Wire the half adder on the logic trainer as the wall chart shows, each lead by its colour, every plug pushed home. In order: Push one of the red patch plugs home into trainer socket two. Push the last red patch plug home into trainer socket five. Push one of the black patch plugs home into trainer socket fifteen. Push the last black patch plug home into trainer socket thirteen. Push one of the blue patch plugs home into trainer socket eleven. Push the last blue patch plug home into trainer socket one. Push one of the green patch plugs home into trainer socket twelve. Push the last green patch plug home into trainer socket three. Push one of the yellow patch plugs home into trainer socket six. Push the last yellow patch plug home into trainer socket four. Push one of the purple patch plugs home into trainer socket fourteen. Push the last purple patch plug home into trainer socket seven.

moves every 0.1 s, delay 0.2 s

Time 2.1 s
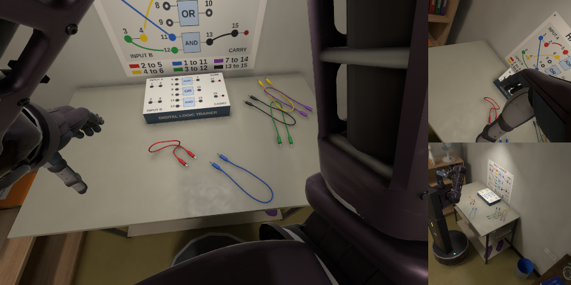C556 R448560278500600500464500593081t513490603i518589604m503590605r489590602l476588586e512484281

hold
Rm500499500
Ri498500500m500484499r500491501l500498501
Ri496500500m500463488r500464495l502480506
Ri496500500m501452468r502446473l505455497
Ri497500500m502464463r502456456l506448473
Rm502483472l504466460
Rm501496488
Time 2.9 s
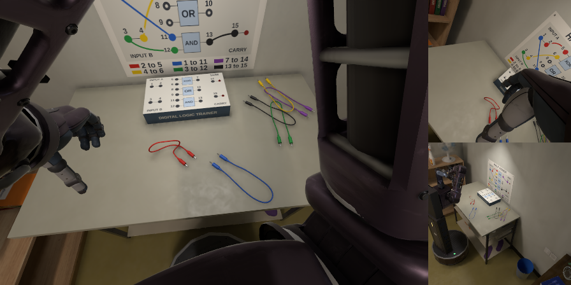C556 R448560278500600500464500593063t513490603i514589604m504541578r491537578l480544583e512484281

Rm500499494l500500487
Rm500500496r500500498l501500498
Rr500500498l500500498 B499498504
B498493516
Rr500500498 B495486532
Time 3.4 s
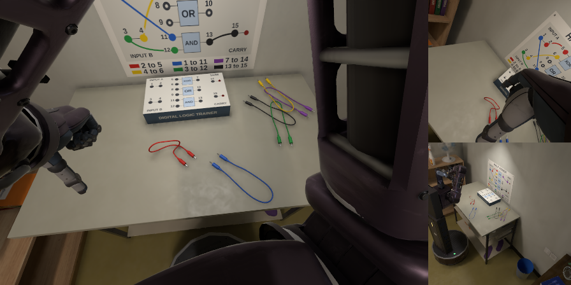C556 R448560278500600500464500593061t513489603i513589604m505537563r491533558l482532551e512484281

B493478548
B492472561
Rr500500499 B491469569
B491467574
R499500500 B490466576
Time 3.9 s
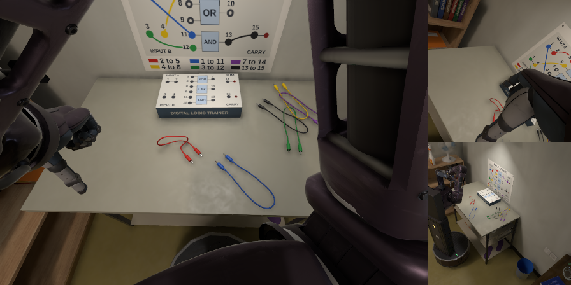C556 R448560278500600500464500593061t513489603i513589604m505537563r491533557l482532550e511484281

B491468572
B491472564
B493477553
B495483538
B497490522
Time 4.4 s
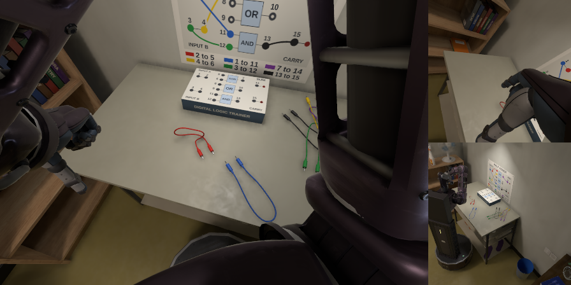C556 R448560278500600500464500593061t513489603i513589604m505537563r491533556l482532550e511484281

hold
hold
hold
hold
hold
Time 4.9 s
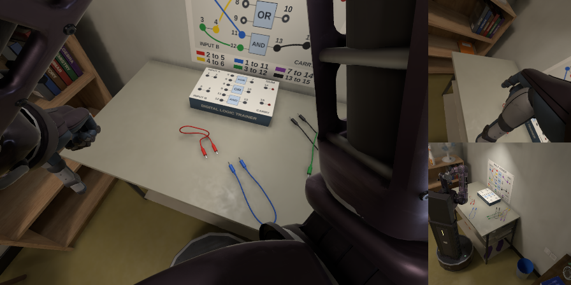C556 R448560278500600500464500593061t513489603i513589604m505537563r491533556l482532550e512484281

R500499500t500504501i500496501
Rt500510499i499490498
R499499499t500511497i500487494
Rt500512490i500486486
Rt500512488i500489489
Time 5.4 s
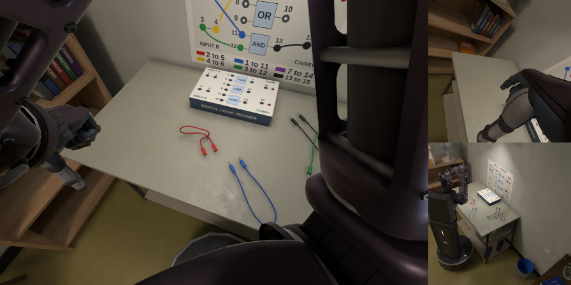C556 R448560278500600500464500593046t513498603i513578603m505537563r491533556l482532550e512484281

Rt500511490i500490493
R500500500t501511494i501490498
Rt501509498i502489500
R499500500500501500500i501495500
R498500501498504502500t500502500i500496500
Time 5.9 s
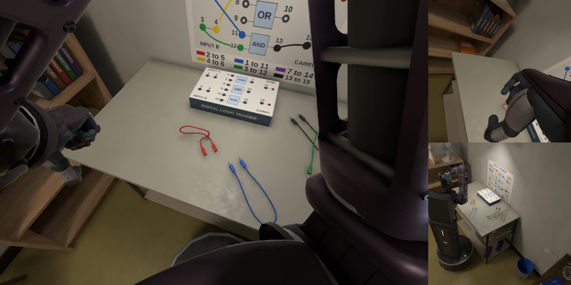C556 R448560278500600500464500593021t514515591i514560592m505537563r491533556l482532550e512484281

R497500504494509505500
R495499508490516509500t500501500
R494499512486523512500t500503500e505510519
R492500517482530514500t500504500e506514525
R492502522479536515500t500505498i501495498m500500499r500501499l501500499e508517528
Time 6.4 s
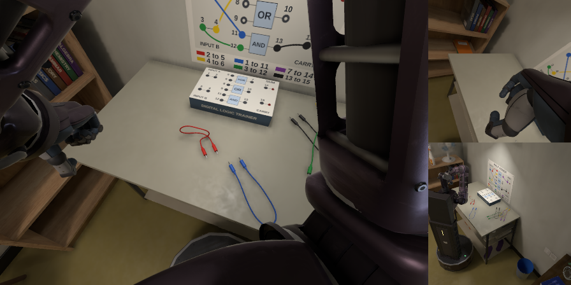C556 R446559281488599489484509598015t514519591i514557592m505537563r491533556l482532550e513486285

R492503528476544516500t500502500i500499500m499500500e509519529
R495506533474550516500t501504498i501495498m500500499e511523532
R498510539471557515500t500500501i499502501m500500501e513528534
R502515545470562513500l500500501e515532534
R507522549469566510500t500498501m500500501e516536533
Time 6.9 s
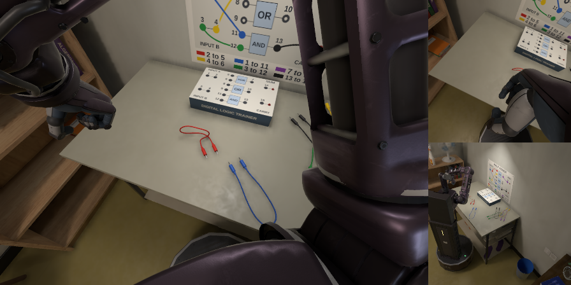C556 R442561295446581476547553571008t514524590i515553590m505536562r491534555l482533550e518497300

R513529550468570506500e518539532
R521536550466573501500i500501500e520542530
R528543548465574497500e521544526
R534549544465574493500e523545522
R538552537466572489500e523545518
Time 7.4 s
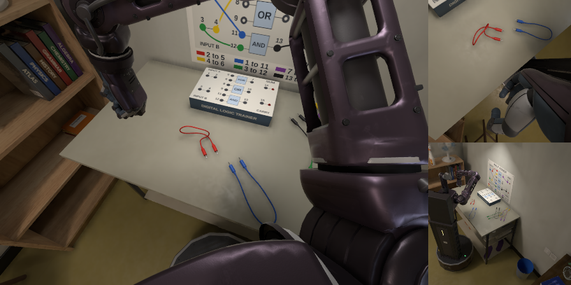C556 R449577321432572514560565454012t514522590i514557592m505536563r491534555l482533550e527517316

R541553529467569485500e523543514
R544554522467566482500e522543511
R543551516468561482500e522540507
R542548511470556481500e522536503
R541544506472551481500e522534501
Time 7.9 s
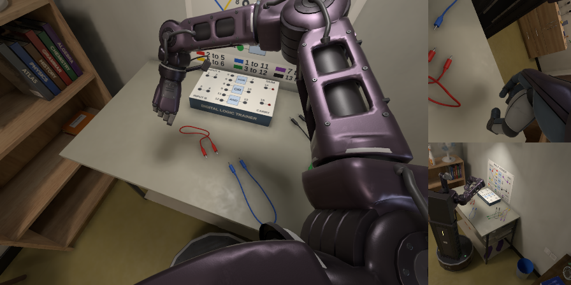C556 R474607337486598515463509407012t514522591i514557592m505536563r491534555l482533550e539538322

R537537503476544482500e520529500
R532532501479538484500
R527526499482531486500
R521520498486524489500
R515514499490517492500
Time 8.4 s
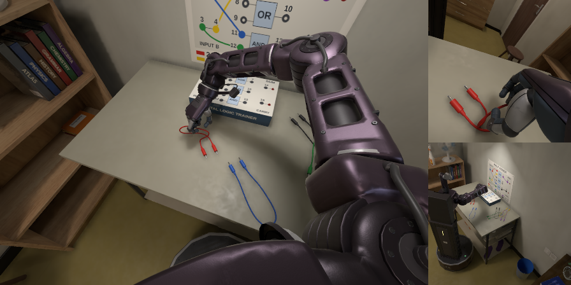C556 R491624337512596475413498451012t514522591i514557592m505536563r491534555l482533550e547552322

R508508499495510496500
R503503499498504498500
hold
hold
R499499499
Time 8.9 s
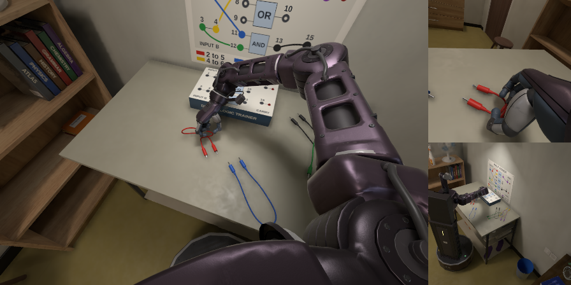C556 R495627337514593466407500463012t514522591i514557592m505536563r491534555l482533550e549555321

hold
hold
hold
R499498498
hold
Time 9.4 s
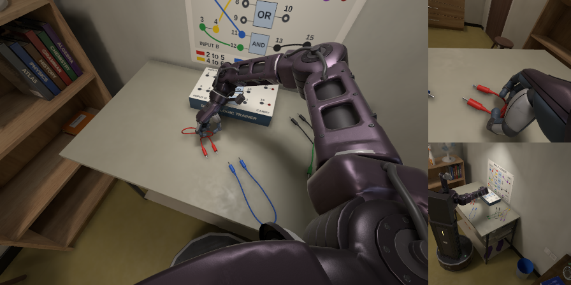C556 R495627337514593467407500462012t514522591i514557592m505536563r491534555l482533550e549555321

R499499498
hold
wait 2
R505509491
R510519484
R511523482500500501500
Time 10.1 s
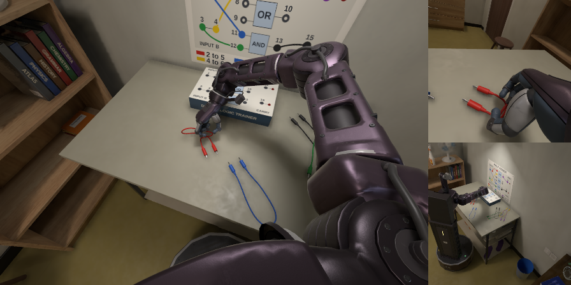C556 R495627336514593467407500462012t514522591i514557592m505536563r491534555l482533550e550555321

R508519487
R504516493
R501512497
R499507499
hold
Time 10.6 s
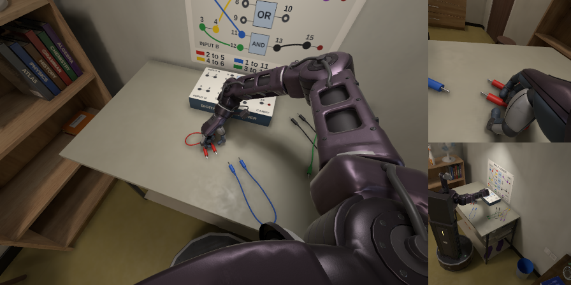C556 R499636331513593467407499462012t514522590i514557592m505536563r491534555l482533550e554559320

hold
hold
R500502499t499500501
R500501499t499504501i500496501
hold
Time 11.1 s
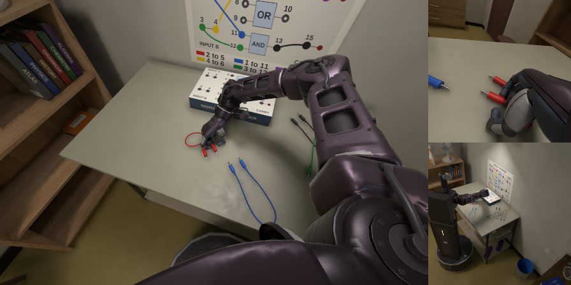C556 R499637331513594467407499462012t515522590i515556591m505536563r491534555l482533550e553560320

Ri500495500
R499501499t500503500i501495500
Ri501495500
Ri501495500
Rt499497500i500495500
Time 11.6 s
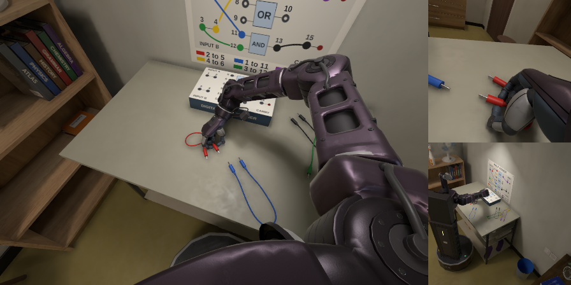C556 R499637331513593467407500462004t515526590i516549592m505536563r491534555l482533550e553559320

Rt499502499i500496498m500500499l500500499
Rt500508497i501492496m500500497r500500498l500500498
Rt501513494i502490493l501500498
R500500499t501512495i502490494m500500497r500500498l501500498
R500498498t501512495i502490494m500500497r500500498l501500498
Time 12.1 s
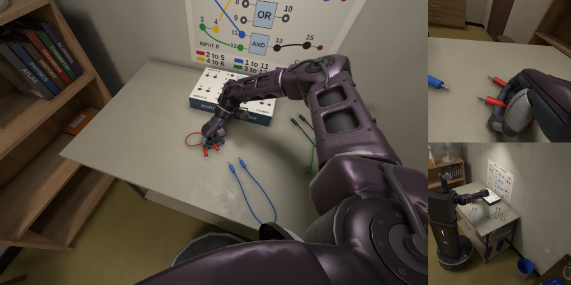C556 R499637331513593467407499462002t515527590i516546591m505536560r492534554l482533549e553559320

R499495498r500500498
R499490499t501510496i501491496m500500497r500500498l500500498
R500485500t500507498i501494498r500500498l500500498
R500477499t501506498i501495498m500500497r500500498
R500469499i500494497r500500498l500501498
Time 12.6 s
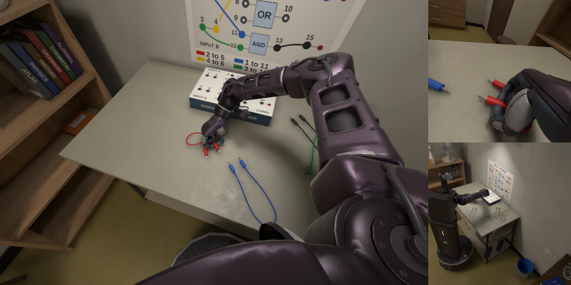C556 R499634331513593467407499462002t514527590i517546592m505537556r492534551l482533546e555557320

R499463499m500500498r500500498
R499464499m500501498r500501498
R500477499
R500491499
Rr500501499l500501499
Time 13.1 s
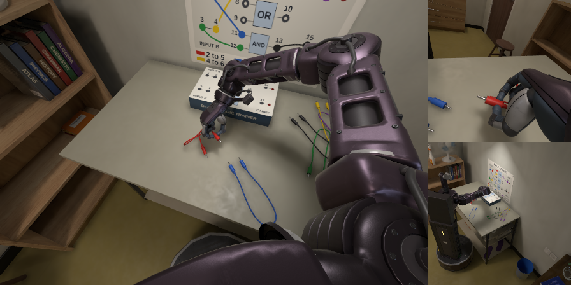C556 R499618331513594467407500462002t515527591i516547592m505537553r492535548l482534544e559548319

hold
hold
hold
hold
R497499500500501501500
R490496504501506505500
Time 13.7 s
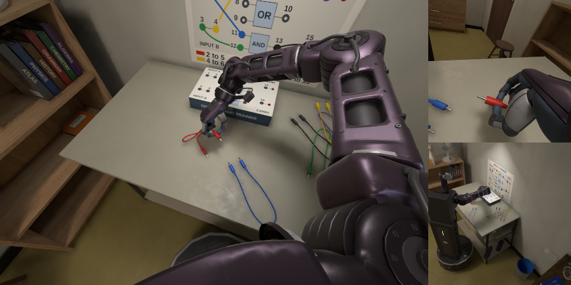C556 R499618331513593467407499462002t515527591i516547592m505538553r492535547l482535543e559548319

R481492511502515511500
R476487522504525517500
R479483532506532520500t500508497i500493497r499501499
R487480541509536521500t501509496i501492496
R498481545512536520500t501510496i501491495
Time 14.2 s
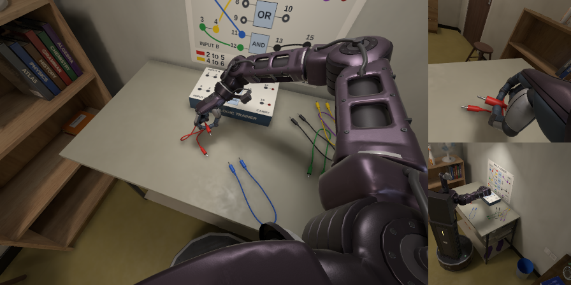C556 R490614339484595472402481490002t515527591i516547592m505538553r492536547l482535543e565551317

R508484544513535517500t502511495i502490494e526495487
R515489536512530513500t502512494i502489493e521491489
R516494526510523507500i503488493
R511497514506513504500
R504498505t501511495i502490494
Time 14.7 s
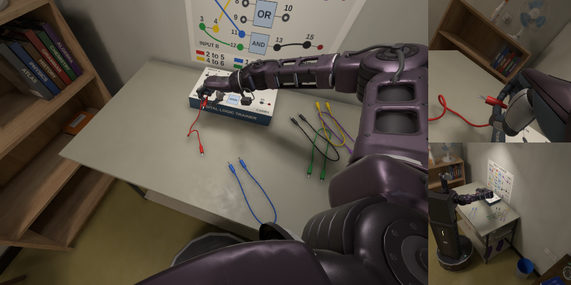C556 R492606360454589507418454534002t515528591i515546592m505538553r491536547l482535543e576550311

Rt501509496i502492495
Rt500506497i501494497
Rt501506497
hold
hold
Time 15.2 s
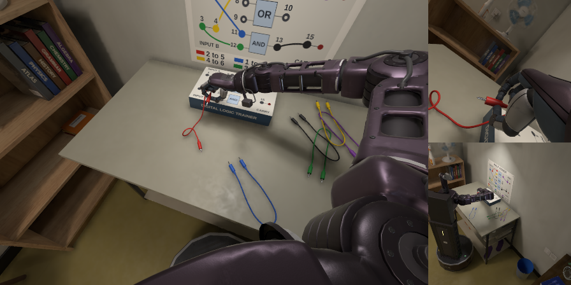C556 R493606361453588511420452536002t514527591i516546592m505538553r491536547l482535543e578551310

R499500504501502499500
R497500517504505497500
R494500536508510494500
R493500555513515490500
R494499569518520484500t501508497
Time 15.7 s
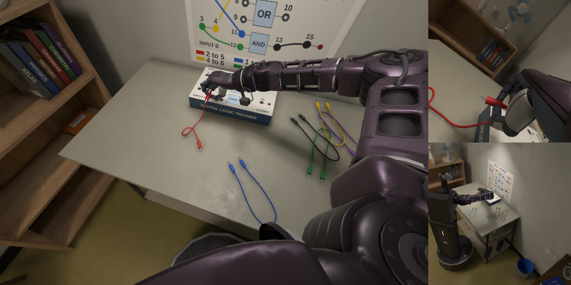C556 R492606371459589521421454540002t514527591i515546592m505538553r491536547l482535543e574551312

R498497574521523479500t501509496i502492495e449487522
R502495568521525476500t501510496i502491495e450495518
R507497556518525474500t501511495i502490494
R511501542515524474500t501512494i500489493
R513501530513523475500t502513493
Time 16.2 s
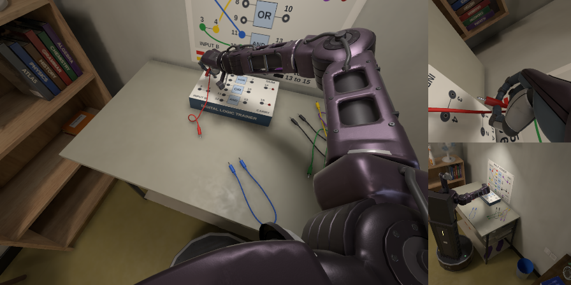C556 R494606405507583556425468558002t514527591i517546592m505538553r491536547l482535543e551548321

R513505517509522477500
R512506508506519480500i501488493
R510505502504515485500i501488493
R507504499503510490500t502512495i501490494
R503501498t502510496i501492496e518549495
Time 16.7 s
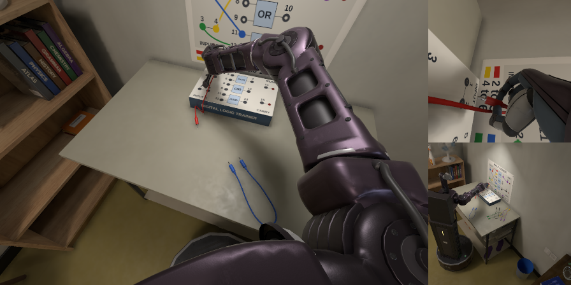C556 R501608412548568556437481576002t514527591i517546592m505538553r491536547l482535543e533550323

Rt501507497i501494497
hold
R511496502501502499500t502509496i499493496
hold
Rt501507497i500494497
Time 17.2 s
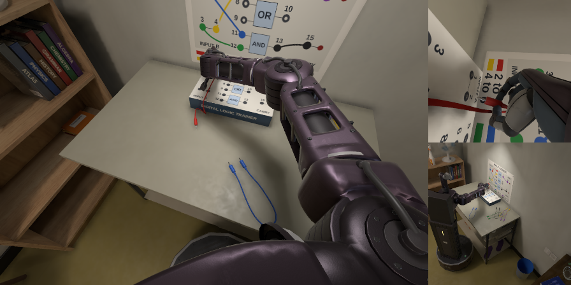C556 R502609412553565555440483578002t514527591i517546592m505538553r491536547l482535543e536563322

hold
hold
hold
hold
R500506500501501500500
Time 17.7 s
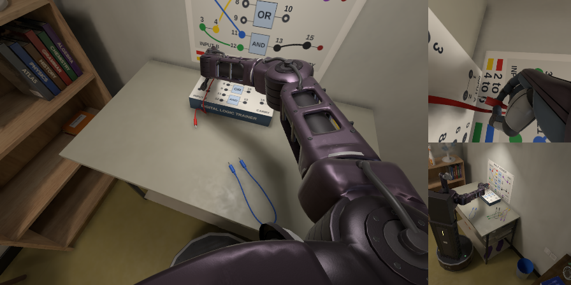C556 R502609412553565555440483578002t514527591i516546592m505538553r491536547l482535543e537563322

R501513501502502501500
R501513500
R500507499501500500500
R499502499
R499502499
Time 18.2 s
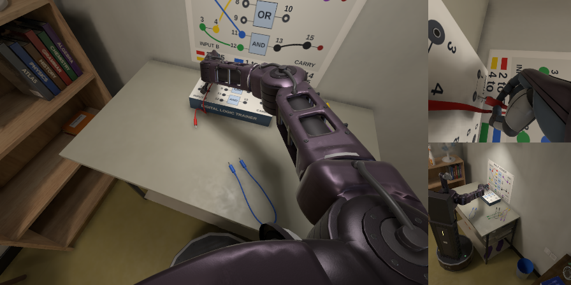C556 R503613412553564555441481579002t514527591i515546592m505538553r491536547l482535543e535566321

R499502498
R499501497
R497500496t502508497i502493496
R496499495t502509496i502492495
R494499495t502510495i502490494
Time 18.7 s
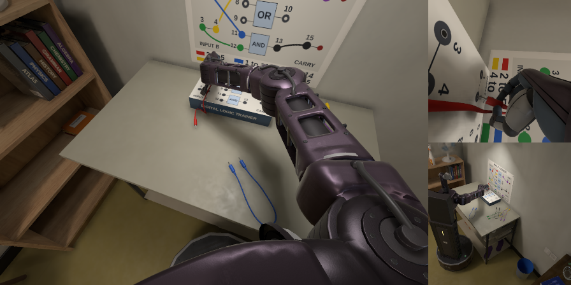C556 R502614412553564555441481578002t514527591i516546592m505538553r491536547l482535543e535566321

R495500495t502511495i501489494
R495500495t502513494i501488493
R495500495t502512495i502490494
R497501497t502513494i502489493
R499503498t503514493i502487492
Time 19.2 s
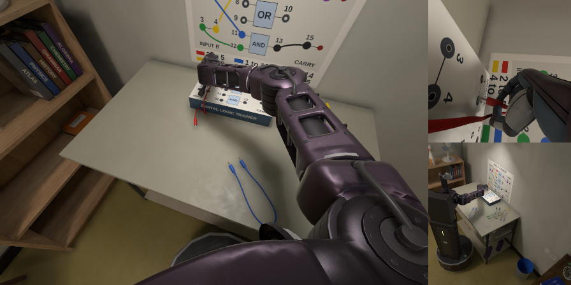C556 R500614410553564556441481578002t513528591i516546592m505538553r491536547l482535543e535566321

R500504499
hold
hold
hold
R499498499
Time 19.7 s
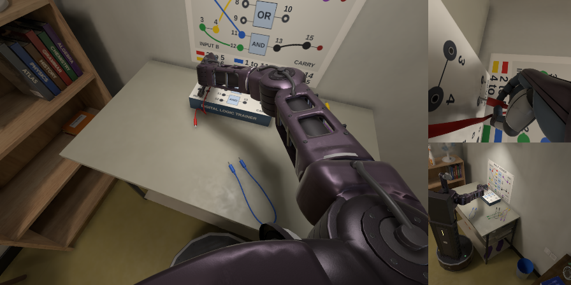C556 R500614410553564556441481578001t513528591i515546592m505538553r491536547l482535543e534567321

R499494499
hold
Rt502510495i502491495
Rt502507497i501494497
hold
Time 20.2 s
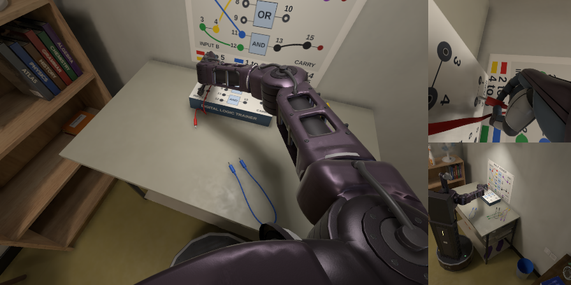C556 R500613410553564555441482578002t514528591i516546592m505538553r491536547l482535543e535566321

hold
hold
R500498499
R504498501
R508499502
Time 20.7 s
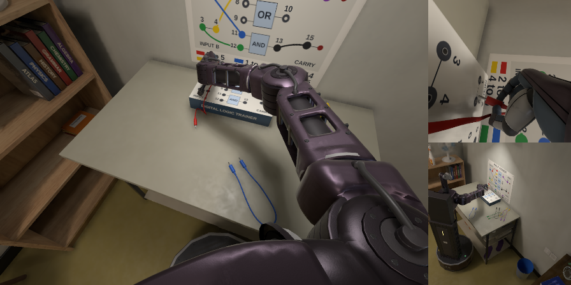C556 R500613410553564555441481578002t515527591i515547592m505538553r491536547l482535543e535566321

R508501502
R503502500
R500503499
hold
R499501498
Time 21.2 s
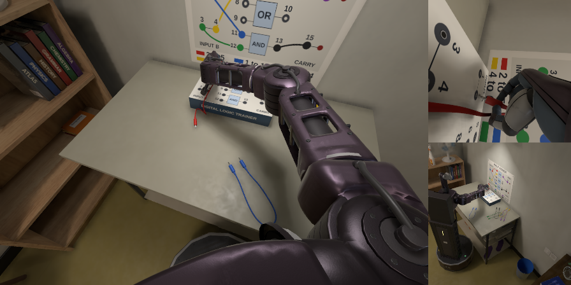C556 R503614411553564555441481578002t515527591i515547592m505538553r491536547l482535543e536566321

R498500497
R496500497
R494498496
R492498496
R492499496
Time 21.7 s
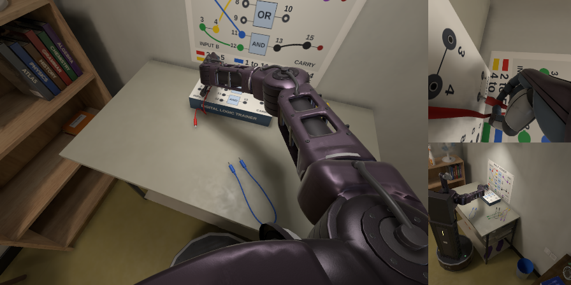C556 R502614410553564555441481578002t514527591i515546592m505538553r491536547l482535543e536566321

R495501497
R499502499
Rt502509496i502492496
R500501499t502510495i502491495
Rt502511495i502490494
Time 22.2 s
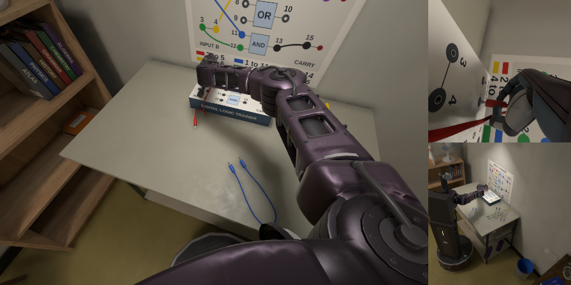C556 R500614410553564555441481578002t513527591i516547592m505538553r491536547l482535543e535567321

Rt503512494i501489493
Rt503514493i501488492
Ri503487492
hold
Rt504521487i504481486
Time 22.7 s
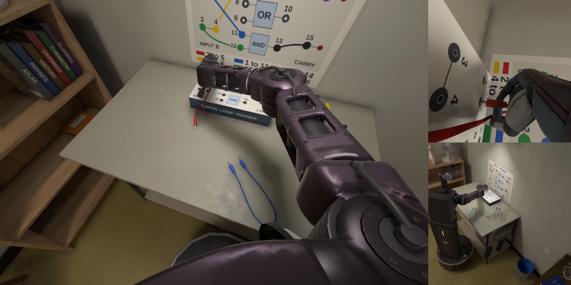C556 R500614409553564555441481578002t513528591i516546592m505538553r491536547l482535543e535567321

R500501499t506526481i506477480
R500503499
R500505498t506527480i506477479
R500507498t506526481
R500509499
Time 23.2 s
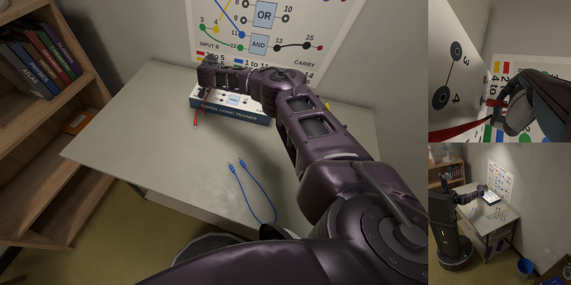C556 R500615409553564555441481578001t513528591i515546592m505538553r491536547l482535543e535567321

R499511499
R499513499
R499513499
hold
R500505499
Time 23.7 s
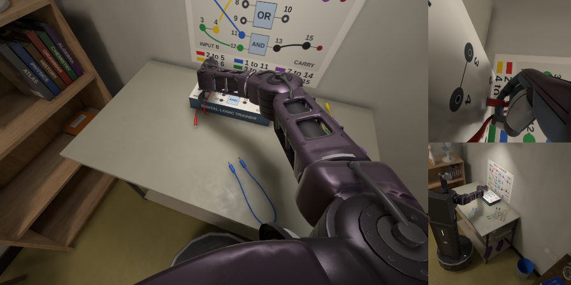C556 R500618410553564556441481578000t511529590i515547592m505538553r491536547l482535543e534569321

R499501500e499496501
R499499500
hold
hold
Rt507525482
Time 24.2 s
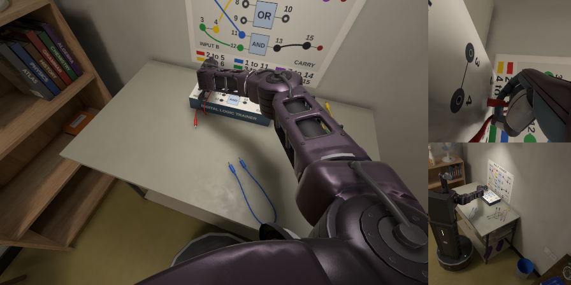C556 R500618409553564555441482578000t512529591i516547592m505538553r491536547l482535543e534568321

Rt505518488i504483487m500500502r500500501l500500501
Rt504505498i501498496m500500505r501498505l501499505
Rt503494500i499509499m500499509r501497506l501498506
Rt503492500i499510499r500498506
Rt502492501i498510500r500500504l500499503
Rt500496500i499504500r500501504
R501499499t500499500m500500502r500500503l500500501
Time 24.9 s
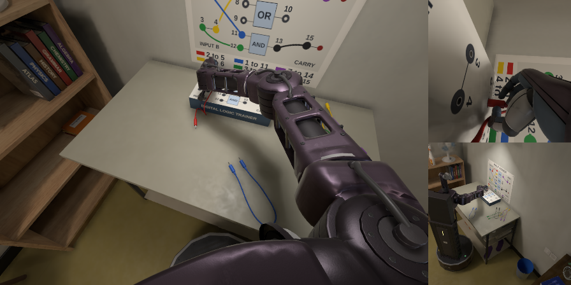C556 R500618409553564555441481578011t515523591i515556591m505536561r492533554l482533549e534568321

R500498498t500501500i500499501m500500502
R496494494m500500502
R491489490i500499500m500501502
R487482487m500501500
R487476486r500500499
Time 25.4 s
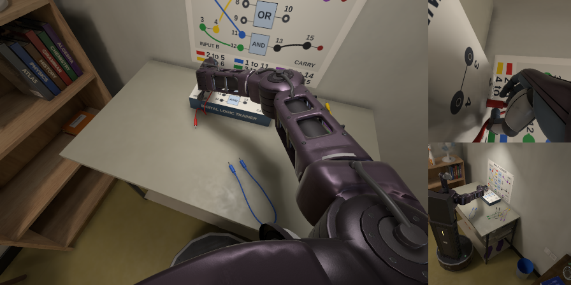C556 R499616407553564556441481578012t514522591i514557592m505536563r492533557l482533550e535567321

R487468486m500500499
R488465487
R493475492
R498490496
hold
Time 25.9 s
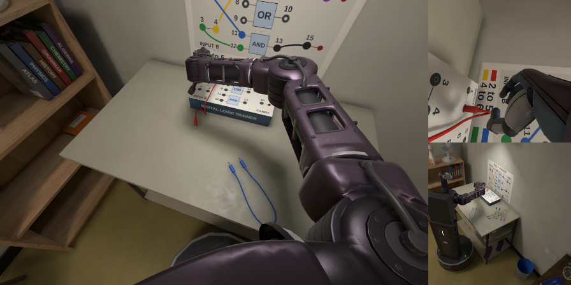C556 R493603402553564556441481578012t514523591i514557591m505537562r492533556l482533550e538560322

hold
R498499497499499500500
R494499484493493502500e513491500
R490498470486485504500
R488497461482481505500
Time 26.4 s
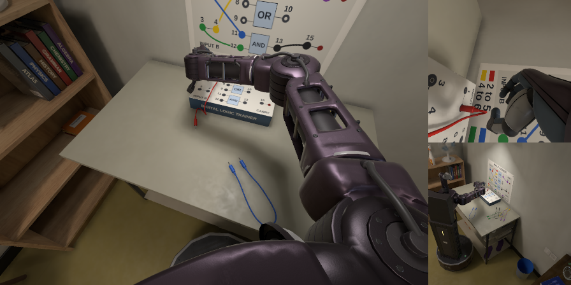C556 R492602399551566555438484577012t514523591i514557591m505537562r492533556l482533550e540559322

R487497459481480505500
R486499459480479505500
R487499461480479505500
R488502465480480505500
R489505468480480505500
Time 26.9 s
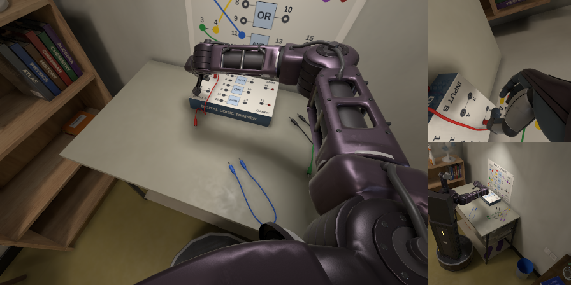C556 R485603378525587542414500551012t515523591i514557591m505537562r492533556l482533550e553553321

R490510471480480505500
R491516475480480506500
R493525480480480506500
R496533487481480505500
R497539492481480505500
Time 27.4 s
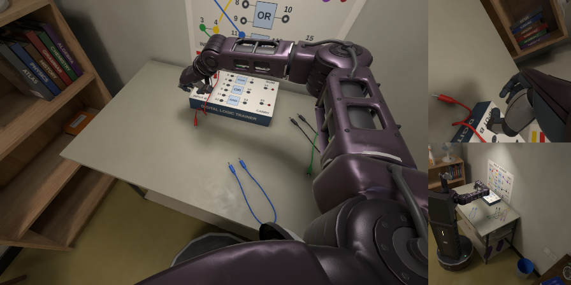C556 R480610366508598519402504522012t515523591i514557591m505537562r492533556l482533550e555555320

R497538495482481505500
R497525496488487504500
hold
hold
hold
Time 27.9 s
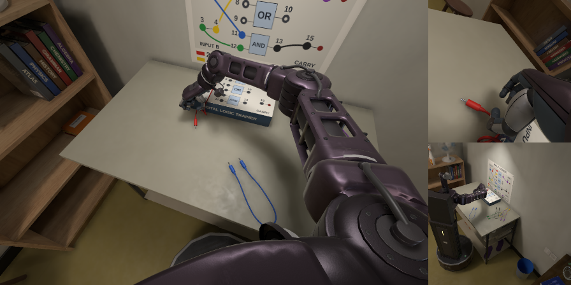C557 R479624363500600496400500496012t515523591i514557591m505537562r492533556l482533550e545567320

hold
R501511494
R502521489
R502525488e506511496
R501520491501500500500e503507498
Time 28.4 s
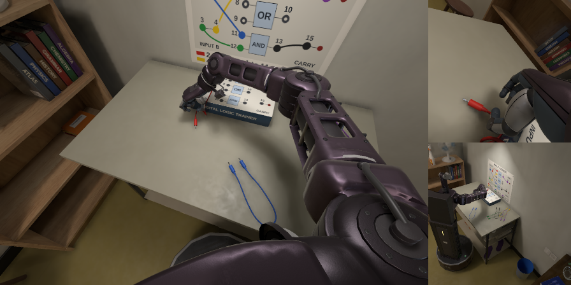C556 R480628361500600496400500496012t515523591i514557591m505537562r492533556l482533550e547570319

R500515495
R500511498
hold
R499502499
hold
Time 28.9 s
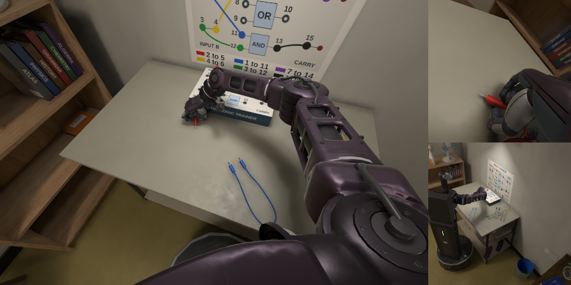C556 R480636359500600497400500496012t515523591i514557591m505537562r492533556l482533550e547572319

Rt500505499i501495500
hold
Rt500504500
Ri500495500
Ri500495500
Rt500496500i500495500
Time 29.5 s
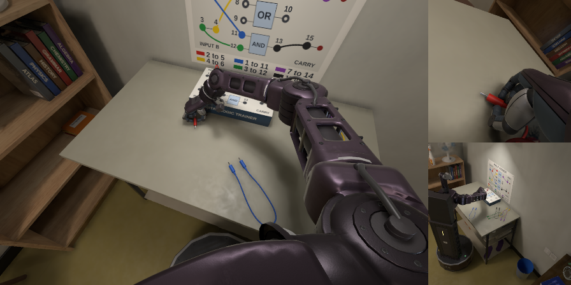C556 R480636359500600497400500496005t515527591i515551591m505537562r492533556l482533550e547572319

R500500499t500499499i500499499
Rt501505497i501496497m500500498r500501498l500500499
Rt501511495i502492495m500500497r500500497l501500498
Rt501511495i502491495
R500498499t501511496i502490495m500500497r500500498l501500498
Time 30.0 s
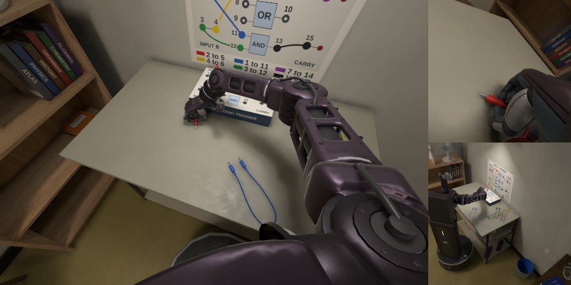C556 R480636359500600497400500496002t515528589i516547590m505537560r492534554l482533549e547573319

R499495499m500500497r500500498l501500498
R499492499i501490495r500500498
R499489499m500500497r500500498l500500498
R500482499
R500472499m500500498r500500498l500500498
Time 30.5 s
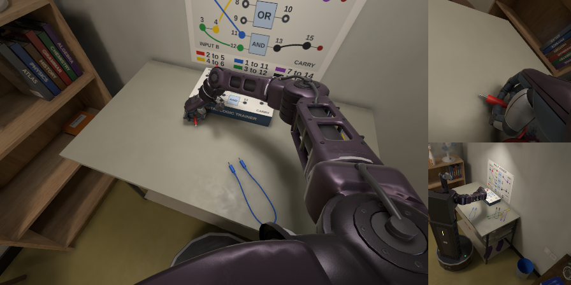C556 R480633359500600497400500496001t514528590i518547591m505537557r492533551l483533546e547571319

R500464499t503510495m500500498r500500498
R499462498
R500470498
R500484499i498490494m500501499r500501499l500501499
hold
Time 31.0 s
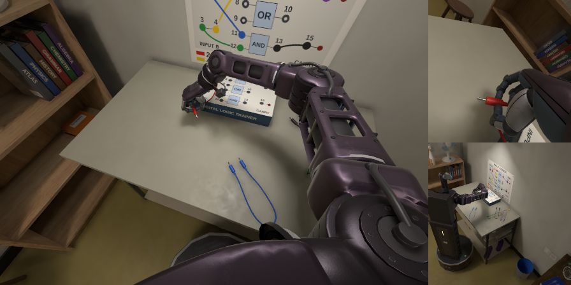C556 R480618359500600497400500496001t514528590i519546591m505537554r492533549l482533544e551564320

R499500499
hold
Rt504511495r499501499l500501499
hold
R506492508504502501500e506493500
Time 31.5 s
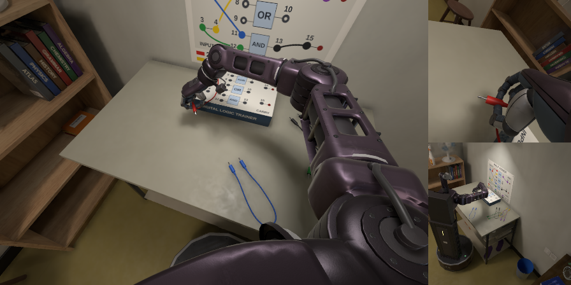C556 R480617359500600497400500496001t514528590i518547591m505538553r492534548l482534543e551563320

R519480526513506501500e516485499
R528475538520509502500
R529483538522510502500
R527493537522510502500
R529498540522511501500
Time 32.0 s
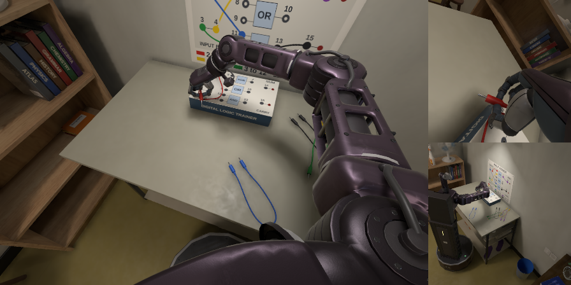C556 R490609375499597522400497508002t516528590i518547591m505538553r491535547l482535543e559559319

R531500544522511502500
R532500545522510502500
R532501546522510502500e504507497
R532501546523511501500
R531501546523511501500
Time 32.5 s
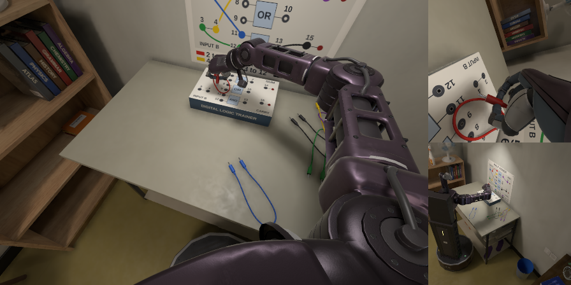C556 R505609396502585553403489522002t516528590i518547591m505538553r491535547l482535543e564561316

R531501547523510502500
R525501537518508501500
R514502519509505500500
R503500504503502500500
R500499499
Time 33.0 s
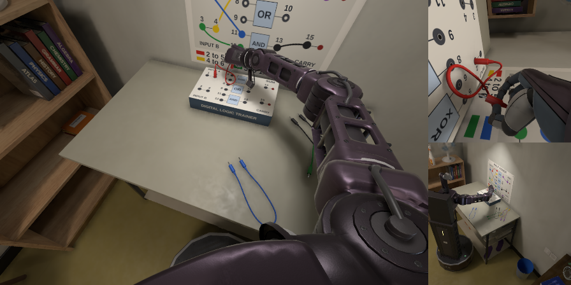C557 R518609416510565576407479530002t516528590i518547591m505538553r491535547l482535543e559570316

hold
hold
R498506499499496494500
R497511500498491489500
R497510499498492491500
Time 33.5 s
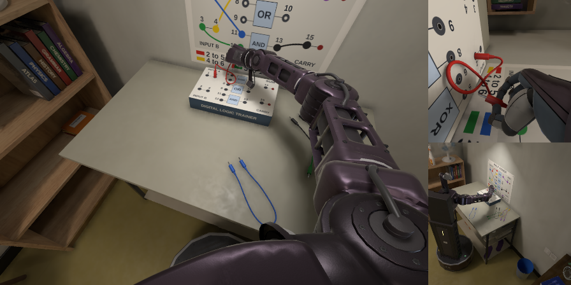C556 R518610416510564576406480529002t516528590i518547591m505538553r491535547l482535543e558570316

hold
hold
hold
hold
R498499499499500499500
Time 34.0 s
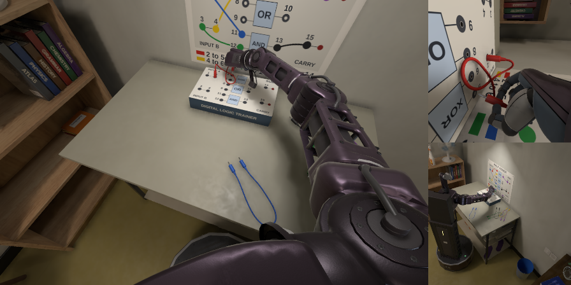C556 R518612416510565575403488523002t516528590i518547591m505538553r491535547l482535543e554572317

R498500500
R499501500
R500502499
R500502499
R500502498t503511495r500501499l500501500
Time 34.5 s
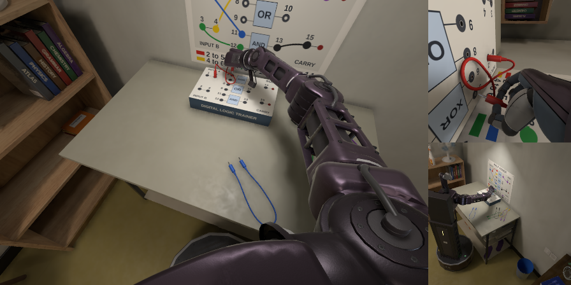C556 R517613417511566575403489523002t516528590i518547591m505538553r491535547l482535543e553572317

hold
R500501497
R499500495
R498499493
R498499492
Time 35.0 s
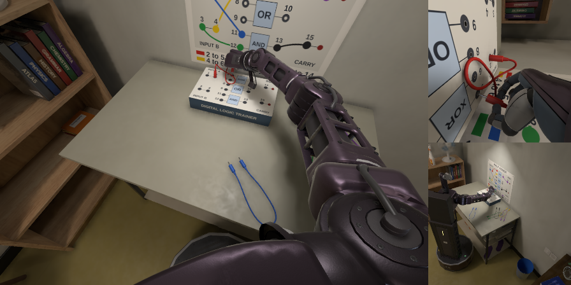C556 R517614416511565575403489523002t516528590i518547591m505538553r491536547l482535543e553572317

R498499493
R498499493
R498500493
R499502495
R499504497
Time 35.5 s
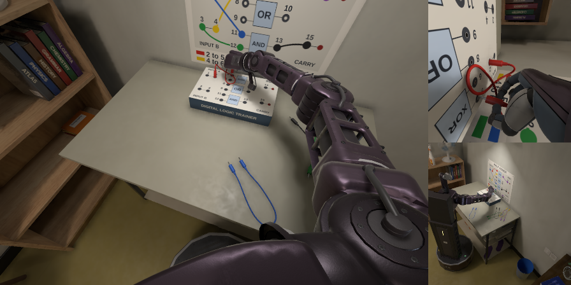C556 R517613413511565575403489523002t516528590i518547591m505538553r491536547l482535543e558571316

hold
R499504498
hold
hold
hold
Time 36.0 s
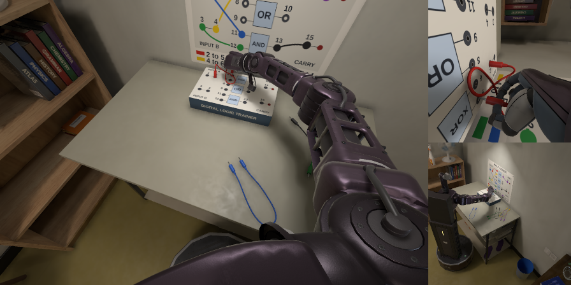C556 R517614413511565575403489523002t515528590i518547591m505538553r491536547l482535543e558571316

R499499499
R499496499
R500495499t505511495i500489493
hold
hold
hold
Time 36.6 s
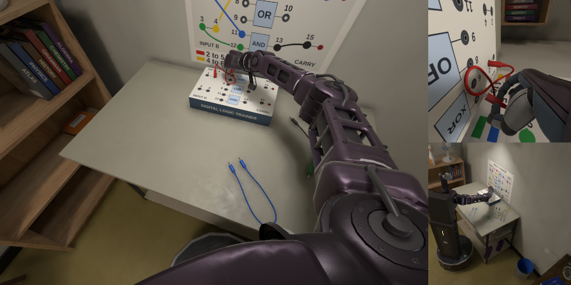C556 R517613413511566575403489523002t519528590i517547591m505538553r491536547l482535543e559570316

hold
R500499500t499510495
R504498505
R508498510
R506501507
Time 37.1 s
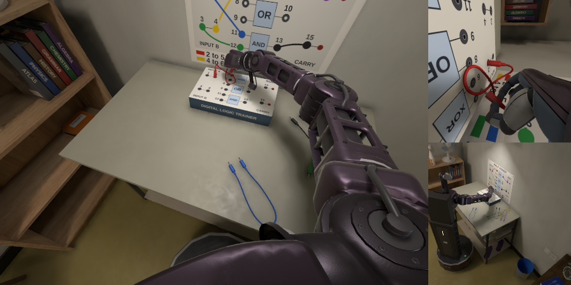C556 R518612414511565575403489523002t519528590i517547591m505538553r491536547l482535543e558571316

R502505502
R497504497
R492501495
R489499494
R489498494
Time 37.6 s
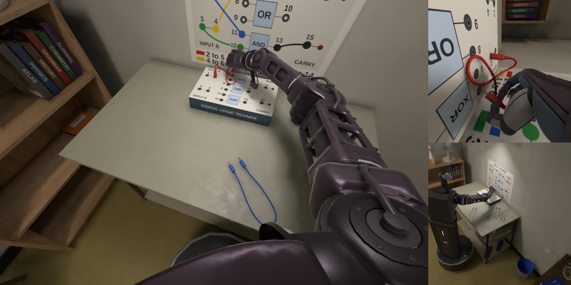C556 R518614416511565575403489523002t518528590i517547591m505538553r491536547l482535543e555572317

R494495496
R501491499
R509490503
R513492505
R509496503
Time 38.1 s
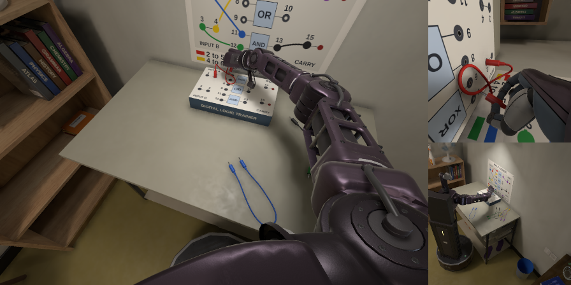C556 R517611415511565575403489523002t518528590i517546591m505538553r491536547l482535543e556571317

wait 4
R500498499
hold
R500498499
Rt500511496i501490493
hold
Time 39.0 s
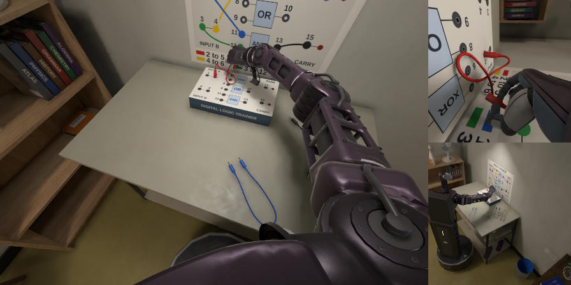C556 R520610417511565575403489523002t518528590i517546591m505538553r491536547l482535543e555571317

hold
hold
R497501498499495494500
R494503498498489488500
R491503498498486485500
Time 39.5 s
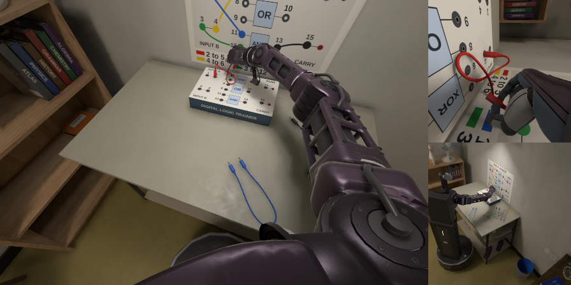C556 R520610417511565575403490523002t517528591i516546591m505538553r491536547l482535543e555571317

R491504497498487486500
R495501498499492491500
R498500498500497496500
hold
Rt499511494i502491494
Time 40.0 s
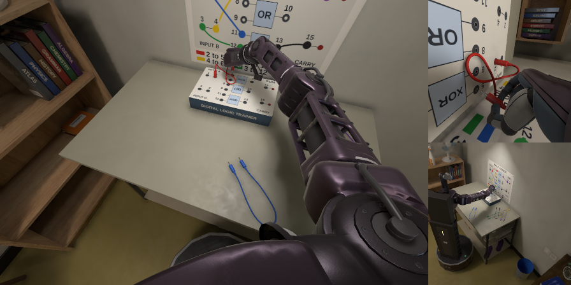C556 R517612416510565575401510504002t517528591i516546591m505538553r491536547l482535543e546568320

hold
hold
R500500499
R500502499
R499503499
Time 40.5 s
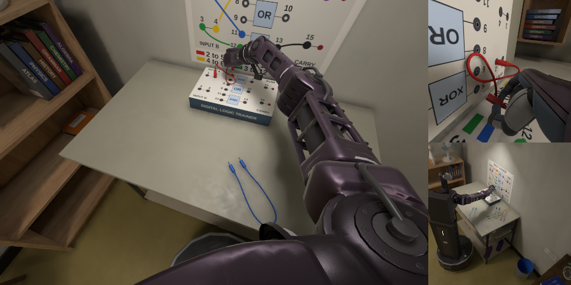C556 R517612416510565575401511504002t516528590i516547591m505538553r491536547l482535543e546568320

R499503499
R500502498
R500502498
R500501497
R499500496
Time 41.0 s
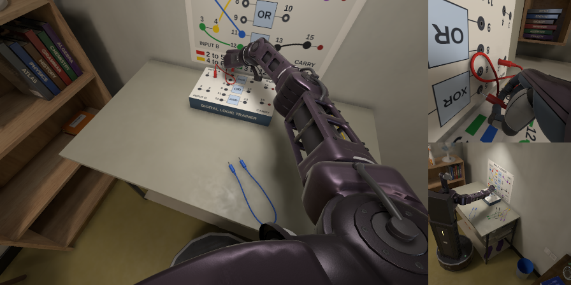C556 R517614416510565575401511504002t516528590i516547591m505538553r491536547l482535543e545569320

R499499493
R500499491e520499496
R499500490e519498496
R499500492
R499502496
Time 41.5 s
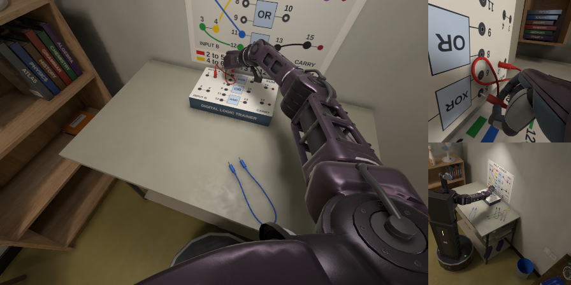C556 R517614414510565575401511505002t515528590i516547590m505538553r491536547l482535543e551569318

R499503498
hold
hold
hold
R500498499
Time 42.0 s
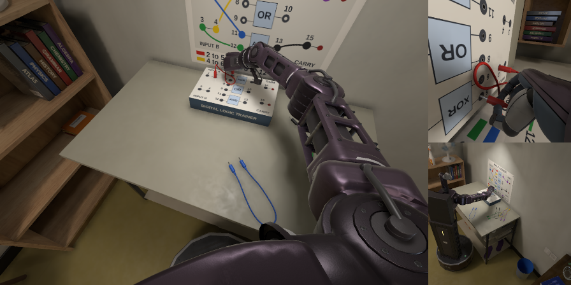C556 R516614413510565575401510505002t514528590i516547590m505538553r491536547l482535543e552569318

R500494499
R500494499
R500495498
hold
hold
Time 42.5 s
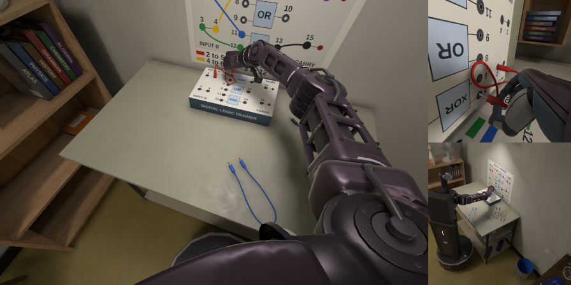C556 R516613413510565575401511504002t515528590i516547590m505538553r491536547l482535543e553568318

hold
R499499499
R499499500500501501500
R500498504501507508500
R502498508502513515500
R502499507502511513500
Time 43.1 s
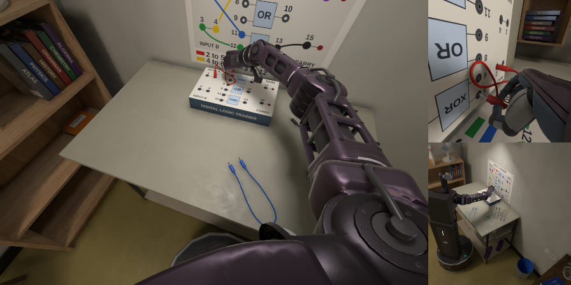C556 R516613414510565575401507508002t515528590i516547590m505538553r491536547l482535543e553569318

hold
hold
hold
R500499498
hold
R500500498500501500500
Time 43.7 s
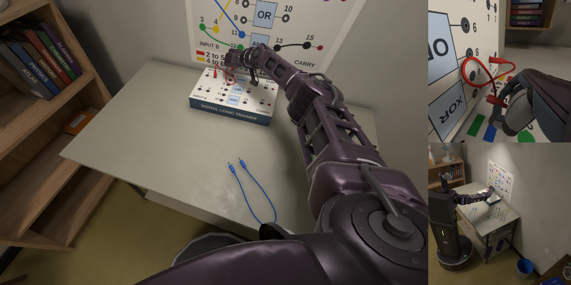C556 R517613416510565575402495517002t515528590i516547590m505538553r491536547l482535543e553571318

R500500498
R500501498
R500502498
R499503498
R499502498
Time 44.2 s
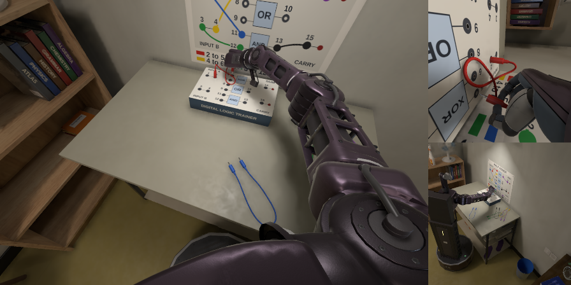C556 R517614416511566575402495518002t515528590i516547590m505538553r491536547l482535543e553571318

R500501498
R500500497
R499499495
R498498492
R498498491
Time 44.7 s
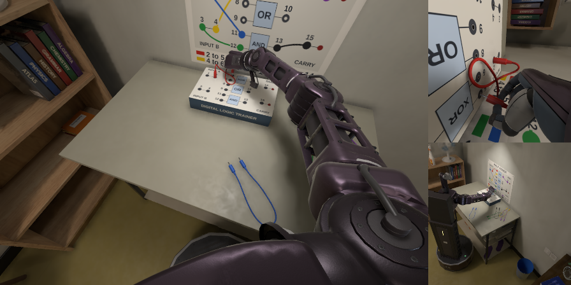C556 R517615415510566575402495518002t515528590i516547590m505538553r491536547l482535543e554572317

R498499492
R498501495
R499502497
hold
hold
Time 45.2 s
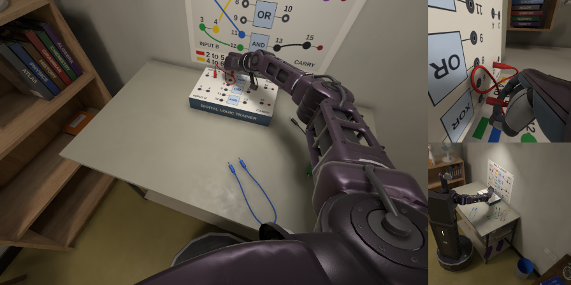C556 R517615413510565575402495518002t514528590i516547590m505538553r491536547l482535543e557571316

R501502499t503514493i503487493
R501503499t504521487i505481487r500500501
R502505499t504524484i505479483
R502508498i505478483
R501510498i506477482
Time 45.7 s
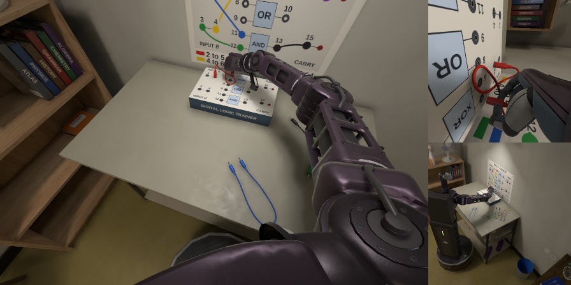C556 R517615413510565575402495518001t514529590i515547591m505538553r491536547l482536543e557572316

R501512498t505524484r500500499
R501513498
R501515498
hold
hold
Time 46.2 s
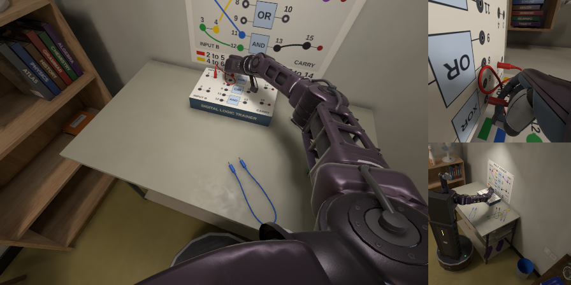C556 R517617414510565575402494518000t511531589i515548592m505538553r492536547l482536543e555574317

R501507499
R501504499
R501503499
hold
hold
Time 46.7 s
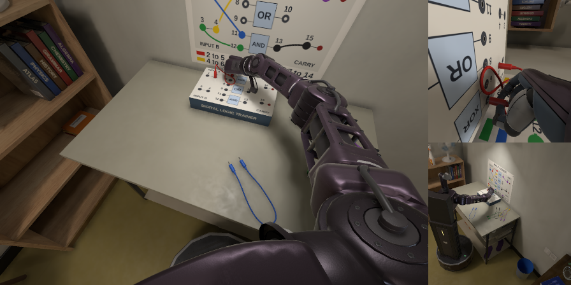C556 R517617413510565575402494518000t511531589i515548592m505538553r492536547l482536543e556574316

R501506498
R502509498
R502512498
R502515498
R503515498
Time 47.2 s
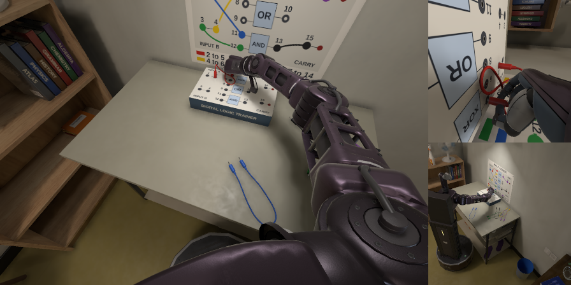C556 R517617414510565576402494518000t511531589i515548592m505538553r492536547l482536543e556574317

hold
R503511500
R502511501
R501511500
R500511499
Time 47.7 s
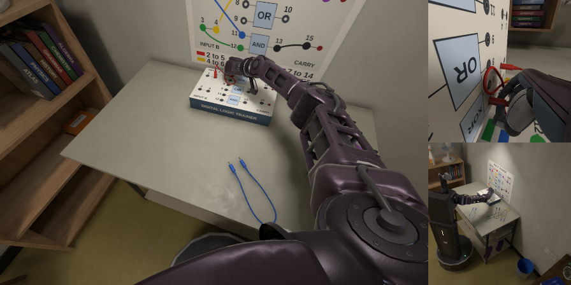C556 R518618414510565575402494518000t511531589i515548592m505538553r492536547l482536543e555575317

R501511498
R501511497
R502511498
R502510499
R501505499
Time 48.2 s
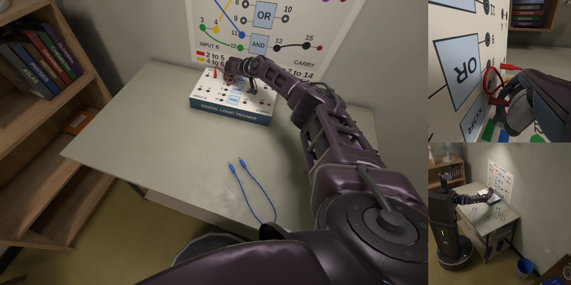C556 R517618413510565576402494518000t511531589i515548592m505538553r492536547l482536543e556575316

R501501499
R501500500
hold
R501501499
R501501499500500499500
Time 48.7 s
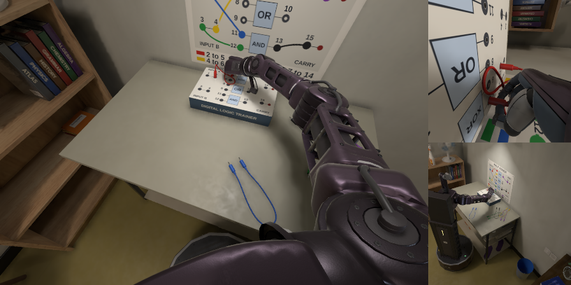C556 R517618413510566575402494518000t512531589i515548592m505538553r492536547l482536543e556574316

Rt506523483i506476480
hold
Rt506521486i505478483r500500501
Rt504511495i502488492m500499504r500498502l501499503
Rt503498500i500503499m500499507r500499505l501498505
Rt502492502i499508500m500500506r500499507l501498506
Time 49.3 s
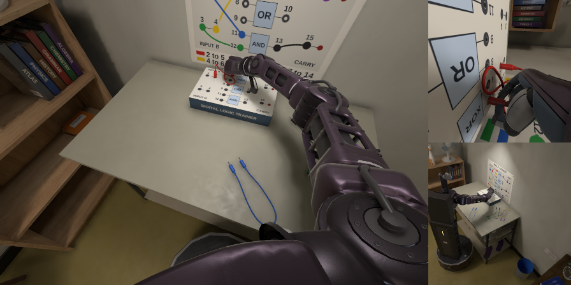C556 R517618413510565575402495518000t512530590i516548592m505538554r492535547l482535543e556574316

Rt502490502i497509499m500500503r500499507l500499502
R500502500t501492501i497508500m500500503r500500506l500500501
Rt500497500i499503500m500500504r500500504l500500501
Rt500500499i500499500r500501503
R499499497i500498500m499500505e505494500
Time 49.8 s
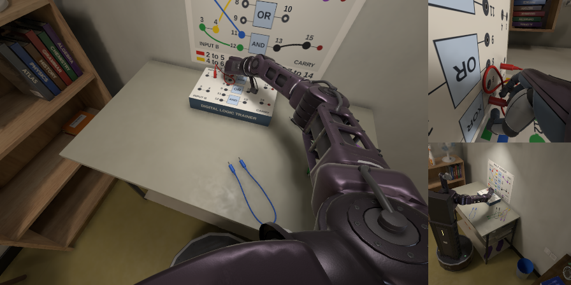C556 R517618413510565575402495518014t515521591i514558592m506537559r492533555l482533548e556574316

R498495491t500501500m499500506l500500501
R497488486m499500505
R496480482m500500501r499500500
R496472480m500500499r500500499
R497464480
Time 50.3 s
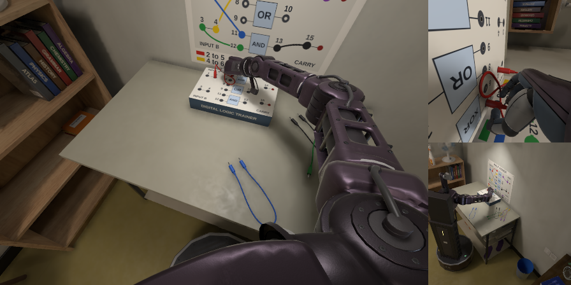C556 R517614408511565575402495518012t514522591i514557592m505536565r492534557l482533550e564568315

R498468484m500500498r500500499
R498482491r500500499
hold
hold
hold
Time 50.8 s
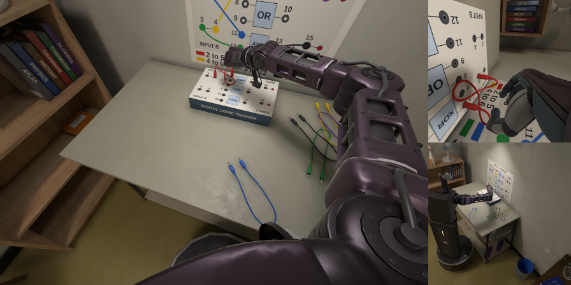C556 R516603402511565575402495518012t514522591i514557592m505536562r492534556l482533550e571561313

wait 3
R499500498
hold
hold
R499499499
hold
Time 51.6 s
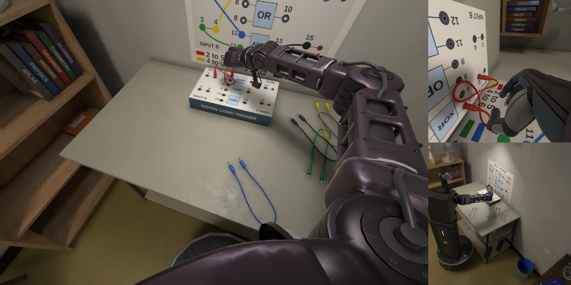C556 R516603402511565575402495518012t514522591i514557592m505536562r492534556l482533550e571561313

B500501499
B498507491
B495519476
B492534458
B490546443
B488554433
B488558429
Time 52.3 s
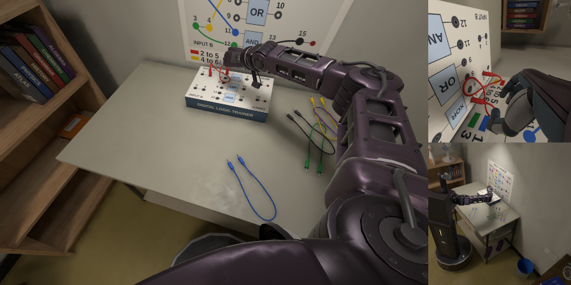C557 R515604402511566575402495518012t514522591i514557592m505536562r492534556l482533550e570561309

B488557430
B489552435
B491542446
B493531461
B496516479
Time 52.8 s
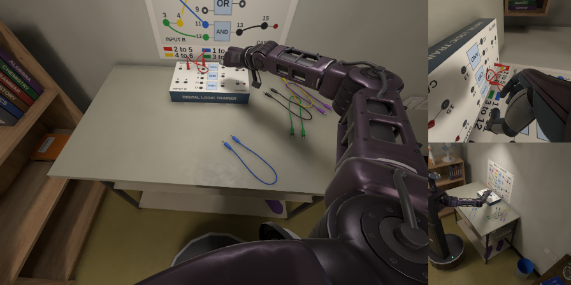C556 R516603402511565575402495518012t514522591i514557592m505536562r492534556l482533550e572561311

hold
hold
hold
hold
hold
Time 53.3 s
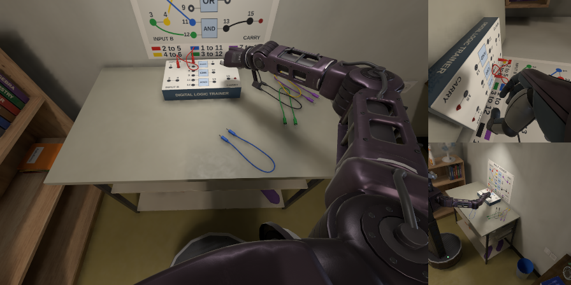C557 R516604402511566575402495518012t514522591i514557592m505536562r492534556l482533550e571561313

hold
hold
R501500499500501501500
R505503499498508507500
R511506499495515513500
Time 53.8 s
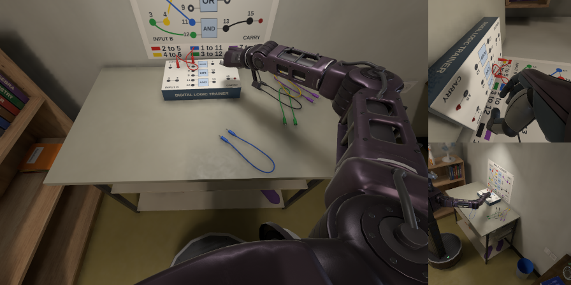C556 R516603402511565575402495518012t514522591i514557592m505536562r492534556l482533550e571561313

R515508499493520517500
R515508499494520518500
R515509499494520518500
R515509499494521518500
R515508499493521518500
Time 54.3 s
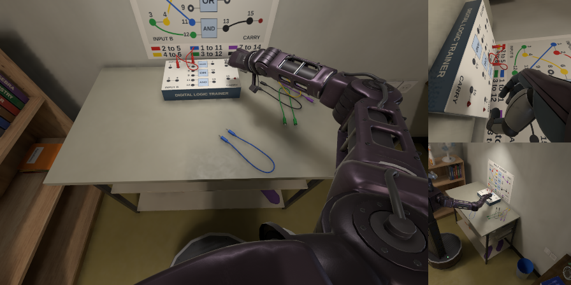C556 R522607402513575565414475545012t514522591i514557592m505536562r492534556l482533550e574569309

R515509499494521518500
R516509500494521518500
R515509500494520518500
R515508500494520518500
R515509499494520518500
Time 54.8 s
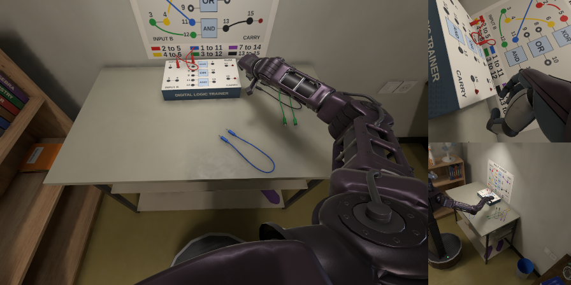C556 R530613402509585552447460575012t514522591i514557592m505536562r492534556l482533550e575578305

R516509499493521518500
R517509499493521518500
R516509500493521518500
R516510499494520517500
R516509499494520517500
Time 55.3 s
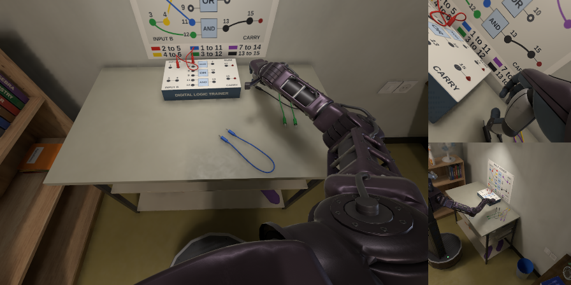C556 R539618402495592539494461592012t514522591i514557592m505536562r492534556l482533550e573584303

R516509499494520517500
R516509499494520518500
R517509499494521518500e497503500
R516510499493521518500
R516509499493520517500
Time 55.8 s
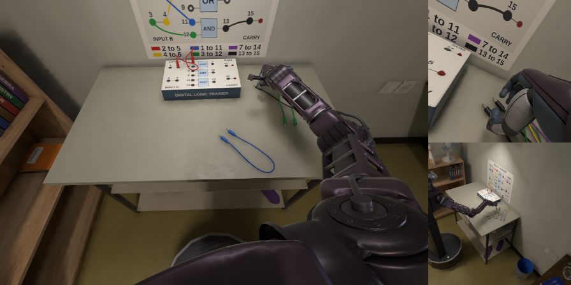C556 R546623401480592534533474591012t514522591i514557592m505536562r492534556l482533550e572587302

R516510499493520517500
R516509498494519516500
R509506498497512510500
R503501499499505504500
R500499499
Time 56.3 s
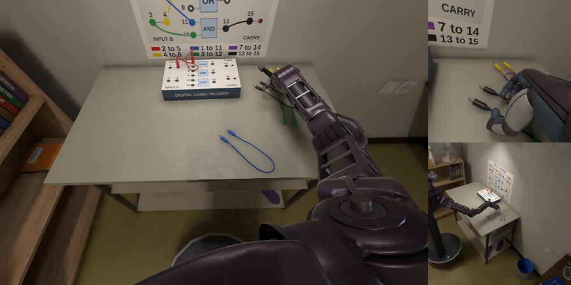C556 R553628401465588532566499575012t514522591i514557592m505536562r492534556l482533550e569588302

hold
hold
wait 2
R500499500
hold
hold
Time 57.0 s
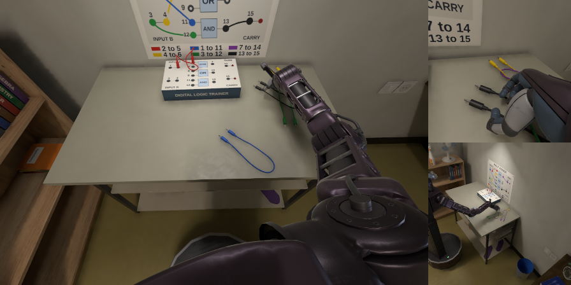C556 R554628401464587533567500574012t514522591i514557592m505536562r492534556l482533550e569588303

hold
R491506505500499500500
R484513510
R481517511500499500500
R486515508500499500500
R492513504
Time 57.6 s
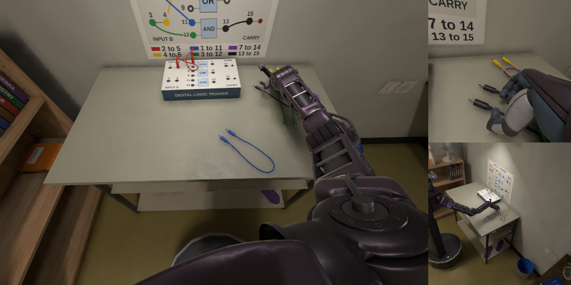C556 R550632404464587532566500575012t514522591i514557592m505536562r492534556l482533550e563589306

R497510501
R499506499
hold
hold
Rt500505500i501495500
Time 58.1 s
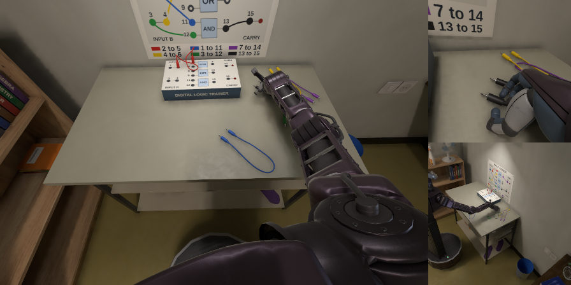C556 R547637406463587532566500575012t515522591i514557592m505536562r492534556l482533550e559589307

hold
Rt500504500
Ri500495500
Rt499501500i500495500
Rt499502500i500495500
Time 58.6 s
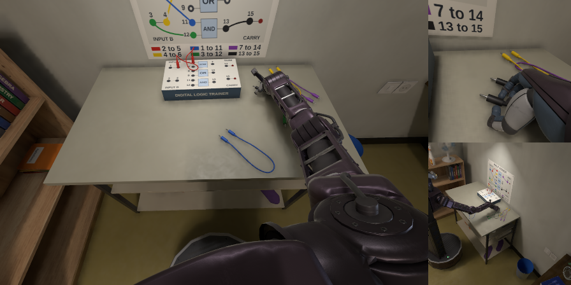C556 R547637406463587532566500575005t515527591i515552592m505536562r492534556l482533550e559590307

Rt499498500i500499500
Rt500504498i501495498m500500499r500500499
Rt501509496i502490495m500500497r500500497l500500498
Rt501512494i502488493
Rt500508497i501492496m500500497l501500498
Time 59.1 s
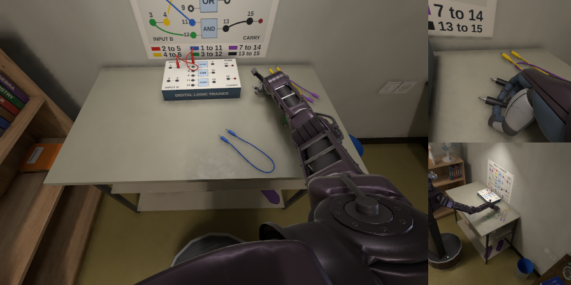C556 R547637406463587532566500575002t515528590i516548591m505536561r492534555l482533549e559590307

R500497499t500507497i500494497m500500497r500500498l501501498
R500494499t500505498i499496498r500500498
R499490499m501500497r500500498l500500498
R499485499r500500498l500500498
R500476499m500500497r500500498
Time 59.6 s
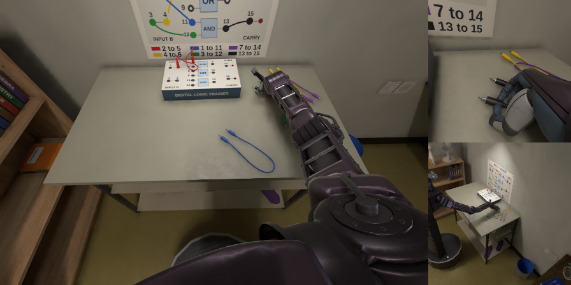C556 R547636406463587532566500575002t514528590i516547591m505536557r492534552l482534546e559589307

R500468499r500500498l500500498
R499463499
R499464499m500501499r500501498l500501498
R499476499
R500489499
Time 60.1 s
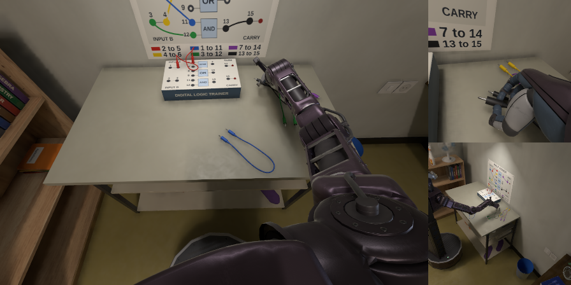C556 R547623406463587532566500575002t514528590i516547591m505536554r492534549l482534544e564586307

hold
Rr499501499
hold
R497495499500496495500
R493487500501490486500e502491504
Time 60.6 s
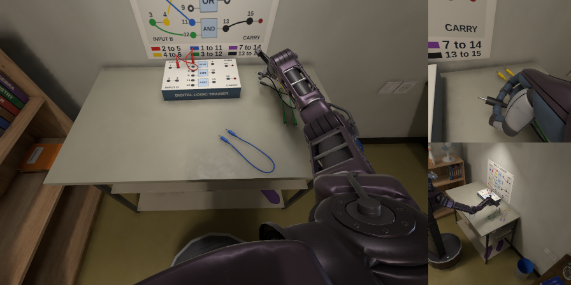C556 R547618406463587532566500575002t514528590i516547591m505537553r491535547l482535543e564585307

R489481500501486479500
R486480500501484477500
R482484501501484478500
R480488501501483477500
R479492501501483477500
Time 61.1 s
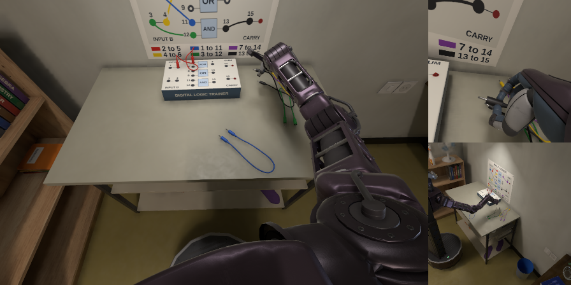C556 R544612406483595528547483586002t514528590i516547591m505537553r491536547l482535543e564581310

R480495500501483477500
R480497500501484477500
R481498500502484478500
R479499500501484478500
R478499500501483477500
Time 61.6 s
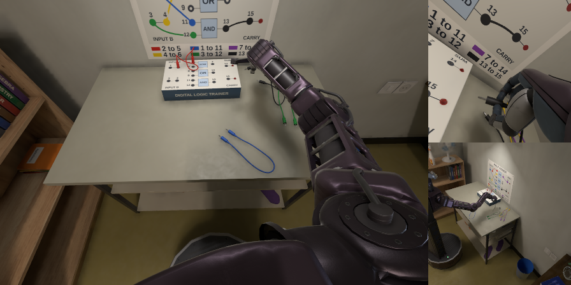C556 R535609407514595529511470595002t514528590i516547591m505537553r491536547l482535543e559579313

R477499500501483477500
R477500500502484477500
R477501499501484477500
R477501499501484477500
R477501499501483477500
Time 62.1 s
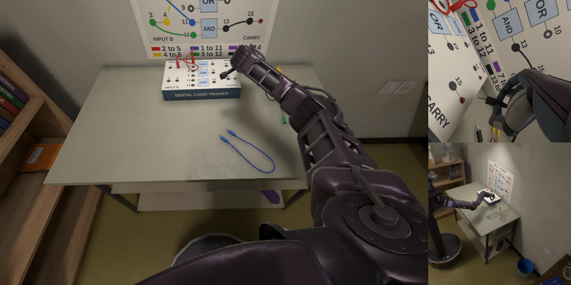C556 R525609408540583539472471591002t514528590i516547591m505537553r491536547l482535543e553578315

R478500500501483478500e490495505
R482500500501487482500e492495504
R490500499
R497500499500498498500
R500499499
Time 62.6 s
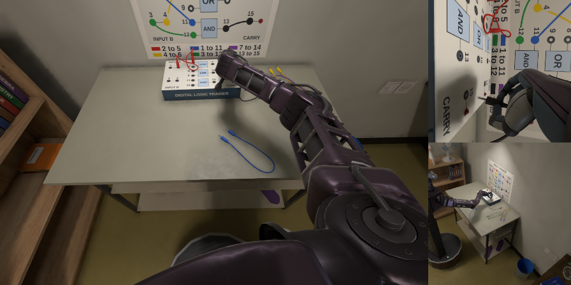C556 R515609409555565552441486580002t514528590i516547591m505537553r491536547l482535543e549577317

R501499499500500500500
hold
hold
R500506498
R501512498t502505498i500495497
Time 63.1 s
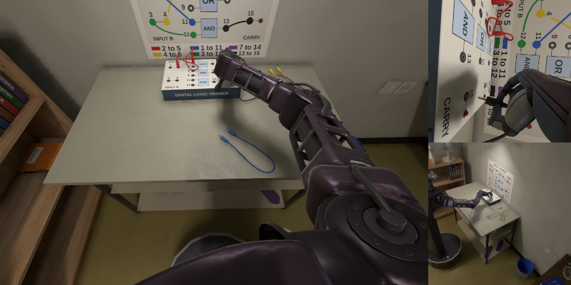C556 R515609409555565553441486579002t514528590i516547591m505537553r491536547l482535543e549577317

R501512499
R500506499
R499503499
R499502499
R499501498
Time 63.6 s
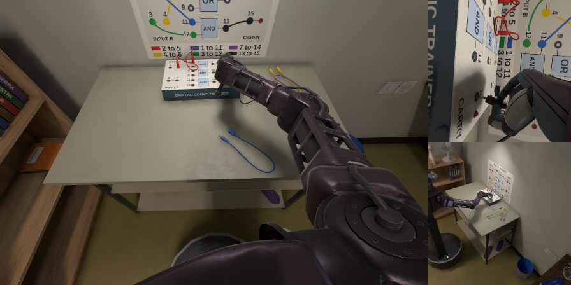C556 R516614409555565553441486580002t516527590i515547591m505537553r491536547l482535543e548579316

hold
R497501497
R496501496t500507497i501494497
R495500496t500508496i501493496
R496501496t501509496i502491496
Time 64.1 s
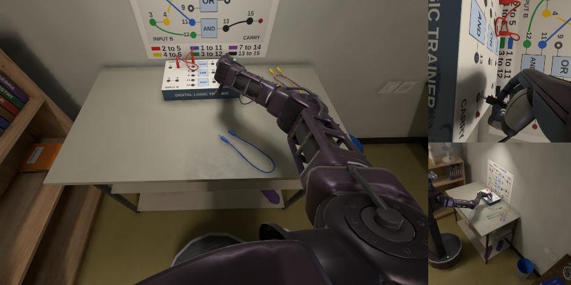C556 R515614408555565553441486579002t515528590i516547591m505537553r491536547l482535543e548579316

R497502497t501510495i502490495
R498503498t501511495i502489494
R500503499t501512494i501488493
hold
hold
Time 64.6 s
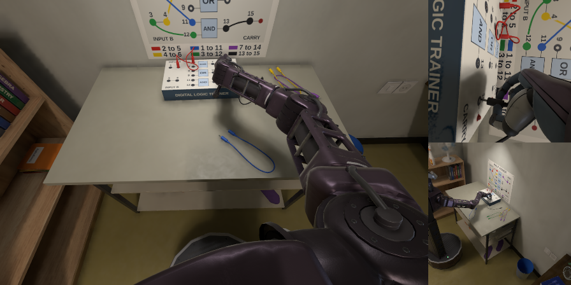C556 R514614407555565553441485579001t514528590i516547592m505537553r491536547l482535543e548580316

hold
R500497499
R500494499
R500493499t502510495i502490494
R499495499t501506498i501493497m500501499
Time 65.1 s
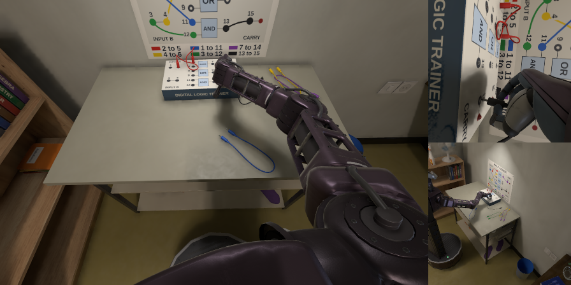C556 R514614407555565552441486580001t514528590i515547592m505537553r491536547l482535543e548579316

Rt501505498i501494497
hold
hold
R501500500
R503501500
R503502500
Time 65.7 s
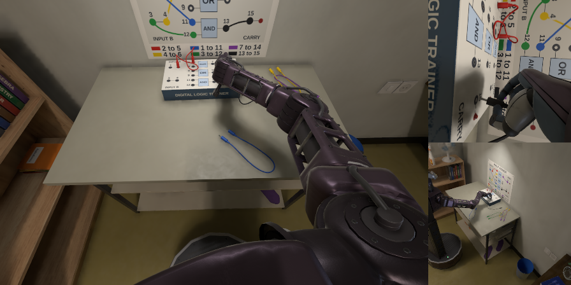C556 R514613407555565552441486580002t514528590i515547592m505538552r491536547l482535543e548579316

R501503499
R500503499
R499502499
R497501498
R495502498t501507498
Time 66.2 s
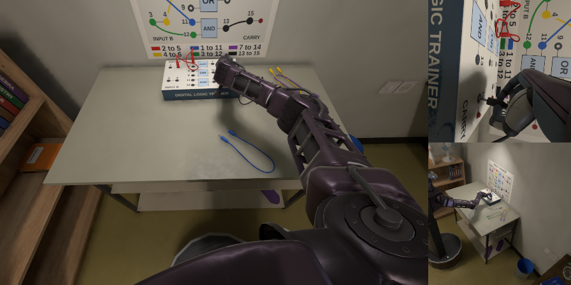C556 R515614408555565553441486580002t514528590i515547592m505538552r491536547l482535543e548579316

Rt502508497i502492496
R498503499t503509496i502491495
Rt503510495i502490494
R500503499t503511495i501489494
Rt503512494i501488493
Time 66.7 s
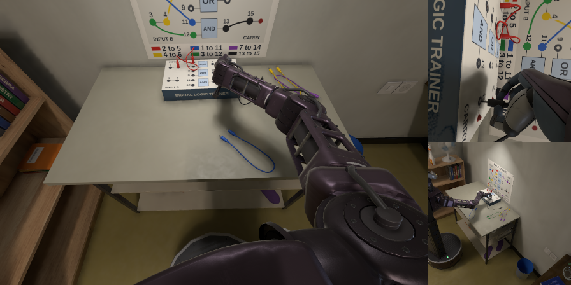C556 R514615408555565553441485579002t513528590i517547592m505538552r491536547l482535543e547580316

hold
hold
R500498500
R500495500
R500494500
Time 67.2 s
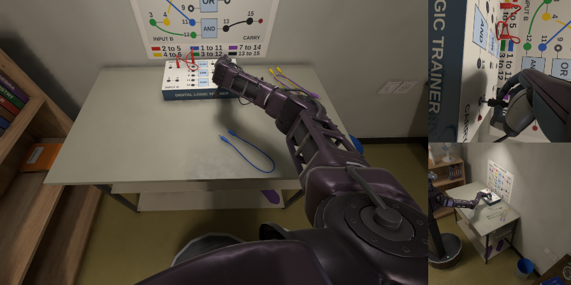C556 R514615407555565553441485579002t513528590i517547592m505538552r491536547l482535543e548580316

Rt502509496i500491495
Rt502506498i500494497
Ri500494497
hold
R500499498
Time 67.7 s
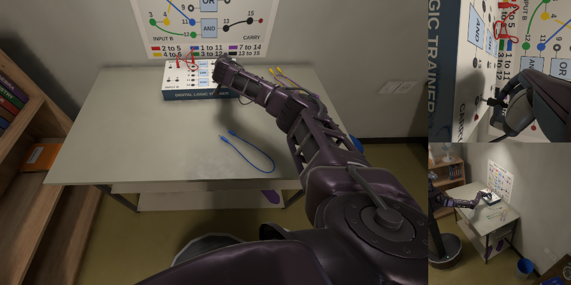C556 R514613407555565552441486580002t513528590i516547592m505538552r491536547l482535543e548579316

R501499498
R502500498
R501502498
R500503499
R499503499
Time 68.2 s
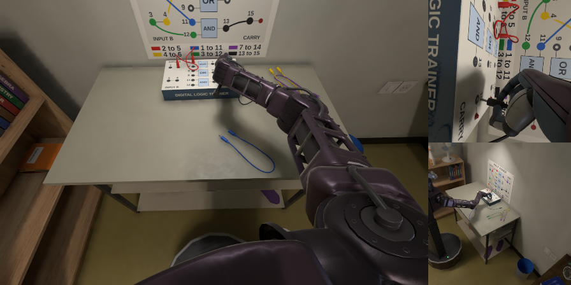C556 R515613407555565552441486580002t514528590i515547592m505538552r491536547l482535543e549579316

hold
R497502498
R497502499t501508497i501493496
R498503499t502509496i502492495
Rt503510496i502490495
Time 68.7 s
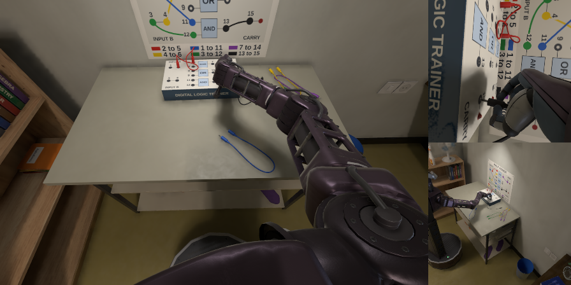C556 R514615407555565553441486579002t513528590i515547592m505538552r491536547l482535543e548580316

Rt503511495i502489494
Rt503512495i501488493
Rt503513494i501488492
hold
hold
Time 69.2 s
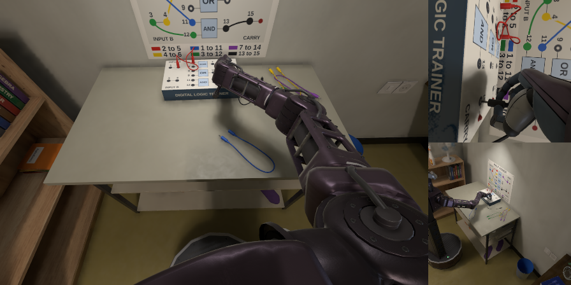C556 R514615407555565553441485579002t513528590i517547592m505538552r491536547l482535543e548580316

R500498499
R500495499
R500494500
Rt502509496i501491495
Rt502506498i501494497
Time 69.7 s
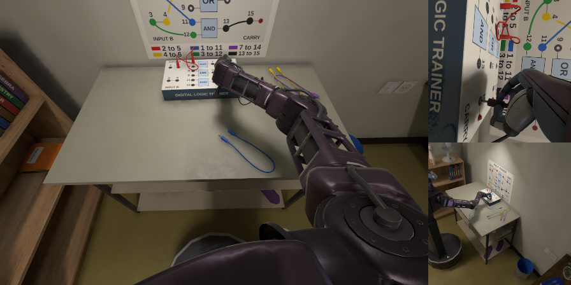C556 R514614407555565552441486580002t513528590i516547592m505538552r491536547l482535543e548579316

hold
hold
R500499498
R500500497
R501501498
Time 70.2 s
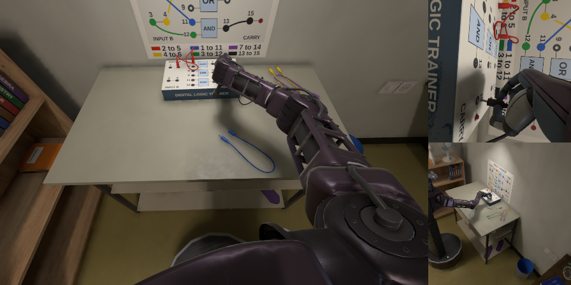C556 R514613407555565552441486580002t513528591i516547592m505538552r491536547l482535543e548579316

R500502499
R500502499
R499502499
R498502499
R497501499
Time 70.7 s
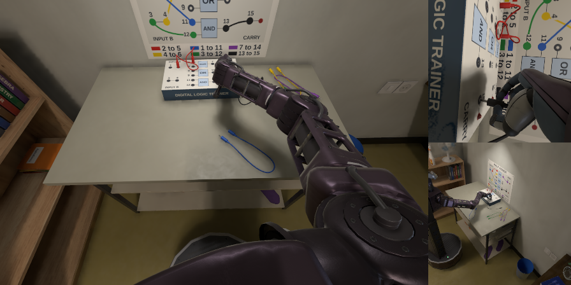C556 R514615407555565552441486580002t513528591i516547592m505538552r491536547l482535543e548580315

R498501499
R499502499
hold
Rt503508497i501492496
Rt503509496i501491495
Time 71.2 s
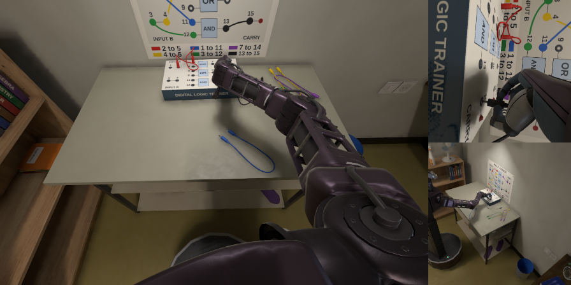C556 R514615407555565553441486579002t513528591i516547592m505538552r491536547l482535543e548580316

Rt503510495i501490494
Rt503511494i501489493
R500501500t504518490i503483488m500499501l500500501
R501502500t506525483i505477480
R502503500t506526482m500500501
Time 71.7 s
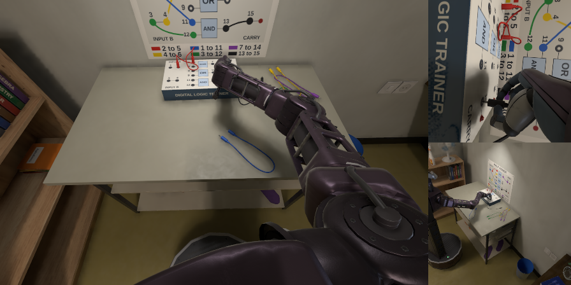C556 R514615407555565553441486579002t513528590i516547592m505538552r491536547l482535543e548580316

R502506499
R501508499l500500499
R500510498
R500511498
R500514499
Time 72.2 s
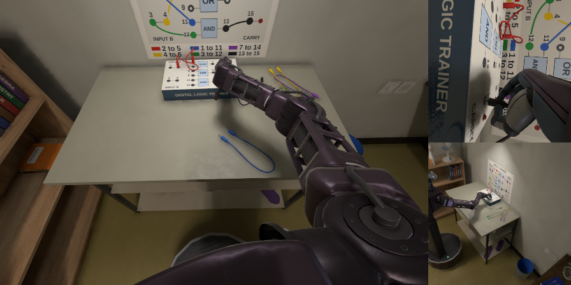C556 R514617407555565553441485579001t512529590i515547592m505538553r491536547l481535543e548581315

R500514499
Ri506475479m500500499
R501507499
R500502500
R500500500e501496502
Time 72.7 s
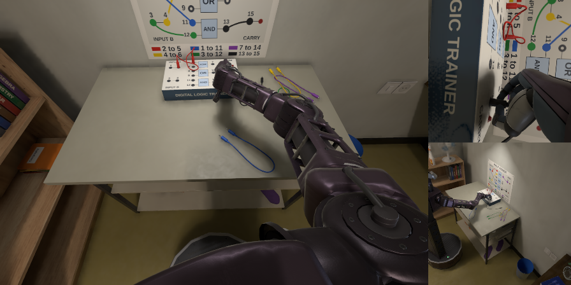C556 R514619407555565553441485579000t511530590i515548593m505538553r491536547l481535542e547582316

hold
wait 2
Rt507523484i506477481m500500501l501500501
Rt505512493i503488491m500499504r500500503l501499503
Rt504499500i500503498m500497507r501498507l501498506
Rt503493500i499509499m500499506r500499505l500499504
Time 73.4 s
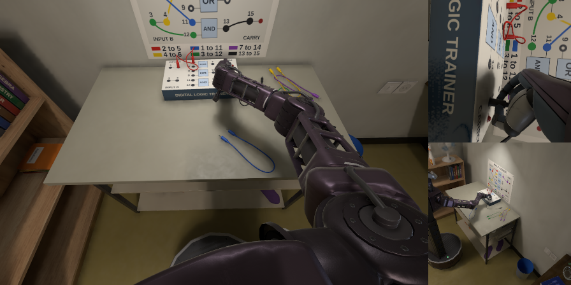C556 R514618407555565553441486579000t511530590i515547592m505538553r491536547l481535543e547581315

Rt503492501i499510500m500500504r500499503
Rt502492501i499509500m500501503r500500503l500500501
Rt500497500i499503500r500500504l500500501
Ri500499500m500501503r500500504
R498497498t499501500m500501504r500500504l500500501
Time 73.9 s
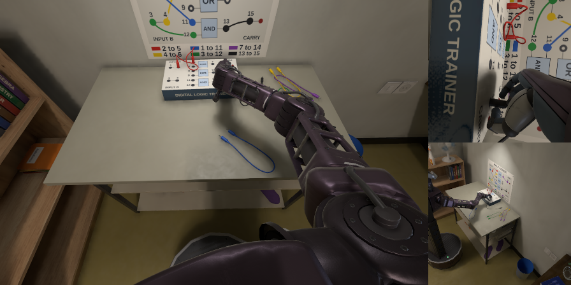C556 R514619407555565553441486579013t515521591i514558591m505536559r492534553l482534548e547581315

R494493493i500499500
R489487489m500500503r500500503l501499502
R487480487m499500500r500500499
R486472487m500500499r500500498
R486465487r500500498
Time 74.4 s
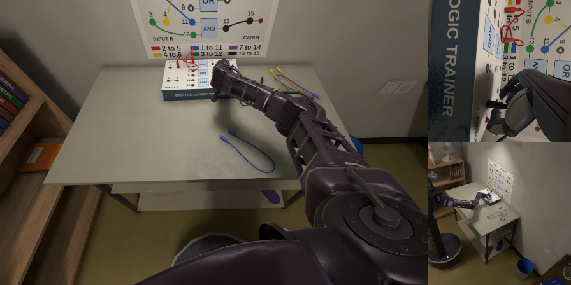C556 R511615404555565553441486579012t514522591i514557591m505537564r492534558l482533550e548580315

R489468490r500500499
R495482494r500500499
hold
R500499499
hold
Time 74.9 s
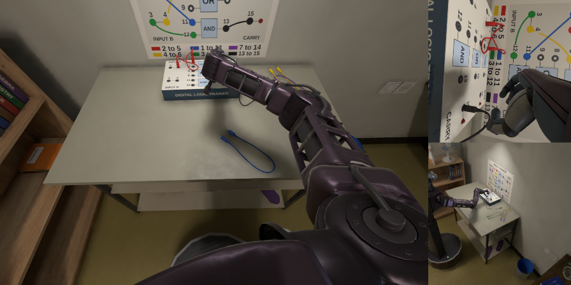C556 R507603400555565553441486579012t514522591i514557591m505537563r492534556l482533550e549577317

R502499499500501500500
R520500498498505503500
R540501497496509505500
R553501497495511507500e533494493
R555500497495512507500
R554500497494512507500
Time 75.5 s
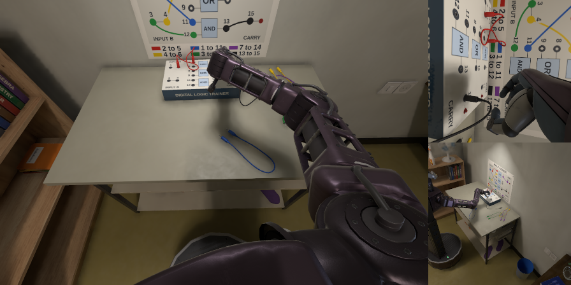C556 R517604399556569546448486584012t514522591i514557591m505537563r492534556l482533550e557576315

R552500496494512507500
R553500497495512507500
R554500497495512507500
R554501497495511507500
R554501496494512507500
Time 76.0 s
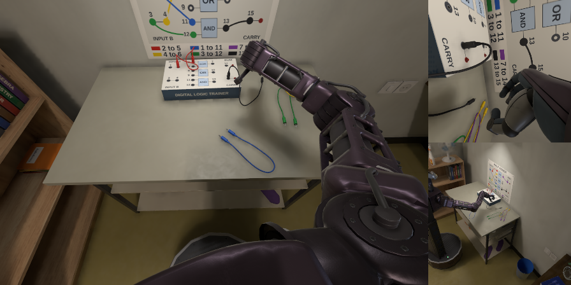C556 R547605397554581525470490595012t514522591i514557591m505537563r492534556l482533550e571573310

R554500496494512507500
R555500497494512507500e515488493
R555500497495512507500
R551500497496511506500
R532500497497507504500
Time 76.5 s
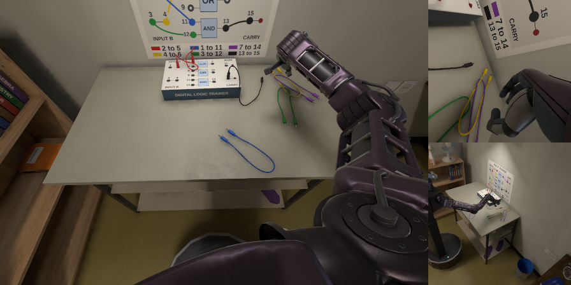C556 R572606396547588508489497599012t514522591i514557591m505537563r492534556l482533550e579568306

hold
R500499499
hold
hold
B502496500
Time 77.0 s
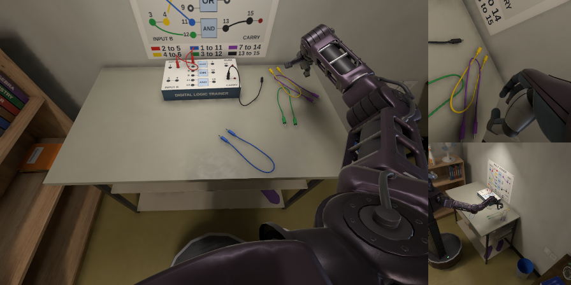C556 R583606395543590501498500600012t514522591i514557591m505537563r492534556l482533550e580567306

B507486501
B514472502
B519461503
B520457503
B518463503
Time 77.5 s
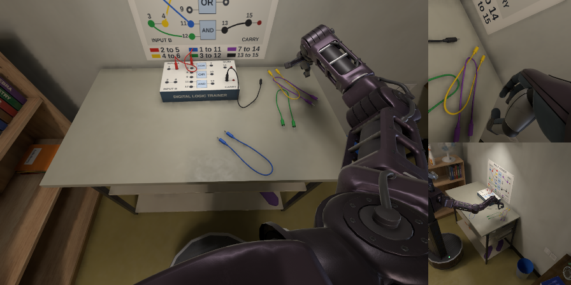C556 R583605396543590502498499600012t514522591i514557591m505537563r492534556l482533550e583567309

B512475502
hold
hold
hold
hold
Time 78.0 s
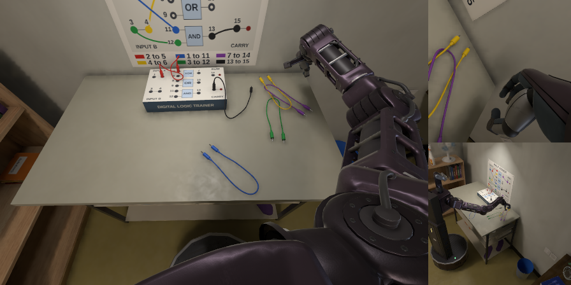C557 R582606395543590501498500600012t514522591i514557591m505537563r492534556l482533550e579567304

hold
hold
hold
hold
R499516499
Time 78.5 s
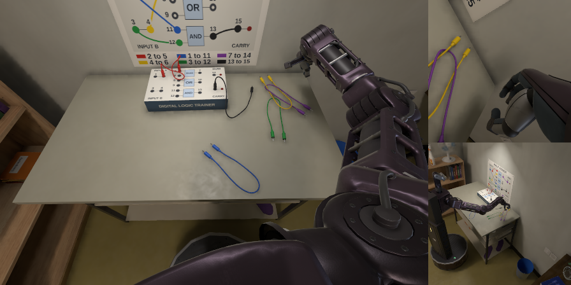C556 R582606395543590501497500600012t514522591i514557591m505537563r492534556l482533550e580567306

R499533500
R499543500
R499540500
R499526499
R499510499
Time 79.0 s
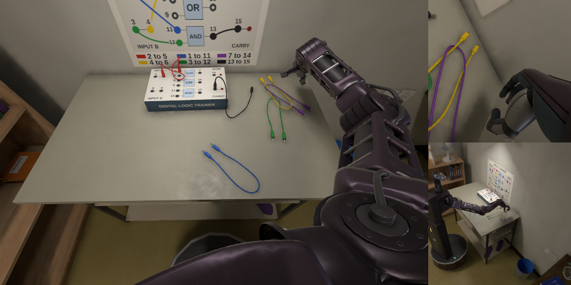C556 R582619395543590501498500600012t514522591i514557591m505537563r492534556l482533550e577573306

hold
hold
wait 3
R499498499500501501500
R497497499501503502500
R494494500503506504500e501494502
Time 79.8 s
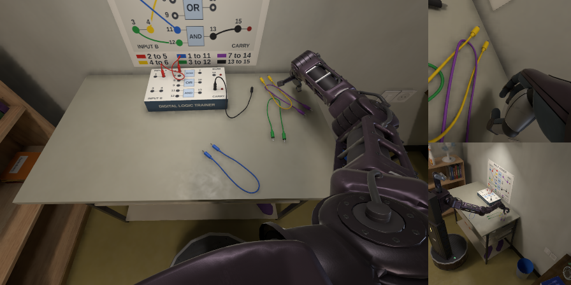C556 R582623396543590501498500600012t514522591i514557591m505537563r492534556l482533550e576574306

R492492501504509506500e501490503
R492489501505513509500e502487502
R491488500506517511500e501487504
R492487499508520513500e503485504
R493487498509523514500e504483502
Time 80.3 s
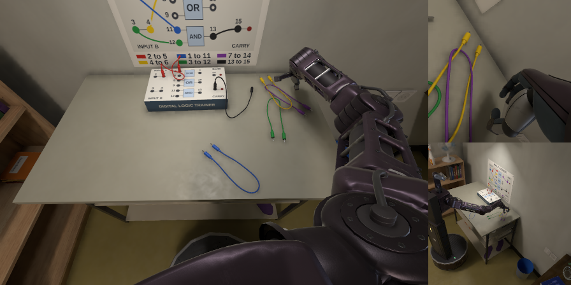C556 R579620396533594501513495599012t514522591i514557591m505537563r492534556l482533550e577569307

R497487496510526514500e505481501
R501487494510529515500e505481501
R505488493511531515500e505481500
R510490491513533515500e506481500
R515492488513534514500e507481498
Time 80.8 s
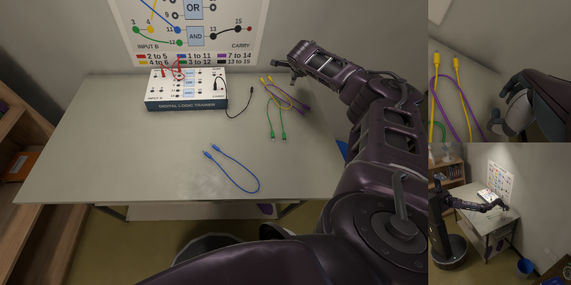C556 R577615395511599507556488582012t514522591i514557591m505537563r492534556l482533550e579560308

R519493486514535513500e508481495
R522494484514535511500e508483494
R524495483514533509500e508487495
R524497482513531508500e508488495
R523498482512528507500
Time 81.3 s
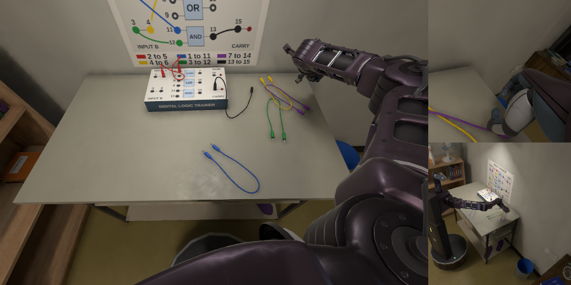C556 R585611390499596529594491533012t514522591i514557591m505537563r492534556l482533550e583552306

R521498483511525505500
R519499484509521504500
R514499488507515502500
R509499491504510501500
R504499495502505501500
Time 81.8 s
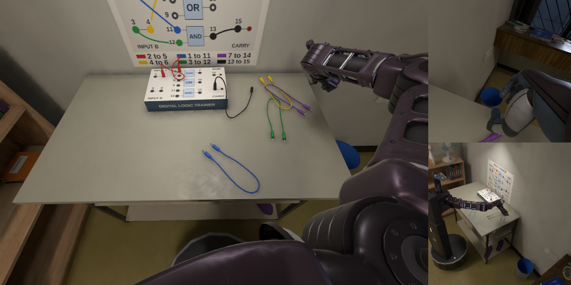C556 R597610382506588546599499488012t514522591i514557591m505537563r492534556l482533550e587550302

R501499498501502500500
hold
hold
R499499499500500500500
hold
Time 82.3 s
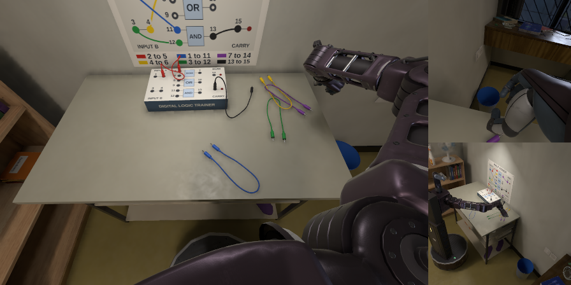C556 R598610381508587548599500483012t514522591i514557591m505537563r492534556l482533550e588551302

hold
hold
R499499499
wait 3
B503505500
B510514500
B518526501
B526537501
B532545501
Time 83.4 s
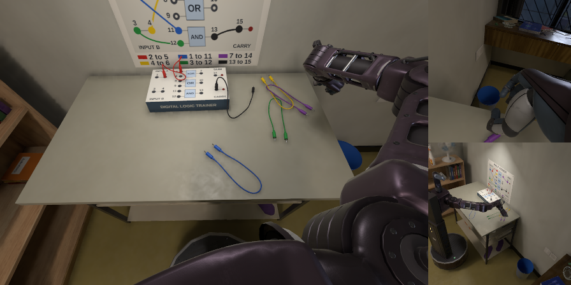C556 R597610381508587548599500483012t514522591i514557591m505537563r492534556l482533550e586551302

R498500500 B536551501
B538554502
B538555502
B537553501
B534548501
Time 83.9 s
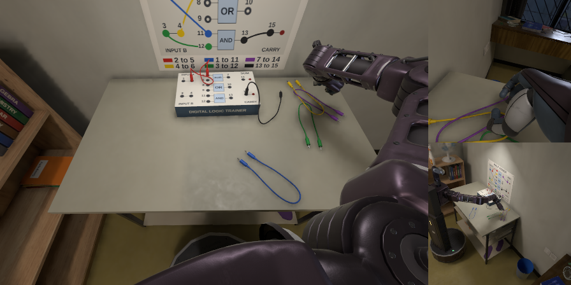C556 R598610381508587548599500483012t514522591i514557591m505537563r492534556l482533550e588551302

B529541501
B523532501
B515521500
hold
hold
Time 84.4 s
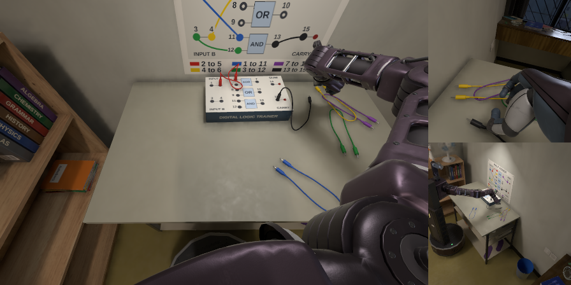C557 R599610381509588548599500483012t514522591i514557591m505537563r492534556l482533550e589551301

hold
R501516497 B501501500
R498533496
R499543495
R501540496500501500500
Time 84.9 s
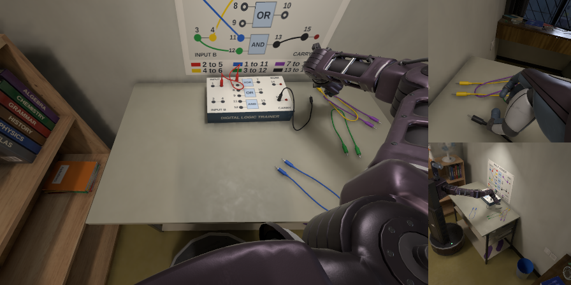C556 R599617380508587548599500483012t514522591i514557591m505537563r492534556l482533550e587553303

R503525496
R500509497
hold
R499499499
hold
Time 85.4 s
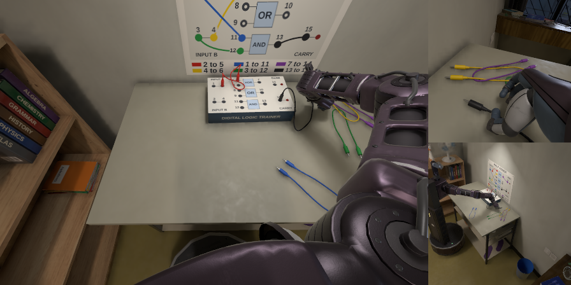C556 R599628379509587548598500482012t514522591i514557591m505537563r492534556l482533550e584558304

hold
R501506509
R502513518
R502517520
R501515515
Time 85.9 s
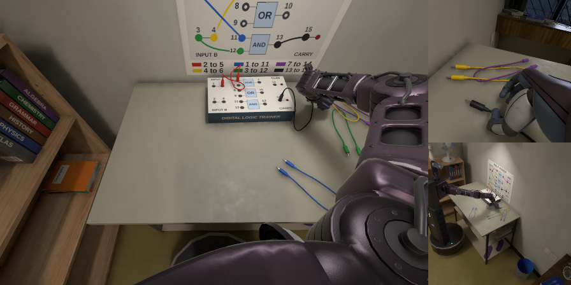C556 R600632384509588547598500482012t514522591i514557591m505537563r492534556l482533550e580560307

R501512508501501500500
R500510502
hold
R500502499
hold
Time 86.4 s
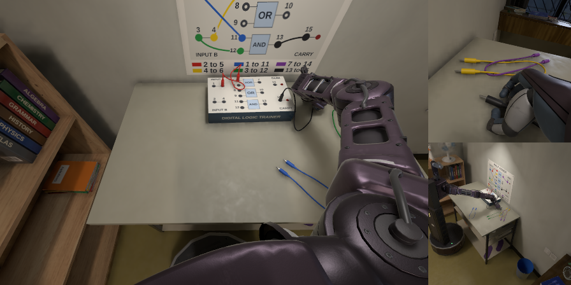C556 R601637387509587548598500481012t514522590i514557591m505537563r492534556l482533550e573567311

Rt500505500i500496500
hold
Ri500496500
R499500499i501496500
Ri501496500
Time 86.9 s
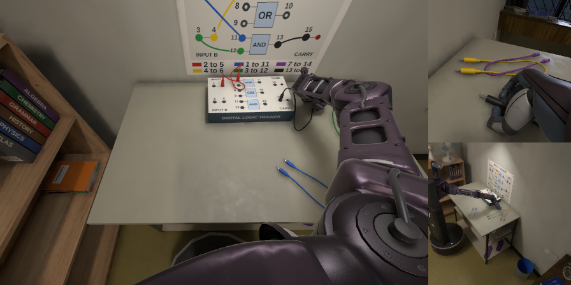C556 R601637387509587548598501481007t515526590i515553591m505537563r492534556l482533550e573567311

Rt499497500i500496500
Ri500496500
Ri500496500
Ri500496501
Ri501496500
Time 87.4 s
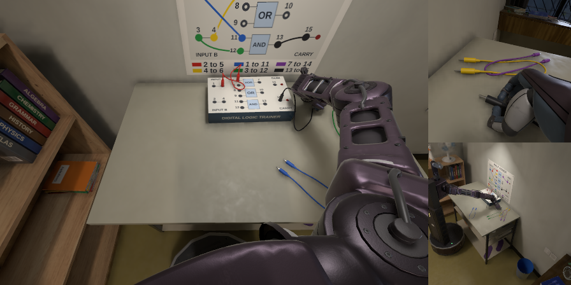C556 R601637387509587548598500481005t515524590i515548591m505537563r492534556l482533550e573567311

Rt500502500i500498499
Rt501508498i501494497m500500498r500500498l500500498
Rt501512496i502491494m500500497
Rt501513495i502489494r500500497l501500498
R500498499m500500497l501500498
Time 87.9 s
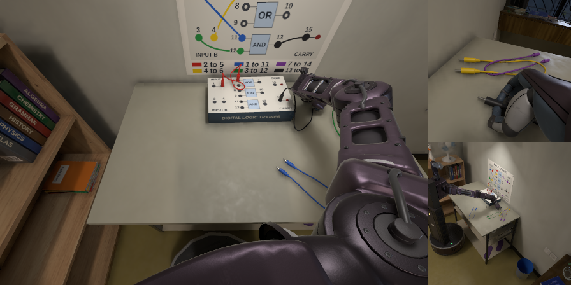C556 R601637387509587548598500481003t515526590i516545591m506537561r492534554l482533549e573567311

R500496499i502489494r500500498
R500492499t501510495i502491494m500500497r500500498l500500498
R499488499t501507497i501494496r500500498l500500498
R499481499t501506498i501495498m500500497r500500498e507486499
R499472499r500500498l500501498e511482497
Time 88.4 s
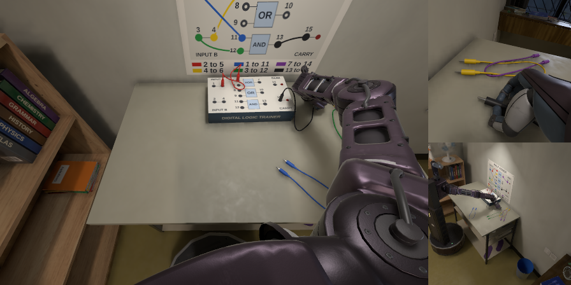C556 R601634387509587548598500481002t514526590i516545591m506537557r492533551l482533546e574565310

R500465499i500495497m500500498r500500498e513480496
R500462499m500500498r500501498l500501498e513480495
R499470499
R499484498
R499495499
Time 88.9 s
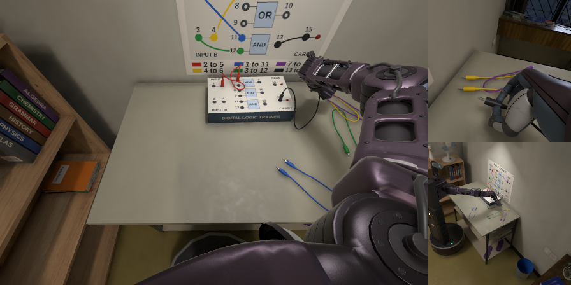C556 R601619387509587548598500481003t514526591i516545592m506537554r492534548l482534544e580555308

Rm500501499r500501499l500501499
hold
hold
hold
Rr499501499
R500499499
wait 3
R495488498496489497500
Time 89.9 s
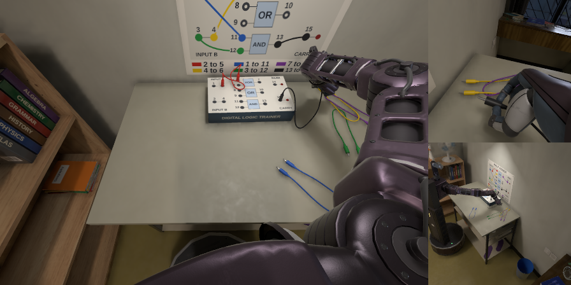C556 R601618387509587548598500481003t514526591i516545592m506538553r491536547l482535542e580555308

R491477497493479494500
R488471495492473493500
R486474495493473492500t500507497i501494497
R482478495493473491500t500506497
R480482495493474490500
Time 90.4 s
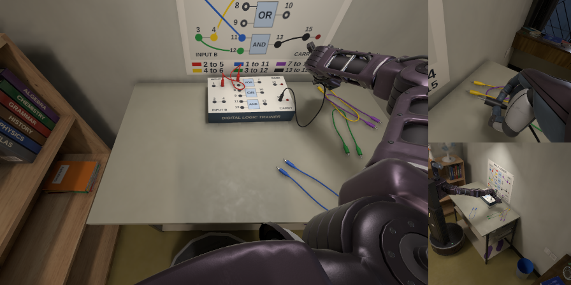C556 R596608385502592540598489518003t514526591i516545592m506538553r491536547l482535542e588550302

R477486494493474490500
R476490494494475489500
R476494494494476488500e505496493
R476496494494476486500e504496494
R475497493494476486500e503497496
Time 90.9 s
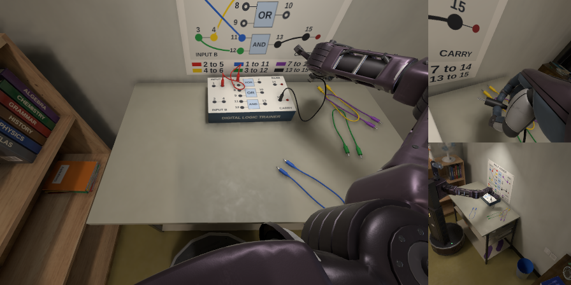C556 R586603383505595531580477556003t514526591i516545592m506538553r491536547l482535542e593548296

R475498493494476485500e502499497
R475499493494477484500
R475500493495477484500
R475500493495477484500
R475500493495477483500
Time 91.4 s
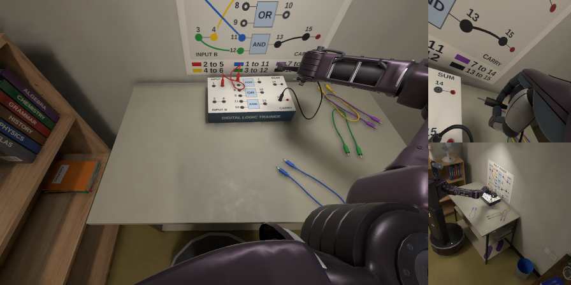C556 R574602379519595526542468585003t514526591i516545592m506538553r491536547l482535542e594547295

R476500493496478483500
R475500492497478483500
R475501492497478482500
R475502492497478481500
R476504492498479481500
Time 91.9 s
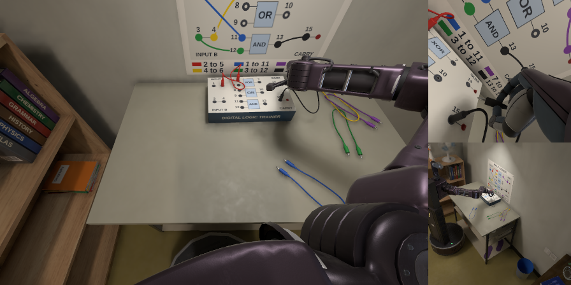C556 R562602376536588531497468595003t514526591i516545592m506538553r491536547l482535542e593547296

R477505492498479481500e498505503
R478506493498479481500e498507504
R479508493497480480500
R481512493497481480500
R484514494497482481500
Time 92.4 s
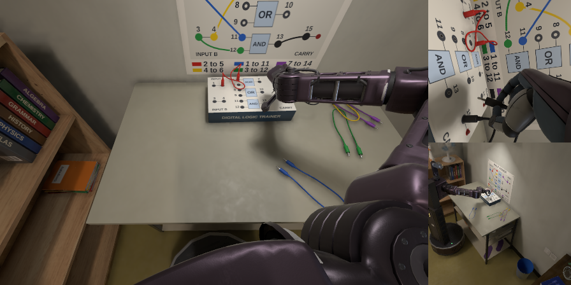C556 R552605373551574544454480586003t514526591i516545592m506538553r491536547l482535542e591549298

R490510496499488487500
hold
hold
Re501505499
hold
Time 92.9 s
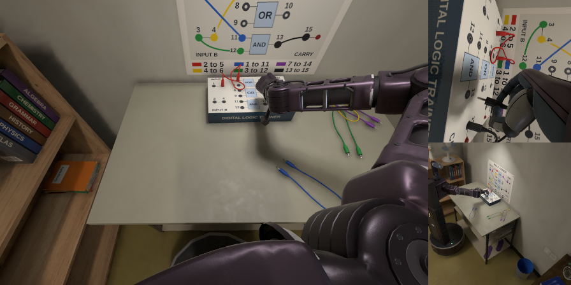C556 R548609372556565552437492577003t514526591i516545592m506538553r491536547l482535542e589549300

hold
R499499500500500500500
hold
hold
hold
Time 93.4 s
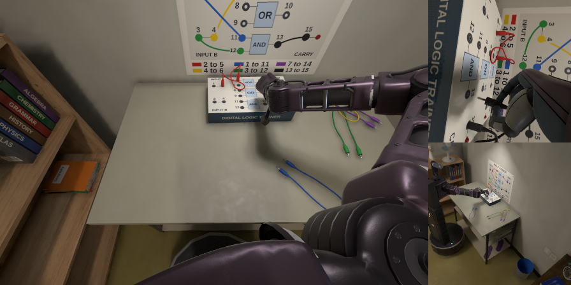C556 R548609372556565551437493577003t514526591i516545592m506538553r491536547l482535542e589550300

hold
hold
hold
R500507501501501501500
R500513502502503501500
R500513501
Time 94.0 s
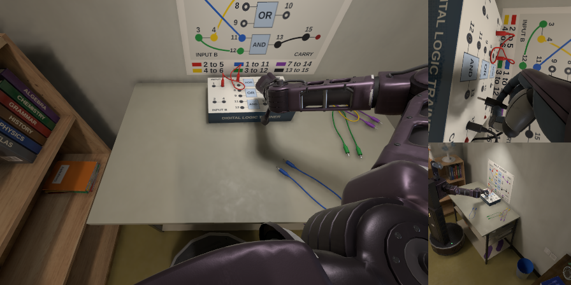C556 R548610372555566551438492578003t514526591i516545592m506538553r491536547l482535542e589550300

R499507500
R500503499
R500502499
hold
R499501499
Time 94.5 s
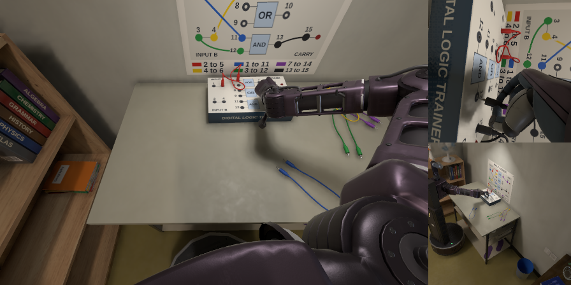C556 R548614372556565551439491579003t514526591i516545592m506538553r491536547l482535542e588552302

R497500497
R495499496
R494499496
R495500496
R497501497
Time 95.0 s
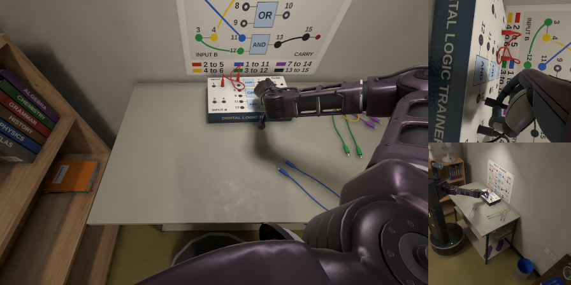C556 R547614371556565551439491579003t514526590i516545592m506538553r491536547l482535542e587552302

R499502499
hold
Rt502507498i501493496
R499501499t503508497i502492495
Rt503509496i502491494
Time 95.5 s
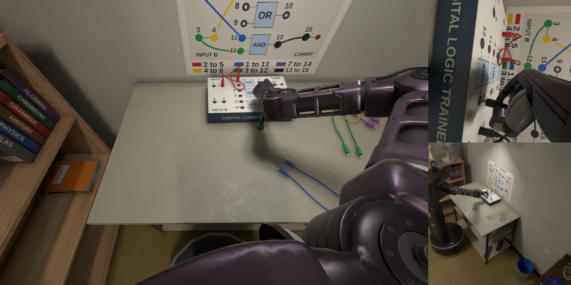C556 R546614371556565551439490579003t513526590i516545592m506538553r491536547l482535542e587552302

Rt503510495i502490494
Rt502512495i500489493
R500501498t503519489i503483487m500500501r500500501l500500501
R500502498t505525484i505479481
R501504497i505478480
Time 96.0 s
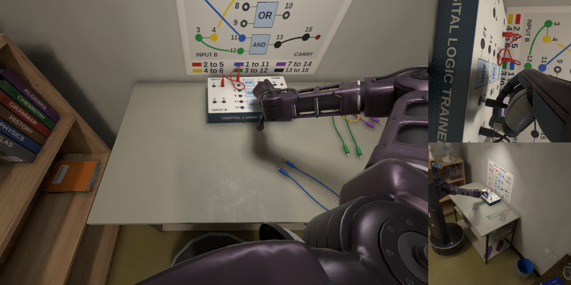C556 R546615371556565551439490579003t514527590i516545591m506538553r491536547l482535543e587553302

R501506497t505526483i506477480
R501509498m500500499r500500499
R500511498
R500512498
R500514498
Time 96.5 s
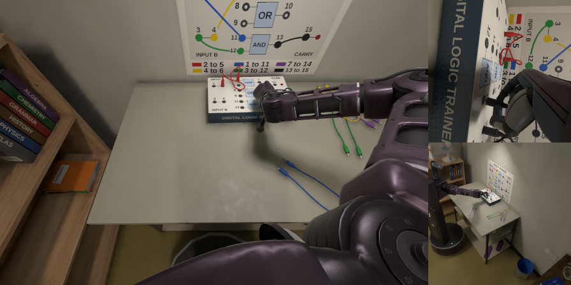C556 R547616371556565551439490579001t512528590i515546592m506538553r491536547l481535543e587553303

R501513499499500500500
R501510499
R501506499
R501501500
R501500500
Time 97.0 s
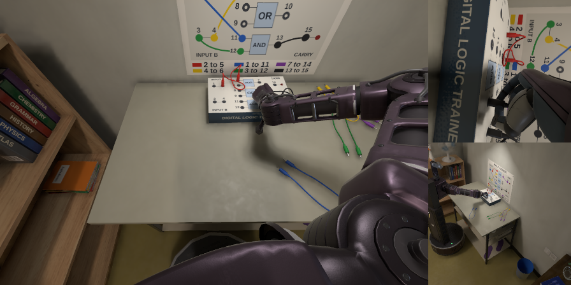C556 R547618371556565552439489579001t511529590i515546592m506538552r491536547l481535543e587554304

hold
R500500499
hold
Rt506525482i506475478l500500499
Rt506525483i506476479
Rt505518490i504483487m500499503r500500501l501500501
Rt503504497i501499496m500499505r500499503l501499503
Rt502495501i499509499m500499508r500498507l501498506
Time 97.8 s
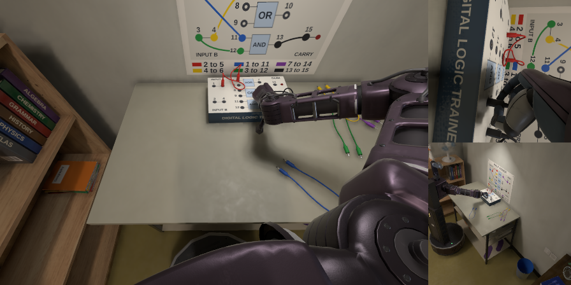C556 R546618371556565551439490579001t512528590i516546592m506538553r491536547l481535543e587554303

Rt502493501i498511499m500501506r500499505l500499504
Rt502492502i498510501m500500502r500499504
Rt501496500i499505501m499500503r500500504l500500501
Rt500499499i500501500m499500503r500500504l500500501
R499499500t500501499i500499500m499500504r500500505l500500501
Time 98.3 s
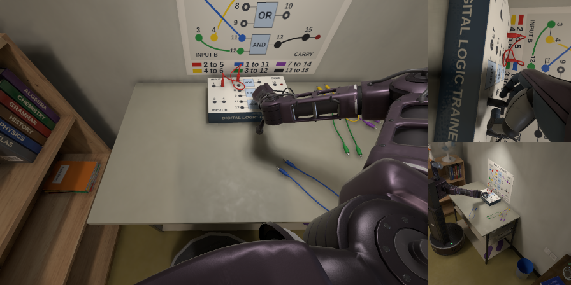C556 R546618370556565551439490579014t515521591i514558592m506537559r492534553l482533548e587554303

R495496496m500500504l500500501
R490490492i500499500m500500504
R487483489m500500501l501499501
R486476488m500500499r500500498
R486468487
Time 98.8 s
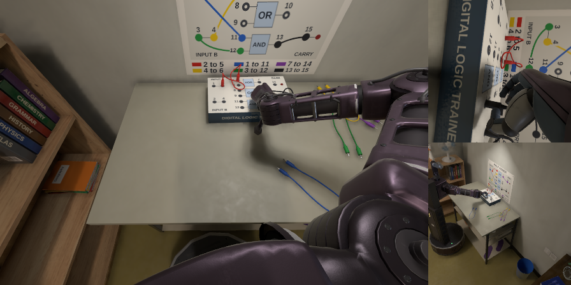C556 R543613367556565551439490579012t515522590i514557592m505536564r492533558l482533550e587553302

R487465488
R492475493
R497490497
hold
hold
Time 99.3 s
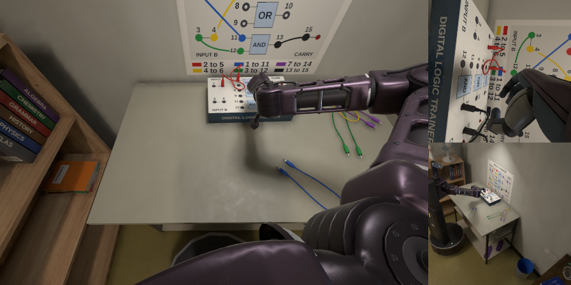C556 R539602363556565551439490579012t515522590i514557592m505536563r492533556l482532550e588550302

hold
hold
R499500500
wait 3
B497502495
B490507482
B480515464
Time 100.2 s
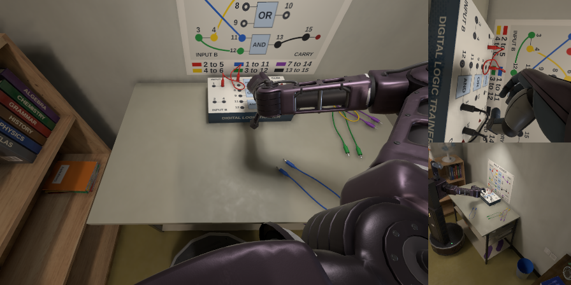C557 R539603363556565551439490579012t515522590i514557592m505536563r492533556l482532550e587550302

R499497496 B472522448
B465528436
B462531430
B462531429
B466528435
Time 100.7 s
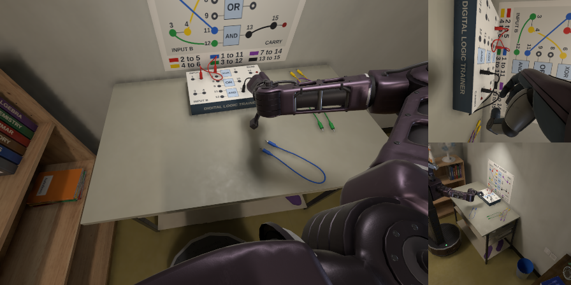C556 R539602363556565551439490579012t515522590i514557592m505536563r492533556l482532550e587550302

B471523446
B479517461
B489509479
hold
hold
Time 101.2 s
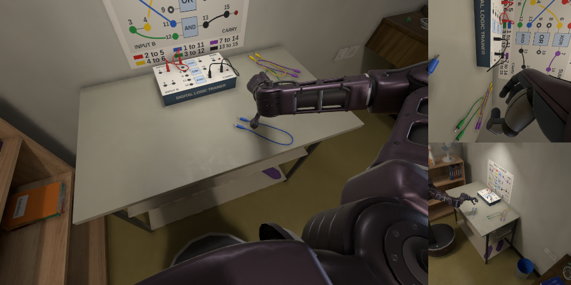C556 R539602364556565551439490579012t515522590i514557592m505536563r492533556l482532550e588550303

hold
hold
hold
hold
hold
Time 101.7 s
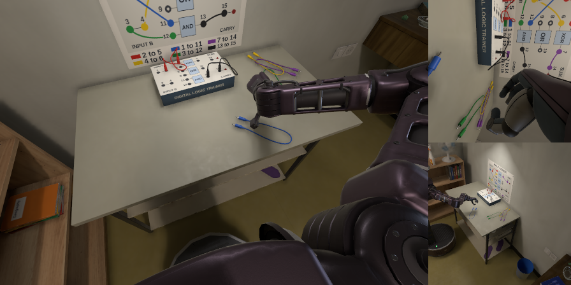C556 R539602364556565551439490579012t515522590i514557592m505536563r492533556l482532550e588550302

R499500499500501501500
R498504497499505508500
R496509495497510517500
R496512493496513522500
R495512493496513522500
R495512493496513522500
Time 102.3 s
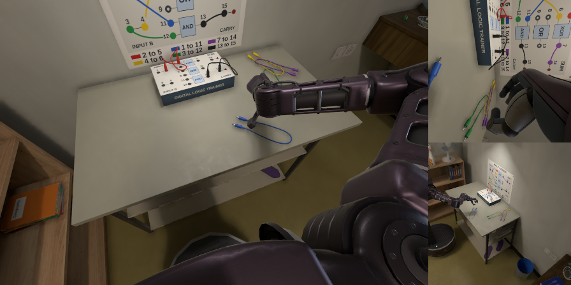C556 R538606362548577543451483586012t515522590i514557592m505536563r492533556l482532550e588551302

R496512493496513522500
R496512493496513522500
R496513493496513522500
R497513493496513522500
R497513493496513522500
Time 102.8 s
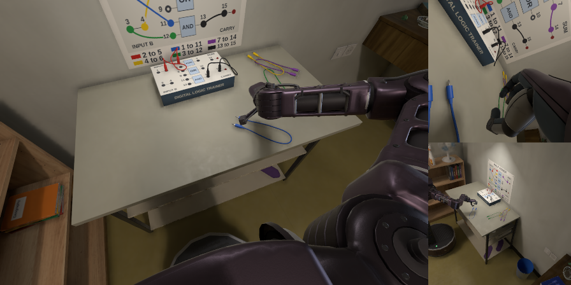C556 R535612359526592529477476594012t515522590i514557592m505536563r492533556l482532550e589554300

R497513492496513522500e504502495
R496514492496513522500
R496513493497513522500
R497514492496513522500
R497514492496513522500
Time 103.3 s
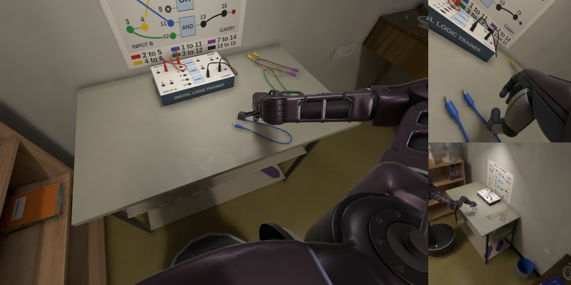C556 R533619355494598520508480598012t515522590i514557592m505536563r492533556l482532550e592556297

R497514492496513522500
R496515492496514522500
R496514492496513521500
R497509495498508513500
hold
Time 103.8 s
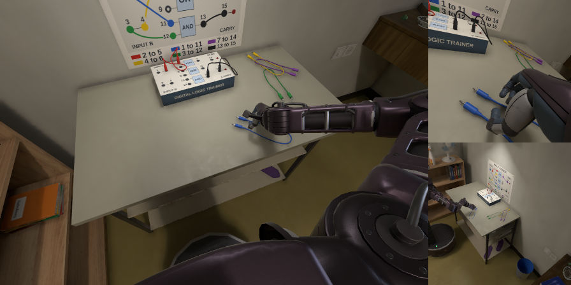C556 R530627351462591519536496593012t515522590i514557592m505536563r492533556l482532550e594560294

R499500499500500501500
hold
hold
hold
hold
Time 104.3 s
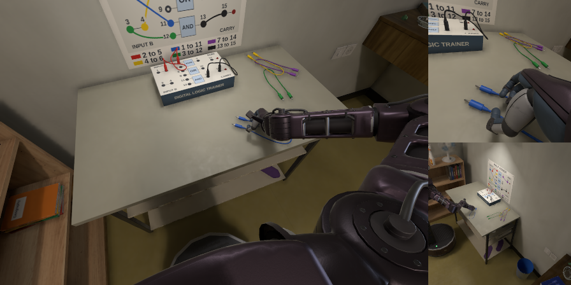C556 R530628350455587519540500592012t515522590i514557592m505536563r492533556l482532550e594560294

hold
R499499501
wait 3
R490507501
R481514503500501500500
R479518504
R484516503e484509514
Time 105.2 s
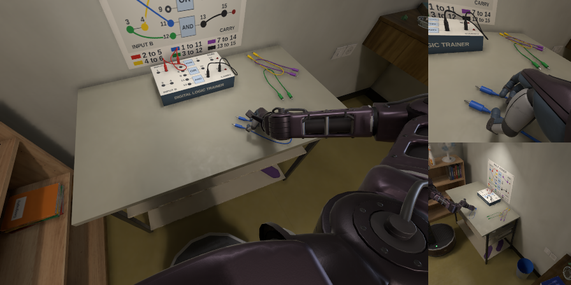C556 R527630351455587519540500592012t515522590i514557592m505536563r492533556l482532550e591562297

R491514501
R497511500
hold
R500502499
hold
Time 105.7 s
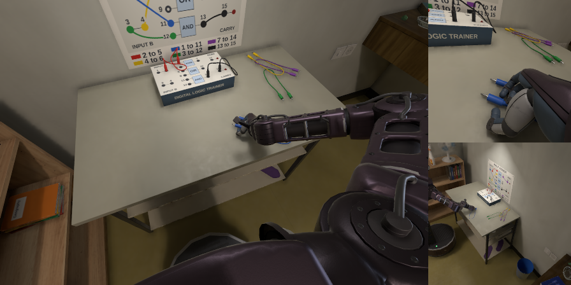C556 R522637352455587520541500591012t515522590i514557591m505536563r492533556l482532550e586566301

Rt500504500i501496500
hold
Ri500496500
Rt499503500i500496500
Ri500496500
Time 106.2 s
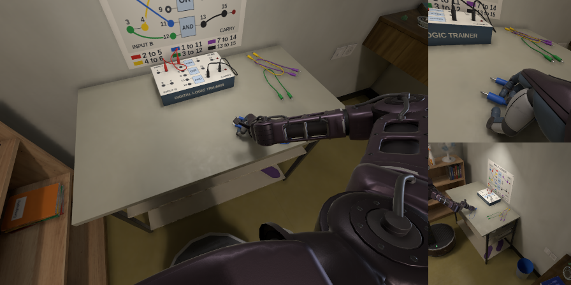C556 R522637352455587520541500591007t515525590i515553591m505536563r492533556l482532550e586566301

Rt499497500i500496500
Ri500496500
Ri500496500
Ri500496501
Ri501496501
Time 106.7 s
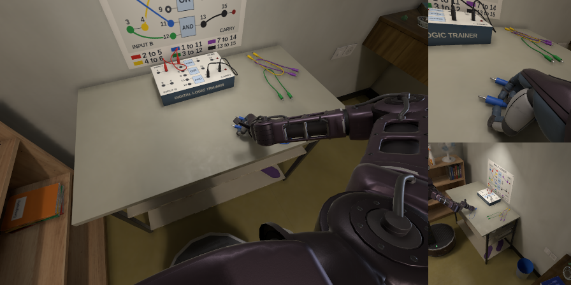C556 R522637352455587520541500591006t515524590i515549591m505536562r492533556l482532550e586566301

Ri501496500
Ri501495500
Rt500503499i500497498r500500499
Rt501508498i501494496m500500498r500500498l500501499
Rt501513496i502490493m500500497r500500497l501500498
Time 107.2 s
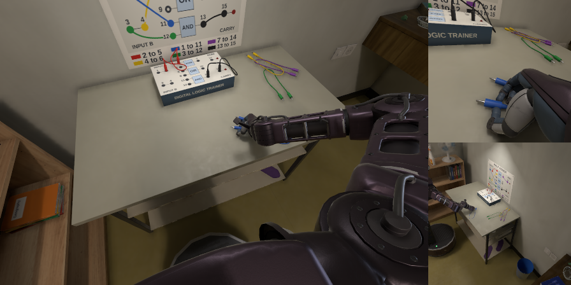C556 R522637352455587520541500591005t515523590i516544592m505536563r492533556l482532550e586566301

Rt501512495i502489493
R499499499t501512495m500500497r500500497l501500498
R499497500m500500497l500500498
R499493500t500510496i502490495r500500498l500500498
R500489500t500506497i501493497m500500497r500500498l500500498
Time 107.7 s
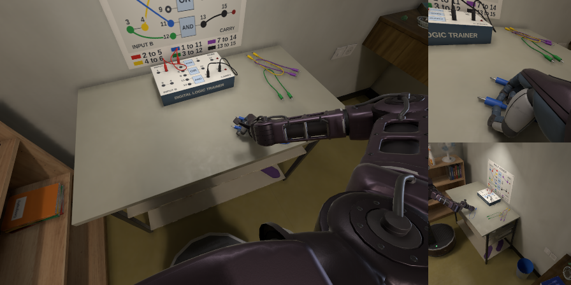C556 R522637352455587520541500591002t515526590i516544591m505536559r492533553l483533547e587565301

R500481499t500505497i501494497r500500498
R499472499m500500497r500500498l500501498
R499466499r500500498
R499464499m500501498r500501498
R499471499
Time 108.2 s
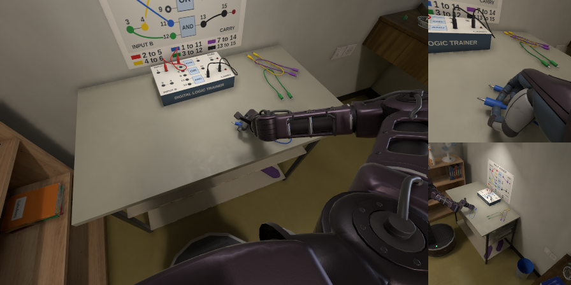C556 R522628352455587520541500591002t515526591i516545592m505536555r492533550l482533544e590561299

R499484500
R499495500
hold
hold
R503496503503494491500
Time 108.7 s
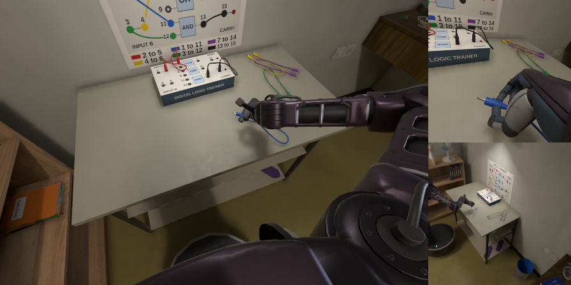C556 R522618352455587520541500591003t515526591i516545592m505537553r492534548l482534544e591558298

R507492506505488482500
R509490508506485477500e498492503
R508490508506485477500e499490503
R508490508506485478500
R508491508505485478500
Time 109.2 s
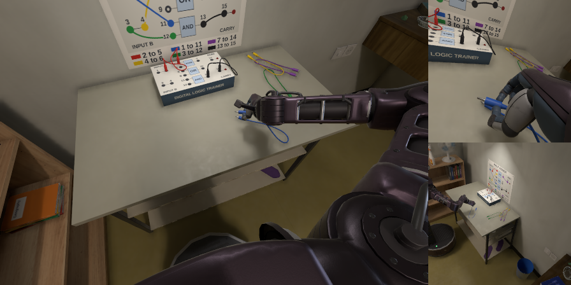C556 R526615355477595520521484596003t515526591i516545592m505537553r492534548l482534544e591556298

R509492507505485478500
R508491507506484477500
R508491507506484477500
R509491507506485478500
R509492507505485478500
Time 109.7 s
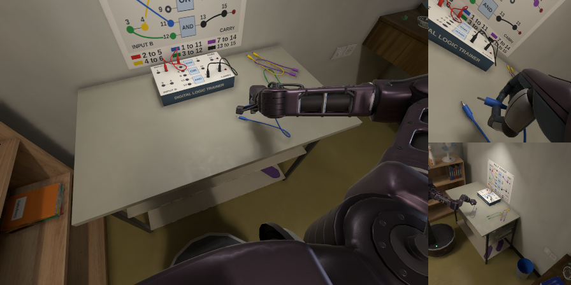C556 R531612359505596527490474596003t515526591i516545592m505537553r492534548l482534544e591553299

R509492507505485477500
R509492507506485477500
R509492506506485478500
R509492506506484478500
R509492506505485479500e504494497
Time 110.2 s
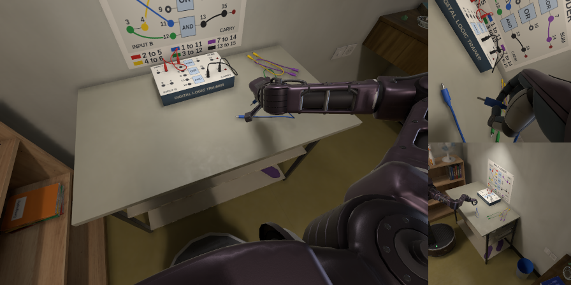C556 R537607363532585541456476586003t515526591i516545592m505537553r492534548l482534544e592552298

R506496504503490486500
hold
hold
R499499499
hold
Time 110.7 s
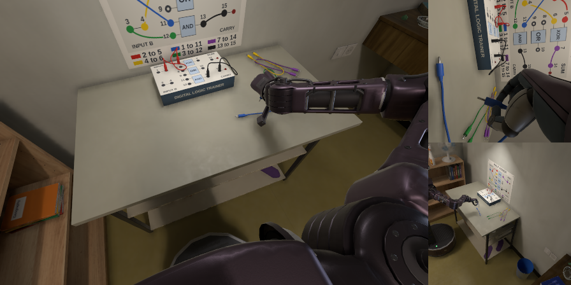C556 R540605366543574552437484576003t515526591i516545592m505537553r492534548l482534544e592550297

hold
hold
B502501504
B506504517
B513508534
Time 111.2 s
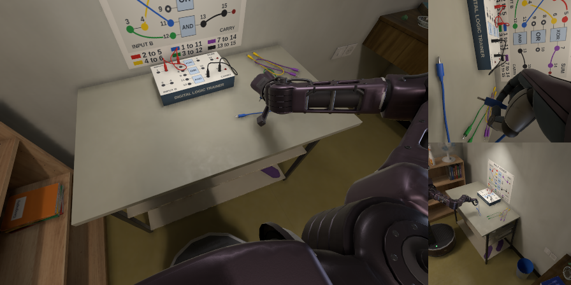C556 R540604366543574552437484576003t515526591i516545592m505537553r492534548l482534544e592550297

R497500501500500499500 B519513551
B524516563
B526518569
B526518570
Rt500504498i502493495m500500499r500501499l500501499 B523517563
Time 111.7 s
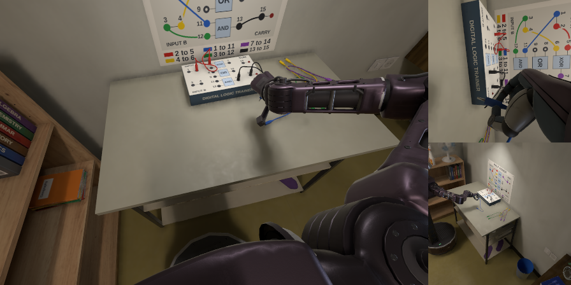C556 R540604366544573552437484576003t515526591i516545592m505537553r492534548l482534544e592550297

B519514553
R500499498 B513509536
B507505519
hold
Rt501505498r499501499
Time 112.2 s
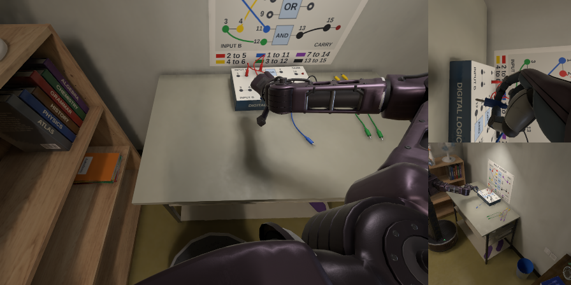C557 R541605365544573552437484576003t514525591i519544591m505537552r492535547l482535543e593550296

hold
hold
hold
R507502516500504497500
R516505532501509495500t502505497r500501500
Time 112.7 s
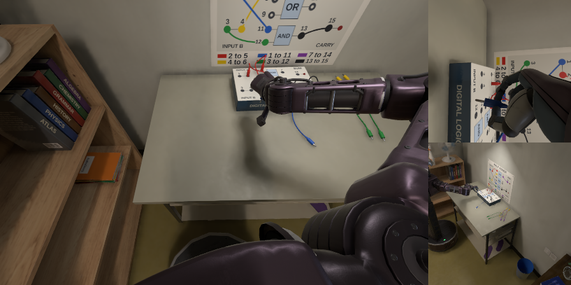C556 R540604366544573552437484576003t514525591i519544591m505537552r491536547l482535543e592550297

R519507541501512493500
R519507542501512493500t502507497i498492496
R519506542500511493500t503508496i499491494
R519505539501510494500t503509496i499490494
R512503525501507496500t503511495i500489493
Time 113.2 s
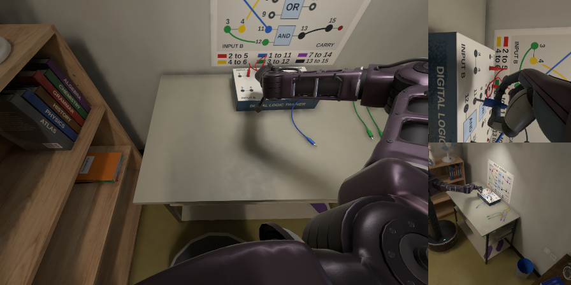C556 R551608386561567542451490587003t516525591i517544592m505537552r491536547l482535543e583551306

R505501509t501512494i502490493
Rt500511495i502491494
Rt500507497i501494497
R499499499t500505498i501495497
hold
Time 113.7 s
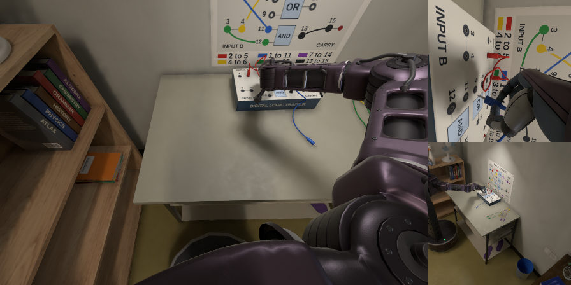C556 R553609391564566540455490589003t517525591i516544592m505537552r491536547l482535543e579552309

R499500499499499499500
R501505500494494496500e499494501
R502510501490490493500
R501508501492492495500
R499504499496496498500
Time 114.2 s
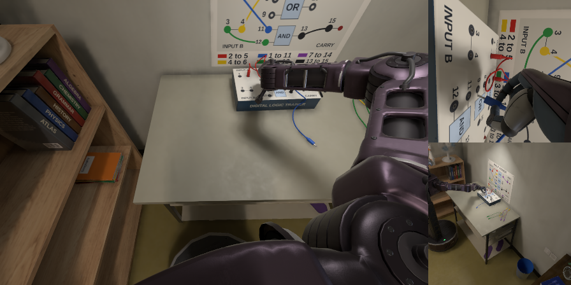C556 R554611391565565540449499586003t517525591i516545592m505537552r491536547l482535543e578551310

hold
R500498499500500500500
hold
R500499500
R500500500
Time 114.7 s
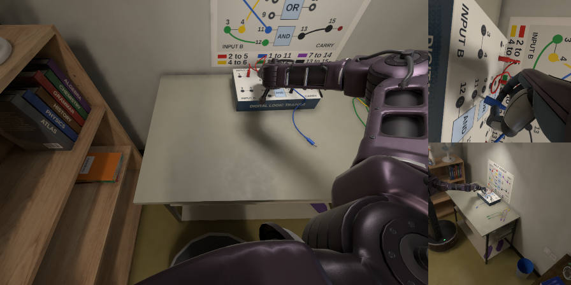C556 R554612391565565539446503584003t517525591i516545592m505537552r491536547l482535543e578551310

R500501500500501500500
R500502500
R500503499
R499503499
R499502499
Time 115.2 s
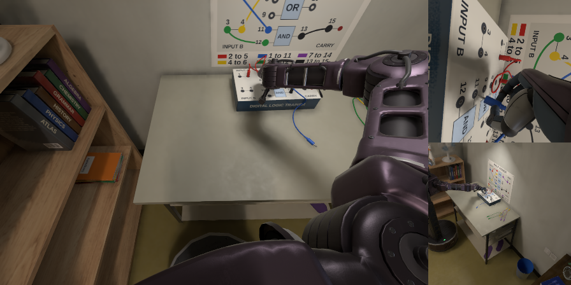C556 R554613392565565539447503584003t517525591i516545592m505537552r491536547l482535543e577551310

R499501499t499505497
R498500497
R496500496t500506497i501493496
R495499495t500507497i501492496
R494499495t500508496i501491494
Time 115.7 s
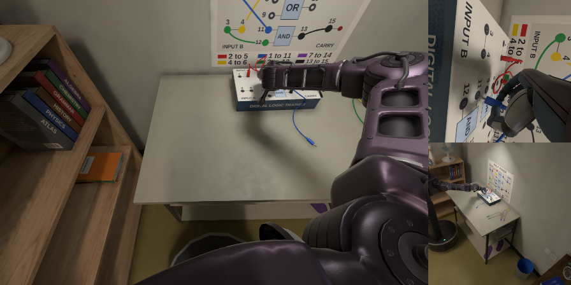C556 R553614391565565539447503585003t516526591i516545592m505537552r491536547l482535543e577552310

R495500496t500505498i501494497
R497502498
Rt500506497i500492495
R500502499t501507496i501491494
Rt501509496i501490494
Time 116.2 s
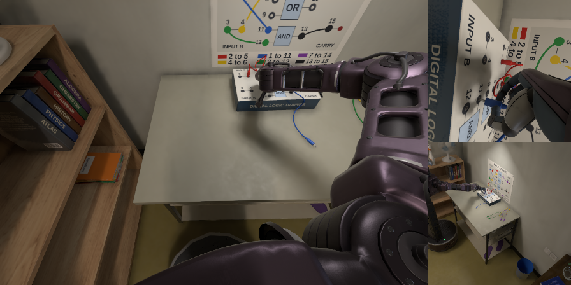C556 R552614390565565539447503584003t515526591i517545592m505537552r491536547l482535543e577552310

Rt501510495i502489493
Rt500506498i501493496
R500499498t500506497i501492495m500500501
R501500497t501511495i503488492
R501501497t501512494
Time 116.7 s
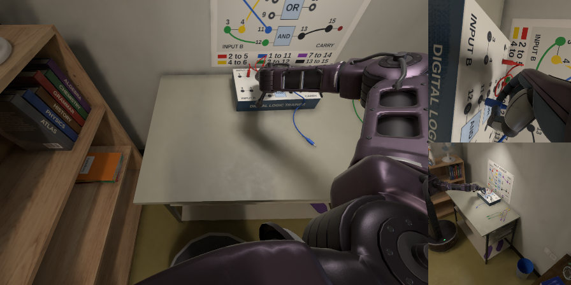C556 R552615390565565539447503584003t516526591i516545592m505537552r491536547l482535543e577552310

R501504497
R500506497t501514493i504485490
R500508497t501517491i504483487
R500509497t501519490i505481485
R501511497t501521487i505479482m500501500
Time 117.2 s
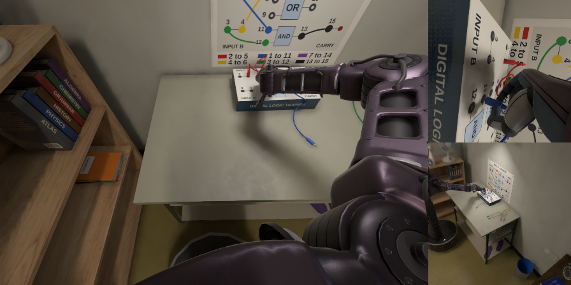C556 R552616389565565539447502585002t516526590i516545592m505537553r491536547l482535543e577553310

R501512498t502522486i506477479
Rt503523485i506476477
hold
R501504498t503523485i506476479
R501500499
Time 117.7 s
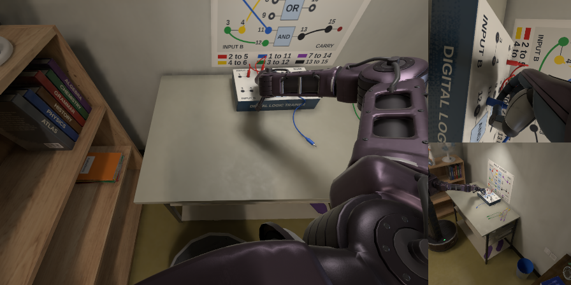C556 R552618390565565539447502585002t515528590i515546593m505538553r491536547l482535543e577554311

R501499499
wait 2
Rt501513493i503486491
Rt499500500i500499500
Rt500498500i500502500
Rt500496500i500504500
Rt500491500i499511499m500500502r500500501l500500501
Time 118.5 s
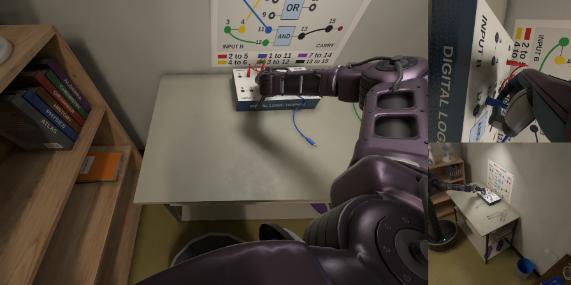C556 R552617389565565539446503584004t515527591i515547593m505538553r491536547l482535543e577554310

Rt499492500i499511498m500499505r500500503l501498502
Rt500498500i499508498m500500505r500499504l500498504
Rt500502500i500501499m500500505r500498507l500499503
R496497497t500503500r500498506l500500502
R491493494m500500503r500500505l500501503
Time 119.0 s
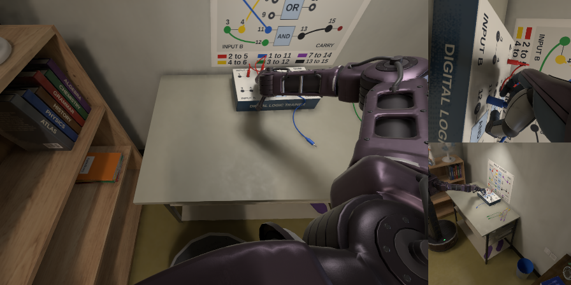C556 R553618389565565539447503584015t515520590i514559591m505538558r491535551l482533546e577554310

R486487492m500499504r500500504
R484481491m500499503r500500501l500500501
R484473490m500499501l500500501e502487500
R485465490
R488468491
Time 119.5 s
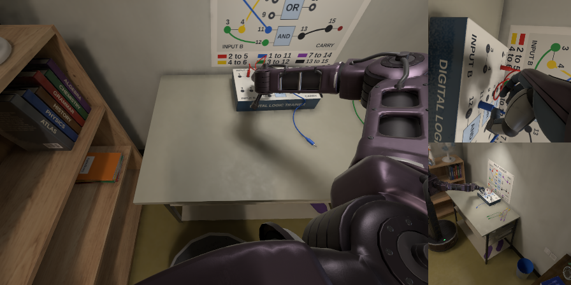C556 R546609385565565539447503584012t514522590i515557591m505537563r492534556l482533549e577551310

R493481495
R498495498500500500500
hold
hold
Rl501499500
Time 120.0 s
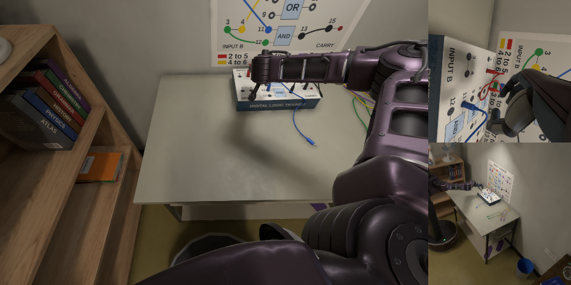C556 R544602384565566539446503584012t514522590i515557591m505537562r492534556l481534549e578547309

R499499499
hold
R499498499l500500501
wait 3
R500498499
R500493499e501491499
R499485499e500483500
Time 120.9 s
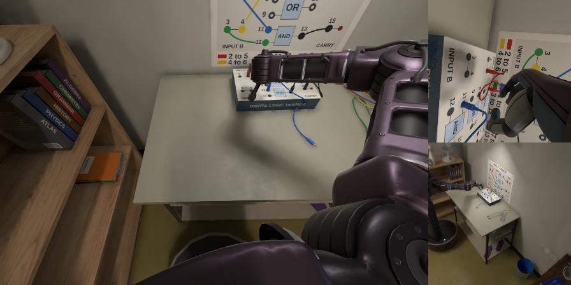C556 R543602384565566539446503584012t514522590i515557591m505537562r492534556l482533550e578547309

R499477499e500476500
R499471498e501474499
R500472499e502476499
R499473499e502477499
R500475499e501477500
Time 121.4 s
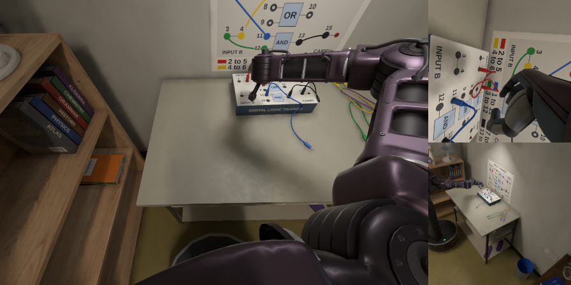C556 R543600383565565539446503584012t514522590i515557591m505537562r492534556l482533550e578544309

R499475499e500476500
R499477499e500477500
R499477499e500477500
R500477499e501477500
R500480499e500478500
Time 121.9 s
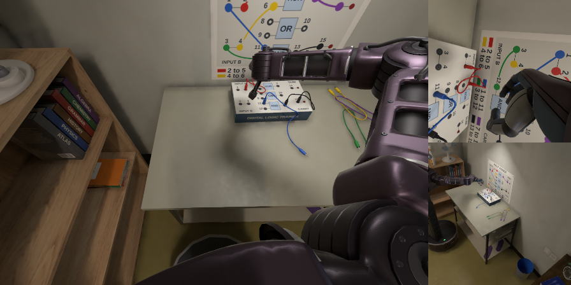C556 R543600384565566539446503584012t514522590i515557591m505537562r492534556l482533550e578544309

R499485499e499482501
hold
hold
hold
R500498499
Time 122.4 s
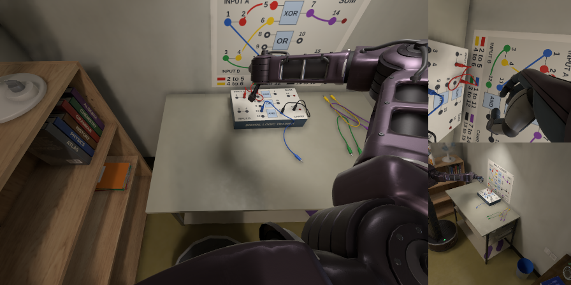C556 R543603384565566539446503584012t514522590i515557591m505537562r492534556l482533550e578547310

hold
hold
B499497503
B496489510
B493478520
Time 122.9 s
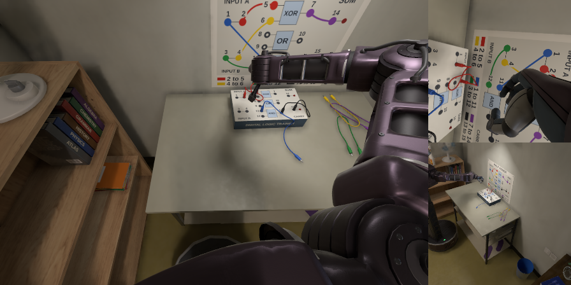C556 R544602384565565539446503584012t514522590i515557591m505537562r492534556l482533550e578547309

B490467530
B488457538
B486449544
B485445549
B485443552
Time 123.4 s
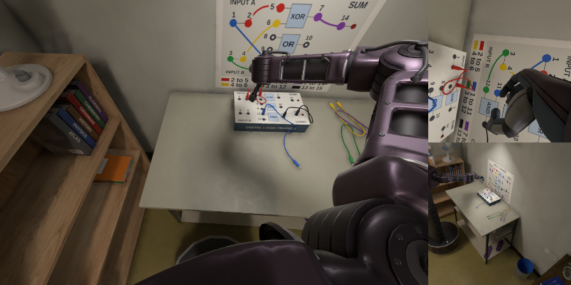C556 R544602384565565539446503584012t514522590i515557591m505537562r492534556l482533550e579547310

B485442553
B485444550
B486449546
B488455540
B490464533
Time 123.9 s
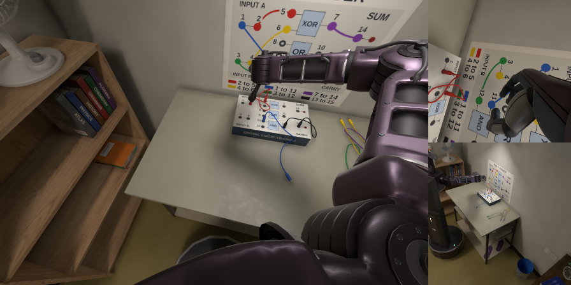C556 R543602384565566539446503584012t514522590i515557591m505537562r492534556l482533550e578547309

B493474523
B496486513
hold
hold
hold
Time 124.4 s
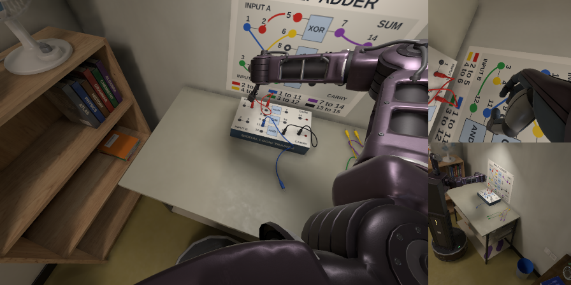C556 R543602383565566539446503584012t514522590i515557591m505537562r492534556l482533550e577547309

hold
hold
hold
hold
hold
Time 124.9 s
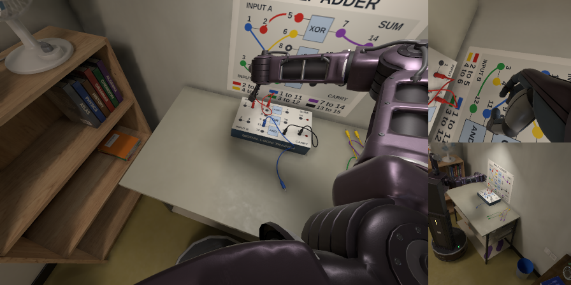C556 R544602384565566539446503584012t514522590i515557591m505537562r492534556l482533550e578547309

hold
R499500500
R497502502501498502500
R494506504502495504500
R492509507503491506500
R489512508504488508500
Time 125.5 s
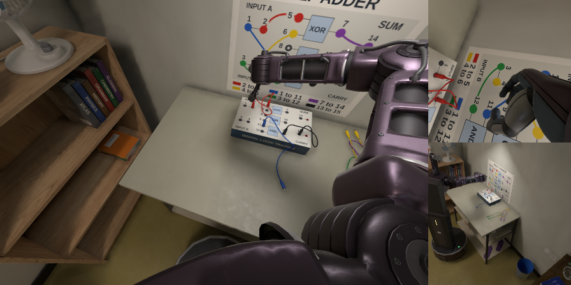C556 R543603384563566541445501583012t514522590i515557591m505537562r492534556l482533550e578548309

R486516507503485509500
R484520504502483510500e504509497
R483524500500480511500e505509496
R483529493498477511500e506512495
R484533485495474510500e506513495
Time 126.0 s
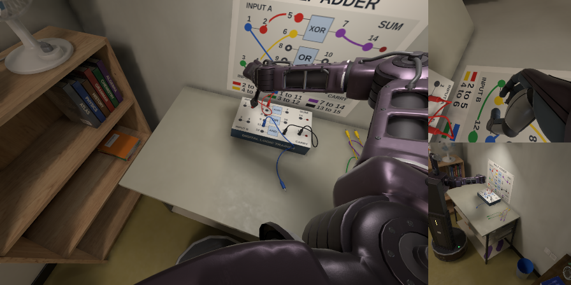C556 R536611388541572556428489568012t514522590i515557591m505537562r492534556l482533550e580552308

R488537475491473509500e508513492
R492541464486472507500
R498544453482472505500
R506544444478473503500e508513491
R515543437475474501500e508513491
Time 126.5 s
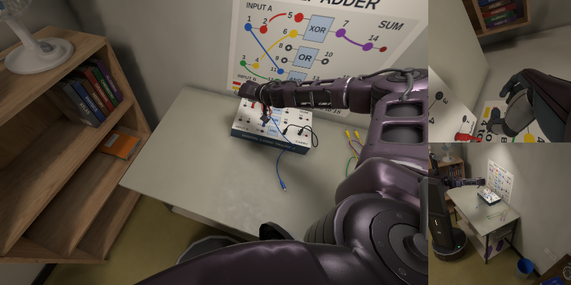C556 R529630377504584554407483532012t514522590i515557591m505537562r492534556l482533550e583558305

R524540433472476498500e508511490
R531534431471478496500e506511493
R536528432471480494500e505508493
R538521437472483492500e504507494
R537514443474486492500e504506494
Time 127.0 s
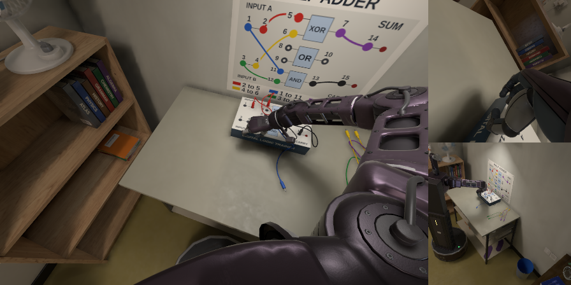C556 R539651344491599510400491497012t514522590i515557591m505537562r492534556l482533550e587563300

R534508451477489492500e503505496
R529503461481492493500e503505496
R522500472486494494500
R513500483491496496500
R505499492
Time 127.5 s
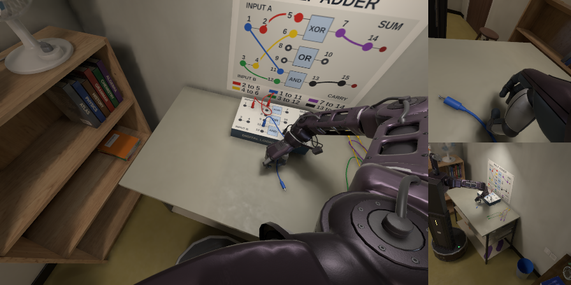C556 R557656318505595471402499478012t514522590i515557591m505537562r492534556l482533550e589566298

hold
R499499499499500500500
hold
R499500500500500500500
R500502498
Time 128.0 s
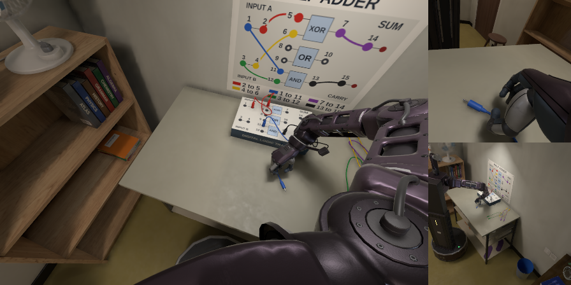C556 R559656315509593465403500476012t514522590i515557591m505537562r492534556l482533550e589566298

R502510491
R504518484
R504520484
R503518488
R501514494
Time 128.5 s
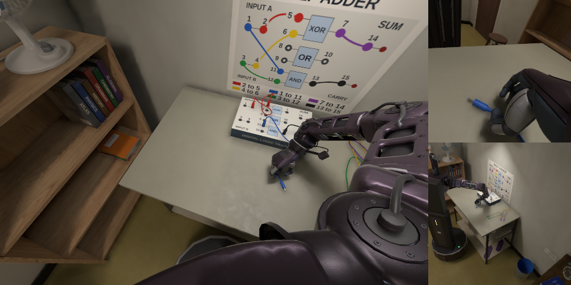C556 R561662310508593465403500476012t514522590i515557591m505537562r492534556l482533550e589569297

R500511498
hold
R499501499
Rt500502501i500498501
Rt500505501i500496501
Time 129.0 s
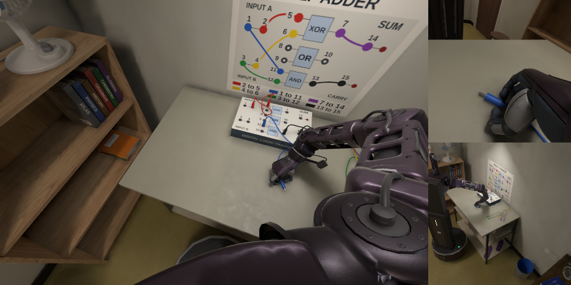C556 R562667309508593465403500476012t515522590i515557591m505537562r492534556l482533550e588572297

hold
R499501499i500495500
Ri500495500
Ri500495500
Rt499497500i501495500
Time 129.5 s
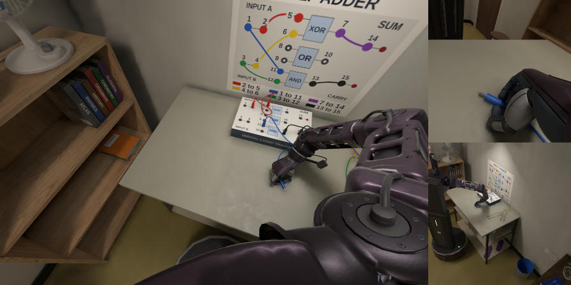C556 R562667309508593465403500476005t515526591i515551592m505536562r492534556l482533550e588572297

Ri501495500
Rt499501499i500498499r500500499
Rt500507497i501496497m500500498r500500497l500500498
Rt501512495i502492495m500500497l501500498
R499498499
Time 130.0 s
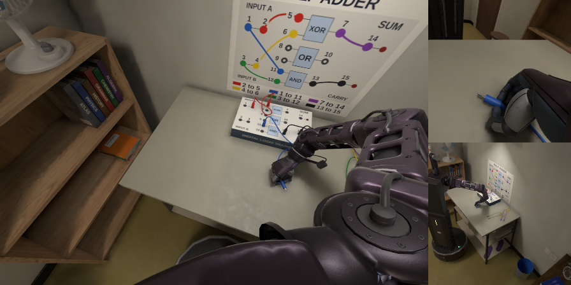C556 R561667309508593465403500476003t515526590i516547591m505536562r492534555l482533550e588572297

R499495499t500507498i500494497m500500497r500500498l501501498
R499491499t500504499i498496498m500500497r500500498l501500498
R499488499t501504499r500500498
R500480500m500500497r500500498l500500498
R500471500r500500498l500500498
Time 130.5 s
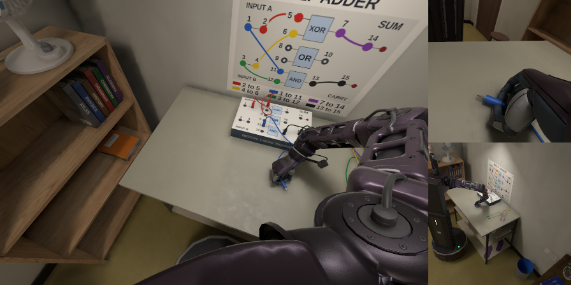C556 R561664309509593465403500476002t515527590i516547591m505537557r492534552l483533547e589569296

R499464500
R499463499t501505498m500500498r500500498l500500498
R499473499t501506497i501495497m500501498r500501498
R499487499500500500500t501507497i501494497
Rt501505498i501496498m500501499r500501499l500501499
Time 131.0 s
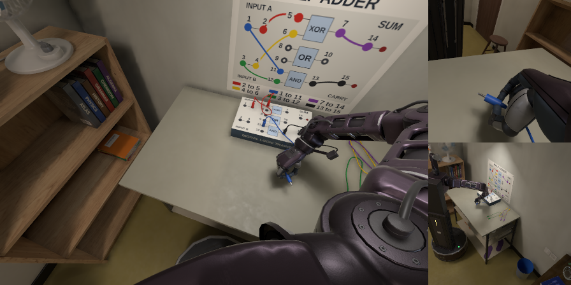C556 R561648309509594466403500476002t515527590i516547591m505537553r492534549l482533544e596560291

Rr500501499
hold
Rl500501499
hold
R499500500
hold
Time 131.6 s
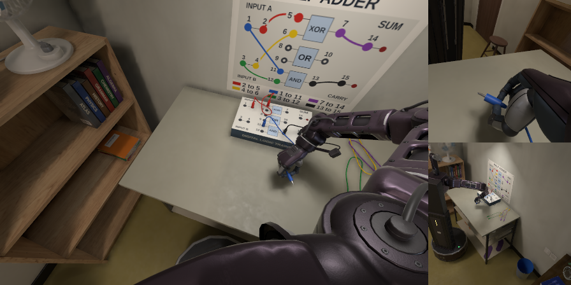C556 R561648309509593466403500476003t516527590i516547591m505538553r492535547l482535542e596560291

hold
R502487503507507504500
R505474506513514508500
R508467508518518509500r499501499
R509469511519518508500t501507497i501494497
R511471517519518507500t500505498i500496498
R512474521519518505500
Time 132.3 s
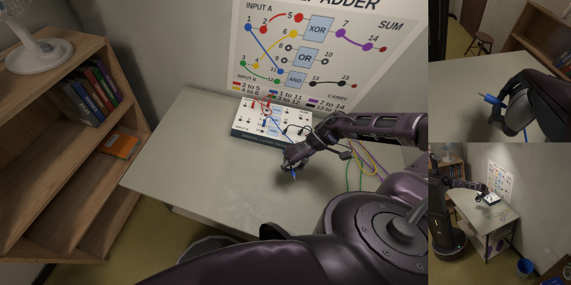C556 R563639312495598483400493493003t516527590i516547591m505538553r491536547l482535542e605553276

R514478526519518502500
R516480531520519500500
R518483536520518498500
R518485539520518496500t501505498i501495498
R516486542519517495500t501506498i501494497
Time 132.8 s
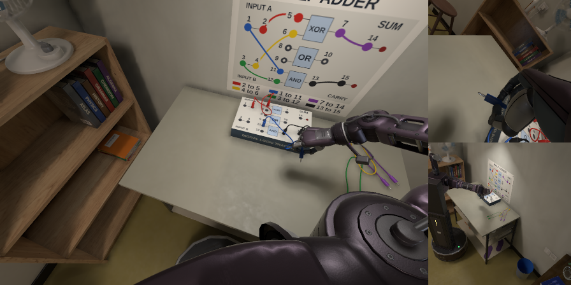C556 R571627326490598519403486521003t515528590i515547591m505538553r491536547l482535542e610549262

R510486544519516494500t501508497i501493496
R493487544517513495500i502492495
R477490538515509497500t502510496i502491495
R470495527510504498500t502511495i502490494
R472499517507502499500
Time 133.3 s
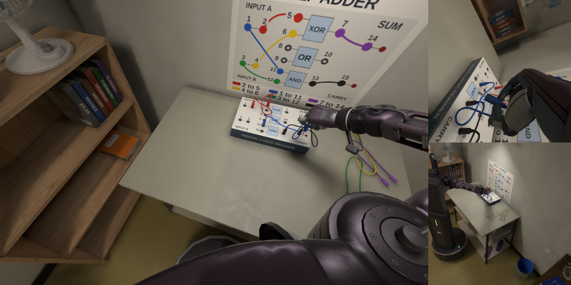C556 R575620348506587549410483541002t515528590i516547591m505538553r491536547l482535542e609550266

R475501511504501499500t501510496i500490495
R476500511504501499500t501506498i500493497
R475501514504502498500t501505498i498494497
R474503519504503498500
R475505521504504497500i499494497e488513524
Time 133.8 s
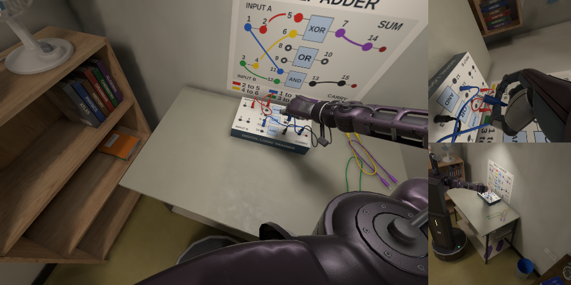C556 R562620357509581558412480542002t515528591i519547592m505538553r491536547l482535542e605552276

R475507526504506495500i501495498e485518524
R474509534506509493500e480530528
R473514541506512492500
R473515546506515491500t501508496i501493496
R473515549506517489500t501509496i501492495
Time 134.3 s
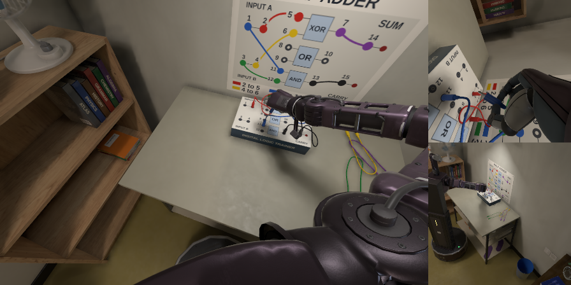C556 R550625373525574562416484552002t516528591i516547592m505538553r491536547l482535542e597563289

R473516549506520488500t501510495i502491494
R475519546505522487500t501511495i502490494
R478523539503523486500t501512494i501489493e428528534
R483522528502520488500i498488492
R490512514502512493500i501489493
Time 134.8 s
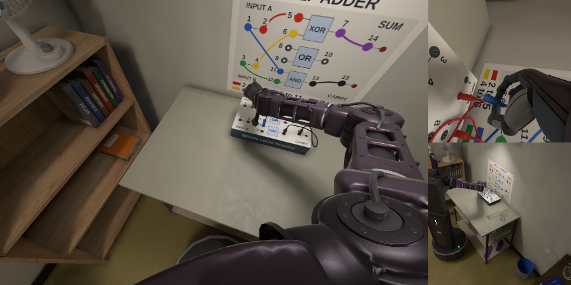C556 R539635395558562553436495577002t516528590i518547592m505538553r491536547l482535542e568580308

R497502504i502489494
R501497500501501499500t501511495i502490495
Rt500507497i501494497
Rt500505498i501495498
hold
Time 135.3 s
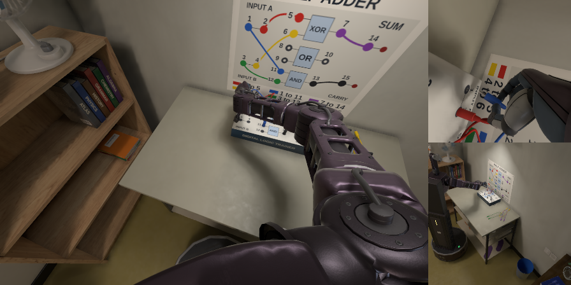C556 R537638399568557546445498583002t517528590i515547592m505538553r491536547l482535542e557583311

Ri501495497
hold
R500498499
hold
hold
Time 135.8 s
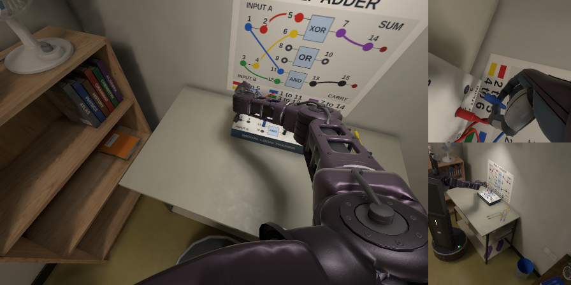C556 R537638399568557546445498583002t516528590i515547592m505538553r491536547l482535542e558583311

hold
R501507500497497499500
R502513501495496497500
R501513501496496498500
R499507500
R499504499
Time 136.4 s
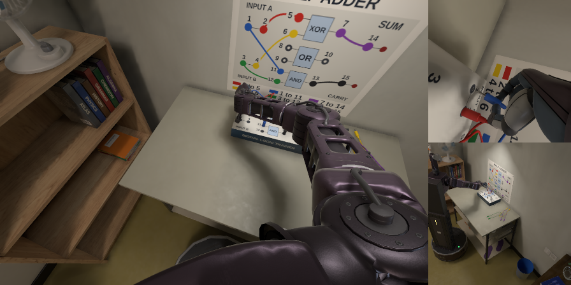C556 R538641400567558546442503581002t516528590i515547592m505538553r491536547l482535542e556584311

R499502498
hold
R499501497
R497500496t501506497i502493496
R494499494t501507497i502492496
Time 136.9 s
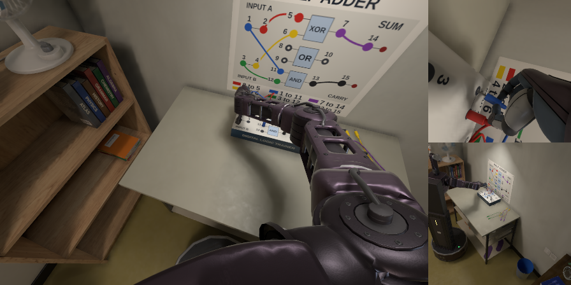C556 R537643400567558547441503581002t516528590i515547592m505538553r491536547l482535542e556585311

R492500494t501509496i502491495
R492501494t501510496i501489494
R495501496t501509496i500491494
R498503498t501510496i500489493
Rt502511495
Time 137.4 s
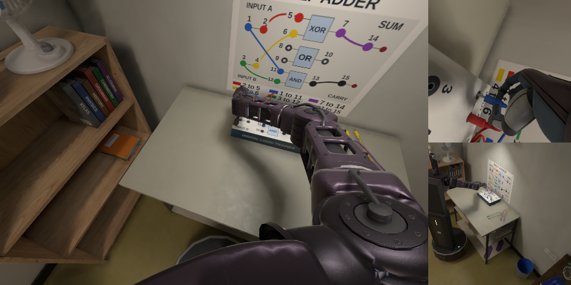C556 R535642398567558547441503581002t515528590i516547592m505538553r491536547l482535542e556585311

Ri502489493
R499502499
hold
hold
R499498499
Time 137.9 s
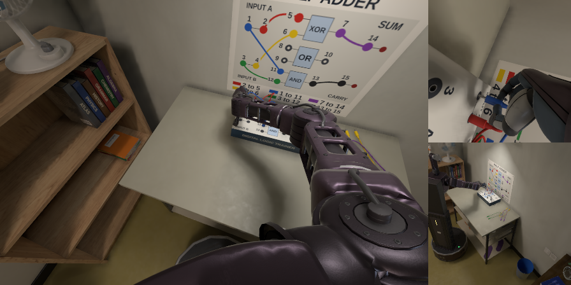C556 R535643398567558547441503581002t515528590i516547591m505538553r491536547l482535542e556585311

R499494499
R500494499
Rt502508497i501492496
Rt501505498i500495497
R499498499
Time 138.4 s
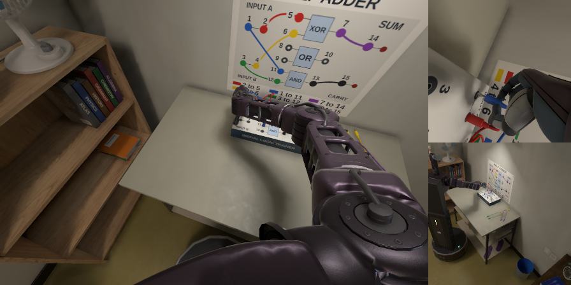C556 R535641398567558547441503581002t516528590i516547592m505538553r491536547l482535542e557584311

Rt501505498
hold
R501499500
R504499503
R505500504
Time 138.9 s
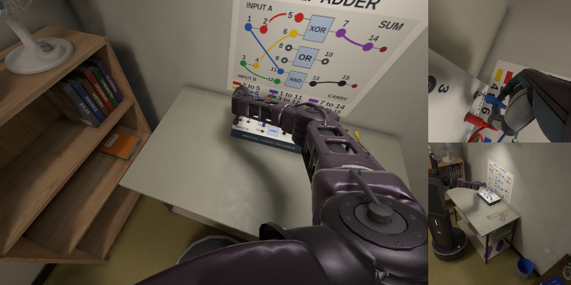C556 R535641398567558547441503581002t516528591i515547591m505538553r491536547l482535542e557584311

R503502502
R500503499
R499503498
hold
hold
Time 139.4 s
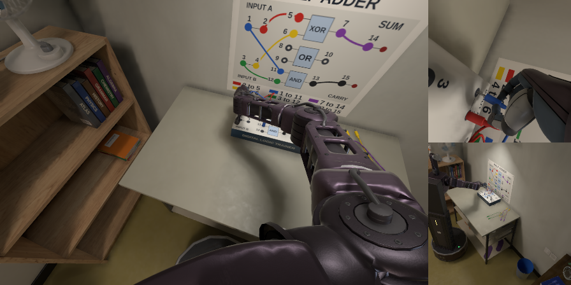C556 R536642399567558547441503581002t516528591i515547591m505538553r491536547l482535542e556585311

R498500498
R496500497
R495499496
R495499496
R497500498
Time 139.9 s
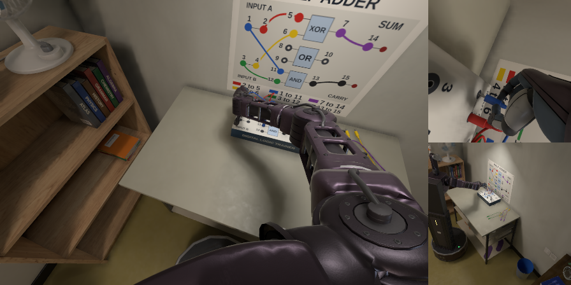C556 R535643398567558547441503581002t516528591i515547591m505538553r491536547l482535542e556585311

R498501499
R499501499
R500501499
Rt501506497
Rt501507497i501493497
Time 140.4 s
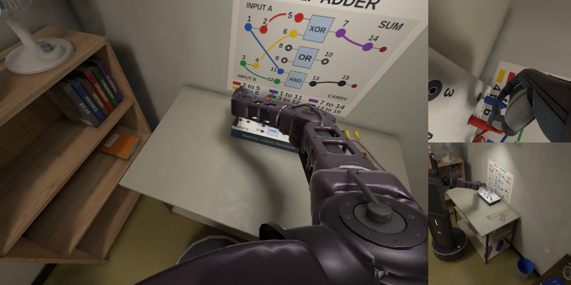C556 R534643398567558547441503581002t516528590i515547591m505538553r491536547l482535542e555586311

Rt502509496i502492496
Rt502512494i502489493r500500501l500500501
R500501498t503520488i504482487m500500501
R501503497t503524484i504478481
R502505496i504477480
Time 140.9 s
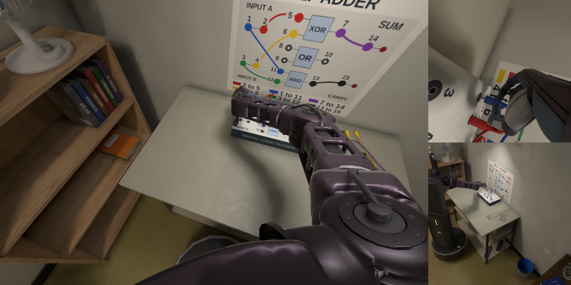C556 R534643398567558547441503581002t516528590i517547592m505538553r491536547l481535543e555586311

R502507497t504525483m500500499r500500499
R502510498i506477481
R501511498
R501512497
R500514497
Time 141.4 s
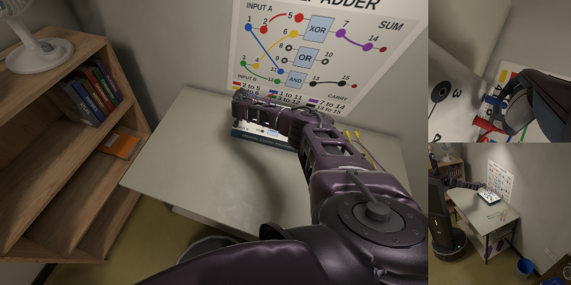C556 R535645398567558547441502581001t514530590i515548592m505538553r491536547l481535543e555587311

R501513498499500499500
R501508498
R500504499
R500500499
hold
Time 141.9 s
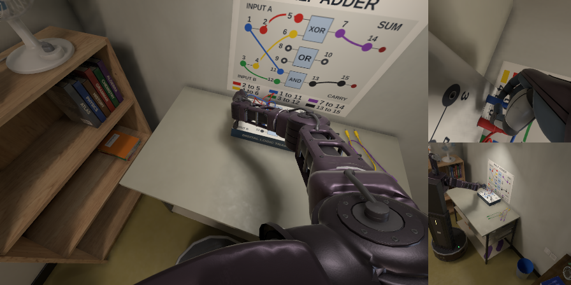C556 R535647398567557547441502581000t514530590i515548592m505538552r491536547l481535543e554588311

hold
Rt503522484i506477481
Rt501512494i503487493
Rt500499500i500499500
Rt500497500i500502500
R501501499t500496500i499504500
Rt500492500i499509499m500499503r500499502l500499502
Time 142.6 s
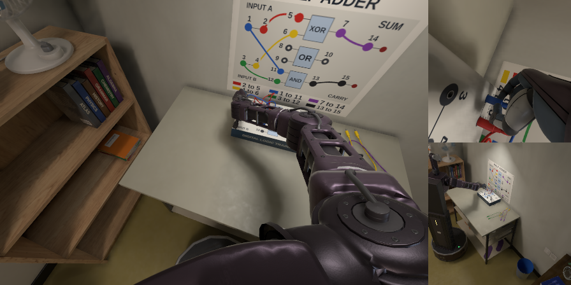C556 R535646398567558547441503581002t515529590i515549593m505538552r491536547l481535543e554587311

Ri499509499m500500505r500498503l500499503
Rt500497500i500505499m500500505r500498505l501498504
Rm500500505r500499503l501500503
R496496497i500499500m500500505
R490492493i500499500m500499504r500500502l500500501e503495502
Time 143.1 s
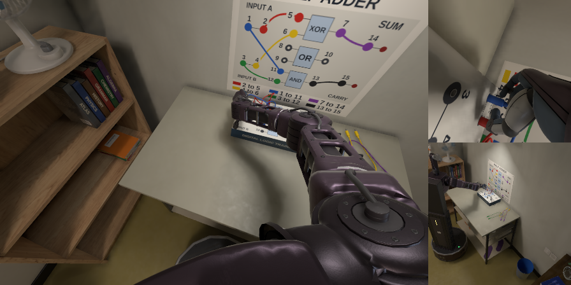C556 R535647397567558547441503581014t515522590i514558592m505537557r491534551l481533547e554587310

R487486490l500500501
R485480489l500500501
R485472489r500500502l500500501
R485464490
R489469492r500500502
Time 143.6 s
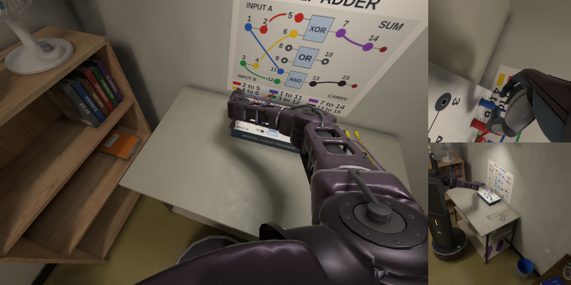C556 R530641394567557547441503581012t515522590i514557592m505536562r491534553l481534548e557584311

R494484495l501500501
hold
hold
Rl500499500
hold
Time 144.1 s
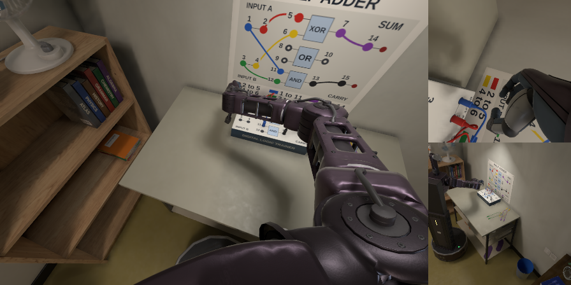C556 R526631391567557547441503581012t515522590i514557592m505536562r491534555l482533550e559581312

Rl500499500
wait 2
B500499498
B497495489
B492486474
B487477456
R504499498 B482470442
B479465432
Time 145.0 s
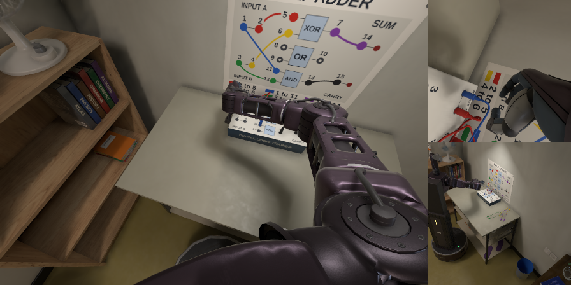C557 R527631391568557547441503581012t515522590i514557592m505536562r491534556l482533550e565581310

B478463429
B479465431
B481469438
B485475451
B491483468
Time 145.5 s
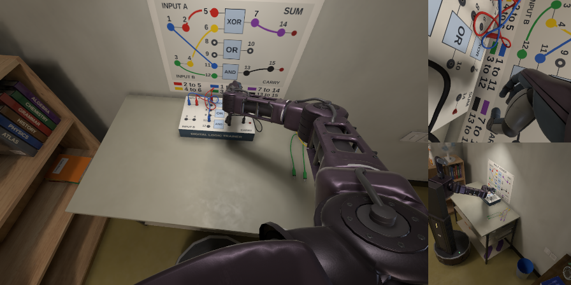C557 R526632391567558547441503581012t515522590i514557592m505536562r491534556l482533550e562581310

B496492485
hold
hold
hold
hold
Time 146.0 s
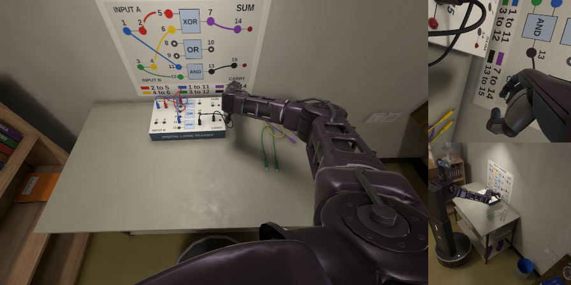C556 R526631391567557547441503581012t515522590i514557592m505536562r491534556l482533550e559581312

hold
hold
hold
hold
R500501497499500500500
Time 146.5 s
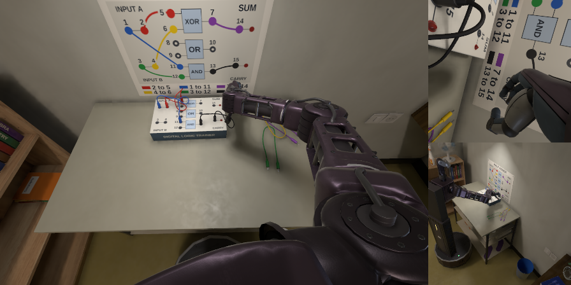C556 R526631392567558547441503581012t515522590i514557592m505536562r491534556l482533550e559581312

R504507491494499500500
R510517480486498500500e515505491
R516525467478495501500e524509484
R518526456472490503500e531509479
R516520450471485505500e536505476
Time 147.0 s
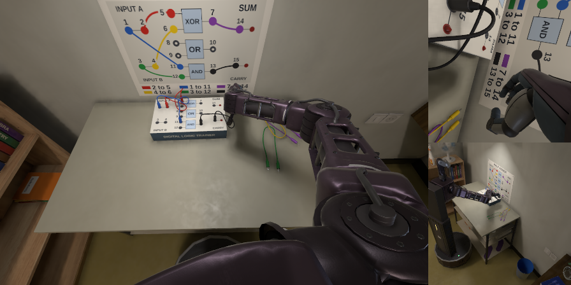C556 R530638384566565538439517577012t515522590i514557592m505536562r491534556l482533550e564583309

R512511450474482507500e535502476
R508503455479481508500e532498478
R504496465484483507500e525496482
R501494477490487505500e516497488
R500495489495493503500
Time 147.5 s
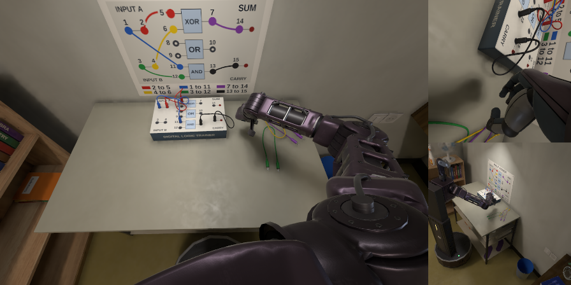C556 R535644363551583525420535548012t515522590i514557592m505536562r491534556l482533550e580584298

R499498496
hold
hold
hold
hold
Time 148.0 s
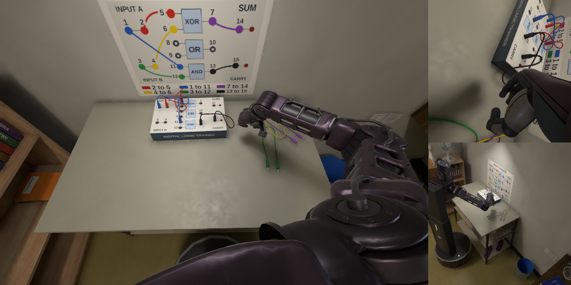C556 R535643359545586524414534538012t515522590i514557592m505536562r491534556l482533550e582583296

R502503497498499500500
R508509491493498501500e503503495
R515516482487496502500e506506490
R519520474482494505500e508507486
R521522467480491510500e510507484
R522520465480490515500e511507481
R520514467483491518500e511507480
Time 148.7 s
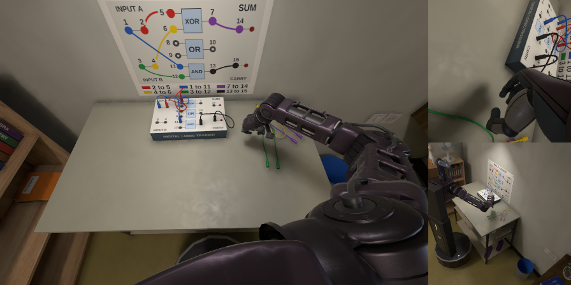C556 R541650351540591509410536525012t515522590i514557592m505536562r491534556l482533550e585586291

R517507472487492521500e511505481
R514503478492494521500e510504483
R511499486497496518500
R507498492499498512500
R503498496500499507500
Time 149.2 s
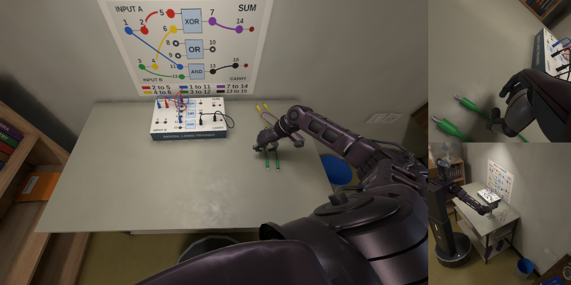C556 R549655336508599491401509506012t515522590i514557592m505536562r491534556l482533550e590588282

hold
hold
hold
hold
R499510494
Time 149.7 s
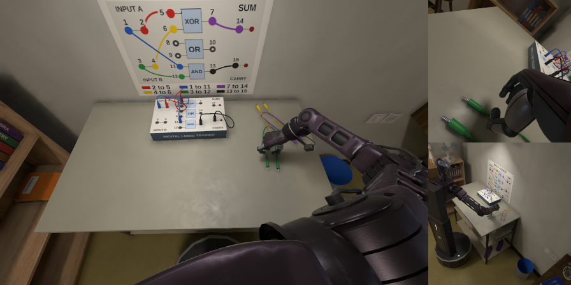C556 R551655335499600491400500505012t515522590i514557592m505536562r491534556l482533550e591588281

R499521489500500499500
R499525488
R499521491
R499516495
R499512498500499500500
R499506500
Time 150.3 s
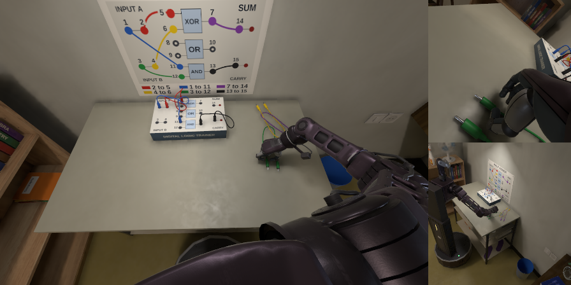C556 R551664331500600491400500505012t515522590i514557592m505536562r491534556l482533550e589593279

hold
hold
Rt500504500i500495500
R499500499
hold
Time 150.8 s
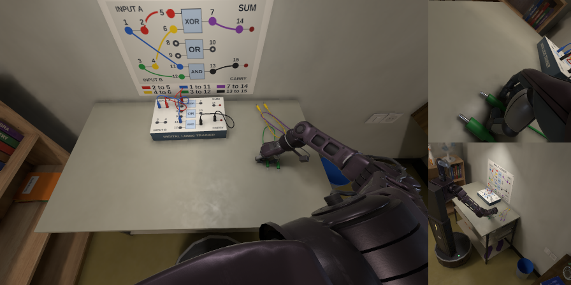C556 R551666331500600491400500504012t515522590i514557591m505536562r491534556l482533550e588594279

Rt500502500i501495500
Rt500502500i501495500
hold
Rt500497500
Rt500502498i500497498r500500499
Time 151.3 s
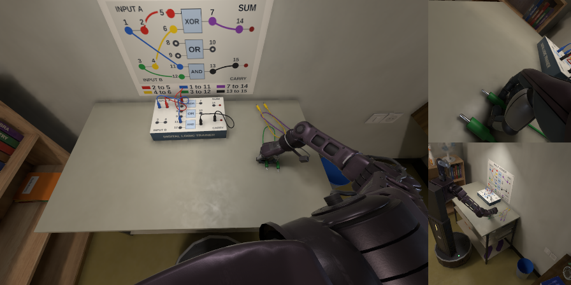C556 R550667331500600491400500504004t515527590i516549592m505536562r491534556l482533550e588594279

Rt501507496i501493496m500500498r500500497l501501498
Rt501512495i502490494m500500497
Rt501510496i502491495
R499497500t501510496i501490495m500500497r500500498l500500498
R499494500m500500497r500500498
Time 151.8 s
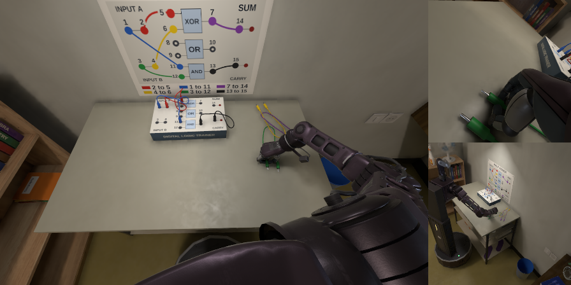C556 R550667331500600491400500504001t514528589i518547590m505536559r491534553l482534548e588594279

R500490500t502510496i499490495r500500498l500500498
R500486499m500500497r500500498l500500498
R499477499
R499469500i499490493m500500498r500500498l500501498
R499464500
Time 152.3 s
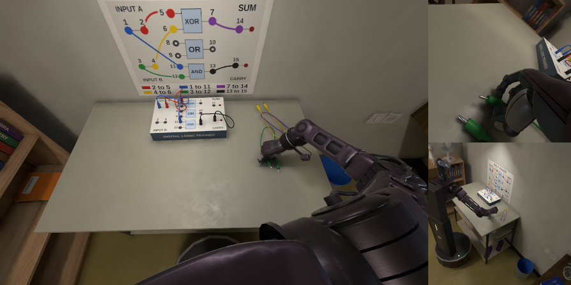C556 R551662331500600491400500504000t513528589i518547591m505536556r492534550l482534545e591590279

R499465499t503511495m500501498r500501498
R499477499
R499490500500500500500
hold
R499500500
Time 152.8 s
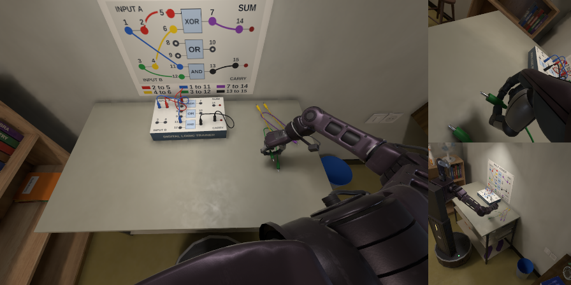C556 R550648331500600491400500504001t515528590i517547591m505537553r492534548l482534544e596582279

hold
R487499496501500501500
R467496491502499502500
R450494486503499502500
R443493485504499503500
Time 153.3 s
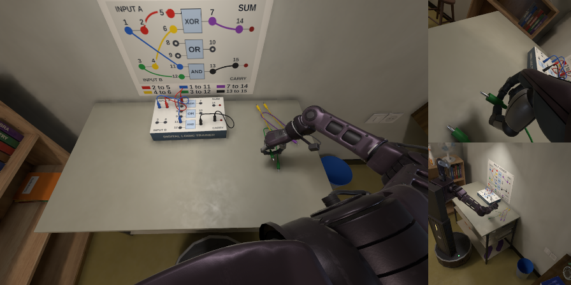C556 R547648330499600492400499504001t515528590i517547591m505537553r492534548l482534544e596583278

R442494485504499503500
R443494484504498503500
R444493485504499503500
R444493485504499504500
R443493484504499504500
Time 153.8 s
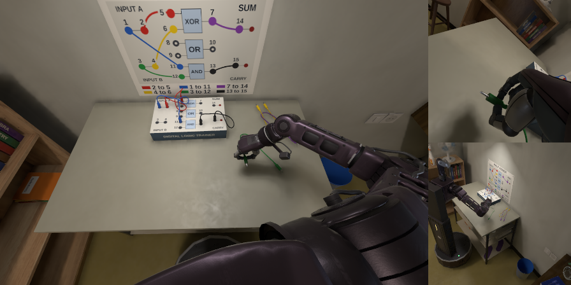C556 R520645323495600498400495501001t515528590i517547591m505537553r492535548l482534544e590591280

R444494484504498504500
R443494484504498503500
R444494485504499503500
R443493485504499503500
R444494484504499504500
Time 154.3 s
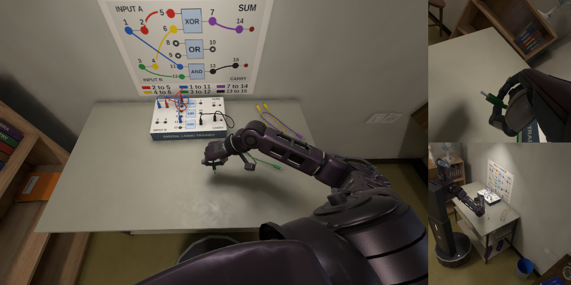C556 R491641315489599505401489499001t515528590i517547591m505537553r492535548l482534544e574604284

R444494484504498503500t504511495i501490494r500501499l500501499
R444494484504499503500
R444494485504499503500
R444494485504499503500
R444493485504498503500
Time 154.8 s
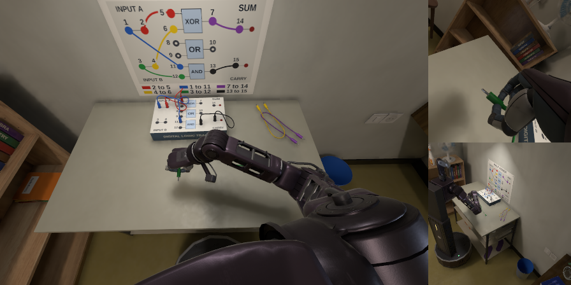C556 R461638307483598512401484496001t518528590i516546591m505537553r492535547l481535543e552614285

R444493484504498504500
R445494484504499504500
R445494484504499504500t499511495r500501500
R456495487504499502500
R476497493
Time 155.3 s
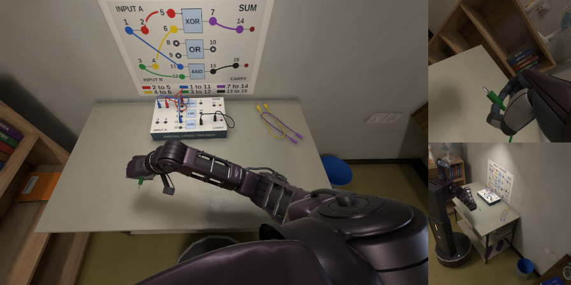C556 R433635300478596518403479492001t518528590i516546591m505537553r492536547l481535543e527617283

hold
R501500500500500501500
hold
hold
hold
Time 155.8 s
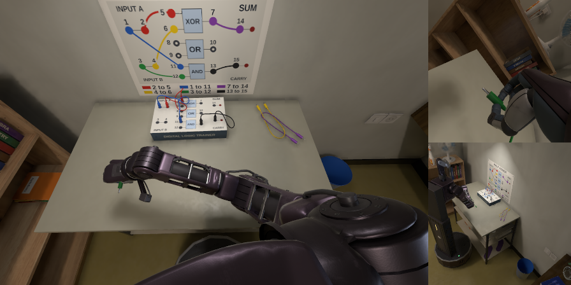C556 R427634299476595520403478491001t516528590i516547591m505537553r492536547l481535543e522617282

hold
hold
R499500500
hold
R499500500
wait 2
R510502519506504499500
R520503538512508497500
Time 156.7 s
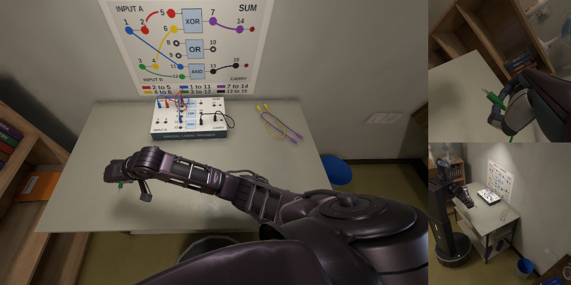C556 R427634299476595520403478491001t516528590i516547591m505537553r492536547l481535543e522616283

R527504549515510497500
R526504549515510497500
R526504549515510497500
R525503549515510496500
R525504549515510496500
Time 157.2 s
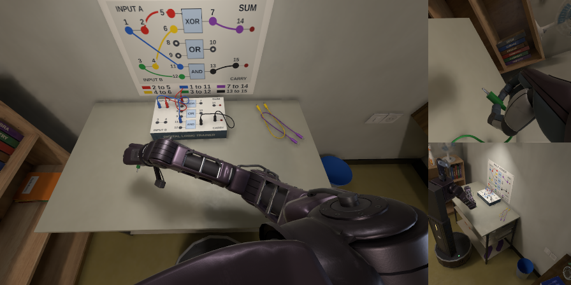C556 R440636324487588546401483503001t516528590i516547591m505537553r492536547l481535543e530615286

R524504549515510497500
R525504549515510497500
R525504549515510497500
R525504550516510497500
R525505550516510497500t499511495
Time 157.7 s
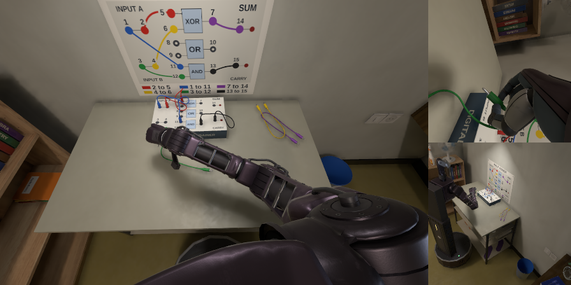C556 R452638348500575566402486515001t516528590i516547591m505537553r492536547l481535543e535614289

R524505549515511496500
R523504546514510497500
R514502529510506498500
hold
hold
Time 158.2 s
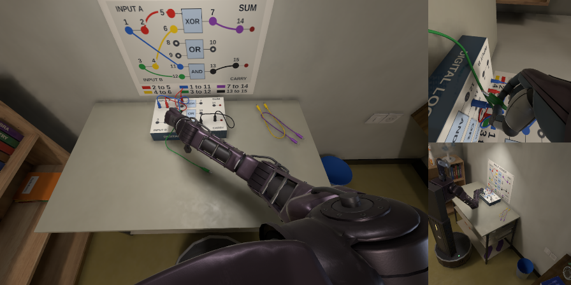C556 R464639371514558581405486527001t514528590i516547591m505537553r492536547l481535543e533613290

R499500498
hold
hold
R499505499499498497500
R499511499498496493500
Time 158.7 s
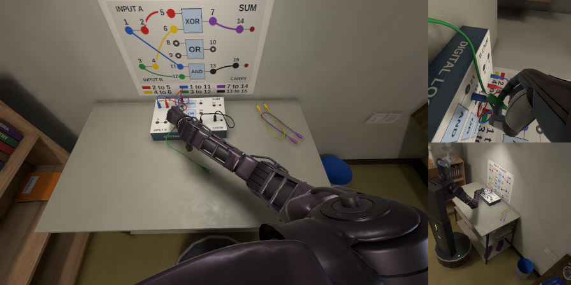C556 R464639371515557581405486527001t514528590i516547591m505537553r492536547l481535543e533613290

R499512499498496493500
R499508499
R499505499
R499504499t502512494i502489494
R499503498
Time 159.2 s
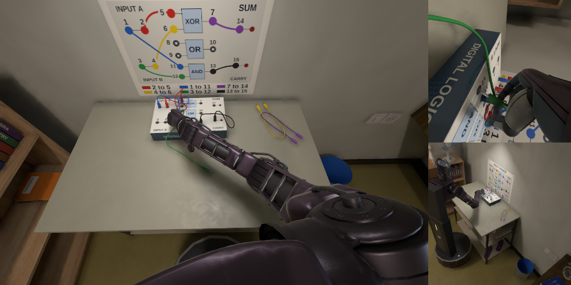C556 R464644371515557580403493523001t514528590i516547591m505537553r492536547l481535543e533612292

R499501498
R499499496
R499497493
R498497491
R498497491
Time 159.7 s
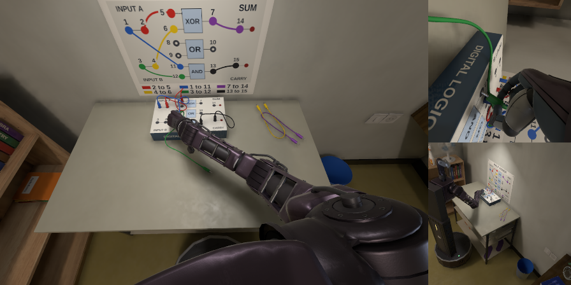C556 R464644370515557580403493523001t514528590i516547591m505537553r492536547l481535543e533612291

R498498491
R498499491
R498501493
R499503497500499499500
R499503500
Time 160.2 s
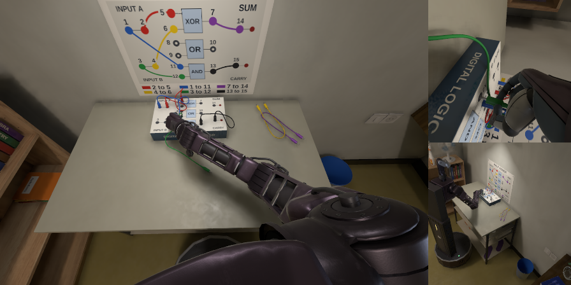C556 R463644366515557580403493523001t514528590i516547592m505537553r492536547l481535543e534614289

hold
hold
hold
hold
hold
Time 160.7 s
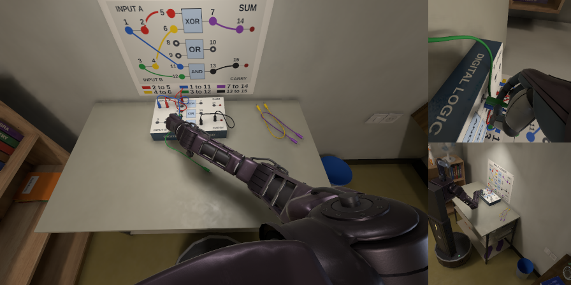C556 R463645366515557580403494522001t514528590i516547592m505537553r492536547l481535543e534614289

hold
R499498498
hold
hold
hold
hold
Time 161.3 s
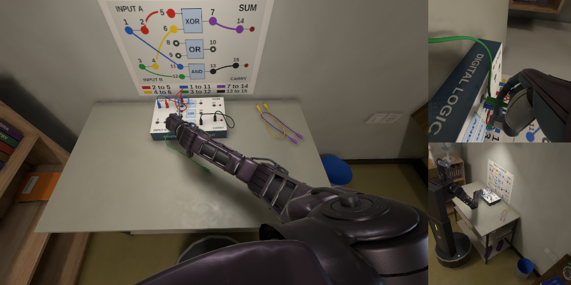C556 R463644366515557581403494522001t514528590i516547592m505537553r492536547l481535543e534614289

hold
R500500498t502515493i502486491
R501501498t504522487i504479484m500500501
R502503498t505524484i505477481
R502505498t505524483i505477480
R501507498t505524483m500501499
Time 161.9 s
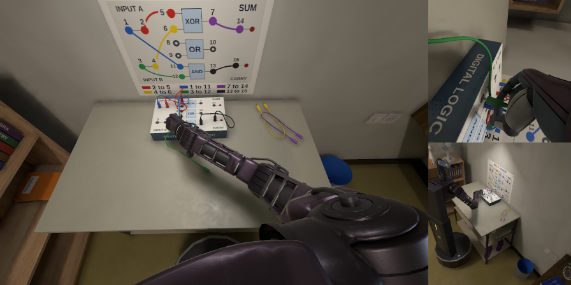C556 R463645366515557581403494522000t513529590i516547592m505537553r492536547l481535543e534614289

R500509498i506476480
R500511498
R501512499
R501511499
hold
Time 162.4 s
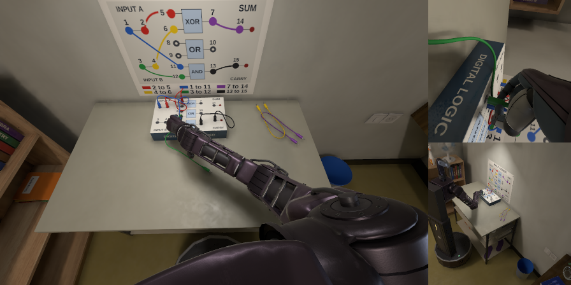C556 R463647367515557581403493522000t512530590i515548592m505538552r492536547l481535543e533614288

R501503499
R501499499
hold
R501499499
hold
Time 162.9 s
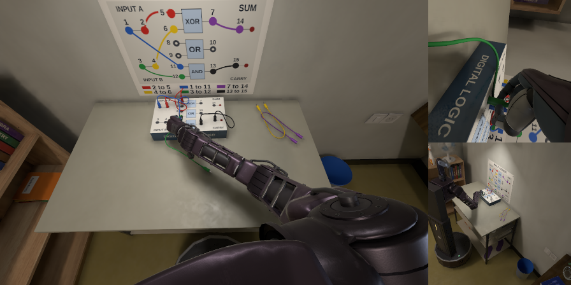C556 R463647366515557581403494522000t512530590i515547592m505538552r492536547l481535543e534614288

hold
Rt505522485i505478482m500499501l500499501
Rt504512494i503489491m500499504r500499503
Rt502498499i500503498m500500506r500497505l501498505
Rt501492501i499509499m500499508r500499504l501498506
R500500499t501491502i499509500m500499506r500499503
Rt501492501i499508500r500500503l500500503
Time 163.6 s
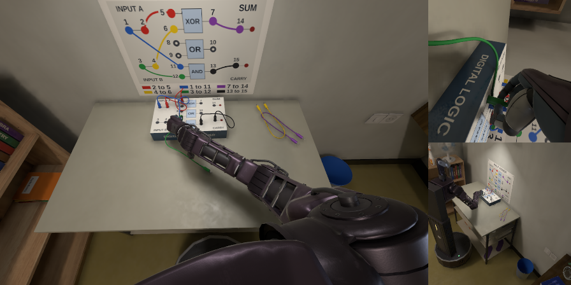C556 R464647366515557581403494522006t514526590i515553591m505537559r492534551l482533548e534614288

Rt500497500i499503500m500500502r500500503
Rt500500499i500499500m500501502r500500504
R498498497m500501503r500500504
R497493491t500501500r499500504
R496487485m500500501
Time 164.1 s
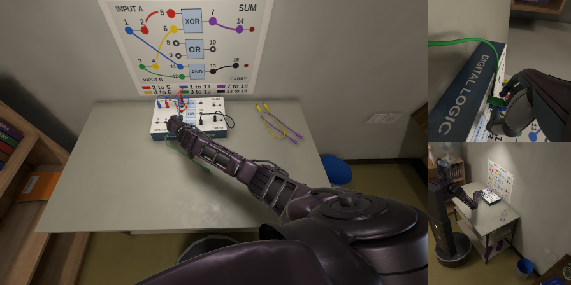C556 R463646366515557581403494522013t514522590i514557591m505537562r492534556l482533550e534614288

R496481482m500500499r500500499
R496473481
R496465482
R497469486r500500499
R498482492
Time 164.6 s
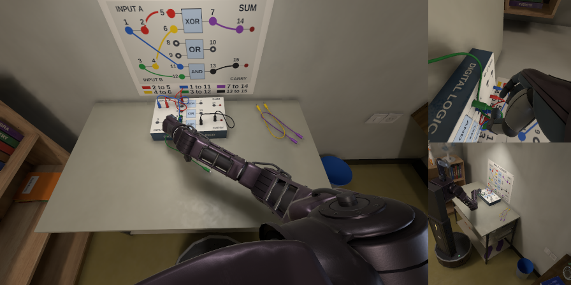C556 R462636358515557581403494522012t514522591i514556591m505537563r492534556l482533550e536615287

hold
hold
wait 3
R498500500
hold
R499500500
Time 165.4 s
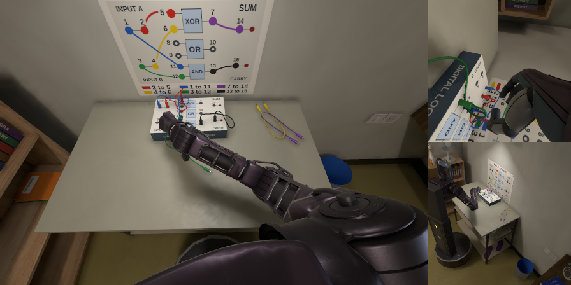C556 R461631356515557580403494522012t514522591i514556591m505537563r492534556l482533550e537615287

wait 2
R498499499
R494497499502499502500
R485493500504496505500e498497504
R475489499506492508500e498493510
R466484497508488511500e498490515
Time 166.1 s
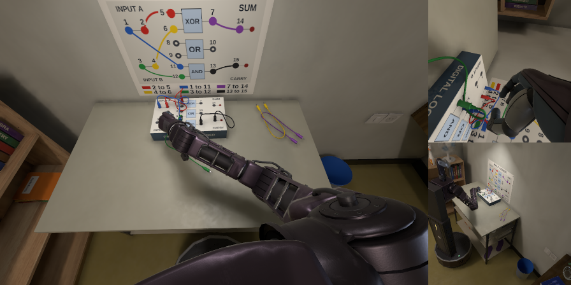C556 R460631356513556582403492521012t514522591i514556591m505537563r492534556l482533550e536615287

R459482492509483513500e498488517
R453482485509478515500e498484520
R451486476507472514500e498481523
R453493467503466511500e498478525
R461502459499461507500e499475526
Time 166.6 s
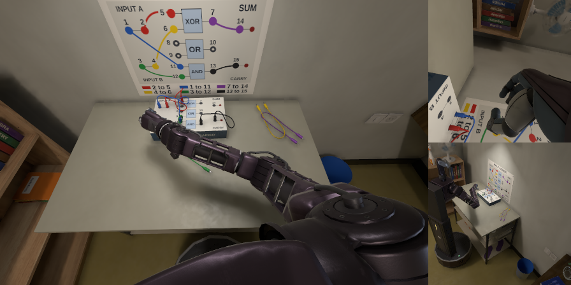C556 R440622352479544588405470492012t514522591i514556591m505537563r492534556l482533550e534608296

R474514454495459500500
R492529452491458492500e500471525
R511539456488460483500e501470523
R532547464485464474500e501469522
R551548474484469467500e502468521
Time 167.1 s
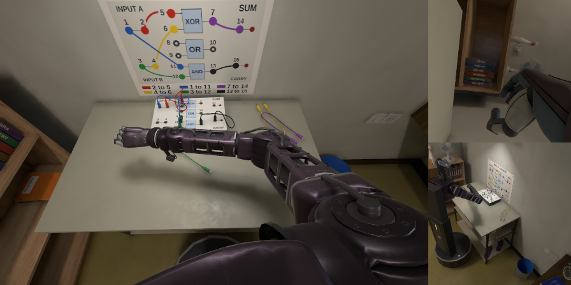C556 R425629330430548552430465438012t514522591i514556591m505537563r492534556l482533550e534595308

R566545486483475462500e502469518
R576537497485482459500e502470516
R578527505487488459500e502472513
R576517510490492461500e501475511
R566508512493496466500e501480508
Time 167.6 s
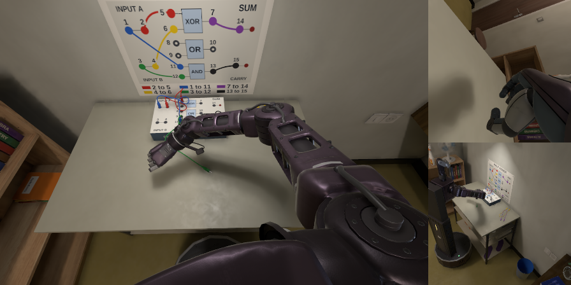C556 R455652320459591506447482417012t514522591i514556591m505537563r492534556l482533550e536581317

R554502511495498472500e502485505
R537499508497499480500
R521498504498500488500
hold
hold
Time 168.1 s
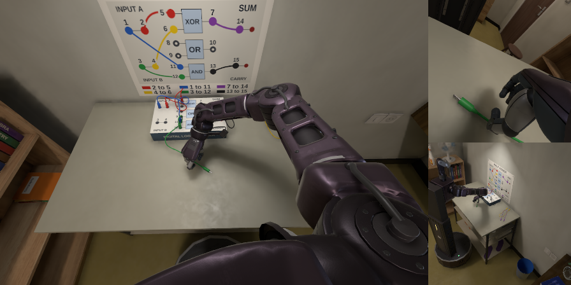C556 R484655325505600496447499416012t514522591i514556591m505537563r492534556l482533550e536574319

hold
R504511496501500500500
R509521494
R510525493
R507521494500501500500
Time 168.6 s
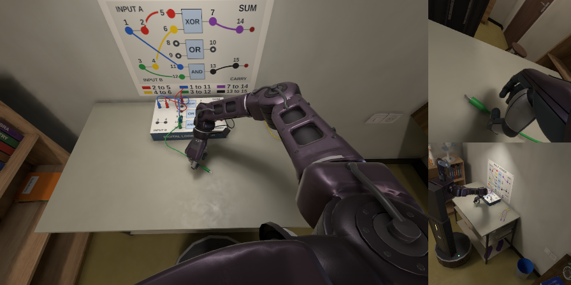C556 R487660324507600495446500416012t514522591i514556591m505537563r492534556l482533550e537576318

R503516496
R501512497
R499507499
hold
hold
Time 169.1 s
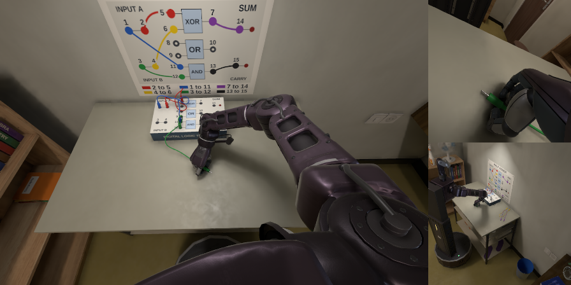C556 R489667323507600495445500416012t515522590i514556591m505537563r492534556l482533550e536581316

hold
Rt500505501i501496501
hold
Rt500504500i500496500
Rt500502500i500495500
Ri500495500
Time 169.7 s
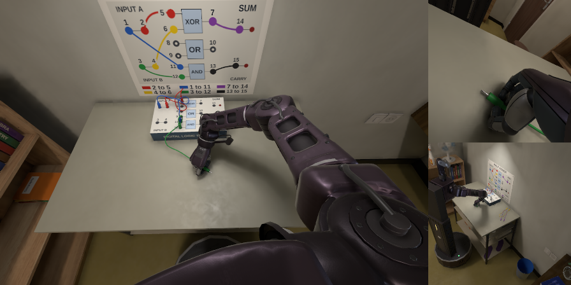C556 R489667323507600495445500416006t515526591i515553591m505537562r492534556l482533550e536581316

Rt500497500
Rt500498500i500500501
Rt500503498i500497498m500500499r500500499
Rt501508497i502493496m500500497r500500497l500500498
Rt501512495i502490494l501500498
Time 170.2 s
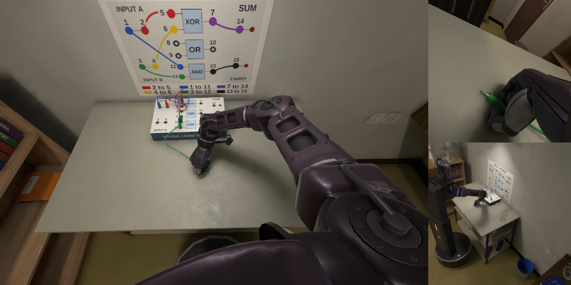C556 R488667323507600495445500416005t515526590i515549591m505537562r492534556l482533550e536581316

R500498499t501510496m500500497
R500496499t501510496i501490495m500500497r500500498l501501498
R500492500t501510496r500500498
R499489499m500500497r500500498l500500498
R499482499t503511495r500500498l500500498
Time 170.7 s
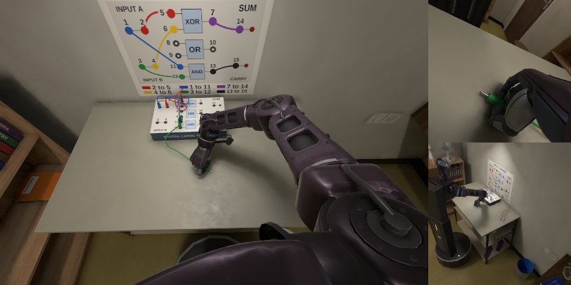C556 R489665323507600495445500416000t513529589i522545590m506537557r492534552l482534547e537580317

R500473499
R500465499m500500498r500500498l500500498
R500462498
R499470498
R499484499t505510495i495491494m500501498r500501498l500501499
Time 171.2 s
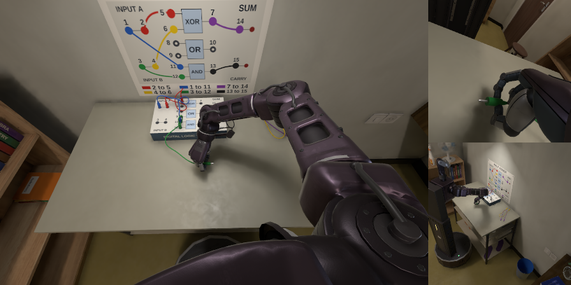C556 R489652323507600496445500416000t513529589i522545590m506537554r492534549l482534544e542571320

R499496499500500500500
hold
hold
R500499499
Rt504511495r500501499
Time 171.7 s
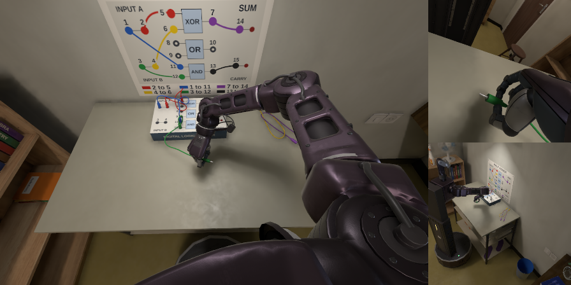C556 R489648323507600496445500416001t515529590i519547591m506538553r492534548l482535543e544568320

R497494502502501502500
R491479509506504509500
R483466517510508516500
R477466524512512518500
R471475530513514518500
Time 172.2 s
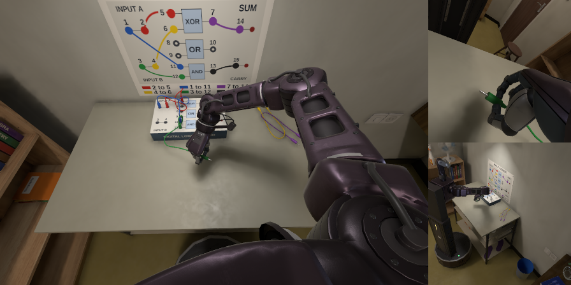C556 R485641327496600503441500419002t517528590i519547591m506538553r492535547l482535543e549564320

R467485534513516517500
R464493536513517516500
R463498536512518515500
R463500537512518514500
R463501537512519514500
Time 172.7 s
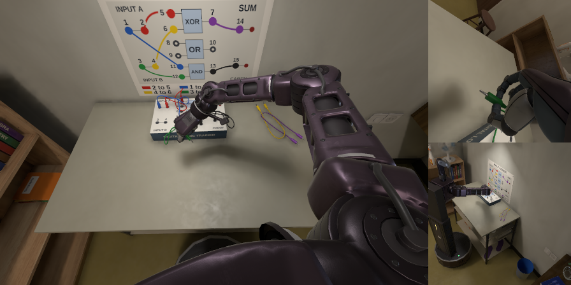C556 R468633345473592528422496438002t517528590i519547591m506538553r492535547l482535543e549566320

R462502537512520514500
R463503536511520514500
R463504536511521513500
R464506534511522512500
R464510532511523510500
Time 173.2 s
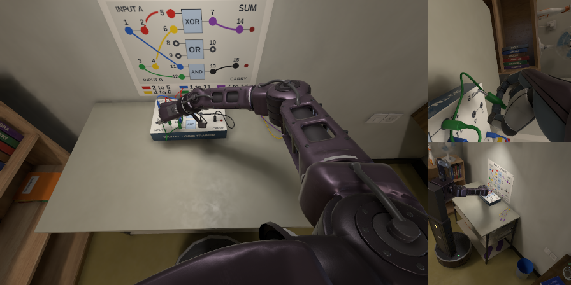C556 R448634367467575557407483469002t517528590i519547591m506538553r492535547l482535543e536575319

R467516529511524508500
R473518523509522505500
R485513511505514502500
hold
R500501499
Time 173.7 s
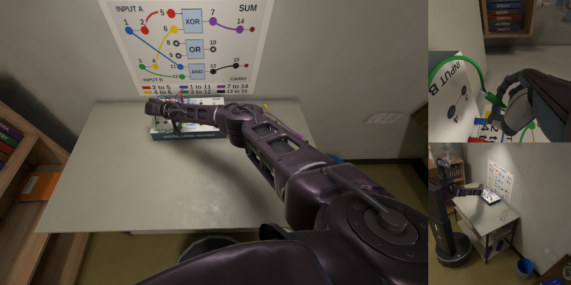C556 R437640379481564574403476496002t517528590i519547591m506538553r492535547l482535543e514585311

R500501499501500500500
hold
R499500498
hold
hold
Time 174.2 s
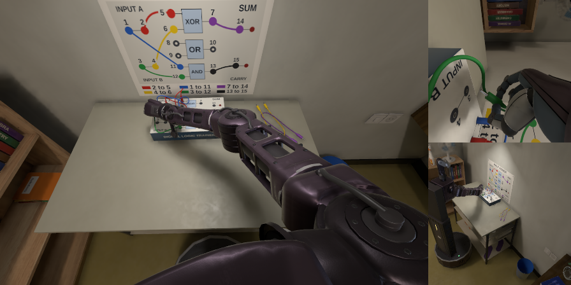C556 R436640379482564575403476497002t517528590i519547591m506538553r492535547l482535543e513586310

hold
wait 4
R497503499501495494500
R496509500501490488500
R498510499500492489500
R500507497
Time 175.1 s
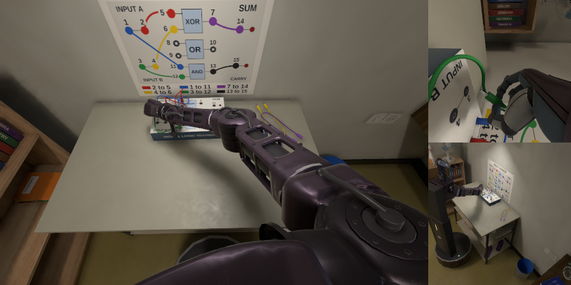C556 R436641379482564575402481492002t517528590i519547591m506538553r492535547l482535543e510587308

hold
hold
hold
R499500500501500501500
R499501501
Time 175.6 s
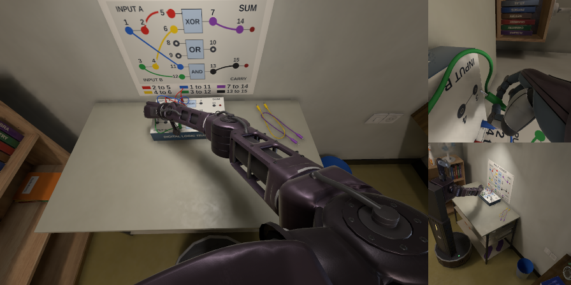C556 R436643379483565574402488488002t517528590i519547591m506538553r492535547l482535543e508588307

R500503500
R499503499
R500503499
R499503498
hold
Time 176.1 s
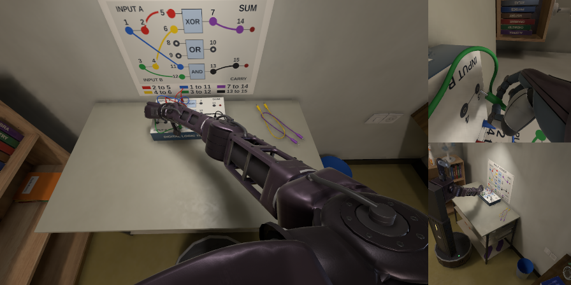C556 R436645379482565574402487487002t517528590i519547591m506538553r492535547l482535543e504589305

R501499498
R501494498501500500500
R501494493
R499494489
R501498488499499500500
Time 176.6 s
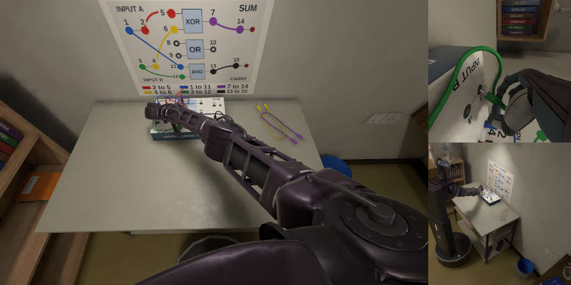C556 R436643379482564575402487488002t517528590i519547591m506538553r492535547l482535543e508589307

R502499490
R503500490t500512495i499489494r499501500
R502499491
R502500491
R500501495
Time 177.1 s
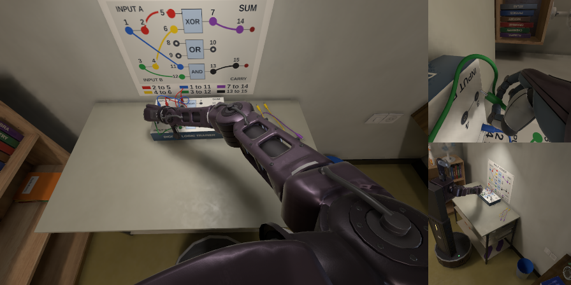C556 R437643374481564574402487487002t516528590i517547591m506538553r492536547l482535543e513580313

R500503499
hold
R500501500
hold
hold
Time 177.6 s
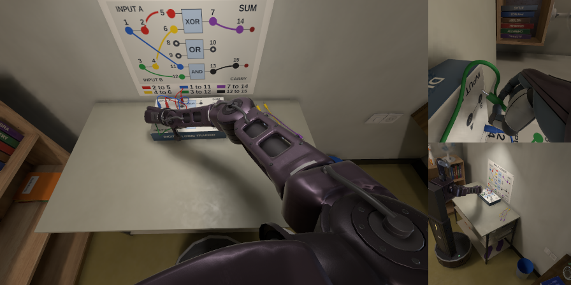C556 R437644373481565574402487487002t515529590i515547592m506538553r491536547l482535543e514581313

R499499499
R499496499
R499492499
R500491499
hold
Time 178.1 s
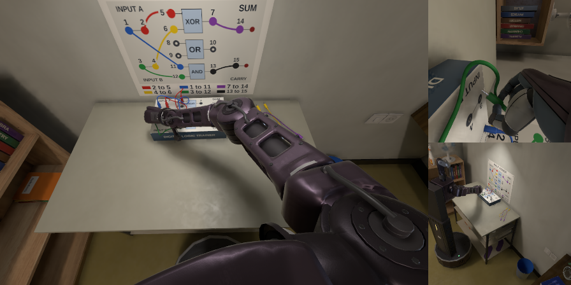C556 R437643373481565574402487487002t515529590i515547592m506538553r491536547l482535543e514579314

hold
hold
R497500503501497496500
R495501507501494492500
R494501510502492490500
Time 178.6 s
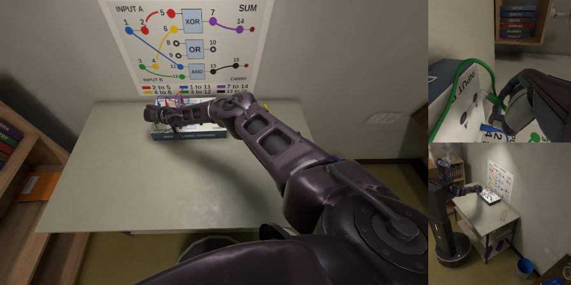C556 R436642374482565574402490484002t515529590i515547592m506538553r491536547l482535543e513578314

R497503510502493490500
R500504505501495493500
R500502500500498497500
hold
hold
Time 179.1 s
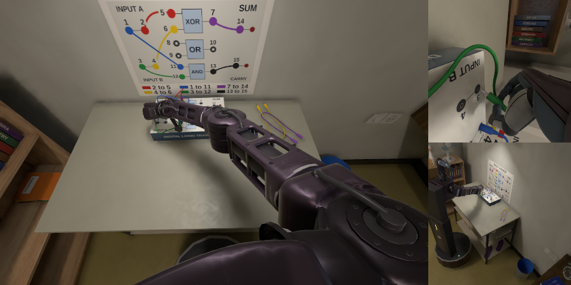C556 R436643378483566573403502476002t515529590i515547592m506538553r491536547l482535543e506584309

R500499499
R501500499500500501500
R501501499
R501503499
R500503499
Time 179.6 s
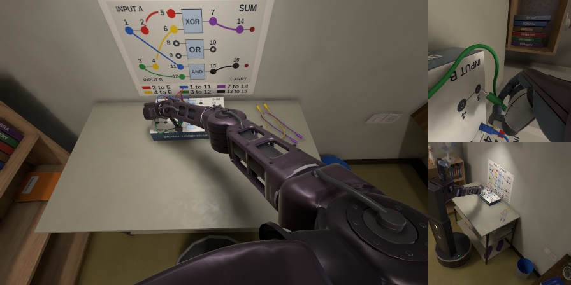C556 R436644378482566573403501476002t515529590i515547592m506538553r491536547l482535543e506585309

R499503498
R500501498
R501499498
R501496497501500500500
R501496493
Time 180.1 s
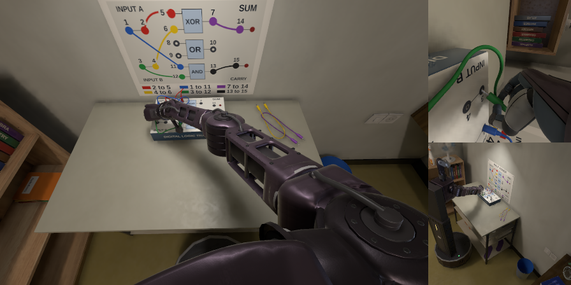C556 R436645377482566573403501476001t515529590i515547592m506538553r491536547l482535543e506585308

R501496492
R502498491
R500497491
R501498492
R501498492
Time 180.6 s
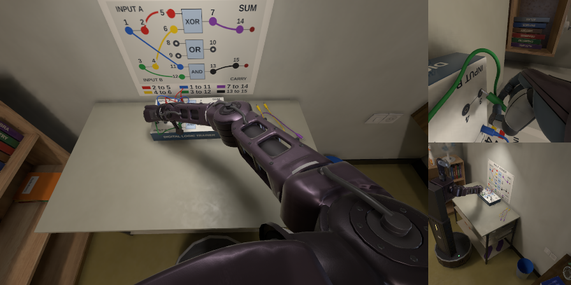C556 R436643374482565574403501476001t515529590i515547592m506538553r491536547l482535543e511580313

R502500492499500500500
R501501496
R500503499
hold
hold
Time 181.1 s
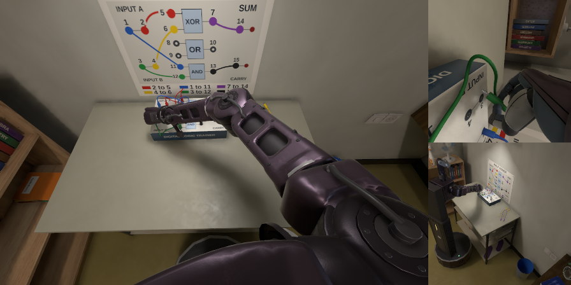C556 R437644372482566573403500476001t515529590i515547592m506538553r491536547l482535543e512577315

hold
R499495499
R499491499
R500492499
hold
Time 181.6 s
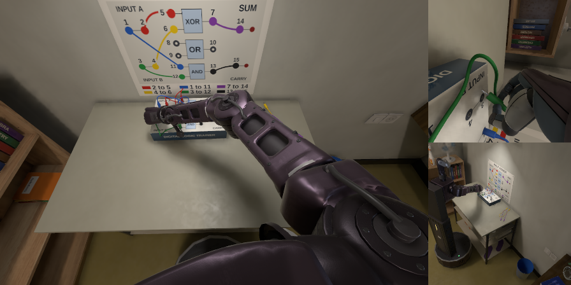C556 R437643372482566573403500476001t515529590i515547592m506538553r491536547l482535543e512575315

hold
hold
R490497502501499501500
R491498510501499500500
R494499517502501499500
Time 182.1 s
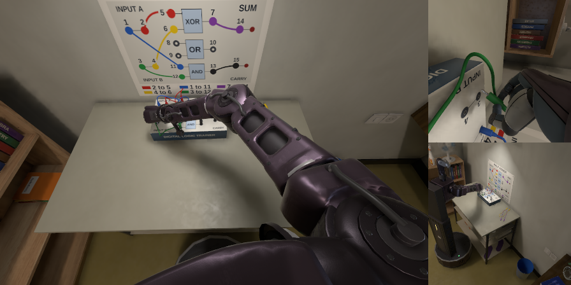C556 R436642373481565573403500475001t515529590i515547592m506538553r491536547l482535543e511575315

R502505515500501499500
R501508505
R501508499
R499503499
R499502499
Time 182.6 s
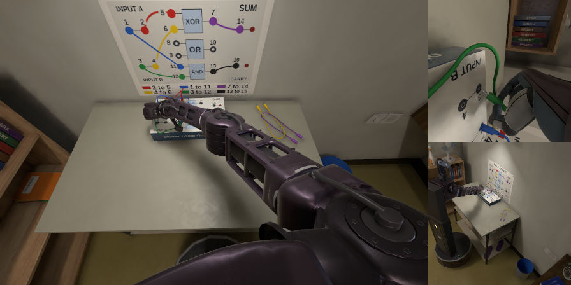C556 R436644378482566573403501475001t515529590i515547592m506538553r491536547l482535543e504585307

R500501499
R501499498
R501496497
R501495494e522500510
R501495492e520497511
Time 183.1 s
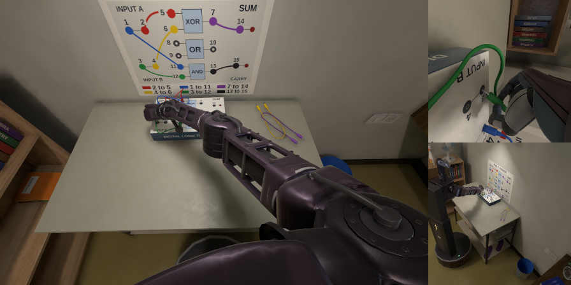C556 R436645378482565574403501476001t515529590i515547592m506538553r491536547l482535543e505586307

R501497491e516493510
R501497491e510487511
R501499491e507486510
R501501490499499500500e509495505
R501501491499500500500e510505501
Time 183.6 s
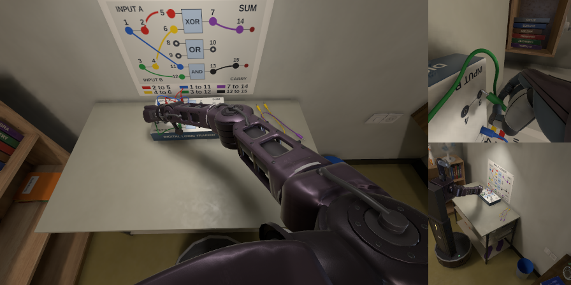C556 R436644374482565574403501475001t515529590i515547592m506538553r491536547l482535543e512582312

R501501495e505504499
R501500501e497497501
Re495496501
R499500501
hold
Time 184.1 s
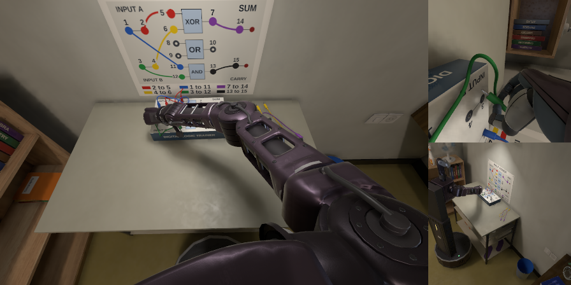C556 R437644373482566573403501475001t515529590i515547592m506538553r491536547l482535543e513582313

hold
hold
R499496498
R500492498e508503501
R500492499e508504501
R501496499e505503500
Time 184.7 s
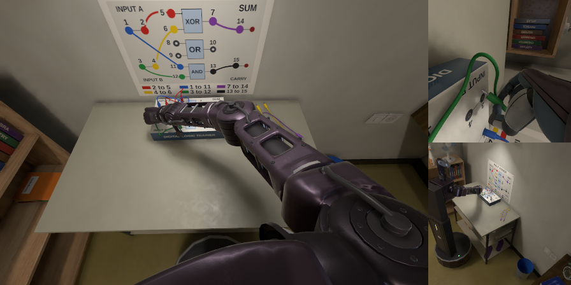C556 R436643373482566573403501475001t515529590i515547592m506538553r491536547l482535543e514582313

Re501501500
hold
hold
hold
Re501507497
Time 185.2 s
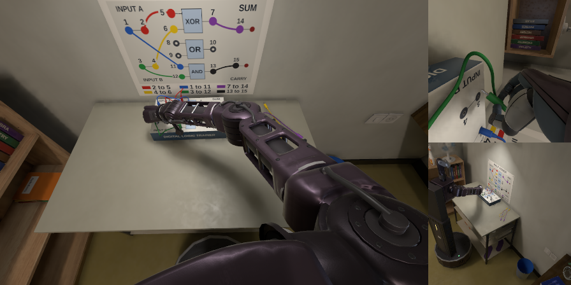C556 R437642373482566573403501475001t515529590i515547592m506538553r491536547l482535543e515583313

R499499499e502513494
Re502515492
Re501515492
Re500515491
Re498514490
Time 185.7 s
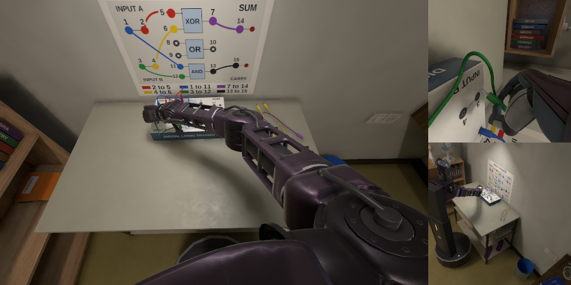C556 R437642373482566573403501476001t515529590i515547592m506538553r491536547l482535543e516588310

Re497513489
R499500500
R498502505
R496502511
R495502513
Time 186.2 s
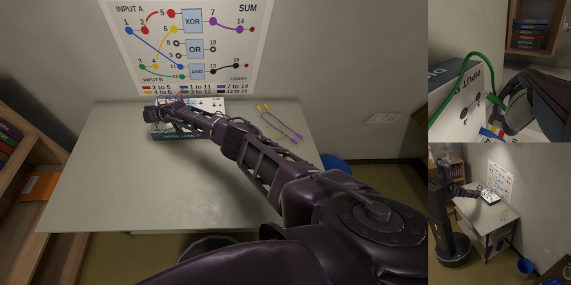C556 R436643374482566573403501475001t515529590i515547592m506538553r491536547l482535543e514592307

R495502510
R497503504
R499503500
R500502499
R501502499
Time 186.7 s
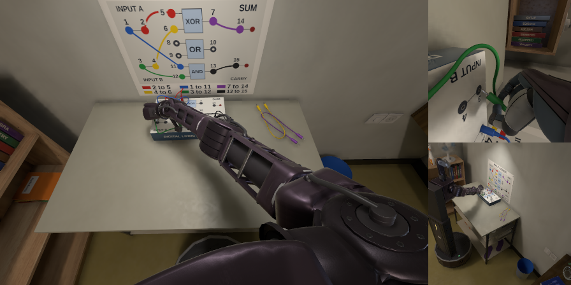C556 R435644378482566573403500476001t515529590i515547592m506538553r491536547l482535543e502587305

R501501499
R501499499501501500500
R502496496e521507508
R502496492500500500500e527505510
R502498490
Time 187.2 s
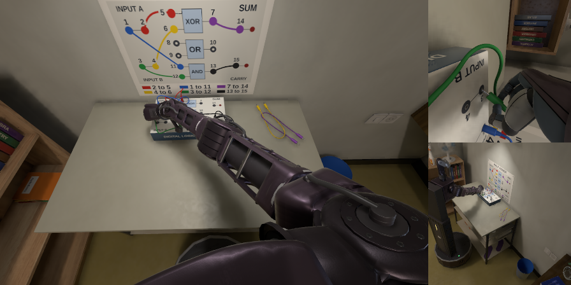C556 R436644378483565574403501477001t515529590i515547592m506538553r491536547l482535543e505588306

R501498491
R501498491
R501498492
R501499492
R501500493
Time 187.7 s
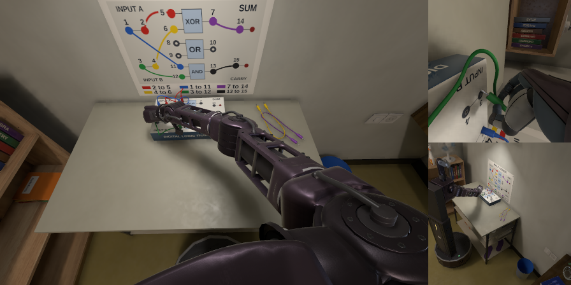C556 R436644374482565574403501476001t515529590i515547592m506538553r491536547l482535543e513589309

R500502496
R499502500
hold
hold
hold
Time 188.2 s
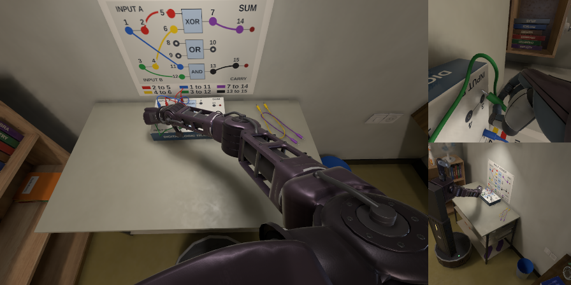C556 R436645373482566573403501476001t515529590i515547592m506538553r491536547l482535543e514590309

R500495498
R500491498
R500492499
hold
hold
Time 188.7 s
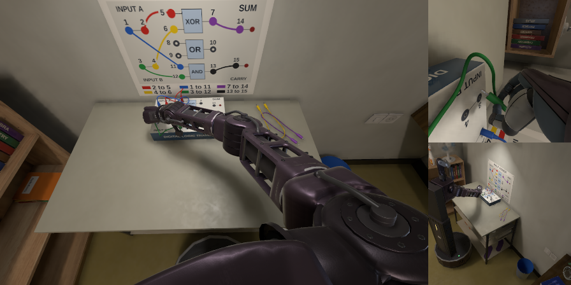C556 R436642373482566573403501476001t515529590i515547592m506538553r491536547l482535543e516589309

hold
R497501506
R496501515
R495502517
R497504508
R498505500
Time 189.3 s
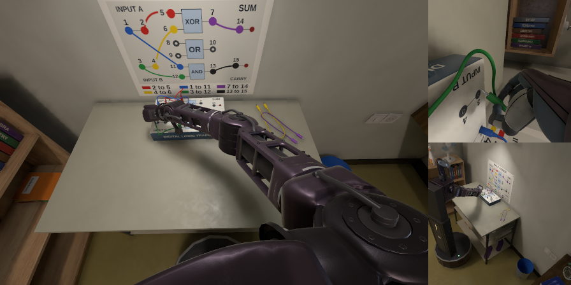C556 R435643378482566573403500476001t515529590i515547592m506538553r491536547l482535543e506587307

R500503499
R500502498
R500501498
R502499499
R502496497
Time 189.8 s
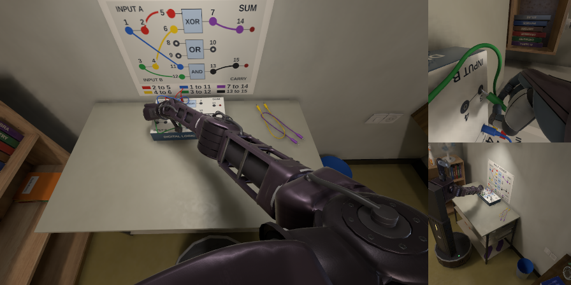C556 R435645378482566573403501476001t515529590i515547592m506538553r491536547l482535543e502587305

R502496493
R501497491
R501498490
R501498491
R501499491
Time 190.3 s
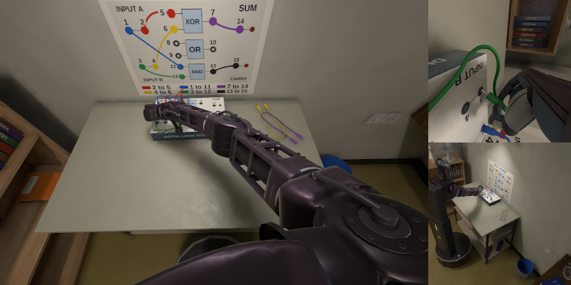C556 R436644376482565574403501476001t515529590i515547592m506538553r491536547l482535543e511588309

R501499492
R500499493
R501502496e502498502
R500503499
hold
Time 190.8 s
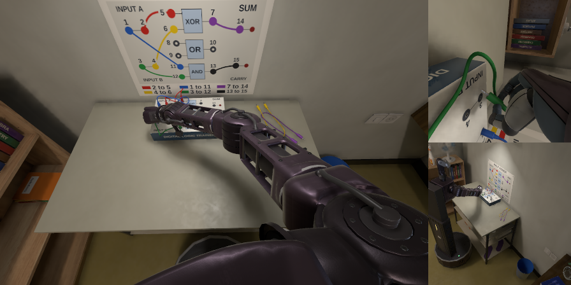C556 R436644373482565573403501476001t515529590i515547592m506538553r491536547l482535543e515587310

hold
hold
R500495499
R500491499
R500492499
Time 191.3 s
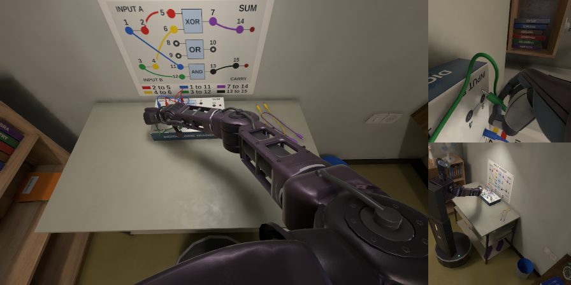C556 R437645373482566573403501476001t515529590i515547592m506538553r491536547l482535543e514587311

hold
hold
hold
R498498501508498502500
R498497504515497504500
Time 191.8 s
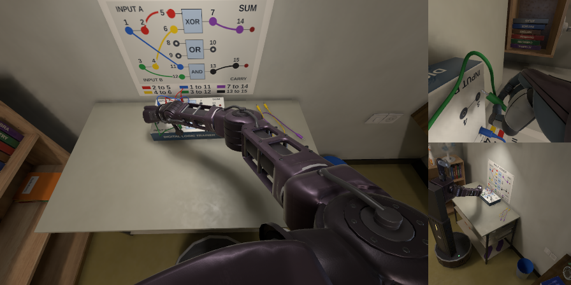C556 R437642373482566573403501476001t515529590i515547592m506538553r491536547l482535543e516586311

R498497505519496506500
R498497505518497506500
R498498502512498503500
hold
hold
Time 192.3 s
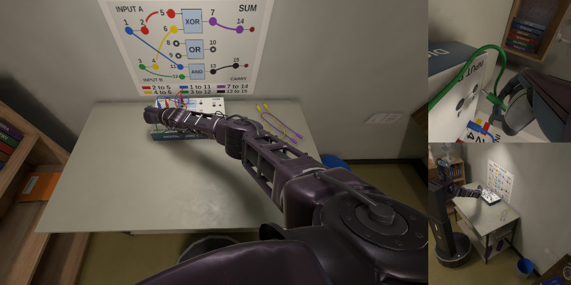C556 R435641376474543587404500471001t515529590i515547592m506538553r491536547l482535543e516592307

hold
R499502500501499500500
R499504501
R499504501
R500504500
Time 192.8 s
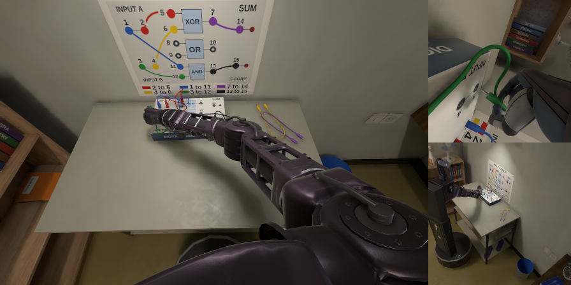C556 R435641376473542587405501470001t515529590i515547592m506538553r491536547l482535543e514591308

R500503499
R500502499
R500501498
R500501497
R501501494
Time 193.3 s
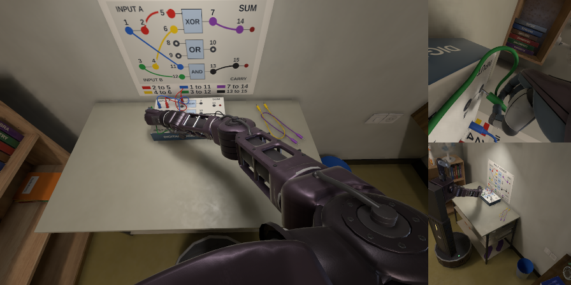C556 R435643376473542587405500470001t515529590i515547592m506538553r491536547l482535543e513590308

R502499492
R502498491
R502499492
R501501495
R500503498
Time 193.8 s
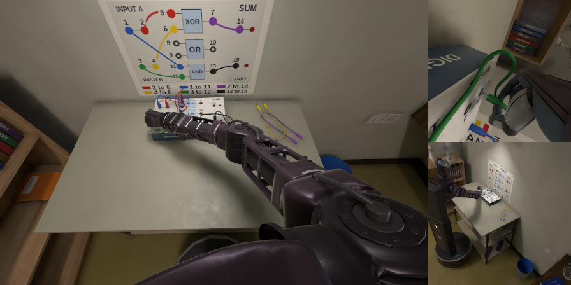C556 R436643373473542587405501470001t515529590i515547592m506538553r491536547l482535543e517595306

hold
hold
hold
R501502498t502518489i504482487m500500501
R503503497t504524483i506477481
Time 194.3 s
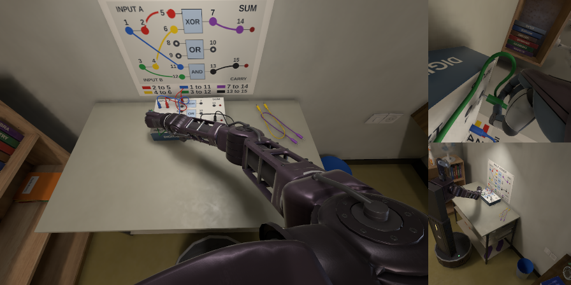C556 R436644373473542587405500470001t515529590i515547592m506538553r491536547l482535543e517595306

R503505497t504525483
R503508498
R502510499m500500499
R502511500i506476480
R502513499
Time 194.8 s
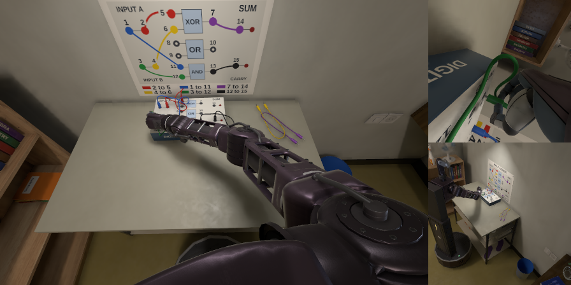C556 R437645373473541587405500470000t513530590i515548592m506538553r491536547l482535543e517595306

R503514500
R503513500
hold
R503507500
R502502500
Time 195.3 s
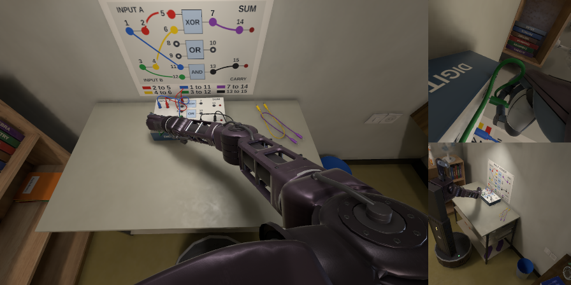C556 R436647374472541587405499470000t510531589i515548592m506538552r491536547l482535543e514594307

R502502500
hold
hold
R504506500
R505509501
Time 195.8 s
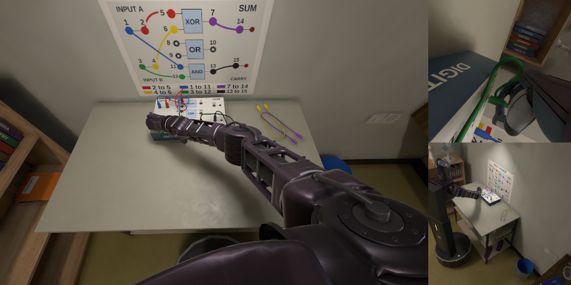C556 R437646373473542587405500470000t511531589i515548592m506538552r491536547l482535543e516595306

R505512501
R504514501
R505514501
R505510501
R504510502
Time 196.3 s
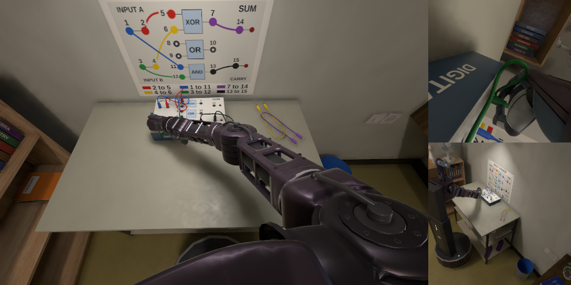C556 R437648374472541587405499470000t511531589i515548592m506538552r491536547l482535543e513593307

R503510502
R502510501
R502510500
R503510499
R504509498
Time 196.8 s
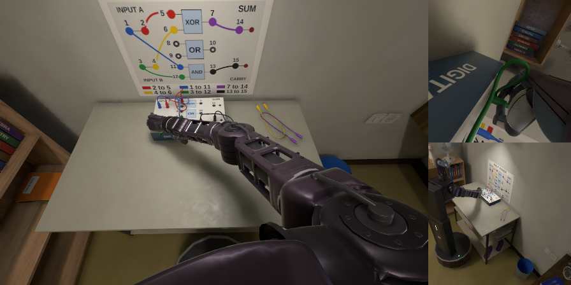C556 R436648374472541587405499470000t511531589i515548592m506538552r491536547l482535543e512593307

R504510499
R503509500
R502505500
R502500500
R502499500
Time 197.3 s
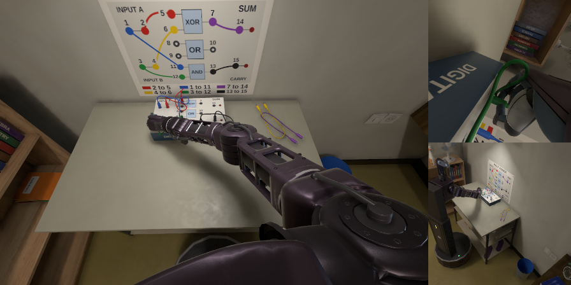C556 R437647374472541587405499470000t511531589i515548592m506538552r491536547l482535543e514594307

hold
hold
hold
Rt505521486i505477483m500500501
Rt504510495i503488492m500499504r501498502l500500501
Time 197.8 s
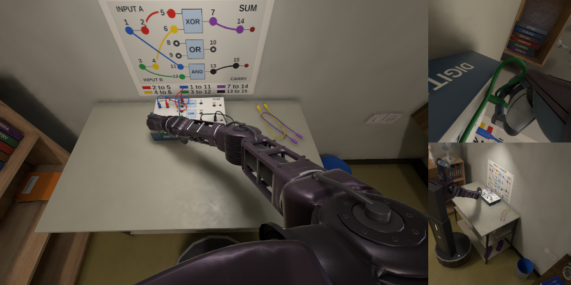C556 R437647373473542587405500470000t512531589i515548592m506538553r491536547l482535543e516594306

Rt502497500i500503498m500499508r500499504l501498504
Rt502491501i499508499r500499505l501498506
Rt502490502i499509500m500501504r500499504
Rt501492501i499507500m500500503r500500502
Rt500498500i500503500r500500502
Ri500499500l500500501
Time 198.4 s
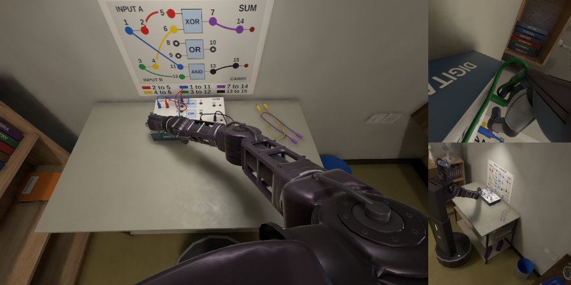C556 R438647373473542587405501470013t515521591i514557591m506537561r492534553l482533549e516595306

R500498495r500500502
R501494488
R503487483
R505480482e521530477
R506472484e518523480
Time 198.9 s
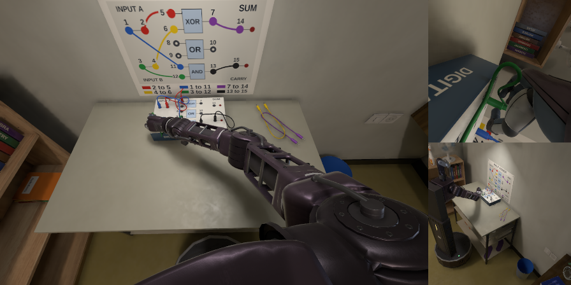C556 R438644368473542586405501470012t514522590i514556591m506537562r492534555l482533550e521602301

R505464484
R504468487
R502481493
hold
R499500499
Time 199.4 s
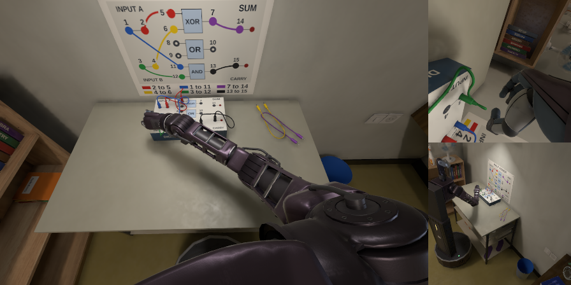C556 R441632363473542587405501470012t514522590i514556591m506537562r492534555l482533550e528610294

hold
hold
R499499499500500501500
R499498499498500503500
R499497500496500505500
R500495501495500508500
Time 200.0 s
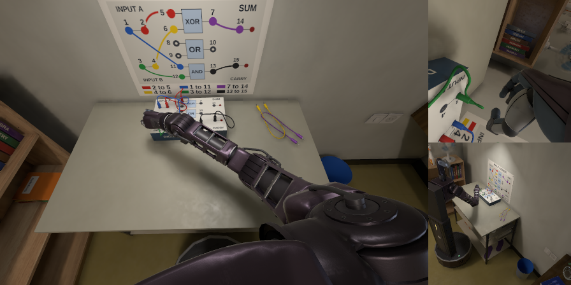C556 R440631363473542586405499470012t514522590i514556591m506537562r492534555l482533550e528610294

R501492503493501512500
R502489504491502515500
R503487507488503518500e510493509
R506485510487505521500e512492510
R511482514485507523500
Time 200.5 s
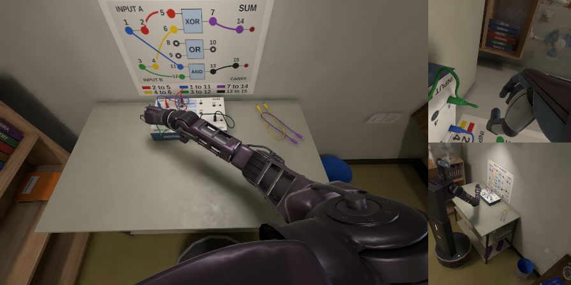C556 R441627366464548580408470476012t514522590i514556591m506537562r492534555l482533550e531608297

R516480518484509525500
R521479523482511527500
R528479529481514528500e516488510
R535480534480518529500e516489509
R543482538479521530500e517489509
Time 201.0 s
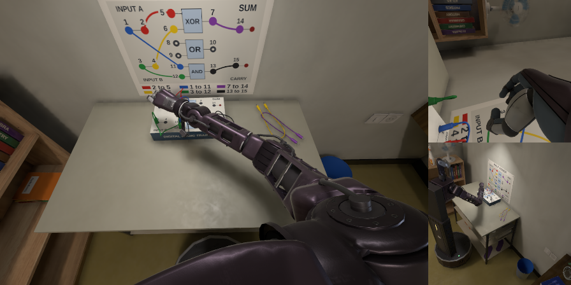C556 R450618375456552573426433503012t514522590i514556591m506537562r492534555l482533550e538603302

R551486541479524530500e518487509
R559490542479526530500e519486508
R566496541478529529500e519485508
R572502539478531528500e519485507
R576507534478533526500e518485507
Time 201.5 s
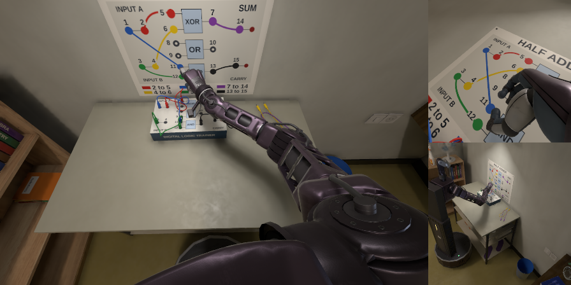C556 R480612398459557571486419557012t514522590i514556591m506537562r492534555l482533550e547596306

R578512526478534524500e519485505
R578515518479534523500e519485504
R575518510480533521500e517486503
R570520502480532518500e515486503
R565521495480531517500e514487502
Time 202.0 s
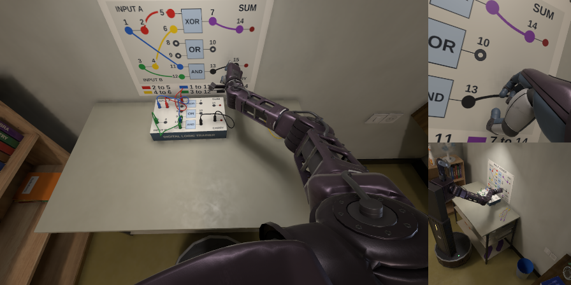C556 R516619409472567569547447571012t514522590i514556591m506537562r492534555l482533550e556589309

R558520489481529515500e513488502
R550518485483527513500e512489501
R543516483485524511500e511490501
R534513482487520510500e509491501
R527510483488517508500e508492500
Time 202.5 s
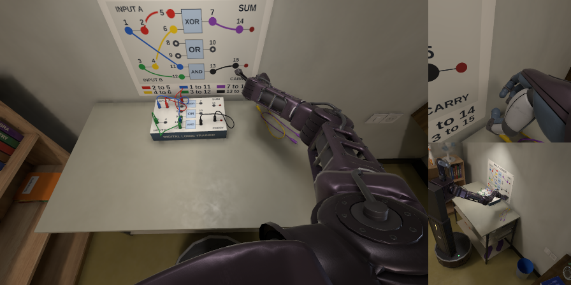C556 R545629404484581556586484548012t514522590i514556591m506537562r492534555l482533550e563583309

R521507485490514506500e505494500
R514505488493510504500e504496500
R508503491496506503500
R503501495498503501500
hold
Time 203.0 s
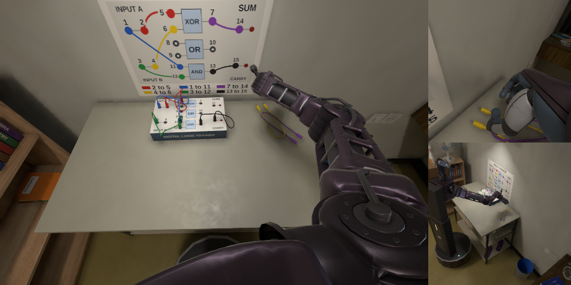C556 R555634397486587547596499530012t514522590i514556591m506537562r492534555l482533550e566580309

hold
hold
R500501499
R500508499e500508500
R499516499e500516500
R499524499e499523500
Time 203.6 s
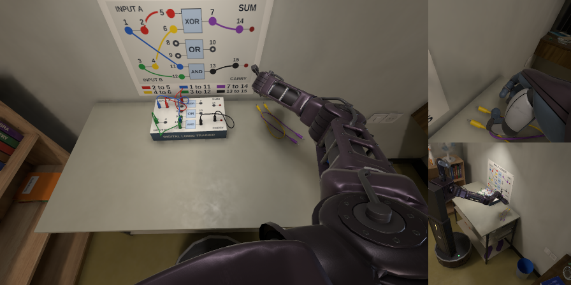C556 R555634397486587547596500529012t514522590i514556591m506537562r492534555l482533550e566581309

R499525499e499524500
R499525499e499524500
R499523499e500524500
R500522499e500524500
R500521499e500523500
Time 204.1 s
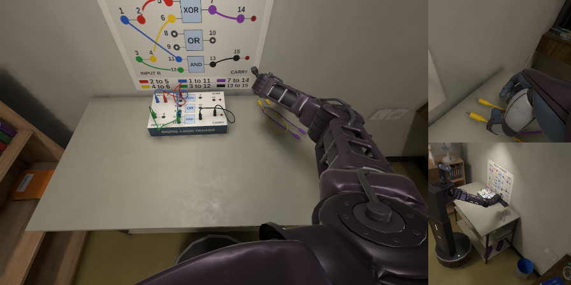C556 R555636397486587547596500529012t514522590i514556591m506537562r492534555l482533550e565581309

R500522499e500523500
R499517499e502521500
R499510499e503514500
Re502506500
hold
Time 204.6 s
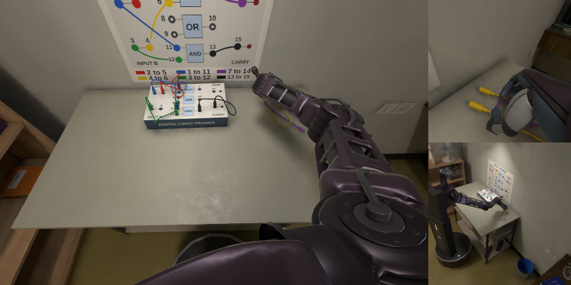C556 R555634397486587547596500529012t514522590i514556591m506537562r492534555l482533550e566581309

hold
hold
R499501500
R496507508500499501500
R492513516
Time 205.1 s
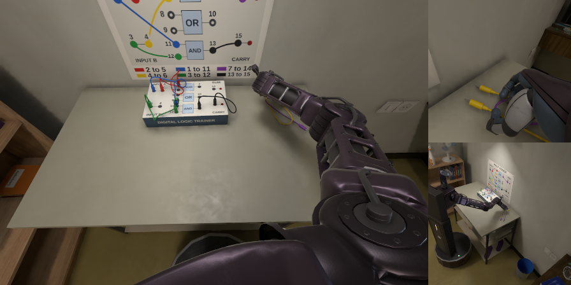C556 R555634397486587547596500529012t514522590i514556591m506537562r492534555l482533550e566580309

R491516518
R493516514500499500500
R496514507
R498510502
R500505499
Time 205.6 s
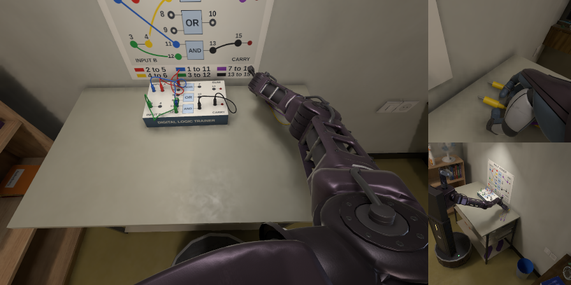C556 R552641404484588546595501530012t514522590i514556591m506537562r492534555l482533550e552582313

hold
Rr500499501
Rt500504500i500496500
hold
Rt500504500i500496500
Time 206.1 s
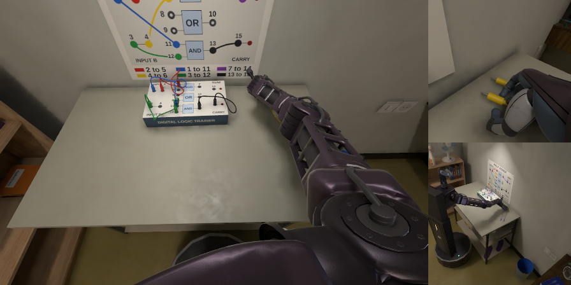C556 R552643404485587546595501530012t514522590i514556591m506537562r492534555l482533550e551583314

Rt500503500i501495500
hold
Rt500502500i501495500
Rt500497500i500499500
Rt500502498i500496498r500501499l500500499
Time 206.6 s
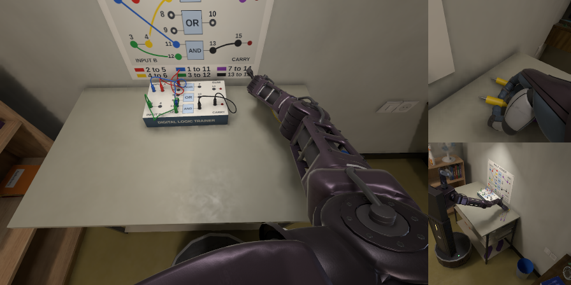C556 R552643404485587546595501530004t515527590i515550591m506537562r492533555l482533550e551583314

Rt500508496i501492495m500500497r500500498l500500498
Rt501512495i502489494r500500497l501500498
Rt501509497i502492496l501500498
R499497499t501510496i502491496m500500497r500500498l501501498
R499495499r500500498
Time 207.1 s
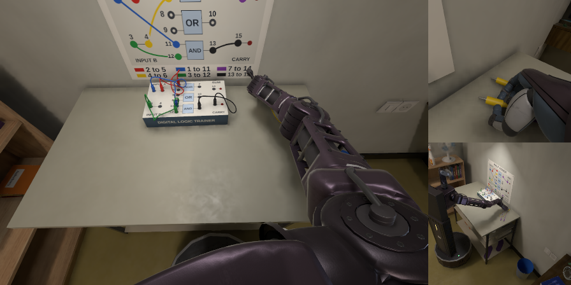C556 R552643404485588546595501530002t515528590i516547590m506537559r492533553l482533548e551583314

R499490499t501509496i500492496m500500497r500500498l500500498
R500485499t501505498i498496499m500500497r500500498l500500498
R500476499r500500498
R500468499i499496498m500500498r500500498l500500498
R499463499i500495497m500501498r500501498l500501498
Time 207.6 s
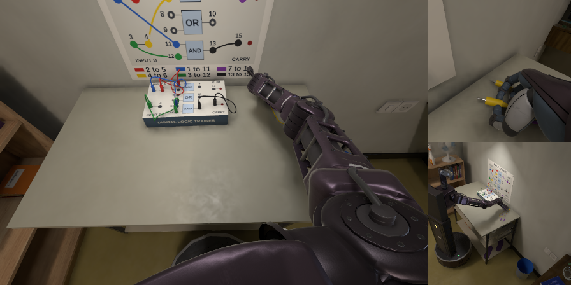C556 R552637404485587546595501530002t515527590i517547592m506537555r492533550l482533545e555581313

R500465499
R499476499
hold
R499498499t500505498r500501499l500501499
hold
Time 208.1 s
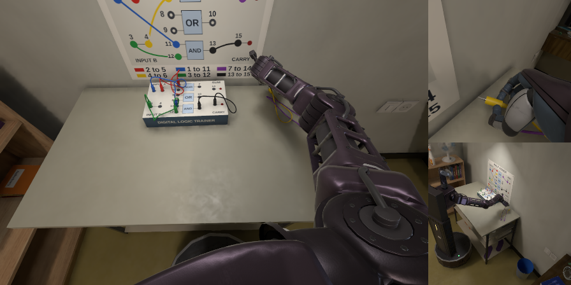C556 R552624404485587546595501530003t515527590i516547591m506538553r492534548l482534543e560576313

hold
R495493488500490496500e520495493
R491488476499480493500
R490485466498474491500t500506497i501494497r499501500
R489486465498473491500t500507496i501493496
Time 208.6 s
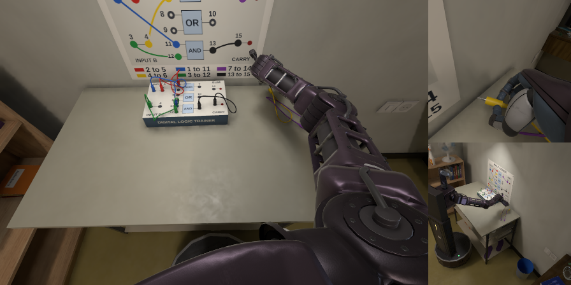C557 R551623401484588545592497538003t514527591i516547591m506538553r492535547l482535542e568575310

R487485464499473491500t500509496i501492496
R486484463500473492500t501510495i501491495
R485483461500472492500t501511495i502490494
R485482459500472492500t502512494
R484481456500472492500
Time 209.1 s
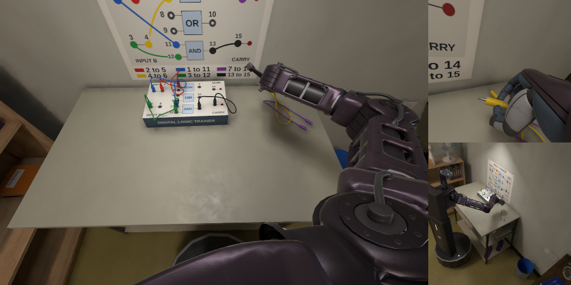C556 R545616384479591535565486574002t514528590i516547591m506538553r491536547l482535542e586569300

R483481455501473493500
R482480454502474493500
R482480455502475494500
R480481456503475495500
R476483457503475496500
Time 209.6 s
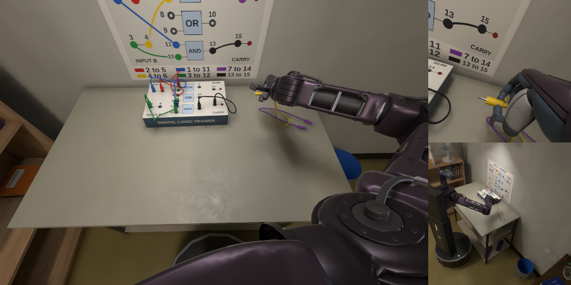C556 R537606363477593528523477595002t514528590i516547591m506538553r491536547l482535542e598559289

R470486461503476497500
R465489465503477498500
R459492470503477499500
R456495475504477499500
R454497479504477500500t500508497i501492496
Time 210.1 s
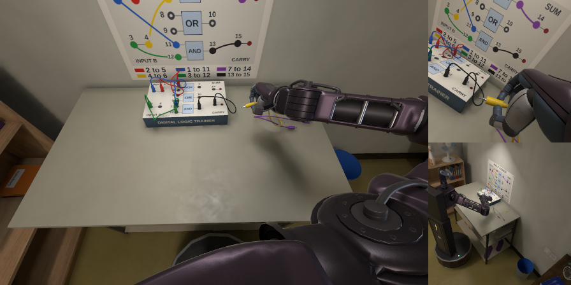C556 R523599343473593523482471594002t514528590i516547591m506538553r491536547l482535542e601556285

R452498481504477501500t500505498i501495498m500500499e486512519
R452499483505476501500e483511521
R451500483506475501500i501495497
R452501482506476501500
R453501481507476502500
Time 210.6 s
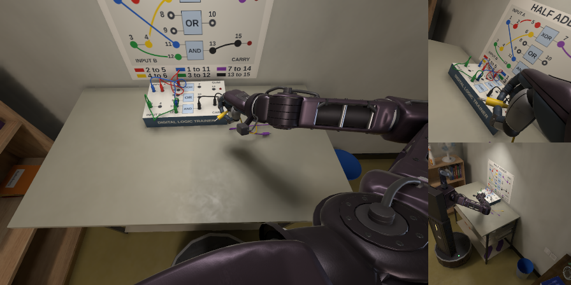C556 R500598333464592518447464577002t513527591i516547591m506538552r491536547l482535542e593562295

R453500480507476502500
R454500480508477502500
R454500478508478502500
R455501476508479502500
R456501475508479502500e467505520
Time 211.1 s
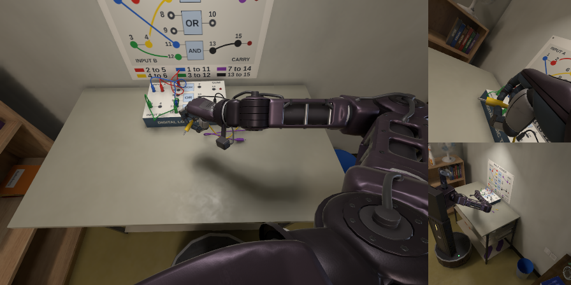C556 R476598323456589513422455544002t513527591i516547591m506538552r491536547l482535542e579570306

R456501474509479502500e464503520
R456501474509480503500e462501519
R457501473509481503500t501507496i502493496
R456500473510482504500t501509496i502492496
R456501473510482504500t501507497i501494497
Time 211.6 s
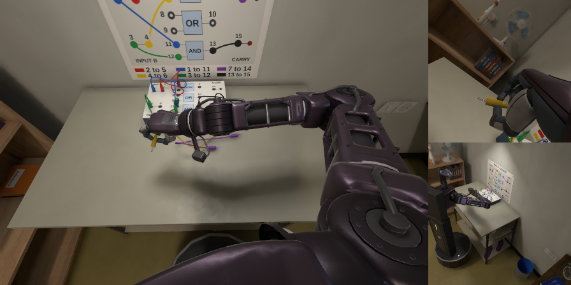C556 R454599311449585508415448508002t513527591i516547591m506538552r491536547l482535542e561572315

R456501474511483504500t500505498i499496498
R457501474511484504500t501506497
R457501473511485505500t501505498
R459501474510486505500t501507497i501494497
R474501483507491503500t501508496i502493496
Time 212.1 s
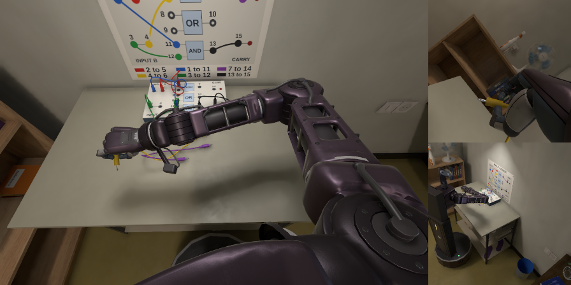C556 R432600297441580507422444473002t513527591i516547591m506538552r491536547l482535542e537572320

R490500493t501509495i502492495
Rt501508496i501493496
Rt500505498i499496498
Rt501505498
hold
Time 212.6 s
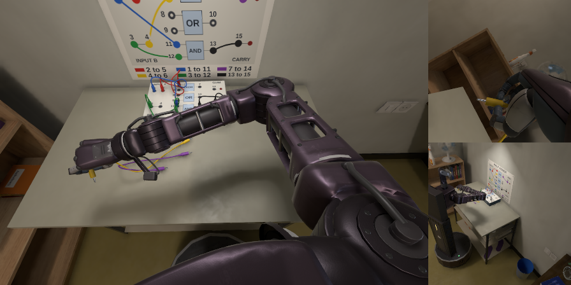C556 R423600292437577507427444460002t513527590i517546591m506538552r491536547l482535542e530571320

R499500499
hold
R499501499
hold
hold
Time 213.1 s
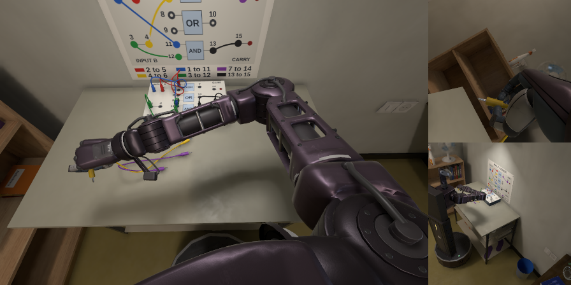C556 R423600292437577507427444460003t513527591i516547591m506538552r491536547l482535542e530571320

hold
R504486505502501503500
R508472510505503505500
R510465514506503506500
R510466514506503506500
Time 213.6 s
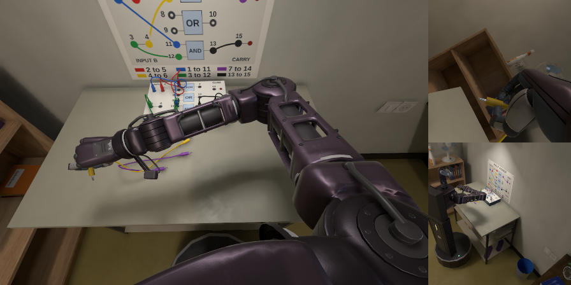C556 R425595294434575510429443460003t513527591i516547591m506538552r491536547l482535542e533570320

R510466514506503506500
R510465514506503507500
R509465513506503507500
R509465512506503506500
R510466512506503506500t500506497i501495497
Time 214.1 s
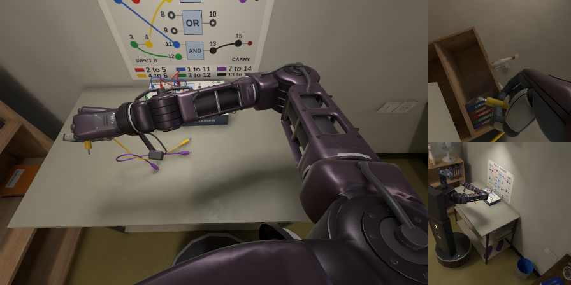C556 R430577302427565521433439457003t513527591i516547591m506538552r491536547l482535542e541563322

R510465512507503506500t500507497i501493497
R510465512507503506500t501509496i502492496
R509465512506503506500t501510495i502491495
R509465511506503507500t501506497i501495497
R510465511506503507500i499497498
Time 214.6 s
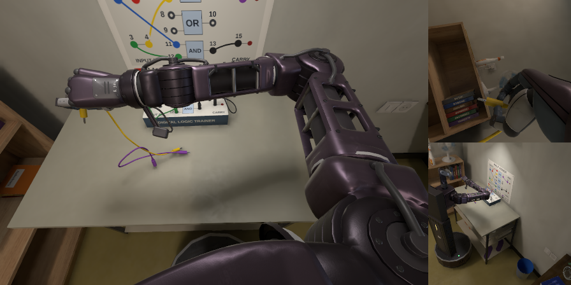C556 R435559309422555531437437454002t513527590i518546591m506538552r491536547l482535542e548556322

R510464510506503506500
R510465510506503506500
R510465510506503506500t501505498i500495498
R510467510506503506500
R506478506504502504500
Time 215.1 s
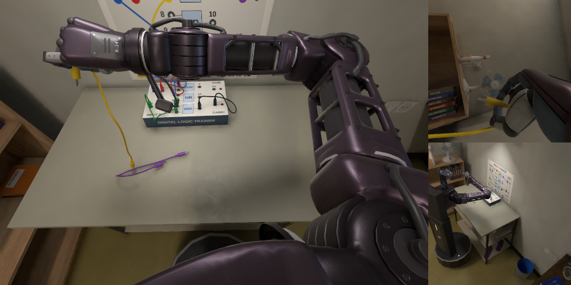C556 R440541315419542540442435451002t513527590i516547591m506538552r491536547l482535542e554549321

hold
hold
hold
hold
hold
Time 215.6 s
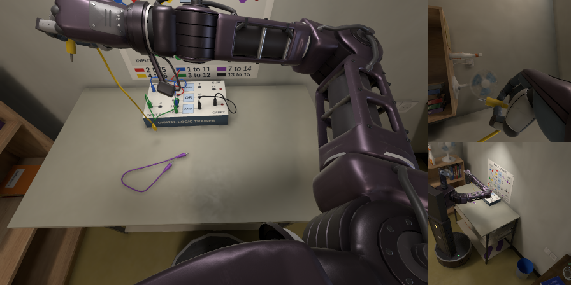C556 R442536317418538543443435449003t513527590i516547591m506538552r491536547l482535542e555547320

hold
hold
hold
hold
hold
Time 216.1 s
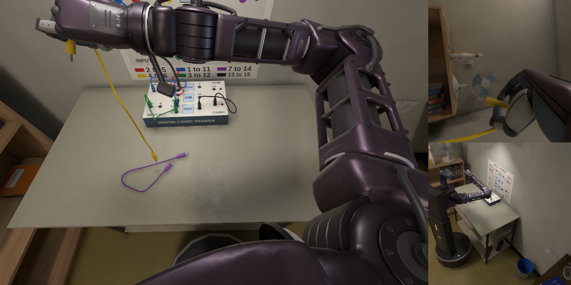C556 R442536317418538543443435449003t513527590i516547591m506538552r491536547l482535542e555547320

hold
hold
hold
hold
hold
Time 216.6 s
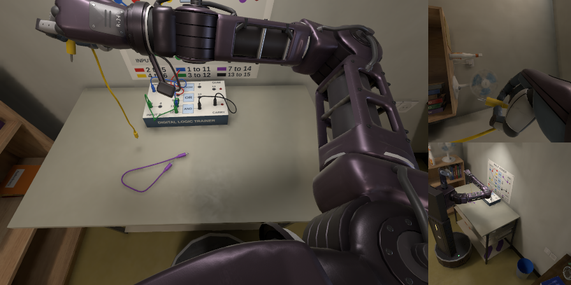C556 R442536317418538543443435449003t513527590i516547591m506538552r491536547l482535542e555547320

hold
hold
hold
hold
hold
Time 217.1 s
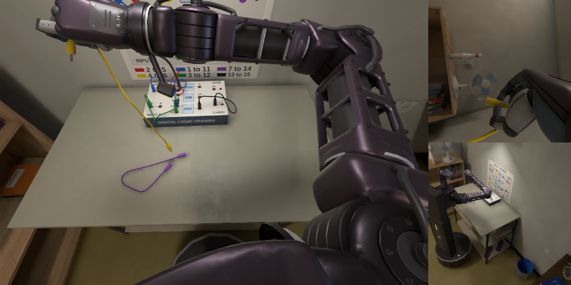C556 R442536317418538543443435449003t513527590i516547591m506538552r491536547l482535542e555547320

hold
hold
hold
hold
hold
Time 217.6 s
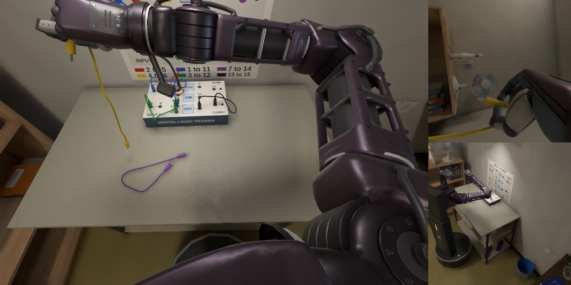C556 R442536317418538543443435449003t513527590i516547591m506538552r491536547l482535542e555547320

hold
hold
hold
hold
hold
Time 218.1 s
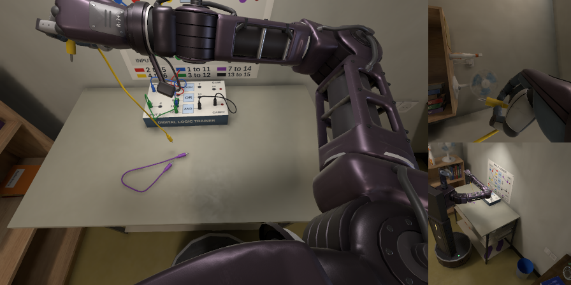C556 R442536317418538543443435449003t513527590i516547591m506538552r491536547l482535542e555547320

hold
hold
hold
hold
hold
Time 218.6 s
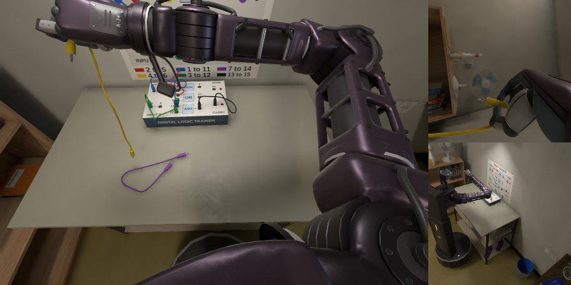C556 R442536317418538543443435449003t513527590i516547591m506538552r491536547l482535542e555547320

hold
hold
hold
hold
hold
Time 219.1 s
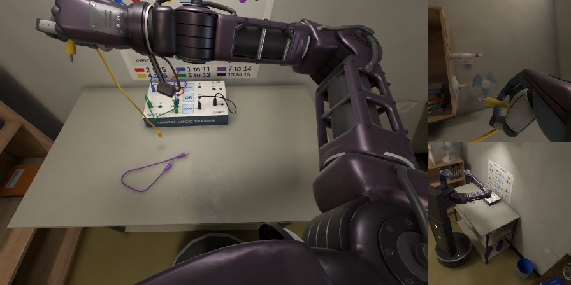C556 R442536317418538543443435449003t513527590i516547591m506538552r491536547l482535542e555547320

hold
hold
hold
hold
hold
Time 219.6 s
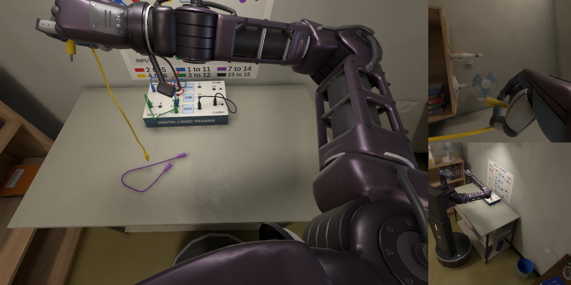C556 R442536317418538543443435449003t513527590i516547591m506538552r491536547l482535542e555547320

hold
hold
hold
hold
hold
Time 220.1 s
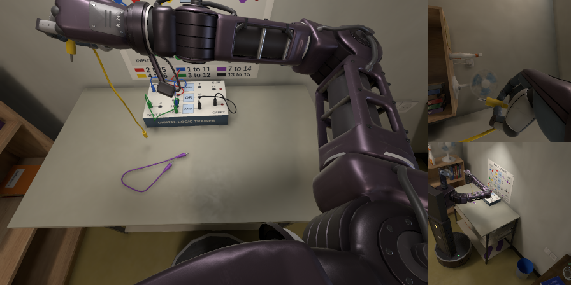C556 R442536317418538543443435449003t513527590i516547591m506538552r491536547l482535542e555547320

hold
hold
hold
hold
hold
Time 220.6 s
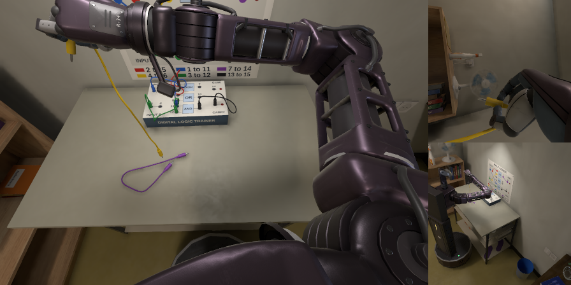C556 R442536317418538543443435449003t513527590i516547591m506538552r491536547l482535542e555547320

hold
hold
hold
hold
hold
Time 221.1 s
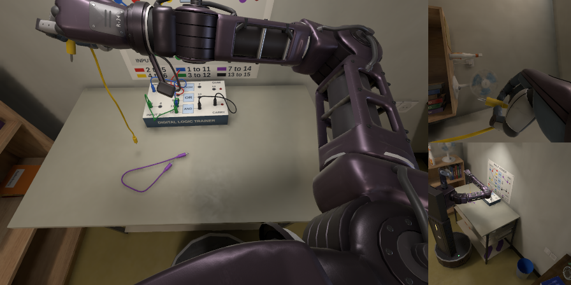C556 R442536317418538543443435449003t513527590i516547591m506538552r491536547l482535542e555547320

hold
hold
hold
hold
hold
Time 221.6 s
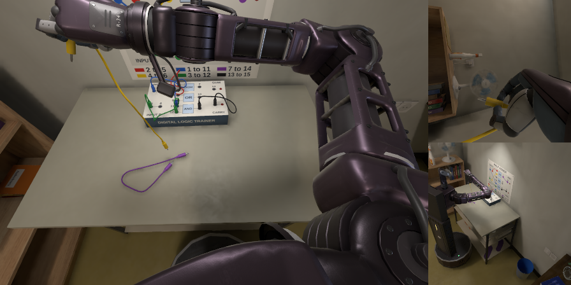C556 R442536317418538543443435449003t513527590i516547591m506538552r491536547l482535542e555547320

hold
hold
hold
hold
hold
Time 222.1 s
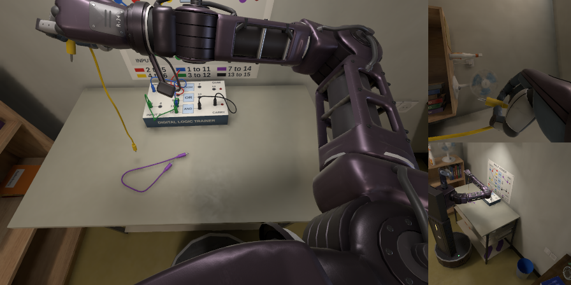C556 R442536317418538543443435449003t513527590i516547591m506538552r491536547l482535542e555547320

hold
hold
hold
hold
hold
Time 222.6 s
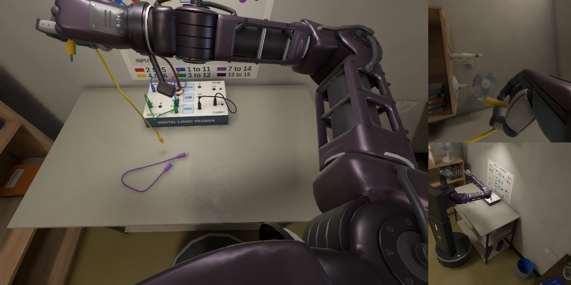C556 R442536317418538543443435449003t513527590i516547591m506538552r491536547l482535542e555547320

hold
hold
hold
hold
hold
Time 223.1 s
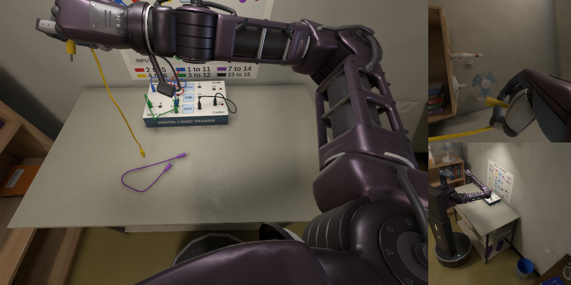C556 R442536317418538543443435449003t513527590i516547591m506538552r491536547l482535542e555547320

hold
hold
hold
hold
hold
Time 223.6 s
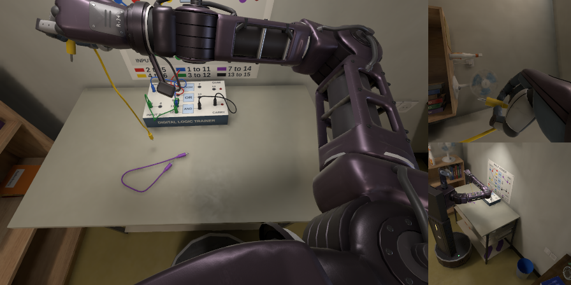C556 R442536317418538543443435449003t513527590i516547591m506538552r491536547l482535542e555547320

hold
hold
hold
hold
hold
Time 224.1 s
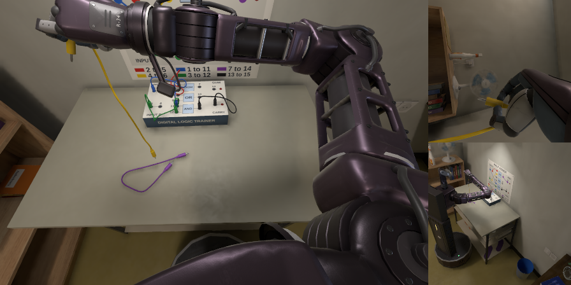C556 R442536317418538543443435449003t513527590i516547591m506538552r491536547l482535542e555547320

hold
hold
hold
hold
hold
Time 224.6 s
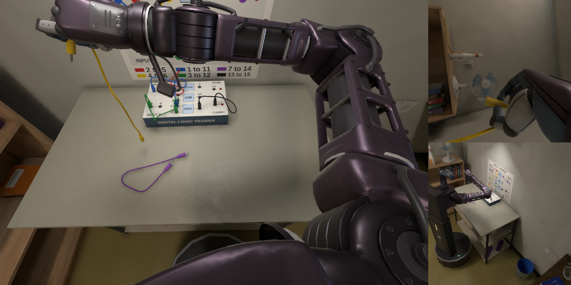C556 R442536317418538543443435449003t513527590i516547591m506538552r491536547l482535542e555547320

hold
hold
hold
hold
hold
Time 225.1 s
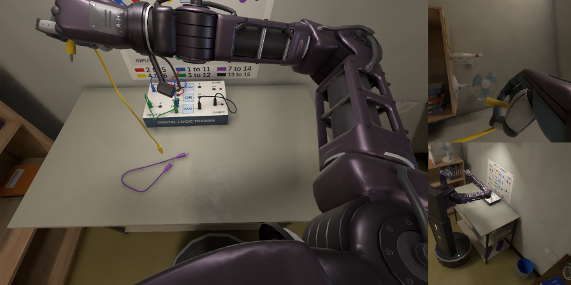C556 R442536317418538543443435449003t513527590i516547591m506538552r491536547l482535542e555547320

Rt500505498i501495497
hold
hold
hold
hold
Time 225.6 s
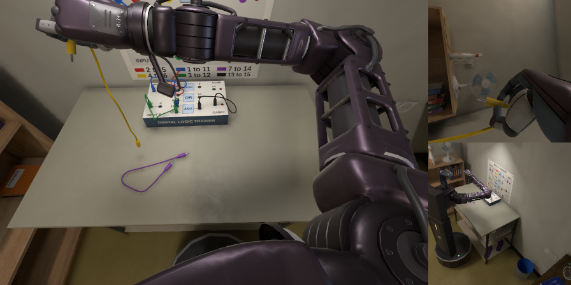C556 R442536317418538543443435449003t513527591i516547591m506538552r491536547l482535542e555547320

hold
hold
hold
hold
hold
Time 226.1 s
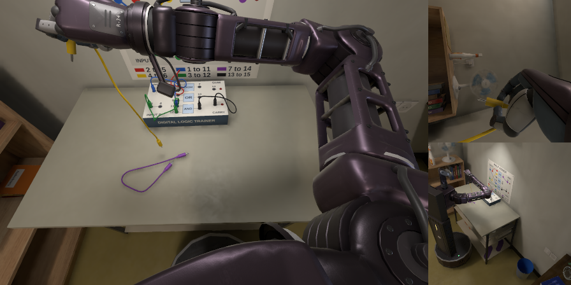C556 R442536317418538543443435449003t513527591i516547591m506538552r491536547l482535542e555547320

hold
hold
hold
hold
hold
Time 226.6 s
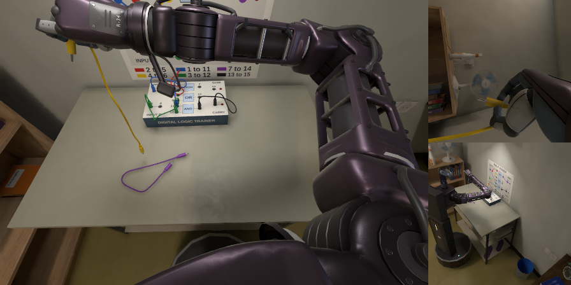C556 R442536317418538543443435449003t513527591i516547591m506538552r491536547l482535542e555547320

hold
hold
R499514511498502498500
R499527524497505495500
R501533534497508494500
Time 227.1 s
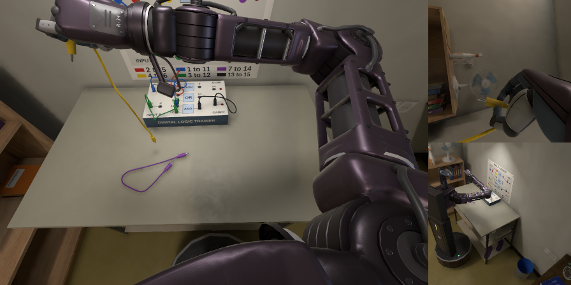C556 R442537318419539543442435450003t513527591i516547591m506538552r491536547l482535542e555548321

R505528537498509494500i501494497
R507526539498510495500i501495497e508502498
R509523539499511495500
R509524539499511495500
R509525539500510495500
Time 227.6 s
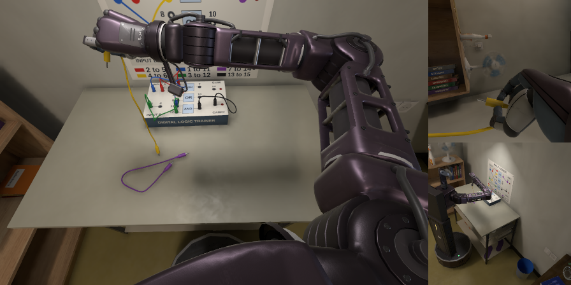C556 R445552338430548553430439463003t513527591i516546591m506538552r491536547l482535542e557550320

R508527537500509495500
R508528536499509494500
R508529535499509493500
R508530534500509493500t501506498i501494497
R507531533500509493500i501495497
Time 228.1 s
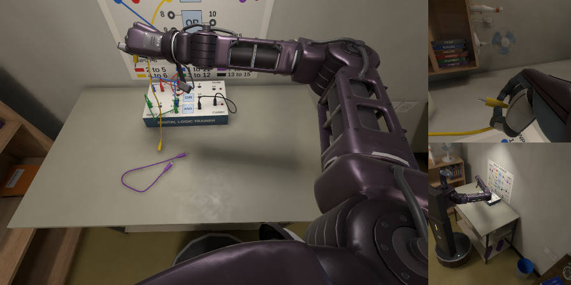C556 R450566358445555563419446476003t513527591i516546591m506538552r491536547l482535542e557552320

R507532533500509493500
R508532533500509492500
R508532533500509492500t501507497i501493496
R507532533500509492500t501509496i502492495
R507533532501509492500t501510496i502491495
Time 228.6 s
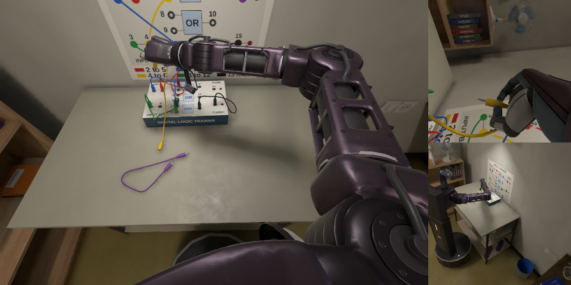C556 R454583375462561570410457489003t513527591i516546591m506538552r491536547l482535542e552556321

R506532530501509492500t502511495i502490494
R506531527501508492500t502512494
R505528523501507492500t503512494
R504526518501506492500
R503525515501506493500i502490493
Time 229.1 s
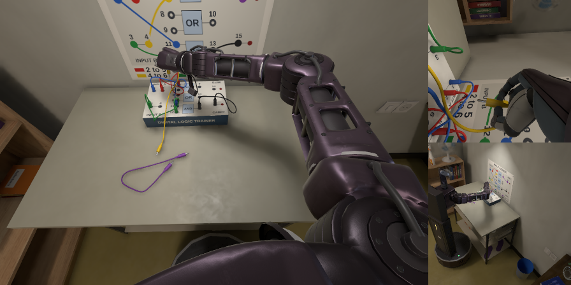C556 R458599391481564574405470502002t512528590i516546591m506538552r491536547l482535542e542560322

R503527513501506493500t503510495i502491494
R502527512501505493500t502506497i501494496
R502526511501505493500t502505498i501496497
R501517506t501505498
hold
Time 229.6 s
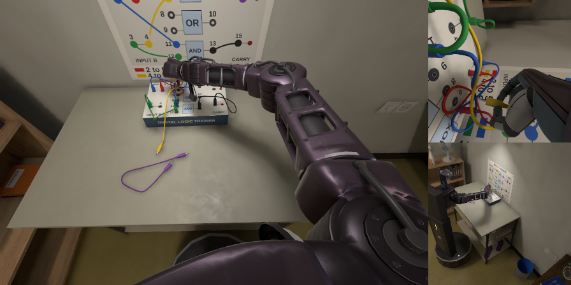C556 R460613398496565576402481510002t513527590i516546591m506538552r491536547l482535542e532565321

R500499499
hold
hold
R500507499500501499500
R501513499
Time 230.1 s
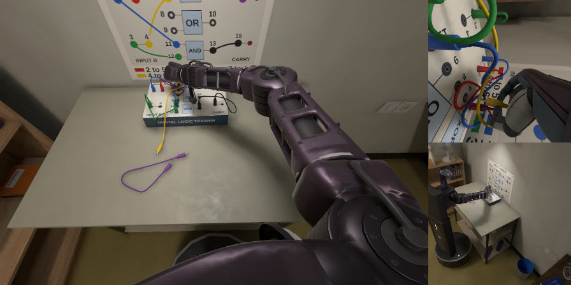C556 R460615399497565576402482511003t513527590i516547591m506538552r491536547l482535542e530566321

R500513499500501500500
R499507499
R499503499
R500502499
hold
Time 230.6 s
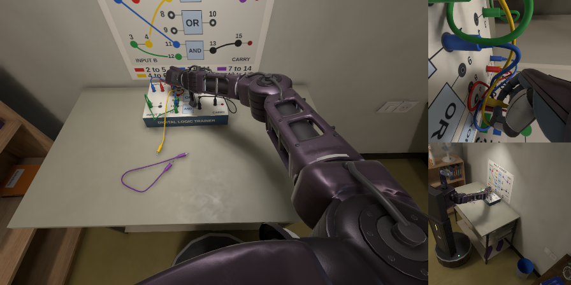C556 R461620399498565576402483513003t513527590i516547591m506538552r491536547l482535542e529570320

R500500498
R499499496
R499499494
R499499493
R499500493
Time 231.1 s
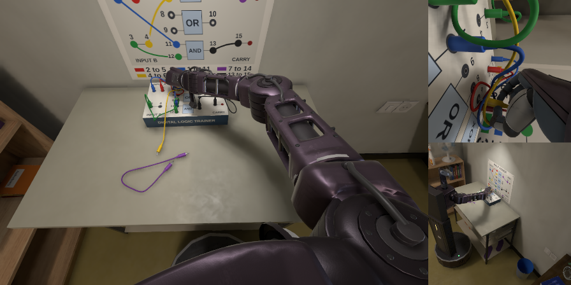C556 R461620398498565576402483513003t513527591i516547591m506538552r491536547l482535542e530571320

R499501495
R499502498
hold
hold
R500500499t502507497i501494497
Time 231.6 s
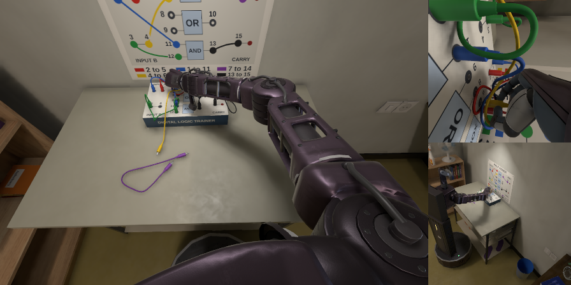C556 R460621397498565576402483513003t512527590i516547591m506538552r491536547l482535542e531572320

Rt502508496i501493496
Rt502509496i501492496
Rt503510495i502491495
R500500499t504517490i503485490m500500501l500500501
R501501499t505524484i505479483
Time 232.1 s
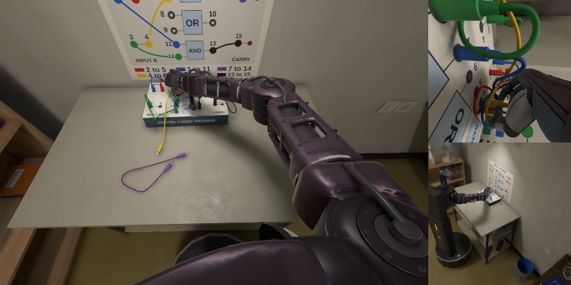C556 R461621397498565576402483513002t512527590i516547591m506538552r491536547l482535542e531572320

R502503500t506525483i504478483
R502506499i505478482
R501508499
R500509498t506525482
R500510498
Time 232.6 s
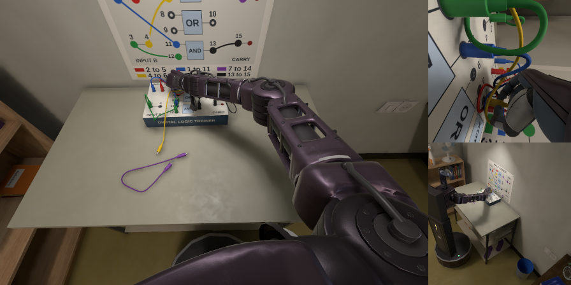C556 R461622397498565576402482513001t512529590i515547592m506538553r491536547l481535543e531573320

R500512499
R500512500t507525482i506476480
R500511499
R500507499
R500502499
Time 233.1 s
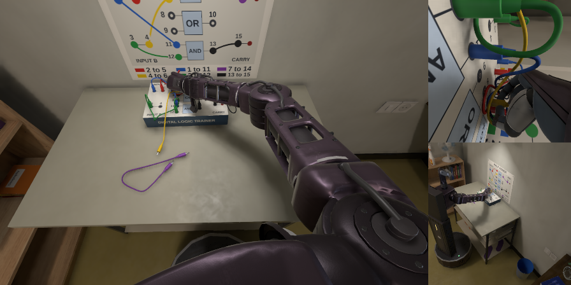C556 R461624398498564577402482512000t510530590i515547592m506538553r491536547l481535543e529575320

R500501499
R500501499
hold
R500501499
hold
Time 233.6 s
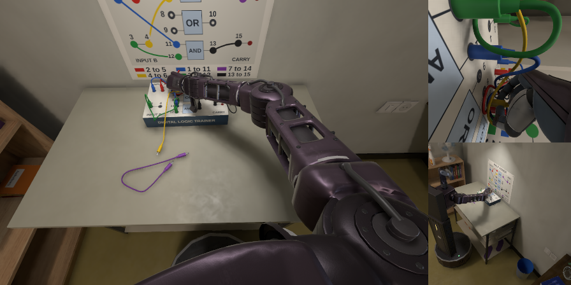C556 R461623397498565576402482513000t510530590i515547592m506538553r491536547l481535543e530574319

hold
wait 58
R500497499
R500493499
R500489499
R500487498
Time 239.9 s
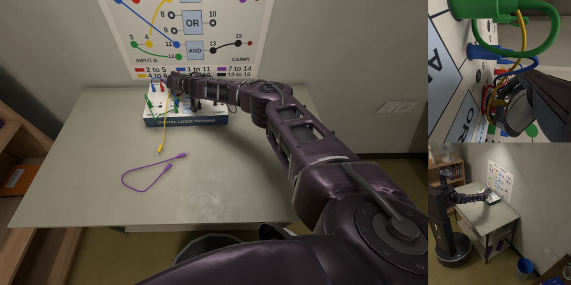C556 R461623397498565576402483513000t511530590i516547592m506538553r491536547l481535543e531573319

R500487496
R499492494t507524483i506477482m500500499l500500499
R499498492t506520487i504480486r500501499
R499501489t505516491i503484490m500501498r500501498
R500502487t505514493i503487492m500501499
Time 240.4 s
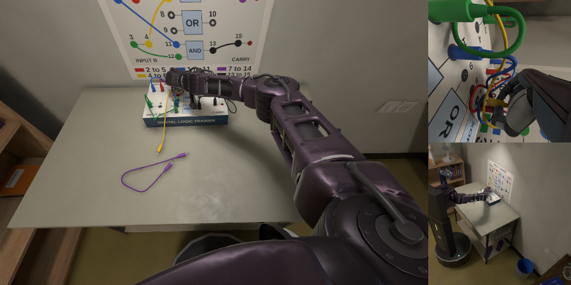C556 R461618396498565576402483513000t512529590i516547592m506538553r491536547l481535543e533571320

R500500486t504514493
R500500488m500500501r500500501
R500499492
R499499501
R499500509
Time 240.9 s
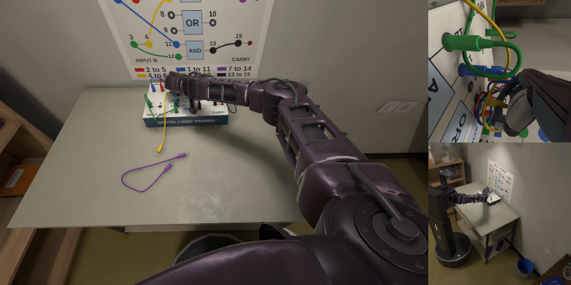C556 R461619390498565576402483513002t512528591i515546592m506539552r491537546l481535542e538573319

R499500514
R499499514
R499498509
hold
R500499499
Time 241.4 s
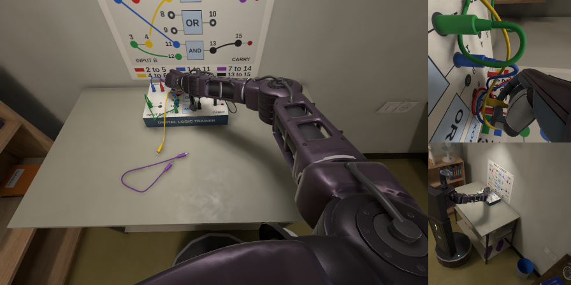C556 R461619395498565576402483513002t512528591i515546592m506539552r491537547l481535542e533571320

hold
hold
hold
R498499502500498498500
R498498505500496496500t503512494i502489494m500499500
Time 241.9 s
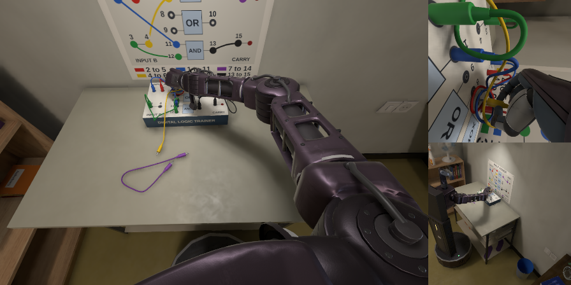C556 R461619396498565576402483513002t512528591i515546592m506539552r491537547l481535542e533571320

R498499504t503511495i502490495
R500501501t503510495i502491495
R500503499
R500502498t503509496i500492496
R499502496
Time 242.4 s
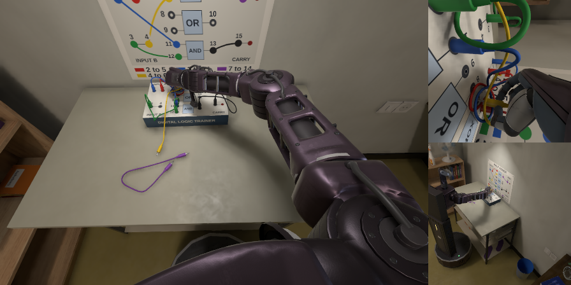C556 R461620398498565576401486509001t512528591i519546592m506538552r491537547l481535542e530568321

R499502494
Ri501492495
R499503497t505510495i502491494
Rt505512495i502490494
Rt505513494i502489494
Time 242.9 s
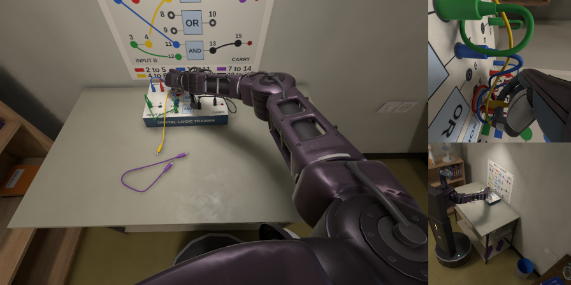C556 R461620396498565576401486509002t510528591i515546592m506538552r491537547l481535542e530569321

Rt506514493i502488493
Rt506515493i501487492
hold
Ri502487492
R500500499
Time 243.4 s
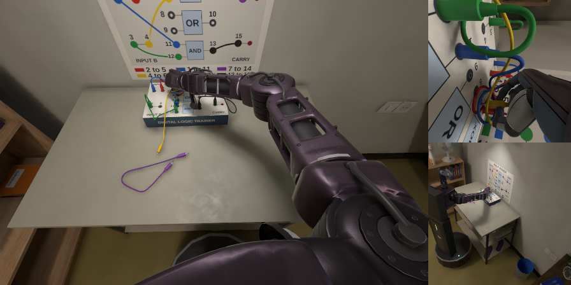C556 R461620396498565576401486509001t509528591i517546592m506538552r491537547l481535542e530569321

R500498499
R500495500
R499493499t506512494i502489494
R499494499t505508496i502493496
Ri501493496
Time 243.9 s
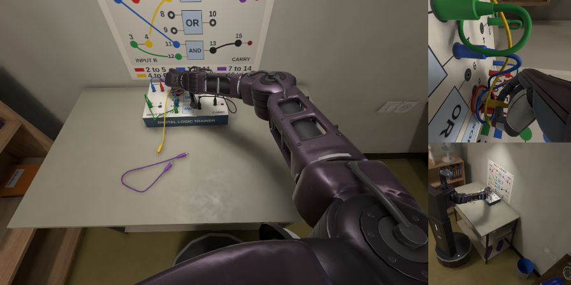C556 R461619396498565576401486509001t511528591i516546592m506538552r491537547l481535542e531568321

R500498499
Rt502508496
hold
hold
hold
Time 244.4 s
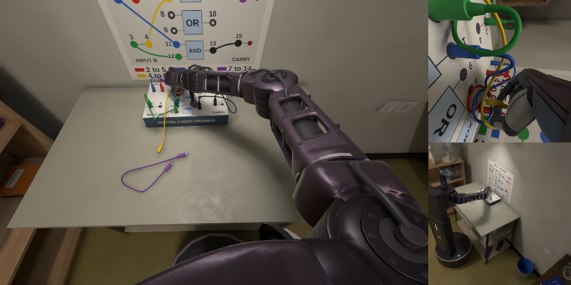C556 R461618396498565576401486509002t513528591i515546592m506538552r491537547l481535542e531568321

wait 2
R501499502
R502500504
R500502503
R497503499
R493502495
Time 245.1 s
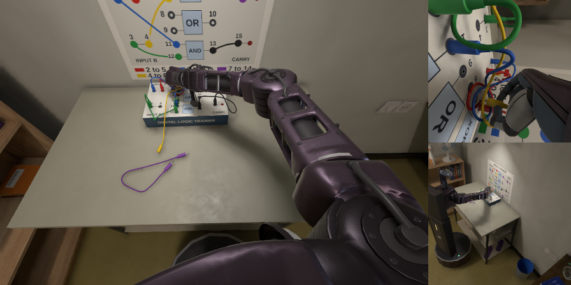C556 R461619398498565576401486509002t513528591i515546592m506538552r491537547l481535542e530567321

R491500494
R490499494
R491498495
R495495497
R501492499
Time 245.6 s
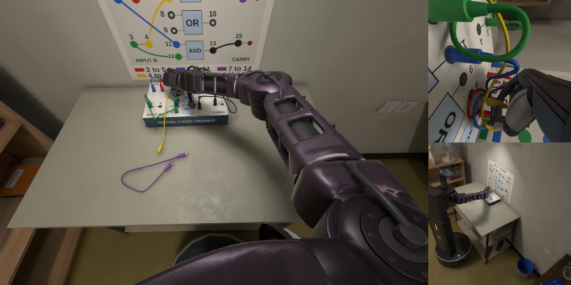C556 R457619396498565576401486509002t513528591i515546592m506538552r491537547l481535542e528568320

R509490503
R513492505
R510496504
hold
hold
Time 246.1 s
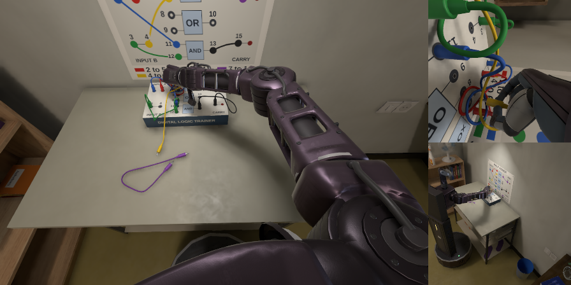C556 R461616397498565576401486509002t513528591i515546592m506538552r491537547l481535542e531565321

hold
R497504502
R495509505
R495509504
R497505501
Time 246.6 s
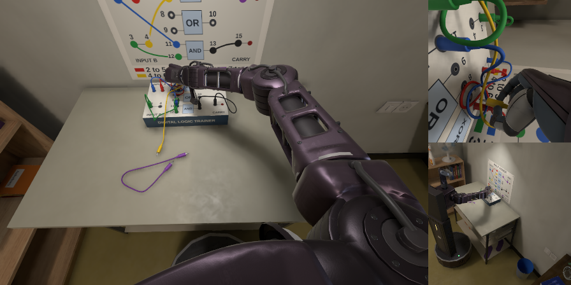C556 R460617398498565576401486509002t513528591i515546592m506538552r491537547l481535542e528566321

R500503499
hold
R500501499
R499501498
R499501495
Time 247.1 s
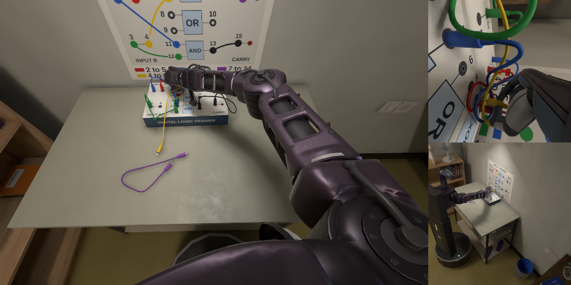C556 R460620399498565576401486509002t513528591i515546592m506538552r491537547l481535542e526567320

R499501493
R499502495t503509496i502492495
R499503498t503511496i502490495
Rt503512495i502489494
Rt503513494i501488493
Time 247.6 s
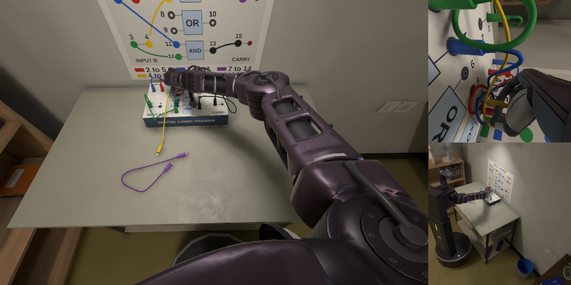C556 R459620398498565576401486509002t512528591i516547592m506538552r491537547l481535542e527569321

Rt504514493i501487492
hold
hold
R500498499
R500495499
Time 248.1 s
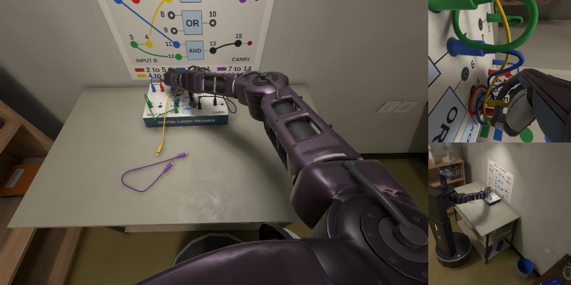C556 R459620398498565576401486509001t512528591i516547593m506538552r491537547l481535542e527569321

R500494499
Rt503511495i501490494
Rt503508497i501493496
R499499499
Ri500493496
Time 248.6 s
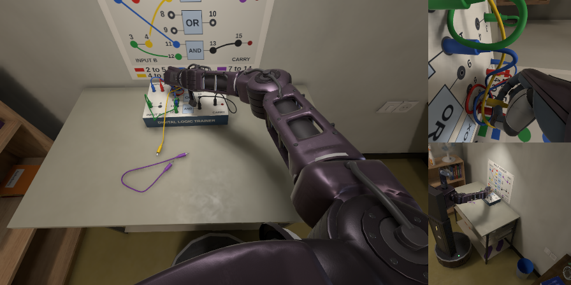C556 R460619398498565576401486509001t513528591i517546593m506538552r491537547l481535542e528567321

hold
hold
hold
hold
R502500493
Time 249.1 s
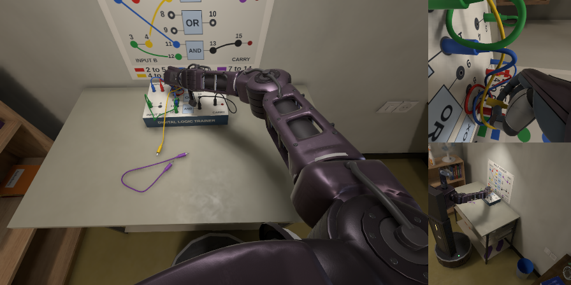C556 R460619398498565576401486509002t513528591i515547593m506538552r491537547l481535542e528567321

R504500488
R506500486
R505499487
R503500494
R500499502
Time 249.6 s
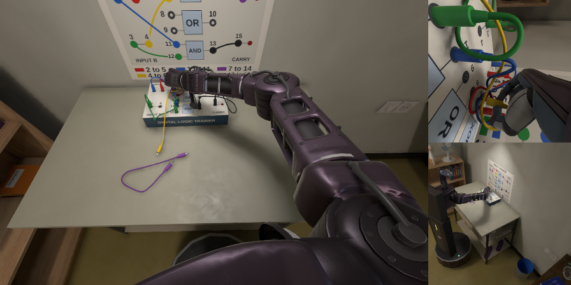C556 R461619394498565576401486509002t514528592i515547593m506538552r491537547l481535542e535570320

R499500509t501508496
R498499511
R499498508
hold
hold
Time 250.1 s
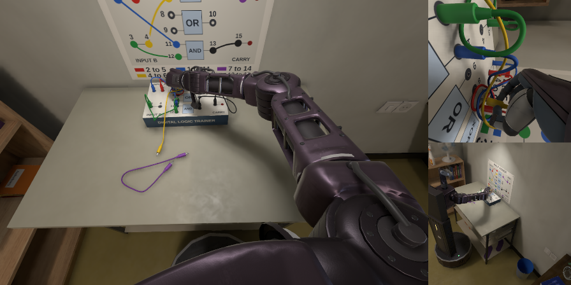C556 R462619397498565576401486509002t513528591i515547593m506538552r491537547l481535542e531568321

hold
R499498498
hold
R499499498
R499502499
R499503499
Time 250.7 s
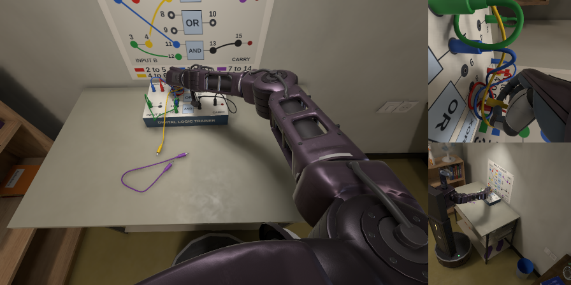C556 R462619397498565576401486509002t513528591i515547593m506538552r491537547l481535542e531568321

R499503498
R498502497
R497501497
R497501497t500508496
hold
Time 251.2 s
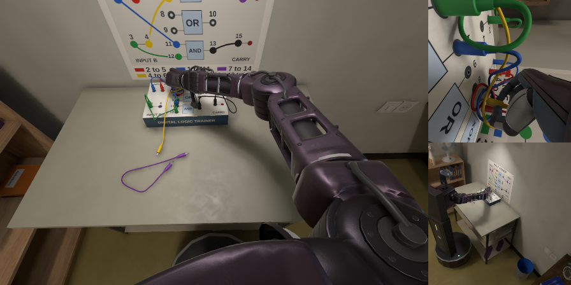C556 R461620397498565576401486509002t513528591i515547593m506538552r491537547l481535542e531569320

R499501499
hold
hold
hold
R501500498t503511495i502489494m500500501r500499500l501500501
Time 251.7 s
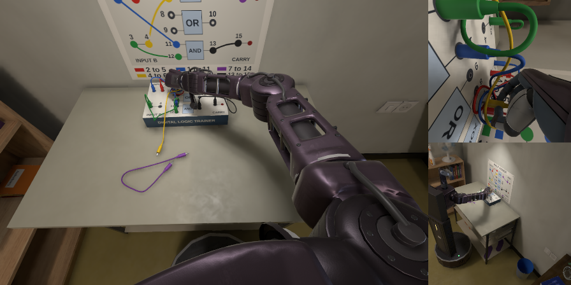C556 R461621396498565576401486509002t511528591i515547593m506538552r491537547l481535542e530570320

R502502498t503514493i503486491
R502504499t504515493
R502506499t505516491i502485490
R502508499t505518490i503483488
R501510499t506521488i504481486
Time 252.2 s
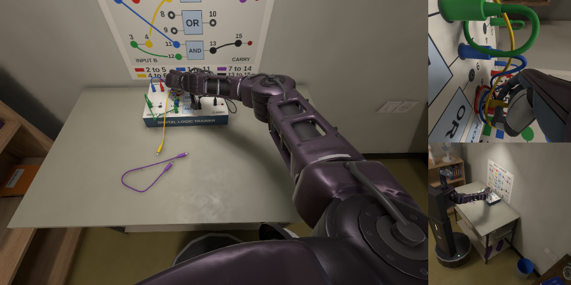C556 R461621396498565576401486509001t511528591i516547593m506538553r491536547l482535543e531571320

R501512499t506523485i505479483
R501513499t507525483i506477481
R501510499t507526481i506476478
hold
R500504499
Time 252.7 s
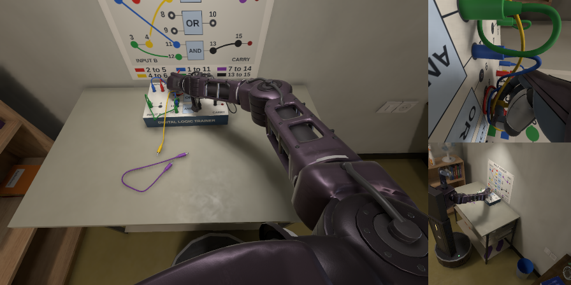C556 R461624397497564576402485509000t511529590i515547593m506538553r491536547l482535543e530573320

R500500499
hold
R500500499
R500500499
hold
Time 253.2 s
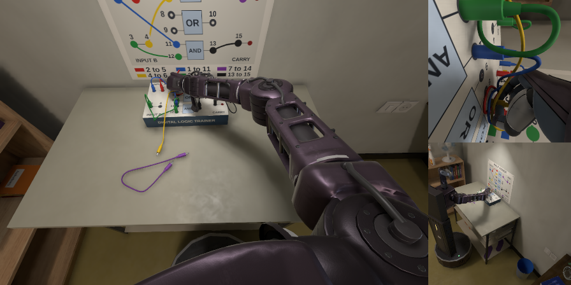C556 R461624396498565576401486509000t511530590i515548593m506538553r491536547l482535543e530572320

hold
Rt507523484i505477481
Rt505513492i503488490m500499504r500500502l500500501
Rt504499499i500503497m500500505r500498504l500499504
Rt503493500i499509499m500498507r500498507l501498504
Rt503491501i499510500m500498504r500498507l500499503
Rt502492501i499509500m499500504r500499506
Ri499504500m499500502l500500501
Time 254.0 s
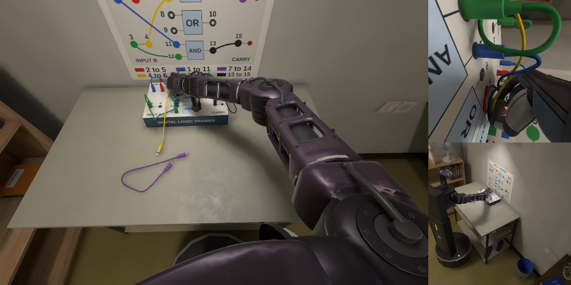C556 R461624396498565576401486509008t514525590i515555591m506536560r491534553l482534547e530572320

Rt500499500i499500500m500501502r500501503l500500501
R499497496t499501500i500498501m500501503l500500501
R499493490i500498500l500500501
R500487484m500501501l501499502e518495502
R500480481r500500499e520491503
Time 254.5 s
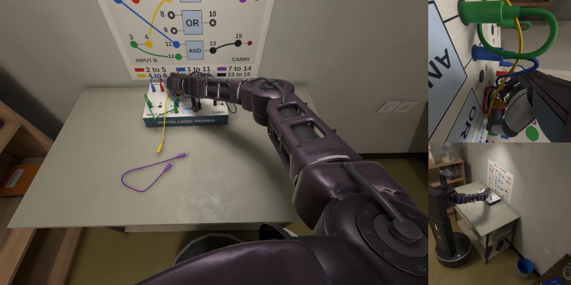C556 R461623395498565576401486509013t514522591i514557592m505536563r492534558l481534548e532572319

R500472481m500500499r500500498e521485503
R500465482e519480504
R500469485e516479503
R500483491e507489502
R499495497
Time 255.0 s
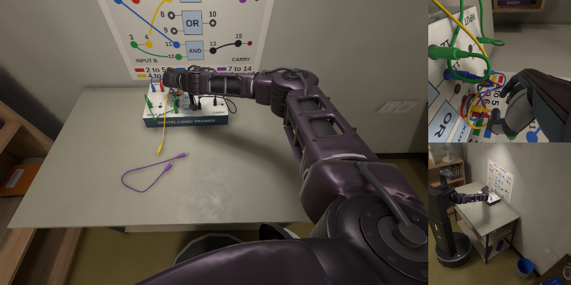C556 R461609386498565576401486509012t514522591i514557591m505537562r492534556l482533550e542565321

hold
hold
R495491483491500501500
R491485467481501501500
R490489462476501501500
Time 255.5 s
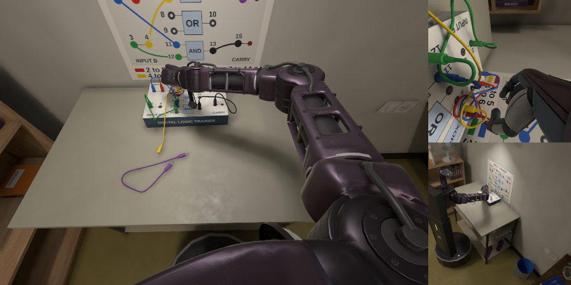C556 R461608384498568573401486510012t514522591i514557591m505537562r492534556l482533550e543563321

R491501467475500501500
R491510468474500502500
R491514467474501502500
R490516463474501501500
R490518462474500501500
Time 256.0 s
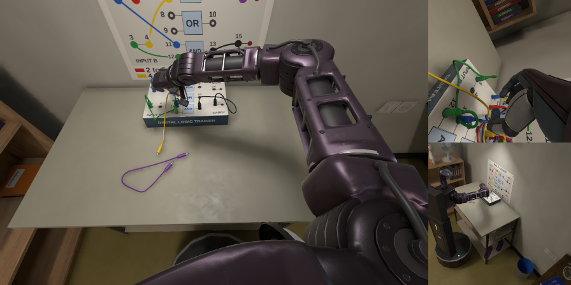C556 R457610366496592539402489517012t514522591i514557591m505537562r492534556l482533550e541553323

R490519464474500502500
R491519468475500502500
R491522469475501502500
R492528469475501502500
R494536475475501501500
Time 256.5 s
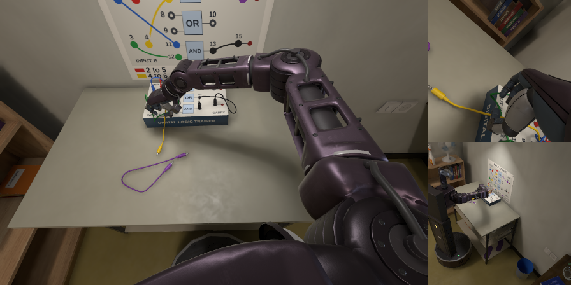C556 R452620348494600496402495521012t514522591i514557591m505537562r492534556l482533550e537560322

R495538483477500501500
R497527491484500501500
R499511496
hold
hold
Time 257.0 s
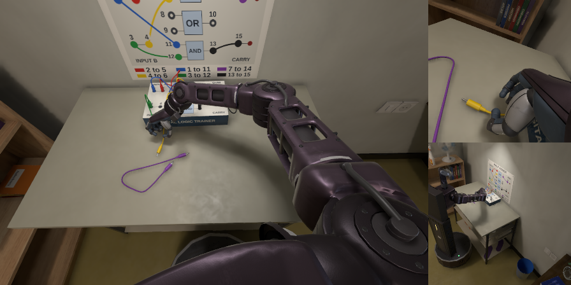C556 R450633339492593465402500522012t514522591i514557591m505537562r492534556l482533550e531574319

hold
hold
hold
R499500500
hold
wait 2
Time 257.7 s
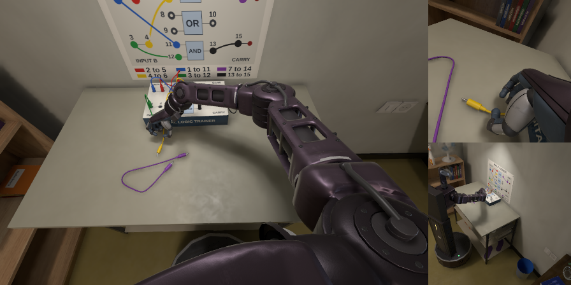C556 R450633340492593465402500522012t514522591i514557591m505537562r492534556l482533550e531574319

R498507490500501500500e502499501
R497515481
R497518479500501500500
R498516483500501500500
R499513490
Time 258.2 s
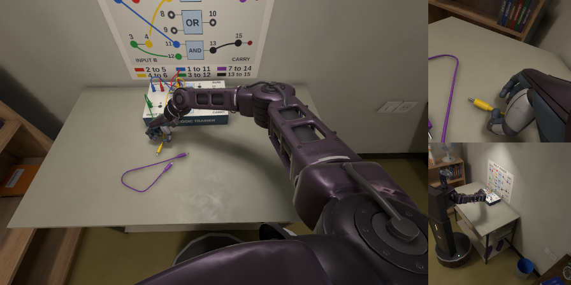C556 R449638334492593465403500523012t514522591i514557591m505537562r492534556l482533550e532575319

R499511496
R499506499
hold
hold
R500500499t501505500i501495500
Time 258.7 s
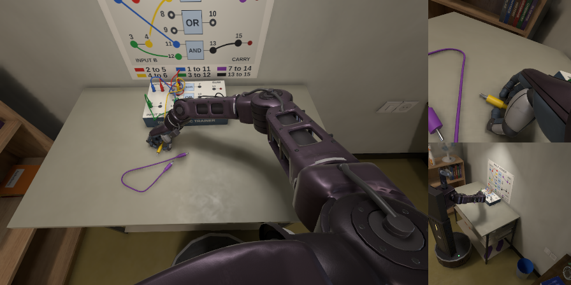C556 R449642332492593465403500524012t514522591i514557591m505537562r492534556l482533550e532578318

hold
hold
Ri500495500
Ri500495500
Rt499501500i500495500
Rt499498500i500499500
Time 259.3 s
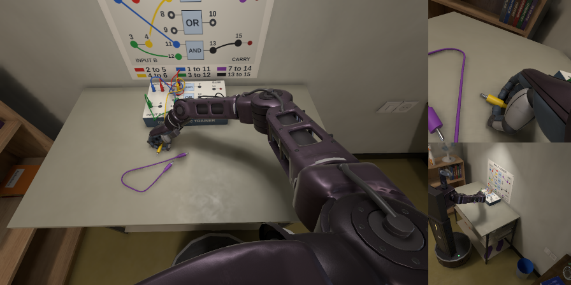C556 R449643332492593465403500524004t515527591i515550592m505537562r492534556l482533550e532578318

Rt500504497i501495497m500500499r500500499l500500499
Rt501509495i502490494m500500497r500500497l500500498
Rt501513494i502488493
R499498499i502489494m500500497l501500498
R499495499m500500497r500500498l501501498
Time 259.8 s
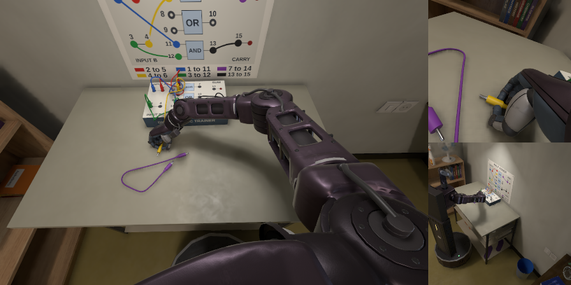C556 R449643332492593465403500524002t515528590i516547591m505536560r492534554l482533549e532578318

R500492499r500500498
R500489499t502512494i500489494m500500497r500500498l500500498
R500482499r500500498l500500498
R499472499
R499465499m500500498r500500498l500500498
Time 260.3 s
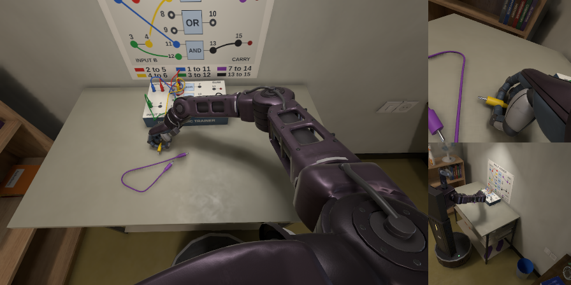C556 R449638332492593465403500524001t513528590i517546591m505537556r492534551l482533545e533575319

R499462499e506475507
R499470499m500501498r500501498l500501499e504480505
R500484499e501489503
hold
hold
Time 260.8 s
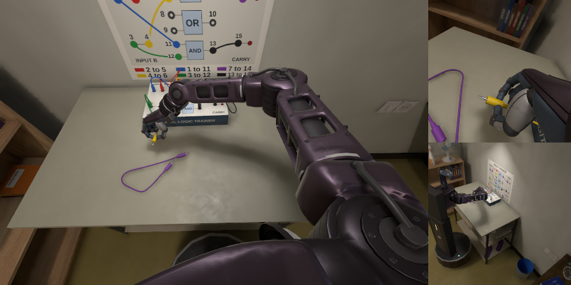C556 R449624332492593465403500524001t513528590i517546591m505537553r492534549l482534544e536566322

Rr500501499l500501499
hold
hold
R499500498
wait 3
R504493511508506495500
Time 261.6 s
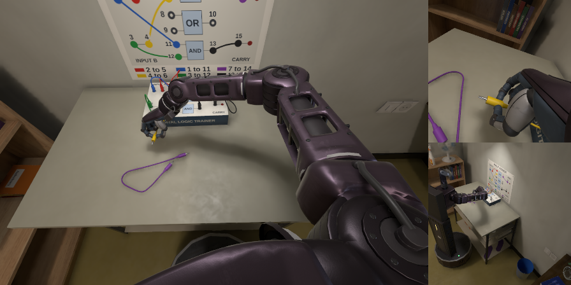C556 R449624332492593465403500524001t513528590i517546591m505538553r492536548l482535543e536566321

R507486523517511491500
R509481530522514489500
R509482530522514489500
R509482531521514488500
R509483532521515488500
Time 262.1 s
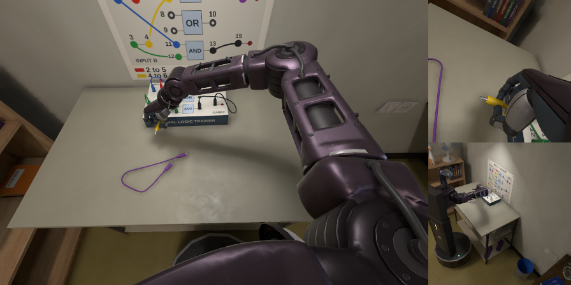C556 R453618343501600491409504540001t513528590i517546591m505538553r492536548l482535543e535551323

R508483531522515488500
R508483531522515489500
R508484531522514489500
R509484531522514488500e478491497
R509484531522515488500e474492496
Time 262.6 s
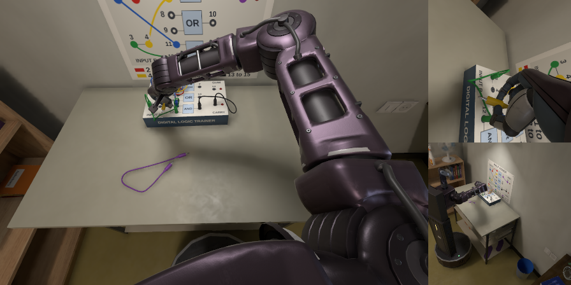C556 R458610361522595524423502563001t513528590i517546591m505538553r492536548l482535543e528542323

R508484532522515488500e472497495
R508485532522515488500e475510496
R508486531522514488500
R509486532522514488500
R508487530520513489500
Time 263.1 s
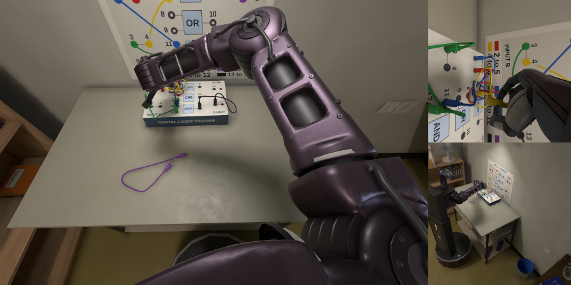C556 R463602378548574547440488579001t513528590i517546591m505538553r492536548l482535543e515543320

R505491518513509492500
R501496506506504496500
hold
hold
hold
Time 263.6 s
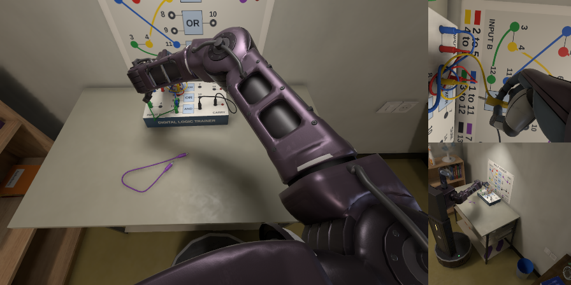C556 R466597387562558553449478583001t513528590i517546591m505538553r492536548l482535543e507547318

R500500499
hold
B500504497
B500513491
B500526483
B500538475
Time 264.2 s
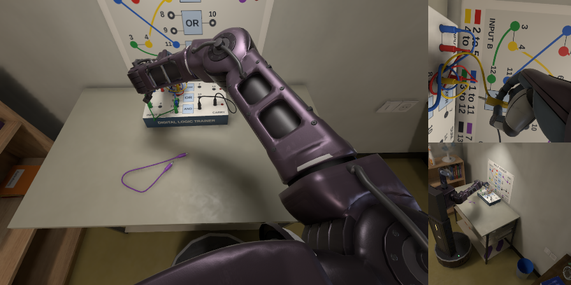C557 R466598387562558553449478583001t513528590i517546591m505538553r492536548l482535543e506547318

B500549468
B501557462
B501564458
B502569454
B501570453
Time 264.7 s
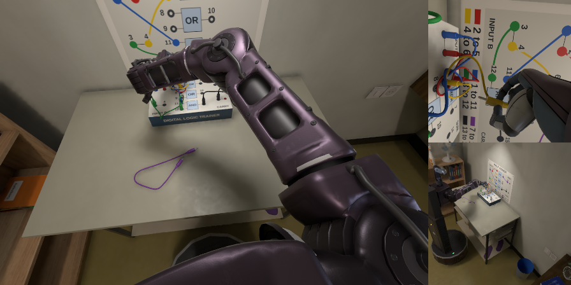C556 R466598387562558553449479583001t513528590i517546591m505538553r492536548l482535543e508547319

B502569454
B501566456
B501561459
B501553465
B501544470
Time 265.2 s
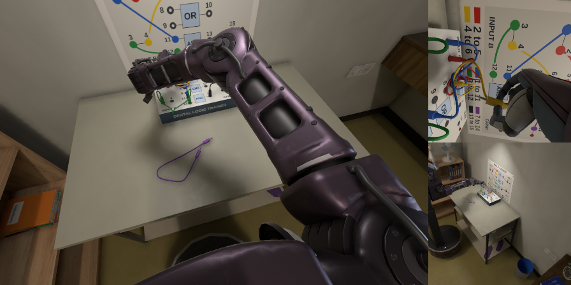C556 R466598387562558553449479583001t513528590i517546591m505538553r492536548l482535543e509547319

B500534477
B500521486
B500510494
hold
hold
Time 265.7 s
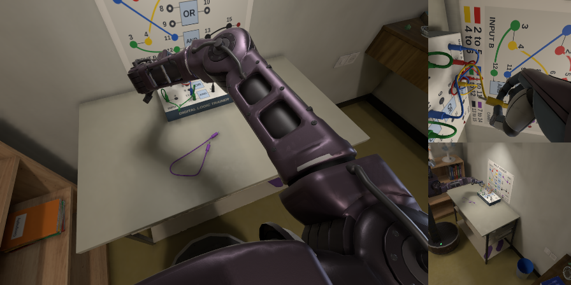C556 R467598387562558553449479583001t513528590i517546591m505538553r492536548l482535543e508547319

hold
hold
hold
R497516497498500501500
R495533496497500503500
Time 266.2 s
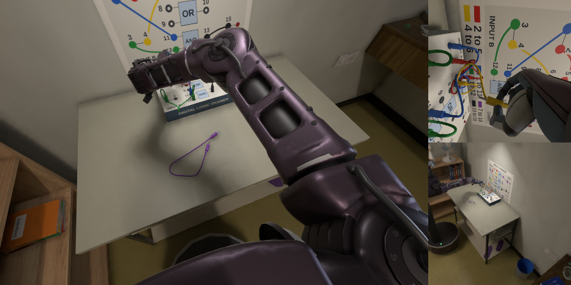C556 R466598387562558553449479583001t513528590i517546591m505538553r492536548l482535543e507547318

R494544495496500504500
R494540495496500504500
R496526495497500503500
hold
hold
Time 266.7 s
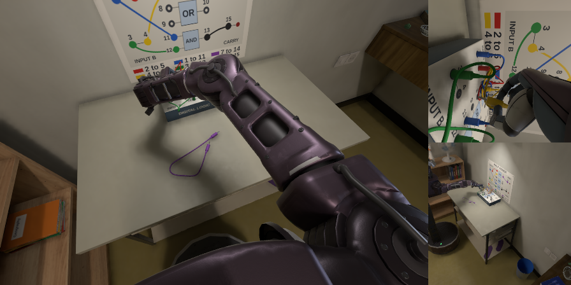C556 R464615385559564549450481585001t513528590i517546591m505538553r492536548l482535543e504559316

R500499499
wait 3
R500499499
hold
hold
R500506500
R500513501
R500513500
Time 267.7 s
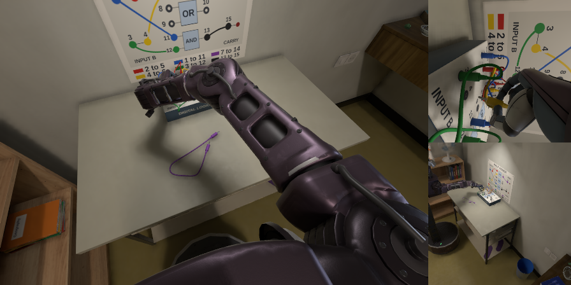C556 R464617386559565549450481585001t513528590i517546591m505538553r492536548l482535543e504560316

R500507500
R500503499
R500503498
R499502498
R498500498
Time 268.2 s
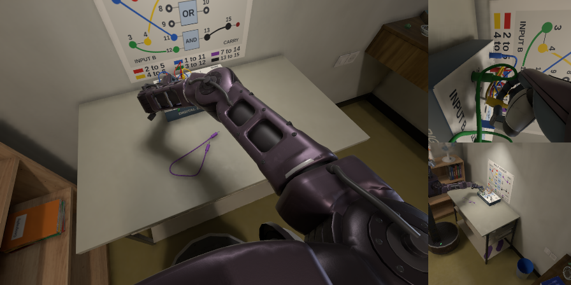C556 R464620386559565549450481585001t513528590i517546591m505538553r492536548l482535543e503563315

R497499497
R496498496
R495498495
R494498495
R494499496
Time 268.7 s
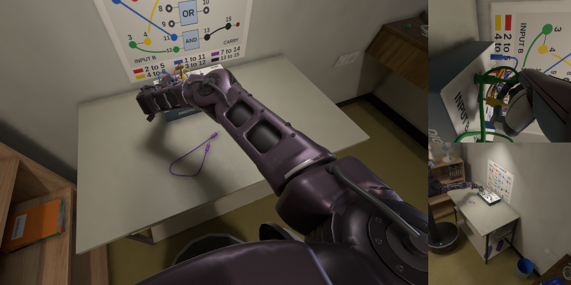C556 R463620385559565549450481585001t513528590i517546591m505538553r492536548l482535543e502564314

R495500496
R497501497
R499503499
hold
R499503499500500500500
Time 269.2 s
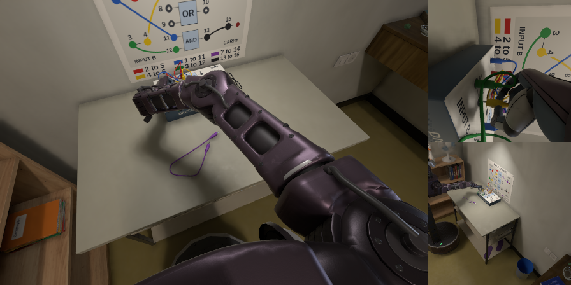C556 R461621384559565549450481585001t512528590i517547592m505538553r492536547l482535543e500564314

hold
hold
R499500498
hold
hold
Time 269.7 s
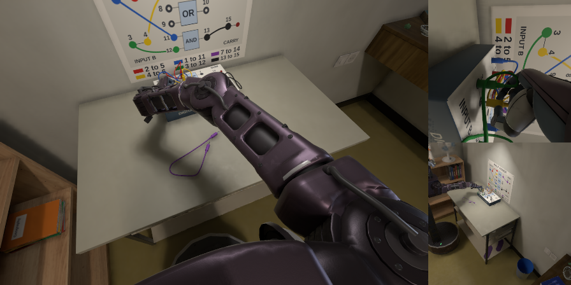C556 R461621384559564549450481585002t512528590i517547592m505538553r492536547l482535543e500565313

R499501497t505519489i503482488
R499502496t506525483i504477481
R499504496t507525482i505477480
R500507497t507526482
R500509497t507526481i506476479
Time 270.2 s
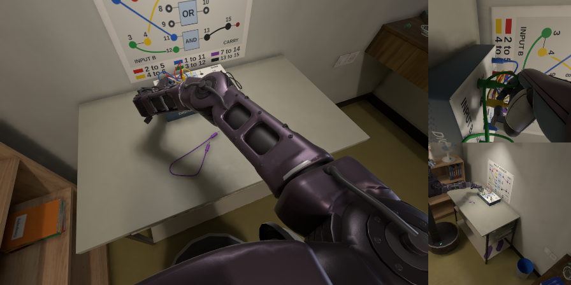C556 R461621383559564549450481585001t512529591i516547592m505538553r492536547l482535543e500565314

R499510497e500512497
R499512498e500514496
R500514499e499514496
hold
hold
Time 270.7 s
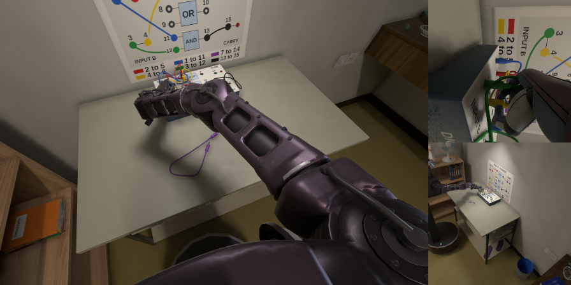C556 R461624384559564549451480585000t511530590i515548592m505538553r492536547l482535543e500569313

R500505499
R500501499
R500500499
hold
hold
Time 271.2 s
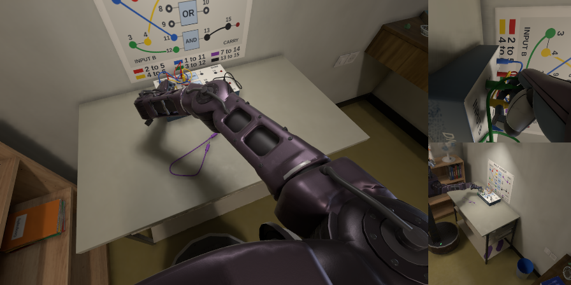C556 R461624383559565549450481585000t511530590i515548593m505538553r492536547l482535543e501568313

Rt507525482i506475479
Rt506519489i505481486m500500502r500500501l500500501
Rt504505496i501496495m500499506r500500503l501498504
Rt503494501i499508499m500499507r500498507l500499505
Rt503492501i499510499m500500504l501498506
Rt503491502i499509500m500500502r500499505
Rt501495500i499507500m500500502r499500504
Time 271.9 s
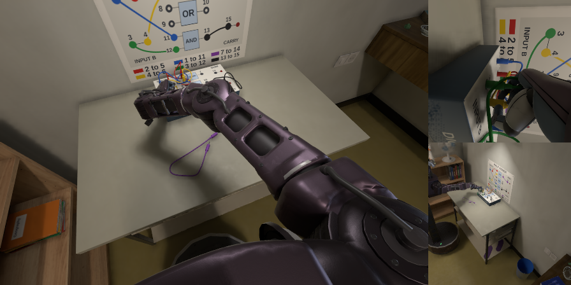C556 R461624383559565549450481585009t514524591i515555591m505537559r492534554l482533548e501568313

Rt500499499m500500503r499500504l500500501
R500499499
R495495496i500500499r500500502
R490491492i500499500
R487484488i500497500e497495501
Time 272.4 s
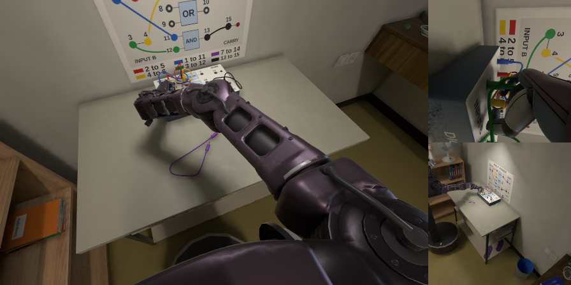C556 R461624382559564549450481585014t515522590i514560591m505537562r491533557l482533550e500568313

R486477487r500500499e499491502
R486468488r500500498
R487464489i500499500
R492474492
R497489496
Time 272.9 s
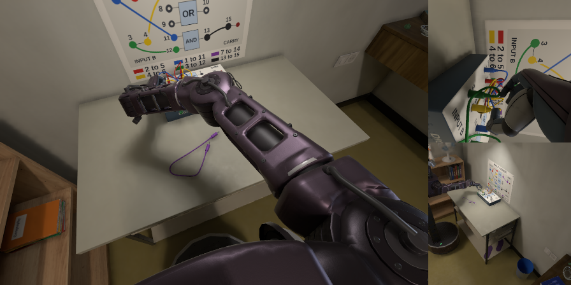C556 R454611377558565549450481585013t515522590i514557591m505537562r491533556l482533550e500562314

hold
hold
hold
R500498499
R500494499e499494500
R500488499e499488500
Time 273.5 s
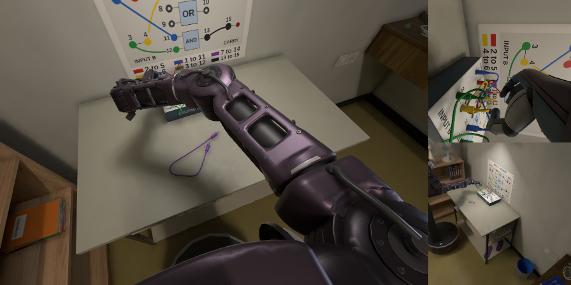C556 R453609376559565549450481585013t515522590i514557591m505537562r491533556l482533550e500560314

R500481499e499482499
R500477498e500478500
R500472499e500474500
R500470499e500473501
R500470499e500473501
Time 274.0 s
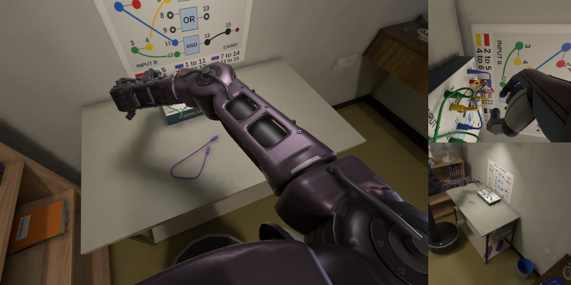C556 R453608376559564549450481585013t515522590i514557591m505537562r491533556l482533550e500559314

R500474498e500475500
R500474499e499476500
R500476499e499476500
R500475499e499476500
R499477498e499477499
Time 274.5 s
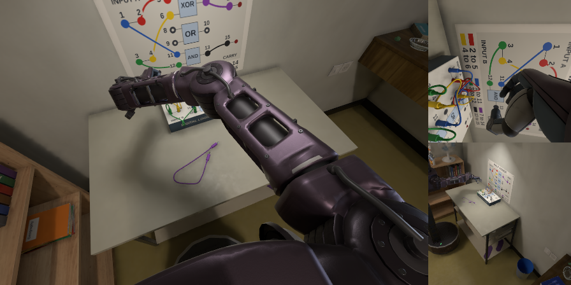C556 R453607376559564549450481585013t515522590i514557591m505537562r491533556l482533550e500558314

R499475498e499477500
R500478499e499479499
R500476499e500477500
R500476499e499477500
R500476499e499476500
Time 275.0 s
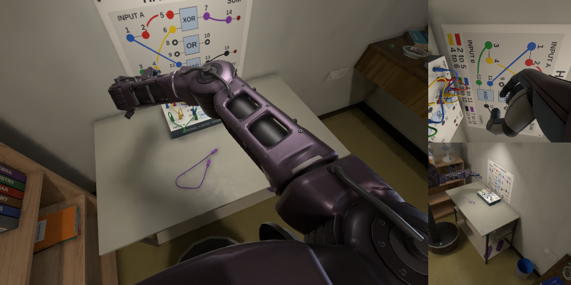C556 R453607376559564549450481585013t515522590i514557591m505537562r491533556l482533550e500558314

R500477499e499477500
R500479498e499480499
R500484498e498483498
R500490499
hold
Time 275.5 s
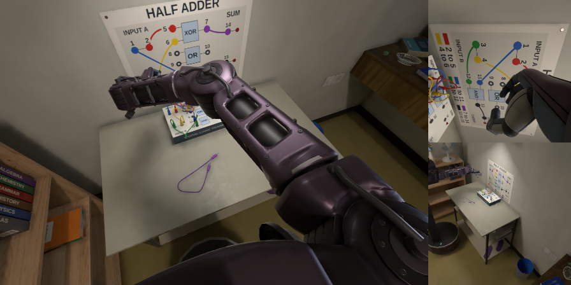C556 R453608376559564549450481585013t515522590i514557591m505537562r491533556l482533550e500559314

hold
hold
hold
hold
B500499502
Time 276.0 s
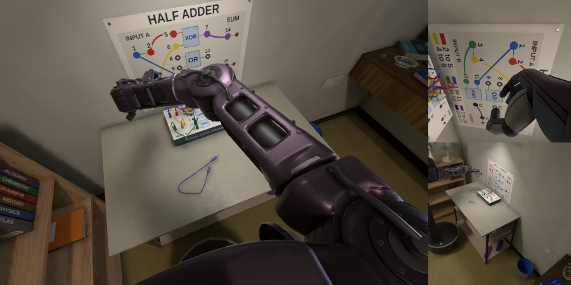C556 R453609376559565549450481585013t515522590i514557591m505537562r491533556l482533550e500560314

B500497508
B499494517
B498491527
B498488537
B498485546
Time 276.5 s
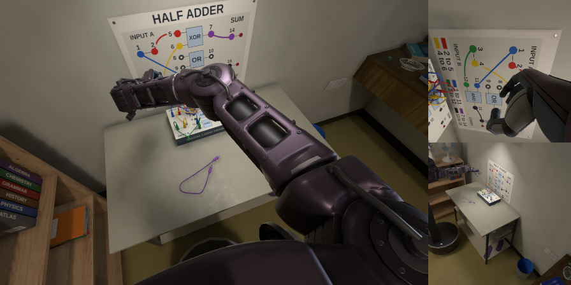C556 R453609376559564549450481585013t515522590i514557591m505537562r491533556l482533550e501560314

B497482555
R500500499 B497479563
B497477569
B497476574
B497474579
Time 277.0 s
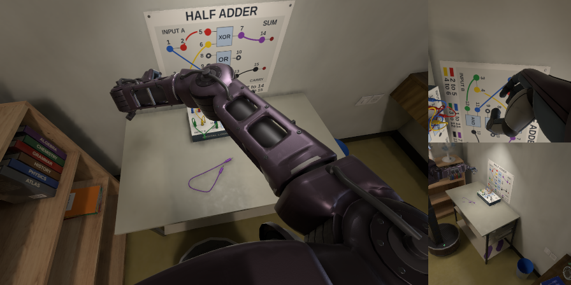C556 R453609376559564549450481585013t515522590i514557591m505537562r491533556l482533550e501560314

B497473583
B497471586
B496472586
B496472586
B497473584
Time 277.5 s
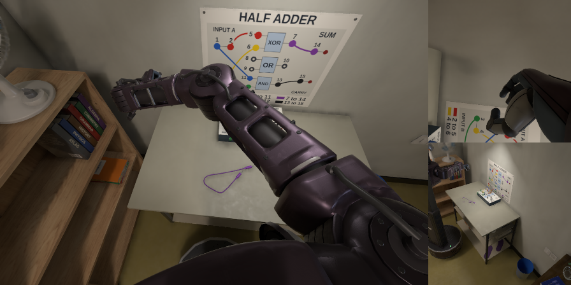C556 R453609376559564549450481585013t515522590i514557591m505537562r491533556l482533550e500561314

B497472583
B497474578
B497476574
B497478569
B497480561
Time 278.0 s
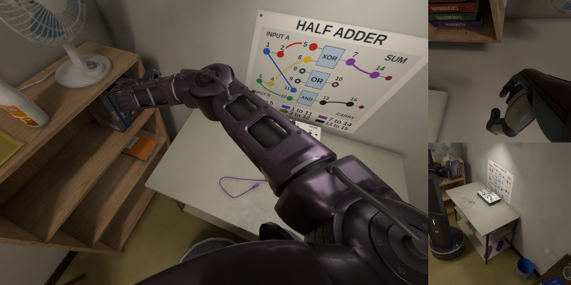C556 R453609376559565549450481585013t515522590i514557591m505537562r491533556l482533550e499561314

B497482552
B498485544
B498488536
B499492526
B499495516
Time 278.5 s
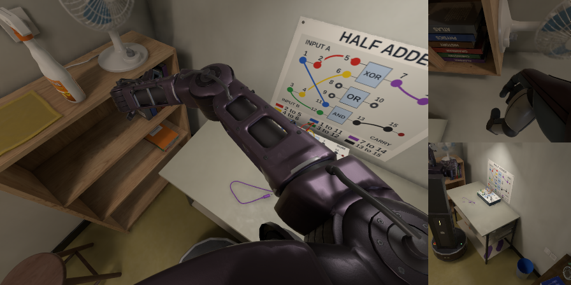C556 R453609376559565549450481585013t515522590i514557591m505537562r491533556l482533550e499560314

hold
hold
hold
hold
hold
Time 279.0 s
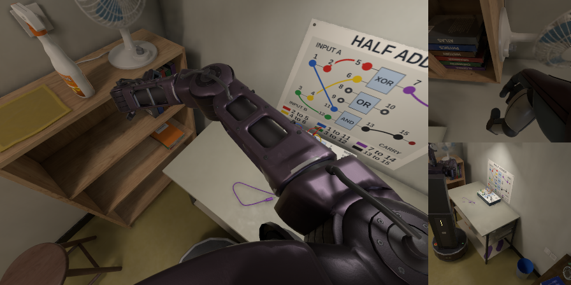C556 R453609376559564549450481585013t515522590i514557591m505537562r491533556l482533550e500560314

R502502498499500498500
R505506497497499495500
R511513496494497491500
R517521494490495486500
R523528492486494481500
R528533489482492477500
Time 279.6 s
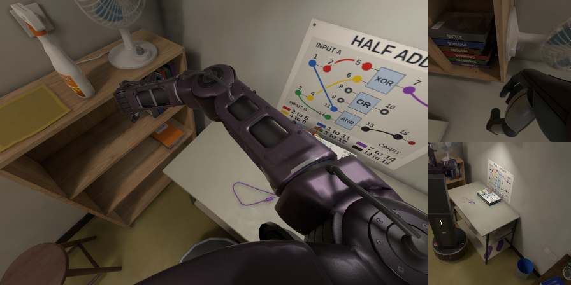C556 R458614375564561546446493584013t515522590i514557591m505537562r491533556l482533550e502562315

R534537486479489474500
R539542482476486472500
R545544479472484470500
R548546475469482469500
R551546471466479470500
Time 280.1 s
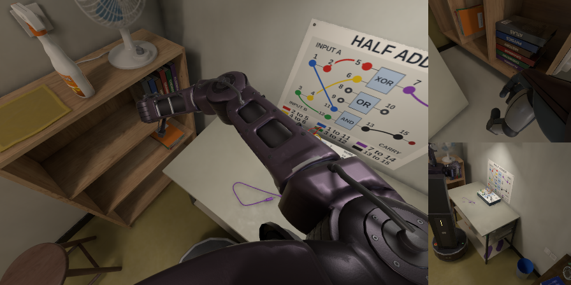C556 R476633368580544542440549563013t515522590i514557591m505537562r491533556l482533550e510568317

R553546466462477471500e524514502
R555544462459475473500e525513502
R555542458458474476500e526514500
R555540455457474480500e528515499
R554537452455474484500e529514497
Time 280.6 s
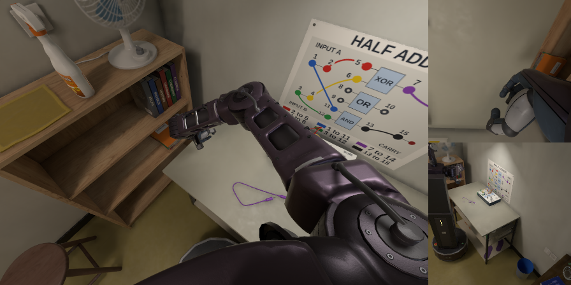C556 R503655352579534551465593492013t515522590i514557591m505537562r491533556l482533550e523575318

R551533449455475488500e527513497
R548529448456476492500e526512496
R545524448458478496500e526511495
R541520449461481499500e525509494
R536516451464484502500e522508494
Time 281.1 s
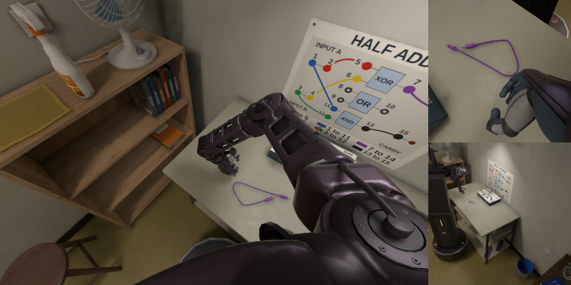C556 R528673327565559548502562421013t515522590i514557591m505537562r491533556l482533550e536582316

R531512453467486504500e520507495
R526508459471489505500e518506495
R521505465476491505500e514505496
R517504471481494505500e512504496
R512502477485496504500
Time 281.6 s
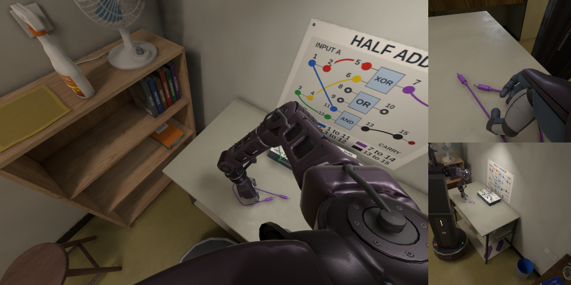C556 R543679304551583523521514403013t515522590i514557591m505537562r491533556l482533550e546585314

R508501485490497502500
R503500492
hold
R499499499500500500500
hold
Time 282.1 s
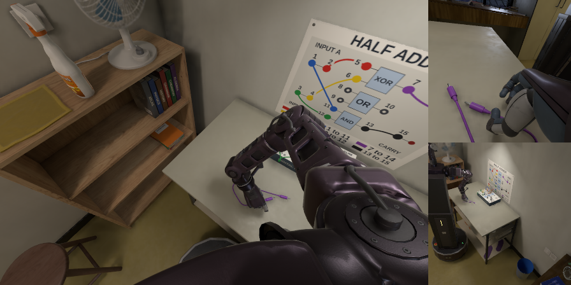C556 R546680297547587512525500403013t515522590i514557591m505537562r491533556l482533550e549586312

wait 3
R499500500
hold
hold
R499500499
hold
hold
R508507503
R516515505500499500500
R518518506
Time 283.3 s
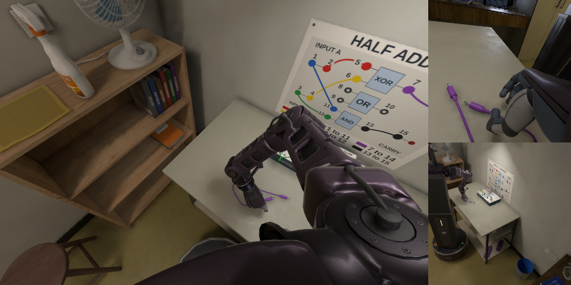C556 R547681298547587512525500403013t515522590i514557591m505537562r491533556l482533550e549587312

R512516504e506513490
R506513502
R502510500
R500506500
hold
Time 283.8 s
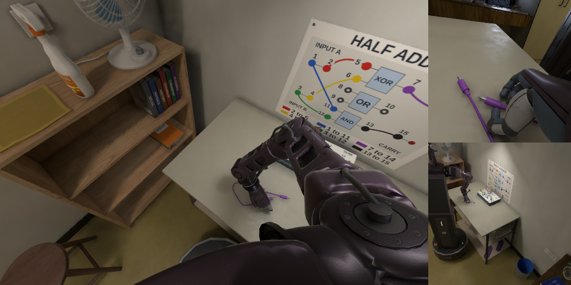C556 R553689300547587512526500403013t515522590i514557591m505537562r491533556l482533550e550593308

hold
Rt500504500i501496500
hold
Ri501496500
Rt499503500i500496500
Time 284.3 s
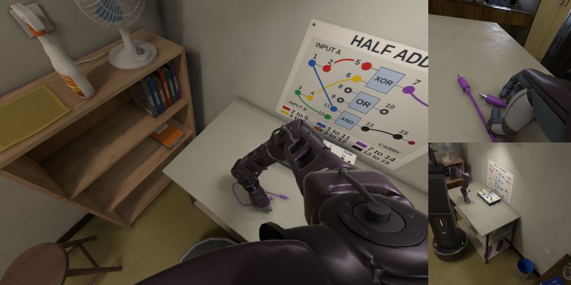C556 R553689300547587513526500403009t515524590i515554591m505537562r491533556l482533550e550593308

Ri500496501
Ri500496501
Rt499497500i500496500
Ri500495500
Rt500499500i500499499
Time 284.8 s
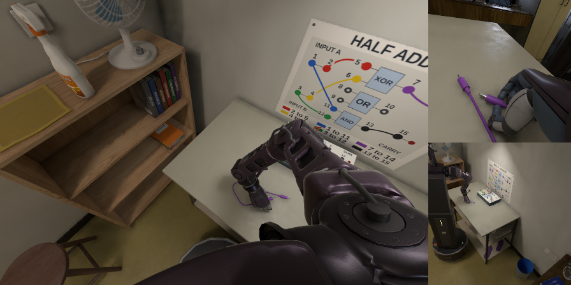C556 R553689300547587513526500403004t515526590i515549592m505537562r491533556l482533550e550593308

Rt501505499i501496498m500500499r500501499l500500499
Rt501510497i502493496m500500497r500500497l500500498
R499500499t501512495i502490494
Rt501508497i501493496m500500497l501500498
R499497499t500505499i499496498m500500497r500500498l501501498
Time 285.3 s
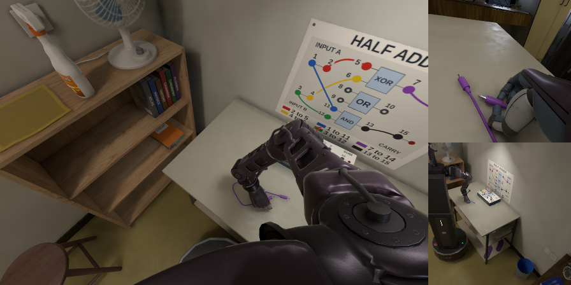C556 R553690300547587513526500403002t515527589i517547591m505537560r491534554l482533548e550593308

R499494499r500500498
R500491500m500500497r500500498l500500498
R500487499r500500498l500500498
R500477500
R499468499m500500498r500500498l500500498
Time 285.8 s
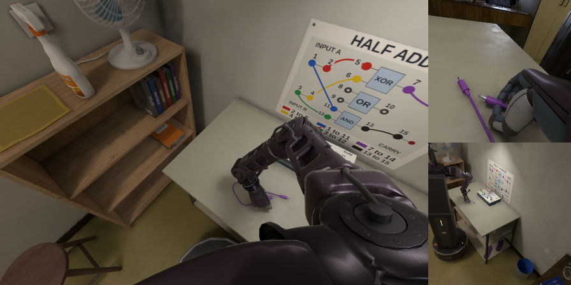C556 R553686300547587513526500404002t515527590i516547591m505537556r492533551l482534546e551591309

R499464500i501495498m500500498r500501498
R500466499500500500500t501507497i501494497l500501498e514472509
R500477499t501508496i501493496m500501498e508482506
Rt501509495i502492495r500501499
Rt501510495i502491495
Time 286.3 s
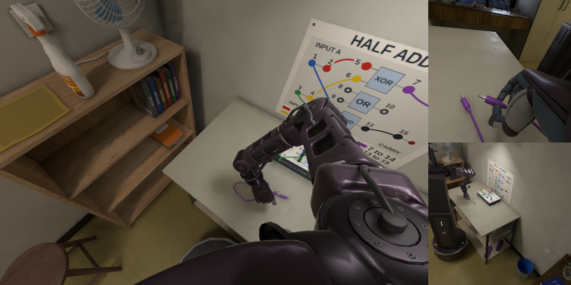C556 R553671300546588513526500404002t515527590i516547591m505537553r492534548l482535543e558579313

Rt501509496i502492496r500501499
Rt501505498i500495498
Rt501504498i498496498r500501499
hold
hold
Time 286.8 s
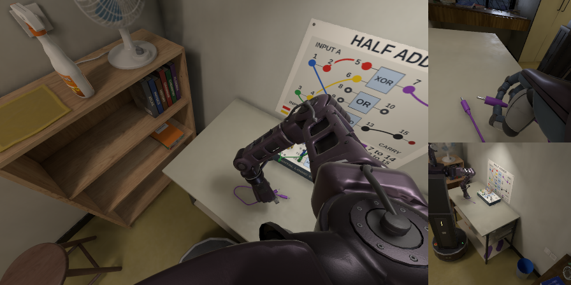C556 R553671300547587513526500404002t514527590i517547591m505538552r492535547l482535543e558578313

hold
hold
R504490501507508501500
R509480503515517502500
R512474504519522503500
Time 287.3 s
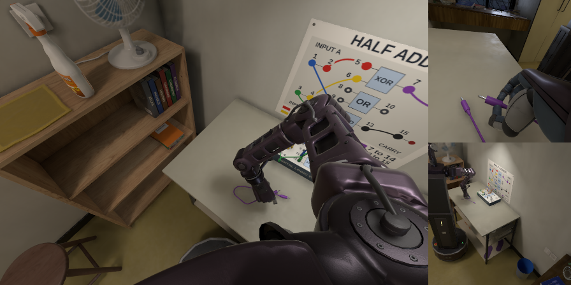C556 R553670300547587514523503403003t514527590i516547591m505538552r492536547l482535543e560577313

R512475503518522502500t501506498
R511476503518522501500t501507498i501494497
R512478504518522501500t502508497i502493496e539483477
R514481505518522500500t502509496i502492495e537487474
R517483506518522499500t501508497i501493496e533487474
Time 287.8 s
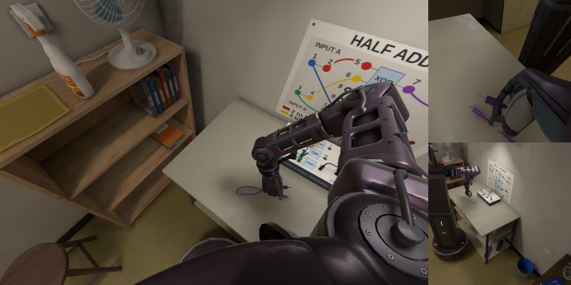C556 R560656303551583523482537409002t515528590i516547591m505538552r492536547l482535543e580565306

R518485508519522497500t501504498i499496498
R519488509518521496500t501505498i499495498
R521491510518521494500t501507497i501494497
R523494510518521494500t501505498i501496498
R524496510519521494500
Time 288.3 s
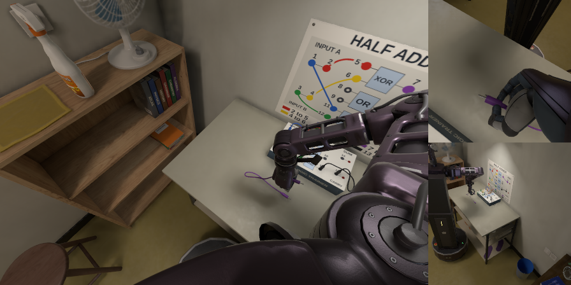C556 R570650307564572526457562434003t515527590i515547591m505538552r492536547l482535543e593559295

R524498511519521494500
R526499512520520493500
R527500512519519493500
R528501512520519493500
R528501513520519493500
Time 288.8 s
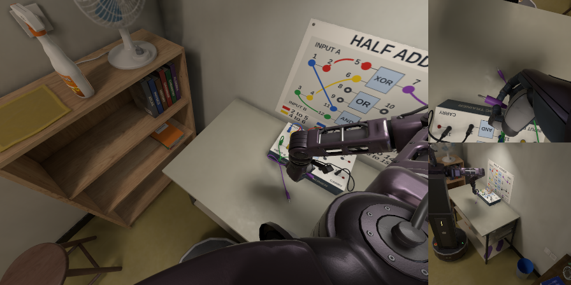C556 R583649313580556521448582476003t515527590i516547592m505538552r492536547l482535543e599558288

R529501513521519494500i501495497
R530500514522518494500
R530500514523517495500t501506497i501494496
R530500514523516495500t501507497i501493496
R533500514524515496500t501509496
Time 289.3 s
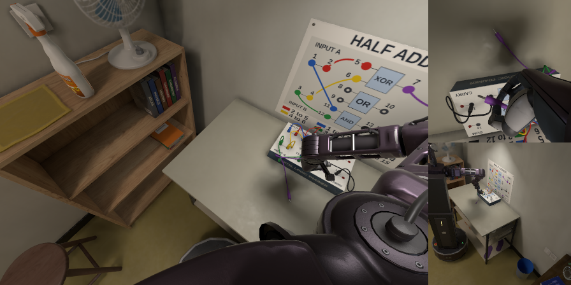C556 R599649320590542512457587523003t515527590i516547591m505538552r492536547l482535543e601558284

R533500514524515496500i501491495
R534500515525514497500t501512494i502490494
R532500515525513498500i502489494
R532500514526513500500t501512494
R531501514526513501500
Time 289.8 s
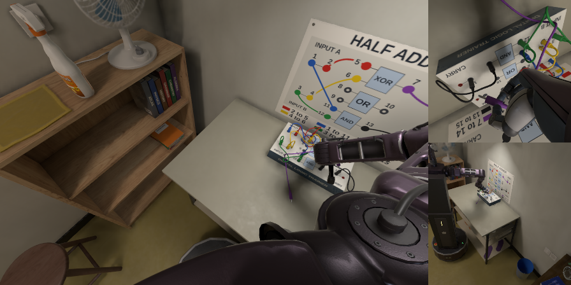C556 R616649327594533503473570566002t515528590i516546591m505538552r492536547l482535543e601559283

R529502513526513502500
R527503512525513503500
R525504510525514505500
R521506509524515507500
R518508508523515508500
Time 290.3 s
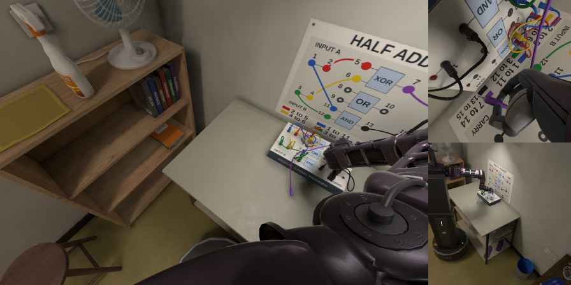C556 R631651333593538496490533594002t514528590i516546591m505538552r492536547l482535543e599564285

R515510508523515509500t501509496i501492496
R514512506522516510500t501506498i501495498
R512513505522516510500
R511515504521517510500e486521507
R509514504519516510500t501507497i501493497e486521507
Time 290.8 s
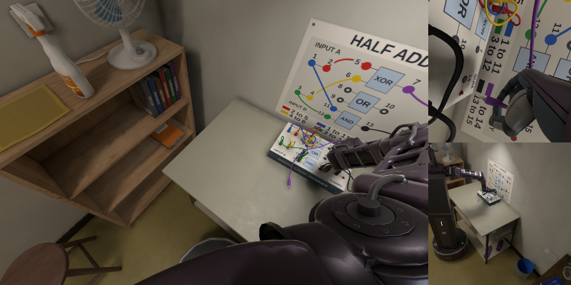C556 R639657337583555490515495599002t514527591i516547592m505538552r492536547l482535543e594572288

R505509503513510506500e489514505
Ri500494497
R499499499
R500498499500500500500
hold
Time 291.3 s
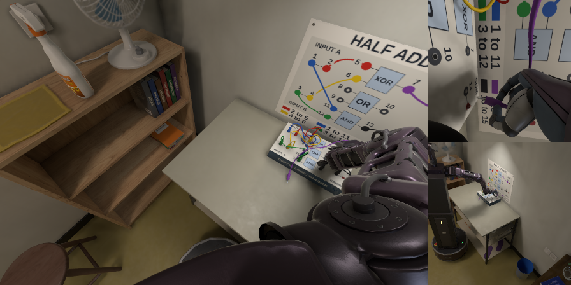C556 R642662338576564490530479593002t514527591i516547592m505538552r492536547l482535543e591578290

hold
hold
hold
hold
hold
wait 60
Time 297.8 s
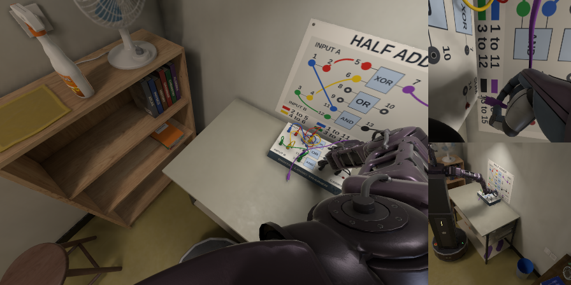C556 R642662338576564489530479593002t514527591i515547592m505538552r492536547l482535543e591578290

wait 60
R498500500499499500500
R495505504494495502500
R492509508489492503500
R494507507491493503500
R496503503
hold
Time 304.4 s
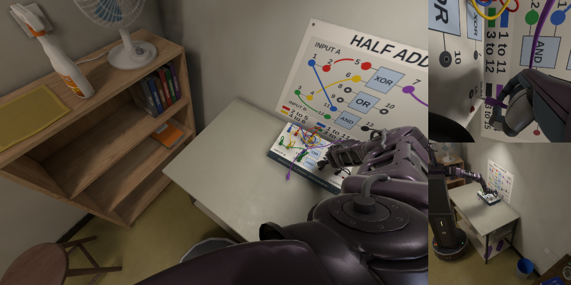C556 R640664340575565489523490597002t514527591i515547592m505538552r492536547l482535543e590578291

hold
hold
R499500498
R500501498
R500502498
R499503499
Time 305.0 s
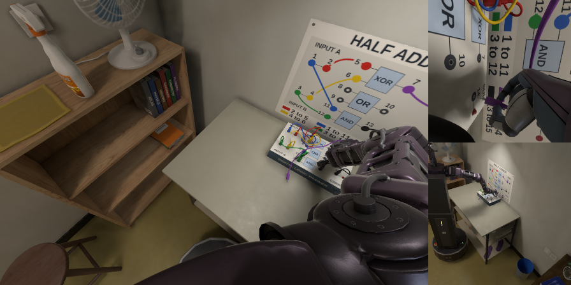C556 R640665340575566489523490597002t514527591i515547592m505538552r492536547l482535543e590578291

R499503500
R499502500
hold
R498500499
R496499500
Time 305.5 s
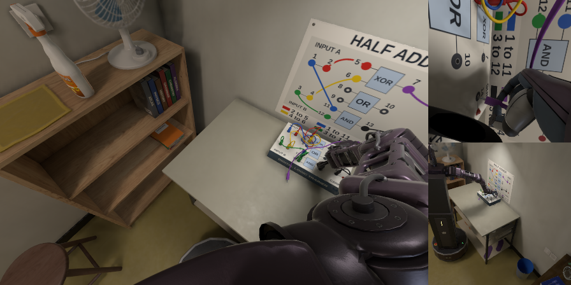C556 R640667340575566489523490597002t514527591i515547592m505538552r492536547l482535543e589580291

R494499500
R493499501
R494500501500499500500
R496501500
R498502499
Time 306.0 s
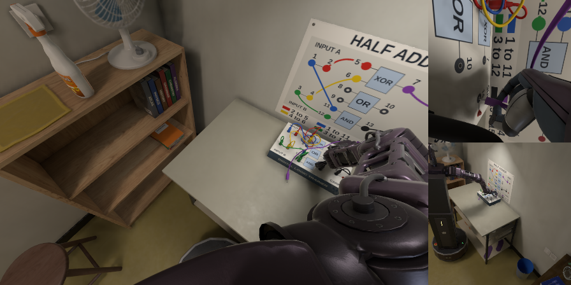C556 R638667340575566489523490597002t514527591i515547592m505538552r492536547l482535543e588580291

hold
Rt501508497i501493496
Rt502509496i502491495
Rt502510495i502490494
Rt502512495i502489494
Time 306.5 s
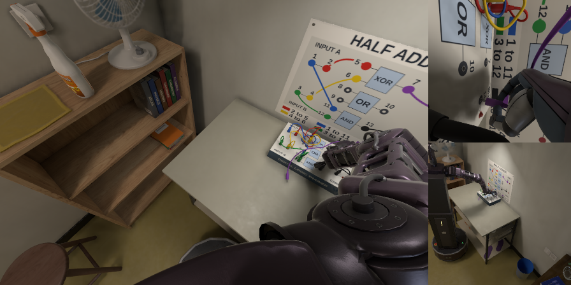C556 R638667340575565490522490597002t514528591i516547592m505538552r492536547l482535543e588581292

Rt503518490i503483488m500500501r500500501l500500501
R498502499t505525482i504477480
R498503498t505526482
R498505498r500500499
R498506498i506476479l500500499
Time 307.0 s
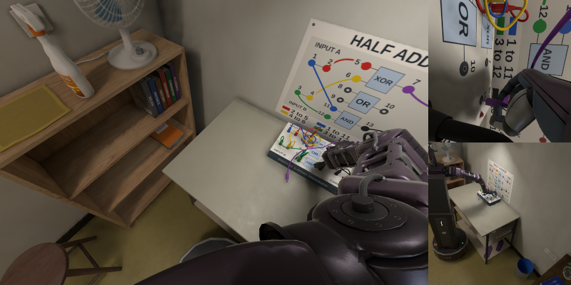C556 R638668340575565490522490597001t514529590i515547592m505538553r492536548l482535543e588581292

R497507499t505526481m500500499
R497509499
R498512499
R499510499
hold
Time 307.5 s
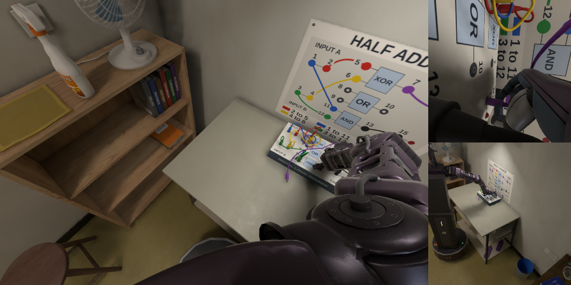C556 R638670340575565490522490597000t512530590i515548593m505538552r492536547l481535543e586585292

R498506499
R498501499
R499499500
hold
R498499499
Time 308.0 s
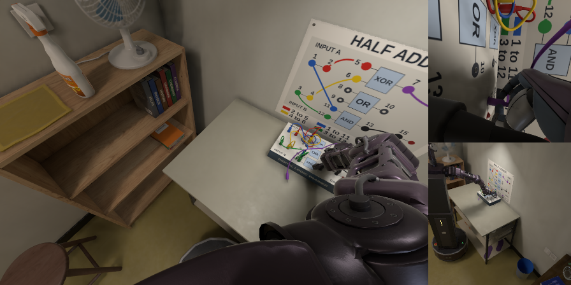C556 R638670340575566490522490597000t512530590i515548593m505538552r492536547l481535543e586584292

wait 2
Rt506524482
Rt505518488i505480485m500499502r500499501l501500501
Rt503505497i501495495m500498506r500499505l501499503
Rt502493500i499507498m500500507r500497506l501498506
Rt502491501i499509499m500501507r500499507l500499504
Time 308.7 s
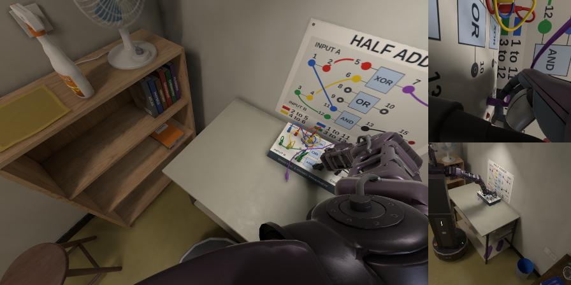C556 R637670340575565490522490597000t512530590i515548593m505537554r492535548l482535544e586584291

Rt502490501i499509499m500500502r500500506
Rt500495500i499504500m500500503r499501505l500500501
Rt500499499l500500501
R500498500t500501500i500499501
R494494501t500501500l500500501
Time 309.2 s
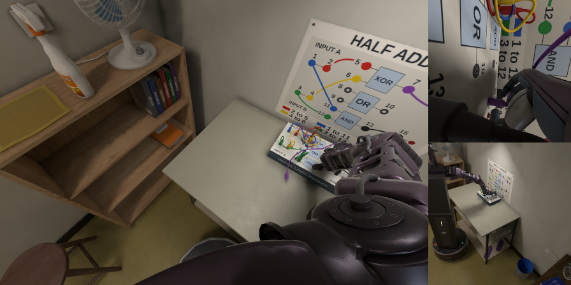C556 R637670340575566490522490597014t514521590i514558591m505537561r491534556l482533548e586584291

R487490502l500500501
R483483502
R482477502
R481468503r501500500
R482465502r501500499
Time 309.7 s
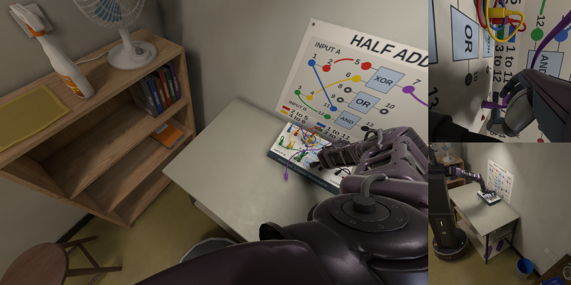C556 R632664341575565490522490597012t514522590i514557592m505537562r491534557l482533549e590577291

R489474501
R495488500r500500499
hold
hold
Rm499499501
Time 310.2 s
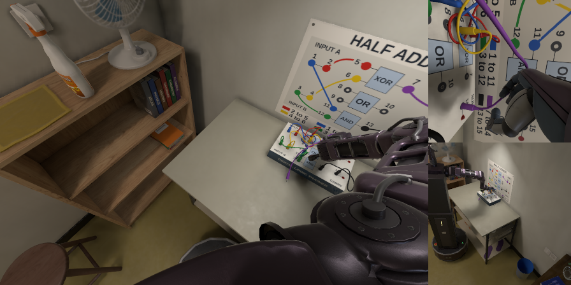C556 R627654341575566490522490597012t514522590i514557592m505537562r492534556l482533549e595568289

R497499498i500500499
R490498488498495504500
R482497477495489508500
R478496470493486511500
R477496468493486511500i500499500m500501500
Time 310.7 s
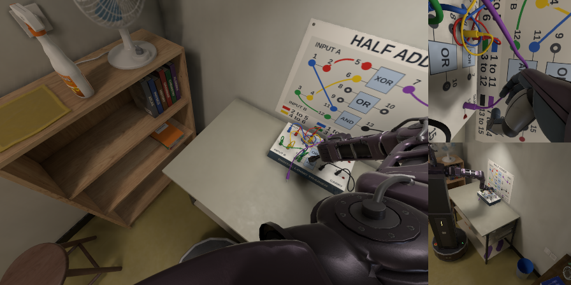C556 R624654337572569493516494599012t514522590i514557591m505536563r492534556l482533549e598565286

R476496469493486510500
R476497470493485509500
R476497471493485508500i500500501
R478497472493486507500
R485498481
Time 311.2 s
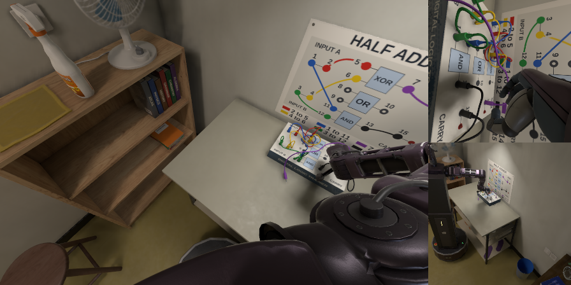C556 R611653321560580501488508599012t514522590i514557592m505537563r492534556l482533549e605555275

R494499492498497502500
hold
hold
hold
hold
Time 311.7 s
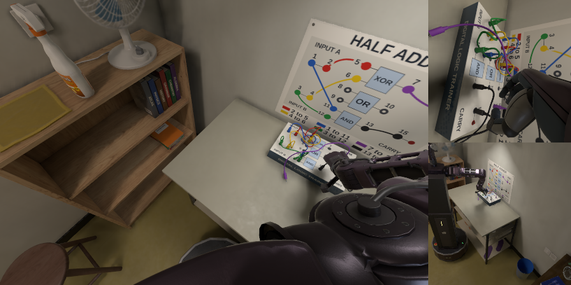C556 R608652318558582502483510598012t514522590i514557592m505537563r492534556l482533549e607552273

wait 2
R500500501499499498500
R501500503497498496500
R501500504494497494500
R501501504492496493500
R501501505490495492500
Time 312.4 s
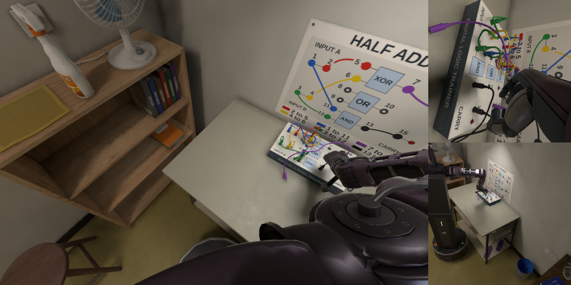C556 R609653319561579500481515597012t514522590i514557592m505537563r492534556l482533549e606553273

R501501505488494492500
R499502505486493492500
R496503505483492493500
R493504505481490494500
R490505503480488496500
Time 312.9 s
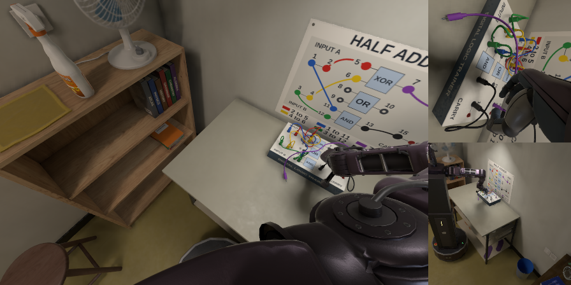C556 R610654321572568489473542587012t514522590i514557592m505537563r492534556l482533549e605555277

R486506502479487498500
R482507501479485502500e494509507
R478507501479484505500e496512504
R475508500479482508500e497514501
R473507501481481511500e497515500
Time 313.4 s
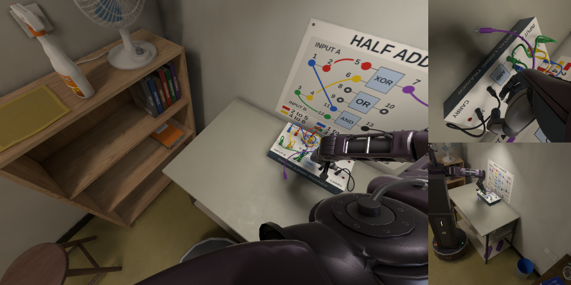C556 R602657322575565484454567558012t514522590i514557592m505537563r492534556l482533549e602559281

R471506502484481514500e496513502
R469504503487481517500e497512501
R468502505491481518500e497511501
R470501504494481519500e498511499
R471500505496483519500e498511498
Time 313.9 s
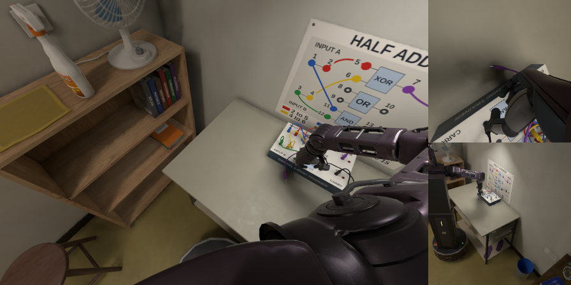C556 R588660323562578489426563524012t514522590i514557592m505537563r492534556l482533549e601566281

R474499506499484518500e498512498
R476497507501486517500e499509497
R480496507502489514500e499507497
R483496506503491512500e499506498
R487496505503493510500e500505496
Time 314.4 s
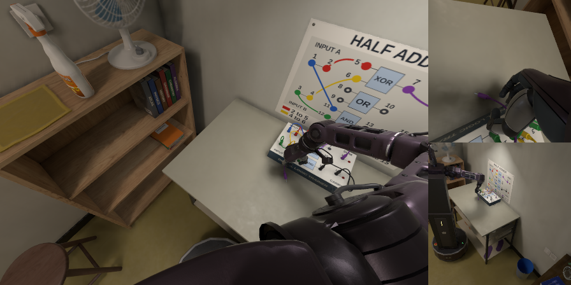C556 R575660327538592500408538502012t514522590i514557592m505537563r492534556l482533549e600571280

R491497504503495507500
R494498502502497505500
R497499501501498502500
hold
hold
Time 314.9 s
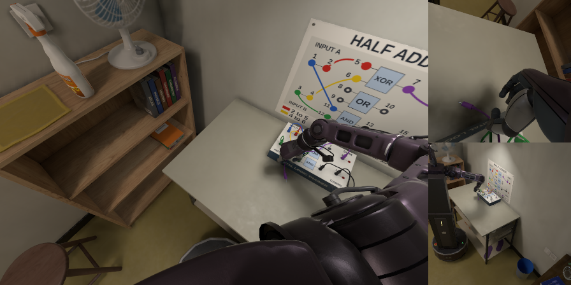C556 R571659329527596507404527495012t514522590i514557592m505537563r492534556l482533549e600572279

R498514500
R498528500
R498537499
R499534500
R499522499
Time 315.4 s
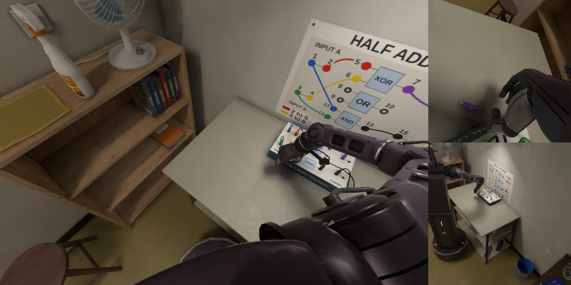C556 R571668329527596507404527495012t514522590i514557592m505537563r492534556l482533549e597580279

R499508499
hold
hold
hold
R504510498
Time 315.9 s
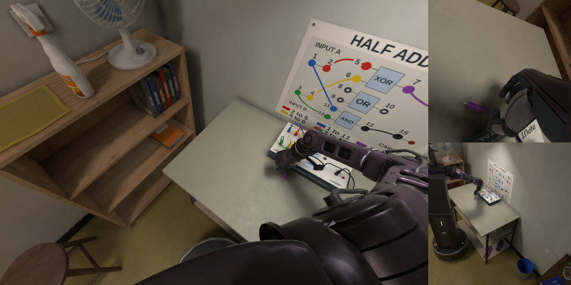C556 R571674329527596507404527495012t514522590i514557592m505537563r492534556l482533549e594585279

R507521495500500499500
R508526494
R506522496
R504516498
R503511499
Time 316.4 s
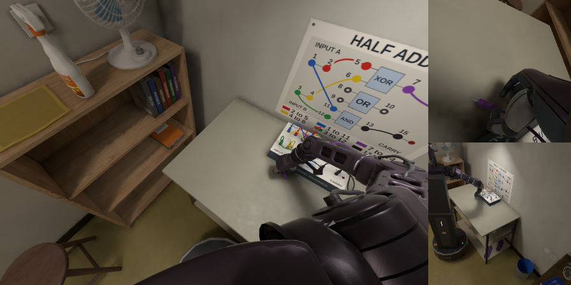C556 R574683327527596507404528495012t514522590i514557592m505537563r492534556l482533549e591591278

R501506500
R500502500
hold
hold
Rt500505500i500494499m501500500
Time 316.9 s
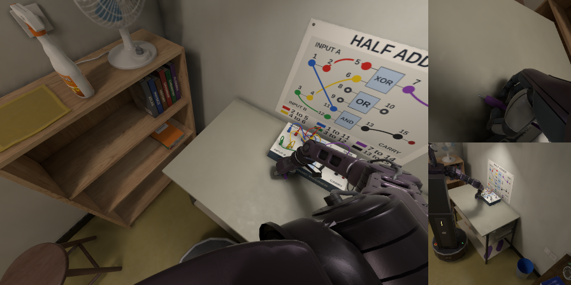C556 R575686327528596507404528495012t514522590i514557592m505537563r492534556l482533549e589594279

hold
Ri501494500
Ri500495500
Rt500496500i501495500
Ri501495500
Rt500500499i500498499r500500499
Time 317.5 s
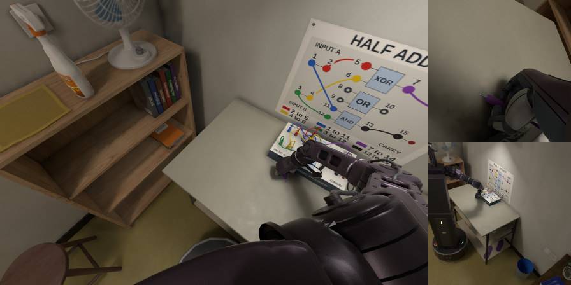C556 R575686327528596507404528495004t514526591i515549592m506537563r492534556l482533549e589594278

Rt501508497i501494496m500500498r500500498l501500499
Rt502513495i502491494m500500497r500500497l501500498
Rt501513495i502490494
R499498500m500500497r500500498l500500498
R499496500t501512495i500489494m500500497r500500498l500500498
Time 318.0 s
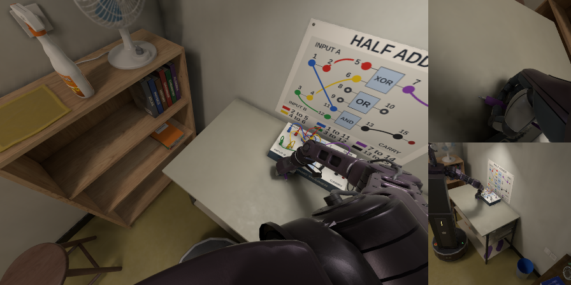C556 R575686327528596507404528495002t514527590i517546591m506537560r492534553l482533548e589594278

R499492500r500500498
R499489499i501488493m500500497r500500498l500500498
R500482499
R499473499t502513494m500500497r500500498l500501498
R499465500
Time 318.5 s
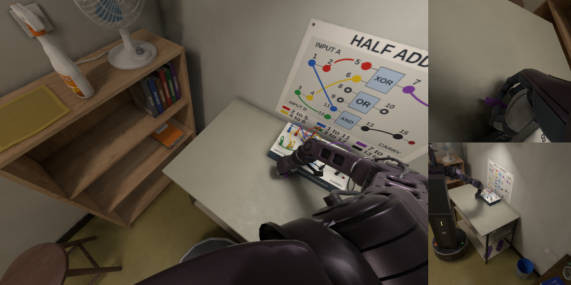C556 R575682327528596507404528495002t514527590i517546592m506537556r492534551l482533545e592590278

R499462500m500500498r500500498
R499470500
R499484500
R499496499m500501499r500501499l500501499
hold
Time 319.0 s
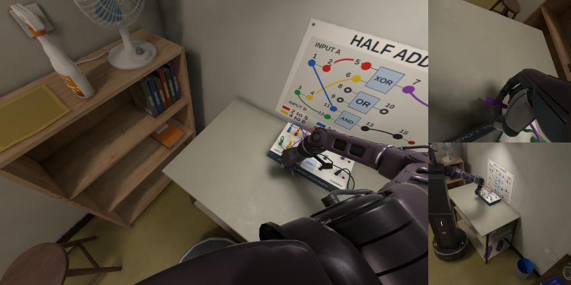C556 R575667327528596507404528495001t514528590i516546592m506537553r492534549l482534544e599578277

hold
hold
Rr499501499
R499499500
R506488503503502493500
R516474508507504483500
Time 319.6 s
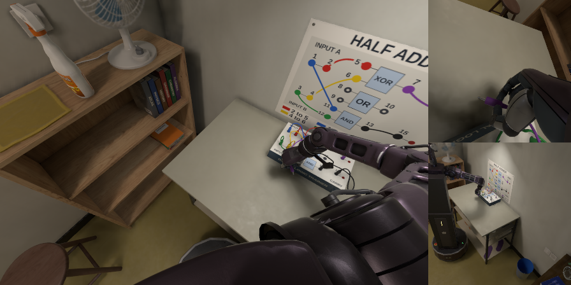C556 R575667327528596507404528495002t514528590i516546592m506538553r492535548l482535543e599578277

R525470512510509478500
R530477515512513479500
R532487516514517483500
R533494517515519486500
R533497517517520489500
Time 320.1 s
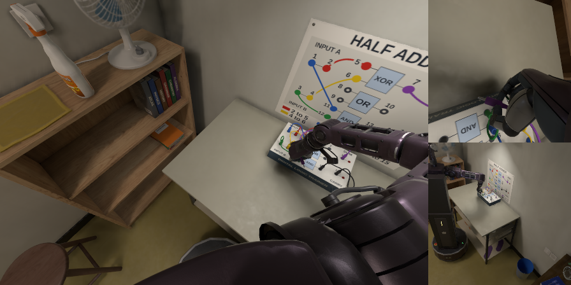C556 R587657332555583514416553513002t514528590i516546592m506538553r491535547l482535543e603566278

R533499516518520491500
R532500515519520494500
R530501514519520496500
R529500513519520498500
R528500513520520500500
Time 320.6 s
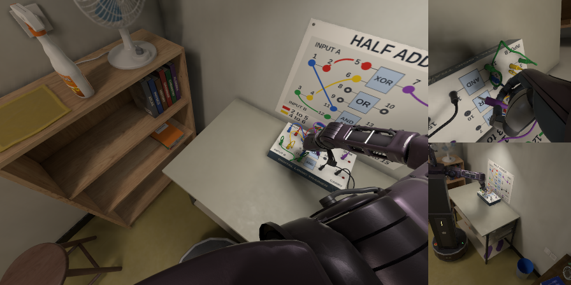C556 R604655341572568514437554556002t514528590i516546592m506538553r491535547l482535543e603567276

R527500513521520501500
R525501512520520503500
R524502511520520504500
R523502511520520505500e492527492
R523504510519520506500
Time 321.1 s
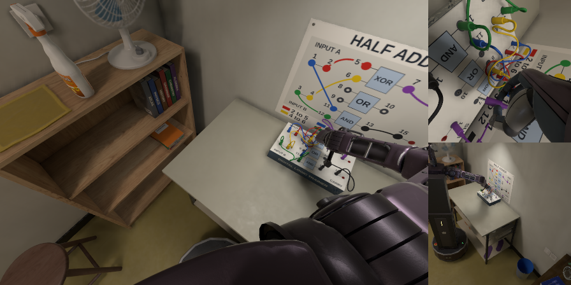C556 R618655348574566511462529588002t514528590i516546592m506538553r491535547l482535543e602576272

R521505510518520506500
R519510508517521507500
R517514508517521508500
R511512505512516506500
R503507502
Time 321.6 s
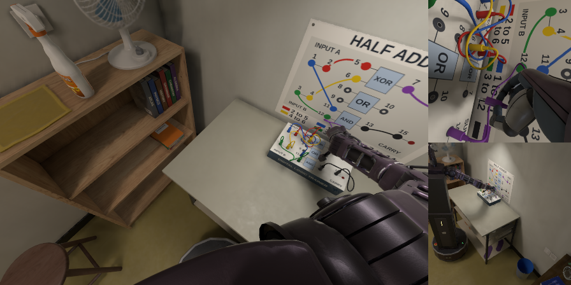C556 R629659353570571507494496600002t514528590i516546592m506538553r491535547l482535543e594591271

hold
hold
hold
hold
hold
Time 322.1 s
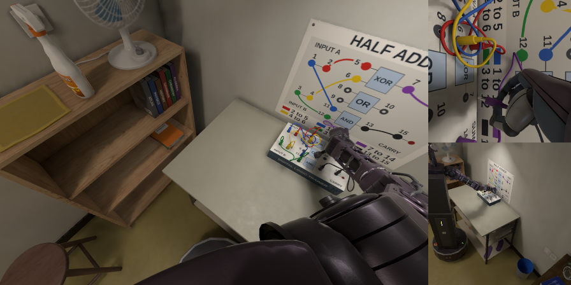C556 R631662354567574505505488599002t514528590i516546592m506538553r491535547l482535543e591595272

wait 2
R501507499500501500500
R502514498501502500500
R501514498
R499507499
R499503500
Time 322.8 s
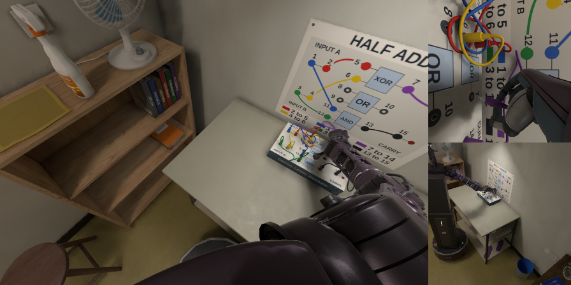C556 R632666353567574505507488599002t514528590i516546592m506538553r491535547l482535543e588598273

R499502499
hold
R497501498
R494500499
R491499499
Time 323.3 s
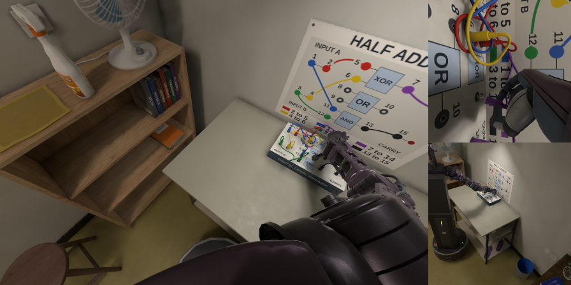C556 R632667353568574505507487599002t513528590i516546592m506538553r491535547l482535543e587599274

R490499500
R491499500
R494501500
R497503500
hold
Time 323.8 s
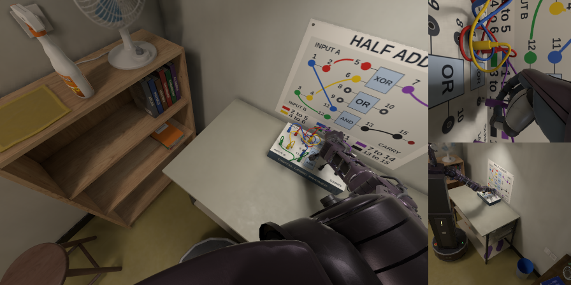C556 R628667353568573505507487599002t513528590i516547592m506538553r491535547l482535543e587599273

R499503499
hold
hold
R498500500
hold
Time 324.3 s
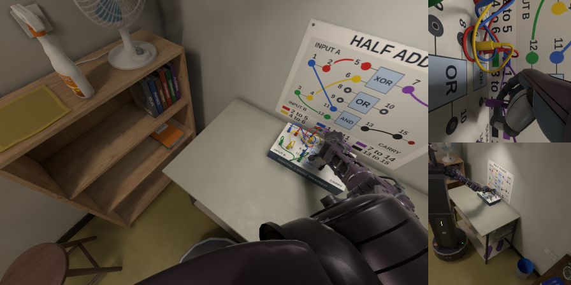C556 R628668353568574505507488599002t513528590i516547592m506538553r491535547l482535543e586600273

hold
R498501499t505519489i504481486m500500501
R498502498t505525483i505477480r500501500
R498504498t506526482i506476479
R498505498m500500499
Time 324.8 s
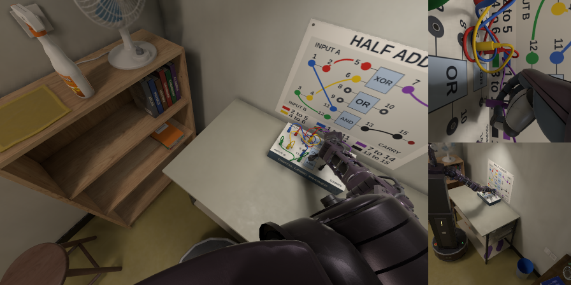C556 R628668353568574505507488599002t513528590i515547593m506538553r491536547l482535543e586600273

R498507498
R499509498i507475478
R499511498
R499512498
R499510498
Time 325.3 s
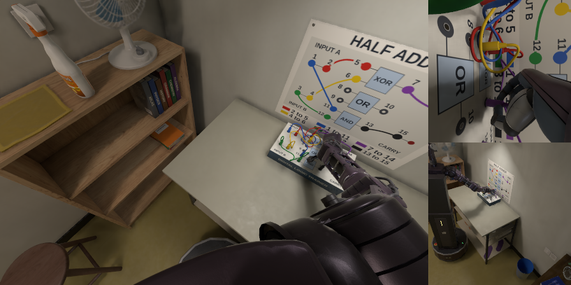C556 R628670353568573505507487599001t512529590i515548593m506538552r491536547l482535543e584602275

hold
R500504499
R499500500
hold
hold
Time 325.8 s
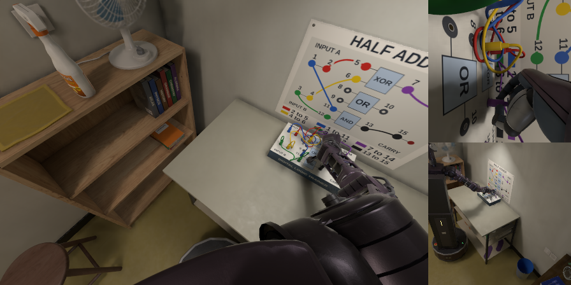C556 R628670353567574505507487599000t511530590i515548593m506538552r491536547l482535543e584602275

R499500499
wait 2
Rt506522485i506476480m500500501
Rt504512494i503487490m500499504r500498502l500500502
Rt503498500i500502497m500498507r500498506l501497504
Rt502492502i499508499m500500505r500498507l501498506
Rt503491502i499509499m500500505r500499506
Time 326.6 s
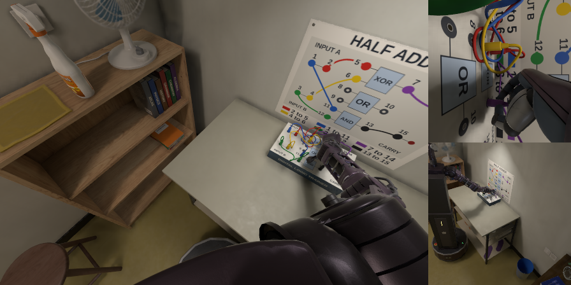C556 R628670353568574505507488599000t512530590i515549592m506536556r491535549l482535545e584601274

Rt501492501i499508500r500500505l500500503
R500499500t501498499i500503500m499500503r500500504
Rt500500499m499500503
R497497500i500499500m499501504
R491493500m500501504
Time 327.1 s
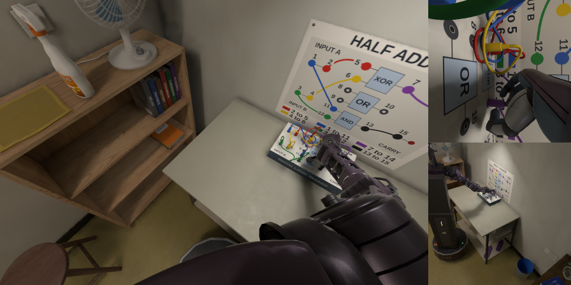C556 R628670353568574505507488599013t515522591i514558592m505536560r492533557l482533550e584602274

R485487499
R482481498m500500499r500500499
R482473498e519484490
R482465499r500500498
R485468499
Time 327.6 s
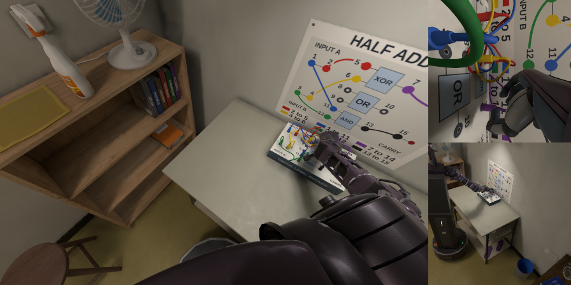C556 R621663352568574505507487599013t514522591i514557591m505537563r492534557l482533550e590598269

R491482499
hold
hold
hold
R490487501496492497500
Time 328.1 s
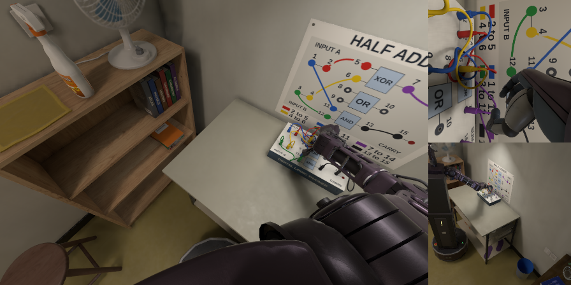C556 R617655352568574505507488599013t514522591i514557591m505537562r492534556l482533550e594593267

R481474501493485493500
R476467501492481491500
R476468501492481491500
R476468501491481492500
R477467502491481492500
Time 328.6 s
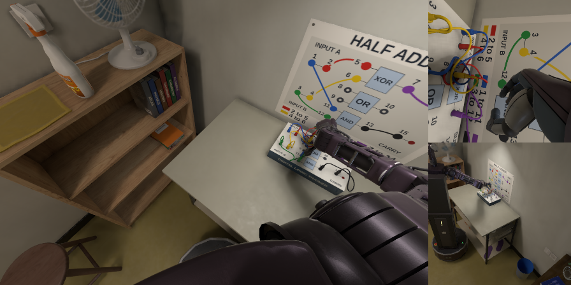C556 R609643353573567514483498598013t514522591i514557591m505537562r492534556l482533550e601581268

R477467502491481491500e509447519
R478469501492483492500e503436529
R484480500495489495500e498450525
Re497476513
R498499500499499500500
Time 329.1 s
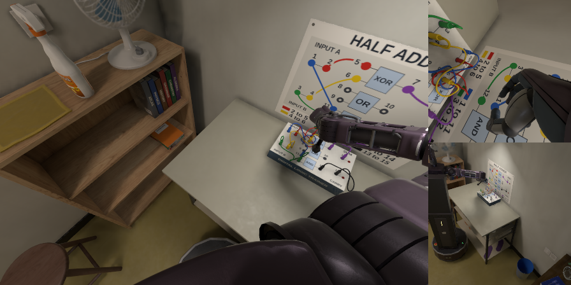C556 R599629354575560528456515589013t514522591i514557591m505537562r492534556l482533550e604555278

hold
hold
hold
hold
hold
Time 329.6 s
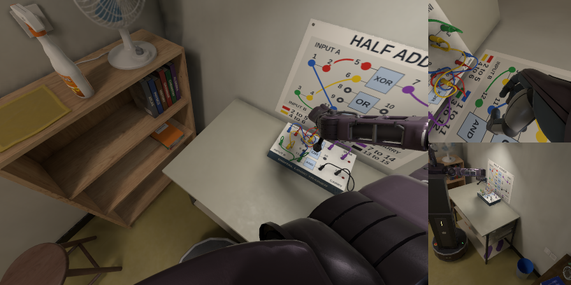C556 R599629354575560528455516588013t514522591i514557591m505537562r492534556l482533550e604554279

hold
hold
hold
hold
hold
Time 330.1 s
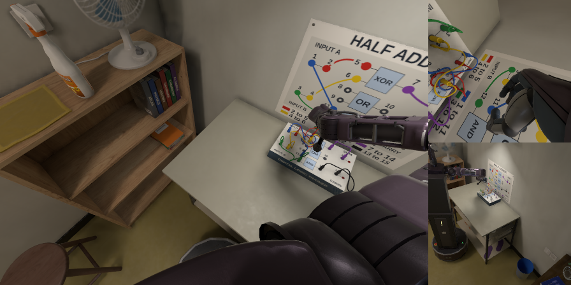C556 R599628354575560528455516588013t514522591i514557591m505537562r492534556l482533550e604554279

done
